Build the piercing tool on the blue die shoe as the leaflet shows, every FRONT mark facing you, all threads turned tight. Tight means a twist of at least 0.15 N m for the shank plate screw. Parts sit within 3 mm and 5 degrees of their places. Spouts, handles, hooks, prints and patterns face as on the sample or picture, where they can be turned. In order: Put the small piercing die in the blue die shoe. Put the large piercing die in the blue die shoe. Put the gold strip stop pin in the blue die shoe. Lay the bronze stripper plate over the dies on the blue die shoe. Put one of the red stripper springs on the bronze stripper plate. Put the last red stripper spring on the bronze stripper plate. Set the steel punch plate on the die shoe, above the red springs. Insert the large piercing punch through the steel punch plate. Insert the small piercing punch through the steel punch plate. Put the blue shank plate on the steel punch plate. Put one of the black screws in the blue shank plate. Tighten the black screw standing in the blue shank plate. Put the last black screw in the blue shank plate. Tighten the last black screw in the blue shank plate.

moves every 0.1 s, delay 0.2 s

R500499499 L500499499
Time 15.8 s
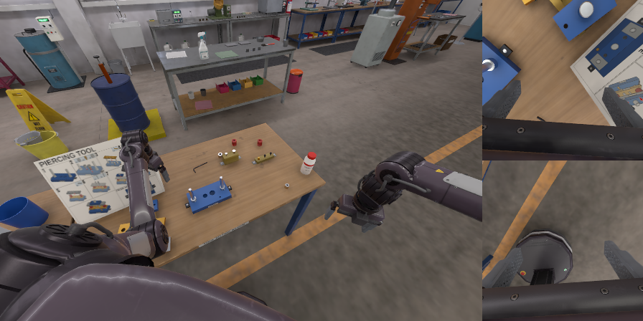C548 R590654315500600500593500463110e619556253 L405661372500600500407500537110e438623289 E522547

hold
L502497501501500500500
L504495503502500501500
L505492507503500502500
L507489510503500502500
L510486513505500503500
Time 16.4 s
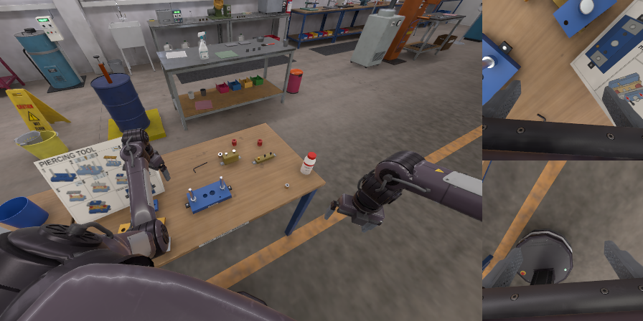C548 R590654315500600500593500463110e619556253 L406660374499600502407498537110e438623290 E522547

L513484516506500503500
L515481518507501503500
L518477520508501504500
L522476521509501504500
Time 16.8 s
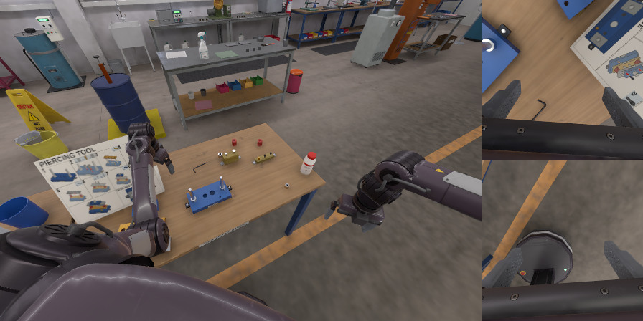C548 R590654315500600500593500463110e618556253 L411653382494599511408490537110e439622291 E522547

L524475522509501504500
L526474521509502505500
L527475520509503506500
L528479517508504507500
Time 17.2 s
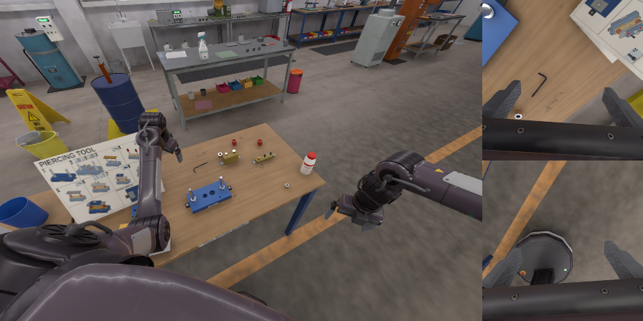C548 R590654315500600500593500463110e618556252 L422642392487596524410479537110e438621294 E522547

L527484514506506508500
L525490511505507510500
L524495509504507512500
L524500505502508513500
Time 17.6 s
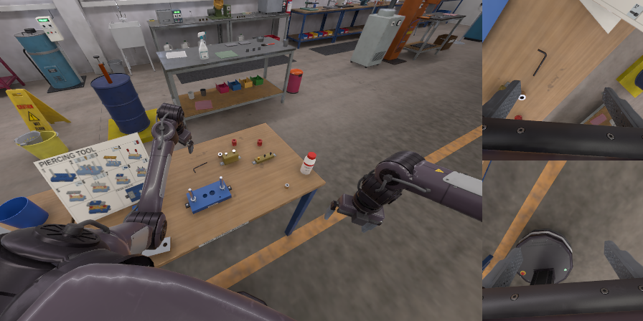C548 R590654315500600500593500463110e618556252 L434635399478591535417463542110e435619296 E522547

L523503503502509513500
L523505500501511514500
L524505495499515516500
L527502489496520519500
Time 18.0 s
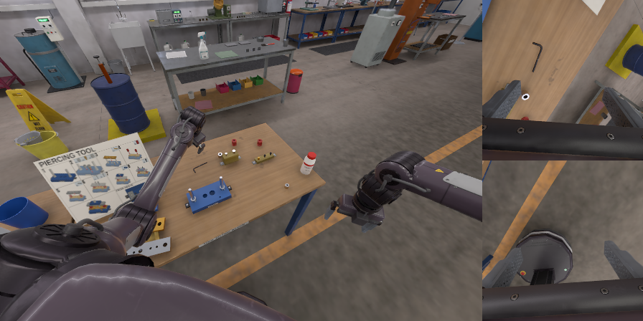C548 R590654315500600500593500463110e618556252 L444637401464584541433446551110e428615298 E522547

L529498483492526523500
L529496477488530527500e491489509
L528496472485532529500e491488510
L524500468482532531500e492488509
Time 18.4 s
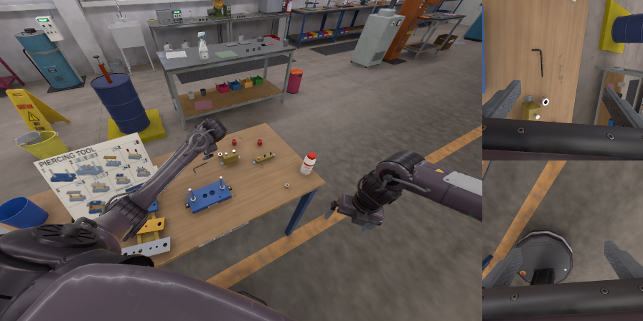C548 R590654315500600500593500463110e618556252 L457637394453574548479437575110e422611301 E522547

L519504464481531532500e493488508
L513508461480530533500e492489506
L508510459479530533500e491489506
L503512461480529533500e490487506
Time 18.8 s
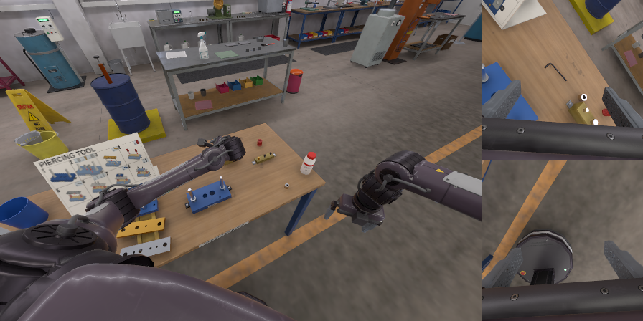C548 R590654315500600500593500463110e618556252 L466638379444563554544467584110e417606304 E522547

L504513479487529527500e490483508
L511513509499528511500e490480510
R500500499 L518512531506522494500e491480510
L520511536505517484500e494482509
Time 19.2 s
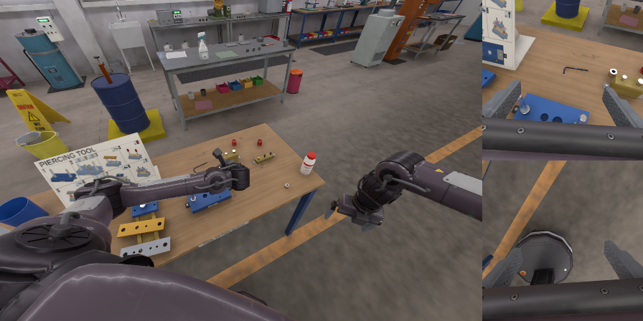C548 R590654315500600500593500463110e618556253 L469644372449552569582503558110e412598308 E522547

L519512531502513480500e494483507
L515514522498510478500e493483505
L511515515494508478500e493484505
L506516508490506479500e493484504
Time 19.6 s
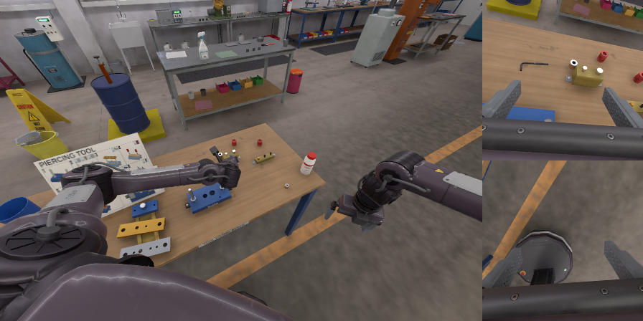C548 R590654315500600500593500463110e618556252 L477650385480558579589478539110e408589311 E522547

L501516502486503481500e494485503
L497516496483500482500e495485503
L493515491482497483500e495485503
L490512485480495485500e494485502
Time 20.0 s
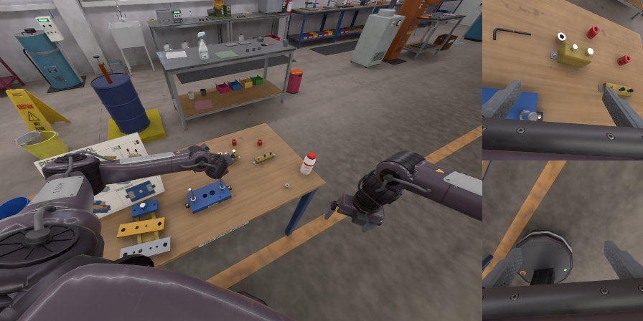C548 R590654315500600500593500463110e618556252 L478658387503575566582461542110e405582312 E522547

L488507479478493486500e496485502
L489502471478493489500e495482502
L491496465480496493500e496482502
L495491464484500498500e499481504
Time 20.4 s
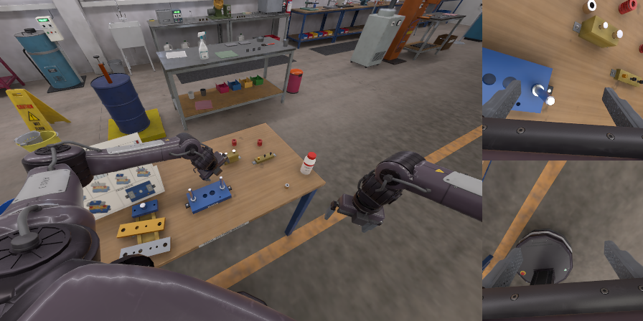C548 R590654315500600500593500463110e619556252 L473662378515590540569461562110e401574312 E522547

L497489465488503502500e500484504
L497489467491504504500e501485504
L495491469493504504500e501485503
L493492471494504504500e501487502
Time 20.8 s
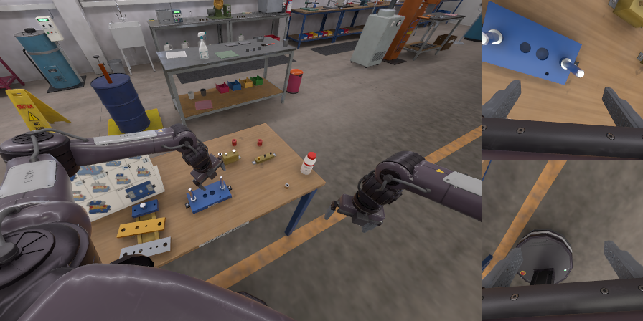C548 R590654315500600500593500463110e619556252 L470658363515597521570475567110e399566312 E522547

L491492471494503504500e500487501
L490492473494502505500e499489501
L490493475494502504500e501491501
L490495477495502504500e499492500
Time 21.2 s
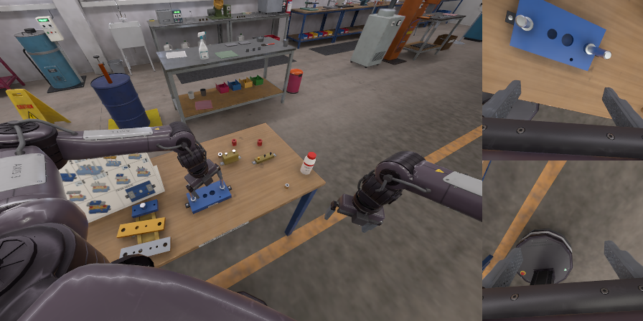C548 R590654315500600500593500463110e619556252 L466654351509599512574486566110e398560311 E522547

L491495479496501504500e499492501
L491495481496500503500e499494500
L492495484496500503500e500495501
Re499499503 L493496486497501503500e501495501
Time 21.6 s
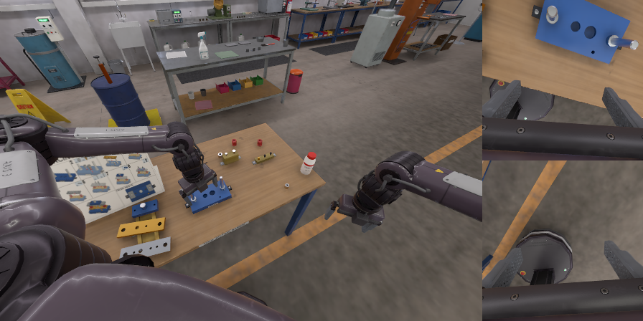C548 R590654315500600500593500463110e618556253 L462652342504600505576494565110e396557310 E522547

L495497489498501502500
L495498491498500502500
L497498493
L499498496
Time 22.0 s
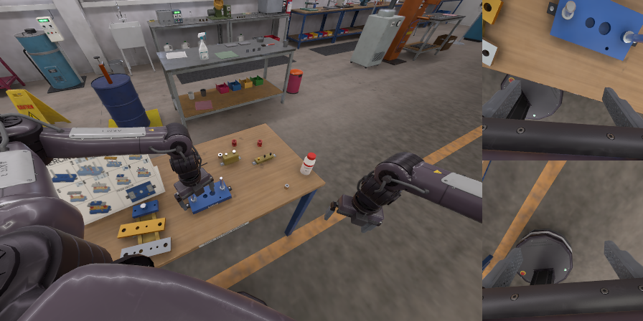C548 R591655315500600500593500463110e618557253 L459652337500600501576499565110e396557310 E522547

hold
L499499498
hold
hold
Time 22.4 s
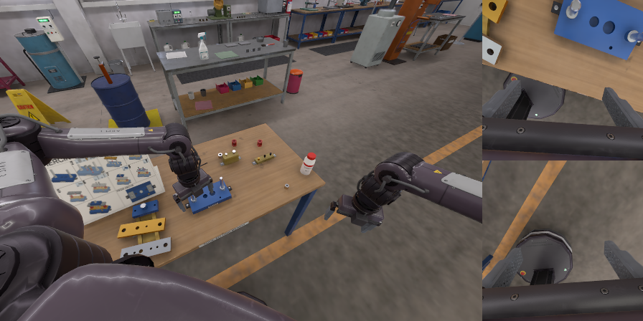C548 R590655315500600500593500463110e618557253 L459652337500600500576500565110e395557309 E522547

hold
hold
hold
L501499498
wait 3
B501500502
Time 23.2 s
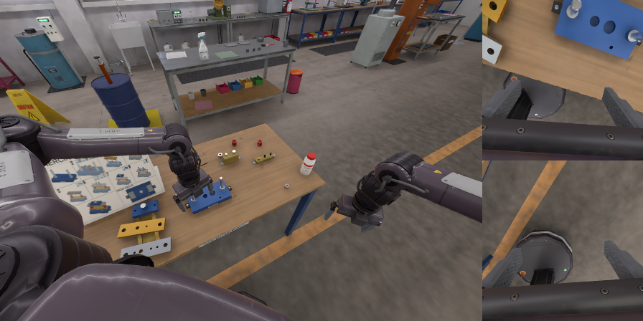C548 R591655315500600500593500463110e618557253 L459652336500600500576500565110e395557309 E522547

B504499508
B509497517
B515495526
B520494535
B524493543
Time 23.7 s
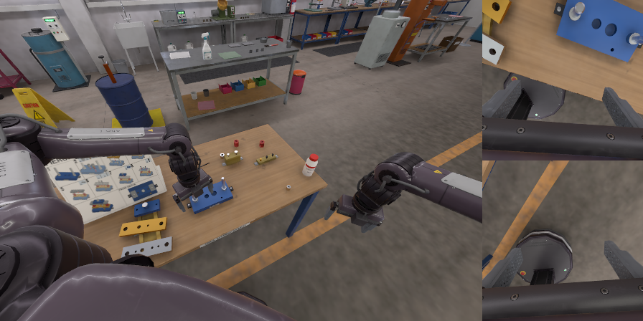C547 R591655315500600500593500463110e619557256 L459652337500600501576500565110e396557310 E522547

B528492551
B532492558
B535491564
B538490569
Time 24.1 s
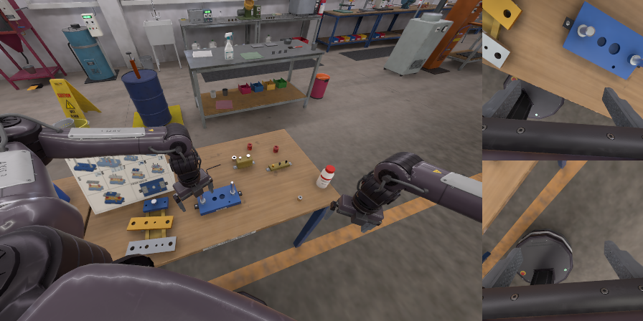C548 R590655315500600500593500463110e618557258 L459652337500600500576500565110e394557309 E522547

B541490573
B542490576
B543489578
B544489580
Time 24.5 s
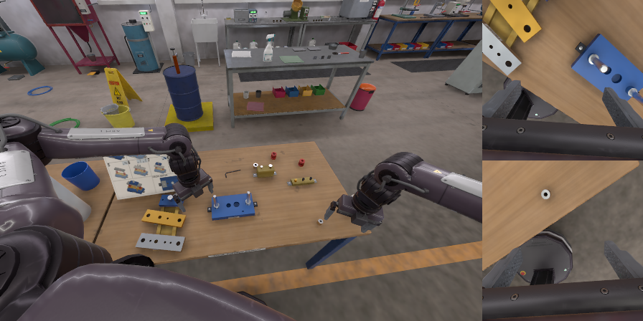C548 R590655315500600500593500463110e619557259 L459652337500600500576500565110e394557309 E522547

B544489580
B543489578
B542489575
B540490572
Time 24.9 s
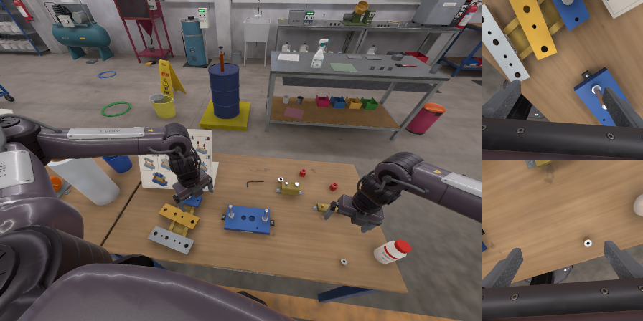C548 R590655315500600500593500463110e619557258 L459652336500600500576500565110e394557308 E522547

B537491568
B534491563
B531491556
B527492548
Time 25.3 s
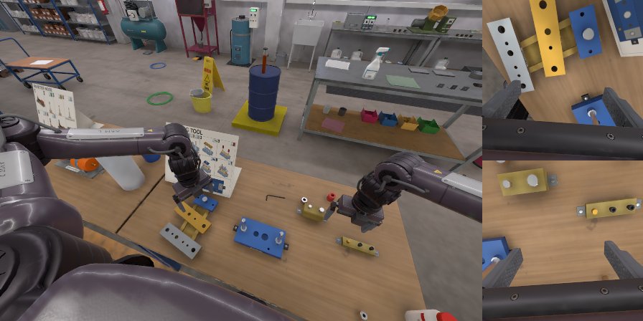C548 R590655314500600500593500463110e618557257 L459652336500600500576500565110e394557308 E522547

B522494541
B518495533
B513496524
B508497515
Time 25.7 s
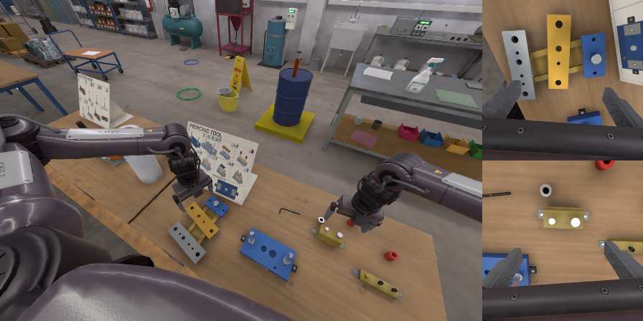C548 R590655314500600500593500463110e618557254 L459652336500600500576500565110e394556308 E522547

hold
hold
hold
hold
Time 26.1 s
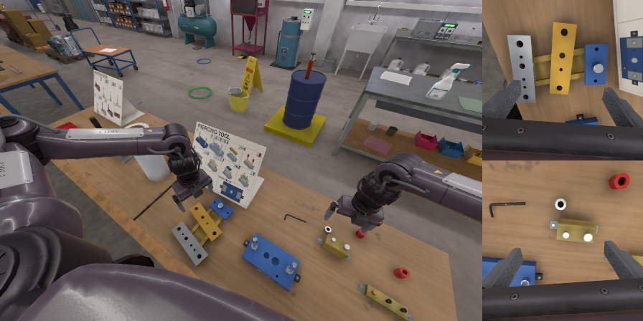C548 R590655314500600500593500463110e618557252 L459652336500600500576500565110e395556308 E522547

hold
hold
E491505
E468519
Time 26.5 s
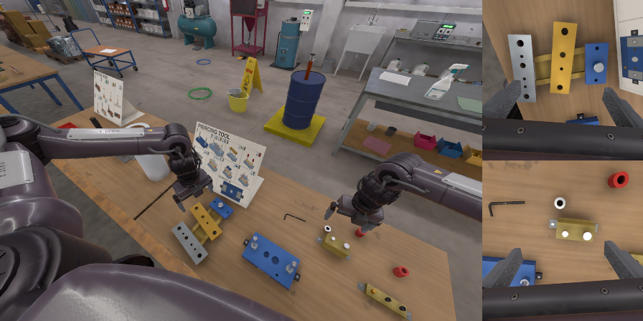C548 R591655315500600500593500463110e618557253 L459652337500600500576500565110e395557309 E522547

E440536
E422547
E426545
E450530
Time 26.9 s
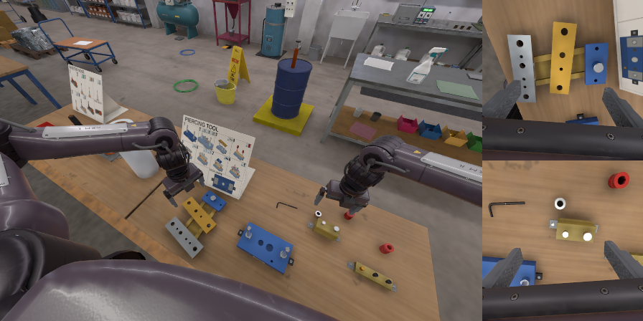C553 R577653329500600500597500478110e614555272 L443650329500600500565500576110e385555293 E513553

hold
hold
hold
hold
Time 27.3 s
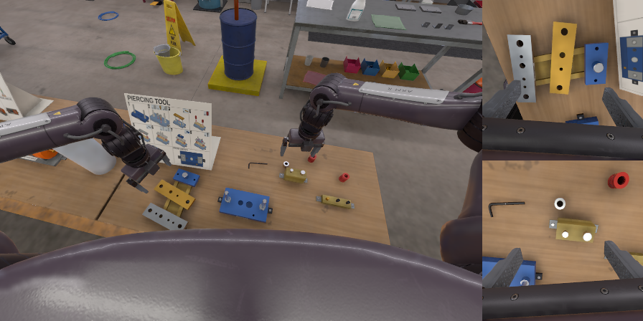C560 R554651344500600500600500499110e603553297 L424648317500600500547500588110e375553268 E500560

hold
hold
R505502487500500500460 L501510498500500500470
R511504475500500500460 L501522498
R516507464500499500460 L502531498
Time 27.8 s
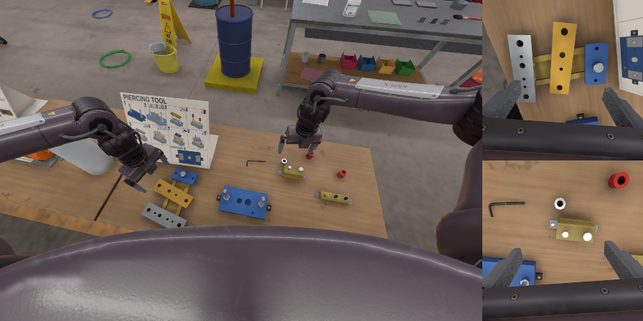C561 R554652343500600500600500500110e604553296 L424650316500600500547500588110e375553268 E500560

R518509458 L503537498
R519510454500499500460 L502541497
R519510454500499500462e523503471 L501541498
R519510454e522502469 L501535499
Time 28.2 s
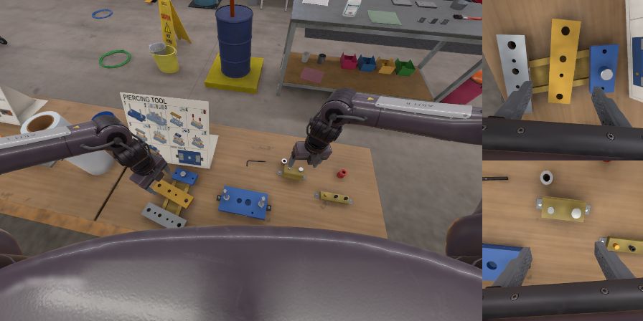C561 R561655326500600500600500501070e615555285 L424666316500600500547500588080e377559273 E500560

R519509454e520502467 L501527499
R519509454500499500500e519502464 L501519499e507507510
R519509454e517503461 L501514498500500500500e506504509
R519510454500499500500e515502459 L501507499
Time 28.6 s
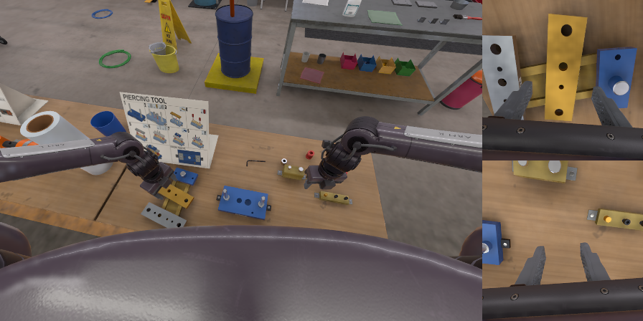C561 R570660306500600500600500502046e625556269 L424679315500600500547500588080e380563277 E500560

R519510453
R518510454500499501500
R517510454
R518510454499499500500
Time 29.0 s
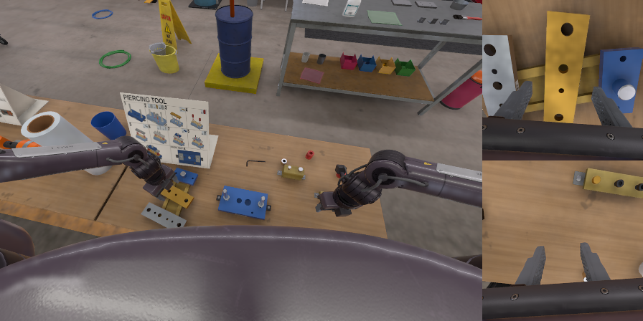C561 R578665286500600500600500503046e630557248 L424682316500600500547500588080e381564278 E500560

R518511455
R518515456500499500500e497486462
R517517459e496483473
R514520466e498488491
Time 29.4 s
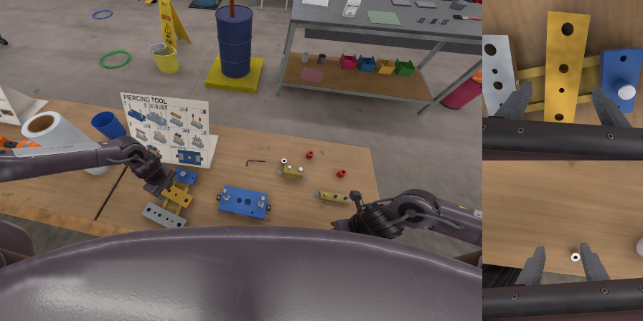C561 R586670266500600500600501505046e630552228 L424681316500600500547500588080e381564279 E500560

R510521476500499500500e501496507
R506519486500499500500e502500513
R503516494e502504517
R500509497e502505511
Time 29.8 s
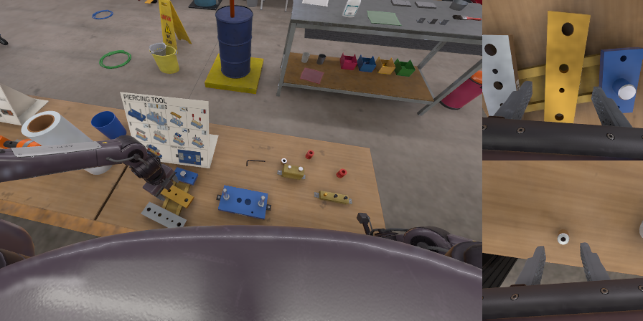C561 R591679255500600500600500506046e630549228 L424681316500600500547500588080e381564279 E500560

hold
hold
hold
hold
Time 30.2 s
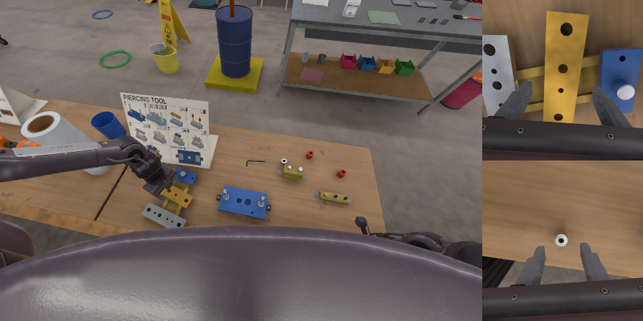C561 R591681255500600500600500506046e631550230 L424681316500600500547500588080e381564279 E500560

hold
L499500500
hold
R499500498
hold
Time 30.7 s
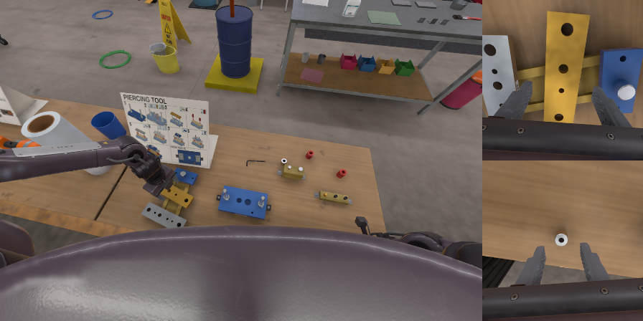C561 R591681255500600500600500506046e631550230 L424682316500600500547500588080e381564279 E500560

hold
R500499499
R500504500
R499513501
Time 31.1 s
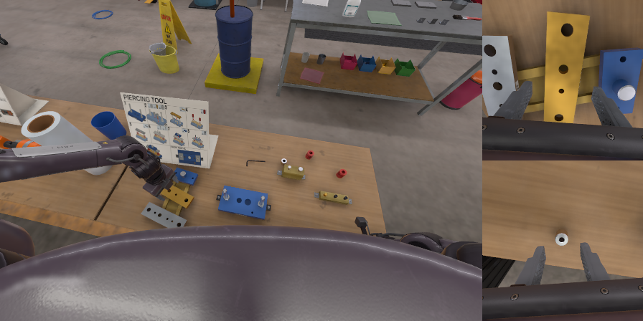C561 R591681254500600500600500506046e631550230 L424682316500600500547500588080e381564279 E500560

R499518500
R499517500
R499514500
R499512499
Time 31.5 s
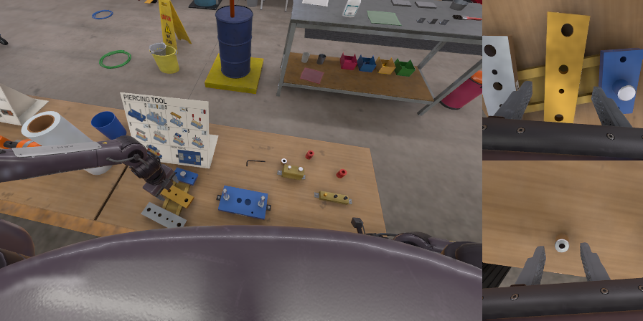C561 R590688255500600500600500506046e631555237 L424682316500600500547500588080e381564279 E500560

R500508499
hold
R500500499
R500500499501500500460
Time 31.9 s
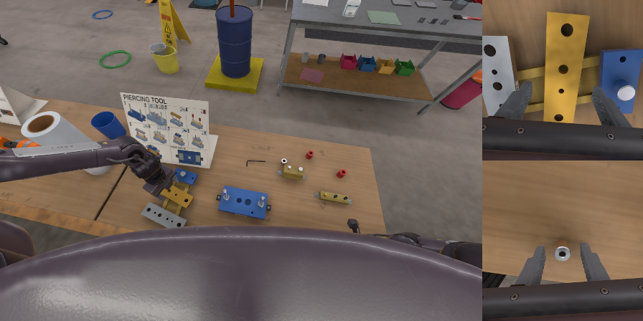C561 R590692255500600500600500506046e631558240 L424681316500600500547500588080e381564279 E500560

R500500499501499500460
R500499499500500499460
hold
R499499499500500500460
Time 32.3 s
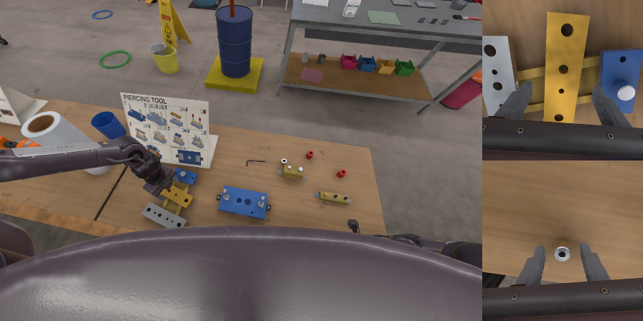C561 R590692255500600500600500506045e631558240 L424681316500600500547500588080e381564279 E500560

R499500499500500500469
R500500499
hold
hold
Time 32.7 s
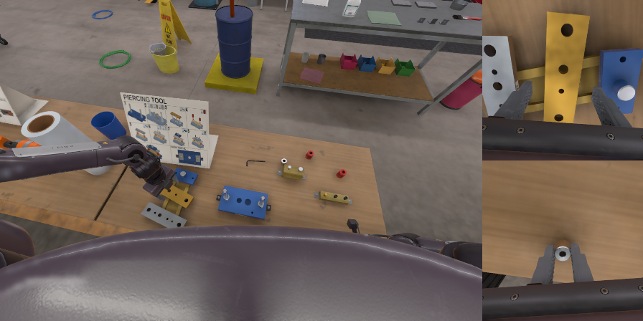C561 R590692255500600500600500506021e631558240 L424682316500600500547500588080e381564279 E500560

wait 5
R496491501500498500500
R490481505500497500500
R477476511500496500500
R466475517500495500500
R460477521500494500500
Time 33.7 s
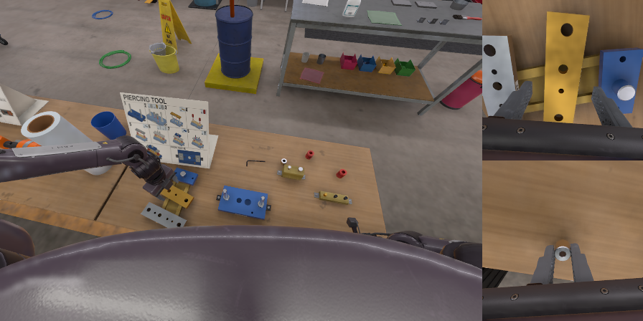C561 R587687257500600500600500509021e631556238 L424681316500600500547500588080e380564279 E500560

R458479523500493500500
R458481523500493500500
R458482522500494500500
R457482522500494500500
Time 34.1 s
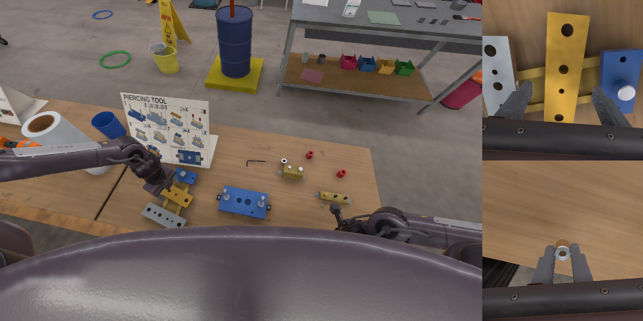C561 R570677267500600500598500519020e630563251 L424682316500600500547500588080e381564279 E500560

R457481522500493500500
R458481522500493500500
R458482522500494500500
R458482522500494500500e458505553
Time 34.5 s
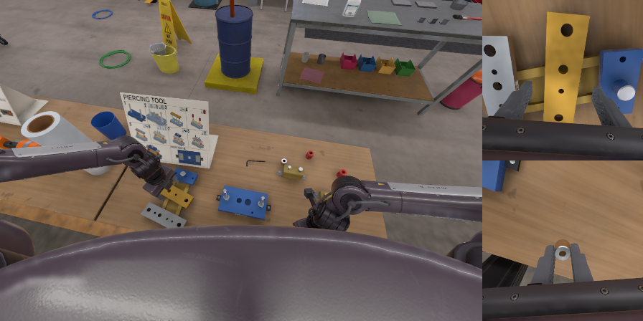C561 R551669277500600500596500529020e619573275 L424682316500600500547500588080e381564278 E500560

R457482522500494500500e453489555
R458482523500494500500e451476551
R458481523500493500500e449468544
R457481522500493500500e449462537
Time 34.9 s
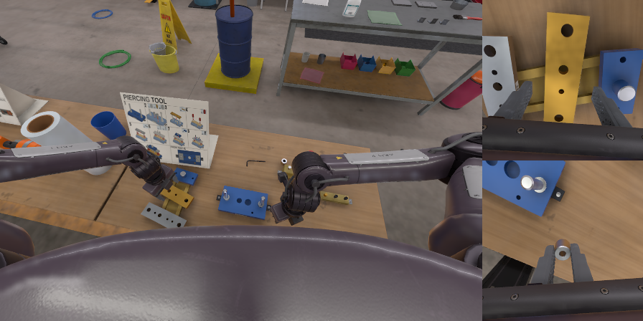C561 R532661287500600500593500537020e599570298 L424681316500600500547500588080e381564278 E500560

R457482522500493500500e450467527
R457487522500494501500e456481517
R458495522500494501500e460497511
R465511520500493501500e465509507
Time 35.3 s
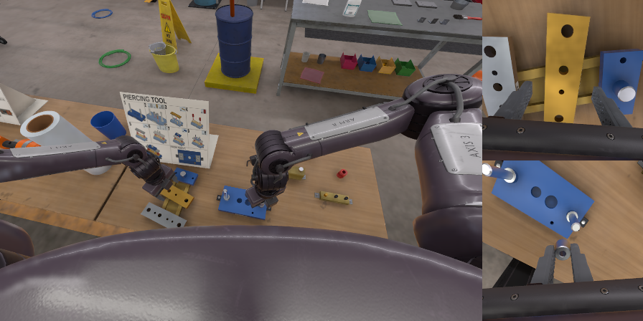C561 R513653298501600500588499547020e578556310 L424681316500600500547500588080e381564278 E500560

R473529515500494501500e471516504
R486542508501496501500e480525500
R497547501e490533496
R502544498
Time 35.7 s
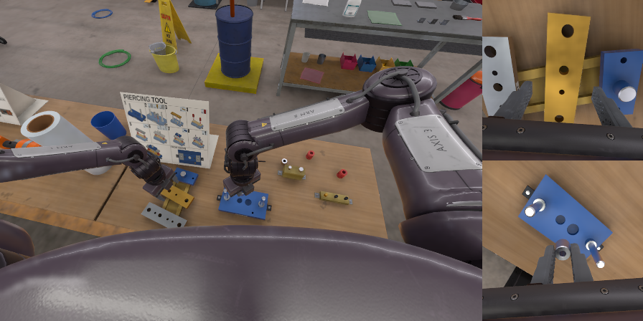C561 R499661306500600500584500554020e565563312 L425681315500600500547500588080e381564278 E500560

R502537498
R502528499
R502519499
R501509499
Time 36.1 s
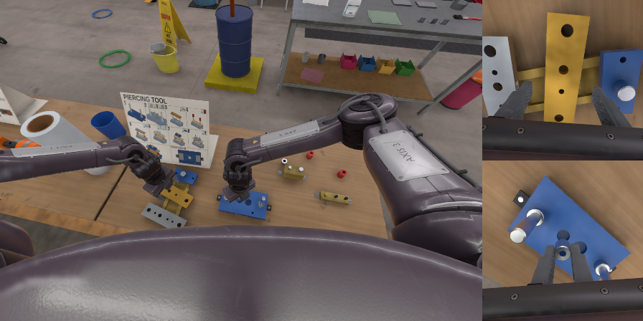C561 R498679306500600500583500555020e563574310 L425681315500600500547500588080e381564278 E500560

R501502499
hold
hold
hold
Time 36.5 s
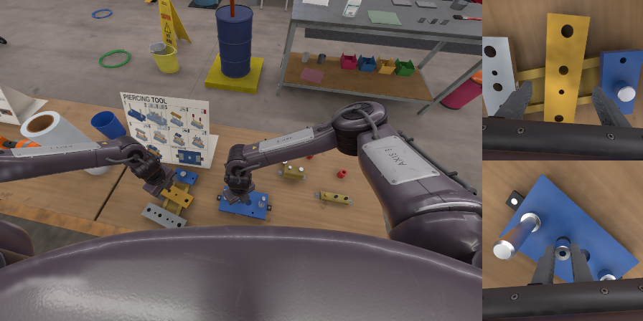C561 R499683306500600500583500555020e563575310 L425681315500600500547500588080e381564278 E500560

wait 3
R501501500499500499500
R501504501
R501506500499500499500
R501506499
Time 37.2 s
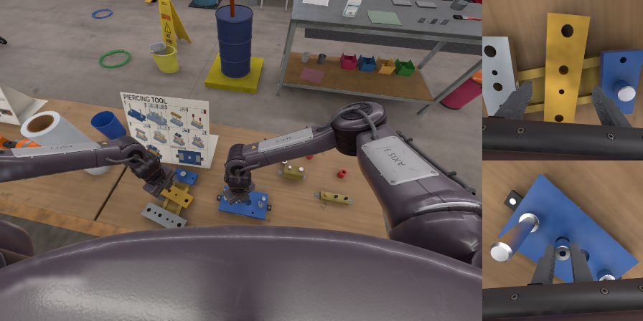C561 R499684307501600499583500555020e562576310 L425681316500600500547500588080e381564278 E500560

R501505499
R502506500
R502507500
R501508500
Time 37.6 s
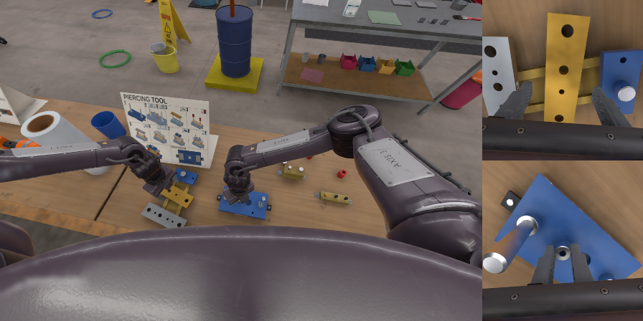C561 R499686307501600499583500555020e561577309 L425681316500600500547500588080e381564278 E500560

R501510499
R502511499
R502511500
R502513500
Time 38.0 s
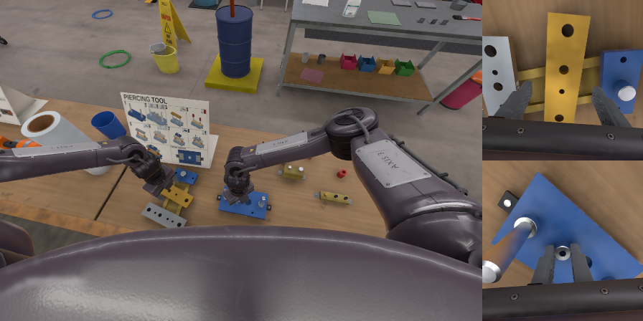C561 R498688307501600499583500555020e560579309 L425681316500600500547500588080e381564279 E500560

Re494504499
R502512500
R502508500
R502503500
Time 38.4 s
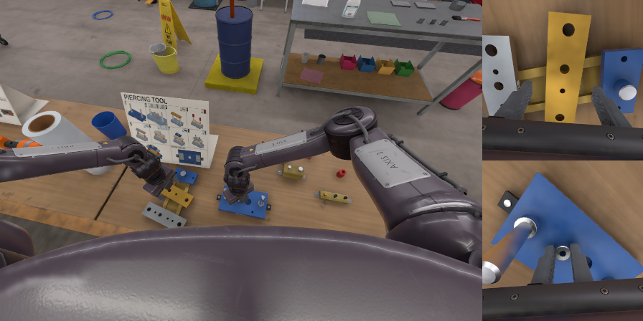C560 R498688308501600499583500555020e559578310 L424682316500600500547500588080e381564280 E500560

R502502500
hold
hold
hold
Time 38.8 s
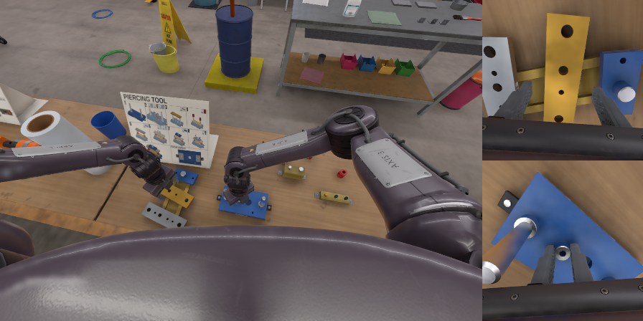C561 R499688307501600498583500555020e560578309 L425681316500600500547500588080e381564278 E500560

R501499499500500500500
hold
hold
hold
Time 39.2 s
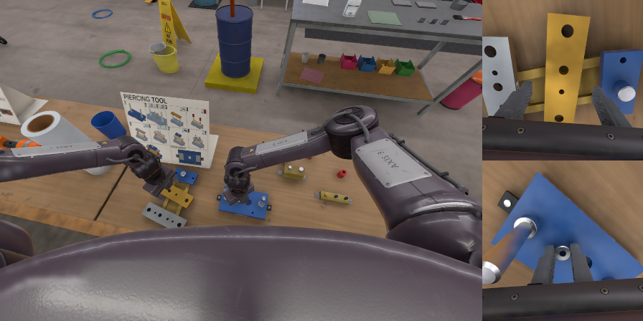C561 R499688306501600498583500555020e560578309 L425681316500600500547500588080e381564278 E500560

R501499499500500500510
hold
hold
hold
R501499499500500500522
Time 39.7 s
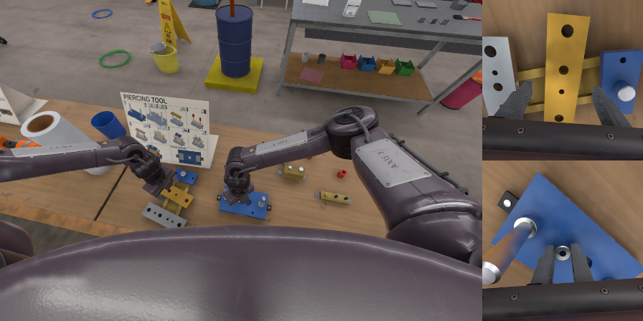C561 R499688306501600498583500555030e560578309 L425681316500600500547500588080e381564278 E500560

R502491500501500500500
R504481502
R513475510
R525476520
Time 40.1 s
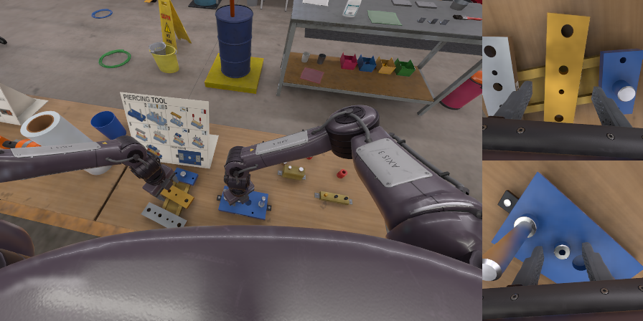C561 R499685307501600499583499555052e562576310 L425681315500600500547500588080e381564278 E500560

R533483527
R536490530e527483499
R537496532e525486497
R538499532501500500500e522489496
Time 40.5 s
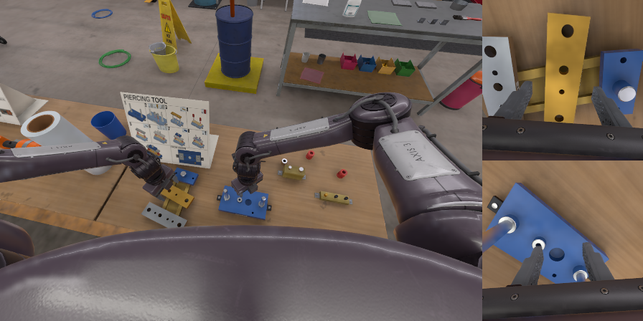C561 R510677316501600499583499555052e574568310 L425681316500600500547500588080e381564278 E500560

R538500532
R538500532
R538501532
R538501532
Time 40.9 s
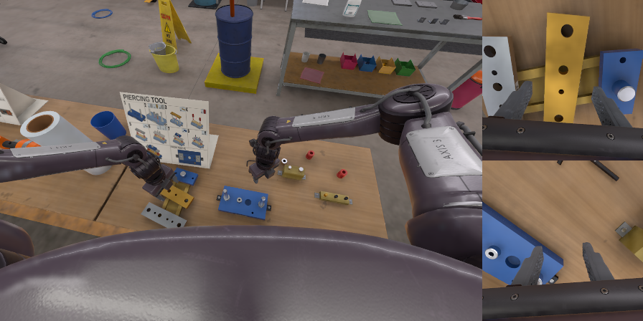C561 R526676331501600500583499555052e583564308 L424681315500600500547500588080e381564278 E500560

R538501532501500501500
R537503531e505498498
R533505527
R526506523
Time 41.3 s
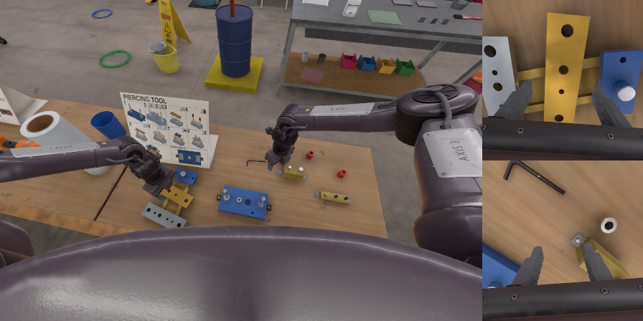C561 R543677346500600500583500555052e588562306 L424681315500600500547500588080e381564278 E500560

R519509515
R512510509
R506507503
hold
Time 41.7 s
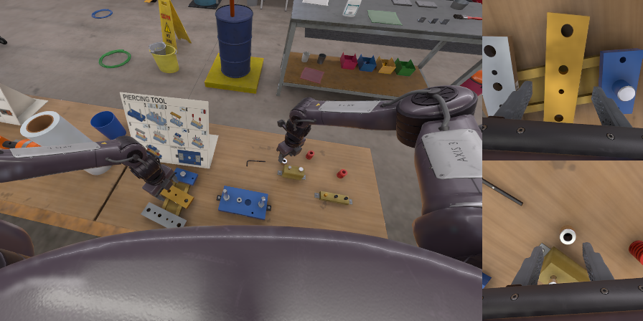C561 R553681355500600500583500555052e586565306 L424681315500600500547500588080e381564278 E500560

hold
hold
hold
R499508500
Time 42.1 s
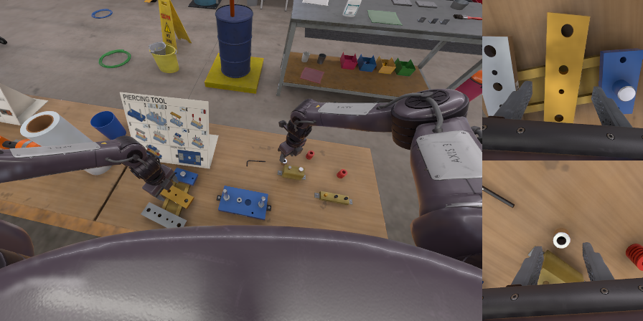C561 R554682355500600500583500555052e586565306 L424681315500600500547500588080e381564278 E500560

R499516501
R499518499
R499514499500501501500
R500512498
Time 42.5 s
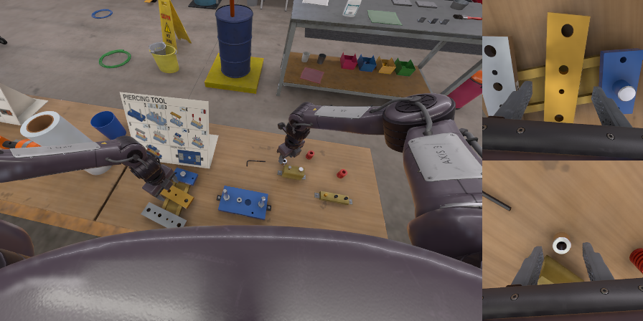C561 R553687356500600500583500555052e583569306 L424681315500600500547500588080e381564278 E500560

R500509499
R501505498
hold
hold
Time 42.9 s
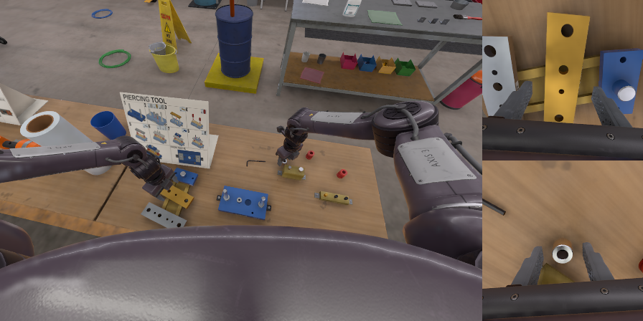C561 R553692356499600500584500555052e582573306 L424681315500600500547500588080e381564278 E500560

R501499499500500500460
R501499499500500500460
R500499499500500500460
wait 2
R501499498500500500461
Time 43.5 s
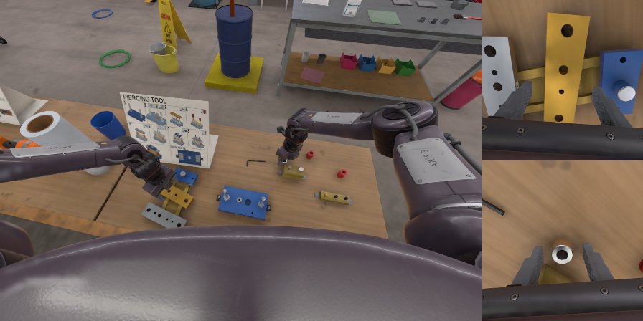C561 R553692356500600500584500555040e581573306 L424681315500600500547500588080e381564278 E500560

hold
hold
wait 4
R501488499
R501476499e506483502
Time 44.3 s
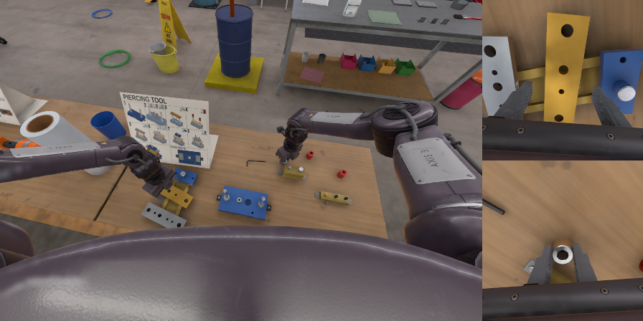C561 R553692356500600500584500555026e582572306 L424681315500600500547500588080e381564278 E500560

R500463499501499500500
R498456496500497500500
R492457488500494500500
R483464479500492500500
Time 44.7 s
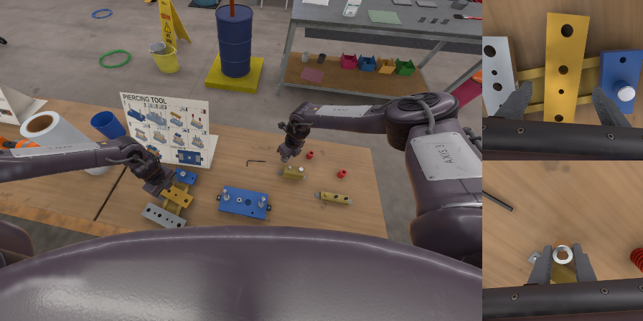C561 R553680356500600501583500556026e588562305 L424681315500600500547500588080e381564277 E500560

R475477470499491500500e503484499
R469490464499490500500e496491502
R467501462500490500500
R467506462500490500500
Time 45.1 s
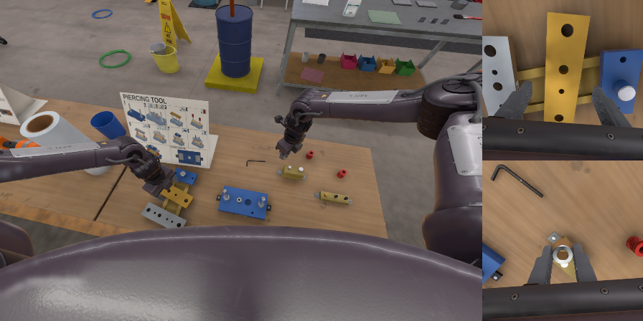C561 R544667346500600500576500565026e591555305 L424681315500600500547500588080e380563278 E500560

R467509461500490500500
R467508462500490500500
R468509462499490500500e479509508
R469509462500491501500e475509508
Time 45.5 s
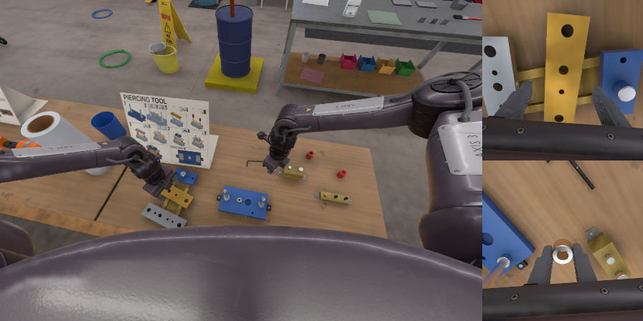C561 R529670329500600501565500576026e585559307 L424682315500600500547500588080e381564278 E500560

R469511462500491501500
R470512464500490500500
R475514470500491500500
R481515477500493501500
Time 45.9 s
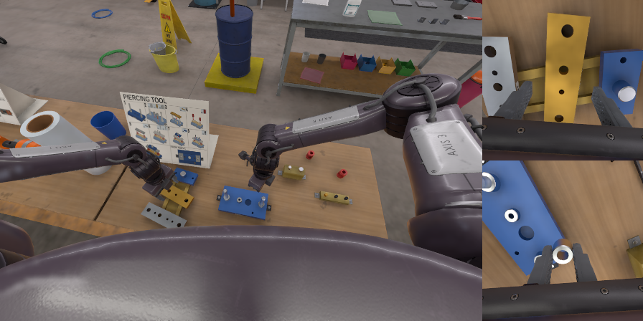C561 R515674313500600500553500585026e575563310 L424681315500600500547500588080e381564278 E500560

R489515486500496501500
R497514494500498500500
R500509498
hold
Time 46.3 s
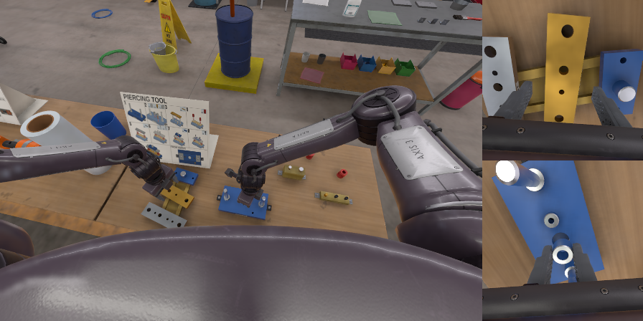C561 R508681305499600500545500589026e569569311 L425681316500600500547500588080e381564278 E500560

hold
hold
R501502499
R501506499
R501507499
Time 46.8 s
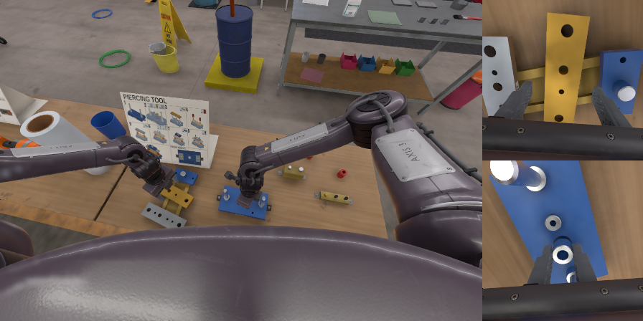C561 R508683305500600500544500590026e568570310 L425681316500600500547500588080e381564278 E500560

R501507499e496502500
R501507499
R501508499
R502510499
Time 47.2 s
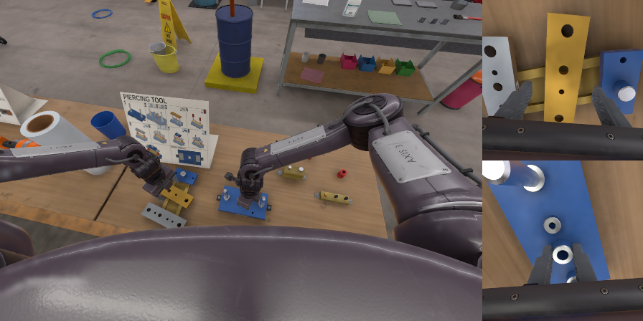C561 R508686305500600500544500590026e567571310 L424681316500600500547500588080e381564278 E500560

R502511499
R502513499
R502513499
R502512499
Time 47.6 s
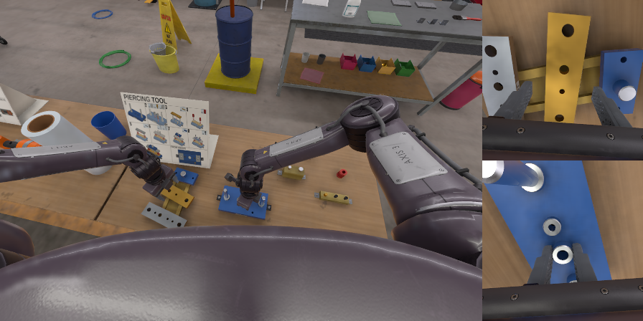C561 R507689305499600500544500590026e566573311 L424681316500600500547500588080e381564279 E500560

R502511499
R502506499
R502502499
R502501499
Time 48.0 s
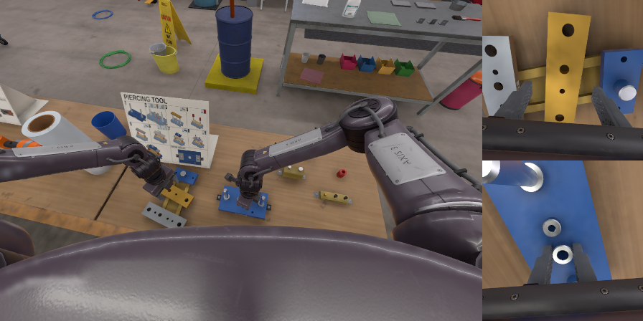C560 R507689306499600500544500590026e566573311 L424681316500600500547500588080e381564279 E500560

hold
hold
hold
R501499499
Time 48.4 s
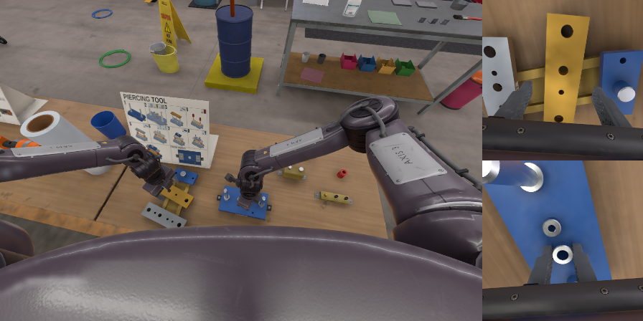C561 R508688305499600500544500590026e567573310 L425681316500600500547500588080e381564278 E500560

hold
hold
hold
R501499499500500500510
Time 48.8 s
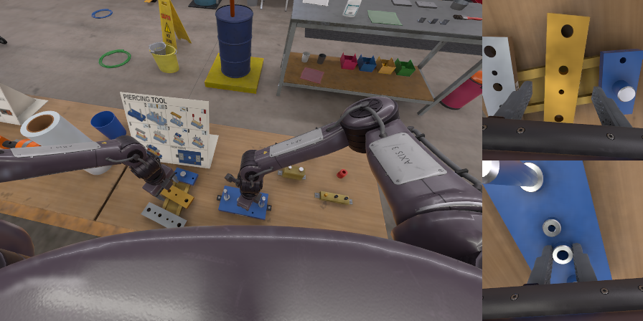C561 R508688305500600500544500590026e567573310 L425681316500600500547500588080e381564278 E500560

hold
hold
hold
hold
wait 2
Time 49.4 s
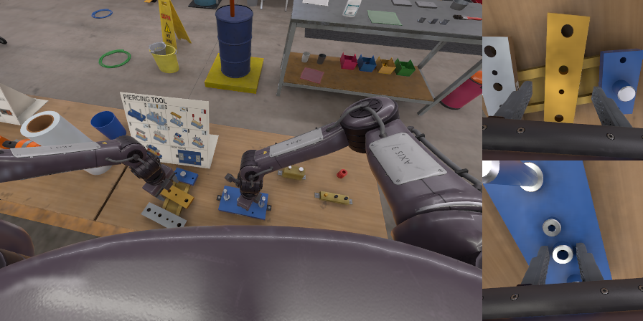C561 R508688305500600500544500590036e567573310 L425681316500600500547500588080e381564278 E500560

R501490499
R501476499
R501463499
R502454499e509471504
R504449499
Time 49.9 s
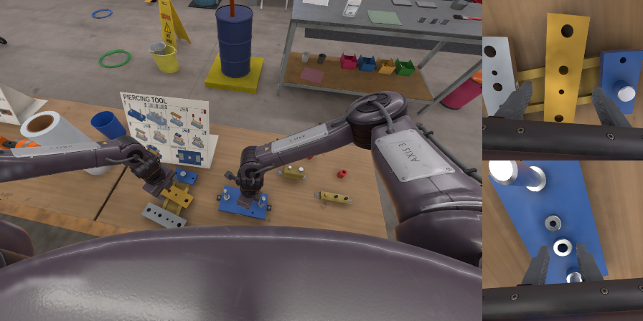C561 R508679305499600500544500590036e570568311 L425681315500600500547500588080e381564278 E500560

R508450499500498500500
R521460501500497500500
R538473503500497500500
R548487503500496500500e545484483
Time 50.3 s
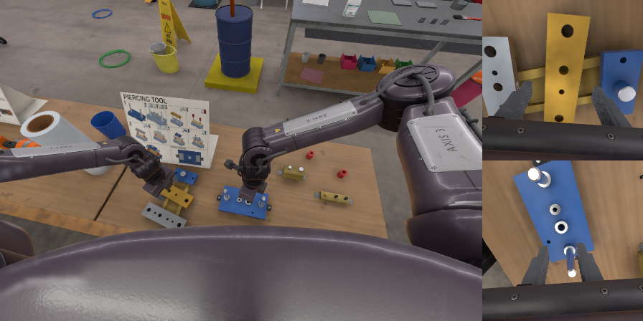C561 R512658305499600500542500591036e578555310 L425681316500600500547500588080e381564278 E500560

R553499503500496500500e544489479
R552507504500496500500
R551510504499496499500
R551510504500496499500
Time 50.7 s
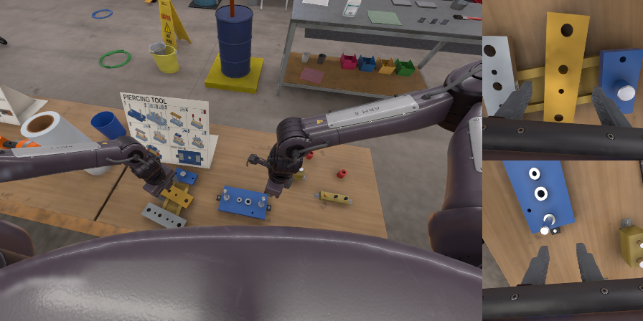C561 R533656307499600500537500593036e598549301 L424681315500600500547500588080e380564278 E500560

R551511503500496500500e540508464
R552511503500496500500e537511462
R553511503500496499500e530511462
R552511504500496499500e526508465
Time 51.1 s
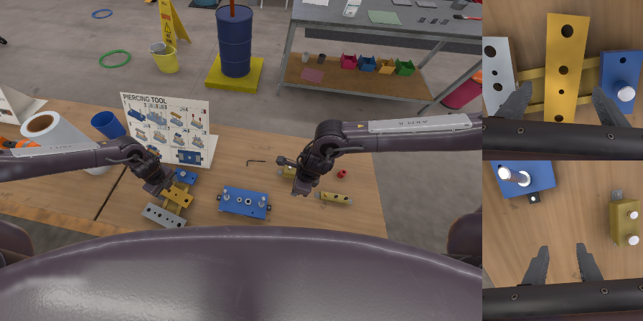C561 R556661309499600500531501595036e615553285 L424681316500600500547500588080e381564278 E500560

R551512504500496500500e521508465
R549514504501496500500e516507469
R548517503501496500500
R541520503500497499500
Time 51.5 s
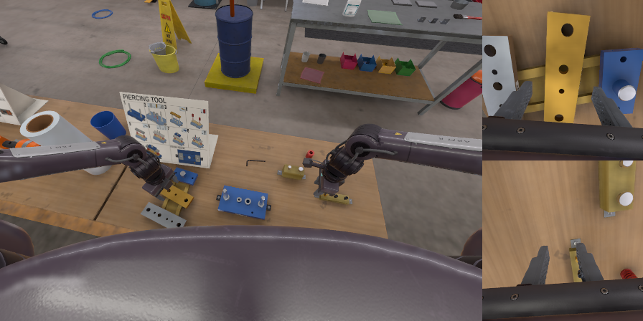C561 R579667311499600500525500597036e625556269 L424681316500600500547500588080e380564278 E500560

R531522502500497499500e501510495
R519521502
R509518500500498500500
R502510500
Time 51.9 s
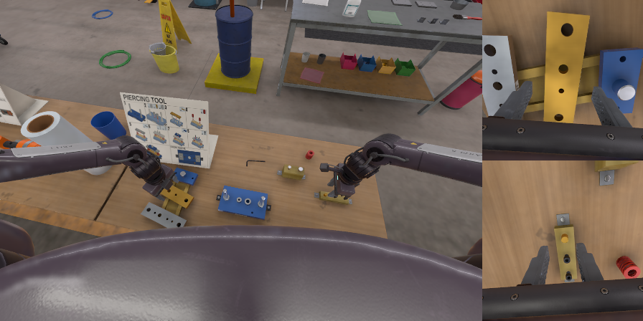C561 R593677312500600500521500598036e626560265 L424681316500600500547500588080e380564278 E500560

hold
hold
hold
hold
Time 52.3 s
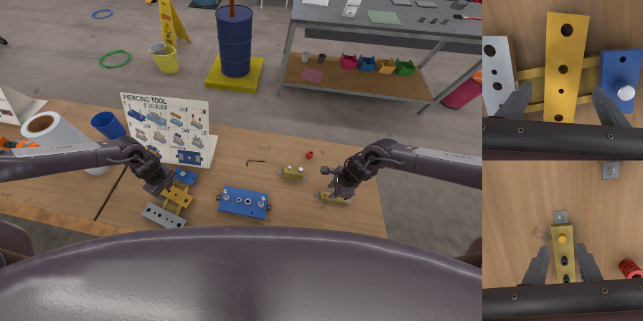C561 R594680313500600499520501598036e625560266 L424681316500600500547500588080e381564278 E500560

hold
R499500499
hold
R499499499
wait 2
R499508499501500500500
R498517500
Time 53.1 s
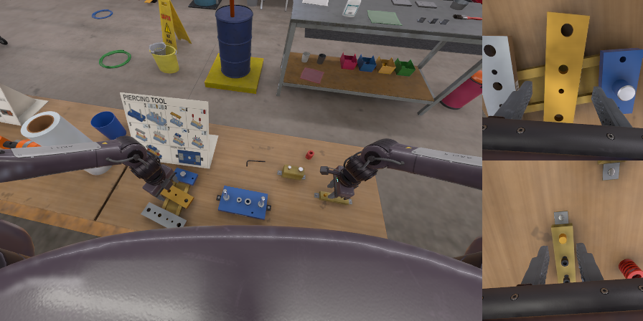C561 R593680313500600500520500598036e625560266 L424681316500600500547500588080e380564278 E500560

R498519499
R499516500
R500513499
R500509498
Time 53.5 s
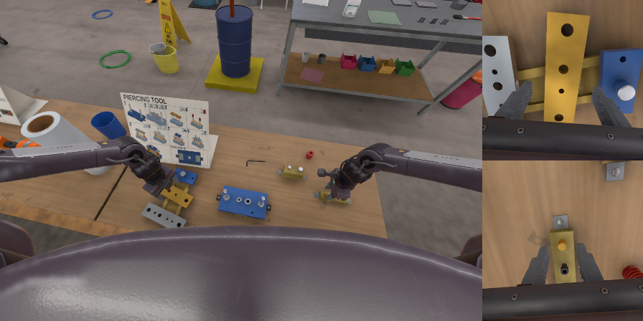C561 R593686313500600500520500598036e623564270 L424681316500600500547500588080e380564278 E500560

R500504499
R500501499
hold
R499499499500500500464
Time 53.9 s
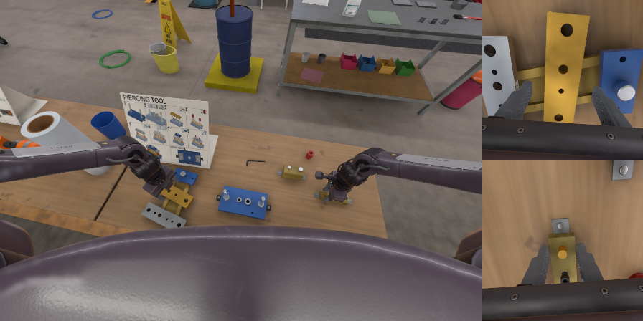C561 R593690313500600500520500598036e623565271 L424681316500600500547500588080e380564278 E500560

hold
hold
hold
hold
hold
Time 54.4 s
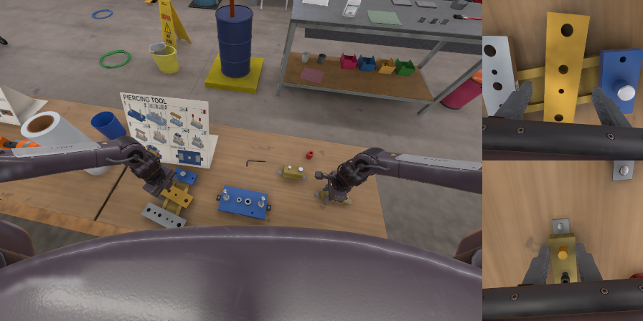C561 R593690313500600500520500598021e623565271 L424681316500600500547500588080e380564278 E500560

hold
hold
R500491499
R500482499
R500473499
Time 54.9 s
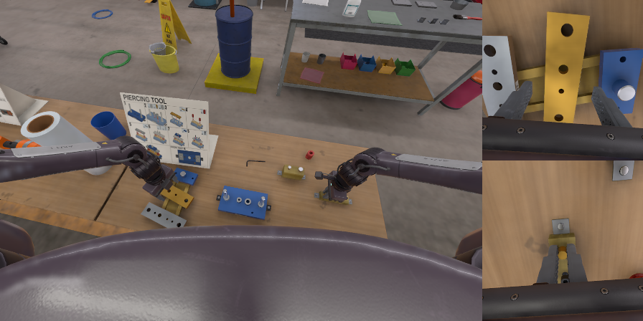C561 R593690313500600500520500598011e623565270 L424681316500600500547500588080e380564278 E500560

R497466498500499500500
R488461497500498500500
R477461494500497500500e502488497
R466467491500496500500
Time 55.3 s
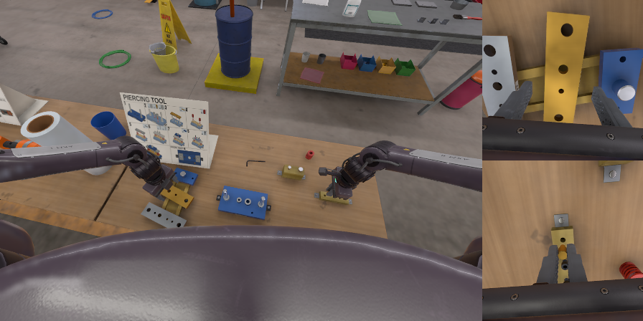C561 R591677312500600501519499598011e626560264 L424681316500600500547500588080e380564278 E500560

R459475489500496500500
R454483489499496500500
R452489488499496500500
R452492487500496500500e482501534
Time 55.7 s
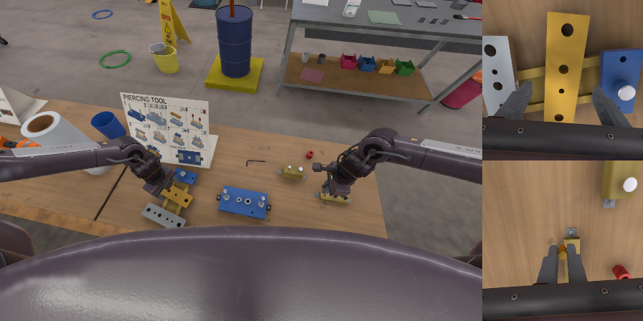C561 R576663309500600501513499599011e625557269 L424681316500600500547500588080e381564278 E500560

R452492488500496500500
R452492488500496500500
R451492487500497500500
R451492487500497500500
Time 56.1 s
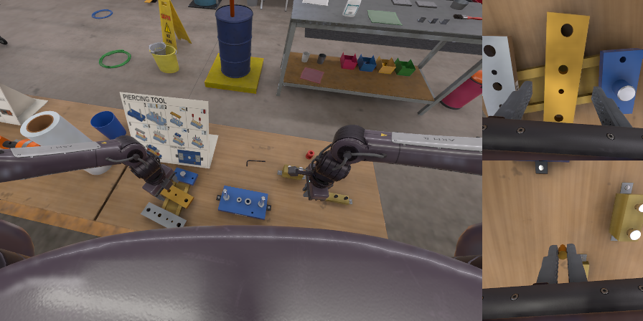C561 R555659304500600500507500600011e616558284 L424681316500600500547500588080e380564278 E500560

R452493488500496501500e459503536
R452495487500496501500
R452498487500496500500e450501533
R454508487500496500500e445502529
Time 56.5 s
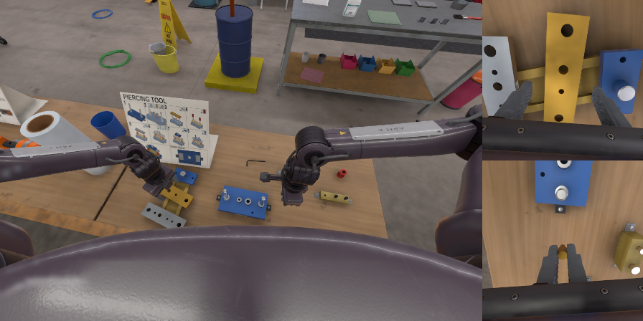C561 R533657299500600501502499600011e599560300 L424681316500600500547500588080e381564278 E500560

R459518489500496500500e451509521
R472531492500497501500e466521509
R486541495500498501500e483530500
R496541498e493530495
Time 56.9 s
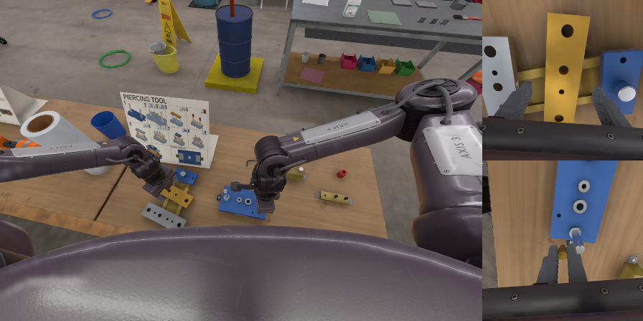C561 R514662294500600500496500600011e578565309 L425681316500600500547500588080e381564278 E500560

R501534499
R502526500
R501518499
R500509499500499500500
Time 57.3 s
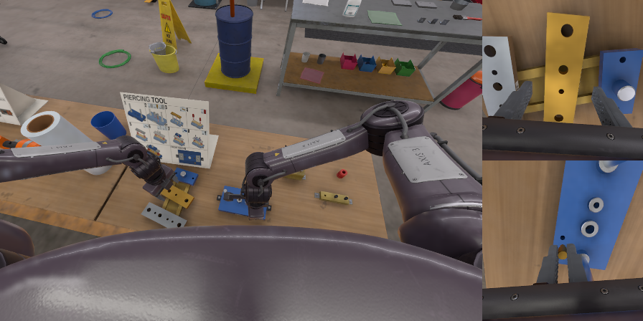C561 R512679293500600500495500600011e576576307 L424681316500600500547500588080e381564278 E500560

R501502499
hold
hold
hold
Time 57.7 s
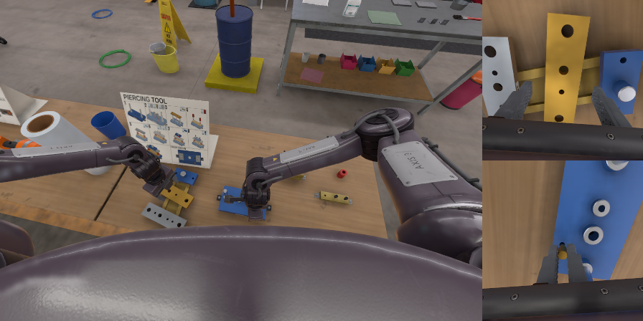C561 R512683293500600500494500600011e576577307 L424682316500600500547500588080e381564278 E500560

hold
hold
R502499499
hold
R501500499
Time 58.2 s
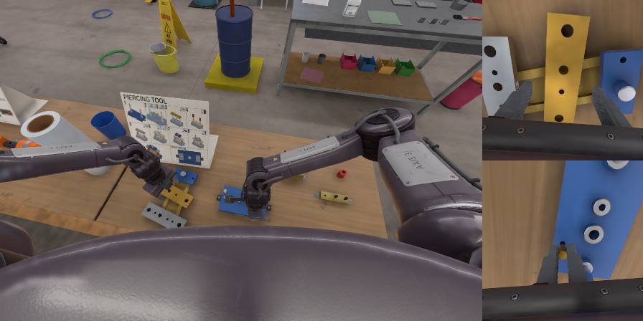C561 R512683294500600500494500600011e576577307 L424681316500600500547500588080e381564278 E500560

hold
hold
R501503499 L501508498
R501506499 L501517498
R501507499500500501500 L501519498
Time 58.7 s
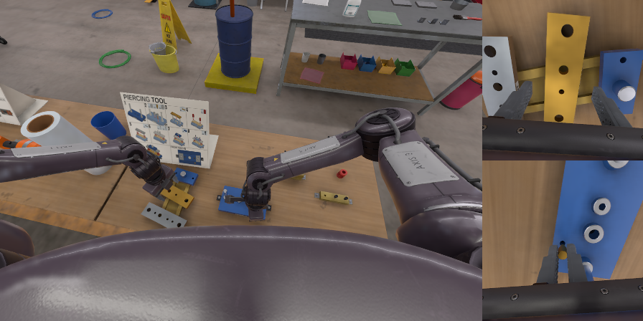C561 R512683294500600500494500600011e576577307 L424682316500600500547500588080e381565279 E500560

R500507499 L502515499
R501507499 L501512499
R501508499 L500510499500500500460
R501510499 L501505500500500500460
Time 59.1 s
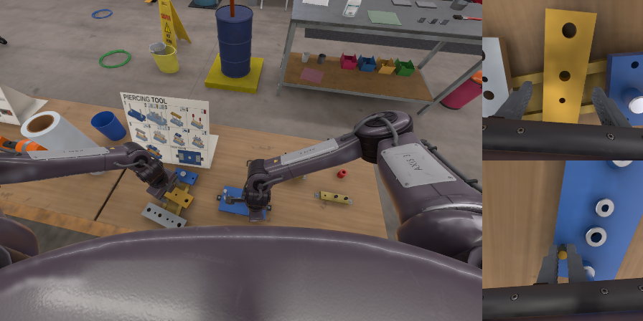C561 R512686293499600500494500600011e576579306 L425690315500600500547500588080e384568281 E500560

R501511499 L501501500501500500460
R501512499
R501513499
L500499500500500500460
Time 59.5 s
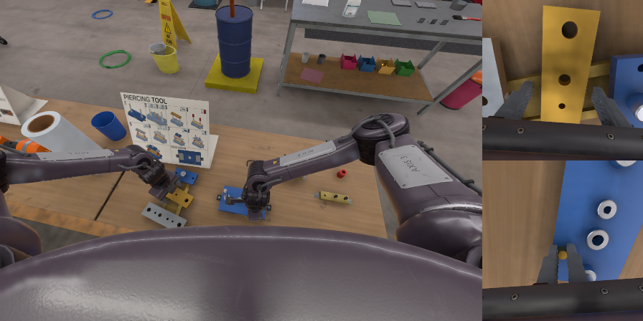C561 R512688294499600500494500600011e575580306 L425692316500600500547500588076e384569281 E500560

R502512499 L500499500499500500460
R502507499 L500499500499500500490
R502503499 L500499500500500500490
R502502499 L500499500500500500490
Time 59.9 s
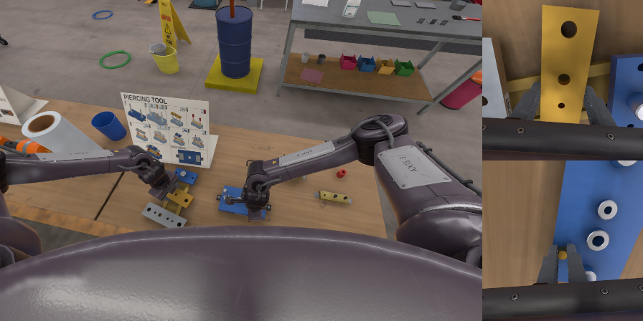C560 R512688294499600500494500600011e575580307 L425692316500600500547500588056e384569282 E500560

hold
hold
hold
L501499499
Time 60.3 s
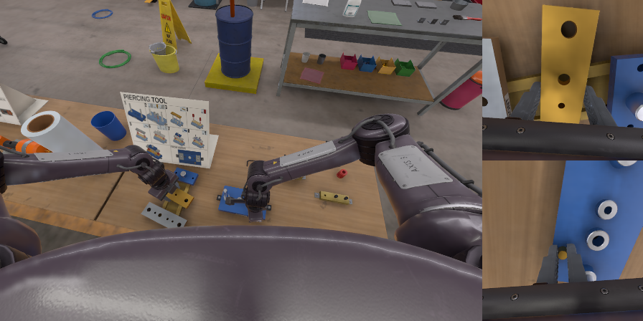C561 R512688294499600500494500600011e575580306 L425692316500600501547499588056e384569281 E500560

hold
hold
hold
R501500499
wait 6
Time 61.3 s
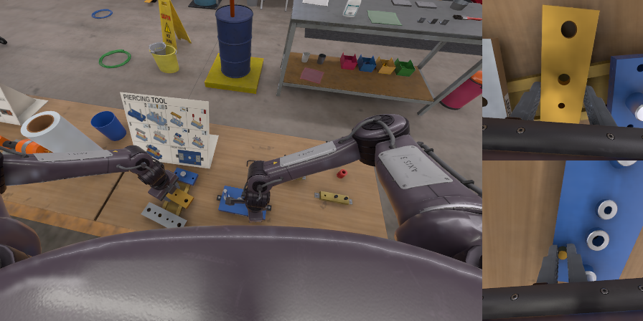C561 R512688294499600500494500600011e575580306 L425692315500600501547499588056e384569281 E500560

hold
R501499499500500500510
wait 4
R501492499 L501494499
R501479499 L501485499
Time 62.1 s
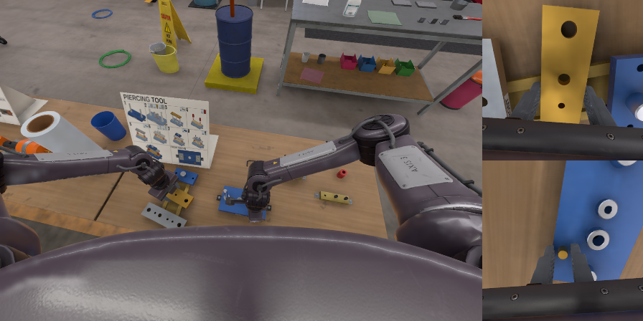C561 R512688293499600500494500600021e575580306 L425692315500600501547499588056e384569281 E500560

R501465499 L504474500500507500500
R501454499501500500535 L509468498500517500500
R504448499e508471506 L515464497500525500500
R508448501e509465505 L522468497500529500500
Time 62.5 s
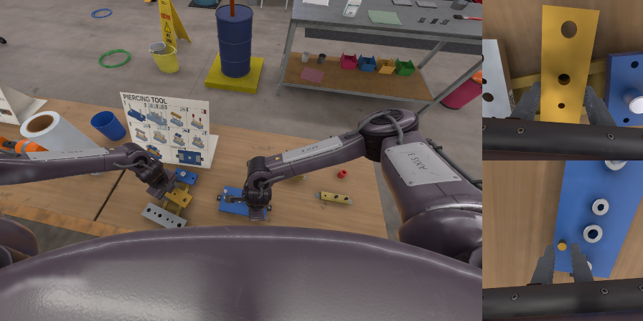C561 R512677293499600500494500600021e579573307 L426685315500600500554500584056e382565278 E500560

R520457506e519458501 L528474497500530500500
R534471513e532465491 L531479496500530500500
R545486518e544477481 L532481496501530500500
R550498519e546489474 L534482495501531500500
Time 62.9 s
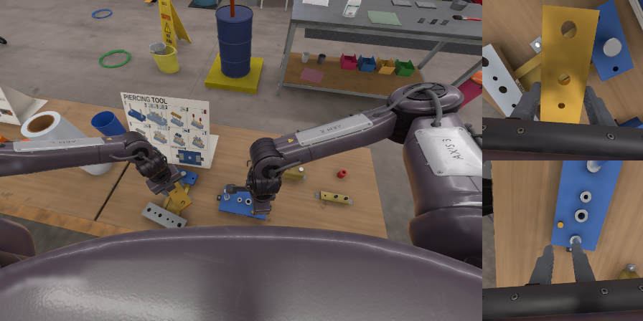C561 R518656296499600501494499600038e588557306 L435674314500600500585500553056e385561283 E500560

R551505519e544500469 L534484494500531500500
R550509518 L533485495500530500500
R549510519 L533486495500530500500
R548510519 L533486496500530500500e524492523
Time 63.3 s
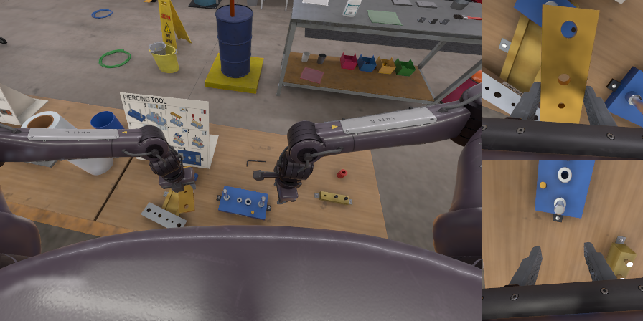C561 R539656305499600501494499600056e607555293 L449668312500600500600500507056e391559291 E500560

R549510519 L533486495500530500500e527490523
R549510520 L532485495500530500500
R549510519 L532485495500530500500
R548509520e509497486 L533485496501530499500
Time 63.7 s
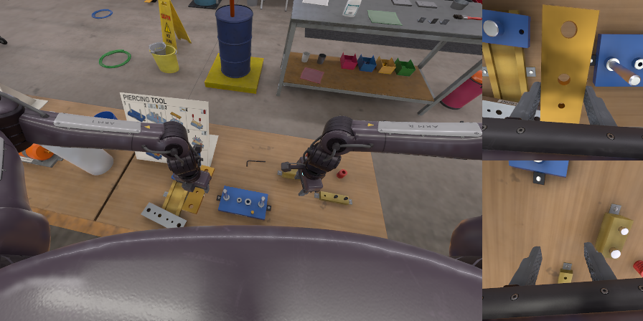C561 R560660313499600500494500600056e618555280 L463663310500600500592500461056e402556301 E500560

R548509519 L533486495500529500500
R548509519500500499500 L532486495500529500500
R548510518 L532486495500530499500
R547510519 L532487495501530499500
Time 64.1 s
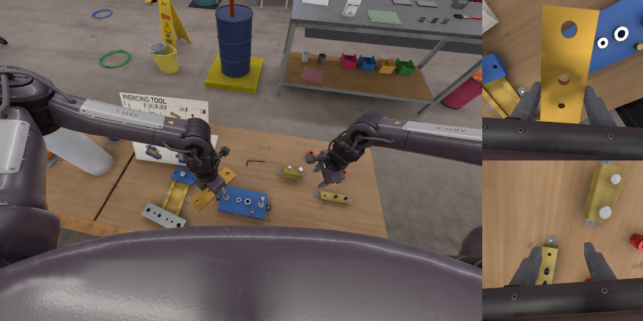C561 R582665323499600500494500600056e622555274 L478658309500600500565500424056e415553308 E500560

R547510520 L532489495501530500500
R547510519 L533491495500530500500
R543511517 L531498495500530500500
R536513515 L527507496500529499500
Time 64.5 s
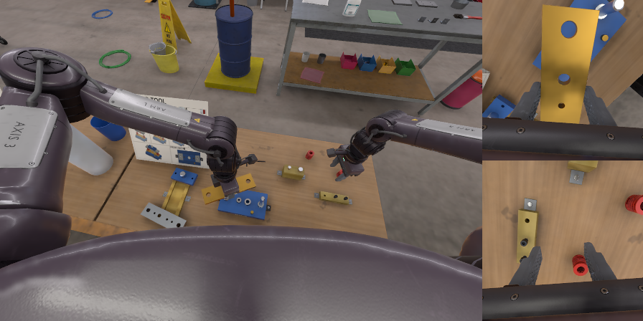C561 R603670332499600500494500600056e621557274 L492654307500600500522500403056e429550312 E500560

R526513511 L517512496500522499500e525504502
R515513506 L507513498500514499500e516504501
R507508502 L500509499500507500500
R501502500 L498502498
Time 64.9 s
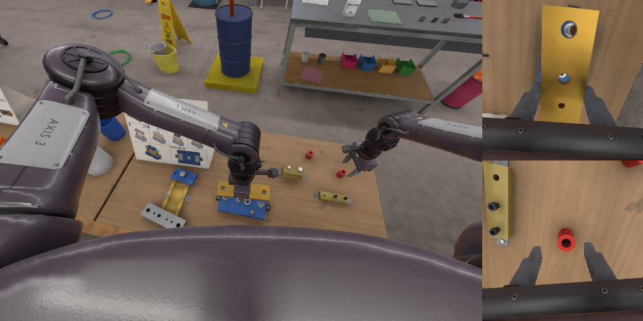C561 R618677338499600500494500600056e617560279 L502659305500600500484500401056e439552313 E500560

hold
hold
hold
hold
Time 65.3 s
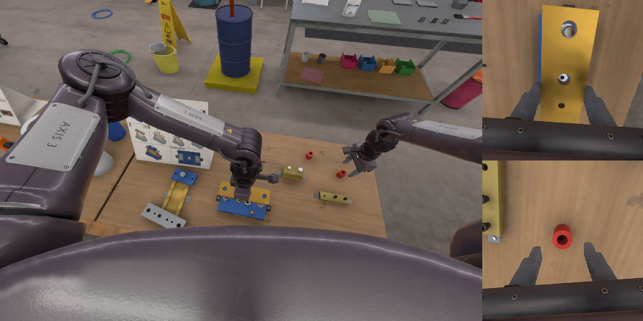C561 R619679338500600500494500600056e617561280 L503662305500600500480500402056e441553313 E500560

hold
R498498498
R497498498
hold
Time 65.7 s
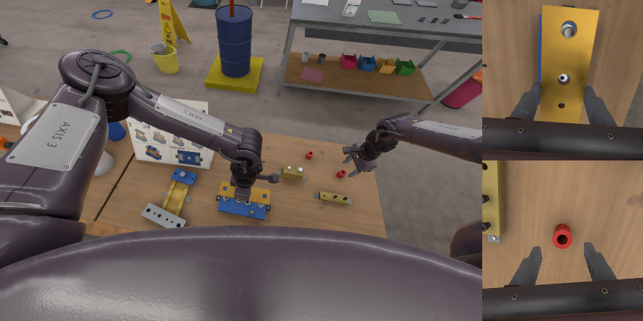C561 R619679338500600500494500600056e617561279 L503662305500600500480500402056e440553313 E500560

hold
R499500499 L499497499
R498509499 L497499499
R497519498 L496502498500501500500
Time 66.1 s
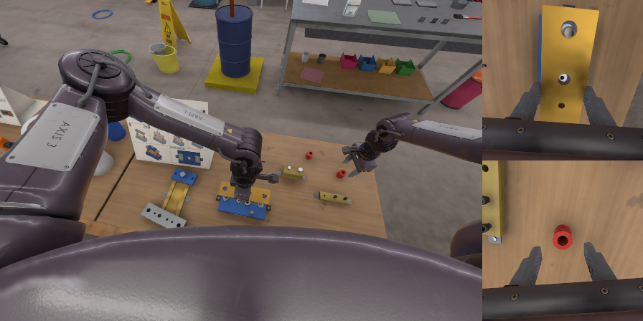C561 R619679338500600500494500600056e617561280 L503662305500600500480500402056e440553313 E500560

R498523498 L496503498
R498521499 L497503499
R499517499 L498504499
R499511498500500499460 L499504498
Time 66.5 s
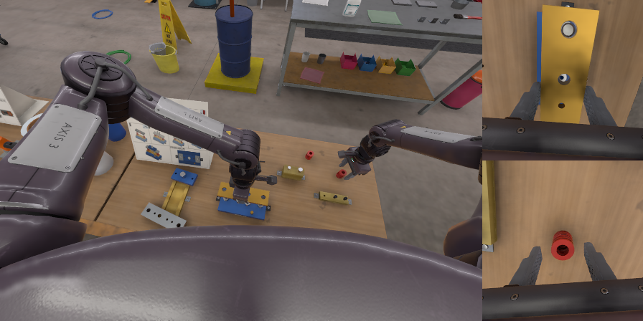C561 R618689338500600500494500600056e614567283 L502665305500600500480500402056e440554313 E500560

R499505498500500500460 L500505498500500499500
R499501498500500500460 L499507499
L499507499
R499498499500500500460 L499507499
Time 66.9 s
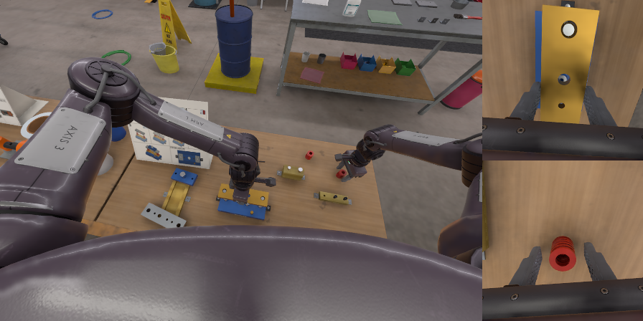C561 R618693338500600500494500600046e612570284 L502669305501600499480499402056e440557313 E500560

R499498499500500500468 L499507499
R499498498 L499508499
L499513499
L499518499
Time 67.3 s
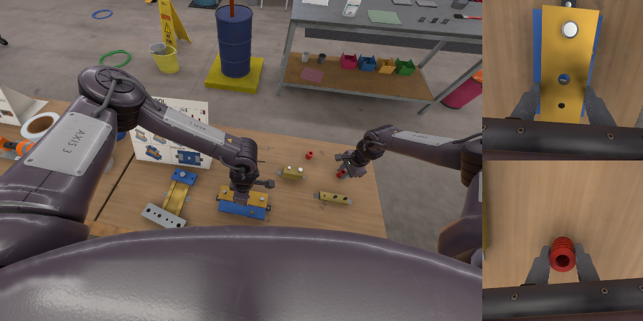C561 R618693338500600500494500600031e612570284 L502674305501600499479500402056e442560313 E500560

L499518499
L499516499
L499512499
L499507499e501512498
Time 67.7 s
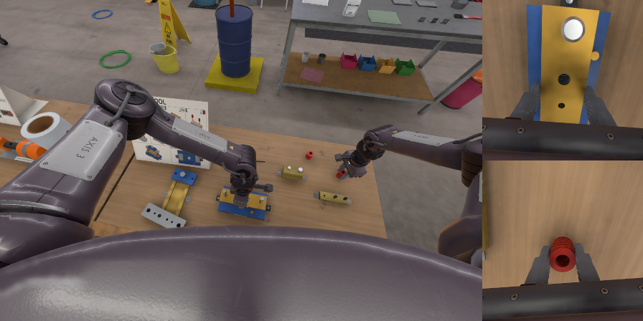C561 R618693338500600500494500600031e612570284 L502683305501600499480499402056e444566312 E500560

L499502499e499508499
hold
hold
hold
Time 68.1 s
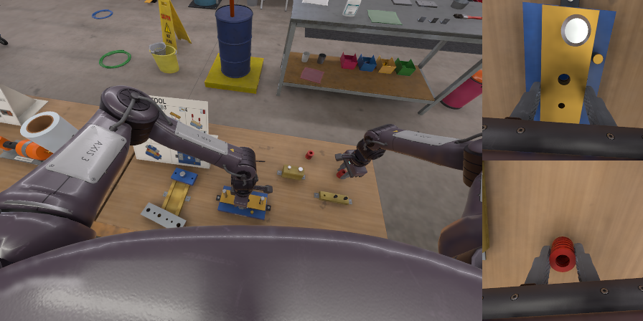C561 R618692339500600500494500600031e613569284 L502685305500600499480499402056e444568312 E500560

L499496499500500500500
hold
hold
hold
L499500499500500500512
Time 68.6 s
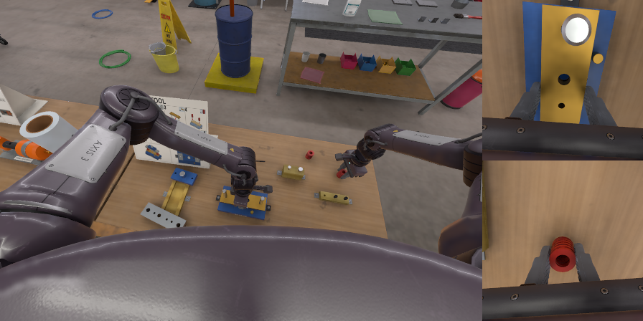C561 R618692338500600500494500600031e612569284 L502684305500600499480499402056e443568312 E500560

hold
hold
hold
hold
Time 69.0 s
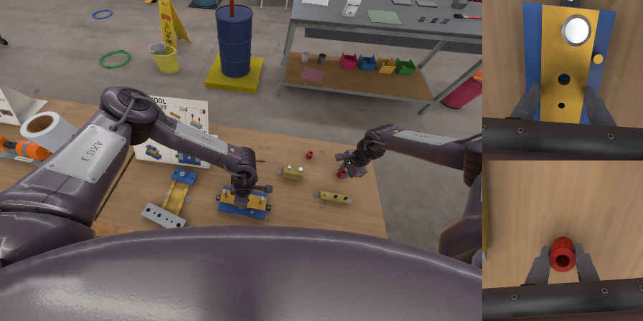C561 R618692339500600500494500600031e612569284 L502685306500600499480499402056e444568312 E500560

L499499499
R498494498 L499495499
R496484498 L499484498
R490475496 L498472498501499500500
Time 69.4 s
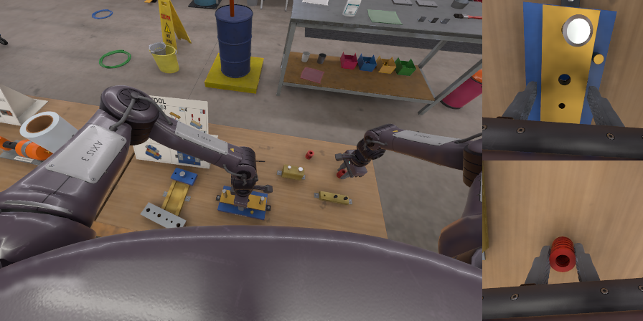C561 R618691338500600500494500600031e613569284 L502684305500600499480499402068e443568312 E500560

R478469490 L498460498501496500500
R467470486 L494454498500488500512
R459474484 L484457496500474500500
R455479482 L472468494500463500500
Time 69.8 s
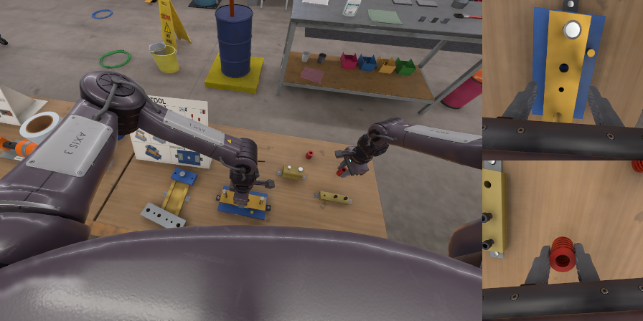C561 R609680335500600500494500600031e618562278 L501668305500600500488500401068e438559313 E500560

R453483482 L461482492500459500500
R454486482e498495504 L455493490500458500500
R453486482 L454501489500459500500
R453486482 L454506490500460500500
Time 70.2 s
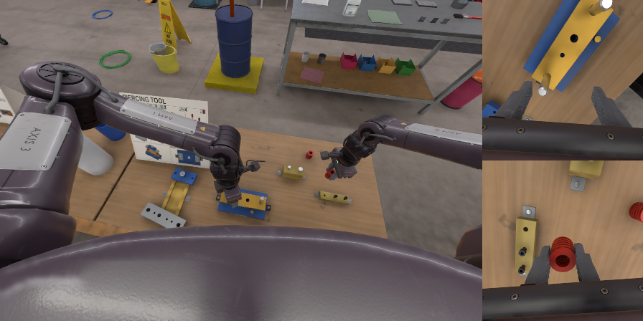C561 R590672328500600500494500600031e620559276 L486659302501600500546500411080e420557310 E500560

R454486481 L454508490500460500500
R455486481 L454509489500459500500e458504473
R454486481500500500500e488499518 L454509489499459500500
R453486482e483498523 L455508490500460500500
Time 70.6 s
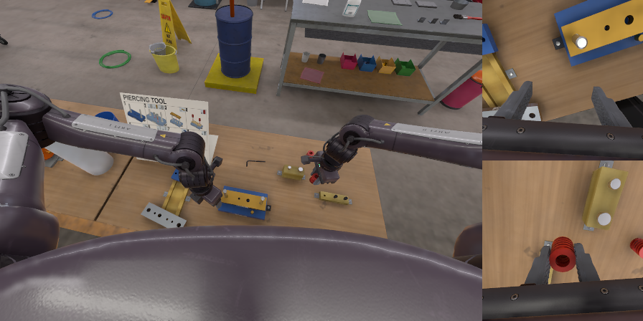C561 R570666320500600500494500600031e619559279 L466662298500600501590500455080e400559299 E500560

R453486482e481500524 L454509490500460501500
R454486481e478501525 L454509490500460501500
R454486482 L454509490500460500500
R454486482 L455511490500459500500
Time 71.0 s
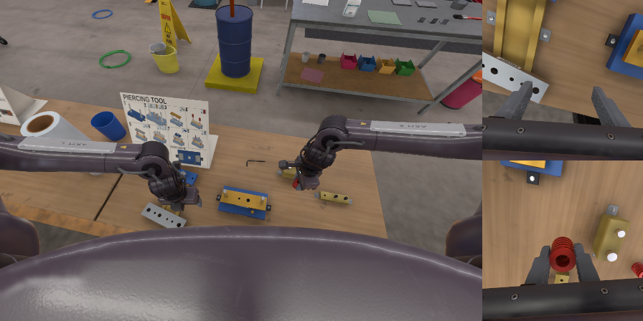C561 R549660312500600500494500600031e611558289 L446666294500600500599500516080e383560282 E500560

R454488481 L457514490500460500500
R456491483e463501527 L460517491500462500500
R462497485e461494525 L467520492500465500500
R472503488e469496518 L477521494500470500500
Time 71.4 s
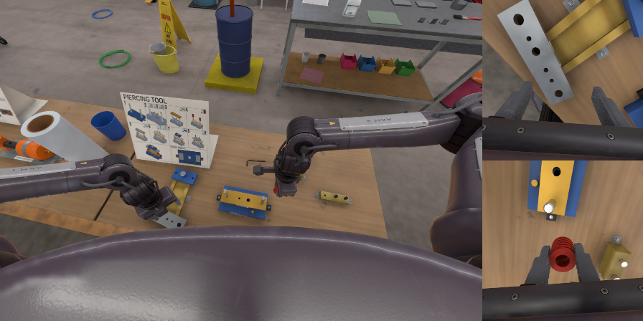C561 R529655305500600500494500600031e597559301 L427672291500600500571500570080e373560262 E500560

R486509493e482502509 L488519497500478501500
R497511497e493505503 L496514498500486501500
R501506499e498505500 L500506499500494500500
L501500499e500502498
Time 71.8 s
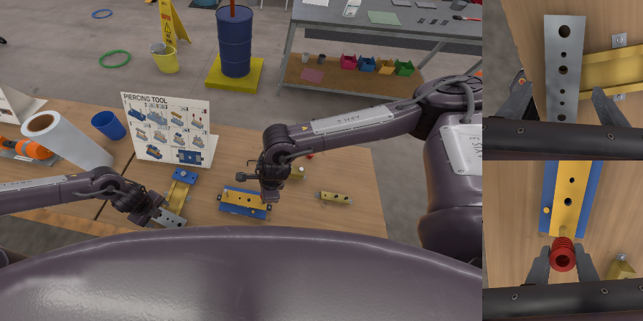C561 R521658302500600500494500600031e589559306 L421680289500600500542500591080e373561259 E500560

Le501503499
hold
hold
R501500500
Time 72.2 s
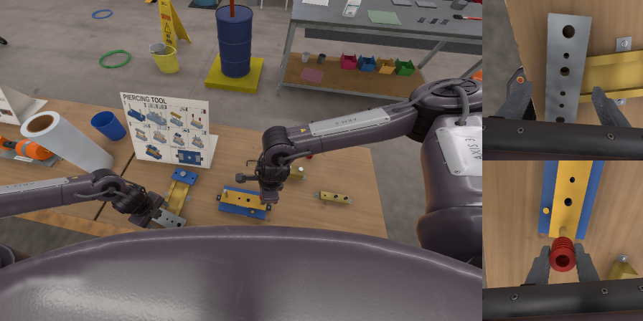C561 R521659302500600500494500600031e588560306 L420681289500600500541500591080e372562259 E500560

R503500500 L502499500
R503500500
L502499499
hold
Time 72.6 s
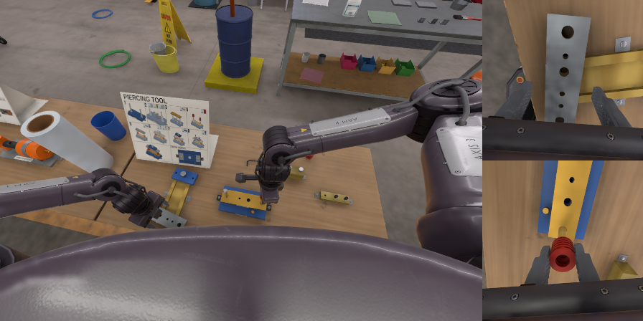C561 R522659302500600500494500600031e589560306 L420681289500600500541500591080e372562259 E500560

L501499499
hold
R501501499
R502504498500500501500
R502505498
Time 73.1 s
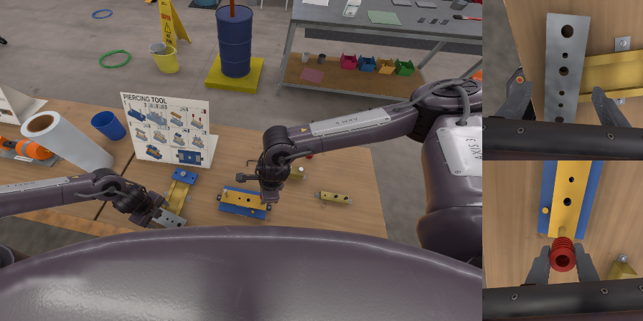C561 R521659302500600500494500600031e589560306 L420681289500600500541500591080e372562259 E500560

R501505499500501501500
R501505499
R501505499
R501507499
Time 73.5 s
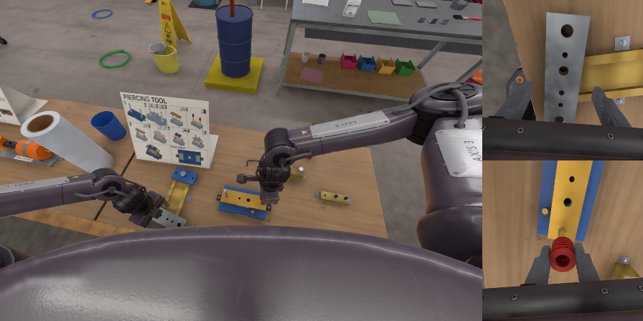C561 R522662302499600500495500600031e589562306 L420681289500600500541500591080e372562259 E500560

R501510499
R501511499
R501511499
R501512499
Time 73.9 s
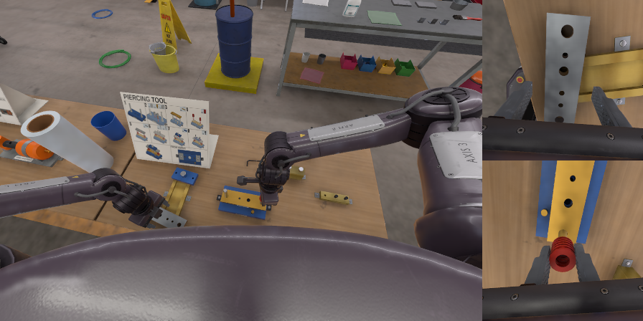C561 R522666302499600500495500600031e589564306 L420681289500600500541500591080e372562259 E500560

R501513499
R501516499
R501519499
R501518499
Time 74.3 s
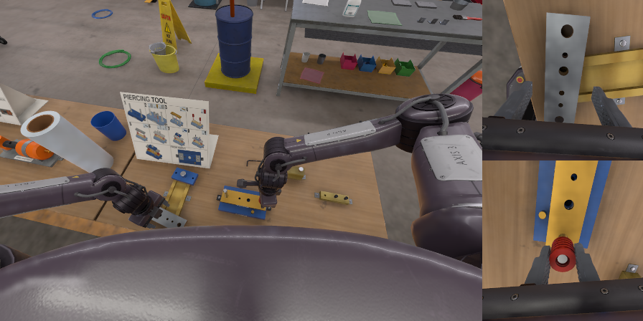C561 R522673302499600500495500600031e588568305 L421681289500600500541500591080e372562259 E500560

R501513499e496504501
R502507499
hold
hold
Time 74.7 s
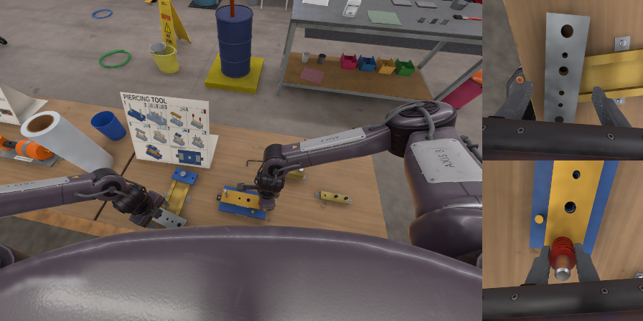C561 R522679302499600500495500600031e586571305 L421681289500600500541500591080e372562259 E500560

R501500499500500500514
hold
hold
hold
hold
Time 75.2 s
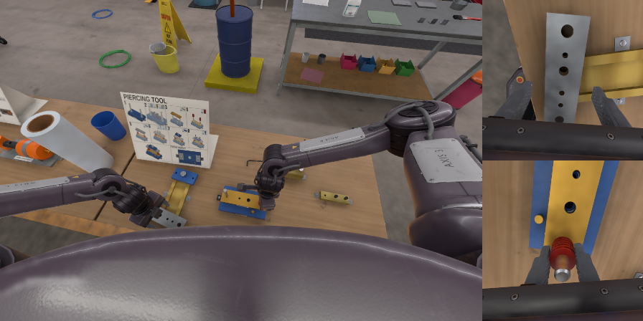C561 R522679302499600500495500600031e586571305 L421681289500600500541500591080e372562259 E500560

R501500499
R501495499
R501483499
R503470502500499500512
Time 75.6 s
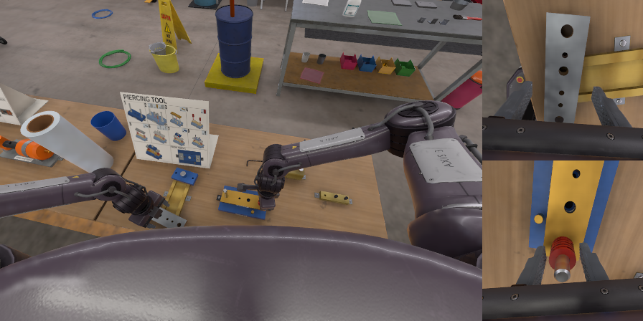C561 R522678302499600500495500600045e586570305 L420681289500600500541500591080e372562259 E500560

R509462507501497498500
R518462515501497497500
R528473525500497496500
R535486531500496496500e516480493
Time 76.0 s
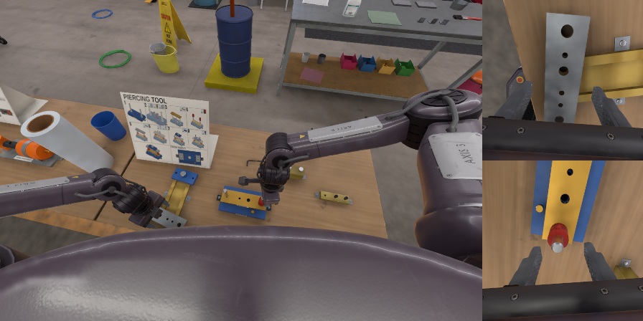C561 R526663306501600501492499600057e591561305 L421681289500600500541500591080e372562259 E500560

R538496535500496496500
R539502535500496496500
R538504535501496496500
R538505535501496496500
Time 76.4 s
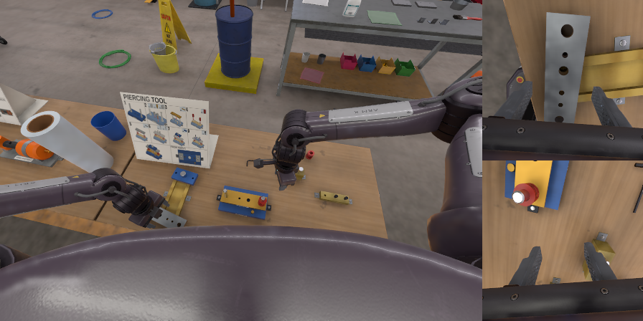C561 R541660321507600500486501599057e598555301 L420681289500600500541500591080e372562259 E500560

R538505534501496496500
R538505534502496496500
R538505535502496496500e497497502
R538506535501496496500
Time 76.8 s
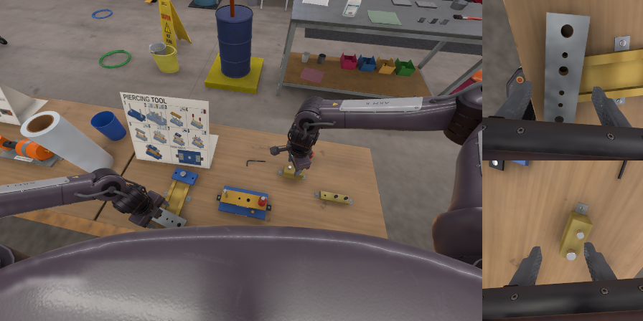C561 R558663337513599503479500598057e600554299 L420681289500600500541500591080e372562259 E500560

R538506535501497496500
R537507534502497496500e494511504
R536510534502496496500e493513503
R534514531502496497500
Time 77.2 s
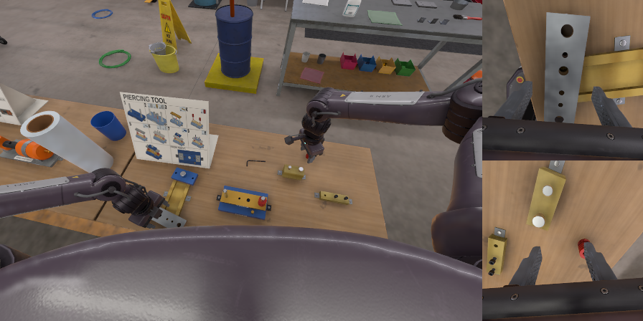C561 R575666353519598505474500597057e599555300 L420681289500600500541500591080e372562258 E500560

R527517525502497497500
R519519517501497497500e486519505
R510518509501498498500e489521503
R505514503501499499500
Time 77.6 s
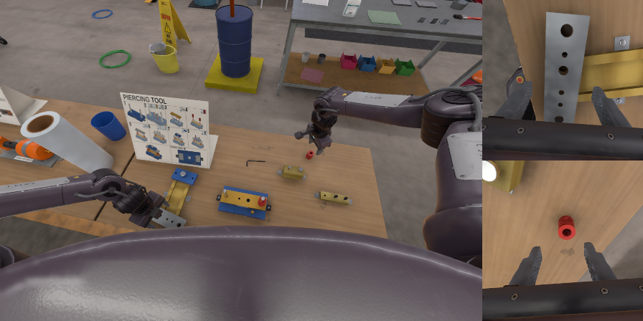C561 R587674364523597507469500595057e593562303 L420681289500600500541500591080e372562258 E500560

R501507500
hold
hold
hold
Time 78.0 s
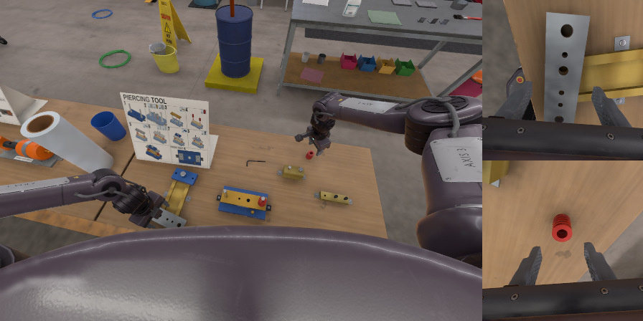C561 R588678365524597508468500595057e592566303 L420681289500600500541500591080e372562258 E500560

hold
hold
R501499498
hold
R500499498
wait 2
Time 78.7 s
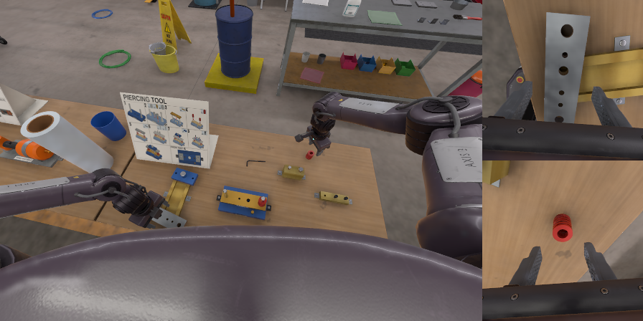C561 R588678365524597508468500595057e592566303 L420681289500600500541500591080e372562259 E500560

R500510499
R499521499500500499500
R499525499
R499523500
R500518499
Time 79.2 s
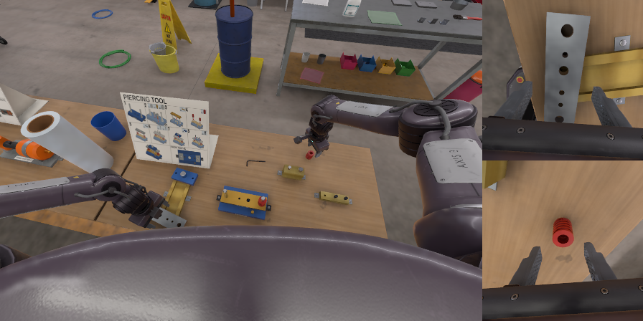C561 R587684365525597508468500595057e588571304 L420681289500600500541500591080e372562259 E500560

R500512498
R500506498
hold
hold
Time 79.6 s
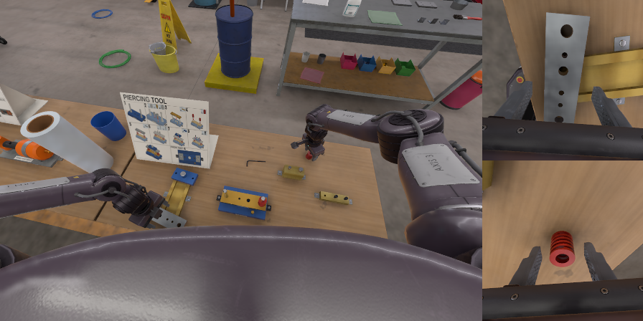C561 R587691365525597508468500595057e585576304 L420681289500600500541500591080e372562258 E500560

R501499499500500500460
R501499499500500500460
R500499498500500500460
hold
hold
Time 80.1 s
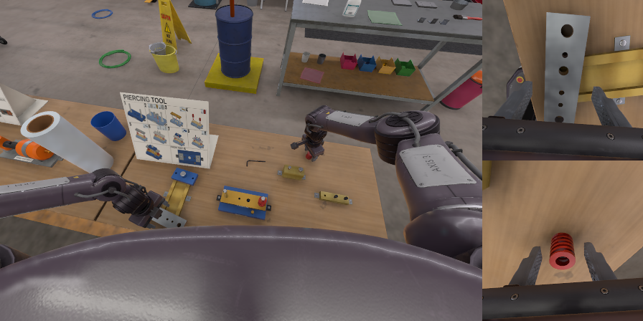C561 R587691365525597508468500595057e585576304 L420681289500600500541500591080e372562258 E500560

R501499499501500500460
R501499499501500500469
hold
hold
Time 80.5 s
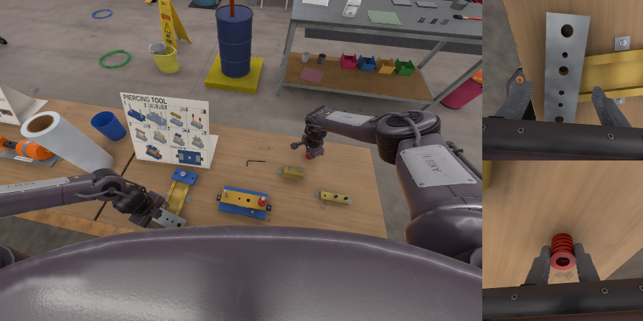C561 R587691365525596509468500595030e585576304 L420681289500600500541500591080e372562259 E500560

hold
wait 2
R499488498
R496476497
R489467492
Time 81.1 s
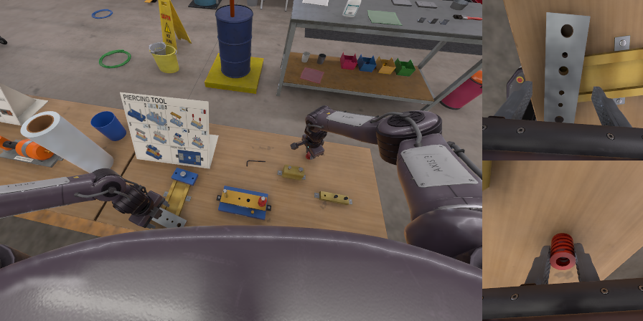C561 R587690365525596509468500595030e586574304 L420681289500600500541500591080e372562258 E500560

R479464485
R468467481
R462474478499500500500e498485504
R458482476
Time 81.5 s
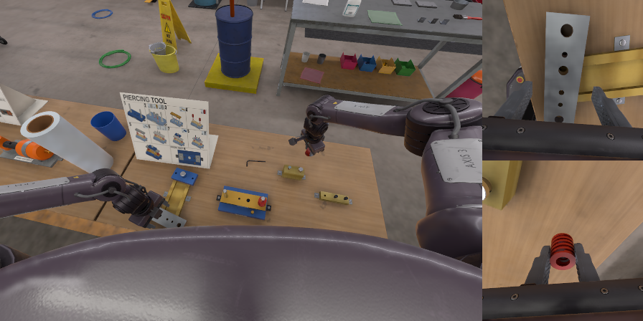C561 R578675360525596509468499595030e593565303 L420681289500600500541500591080e372562259 E500560

R456486475
R456489475
R457489475
R456490474e479499510
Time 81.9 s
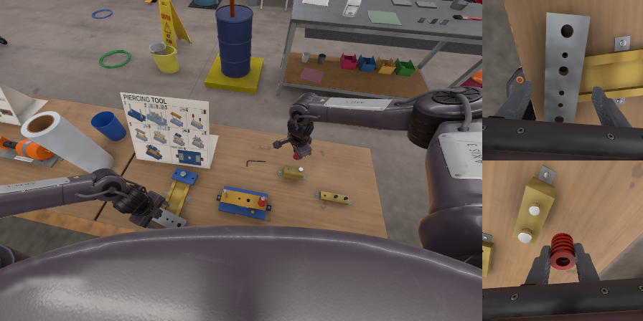C561 R559668350525596509468500595030e591562305 L420681289500600500541500591080e372562259 E500560

R456489474e474492512
R456489474e469486513
R456489475e466486512
R457490475e464489510
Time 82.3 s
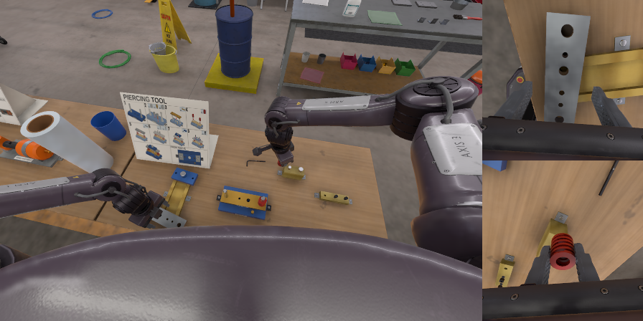C561 R539664339525596509468500595030e580559309 L420681289500600500541500591080e372562259 E500560

R457490474e461487508 Le501501502
R457489474e458484506
R457489474e455483503
R456489475e455485500
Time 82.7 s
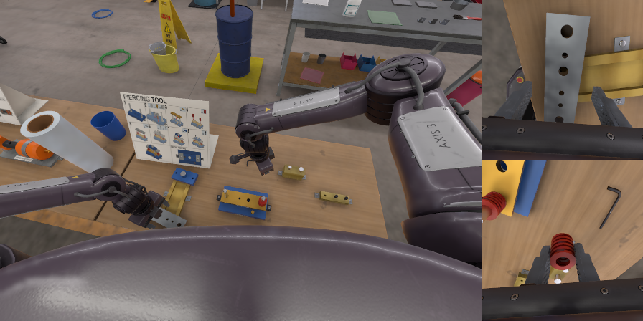C561 R519660328525596508468500595030e563553313 L421681289500600500541500591080e372562259 E500560

R456490475e453486496
R456491475e457490494
R458492475e460499492
R463497478
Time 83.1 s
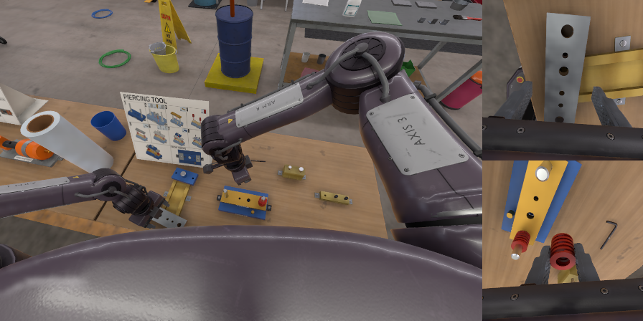C561 R500655317525596508468500595030e543546312 L421681289500600500541500591080e373562259 E500560

R470503481
R483508489
R493512495
R499508498
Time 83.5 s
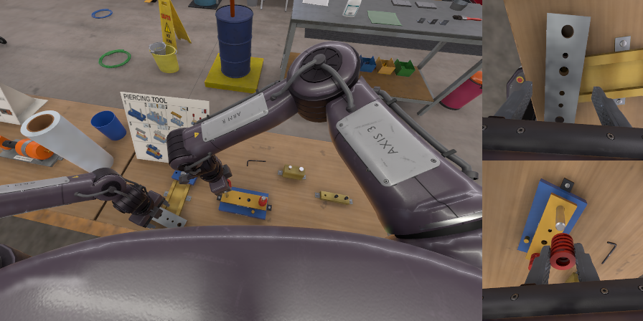C561 R487656310525596508468500595030e531550309 L421681289500600500541500591080e373562259 E500560

hold
hold
R501499499
R501500499 L500501498
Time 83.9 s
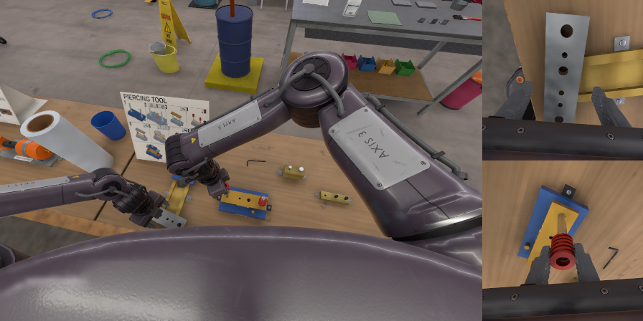C561 R486658309525597508468500595030e530551308 L421681289500600500541500591080e373562259 E500560

R501502499 L501508498500499501500
R501504499 L502516498
R501504500 L502518499
R501504499 L501516500
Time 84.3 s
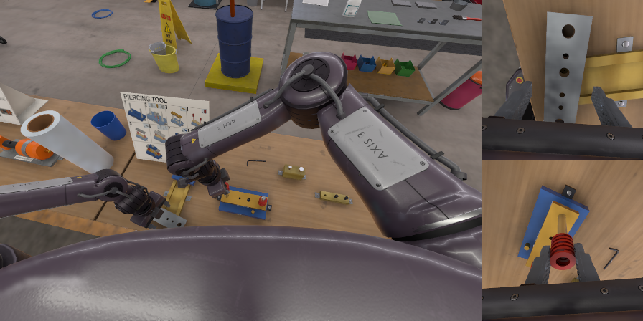C561 R486659310525596508468500595030e530552309 L421685289499600499540501591080e374564261 E500560

R501505498 L501513499
R501505498 L501509498501499500460
R501507499 L501505498501499500460
R501509499 L501501499500500500460
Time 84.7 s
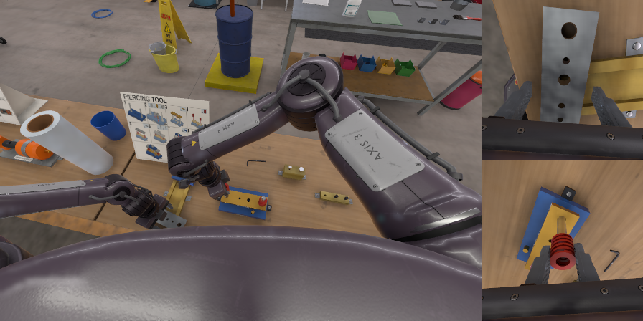C561 R486662309525596508468500595030e529554308 L421691289499600500540500592080e375567264 E500560

R501510499 L501499500
R501511499 L501499500500500500460
R501513499 L501499499500500500490
R501514499 L501499499500500500490
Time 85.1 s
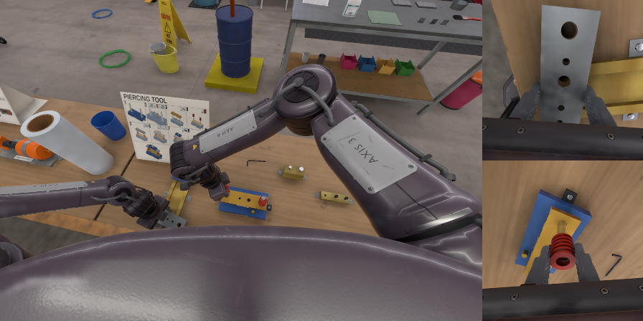C561 R486667310525596508468500595030e528557308 L421692289500600500540500592056e375567264 E500560

R501517499 L501499499500500500490
R501519500e500521497
R501516499e501522497
R502512499e500515497
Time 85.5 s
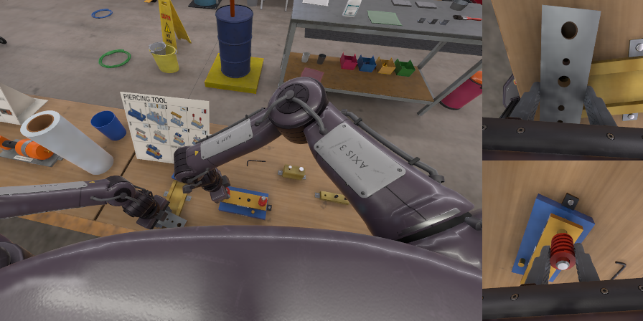C561 R486674310525596508468500595030e527563307 L421692289500600500540500592056e375567264 E500560

R501506499e499508498
hold
hold
hold
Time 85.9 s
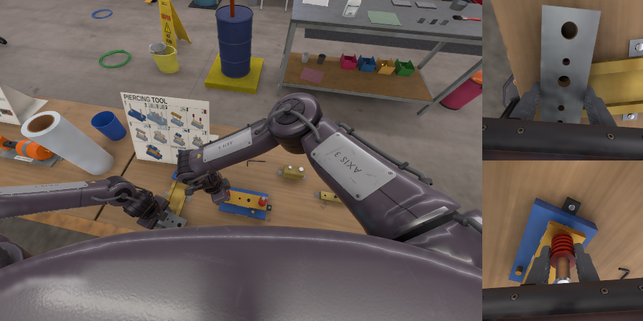C561 R486678310525596508468500595030e528567306 L421692289500600500540500592056e375567265 E500560

R501499499
hold
hold
hold
R501499499500500500514
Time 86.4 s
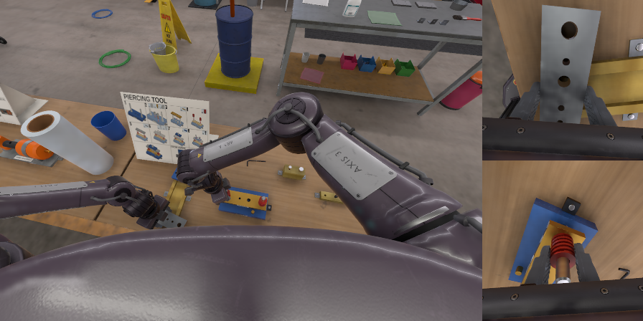C561 R486678310525596508468500595030e528567306 L421692289500600500540500592056e375567264 E500560

hold
hold
hold
R501495499 L501496499
R501484499 L501488499
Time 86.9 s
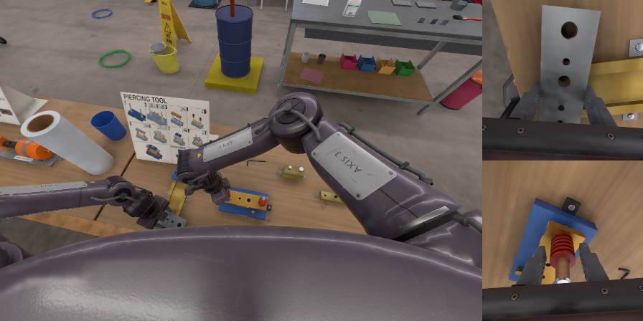C561 R486678310525596508468500595044e528567306 L421692289500600500540500592056e375567264 E500560

R507475500500500501500 L502478500500504500500
R524476505499500502500 L504468501501513500500
R539483511499500504500 L509461500501521500500
R547491515499501505500 L515462502500526500500
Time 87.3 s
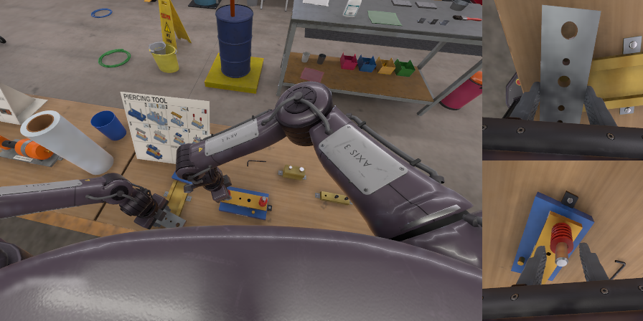C561 R491669311524597508468500595044e536561309 L422685289500600500548500588056e375564261 E500560

R549497516499500504500 L521467504500528500500
R548500516498500504500e548490503 L526473505500529500500
R547501515498500504500e546488500 L528477505500529500500
R547501515499500504500 L530481505500529500500e511501528
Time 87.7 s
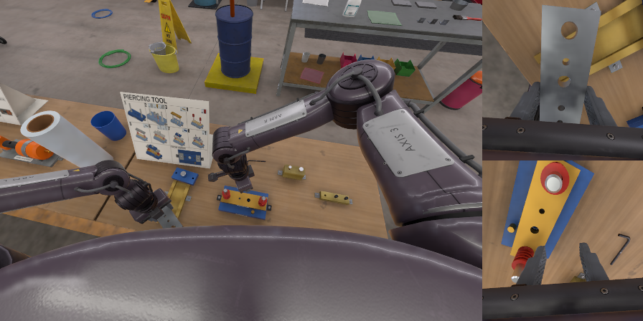C561 R510668318517598505468500595044e558557313 L429672290500600500580500560056e374562262 E500560

R548501514499500504500e550497492 L532483505500529500500e514499533
R548500515499500504500e553504487 L534484506501529500500e518499535
R549502515498500504500e550506483 L534486505501529500500e520500534
R548501515499500504500e546506480 L534486506500528500500
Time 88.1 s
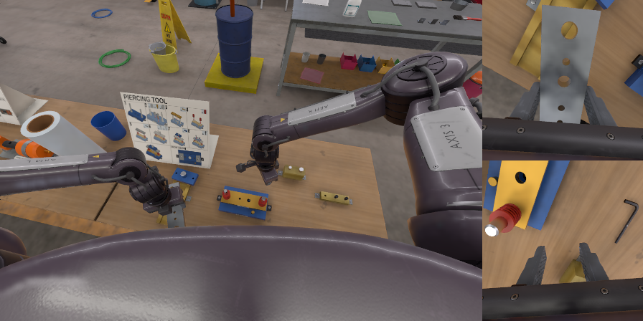C561 R531668325511599504468500595044e581554309 L443666293500600500598500518056e380562276 E500560

R548501515499500504500 L534487506500528500500
R548501515499500504500 L534488506500529500500
R544500515499501504500e531506478 L533487505500529500500
R539500512499500503500 L533487505501528500500
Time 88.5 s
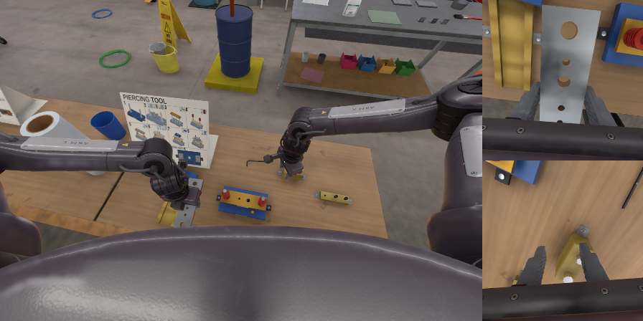C561 R551669332505600501468500595044e599554300 L457661296500600500596500473056e390562290 E500560

R532501509499500503500 L534487506501528499500
R523500507 L533487506500528499500
R514499504500500501500 L532487506500528500500
R506499502 L532487506501529500500
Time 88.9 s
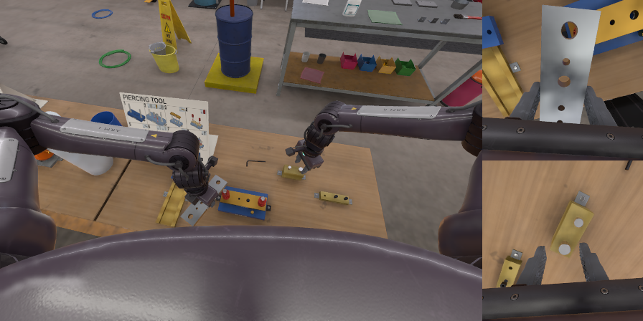C561 R565669337500600500469500595044e607556293 L471658299500600500576500434056e403561301 E500560

L532488505501529499500
R499499498 L533489505500528499500e534489514
L533490506500528500500e535490513
L533493506500529500500e535494510
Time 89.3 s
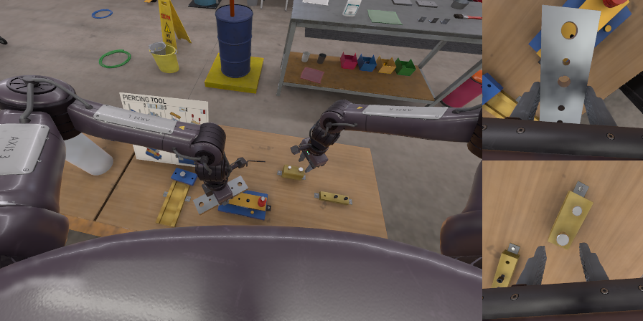C561 R567669338500600500468500595044e608556292 L486654302500600500539500408056e418558309 E500560

L531498505500528499500e533496507
L527506504501527499500
L518512503501523500500
L508513501500514500500
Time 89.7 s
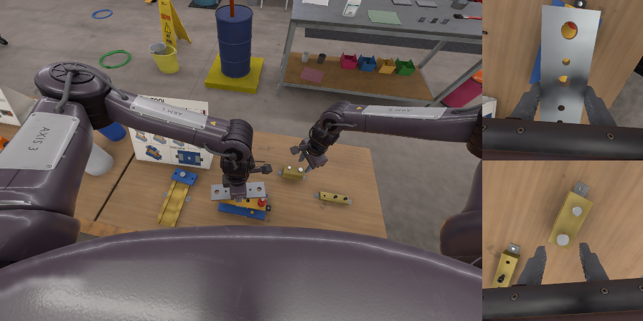C561 R567670338500600500469500595044e607556292 L500656304500600500496500400056e433557313 E500560

L501510500500507500500
L499503499
hold
hold
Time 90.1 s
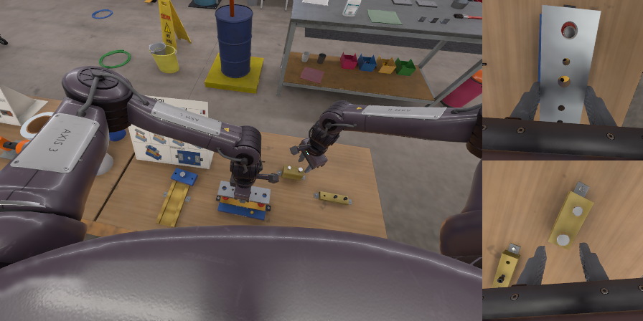C561 R567670338500600500468500595044e607556292 L503662305500600500481500402056e437560313 E500560

hold
L499496499500501500500
hold
hold
R498498498
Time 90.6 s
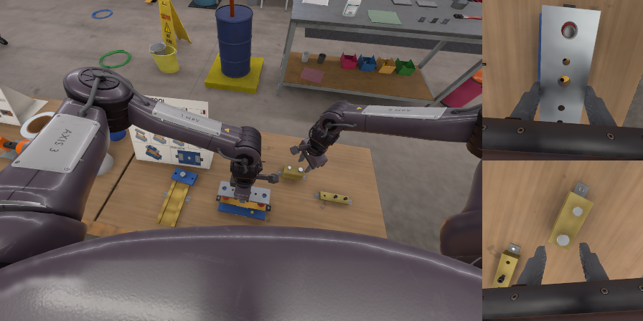C561 R567670338500600500468500595044e607556292 L503662305500600500480500402056e437560313 E500560

L499495498
hold
hold
R499508499 L498499499
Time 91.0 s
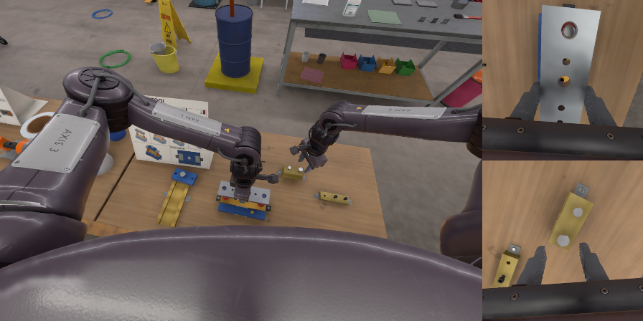C561 R567670338500600500468500595044e607556292 L503662305500600500481500402056e437560313 E500560

R498516500 L498502499
R498516499 L498503499
R498512499 L499502499
R499510498 L498502499500501499500
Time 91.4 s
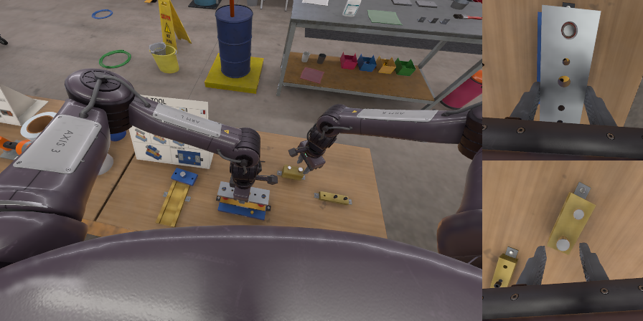C561 R566675338500600500468500595044e605559294 L502664305500600500481500402056e437561313 E500560

R499508498501500500460 L499503498
R499505498501500499460 L499507498
R500501499500500499460 L499512499
L499509500
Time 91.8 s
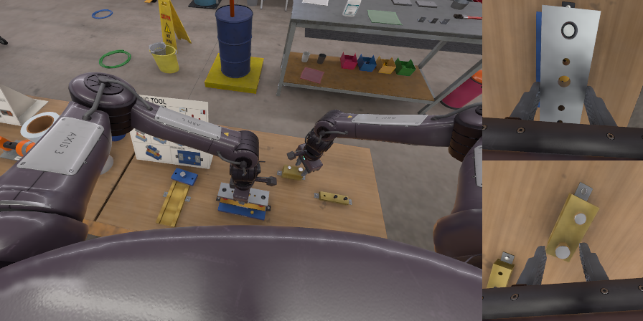C561 R566679338500600500468500595044e604561295 L502668305501600500480500402056e437563313 E500560

R499498499500500500470 L499505499
L499503499501500500500
L499502499
hold
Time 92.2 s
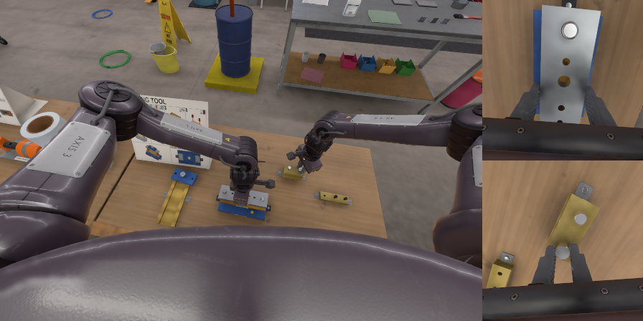C561 R566679338500600500468500595019e604561295 L502673305501600500480500402056e438566312 E500560

hold
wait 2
L499496499500500500500
hold
hold
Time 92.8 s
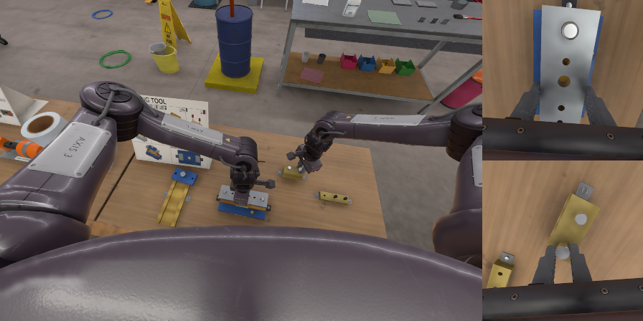C561 R566679338500600500468500595019e604562295 L502673305501600500480500402056e438566312 E500560

hold
L499495498
hold
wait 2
L499496499500500500512
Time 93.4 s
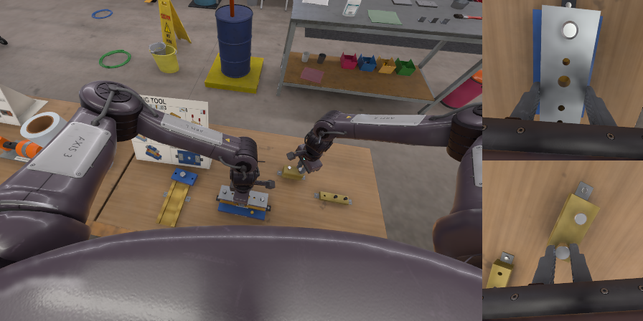C561 R566679338500600500468500595019e604561294 L502672305501600500480500402056e438566312 E500560

L499499499
hold
hold
hold
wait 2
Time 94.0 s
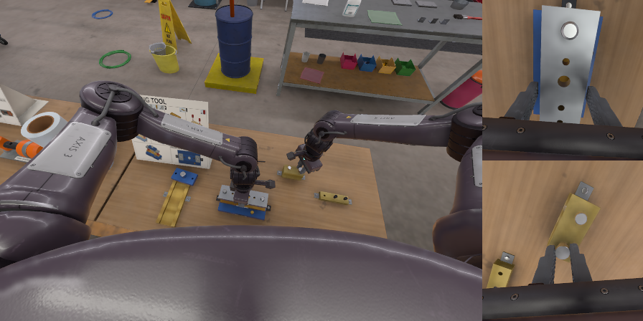C561 R566679338500600500468500595019e604562295 L502672305501600500480500402068e438566312 E500560

R499493499 L498494499
R499485499 L498484500501500500512
R499475499 L488478505501501500500
R499467498 L471478510500502500500
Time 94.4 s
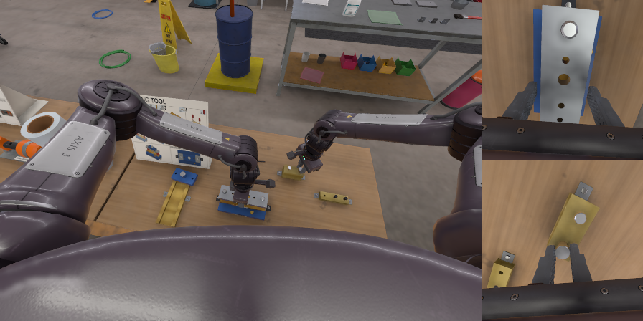C561 R566676338500600500468500595019e605560294 L502669305501600500480500402068e437564312 E500560

R494460497 L459485516500502500500
R487457493 L454496518500502500500
R477464486 L453504519500502500500
R466475480e494490506 L453507519500502500500
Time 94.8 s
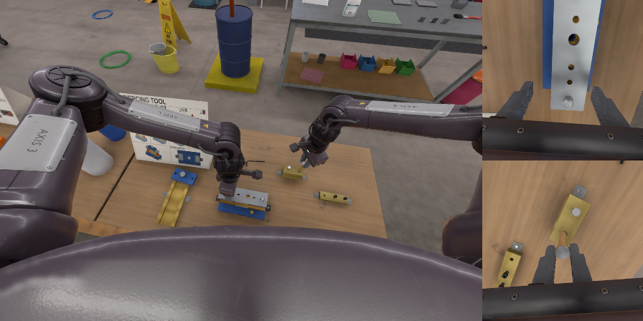C561 R564660337500600500468500595019e609553291 L486663312501600500477501403080e422557310 E500560

R458484476e486493513 L453509519500502500500
R456488474e484496515 L454509519500502500500
R455489474e480498517 L454509519500502501500
R455490474 L454509519500502501500e476504485
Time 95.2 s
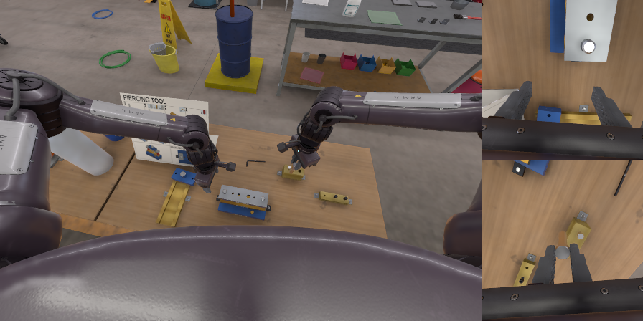C561 R548652327500600500468500595019e605550295 L466667321501600500474500403080e407555304 E500560

R456491474 L454510519500502500500e474509482
R456491474 L454511518500502500500
R456491474 L459512516501502500500
R456493473e464501518 L466513513501502501500
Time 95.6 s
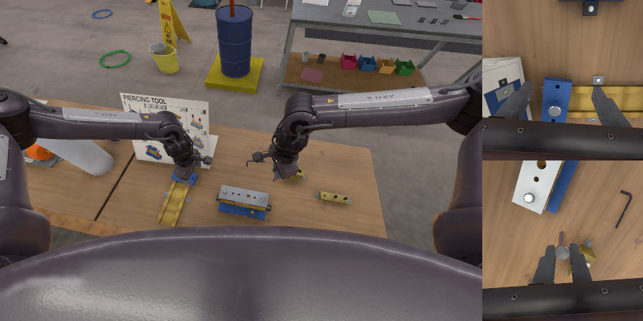C561 R528648316501600500469500595019e594550303 L446672330500600500471500404080e397557297 E500560

R460497476e459492516 L476512510
R467501479e463492512 L486511506500501500500e503504501
R478506486 L493508502
R490512492 L499504500
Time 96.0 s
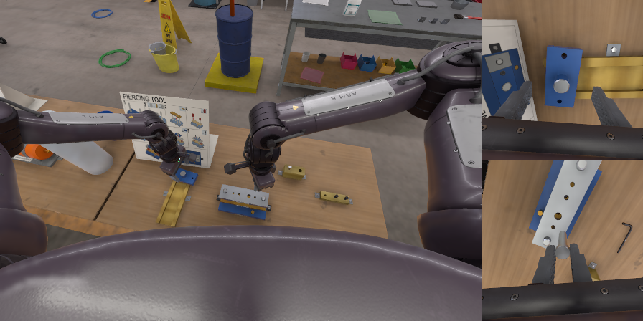C561 R511646306501600500468500595019e577548310 L435678335500600500469500405080e395559295 E500560

R498511497
hold
hold
hold
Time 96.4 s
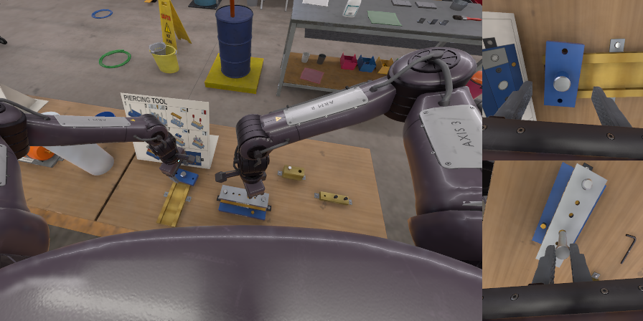C561 R507651304500600500469500595019e573551311 L434680335500600500468500405080e395560295 E500560

hold
hold
hold
R503500500
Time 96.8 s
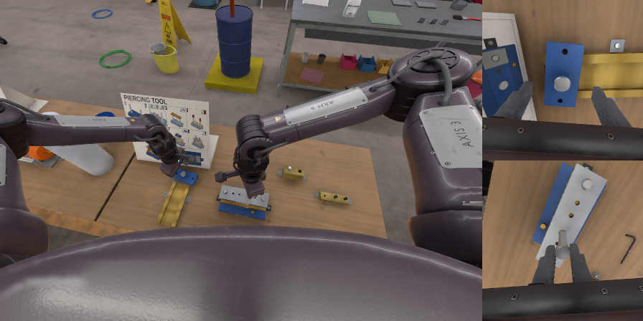C561 R507651305500600500468500595019e574551311 L434680335500600500469500405080e395560295 E500560

hold
R502499499
hold
hold
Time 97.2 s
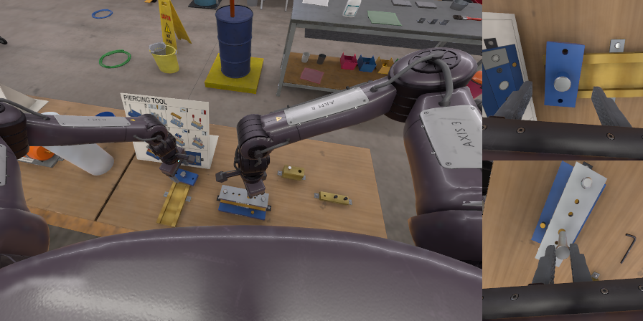C561 R508651305500600500468500595019e574551311 L434679335500600500469500405080e395560295 E500560

R501502498
R502504498500500501500
R502505499
R501505499
R501505498
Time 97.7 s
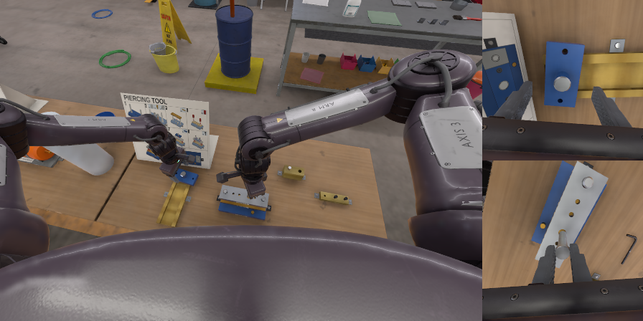C561 R508653305500600500468500595019e575552311 L434680335500600500469500405080e395560295 E500560

R501505498
hold
hold
hold
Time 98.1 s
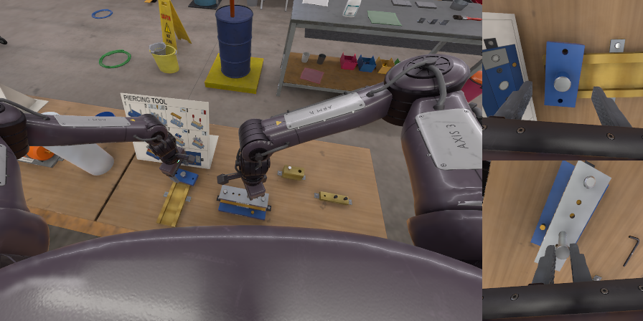C561 R508655304500600500468500595019e574554311 L434680335500600500469500405080e395560295 E500560

R501509499
R501519499
R501523499
R501522499
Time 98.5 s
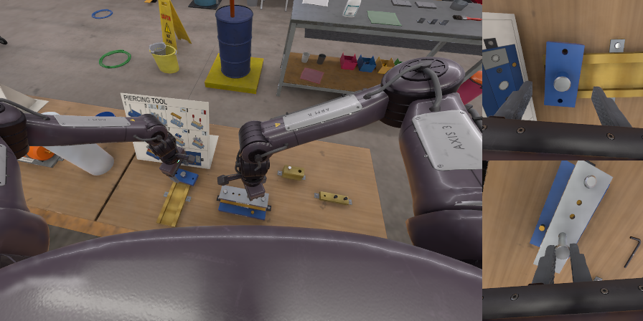C561 R508659304500600500469500595019e574556311 L434679335500600500469500405080e395560295 E500560

R501517499
R501512499
R501509499
R501507499
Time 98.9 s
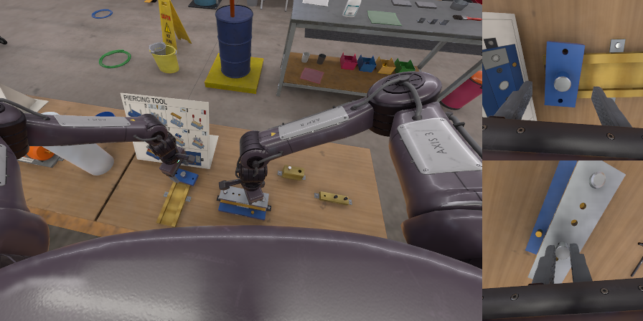C561 R508667304500600500469500595019e572561311 L434680335500600500469500405080e395560295 E500560

R501504499
hold
hold
R501499499
hold
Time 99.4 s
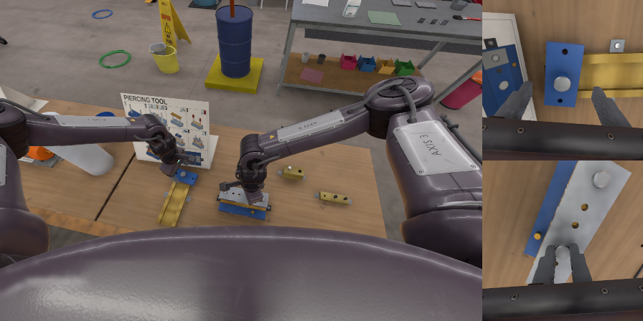C561 R508669305500600500468500595019e572563311 L434680335500600500469500405080e395560295 E500560

hold
hold
R501499499500500500510
hold
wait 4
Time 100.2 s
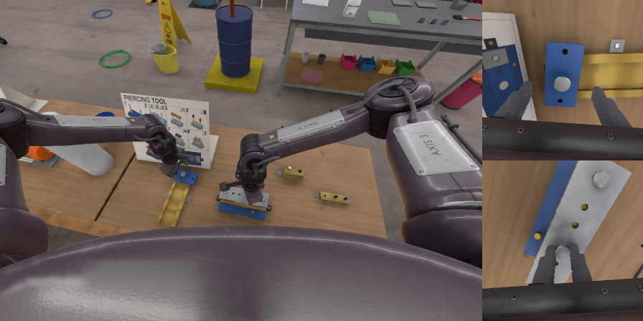C561 R508669305500600500468500595029e572563311 L434679335500600500469500405080e395560295 E500560

R502495500500500500509
R504484501
R512478507
R526482517
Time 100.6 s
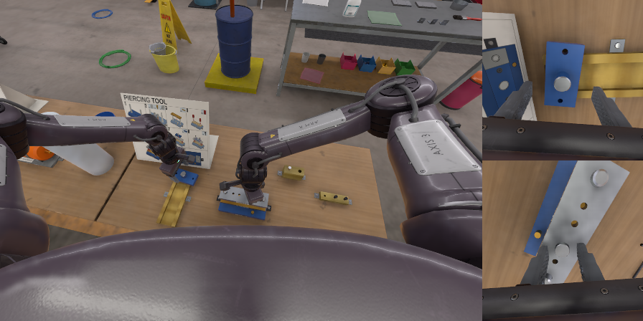C561 R509666305500600500469500595038e573561311 L434680335500600500469500405080e395560295 E500560

R537490526
R542499530
R543506531e529494488
R542509530e524494489
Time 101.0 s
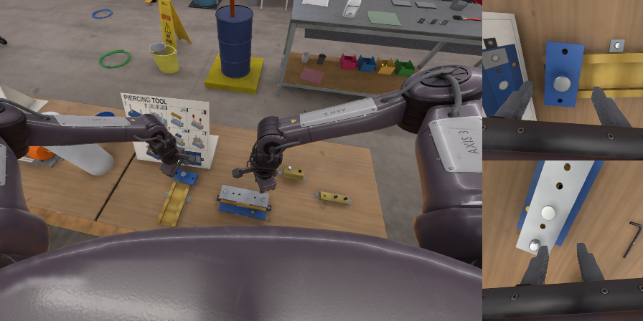C561 R523661316500600500468500595038e586555307 L434679335500600500469500405080e395560295 E500560

R541510530e519498490 L500499499
R541511530e516501491 Le501502501
R539510529e511501492
R535509525
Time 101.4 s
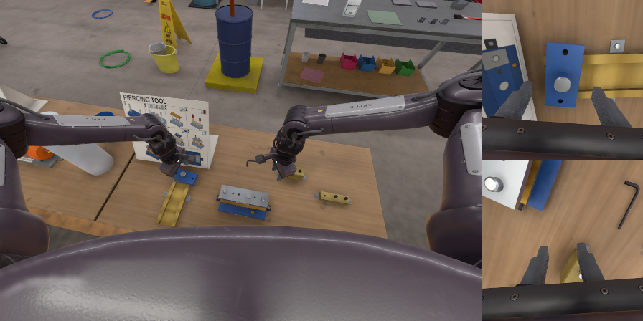C561 R541665330500600499468501595038e596553302 L434678335500600500469500405080e395559295 E500560

R529507520e507509495
R521505515e506509495
R514503509e502505498
Re499504500
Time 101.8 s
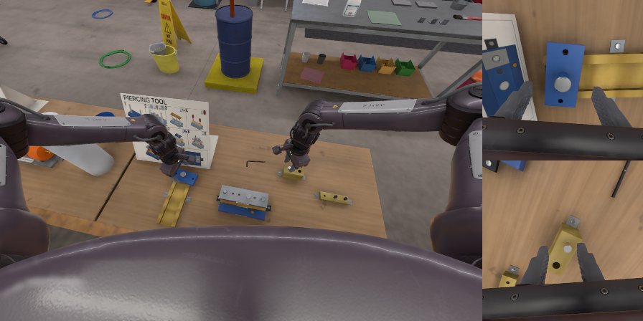C561 R554670339499600499468501595038e599557299 L434679335500600500469500405080e395559295 E500560

R501499500
hold
hold
hold
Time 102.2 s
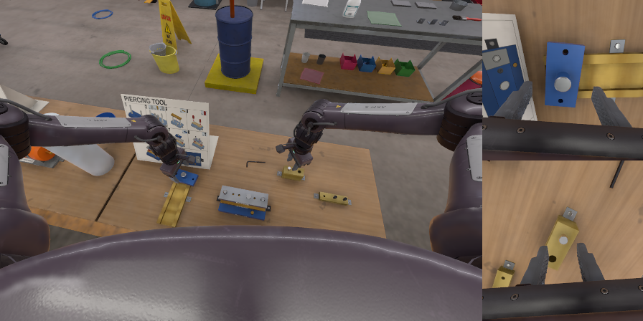C561 R555671340500600499468500595038e600558299 L434680335500600500469500405080e395560296 E500560

hold
R499499498
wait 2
R500508500
R500516500501500500500
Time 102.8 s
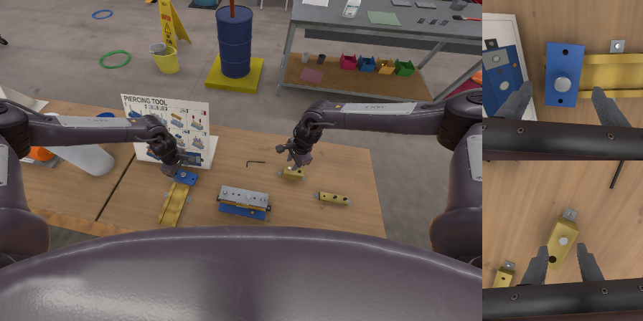C561 R555671340500600500468500595038e600558299 L434680335500600500469500405080e395560295 E500560

R500516499
R499513499
R500511499
R501509499
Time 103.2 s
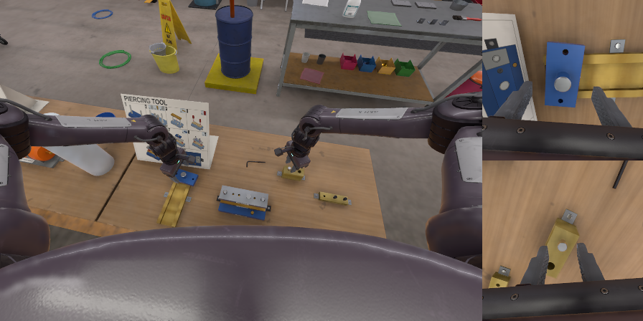C561 R555678341500600500468500595038e598562300 L434680335500600500469500405080e395560295 E500560

R500504499
hold
R500499499
R500499499500500500462
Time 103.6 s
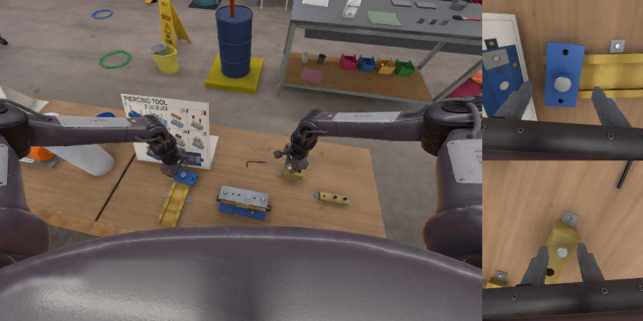C561 R555680341500600500468500595038e597564300 L434680335500600500469500405080e395560295 E500560

hold
hold
hold
hold
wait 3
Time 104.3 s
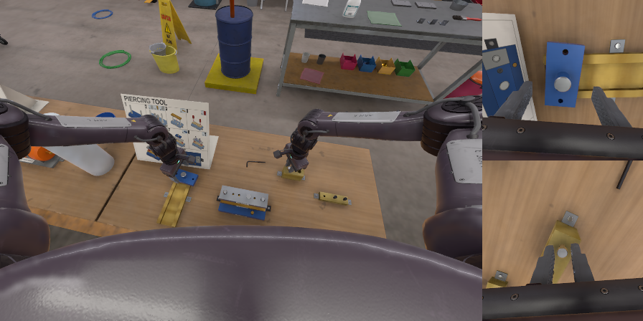C561 R555680341500600500468500595013e597564300 L434680335500600500469500405080e395560295 E500560

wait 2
R500491499
R500482499
R501473499e505485499
R500466498e506480498
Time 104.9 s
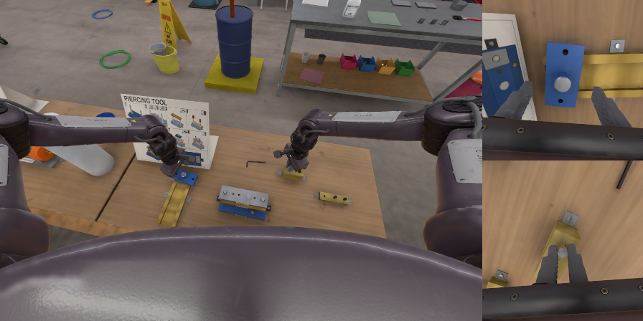C561 R555678341500600500468500595012e598562299 L434680335500600500469500405080e395560295 E500560

R495460495e506480497
R488458491e503481498 Le502501501
R475468483e495486503
R464479478
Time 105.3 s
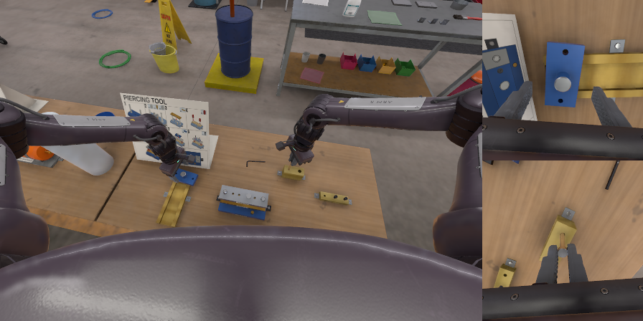C561 R553661340500600501468499595012e602552298 L434679335500600500469500405080e395560295 E500560

R459487474
R457488474
R457490472
R458490472
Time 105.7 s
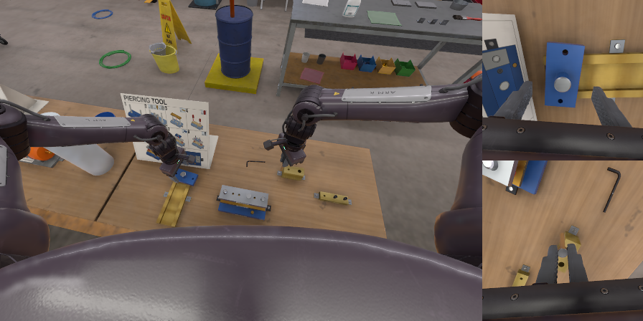C561 R537653330500600500469500595012e596550302 L434680335500600500469500405080e395560295 E500560

R458491473e469498515
R458491473
R458492473
R459495473
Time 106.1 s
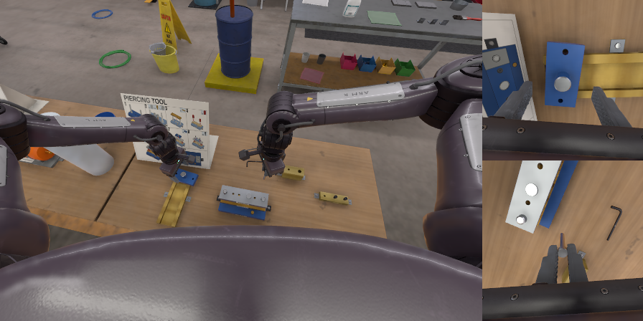C561 R518649319500600500469500595012e583550308 L434680335500600500469500405080e395560295 E500560

R465499477e463494509
R472503482e467493506
R484508489e479501503
R495512494
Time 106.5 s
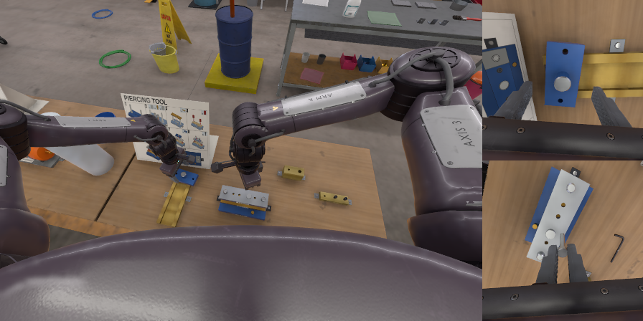C561 R502647308500600500468500595012e567549312 L434680335500600500469500405080e395560295 E500560

R500508498
hold
hold
hold
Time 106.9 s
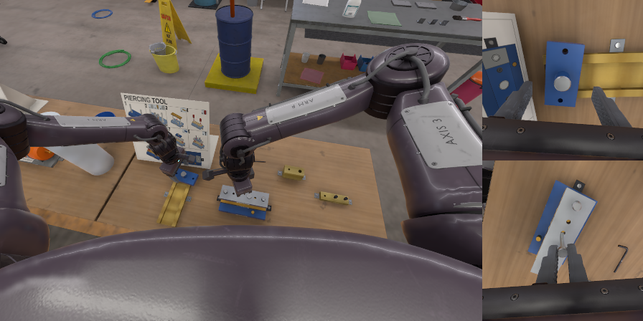C561 R498651306500600500469500595012e565551313 L435679335500600500469500405080e395560295 E500560

R501502499 L501510498
R501504499501500501500 L502520498500501501500
R502505499 L502523499
R502505499 L502520500500500500500
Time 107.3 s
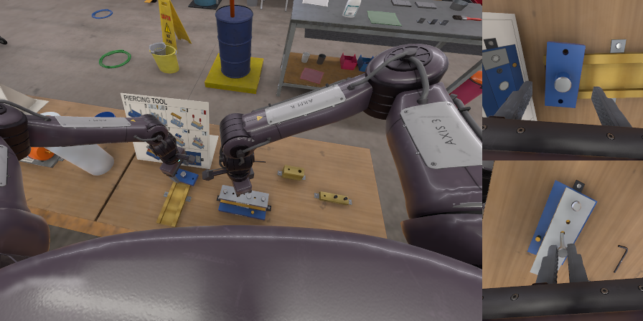C561 R498652306500600500469500595012e565551313 L435683335500600500468500405080e397563296 E500560

R501505499 L501516499
R500504499 L500512498
hold
R501500498 L501501499
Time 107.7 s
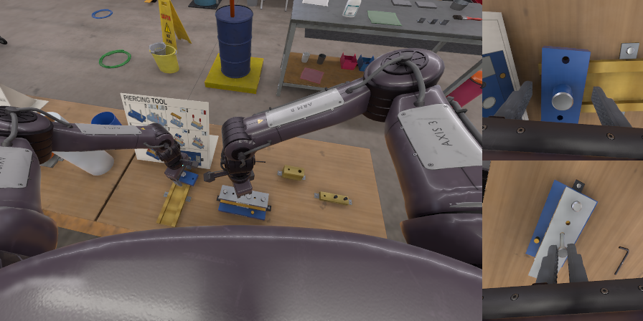C561 R498654306499600501469499595012e565553313 L435691335500600500468500405080e400567297 E500560

L501499500500500500460
L501499499500500500460
L501498499500500500460
hold
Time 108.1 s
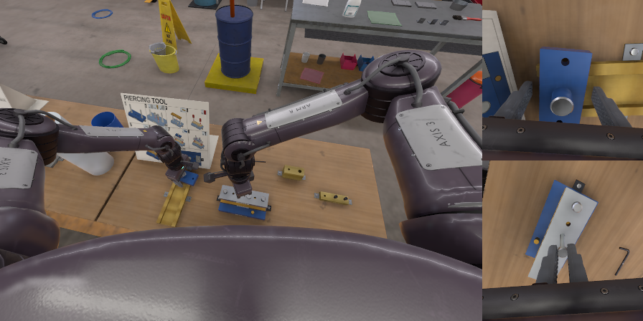C561 R498655306499600501469499595012e565553313 L435693335500600500468500405080e400568298 E500560

L500499499501500500460
L500499499501500500460
L500499499500500501490
L501499500500500501490
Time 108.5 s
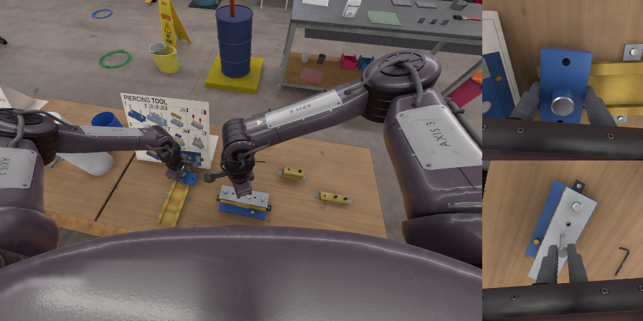C561 R498655306499600501469499595012e565553313 L435692335500600500468500405056e400568297 E500560

L501499500501500500490
L501499499
hold
hold
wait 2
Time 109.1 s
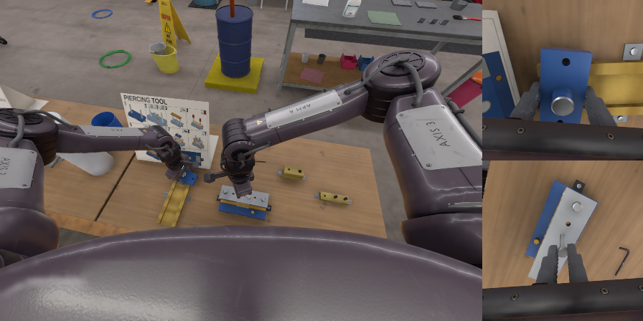C561 R498655306499600501468499595012e565553313 L435692335500600500468500405056e400568298 E500560

hold
R502500499
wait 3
R501509499
R501519499
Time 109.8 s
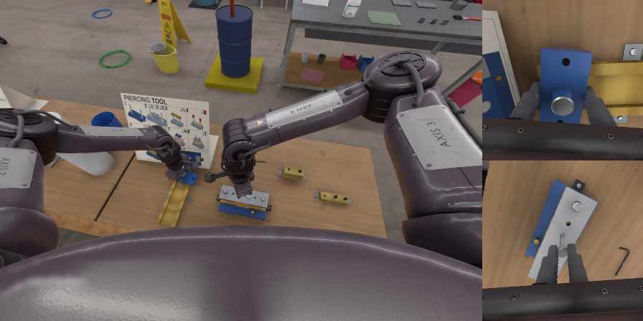C561 R499655306499600501468499595012e565553313 L435692335500600500468500405056e400568298 E500560

R501523498
R501522499
R501518499
R501512499
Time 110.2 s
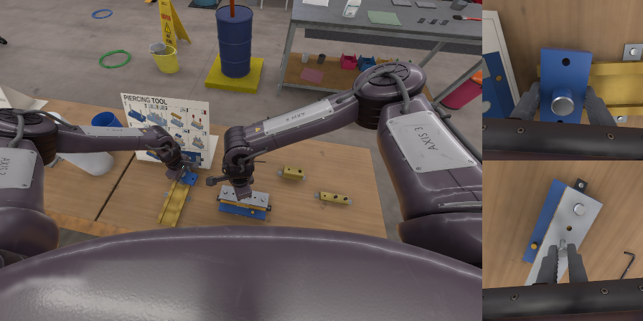C561 R499664306499600501469499595012e563559313 L435692335500600500468500405056e400568297 E500560

R501509499
R501507498
R501504499
hold
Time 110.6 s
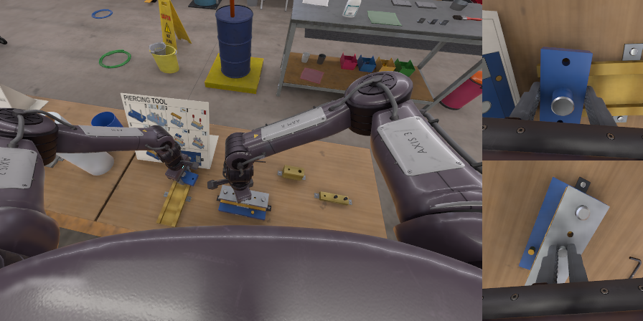C561 R499669306499600501469499595012e563562312 L435692335500600500468500405056e400568298 E500560

hold
R501499499
hold
hold
hold
R501499499500500500510
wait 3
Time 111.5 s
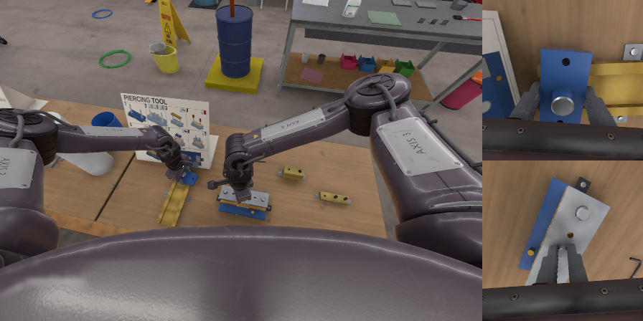C561 R499669306499600501469499595012e563562312 L435692335500600500468500405056e400568298 E500560

R501499499500500500515
R504490499500498500500 L501493499
R508479499501495500500 L501484499
R523477498501492500500 L501472500
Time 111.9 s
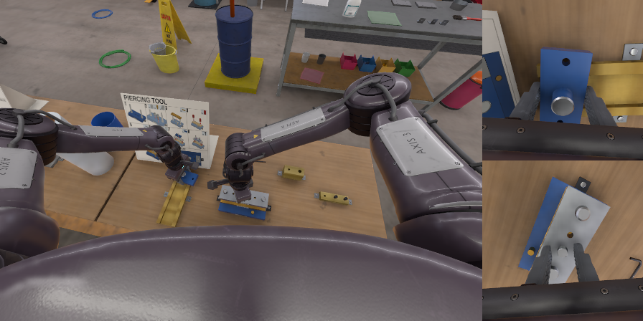C561 R499669306499600501468499595037e563561312 L435692335500600500468500405056e400567297 E500560

R541483498500489500500 L503462499
R552492499500488500500e546484491 L511456495500499501500
R554500499500487500500e544487487 L520455491500498501500
R554505499499487500500e543491483 L530461487500498500500
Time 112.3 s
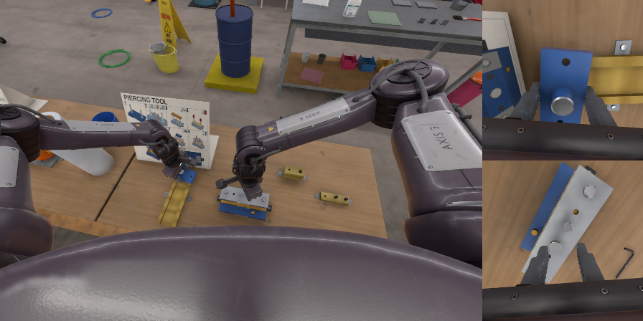C561 R512660306499600501455499589037e579553309 L436681335500600500468500405056e396560295 E500560

R553507500500487500500e545498479 L536469484500498500500
R552507500500487500500e548505473 L541476481499498500500
R553507500500487500500 L544480482500498500500
R554509499500487500500e546511461 L546485479500498500500
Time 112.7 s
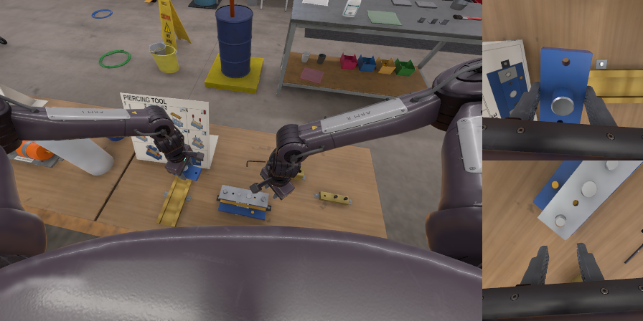C561 R534663307499600501439499579037e599552300 L448666329499600500471500404056e397555297 E500560

R553508500500487500500e542515457 L546486479
R554508499500487499500e537513456 L545486479500498500500
R552507500501487499500 L544486480
R552507500500486499500 L544486480500498499500
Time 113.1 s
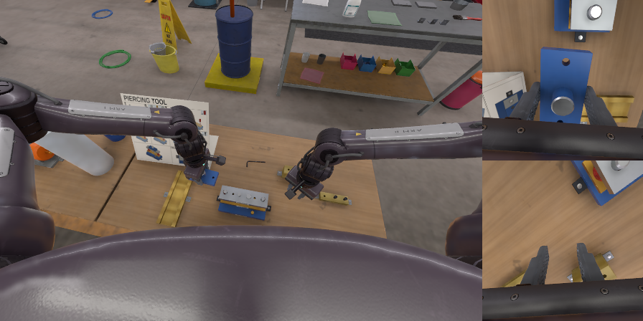C561 R557666307499600500424499565037e618556281 L468660321499600500474500403056e407555304 E500560

R551507500500486500500e517503464 L544487480500498499500
R551507500500487500500 L544491479500498500500
R552508499500487499500 L544496479
R551508501501487499500 L536504482500499499500
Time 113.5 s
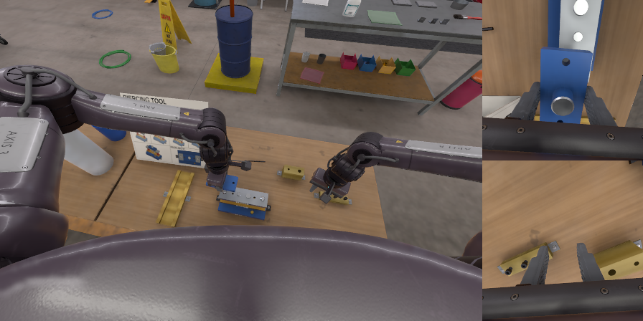C561 R581670307499600500413499549037e626557264 L488656312499600500477500403056e423557311 E500560

R550509500501487500500 L526511488500499499500
R544510500500488500500 L512515493500499500500
R537511499500489499500 L503514497
R525511500501492499500 L499508499
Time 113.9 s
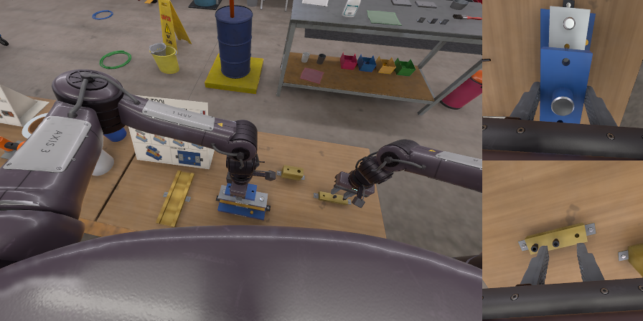C561 R603675308499600500405499531037e628557256 L502660306499600500479500402056e435563313 E500560

R515511499501494499500
R507508499
R502502499500499500500
hold
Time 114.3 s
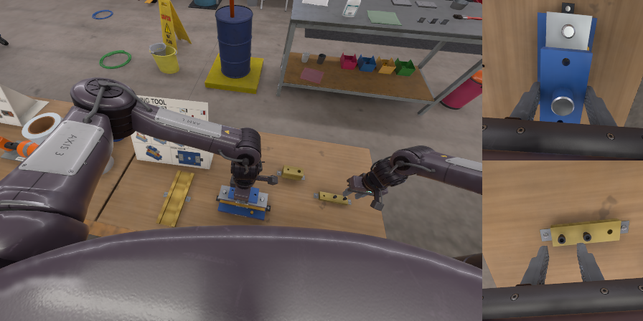C561 R614680308500600500402500520037e628558256 L502664305499600500479500402056e436564312 E500560

hold
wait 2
R498499499 L498497499
R497499499 L497497499
R497498499
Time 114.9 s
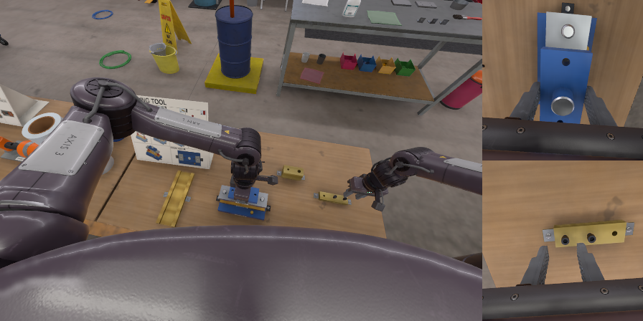C561 R614680308500600500402500520037e628558256 L502664305499600500479500402056e436564313 E500560

hold
L499496498
R499499498
R499501498 L499497499
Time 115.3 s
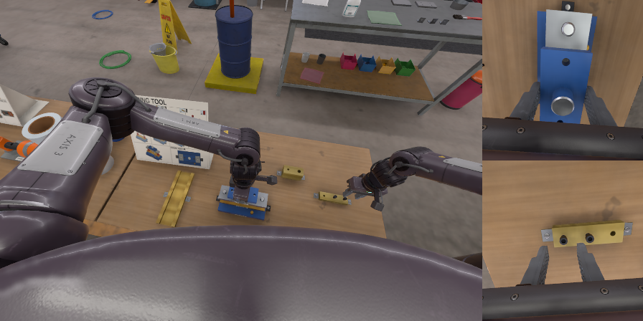C561 R613680308500600500402500520037e628558256 L502664305499600500479500402056e436564313 E500560

R498508499 L499500499500499499500
R498514499 L499503498
R498515499 L499504498
R499513499e497509507 L499503499
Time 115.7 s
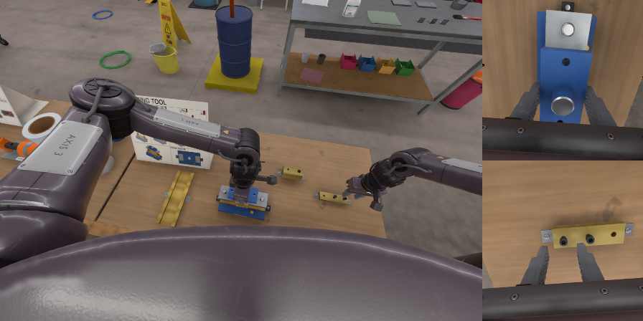C561 R613683308500600500402500520037e627560258 L502665305500600500480500402056e435565313 E500560

R500510499e497509507 L499502499
R499508498500501500463e497507507 L499503499
Re498504504 L499503499
R499500499 L499503498
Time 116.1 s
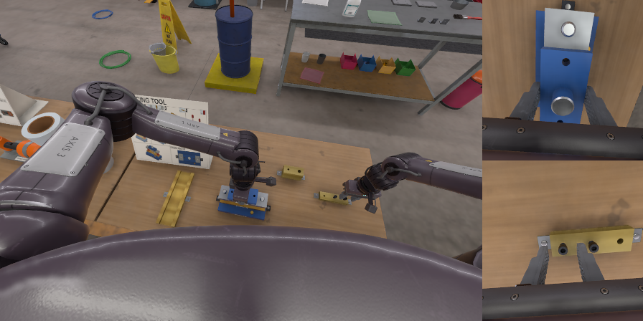C561 R613689308500600500402500520037e626562261 L502667305500600500480500402056e435566312 E500560

L499500498
hold
hold
hold
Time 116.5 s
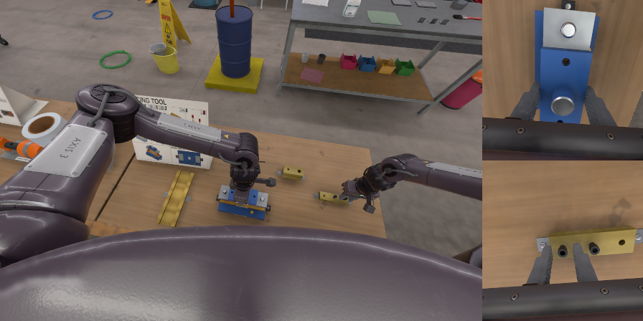C561 R613689308500600500402500521014e626563261 L502669305500600500480500402056e436567312 E500560

hold
hold
hold
L499500500
L500500500
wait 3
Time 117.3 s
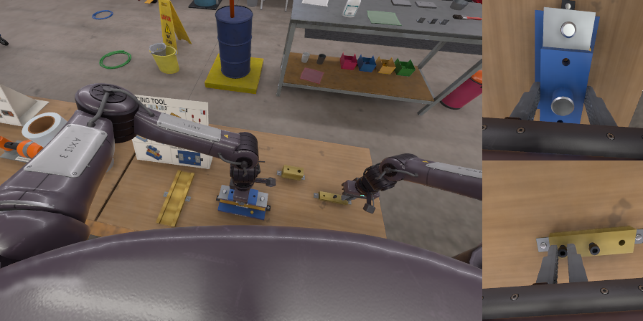C561 R613689308500600500402500521012e626563261 L502669306500600500480500402056e436567312 E500560

L499497499
hold
hold
hold
hold
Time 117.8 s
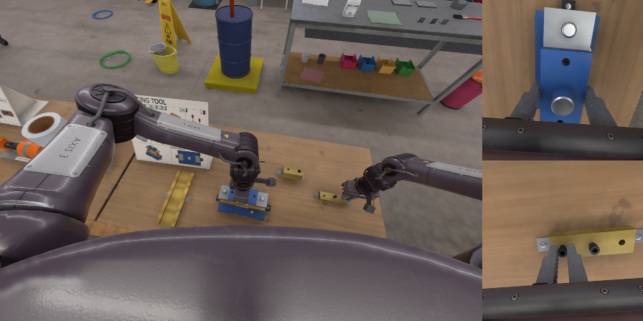C561 R613689308500600500402500521012e626563261 L502669305500600500480500402056e436567312 E500560

hold
hold
hold
L499499499500500500512
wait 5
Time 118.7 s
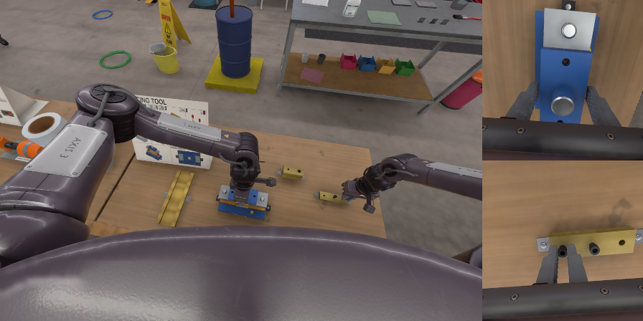C561 R613689308500600500402500521012e626563261 L502669306500600500480500402068e436567312 E500560

R499497499 L498497499
R499490499 L499487499
R498480499500498500500 L497476499
R493472499500491500500 L485470500500499500500
R484467498500483500500 L471471501
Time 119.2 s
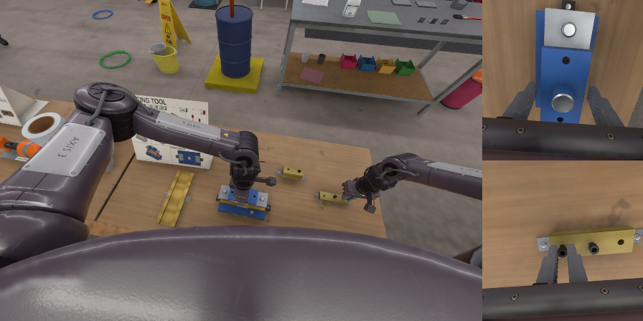C561 R613687308500600500402500520012e627561258 L502665305500600500480500402068e435564312 E500560

R469468497500477499500 L458482503500498500500
R457473497500473499500 L449493503500498500500
R452479497500471500500 L446499504500498500500
R451483497500471500500 L446501504500497500500
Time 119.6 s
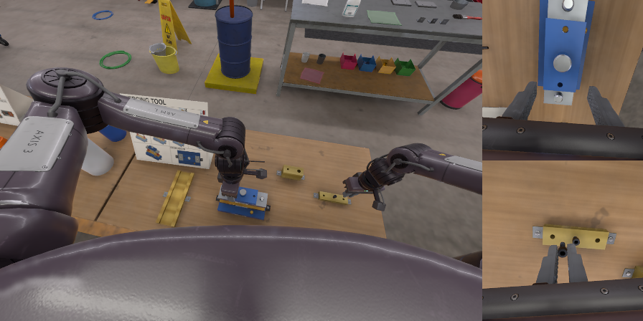C561 R603673308500600500400500492012e628558255 L488655307500600500482500402068e416557309 E500560

R450486496499472500500 L448502504
R450487496499472500500e490500531 L448502503500498501500
R449487497500472500500e487499535 L447502503500498501500
R449487497500472500500e484498538 L447501504501498500500
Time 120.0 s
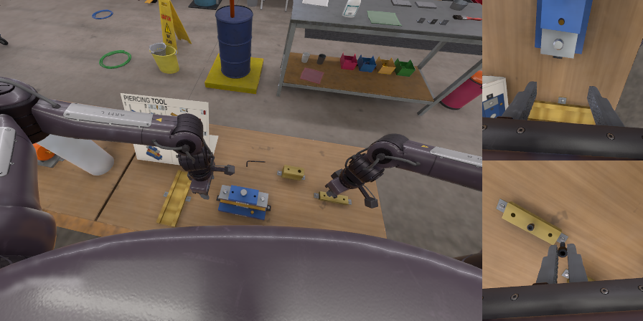C561 R582666307500600500414500450012e626558264 L465656309500600500486500401068e397555298 E500560

R449487496500471501500 L447501503500497500500
R449487496500472501500 L448502503500497500500
R449487496500472500500 L455502503
R450487496500472500500 L463501502500499500500
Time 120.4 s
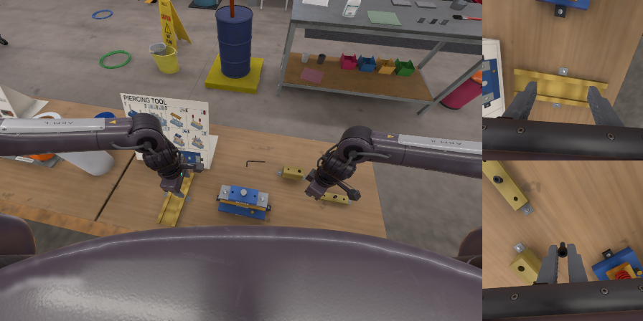C561 R560661306500600500444500417012e618558280 L442656311500600500490500401068e381554280 E500560

R450487497500472500500 L472500502
R450488497500472500500e458496538 L481500501500499501500e495498492
R450489497500472500500e453495535 L491500500e499498499
R452491497500472501500e453495529 Le500497502
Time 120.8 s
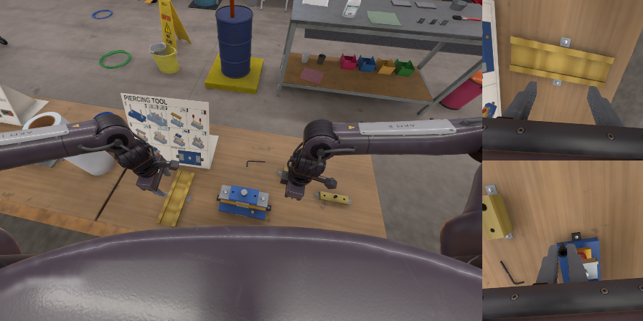C561 R537655305500600500484500401012e602557298 L427657312501600500491500400068e376553271 E500560

R458496496500476501500e458500521
R466501497500481501500e466502515 L502498499
R481508498500487501500e478504508
R493512498500493500500e489509503
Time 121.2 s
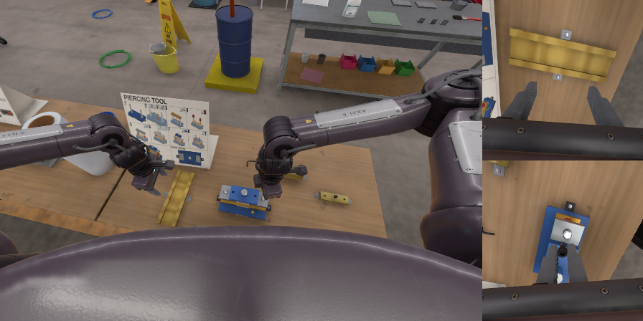C561 R517653304500600500523500403012e584557308 L426658312500600500492500400068e376552271 E500560

R499508498e496506501
hold
hold
hold
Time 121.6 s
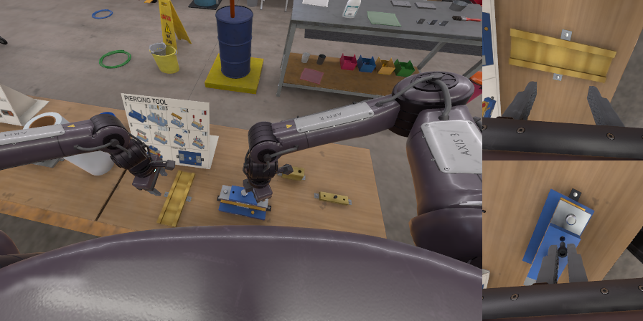C561 R513657303500600500532500405012e581559309 L426657312500600500492500400068e376552271 E500560

hold
hold
R503500500 L502499499
L503499499
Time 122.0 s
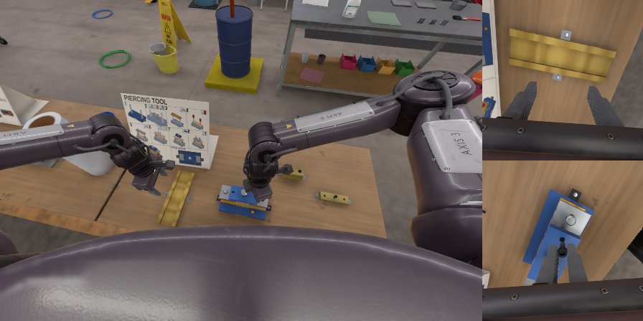C561 R513656303500600500532500405012e581559309 L426657312500600500492500400068e376552271 E500560

hold
hold
hold
R501502498
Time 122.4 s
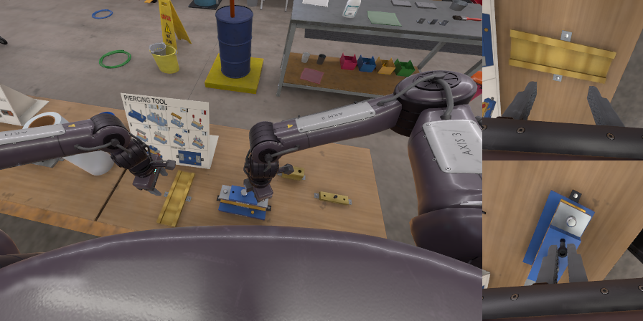C561 R514657304500600500532500405012e581559309 L426657312500600500492500400068e376552271 E500560

R502504498
R502505499
R501505499
R501505499
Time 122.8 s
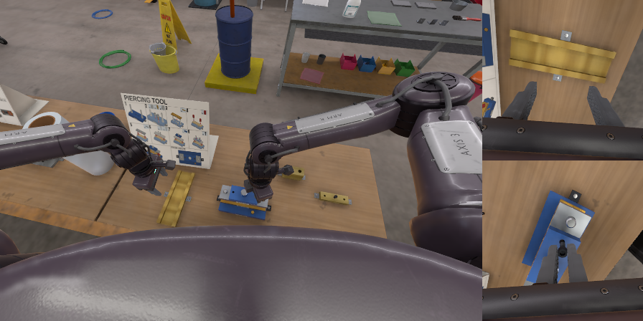C561 R514658303500600500532500405012e581559309 L426657312500600500492500400068e376552271 E500560

R501505499
R501506499
R501508499
R500508499
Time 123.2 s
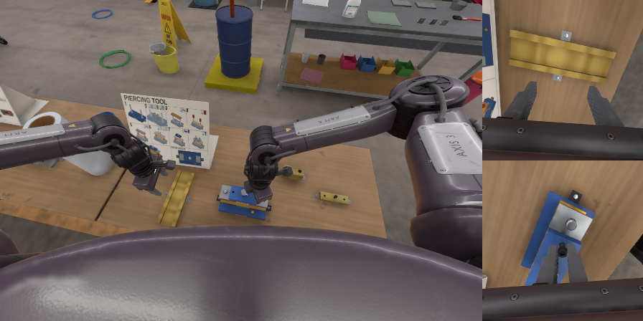C561 R514661303500600500532500405012e581561309 L426657312500600500492500400068e376552271 E500560

R501507499
R501504499
hold
hold
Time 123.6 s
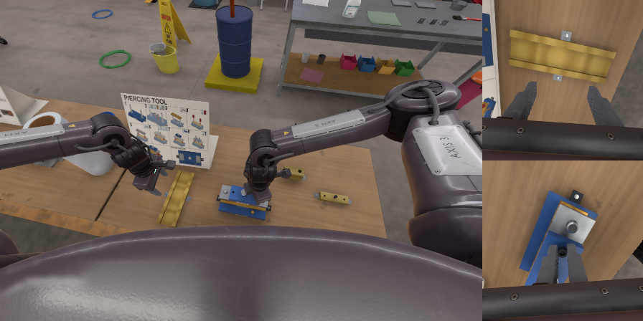C561 R514664304500600500532500405012e580563309 L426657313500600500492500400068e376552271 E500560

R501501499500522500500
R501501499500545500500
R501501499501553500500
R501501499501553500500
R501501499500553500500e501501500
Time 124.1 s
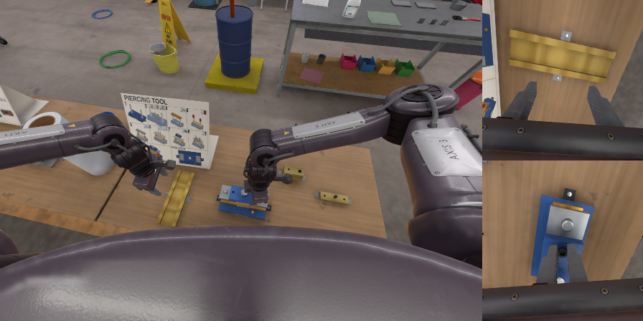C561 R514664303500600500489500401012e582567308 L426657313500600500492500400068e376552271 E500560

R501501499500554500500
R501501499500554500500e497498501
R501501499500554500500e499498501
R502501499500553500500e499500500
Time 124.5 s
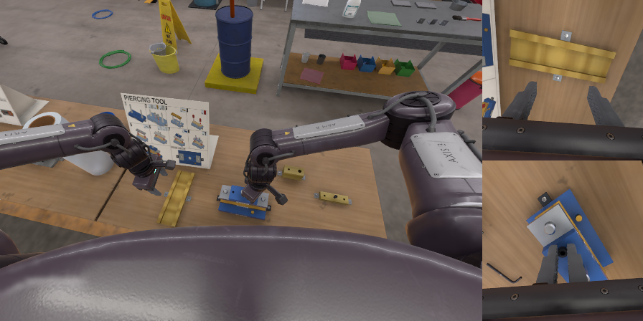C561 R514664304500600500421500439012e582567308 L426657313500600500492500400068e376552272 E500560

R502501500500554500500e498500500
R502501499500554499500
R502501499500554500500e499501500
R502500499500553500500e498498501
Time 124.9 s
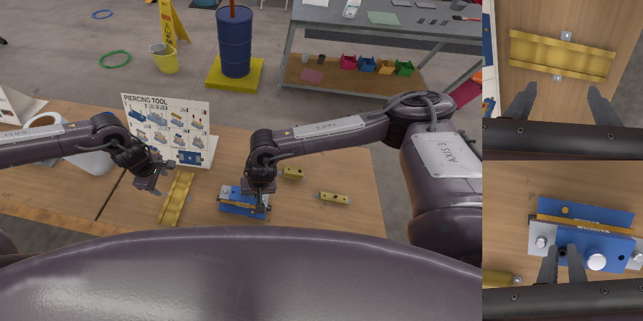C561 R514664304500600500401500515012e582568308 L426657313500600500492500400068e377552272 E500560

R502500499500553499500e500502500
R502500499500554500500e499500500
R502500499500553500500e499500500
R502500499500553500500e499500500
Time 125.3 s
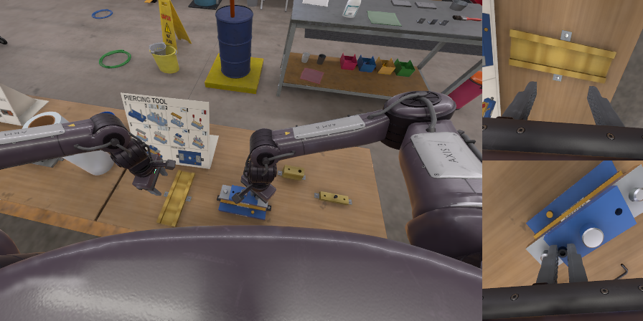C561 R514664303500600500443500582012e582567307 L426657313500600500492500400068e377552271 E500560

R502500499500553500500e498498501
R502500499499553500500
R502500499500553500500e500500500
R502500499500553500500e499500500
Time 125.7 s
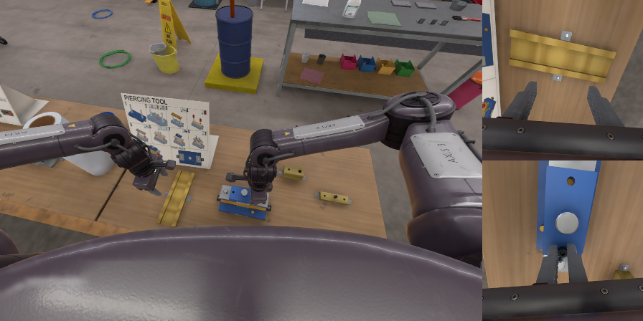C561 R514664304500600500520500598012e583568307 L426657312500600500492500400068e377552271 E500560

R502500499499552500510
R502500499500553500506e503509497
R502500498500549500500
R501500499500530501500
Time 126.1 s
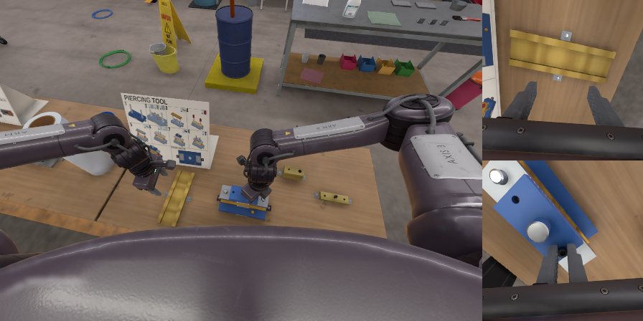C561 R514664304500600500585500553012e583570307 L426657312500600500492500400068e377552271 E500560

R500499499500511500500
hold
hold
hold
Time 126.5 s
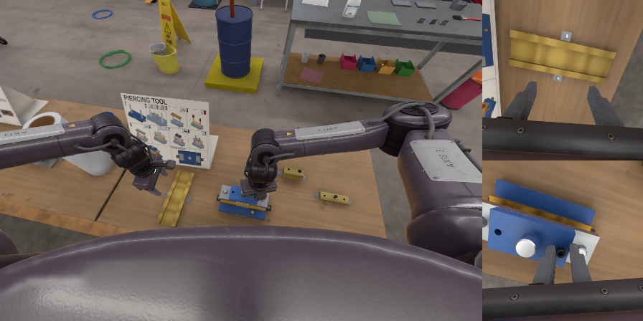C561 R514664303500600500598500518018e583572306 L426657312500600500492500400068e376552271 E500560

hold
hold
R501500499500477501500
R501500499500454501500
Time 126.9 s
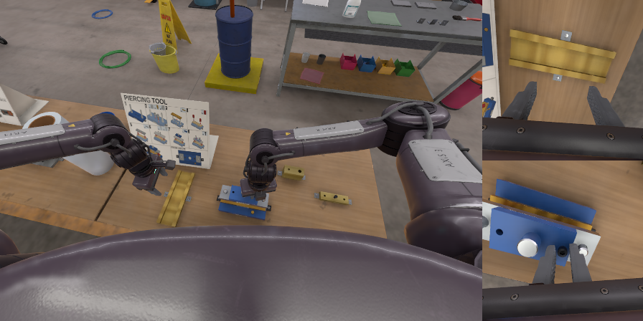C561 R514664303500600500598500518018e583571306 L426657313500600500492500400068e376552271 E500560

R501499499500446500500e495487505
R501499499500446500500
R501499499500446500500
R501500499500446500500e493485505
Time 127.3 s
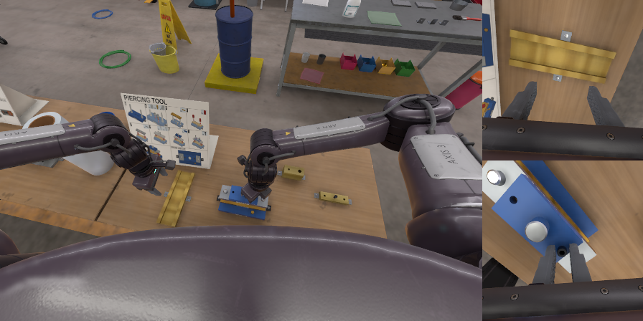C561 R514664303500600499559501581018e582567308 L426657312500600500492500400068e376552271 E500560

R501500499500446500500
R501499499500446500500
R501499499500445500500
R501500499500446500500e492486504
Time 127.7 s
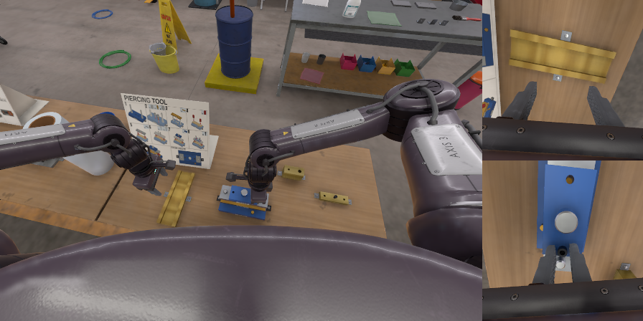C561 R514664303500600499480501598018e579561309 L426657312500600500492500400068e376552271 E500560

R501499499500446501500
R501499499500446501500
R501499499500446500500e490484503
R501500499500446500500
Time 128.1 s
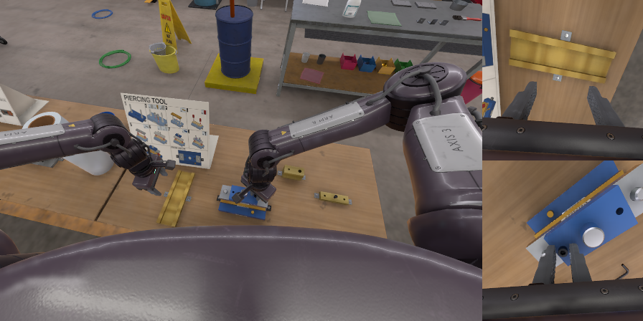C561 R514664303500600500415500552018e576555311 L426657312500600500492500400068e376552271 E500560

R501500499500445500500
R501500499500446500500
R501499499500446501500e497494500
R501499499500446501500
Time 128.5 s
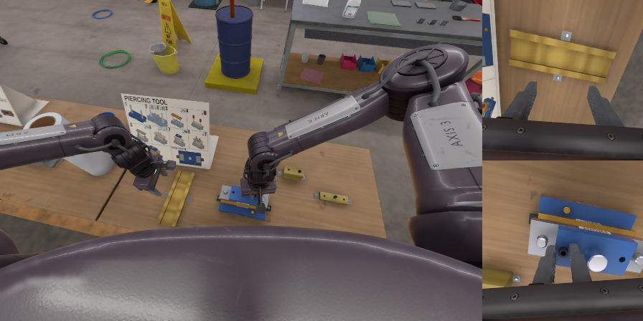C561 R514665303501600500404501472018e571549312 L426658312500600500492500400068e377552271 E500560

R501499499500446500500e501500500
R500499499500446500500
R501500499500446500500e501501500
R501499500500446501500e504504499
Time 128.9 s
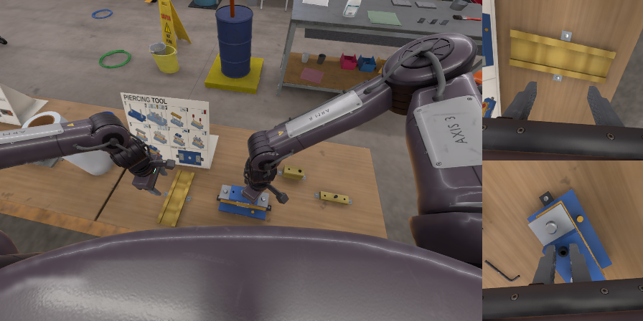C561 R514664303500600500456500410018e571547312 L426657313500600500492500400068e376552271 E500560

R501500499500446501500e501501500
R501499499500445500500e500500500
R501500499500446500500e498499501
R501500498500446500482e502502500 Le500501501
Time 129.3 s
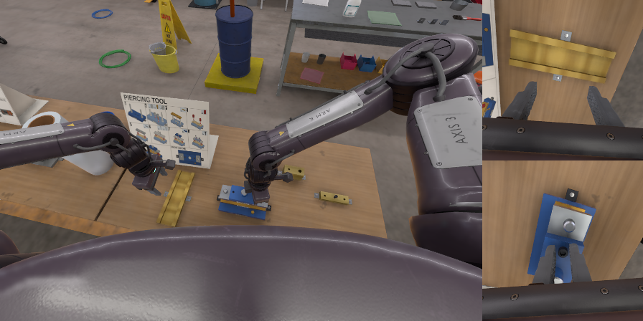C561 R514663304500600500537500407018e571547312 L426657313500600500492500400068e376552271 E500560

R500499499500446500500
R501500498500453500500
R501498499500491500500
R501498499500533500500
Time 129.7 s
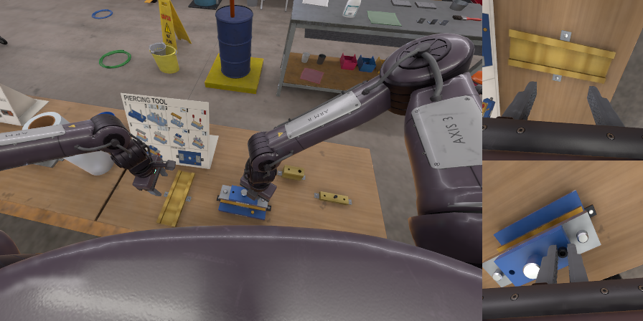C561 R514664303500600500591500460012e570546312 L426657312500600500492500400068e376553271 E500560

R501498499500551500500
R501498499500554500500
R501498499501554500500
R501498499501554500500
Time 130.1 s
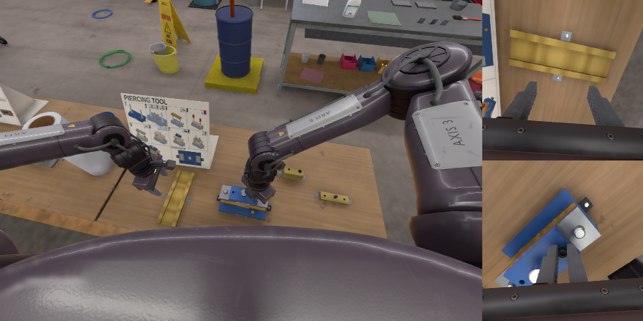C561 R514664303500600500549500413012e574552311 L426657312500600500492500400068e376553271 E500560

R501498499500554500500
R501498499500554500500
R501498499501554500500
R501498499500554500500
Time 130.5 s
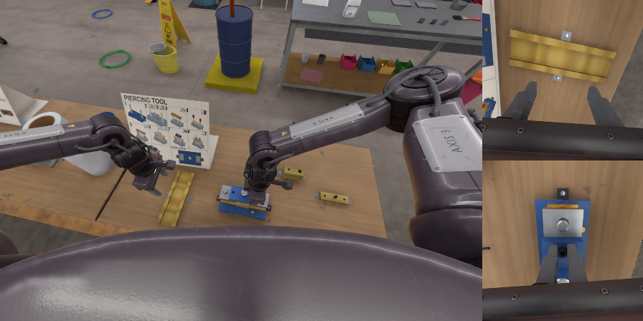C561 R514664303500600500469500405012e578559310 L426657312500600500492500400068e376553271 E500560

R501498499500554500500
R501498499500554499500e502510498
R501498499500555500500
R501499499500554500500
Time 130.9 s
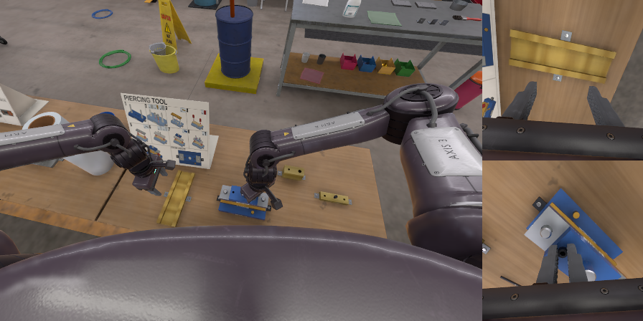C561 R514664303500600500409500458012e581565308 L426657312500600500492500400068e376553271 E500560

R502499499500554499500e498502500
R502499499500554499500e497499501
R502499499500554500500e500502499
R502499499500554500500e498497501
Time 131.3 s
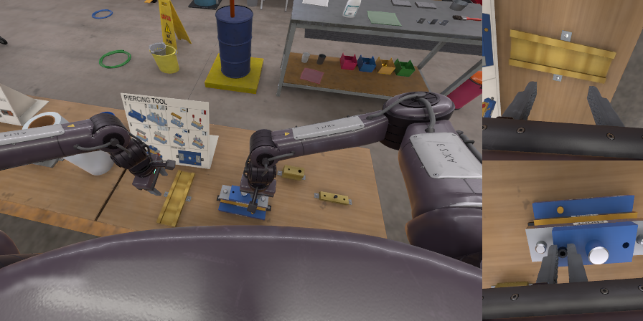C561 R514664303500600500408500539012e582568308 L426657313500600500492500400068e376553271 E500560

R502499499500554500500
R502499499500554500500e498497501
R502499499500554500500
R502499499500554500500e500503499
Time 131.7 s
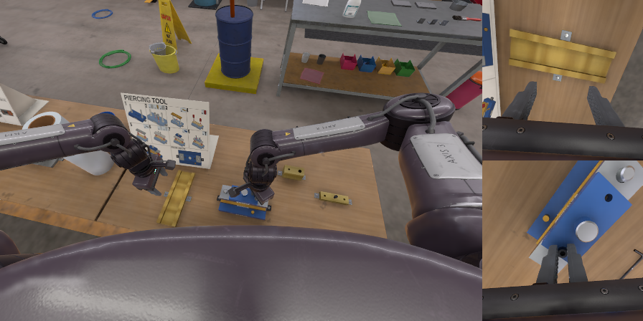C561 R514664303500600500466500594012e582567308 L426657312500600500492500400068e376553271 E500560

R502499499500555500500e499498501
R502499499500554500500
R502499499500554500500e499497501
R502499499500554500510e499497501
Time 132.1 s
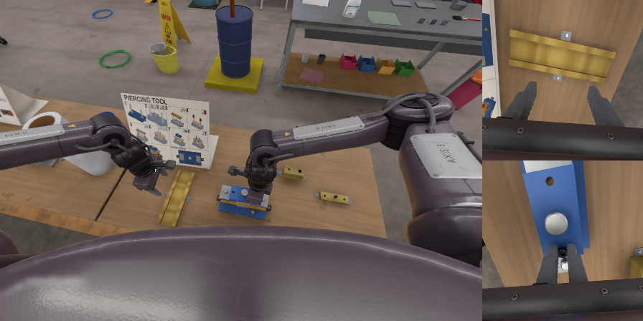C561 R514664303500600500546500589012e583569307 L426657312500600500492500400068e377553271 E500560

R502499499500554500506
R501499499500551500500
R501499499500531500500e501504499
R501499499500511500500
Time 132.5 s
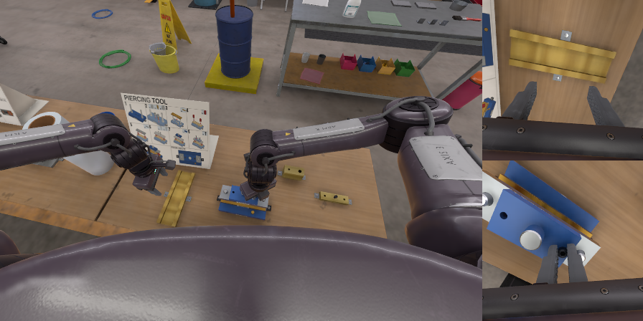C561 R514664303500600500596500528012e583571306 L426657312500600500492500400068e376553271 E500560

R501499498
hold
hold
hold
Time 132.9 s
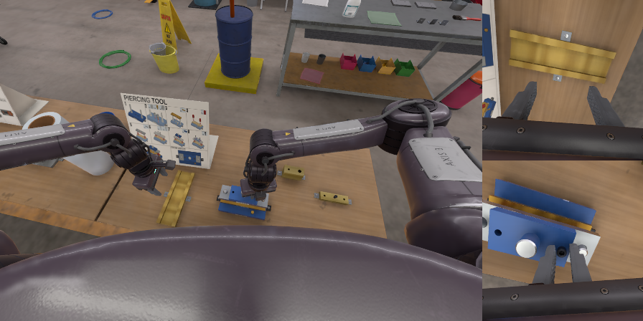C561 R514664303500600500598500518018e583570307 L426657312500600500492500400068e376553271 E500560

R501499499500476501500
R501499499500453501500
R501499499500447500500e494487505
R500500499500446500500
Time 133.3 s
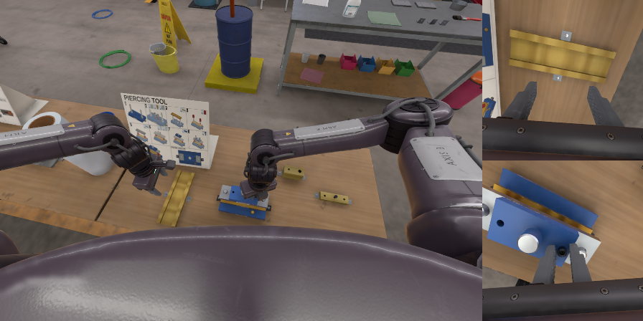C561 R514664303500600500586500551018e583569307 L426657312500600500492500400068e376553271 E500560

R500499499500446500500
R501499499500446500500e493487504
R502500499500446500500
R502500499500445500500e492486504
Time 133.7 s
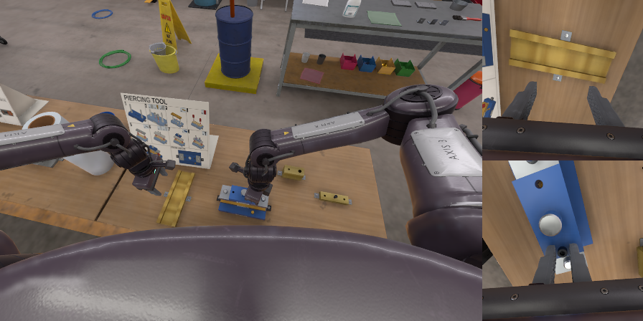C561 R514664303500600499521501598018e580563309 L426657312500600500492500400068e376553271 E500560

R501499499500445500500
R500499499500446501500e491485503
R501499499500446501500
R501499499500446500500
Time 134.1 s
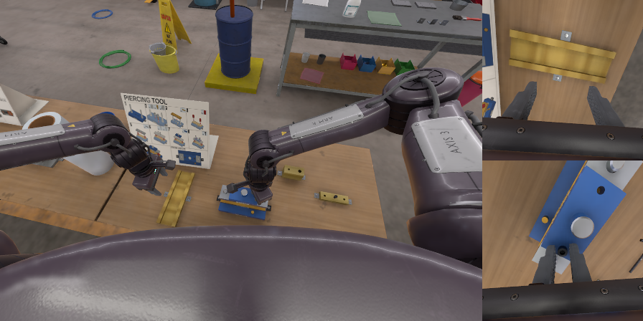C561 R514664303500600499442501581018e577557311 L426657312500600500492500400068e376553271 E500560

R501499499500446500500e488485503
R501500499500446500500
R501499499500446500500
R501499499500446501500e498495500
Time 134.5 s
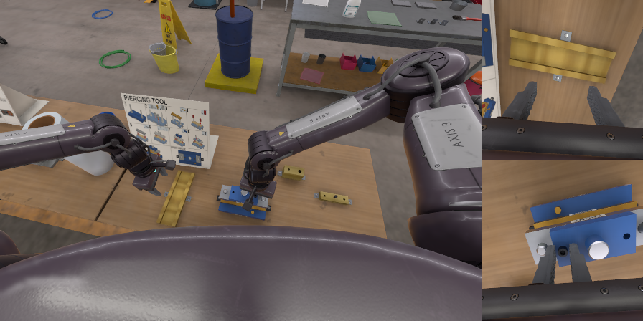C561 R514664304501600500401501513018e572550312 L426657312500600500492500400068e376553271 E500560

R501499499500446501500
R502500499500446500500e501501500
R501499499501445500500e502504500
R501500499500446500500e502502500
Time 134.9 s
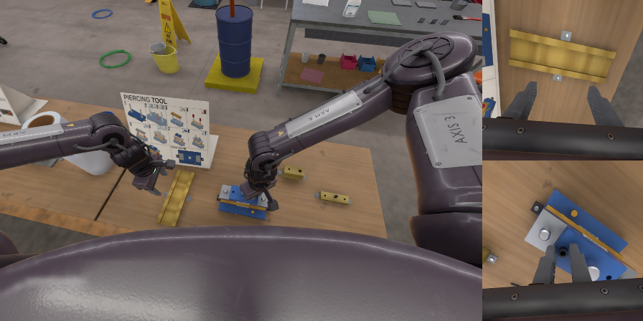C561 R514663304501600500424500435018e571547312 L426657313500600500492500400068e376553271 E500560

R500500499500446500500e501501500
R500500499500446500500
R501499499500446500500e501500500
R501499499500445500500
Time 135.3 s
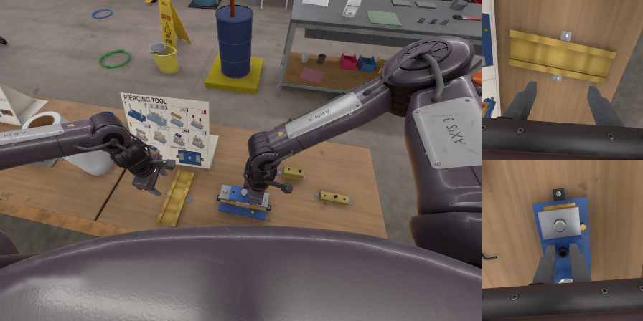C561 R514664303500600500496500400018e571547312 L426657312500600500492500400068e376553271 E500560

R502500499500446500500e501501500
R501499499500446500482
R501499499499446500500
R501499499500453500500
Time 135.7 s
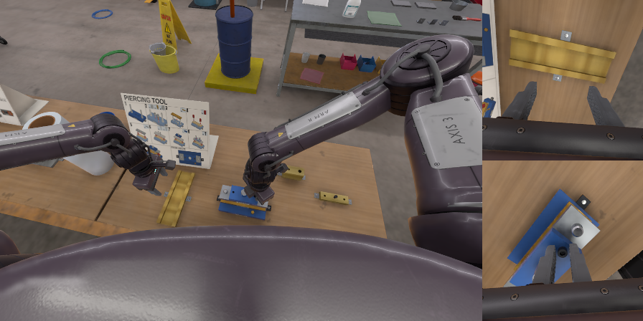C561 R514664303500600500571500429018e570547312 L426657312500600500492500400068e376553271 E500560

R501500499500492500500
R501500498500533500500
R501500498500551501500
R501500498500554500500
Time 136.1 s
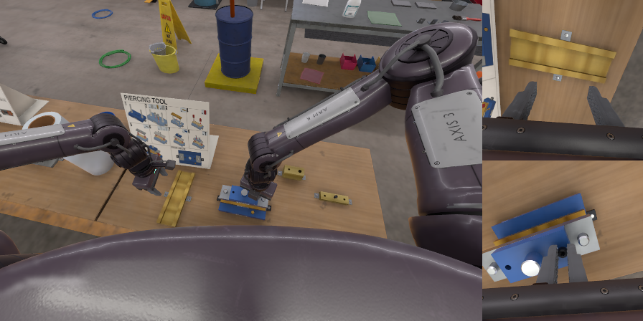C561 R514664304500600500580500440012e570546312 L426657312500600500492500400068e377553271 E500560

R501500499500554500500
R501500499500554500500
R500500499500554500500
R500500499500554500500
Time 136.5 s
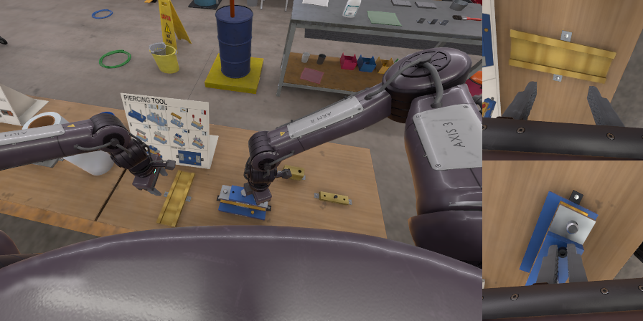C561 R514664303500600500511500401012e575553311 L426657312500600500492500400068e376553271 E500560

R500500499500554500500
R501500499500554500500
R501500500501555500500
R501500500501555500500e505512497
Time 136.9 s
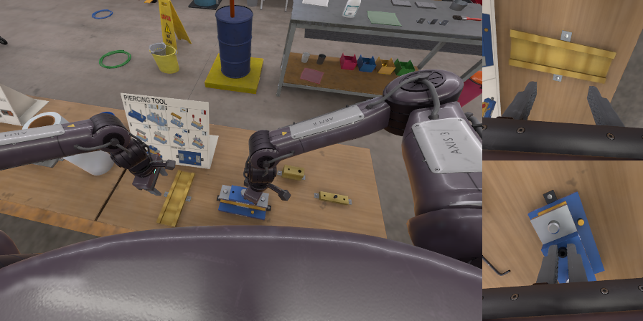C561 R514664303500600500434500425012e579561310 L426657313500600500492500400068e376553271 E500560

R501500500500554500500
R501500500500554500500
R501500500501554500500
R501500500500554500500e500503499
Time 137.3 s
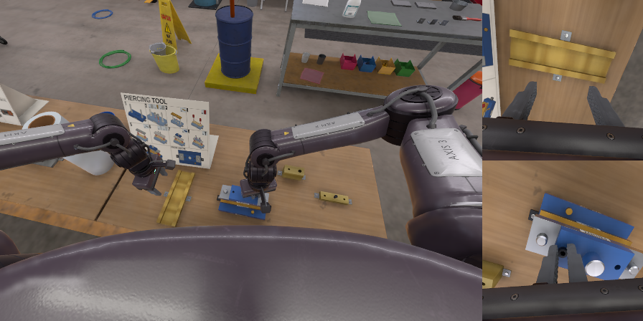C561 R514664303500600500400500498012e582566308 L426657313500600500492500400068e376553271 E500560

R502500500500554500500e498497501
R502500500500554499500e500501500
R502500500500555500500e500499500
R502500500500555500500
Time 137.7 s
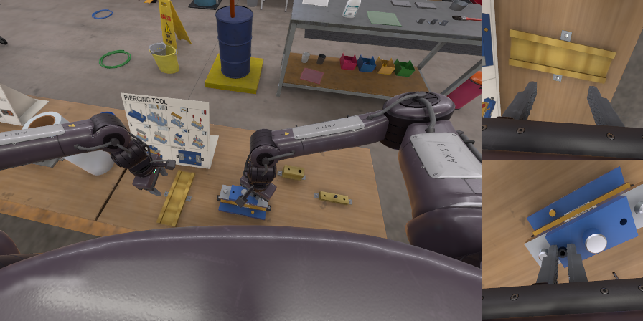C561 R514664304500600499431500572012e582568308 L426657313500600500492500400068e377553271 E500560

R502500499500554499500e499500501
R502500499500554499500e498497502
R502500499500554500500e500500500
R502500499500554500500e499497501
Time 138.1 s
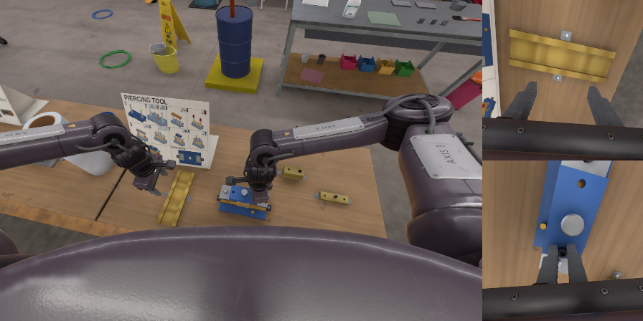C561 R514664304500600500507500600012e582568307 L426657313500600500492500400068e376553271 E500560

R502500499500553500500
R502500498500554500510
R502500498500554500506e503511496
R502500498500550500500
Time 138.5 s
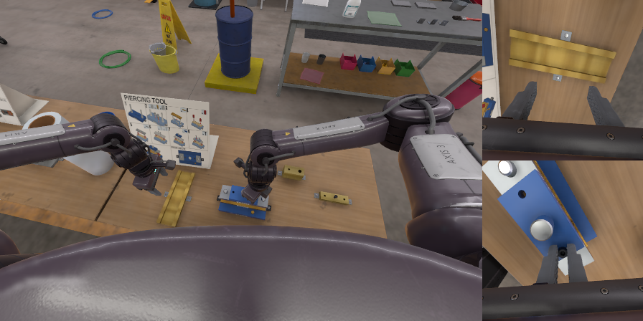C561 R514664304500600500578500563012e583570307 L426657312500600500492500400068e377553271 E500560

R502500498500531500500
R502500498500511500500
hold
hold
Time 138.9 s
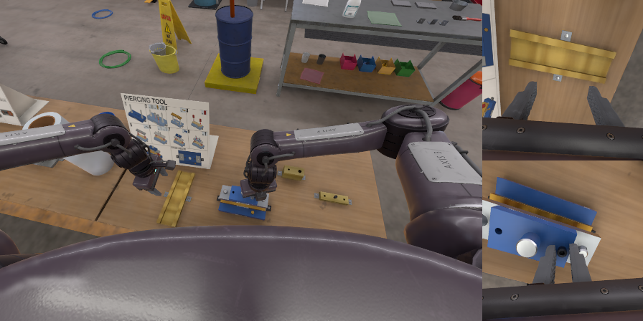C561 R514665303500600500598500519018e584573305 L426657312500600500492500400068e376553271 E500560

hold
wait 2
R501499499500479500500
R501499499500457500500e496488505
R501500499500450500500
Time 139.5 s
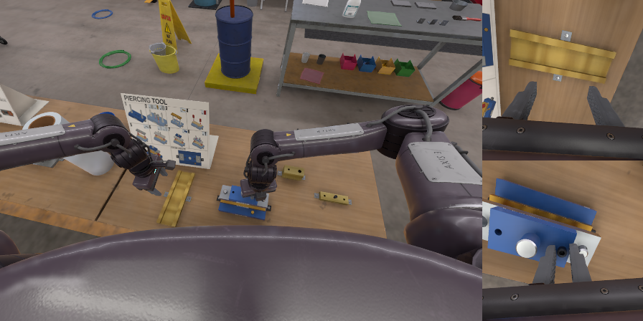C561 R514665303500600500595500532018e584572306 L426657312500600500492500400068e376553271 E500560

R500500499500450500500
R500499499500449500500
R501499499500449500500e495488504
R502499498500449500500
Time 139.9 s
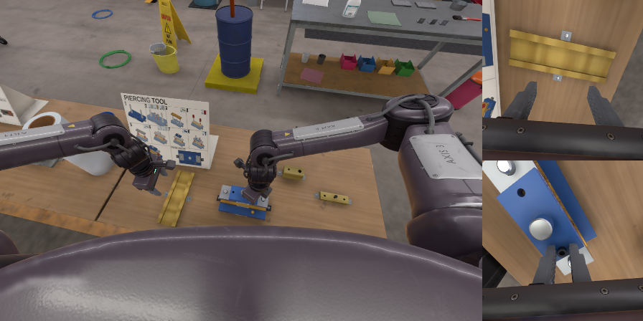C561 R514664304500600500546500589018e582567308 L426657312500600500492500400068e376553271 E500560

R501499499500450500500e494487504
R500500499500450500500
R501500499500450500500
R501499499500450500500e492485504
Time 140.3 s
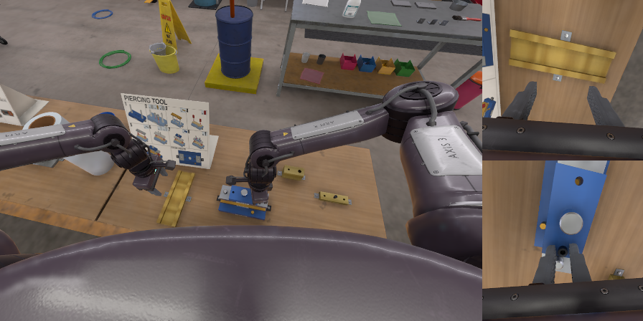C561 R514665303500600500471500596018e579562309 L426658313500600500492500400068e376553271 E500560

R501499499500449500500
R501499499500449500500
R501499499500450500500
R501499499500450500500e490485503
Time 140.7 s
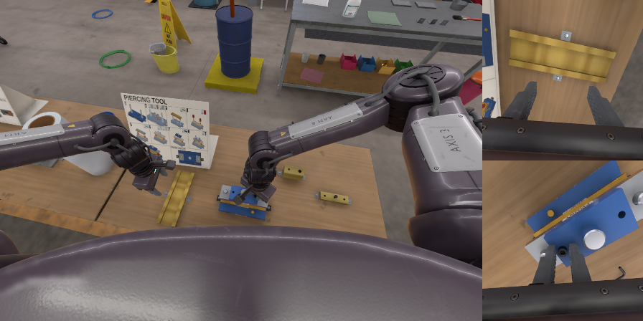C561 R514664303501600500412501548018e576556311 L426657312500600500492500400068e376553271 E500560

R501500499500449500500
R501500499500450501500
R501499499500450501500e494492501
R501499499500449500500e496495500
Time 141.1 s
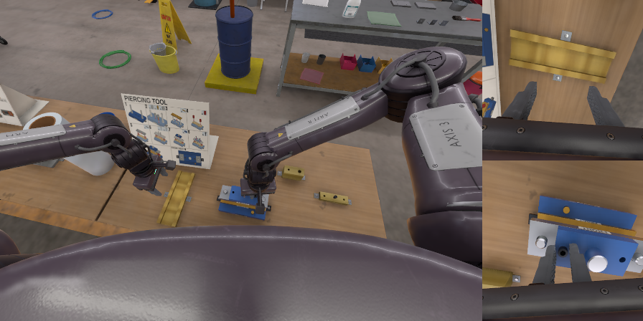C561 R514665303500600500403500474018e572550312 L426658312500600500492500400068e376553271 E500560

R501500499500449500500e499500500 Le500502500
R501499498500450500500e500501500
R501498500500450500500e501500500
R501501499500450500500e500501500
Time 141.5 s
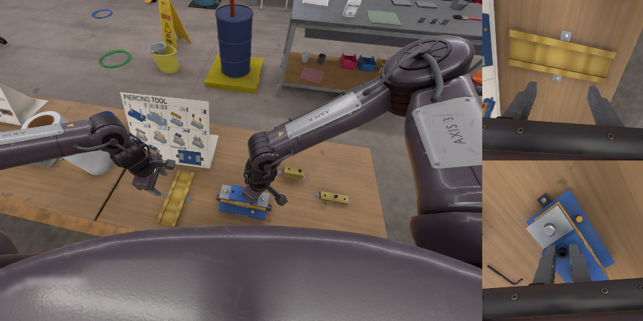C561 R514664303500600500449500414018e571548312 L426657313500600500492500400068e376553271 E500560

R501500499500450500500e501501500
R501499499500449500500e500499500
R501499499500449500482e499498500
R501500498500450500500e501501500
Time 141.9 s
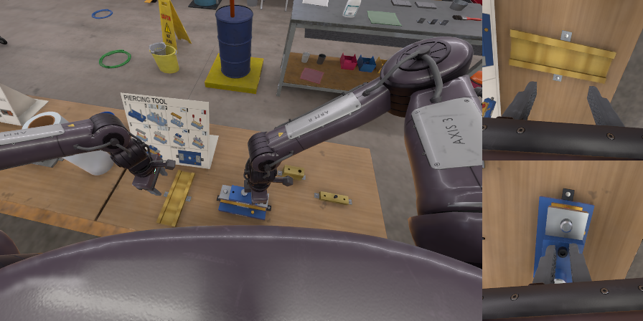C561 R514664304500600500524500403018e571548312 L426657312500600500492500400068e376553271 E500560

R501499499500457500500e501502500
R501500500500494500500
R501500499500533500500
R501500499500551500500
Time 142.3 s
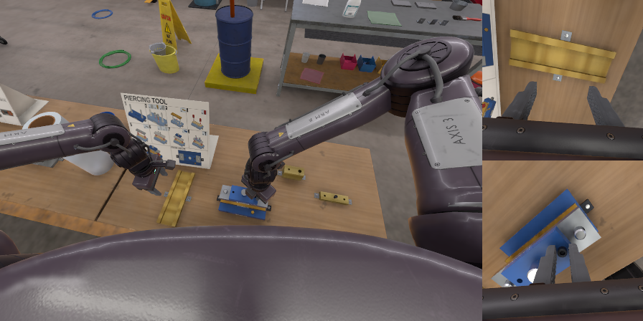C561 R514664304500600500566500425012e572549312 L426657312500600500492500400068e376553271 E500560

R501500499500555500500
R501500499500555500500
R501500499500555500500
R501500499500554500500
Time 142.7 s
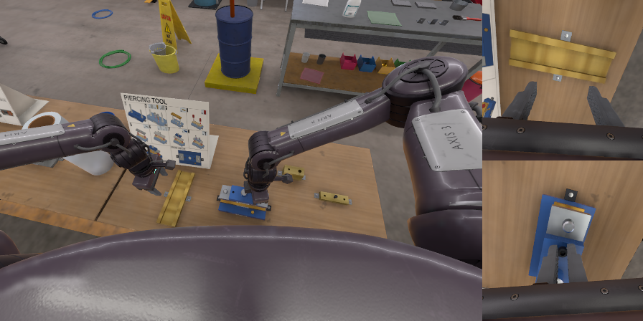C561 R514664303500600500492500400012e576556311 L426657312500600500492500400068e376553271 E500560

R501500499500554500500e506513497
R501500499500554500500e503508498
R501500499501554500500e503505499
R501500499501554500500
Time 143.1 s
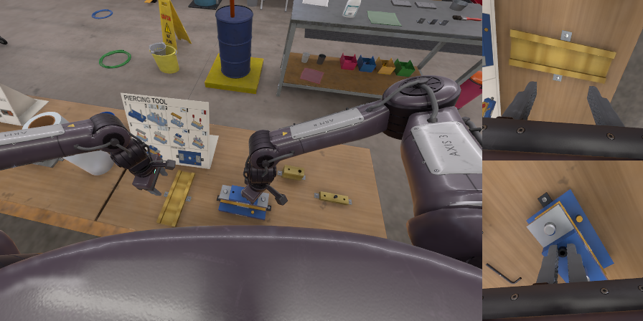C561 R514664303500600500421500438012e579562309 L426657313500600500492500400068e376553271 E500560

R501500500500554500500
R501500500500554500500
R502500500501554500500
R502500500500554500500e501505498
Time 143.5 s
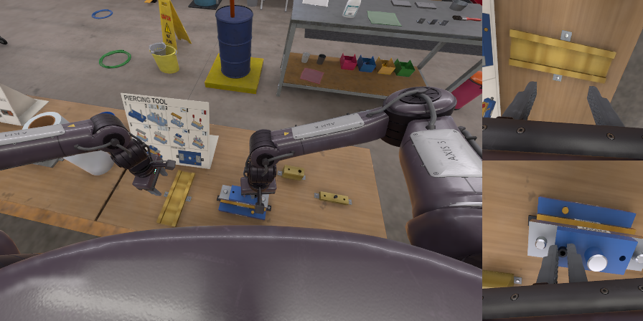C561 R514664303500600500401500516012e582567308 L426657313500600500492500400068e376553271 E500560

R502500499500554500500e498497501
R502500499500554499500e497497502
R502500499500554500500e499501500
R502500499500554500500e498497501
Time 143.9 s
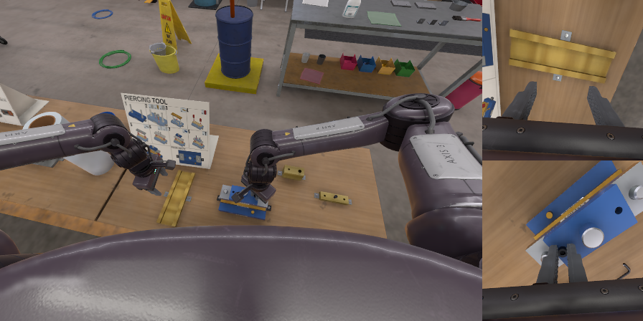C561 R514664304500600500445500584012e582568307 L426657313500600500492500400068e377553271 E500560

R502500499500554499500
R502500499500554499500e499502500
R502500499500555500500e499500500
R502500499500555500500
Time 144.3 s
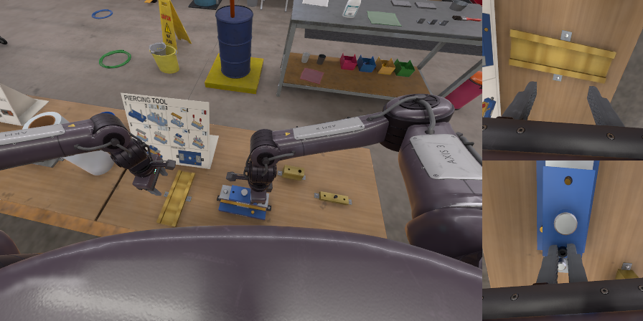C561 R514664304500600500524500597012e583569307 L426657313500600500492500400068e376553271 E500560

R502500499500554500510e499498501
R502500499500554500507
R502500499500550500500e501506498
R501500499500531500500
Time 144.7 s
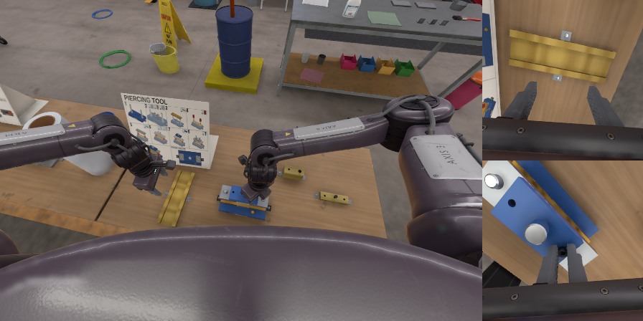C561 R514664304500600500588500547016e583569307 L426657313500600500492500400068e377553271 E500560

hold
R500500498500501500500
hold
hold
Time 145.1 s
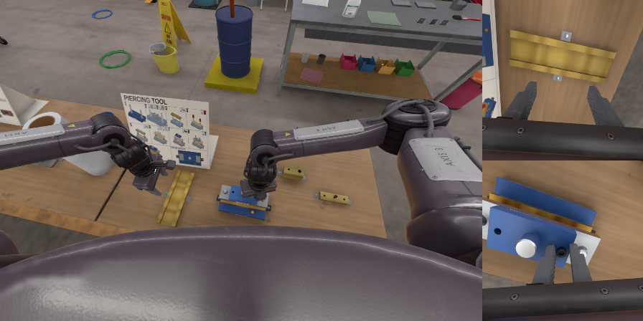C561 R514665303500600500598500521019e583571306 L426657312500600500492500400068e376553271 E500560

hold
R501499499500478500500
R501499499500456500500e496487505
R501499499500448500500
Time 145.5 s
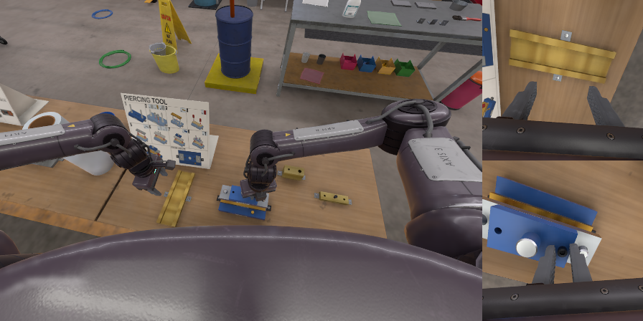C561 R514665303500600500594500534019e583570307 L426657312500600500492500400068e376553271 E500560

R501499499500448500500
R500499499500448500500
R501500499500448500500e494487504
R501500499500448500500
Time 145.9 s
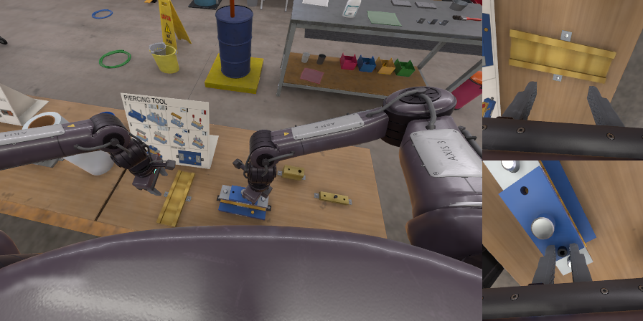C561 R514665303500600500542500591019e580564309 L426657312500600500492500400068e376553271 E500560

R501500499500448500500
R501499499500448500500e493485504
R501499499500448500500
R501499499500448500500
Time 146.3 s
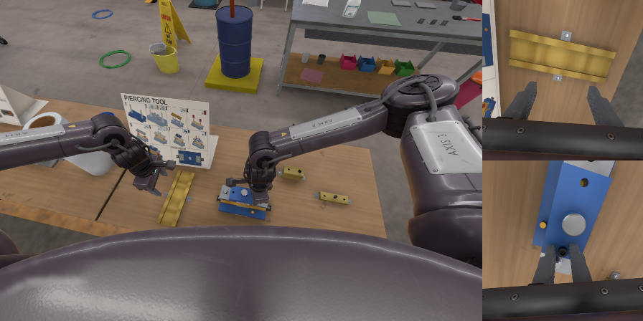C561 R514665303500600500464500593019e577558310 L426657312500600500492500400068e376553271 E500560

R501499499500448500500e491485503
R501499499500448500500
R501500499500448500500e490485502
R501500499500448500500e495490501
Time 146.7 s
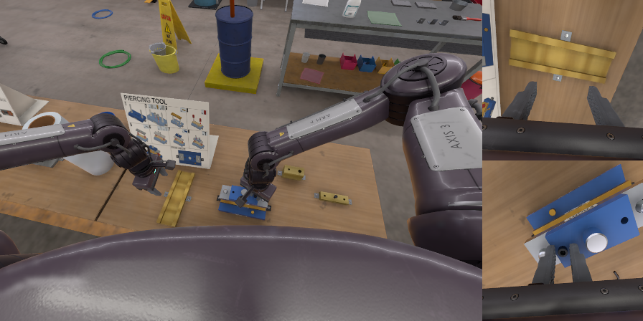C561 R514665303501600500408501540019e573552312 L426657312500600500492500400068e376553271 E500560

R501499499500448500500e499497500
R501499499500448500500e500501500
R501499499500448500500
R501499499500448500500e500499500
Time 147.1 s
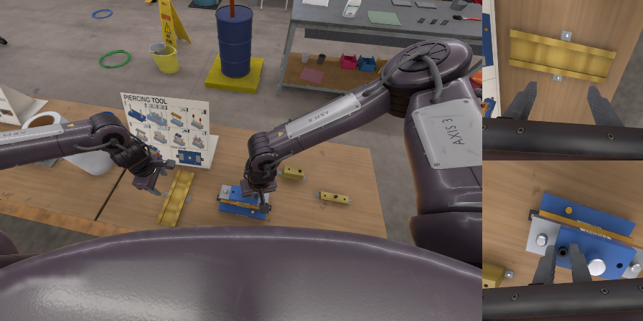C561 R514664303501600500408501462019e572549312 L426657312500600500492500400068e376553271 E500560

R501500499500448500500e501501500
R501500499499448500500e501501500
R501500499500448500500e500500500
R501500498500448500500e501501500
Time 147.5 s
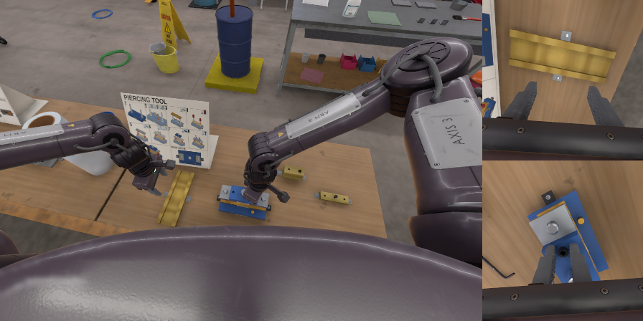C561 R514665304500600500463500407019e571549312 L426657313500600500492500400068e376553271 E500560

R501499499500448500500e501499500
R501500499500448500500e501502500
R501500499500448500482
R501499499500448500500
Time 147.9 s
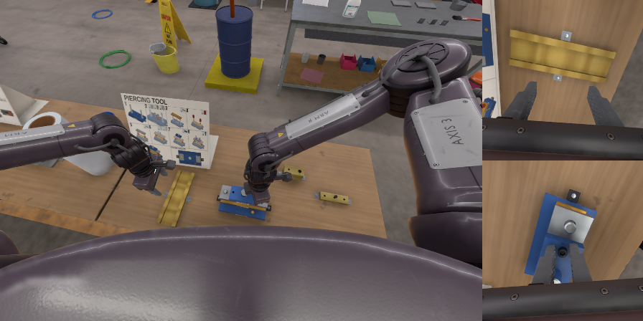C561 R514665303500600500540500408019e572549312 L426657312500600500492500400068e376553271 E500560

R500499499500455500500
R501499499500492500500
R501499498500531500500
R501499499500549500500
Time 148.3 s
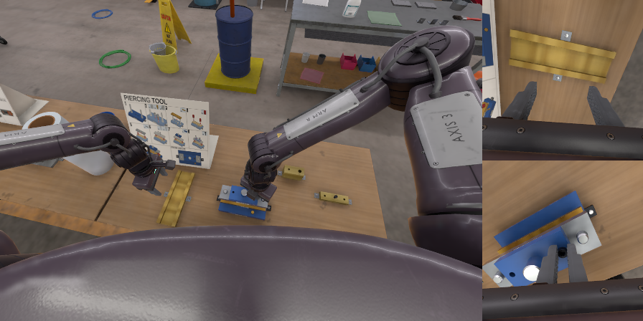C561 R514665303500600500580500440012e569546312 L426657312500600500492500400068e376553271 E500560

R501499499500552500500
R501499499500552500500
R501499499500552501500
R501499499500552501500
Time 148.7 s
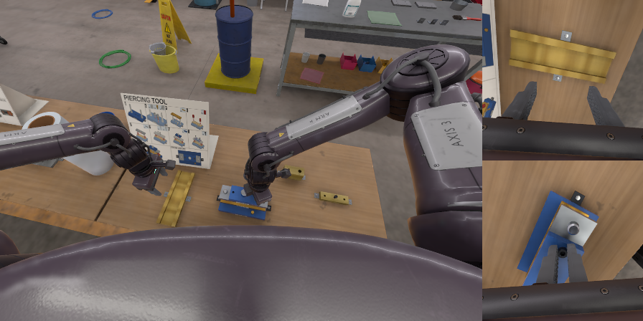C561 R514665303500600500516500401012e574553311 L426657312500600500492500400068e376553271 E500560

R501499499500552500500
R501499499500552500500
R501499500500552500500
R501499500500552500500e506511497
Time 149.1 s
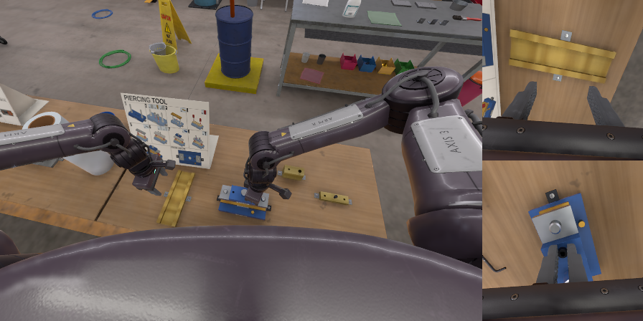C561 R514665303500600500440500420012e578560310 L426657312500600500492500400068e376553271 E500560

R501499500501552500500
R501499500501552500500
R501499500500552500500
R501499500501552500500
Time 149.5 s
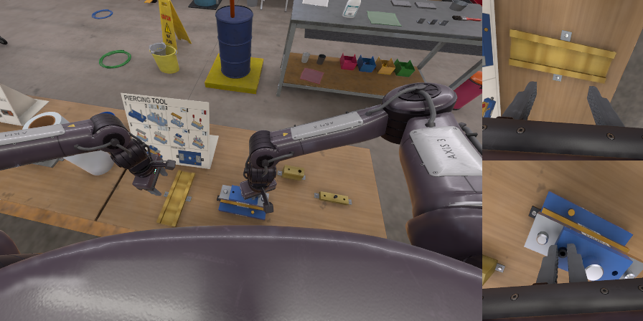C561 R514665303500600500401500486012e581566308 L426657313500600500492500400068e376553271 E500560

R502499500501552500500e502506498
R502499500500552500500e499497501
R502499500500552500500
R502499500501552500500e498497501
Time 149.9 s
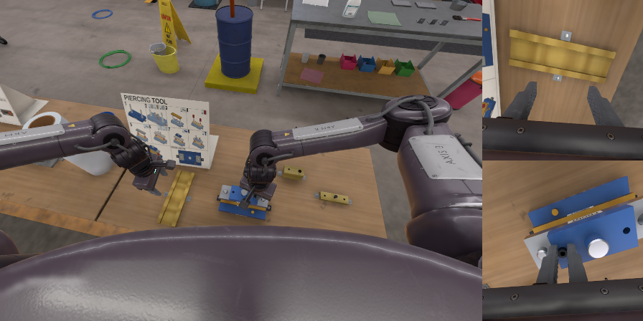C561 R514665303500600499421500561012e582568307 L426657313500600500492500400068e376553271 E500560

R502499500500552500500e498497501
R502499499500552500500e500502499
R502499499500552499500e498499501
R502499499500552499500
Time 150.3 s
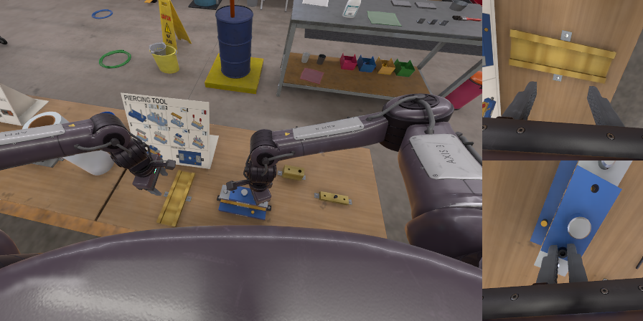C561 R514665303500600500489500599012e583569307 L426657313500600500492500400068e377553271 E500560

R502499499500552499500e499499501
R502499499500552500500e498497501
R502499499500551500500
R502499498500552500500e502508497
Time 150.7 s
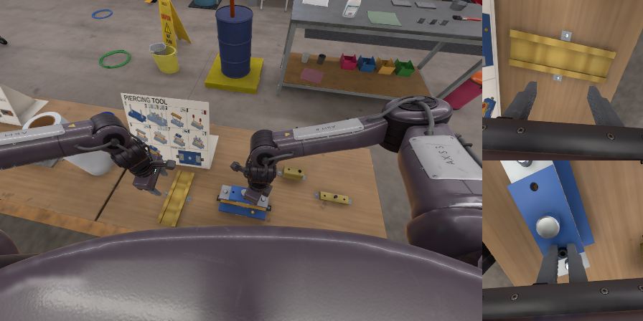C561 R514665304499600500563500578012e583569307 L426657313500600500492500400068e376553271 E500560

R502499498500549500500
R502499498500531500500
R501499499500512500500
hold
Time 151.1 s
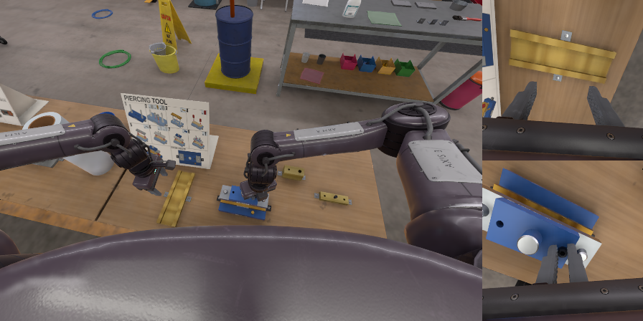C561 R514665303500600500597500525012e584572305 L426657312500600500492500400068e376553271 E500560

hold
R502499499500501500510
R502499499500501500508
hold
hold
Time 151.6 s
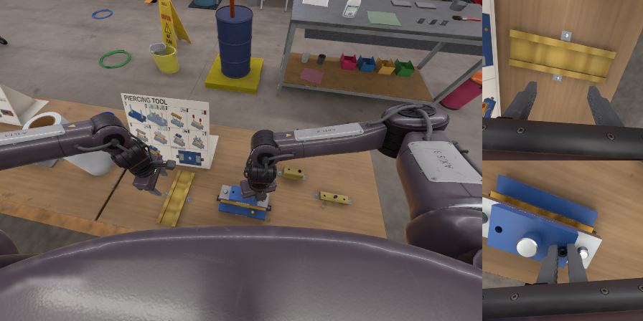C561 R514665303500600500597500523012e584573306 L426657312500600500492500400068e376553271 E500560

R501498499500500500516
R503487499500496500500e499482505
R510476500500490500500e505469505
R527478501500483500500
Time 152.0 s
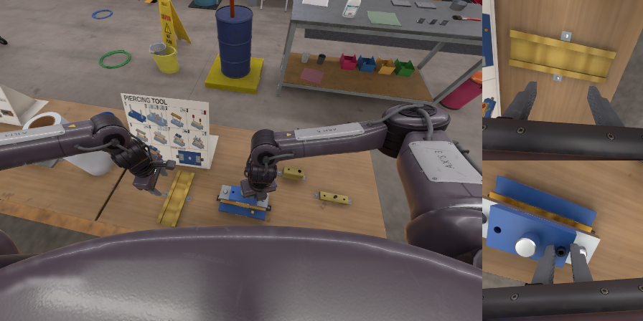C561 R514663303500600500597500525020e584569306 L426657312500600500492500400068e376553271 E500560

R544486502500478500500
R554496502500476500500
R555504503500475500500
R554508503500474500500e539490468
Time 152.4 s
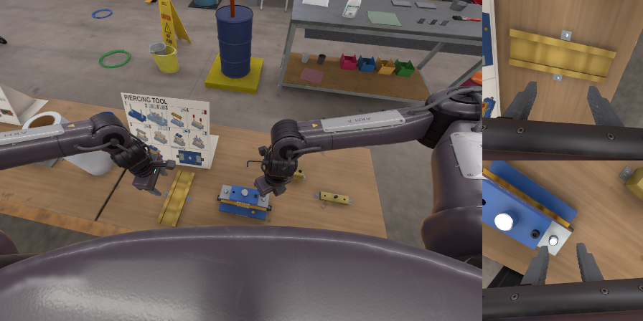C561 R531656305500600500585500553037e600560300 L427657312500600500492500400068e376553271 E500560

R552509504500474500500e535495465
R552509503500474500500
R553510503500474499500
R553510503500474499500
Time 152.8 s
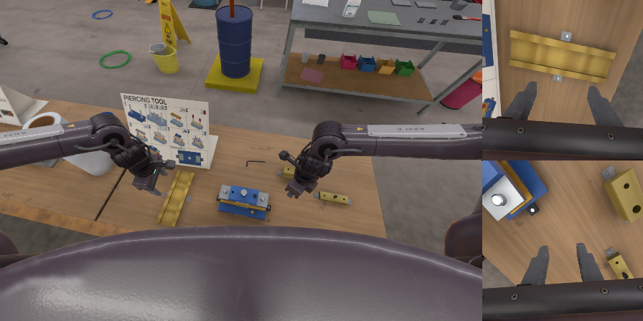C561 R554660307499600500558501582037e617558283 L426657313500600500492500400068e376553271 E500560

R553509503500474500500
R553509504500474500500
R552510504501474500500
R551513503501474500500
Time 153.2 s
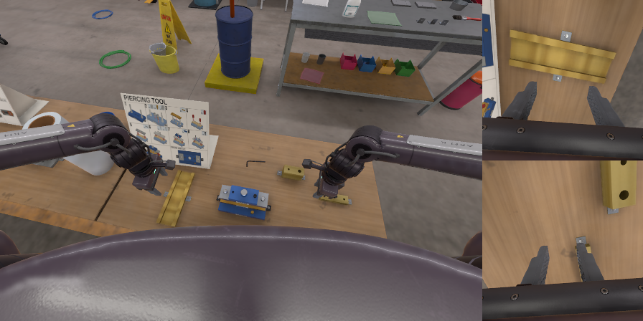C561 R578665309500600499522501597037e625557267 L426657313500600500492500400068e376553271 E500560

R549517503500475499500
R541520502500478499500
R531522502500481500500
R518520501501485500500
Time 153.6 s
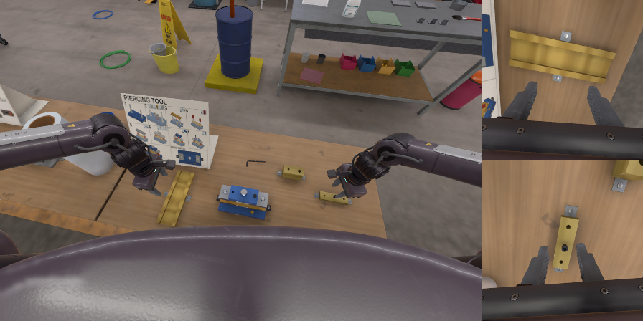C561 R598672310500600499486501599037e628557259 L426657313500600500492500400068e376553271 E500560

R508517499501489500500
R502509499
hold
hold
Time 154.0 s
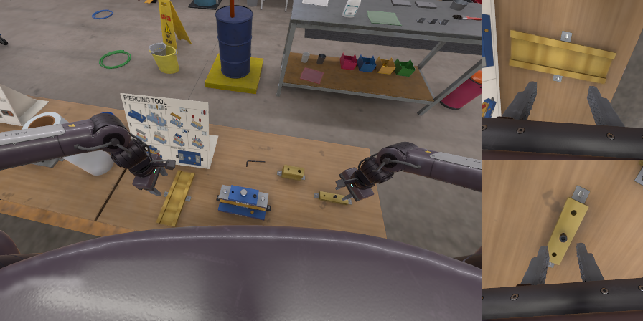C561 R604680310500600500470500595037e627559261 L426657313500600500492500400068e376553271 E500560

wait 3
R499499500
R498499500
hold
hold
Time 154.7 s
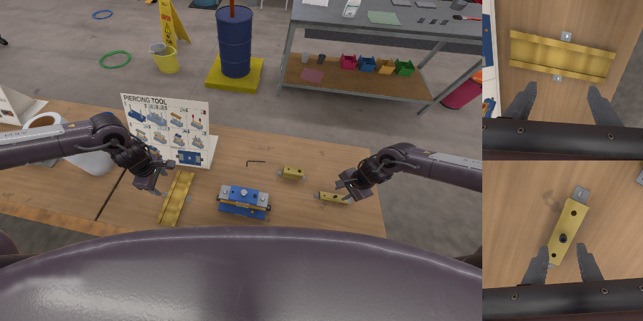C561 R604680311500600500470500595037e627559261 L426657313500600500492500400068e376553271 E500560

hold
R499508498500499499500
R499516498500498499500
R499516499
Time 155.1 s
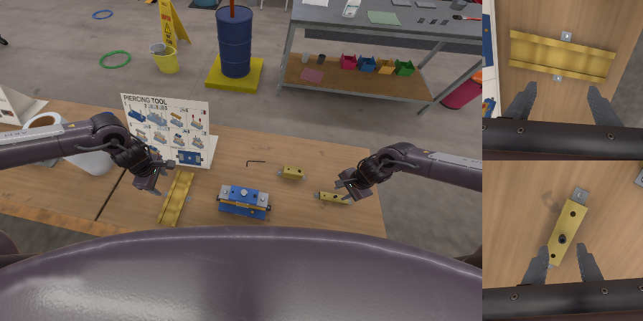C561 R603681311500600500469500595037e627559262 L426657313500600500492500400068e376553271 E500560

R499513499
R500511498
R500509499
R500505499
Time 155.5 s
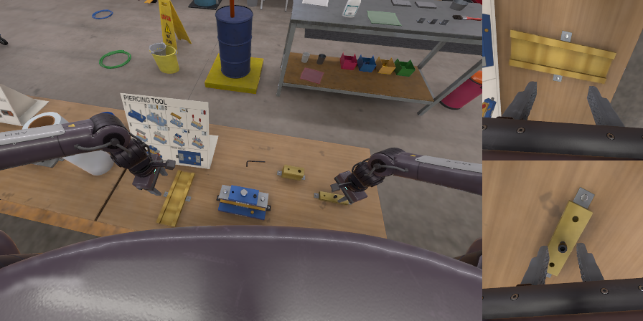C561 R603688311501600500468500595037e625562266 L426657313500600500492500400068e376553271 E500560

hold
hold
R499499499500500500463
hold
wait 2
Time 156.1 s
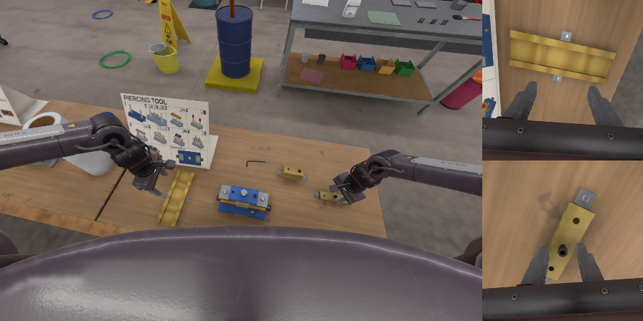C561 R603689311501600500468500595037e625563267 L426657313500600500492500400068e376553271 E500560

hold
hold
hold
hold
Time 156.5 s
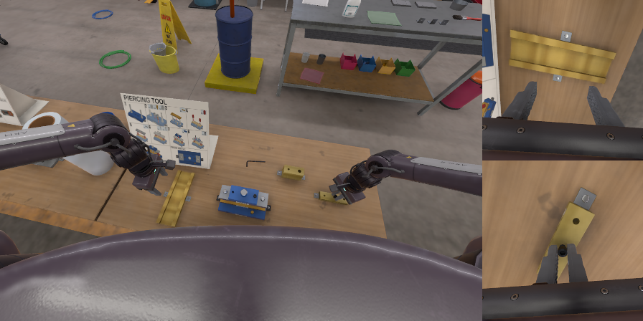C561 R603689311501600500468500595012e625563267 L426657313500600500492500400068e376553271 E500560

R500491499
R499482499500498500500
R495473499500491500500
R487468498500484500500
R474468498500477500500
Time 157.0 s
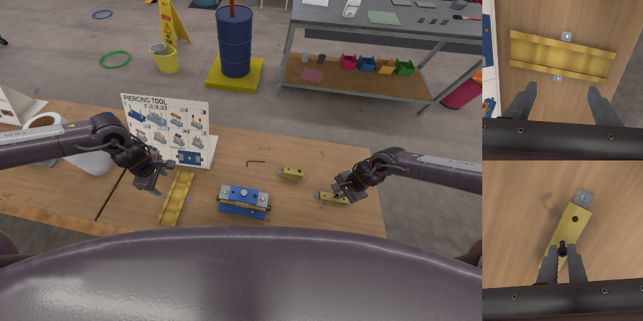C561 R602682311501600500463500593012e627560263 L426657313500600500492500400068e376553271 E500560

R463471498499472500500
R457476499499471500500
R454480499500471500500
R452483498500470500500
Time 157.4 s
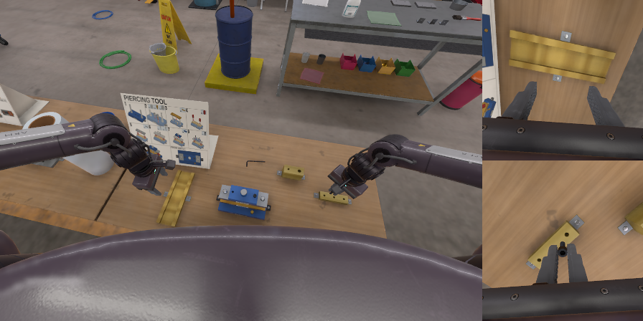C561 R588670311501600500430500571012e627557264 L426657313500600500492500400068e376553272 E500560

R452484497500470500500e485496532
R453485497500471501500
R452484498500471501500
R452484497499471500500
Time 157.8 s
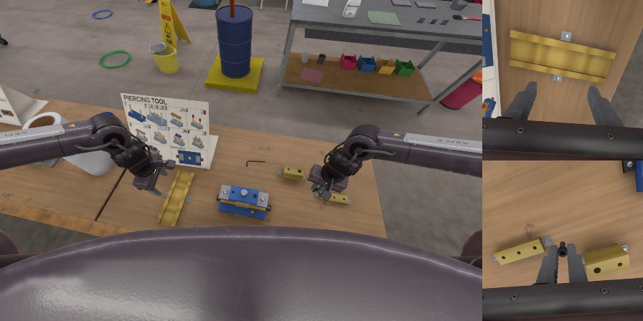C561 R567662310500600500405500532012e621556276 L426657313500600500492500400068e376553271 E500560

R453485497500471500500
R452485498500471500500e467492538
R452485498500471500500
R453485498500471501500
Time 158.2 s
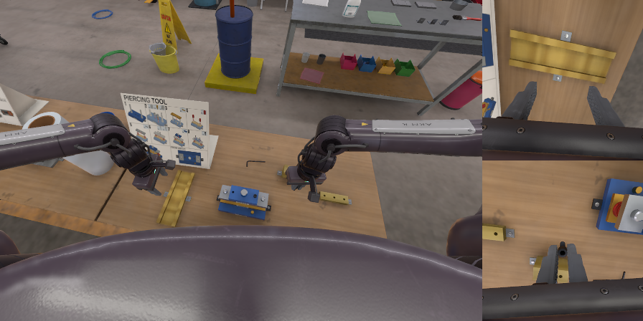C561 R546656309500600500401500488012e609554292 L426657313500600500492500400068e376553271 E500560

R453485497500471501500
R453485497500471500500
R453485498500471500500
R452486498500471500500
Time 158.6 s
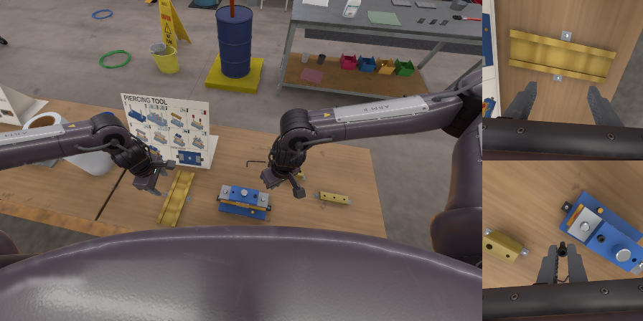C561 R524650308500600500416500445012e591551305 L426657312500600500492500400068e376553271 E500560

R453488497500471500500e452490516
R453495497500471501500e450493511
R455504498500471501500 Le500502501
R468516498500475500500
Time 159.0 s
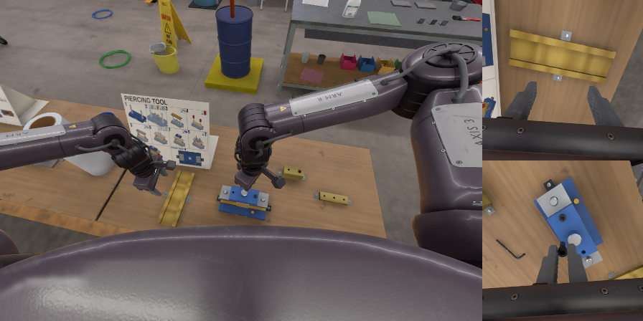C561 R503645308500600500449500414012e570547312 L426657313500600500492500400068e376553271 E500560

R481523499500480501500
R493524499500487501500
R499518499500493500500
R501510499500497500500
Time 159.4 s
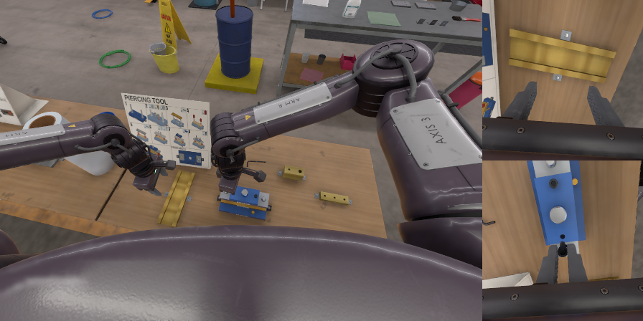C561 R493654308500600500478500403012e558551313 L427657312500600500492500400068e377553271 E500560

hold
hold
hold
hold
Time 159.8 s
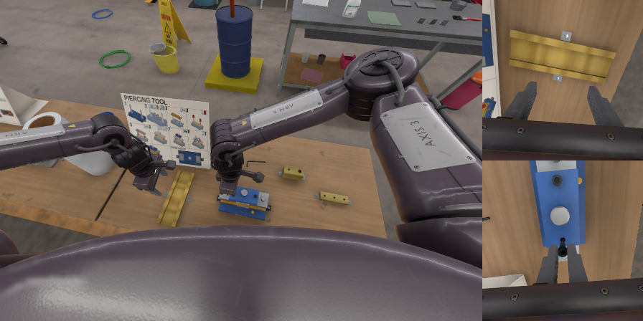C561 R492657308501600500480500402012e557552313 L426657312500600500492500400068e376553271 E500560

R503499498
hold
R503500499
R502500499
hold
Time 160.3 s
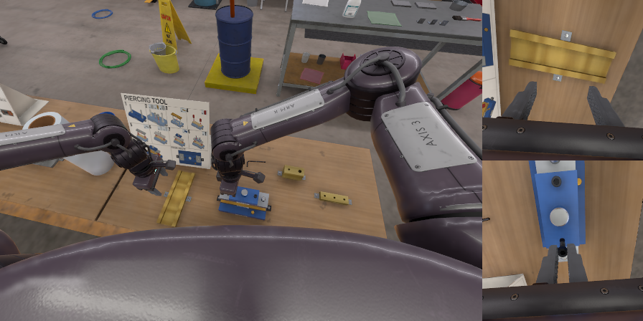C561 R493656308500600500480500402012e558552313 L426657312500600500492500400068e376553271 E500560

hold
R500503499
R500506499501500501500
R501507499
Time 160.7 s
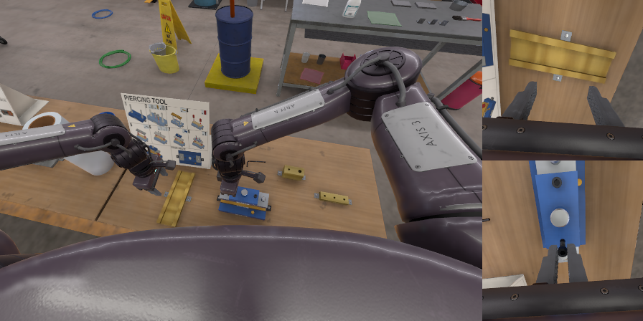C561 R493657308501600500480500402012e557553313 L426657312500600500492500400068e376553271 E500560

R501507499
R501507499
R501508499
R501508499
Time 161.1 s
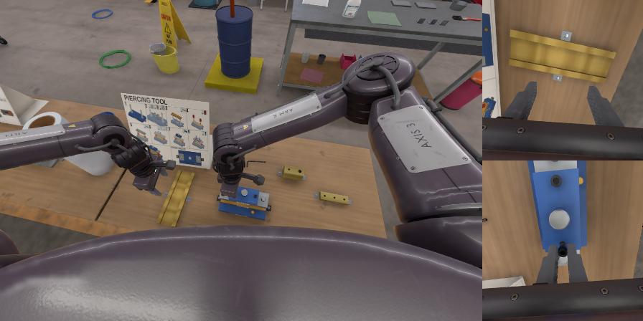C561 R493661308500600500480500402012e557555313 L426657312500600500492500400068e376553271 E500560

R501507499
R501504499
hold
hold
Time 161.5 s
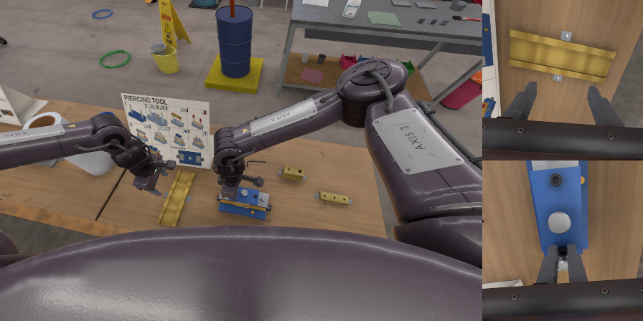C561 R493664308500600500480500402012e557557313 L426657312500600500492500400068e376553271 E500560

R501500499500521500500
R501500499500542500500
R501500499500549500500
R501500499500550500500
R501500499500551500500
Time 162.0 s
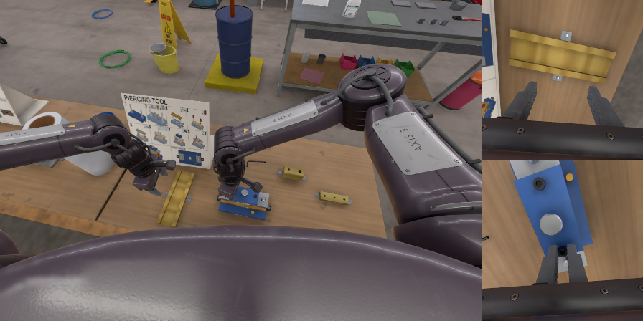C561 R493664308500600500443500418012e559561313 L426657312500600500492500400068e376553271 E500560

R501500499500550500500e503512498
R501500499500550500500e499502500
R501500499500550500500
R501500499500550500500e498500500
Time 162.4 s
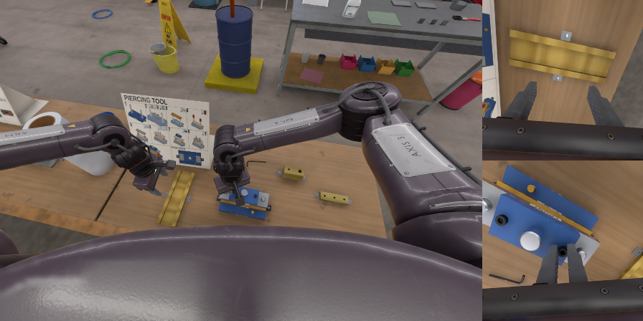C561 R493663308500600500402500480012e560566312 L426657312500600500492500400068e376553271 E500560

R501500499500550500500
R501500499500550500500e497499500
R501500499500550500500e498500500
R501500498500550500500e498499500
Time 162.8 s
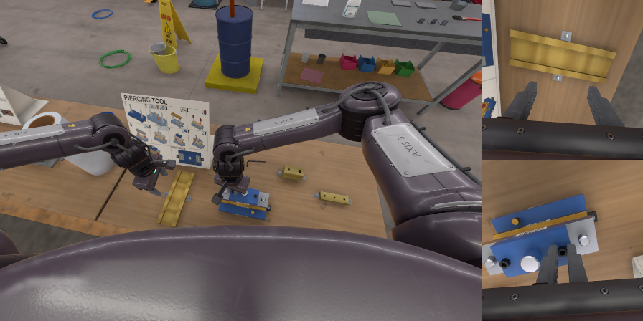C561 R493663308500600500415500553012e561566312 L426657312500600500492500400068e376553271 E500560

R502500498500550500500e500501500
R502500498500550500500e499501500
R502500498500550500500e500501500
R501500498500550500500e499500500
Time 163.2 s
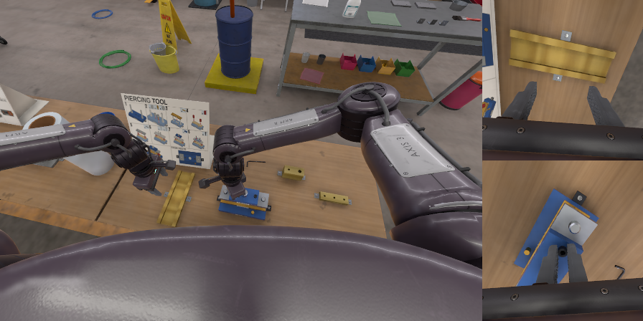C561 R493663308500600500476500597012e561566312 L426657312500600500492500400068e377553271 E500560

R501499498500550500500e499501500
R501499498500550500500e501504499
R501499498500550500510e500500500
R501499498500549500506
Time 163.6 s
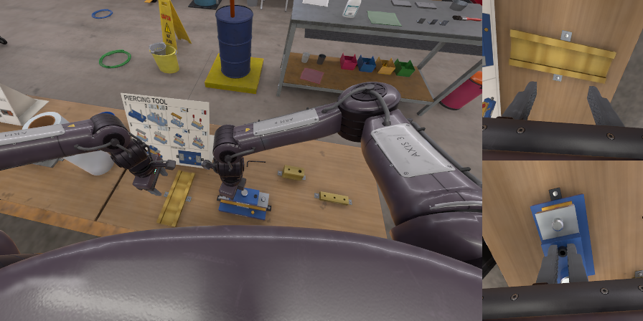C561 R493663307500600500550500587012e561567312 L427657312500600500492500400068e376553271 E500560

R501499498500546500500e503510498
R501499499500529500500
R501500500500510500500
hold
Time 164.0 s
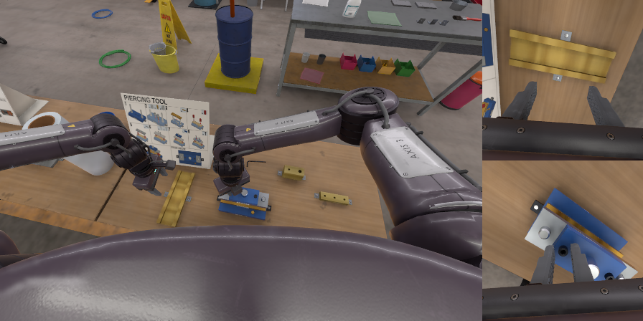C561 R493663307500600500594500534022e562569311 L427657312500600500492500400068e376553271 E500560

R501499499
hold
hold
hold
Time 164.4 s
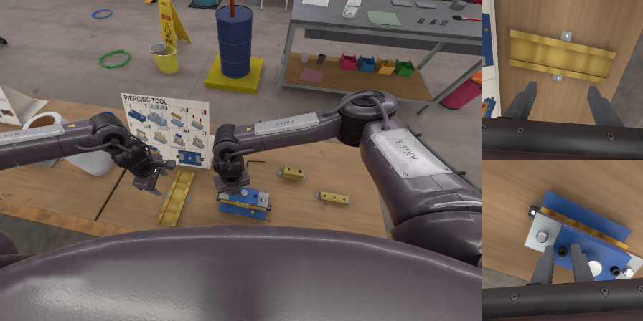C561 R493664307500600500595500531020e562569311 L426657312500600500492500400068e376553271 E500560

hold
R501500499500477500500
R501500499500454500500e494486503
R501499499500447501500
R501499499500447500500
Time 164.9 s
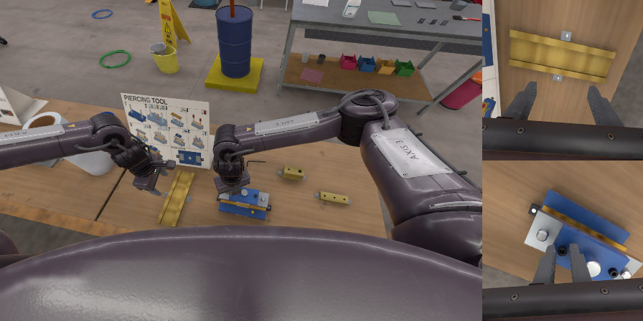C561 R493664307500600500585500553018e560567312 L426657312500600500492500400068e376553271 E500560

R501499499500446500500e492482503
R501499499500446500500
R501499499500446500500
R501499499500446500500e489482501 Le500500502
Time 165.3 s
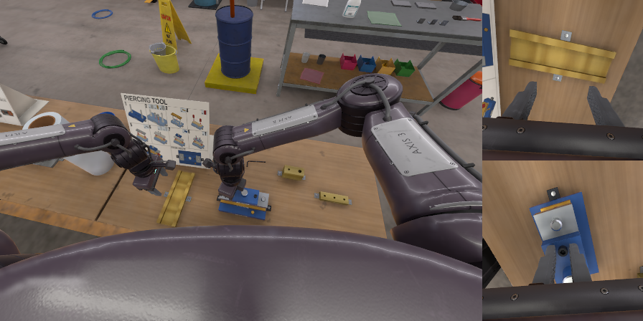C561 R493663308500600500519500598018e558559313 L426657312500600500492500400068e376553271 E500560

R501499499500446500500
R501499499500446500500
R501500499500446500500e488482499
R501500499500446500500
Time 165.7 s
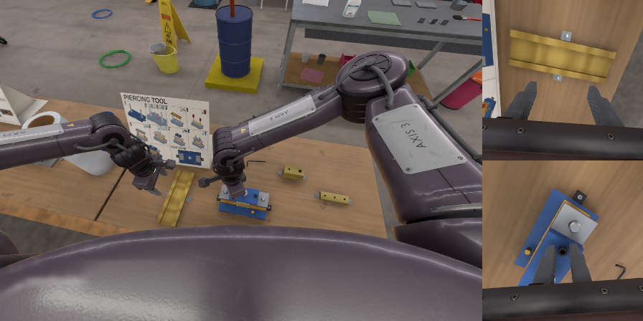C561 R493663308501600500441500581018e553551313 L426657312500600500492500400068e376553271 E500560

R501499499500446500500
R501499499500446500500e485482496
R501499499500446500500
R501499499500446501500e494492498
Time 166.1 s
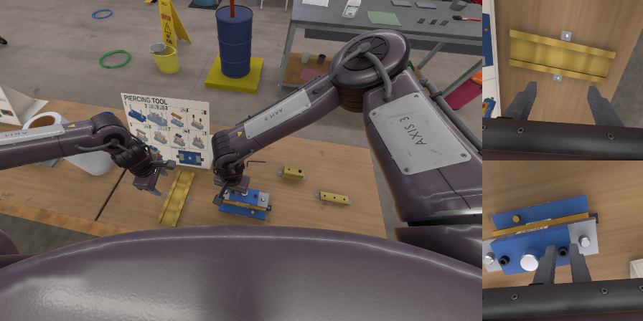C561 R493664308501600500401501511018e547543312 L427657312500600500492500400068e377553271 E500560

R501499499500446501500e500499500
R502500499500446500500e499500500
R501500499500446500500e499501500
R500499499500446500500e499501500
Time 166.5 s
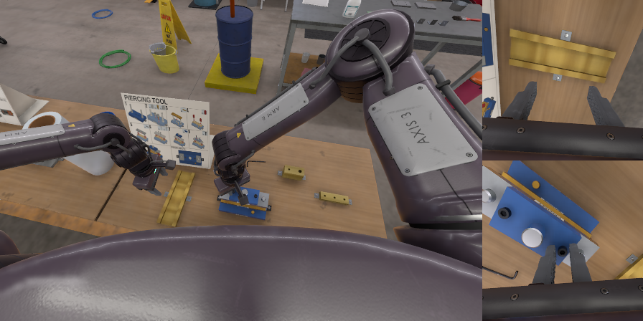C561 R493664308500600501425500434018e546541312 L427657313500600500492500400068e377553271 E500560

R501499499500446500500e500500500
R501499499500446500500e500500500
R501499499500446500500e502503501
R501499499500446500500e499500500
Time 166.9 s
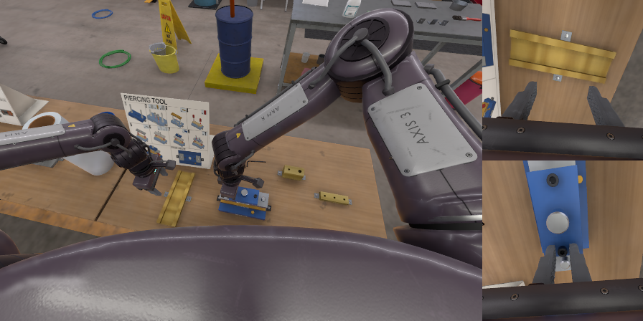C561 R493663308500600500497500400018e546540311 L427657312500600500492500400068e377553271 E500560

R501500499500446500500e499499500
R501500498500446500482e499502500
R501499499500447500500
R501499499500454500500
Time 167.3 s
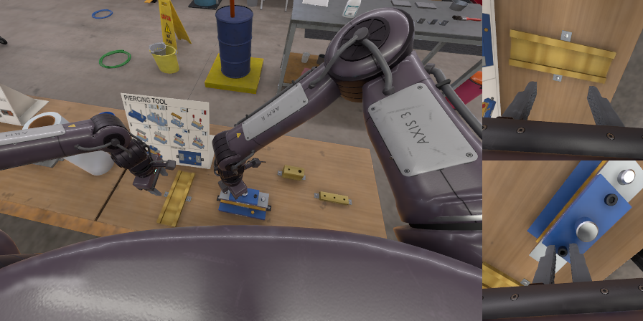C561 R493664308500600500571500430018e546541312 L427657312500600500492500400068e377553271 E500560

R501499499500492500500
R501499499500532500500
R501499499500551500500
R501499499500555500500
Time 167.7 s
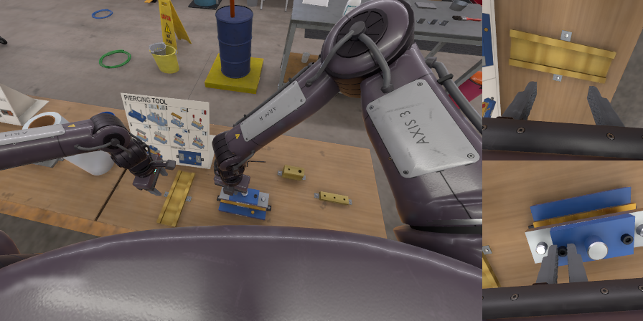C561 R493664308500600500591500458012e545540311 L427657312500600500492500400068e377553271 E500560

R501499499500554500500
R501499499500554500500
R501499499500554500500
R501499499500554500500
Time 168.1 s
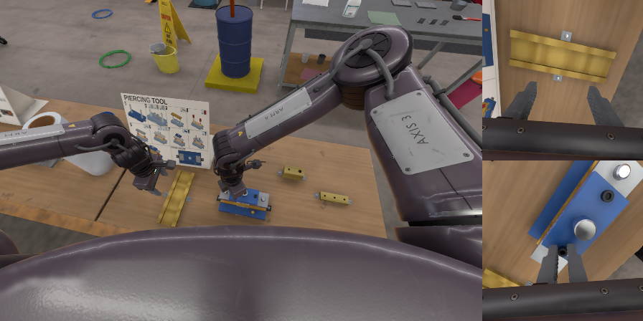C561 R493664307500600500531500405012e552548313 L427657312500600500492500400068e377553271 E500560

R501499499500554500500
R501499499500554500500
R501499499500554500500
R501499499500554500500
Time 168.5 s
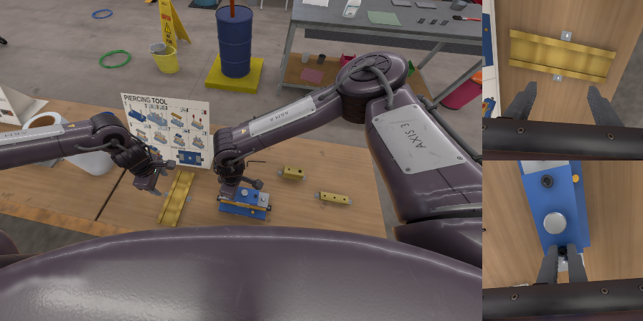C561 R493664308500600500451500413012e557557313 L427657312500600500492500400068e376553271 E500560

R501499498500554500500
R501499498500554500500
R501499498500554500500e503512498
R501499498500554500500e499501500
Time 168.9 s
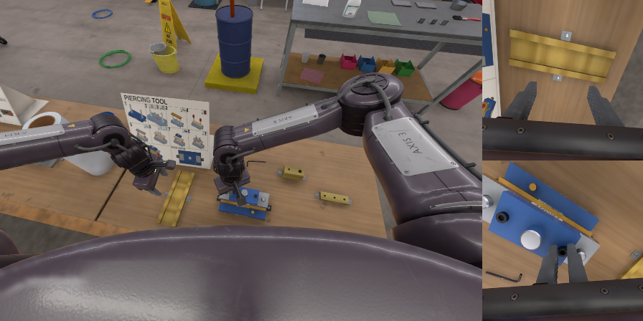C561 R493664308500600500403500477012e560565312 L427657312500600500492500400068e377553271 E500560

R501500498500554500500
R501500498500554500500e499500500
R501500498500554500500
R501500498500554500500e498500500
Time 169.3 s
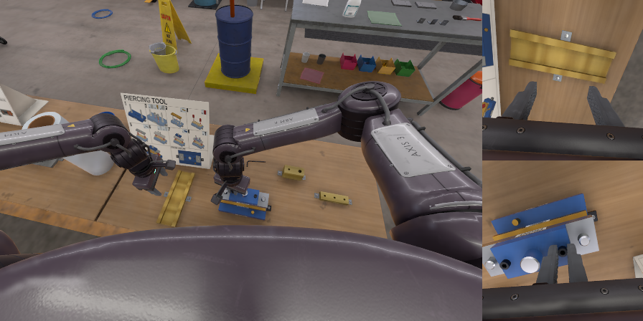C561 R493664308500600500417500556012e561566312 L426657312500600500492500400068e376553271 E500560

R501500499500555500500e499500500
R501500499500554500500e498499500
R501500498500554500500e500501500
R501500498500554500500e498500500
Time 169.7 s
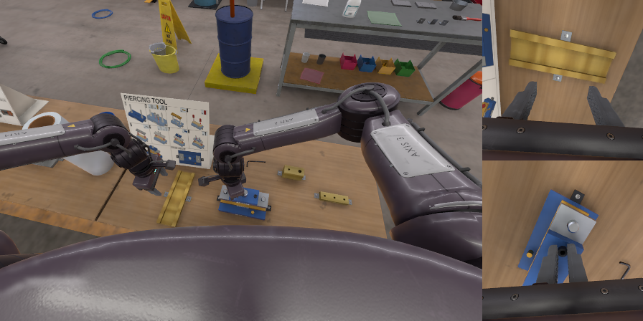C561 R493664308500600500486500599012e561567312 L426657312500600500492500400068e376553271 E500560

R501500498500554500500e500502500
R501500499500554500510e499500500
R501500499500555500506e501504499
R501500498500551500500
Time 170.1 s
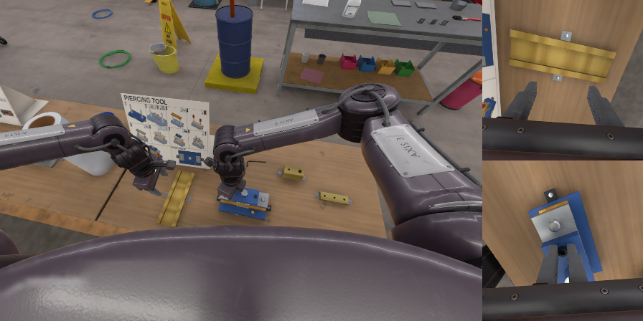C561 R493664307500600500563500578012e561566312 L426657312500600500492500400068e376553271 E500560

R501500499500531500500
R501500499500510500500
R501499499
R501499498500500500500
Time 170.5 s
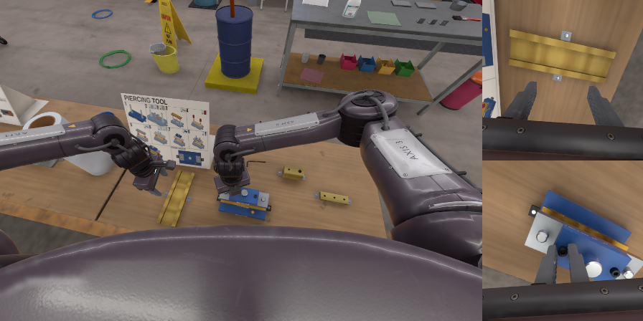C561 R493664308500600500596500529018e562570311 L426657312500600500492500400068e376553271 E500560

hold
hold
R501499499500477500500e496492502
R501499499500454500500
R501499499500446500500e494482504
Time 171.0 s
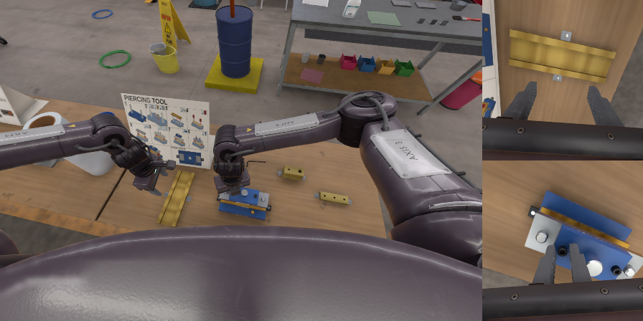C561 R493664307500600500594500533018e561569312 L426657312500600500492500400068e376553271 E500560

R501499499500446500500
R501499499500446500500
R501499499500446500500e492482502
R501499499500446500500
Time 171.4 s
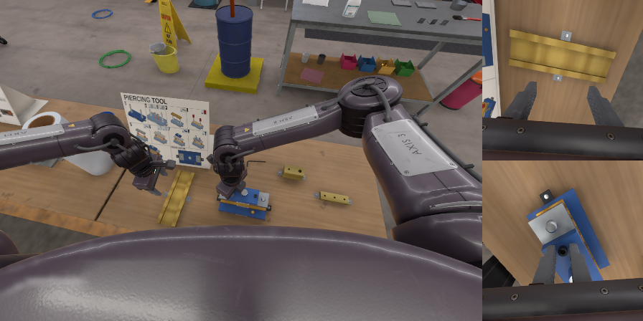C561 R493663307500600500540500592018e558561313 L426657312500600500492500400068e376553271 E500560

R501499499500446500500
R501500499500446500500e489482501
R501499499500446500500
R501499499500446500500
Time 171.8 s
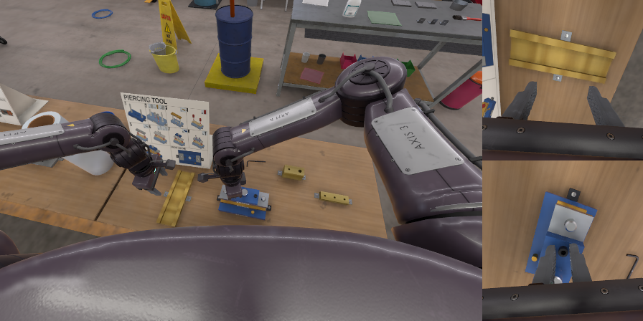C561 R493663307501600500460500592018e554553313 L427657312500600500492500400068e376553271 E500560

R501500499500446500500e487482498
R501499499500446500500
R501499499500446500500
R501499499500446500500
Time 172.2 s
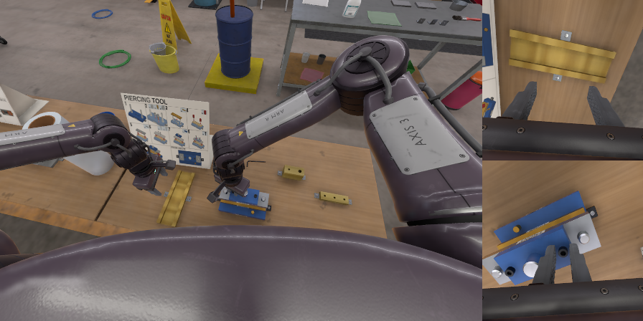C561 R493664307501600500405501532018e548545312 L426657312500600500492500400068e376553271 E500560

R501499499500446500500e493491498
R501499499500446501500e500499500
R501500499500446501500e500499500
R501500499500446500500e499500500
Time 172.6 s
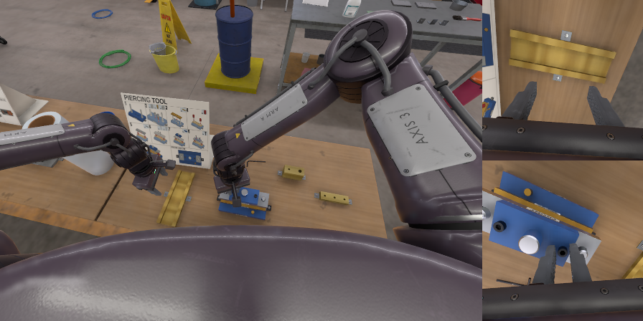C561 R493664308500600501412501452018e546541312 L427657313500600500492500400068e377553271 E500560

R501499499500446500500e500502500
R501499499500446500500e503504501
R501499499500446500500e500499500
R501499499500446500500e499499500
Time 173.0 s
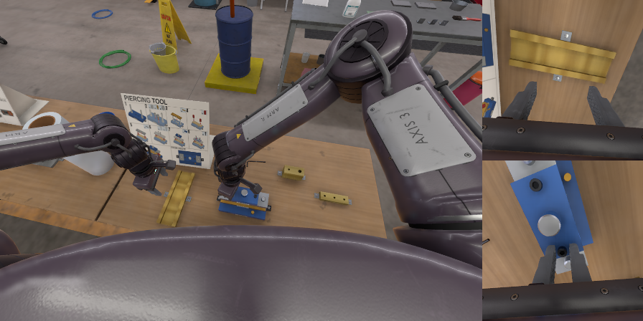C561 R493664308500600500476500403018e546541312 L427657312500600500492500400068e377553271 E500560

R501500499500446500500e499501500
R501500499500446500500e499501500
R501499499500446500482e500500500
R501499499500446500500
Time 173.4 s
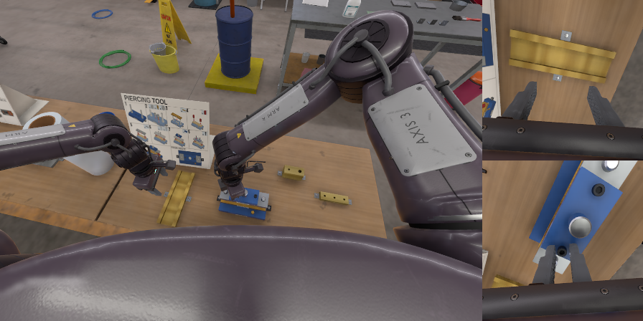C561 R493664308500600500555500416018e546541312 L427657312500600500492500400068e377553271 E500560

R501499499500454500500
R501499499500492500500
R501500499500532500500
R501500499500551500500
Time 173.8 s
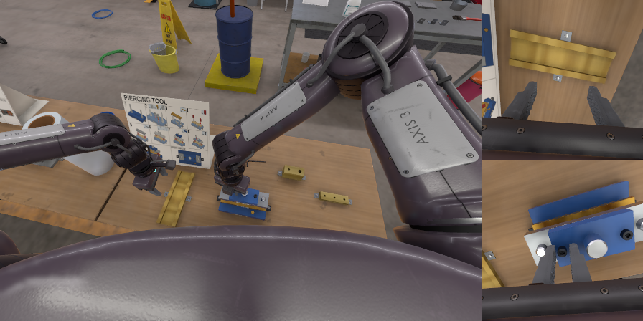C561 R493664308500600500595500470012e544538311 L427657312500600500492500400068e377553271 E500560

R501500499500555500500
R501500499500554500500
R501500499500554500500
R501500499500554500500
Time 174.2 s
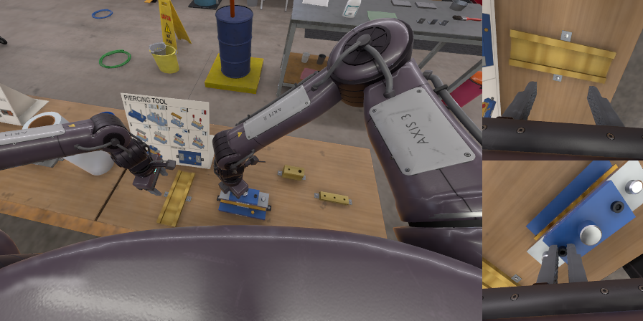C561 R493664308500600500549500413011e550546313 L427657312500600500492500400068e376553271 E500560

R501500499500554500500
R501500499500554500500
R501500499500554500500
R501500499500555500500e506517499
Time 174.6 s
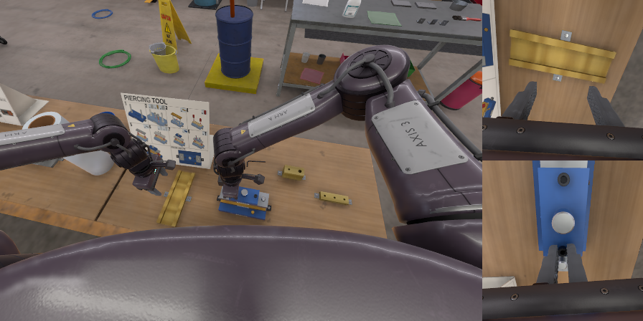C561 R493664308500600500470500405011e556555313 L427657312500600500492500400068e376553271 E500560

R501500499500555500500
R501500499500554500500
R501500499500554500500
R501500499500554500500
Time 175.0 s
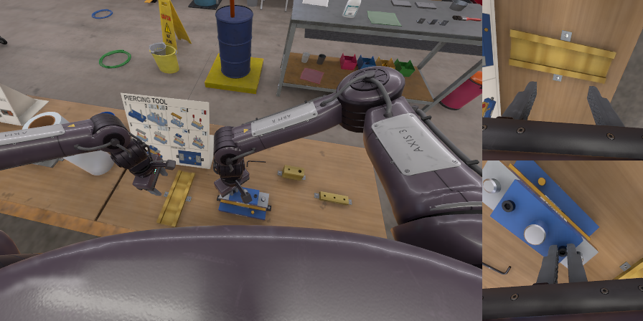C561 R493664308500600500409500458011e559563313 L427657312500600500492500400068e377553271 E500560

R501500499500554500500e501506499
R501500499500554500500e498500500
R501500499500554500500e497496501
R501500499500554500500
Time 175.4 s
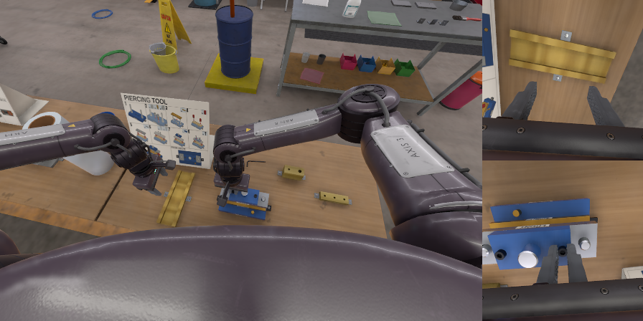C561 R493664308500600500408500539011e560566312 L426657312500600500492500400068e376553271 E500560

R501500499500554500500e498500500
R501500499500554500500
R501500498500554500500e498499500
R501500498500554500500e499500500
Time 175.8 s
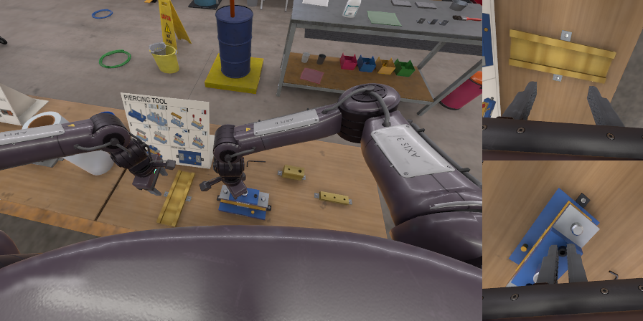C561 R493664308500600500466500594011e561567312 L426657313500600500492500400068e376553271 E500560

R501500498500554500500e498500500
R501500498500555500500e501502500
R501500498500554500510
R501500498500554500507
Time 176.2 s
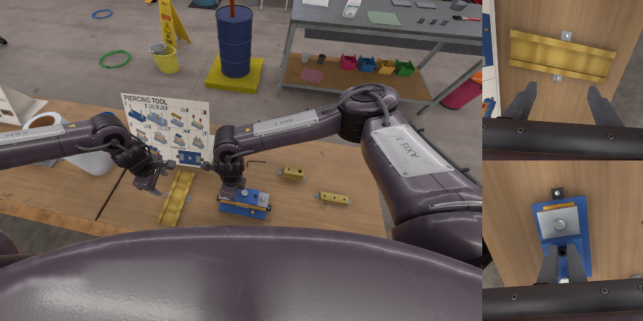C561 R493664307500600500546500589011e561567312 L426657312500600500492500400068e376553271 E500560

R501500499500551500500
R501500498500531500500
R501500499500511500500
R501499499
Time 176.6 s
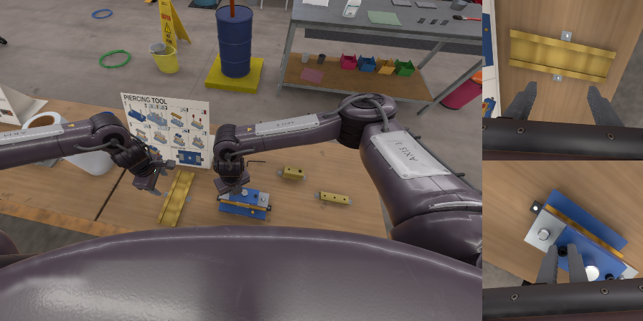C561 R493664307500600500595500532019e562573310 L426657312500600500492500400068e376553271 E500560

hold
hold
hold
R501499499500477500500e495484504
R501499499500454500500e490471507
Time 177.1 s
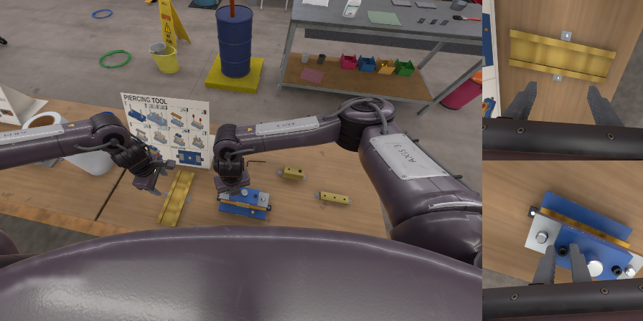C561 R493664307500600500596500528018e563573310 L426657312500600500492500400068e376553271 E500560

R501499499500446500500
R501500499500446500500
R501499499500446501500
R501499499500446500500
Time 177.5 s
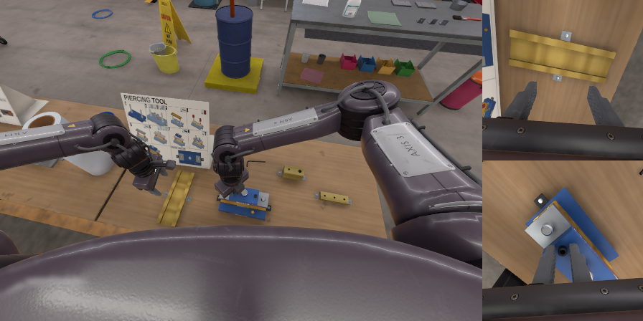C561 R493664307501600500559500581018e559563313 L426657312500600500492500400068e377553271 E500560

R501499499500446500500
R501499499500446500500
R501500499500446500500e488482501
R501500499500446500500
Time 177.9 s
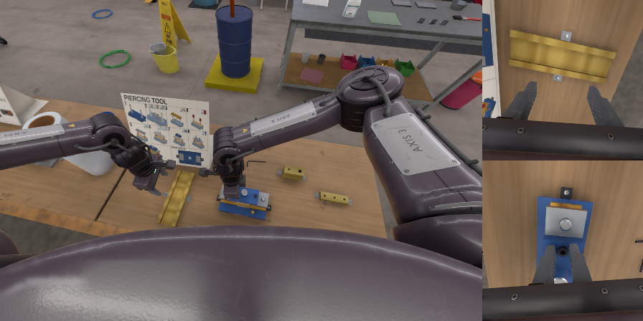C561 R493664307500600500480500598018e556557313 L426657312500600500492500400068e376553271 E500560

R501499499500446500500
R501499499500446500500e489482499
R501499499500446500500
R501499499500446501500
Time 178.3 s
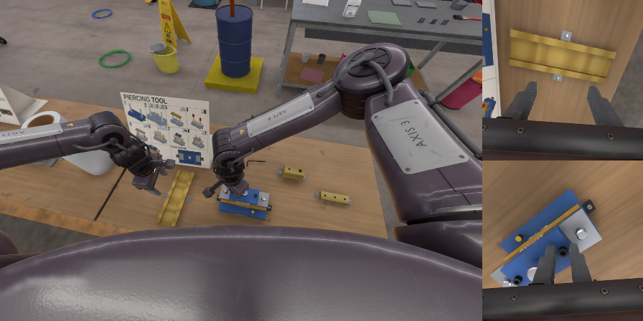C561 R493663308501600500414501552018e551548313 L427656313500600500492500400068e377552271 E500560

R501500499500446501500e486482496
R501499499500447500500e486484496
R500499499500447500500e496496499
R500499499500446500500e502503501
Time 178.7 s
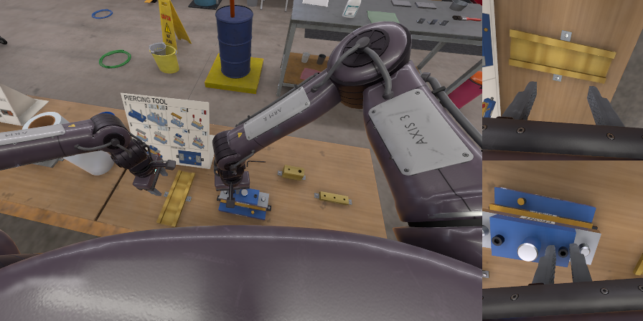C561 R493664308500600500404500472018e545541312 L426657312500600500492500400068e376553271 E500560

R502499499500446500500e500500500
R501499499500446500500e500499500
R500500499500446500500e499500500
R500500499500446501500e500501500
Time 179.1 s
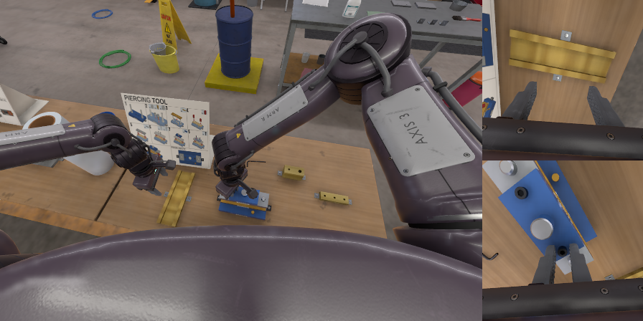C561 R493664308500600500455500411018e546541312 L427657312500600500492500400068e377553271 E500560

R501499499500446500500e500500500
R502499499500446500500e500500500
R501499499500446500500e499500500
R501499499500446500482e499500500
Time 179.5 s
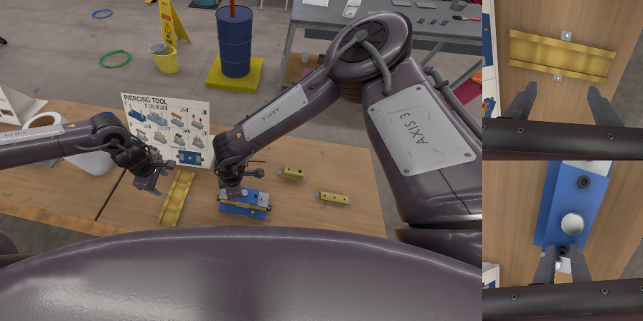C561 R493664308500600500535500406018e546541312 L427657312500600500492500400068e377553271 E500560

R501500499500446500500
R501500499500453500500
R501499499500492500500
R501499499500533500500
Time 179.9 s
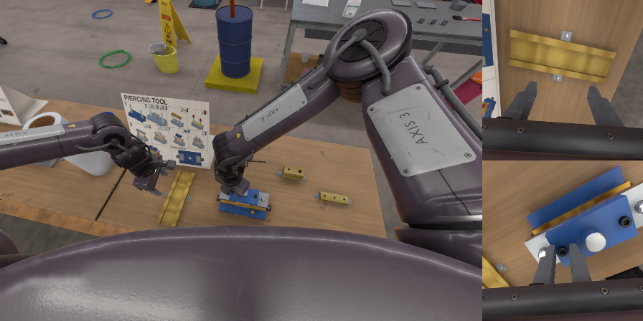C561 R493664308500600500592500461012e543538311 L426657312500600500492500400068e376553271 E500560

R501499499500551500500
R501499499500554500500
R501499499500554500500
R501499498500554500500
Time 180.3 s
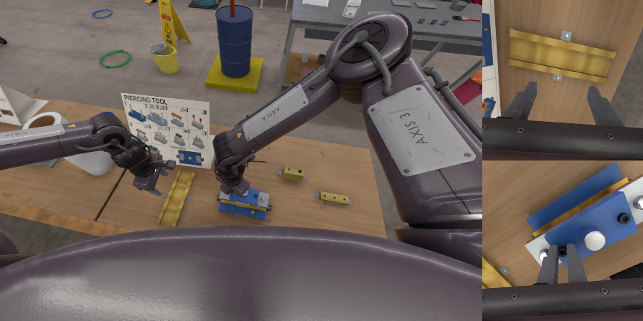C561 R493664307500600500565500424011e548545312 L427657312500600500492500400068e377553271 E500560

R501499499500554500500
R501499499500554500500
R501499498500554500500
R501499499500554500500
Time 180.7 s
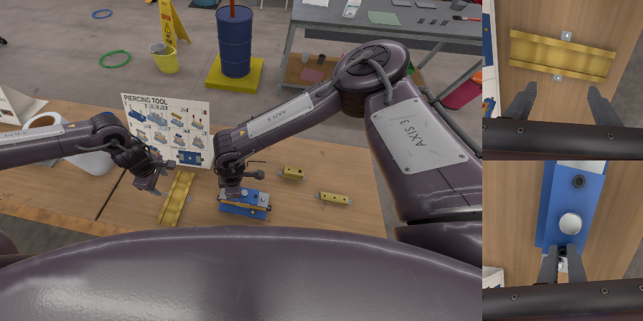C561 R493664308500600500488500401011e554553313 L427657312500600500492500400068e377553271 E500560

R501499499500554500500
R501499498500555500500e507515499
R501499498500554500500
R501499498500554500500
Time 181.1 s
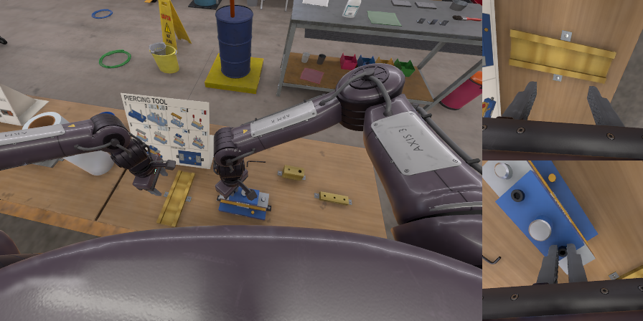C561 R493664308500600500419500442011e558561313 L427657312500600500492500400068e376553271 E500560

R501499498500554500500
R501500498500554500500e501509498
R501500499500554500500e499502499
R501500499500554500500e497495501
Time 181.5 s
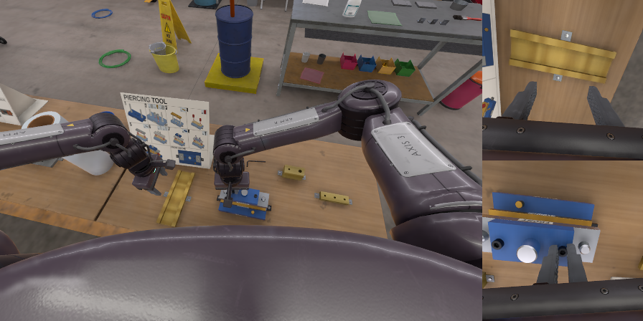C561 R493664307500600500402500520011e561567312 L427657312500600500492500400068e376552271 E500560

R501500499500554500500
R501500498500554500500e499501500
R501500498500554500500e499500500
R501500498500554500500e498499500
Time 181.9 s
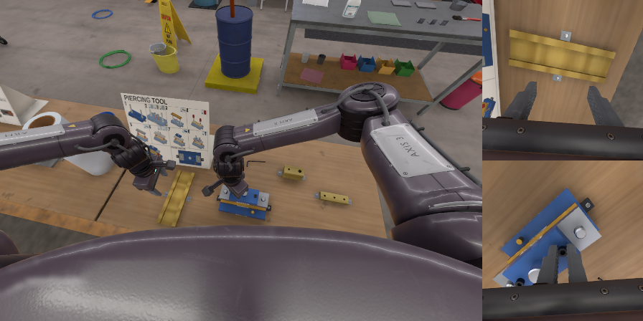C561 R493664308500600500449500586011e561567312 L426657312500600500492500400068e377553271 E500560

R501500498500555500500e500504499
R501500499500554500500e499500500
R501500499500554500500
R501500498500554500510e503510498
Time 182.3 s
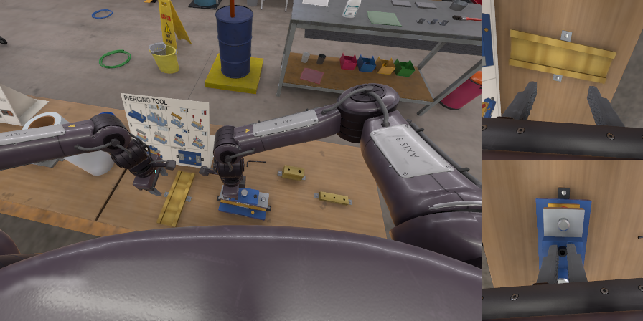C561 R493665307500600500529500596011e561567312 L426657312500600500492500400068e376553271 E500560

R501500499500555500507
R501500498500550500500
R501500498500531500500
R501500499500511500500
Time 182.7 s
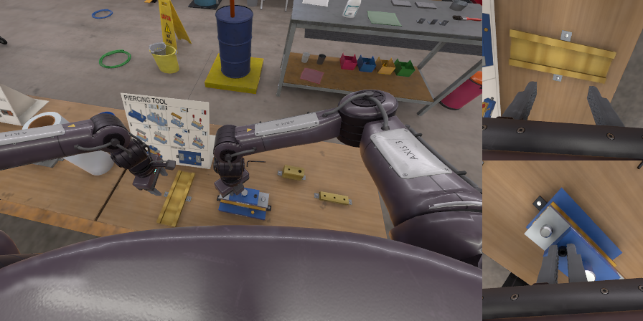C561 R493664308500600500590500544011e563572311 L426657312500600500492500400068e376553271 E500560

hold
hold
hold
hold
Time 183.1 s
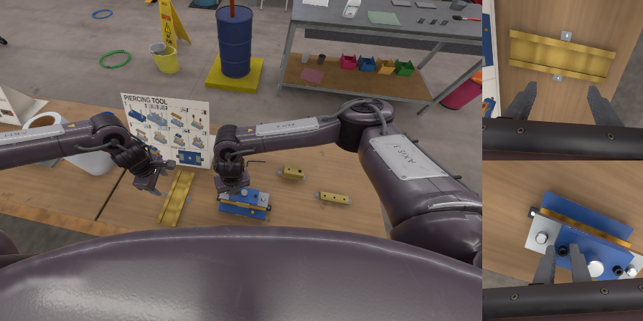C561 R493665307500600500596500527018e563573310 L426657312500600500492500400068e376553271 E500560

R501499499500477500500e497490503
R501499499500454500500e492477506
R501499499500446500500e489473506
R501499499500446500500
R501499499500446500500
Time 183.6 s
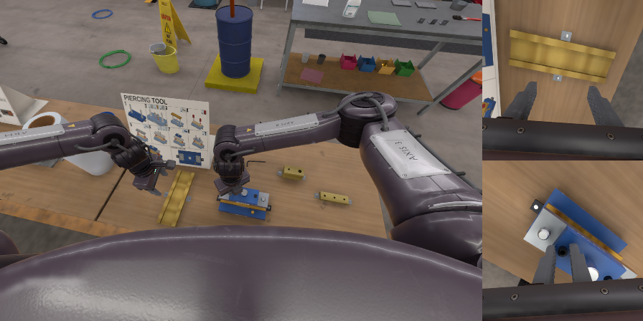C561 R493665308500600500575500566018e560566312 L426657312500600500492500400068e376553271 E500560

R501499499500446500500
R502499499500446500500
R501499499500446500500
R501499499500446500500e489482501
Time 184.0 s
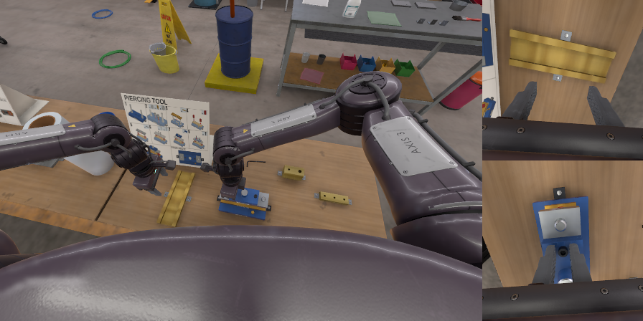C561 R493665308501600500502500600018e557559313 L426657312500600500492500400068e377553271 E500560

R501499499500446500500
R501499499500446500500
R501499499500447501500e490481499
R501500499500447501500
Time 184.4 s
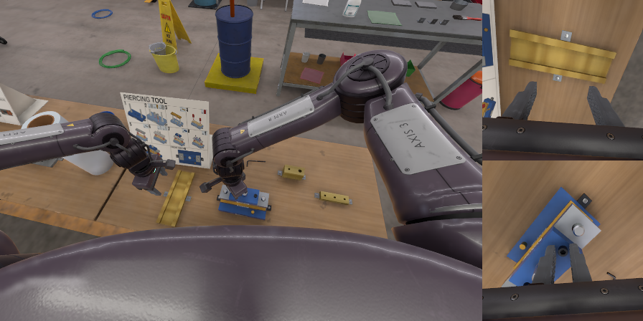C561 R493663308501600500428501569018e553551313 L426656313500600500492500400068e376552271 E500560

R501500499500446500482
R501499498500446500500e484482496
R501499499500453500500e493489498
R501499499500492500500
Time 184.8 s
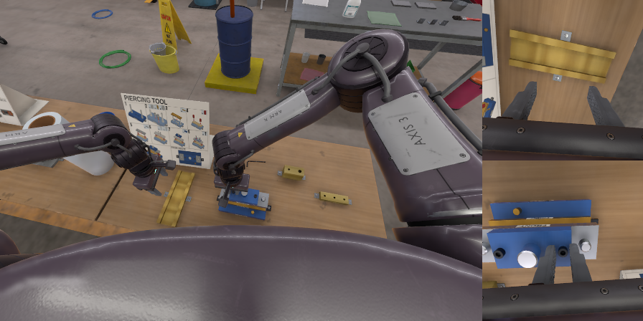C561 R493665307501600500400501494018e547543312 L426657312500600500492500400068e376553271 E500560

R501500499500533500500
R501500499500551500500
R501500499500554500500
R501500499500555500500
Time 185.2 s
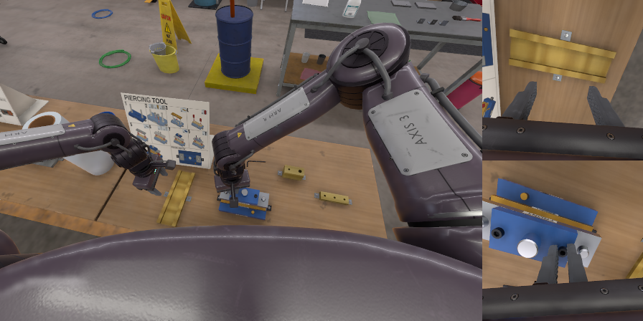C561 R493664307501600500400501500012e550548313 L427657312500600500492500400068e377553271 E500560

R501500499500554500500
R502500499500554500500
R502500499500554500500e508517499
R502500499500554500500
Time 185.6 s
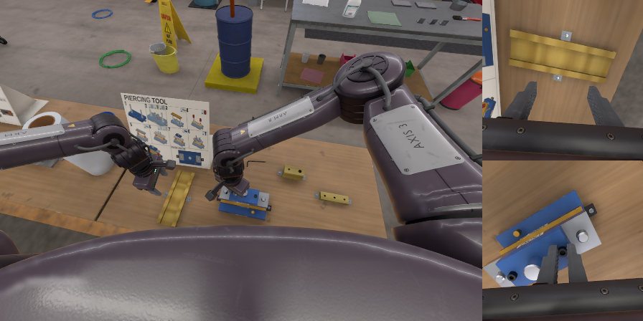C561 R493664307501600500433501574012e556557313 L427657312500600500492500400068e377553271 E500560

R502500499500554500500e505511499
R502500498500555500500
R502500498500555500500
R502500498500554500500e504515497
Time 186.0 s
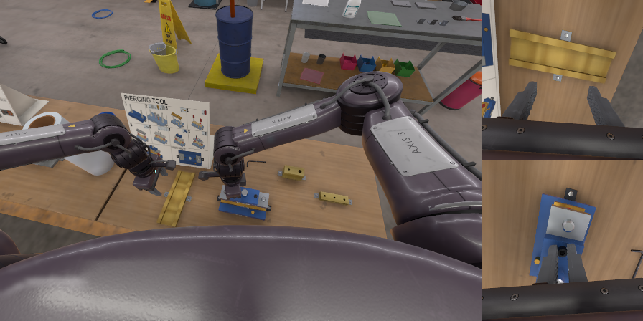C561 R493664308500600499509501600012e560563313 L427657312500600500492500400068e377553271 E500560

R502500498500554500510
R502500498500554500507
R502500498500550500500
R501500498500531500500e500508498
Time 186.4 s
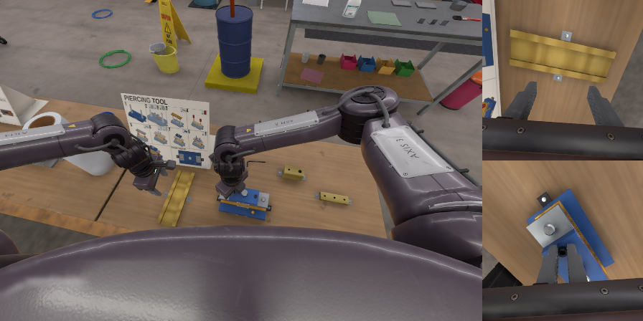C561 R493665308500600500580501560012e563571311 L427657312500600500492500400068e377553271 E500560

hold
R500499499500501500500
hold
hold
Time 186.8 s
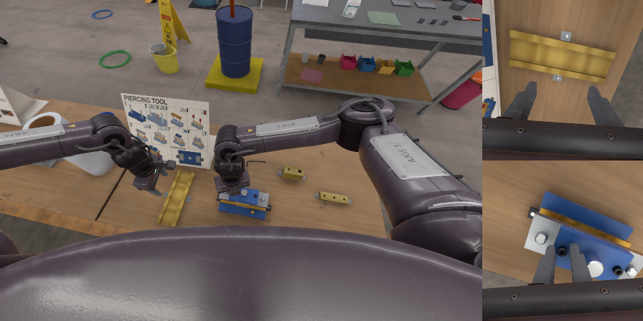C561 R493665308500600500596500526019e563573311 L426657312500600500492500400068e376553271 E500560

hold
R501499499500479500500
R501499499500459500500
R501500499500452500500e494485504
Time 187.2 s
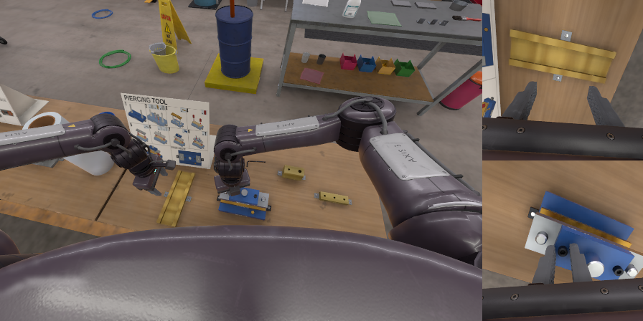C561 R493665307500600500595500531019e562572311 L426657312500600500492500400068e376553271 E500560

R501499499500452500500
R501499499500452500500
R501499499500452500500e494484503
R501499499500452500500
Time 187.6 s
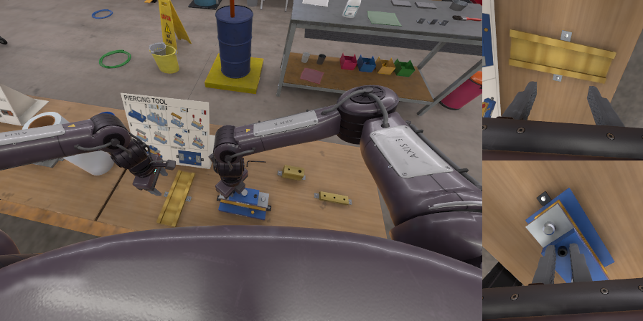C561 R493664308500600499551500586019e560566312 L426657312500600500492500400068e376553271 E500560

R501499499500452500500
R501500499500452500500
R501499499500451501500e490484501
R501499498500451501500
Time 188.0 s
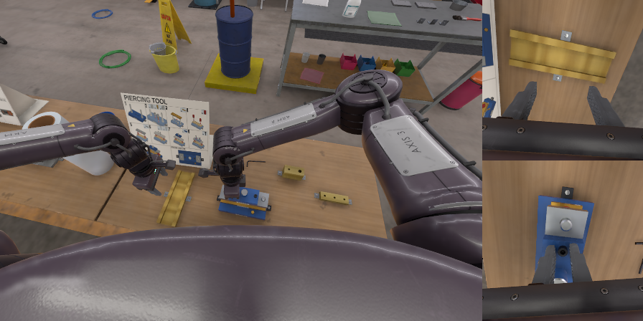C561 R493664308501600500480501598019e557559313 L427657312500600500492500400068e376553271 E500560

R501499499500452500500
R501499499500452500500e487485499
R501499500500452500481
R501499499500452500500
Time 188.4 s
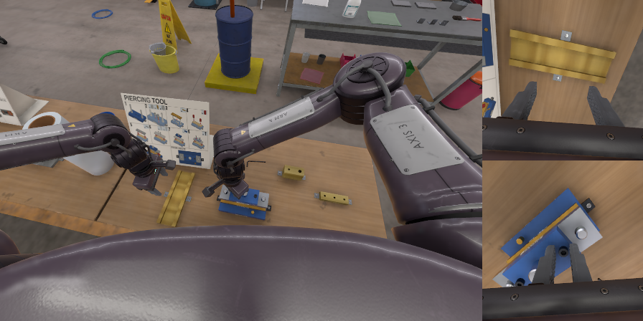C561 R493665307501600500419501559019e552552313 L426657312500600500492500400068e376553271 E500560

R501499499500459501500e490485498
R501500499500493501500
R501500499500529500500
R501500499500545500500
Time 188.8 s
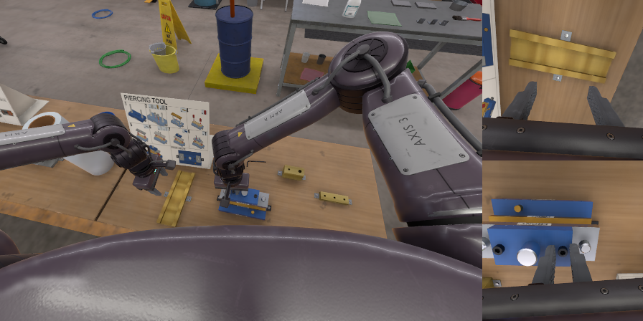C561 R493664308500600500400500502017e550547313 L427657312500600500492500400068e377553271 E500560

R501500498500549500500
R501500498500549500500e507516501
R501500498500548500500
R501500498500548500500
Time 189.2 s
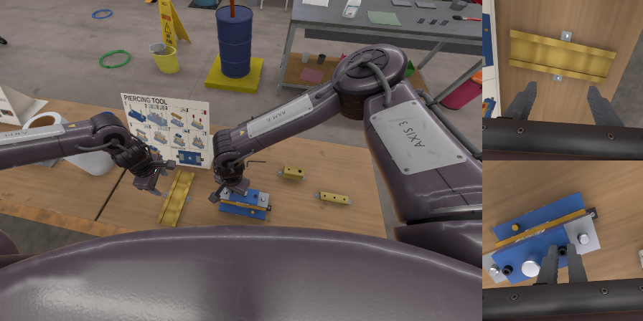C561 R493664307500600500423500563012e554554313 L426657312500600500492500400068e376553271 E500560

R501500498500548500500
R501500498500549500500e505516498
R501500498500549500500
R501500498500548500500
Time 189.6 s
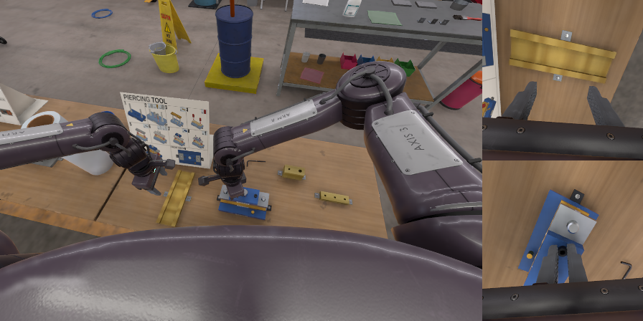C561 R493664307500600500485500599012e558560313 L427657312500600500492500400068e376552271 E500560

R501500498500548500500e505514498
R501500498500548500500
R501500498500549500500
R501500498500549500500
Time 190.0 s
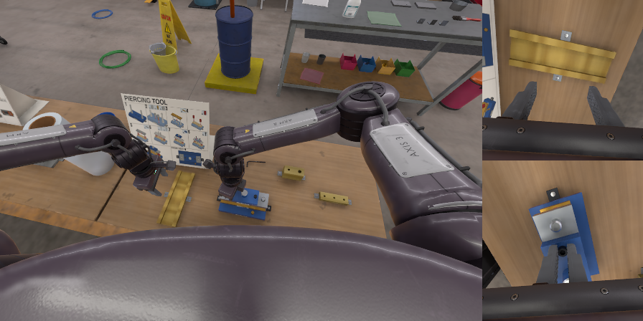C561 R493665307500600500555500583012e561568312 L426658312500600500492500400068e376553271 E500560

R501500498500546500500e503512497
R501500499500530500500
hold
hold
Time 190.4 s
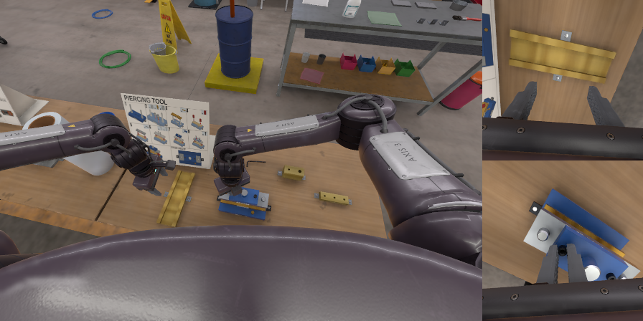C561 R493664307500600500595500532011e562572311 L426657312500600500492500400068e376553271 E500560

hold
R501501499500502501510
hold
hold
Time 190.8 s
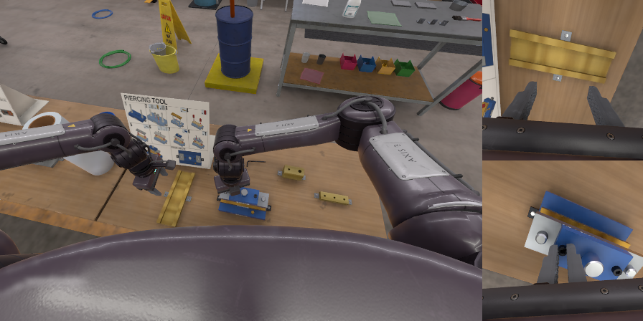C561 R493664308500600500596500528010e563572311 L427657313500600500492500400068e377553271 E500560

hold
hold
hold
R501497499500499500500
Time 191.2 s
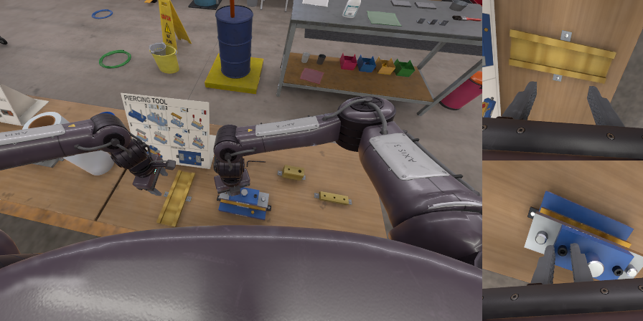C561 R493665308500600500596500527021e563573311 L426657313500600500492500400068e376553271 E500560

R501487499500497500500e498485504
R503476499500494500540e499473506
R508467499500489500540e503461506
R514462499500485500535e509457504
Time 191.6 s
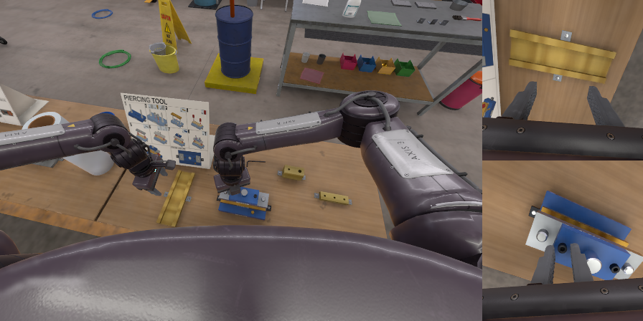C561 R493659308500600500595500531035e563567312 L426657312500600500492500400068e376553271 E500560

R523464499500484500500e517457500 Le501501503
R529469498500484500500e525464496
R534474499500484500500e530474492
R535480499499485500500e532477490
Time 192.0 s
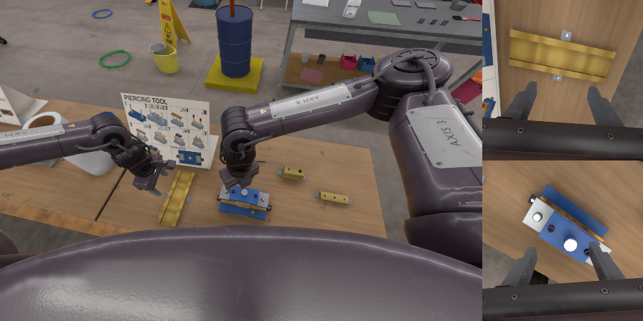C561 R502644307500600500585500553070e571548312 L427657312500600500492500400068e377553271 E500560

R530485499499487500500e524474489
R521490499500491500500e516482492
R511495498500496499500e508493496
R504498499500499499500
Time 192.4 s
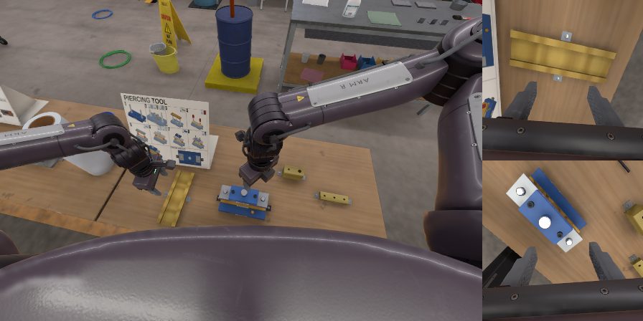C561 R514637307499600500573501568070e582539308 L426657312500600500492500400068e376553271 E500560

hold
hold
hold
hold
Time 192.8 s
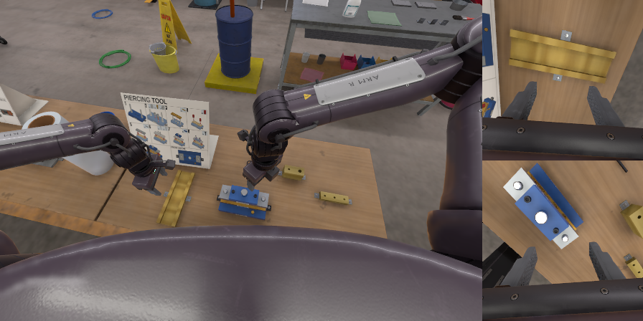C561 R515637307500600499572500569070e583538307 L426657313500600500492500400068e376553271 E500560

hold
hold
hold
hold
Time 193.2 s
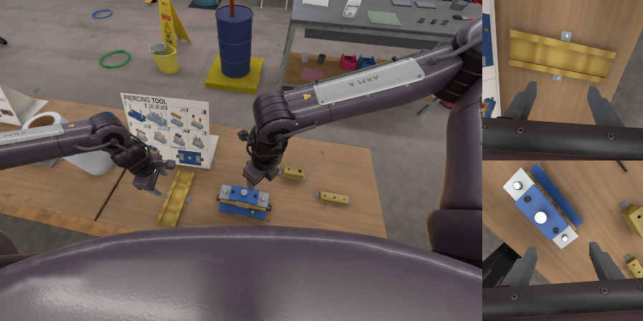C561 R515637307500600499573500569070e582538307 L426657312500600500492500400068e376553271 E500560

hold
hold
hold
hold
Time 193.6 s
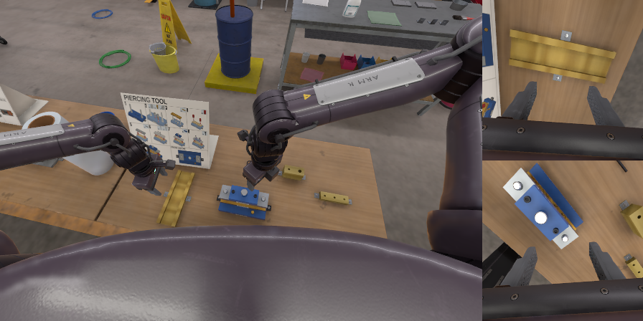C561 R515637307500600499573500569070e582538307 L426657312500600500492500400068e376553271 E500560

hold
hold
hold
hold
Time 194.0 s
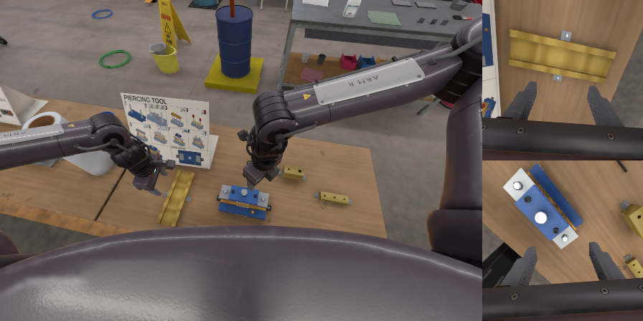C561 R515637307500600499573500569070e582538307 L426657312500600500492500400068e376553271 E500560

done
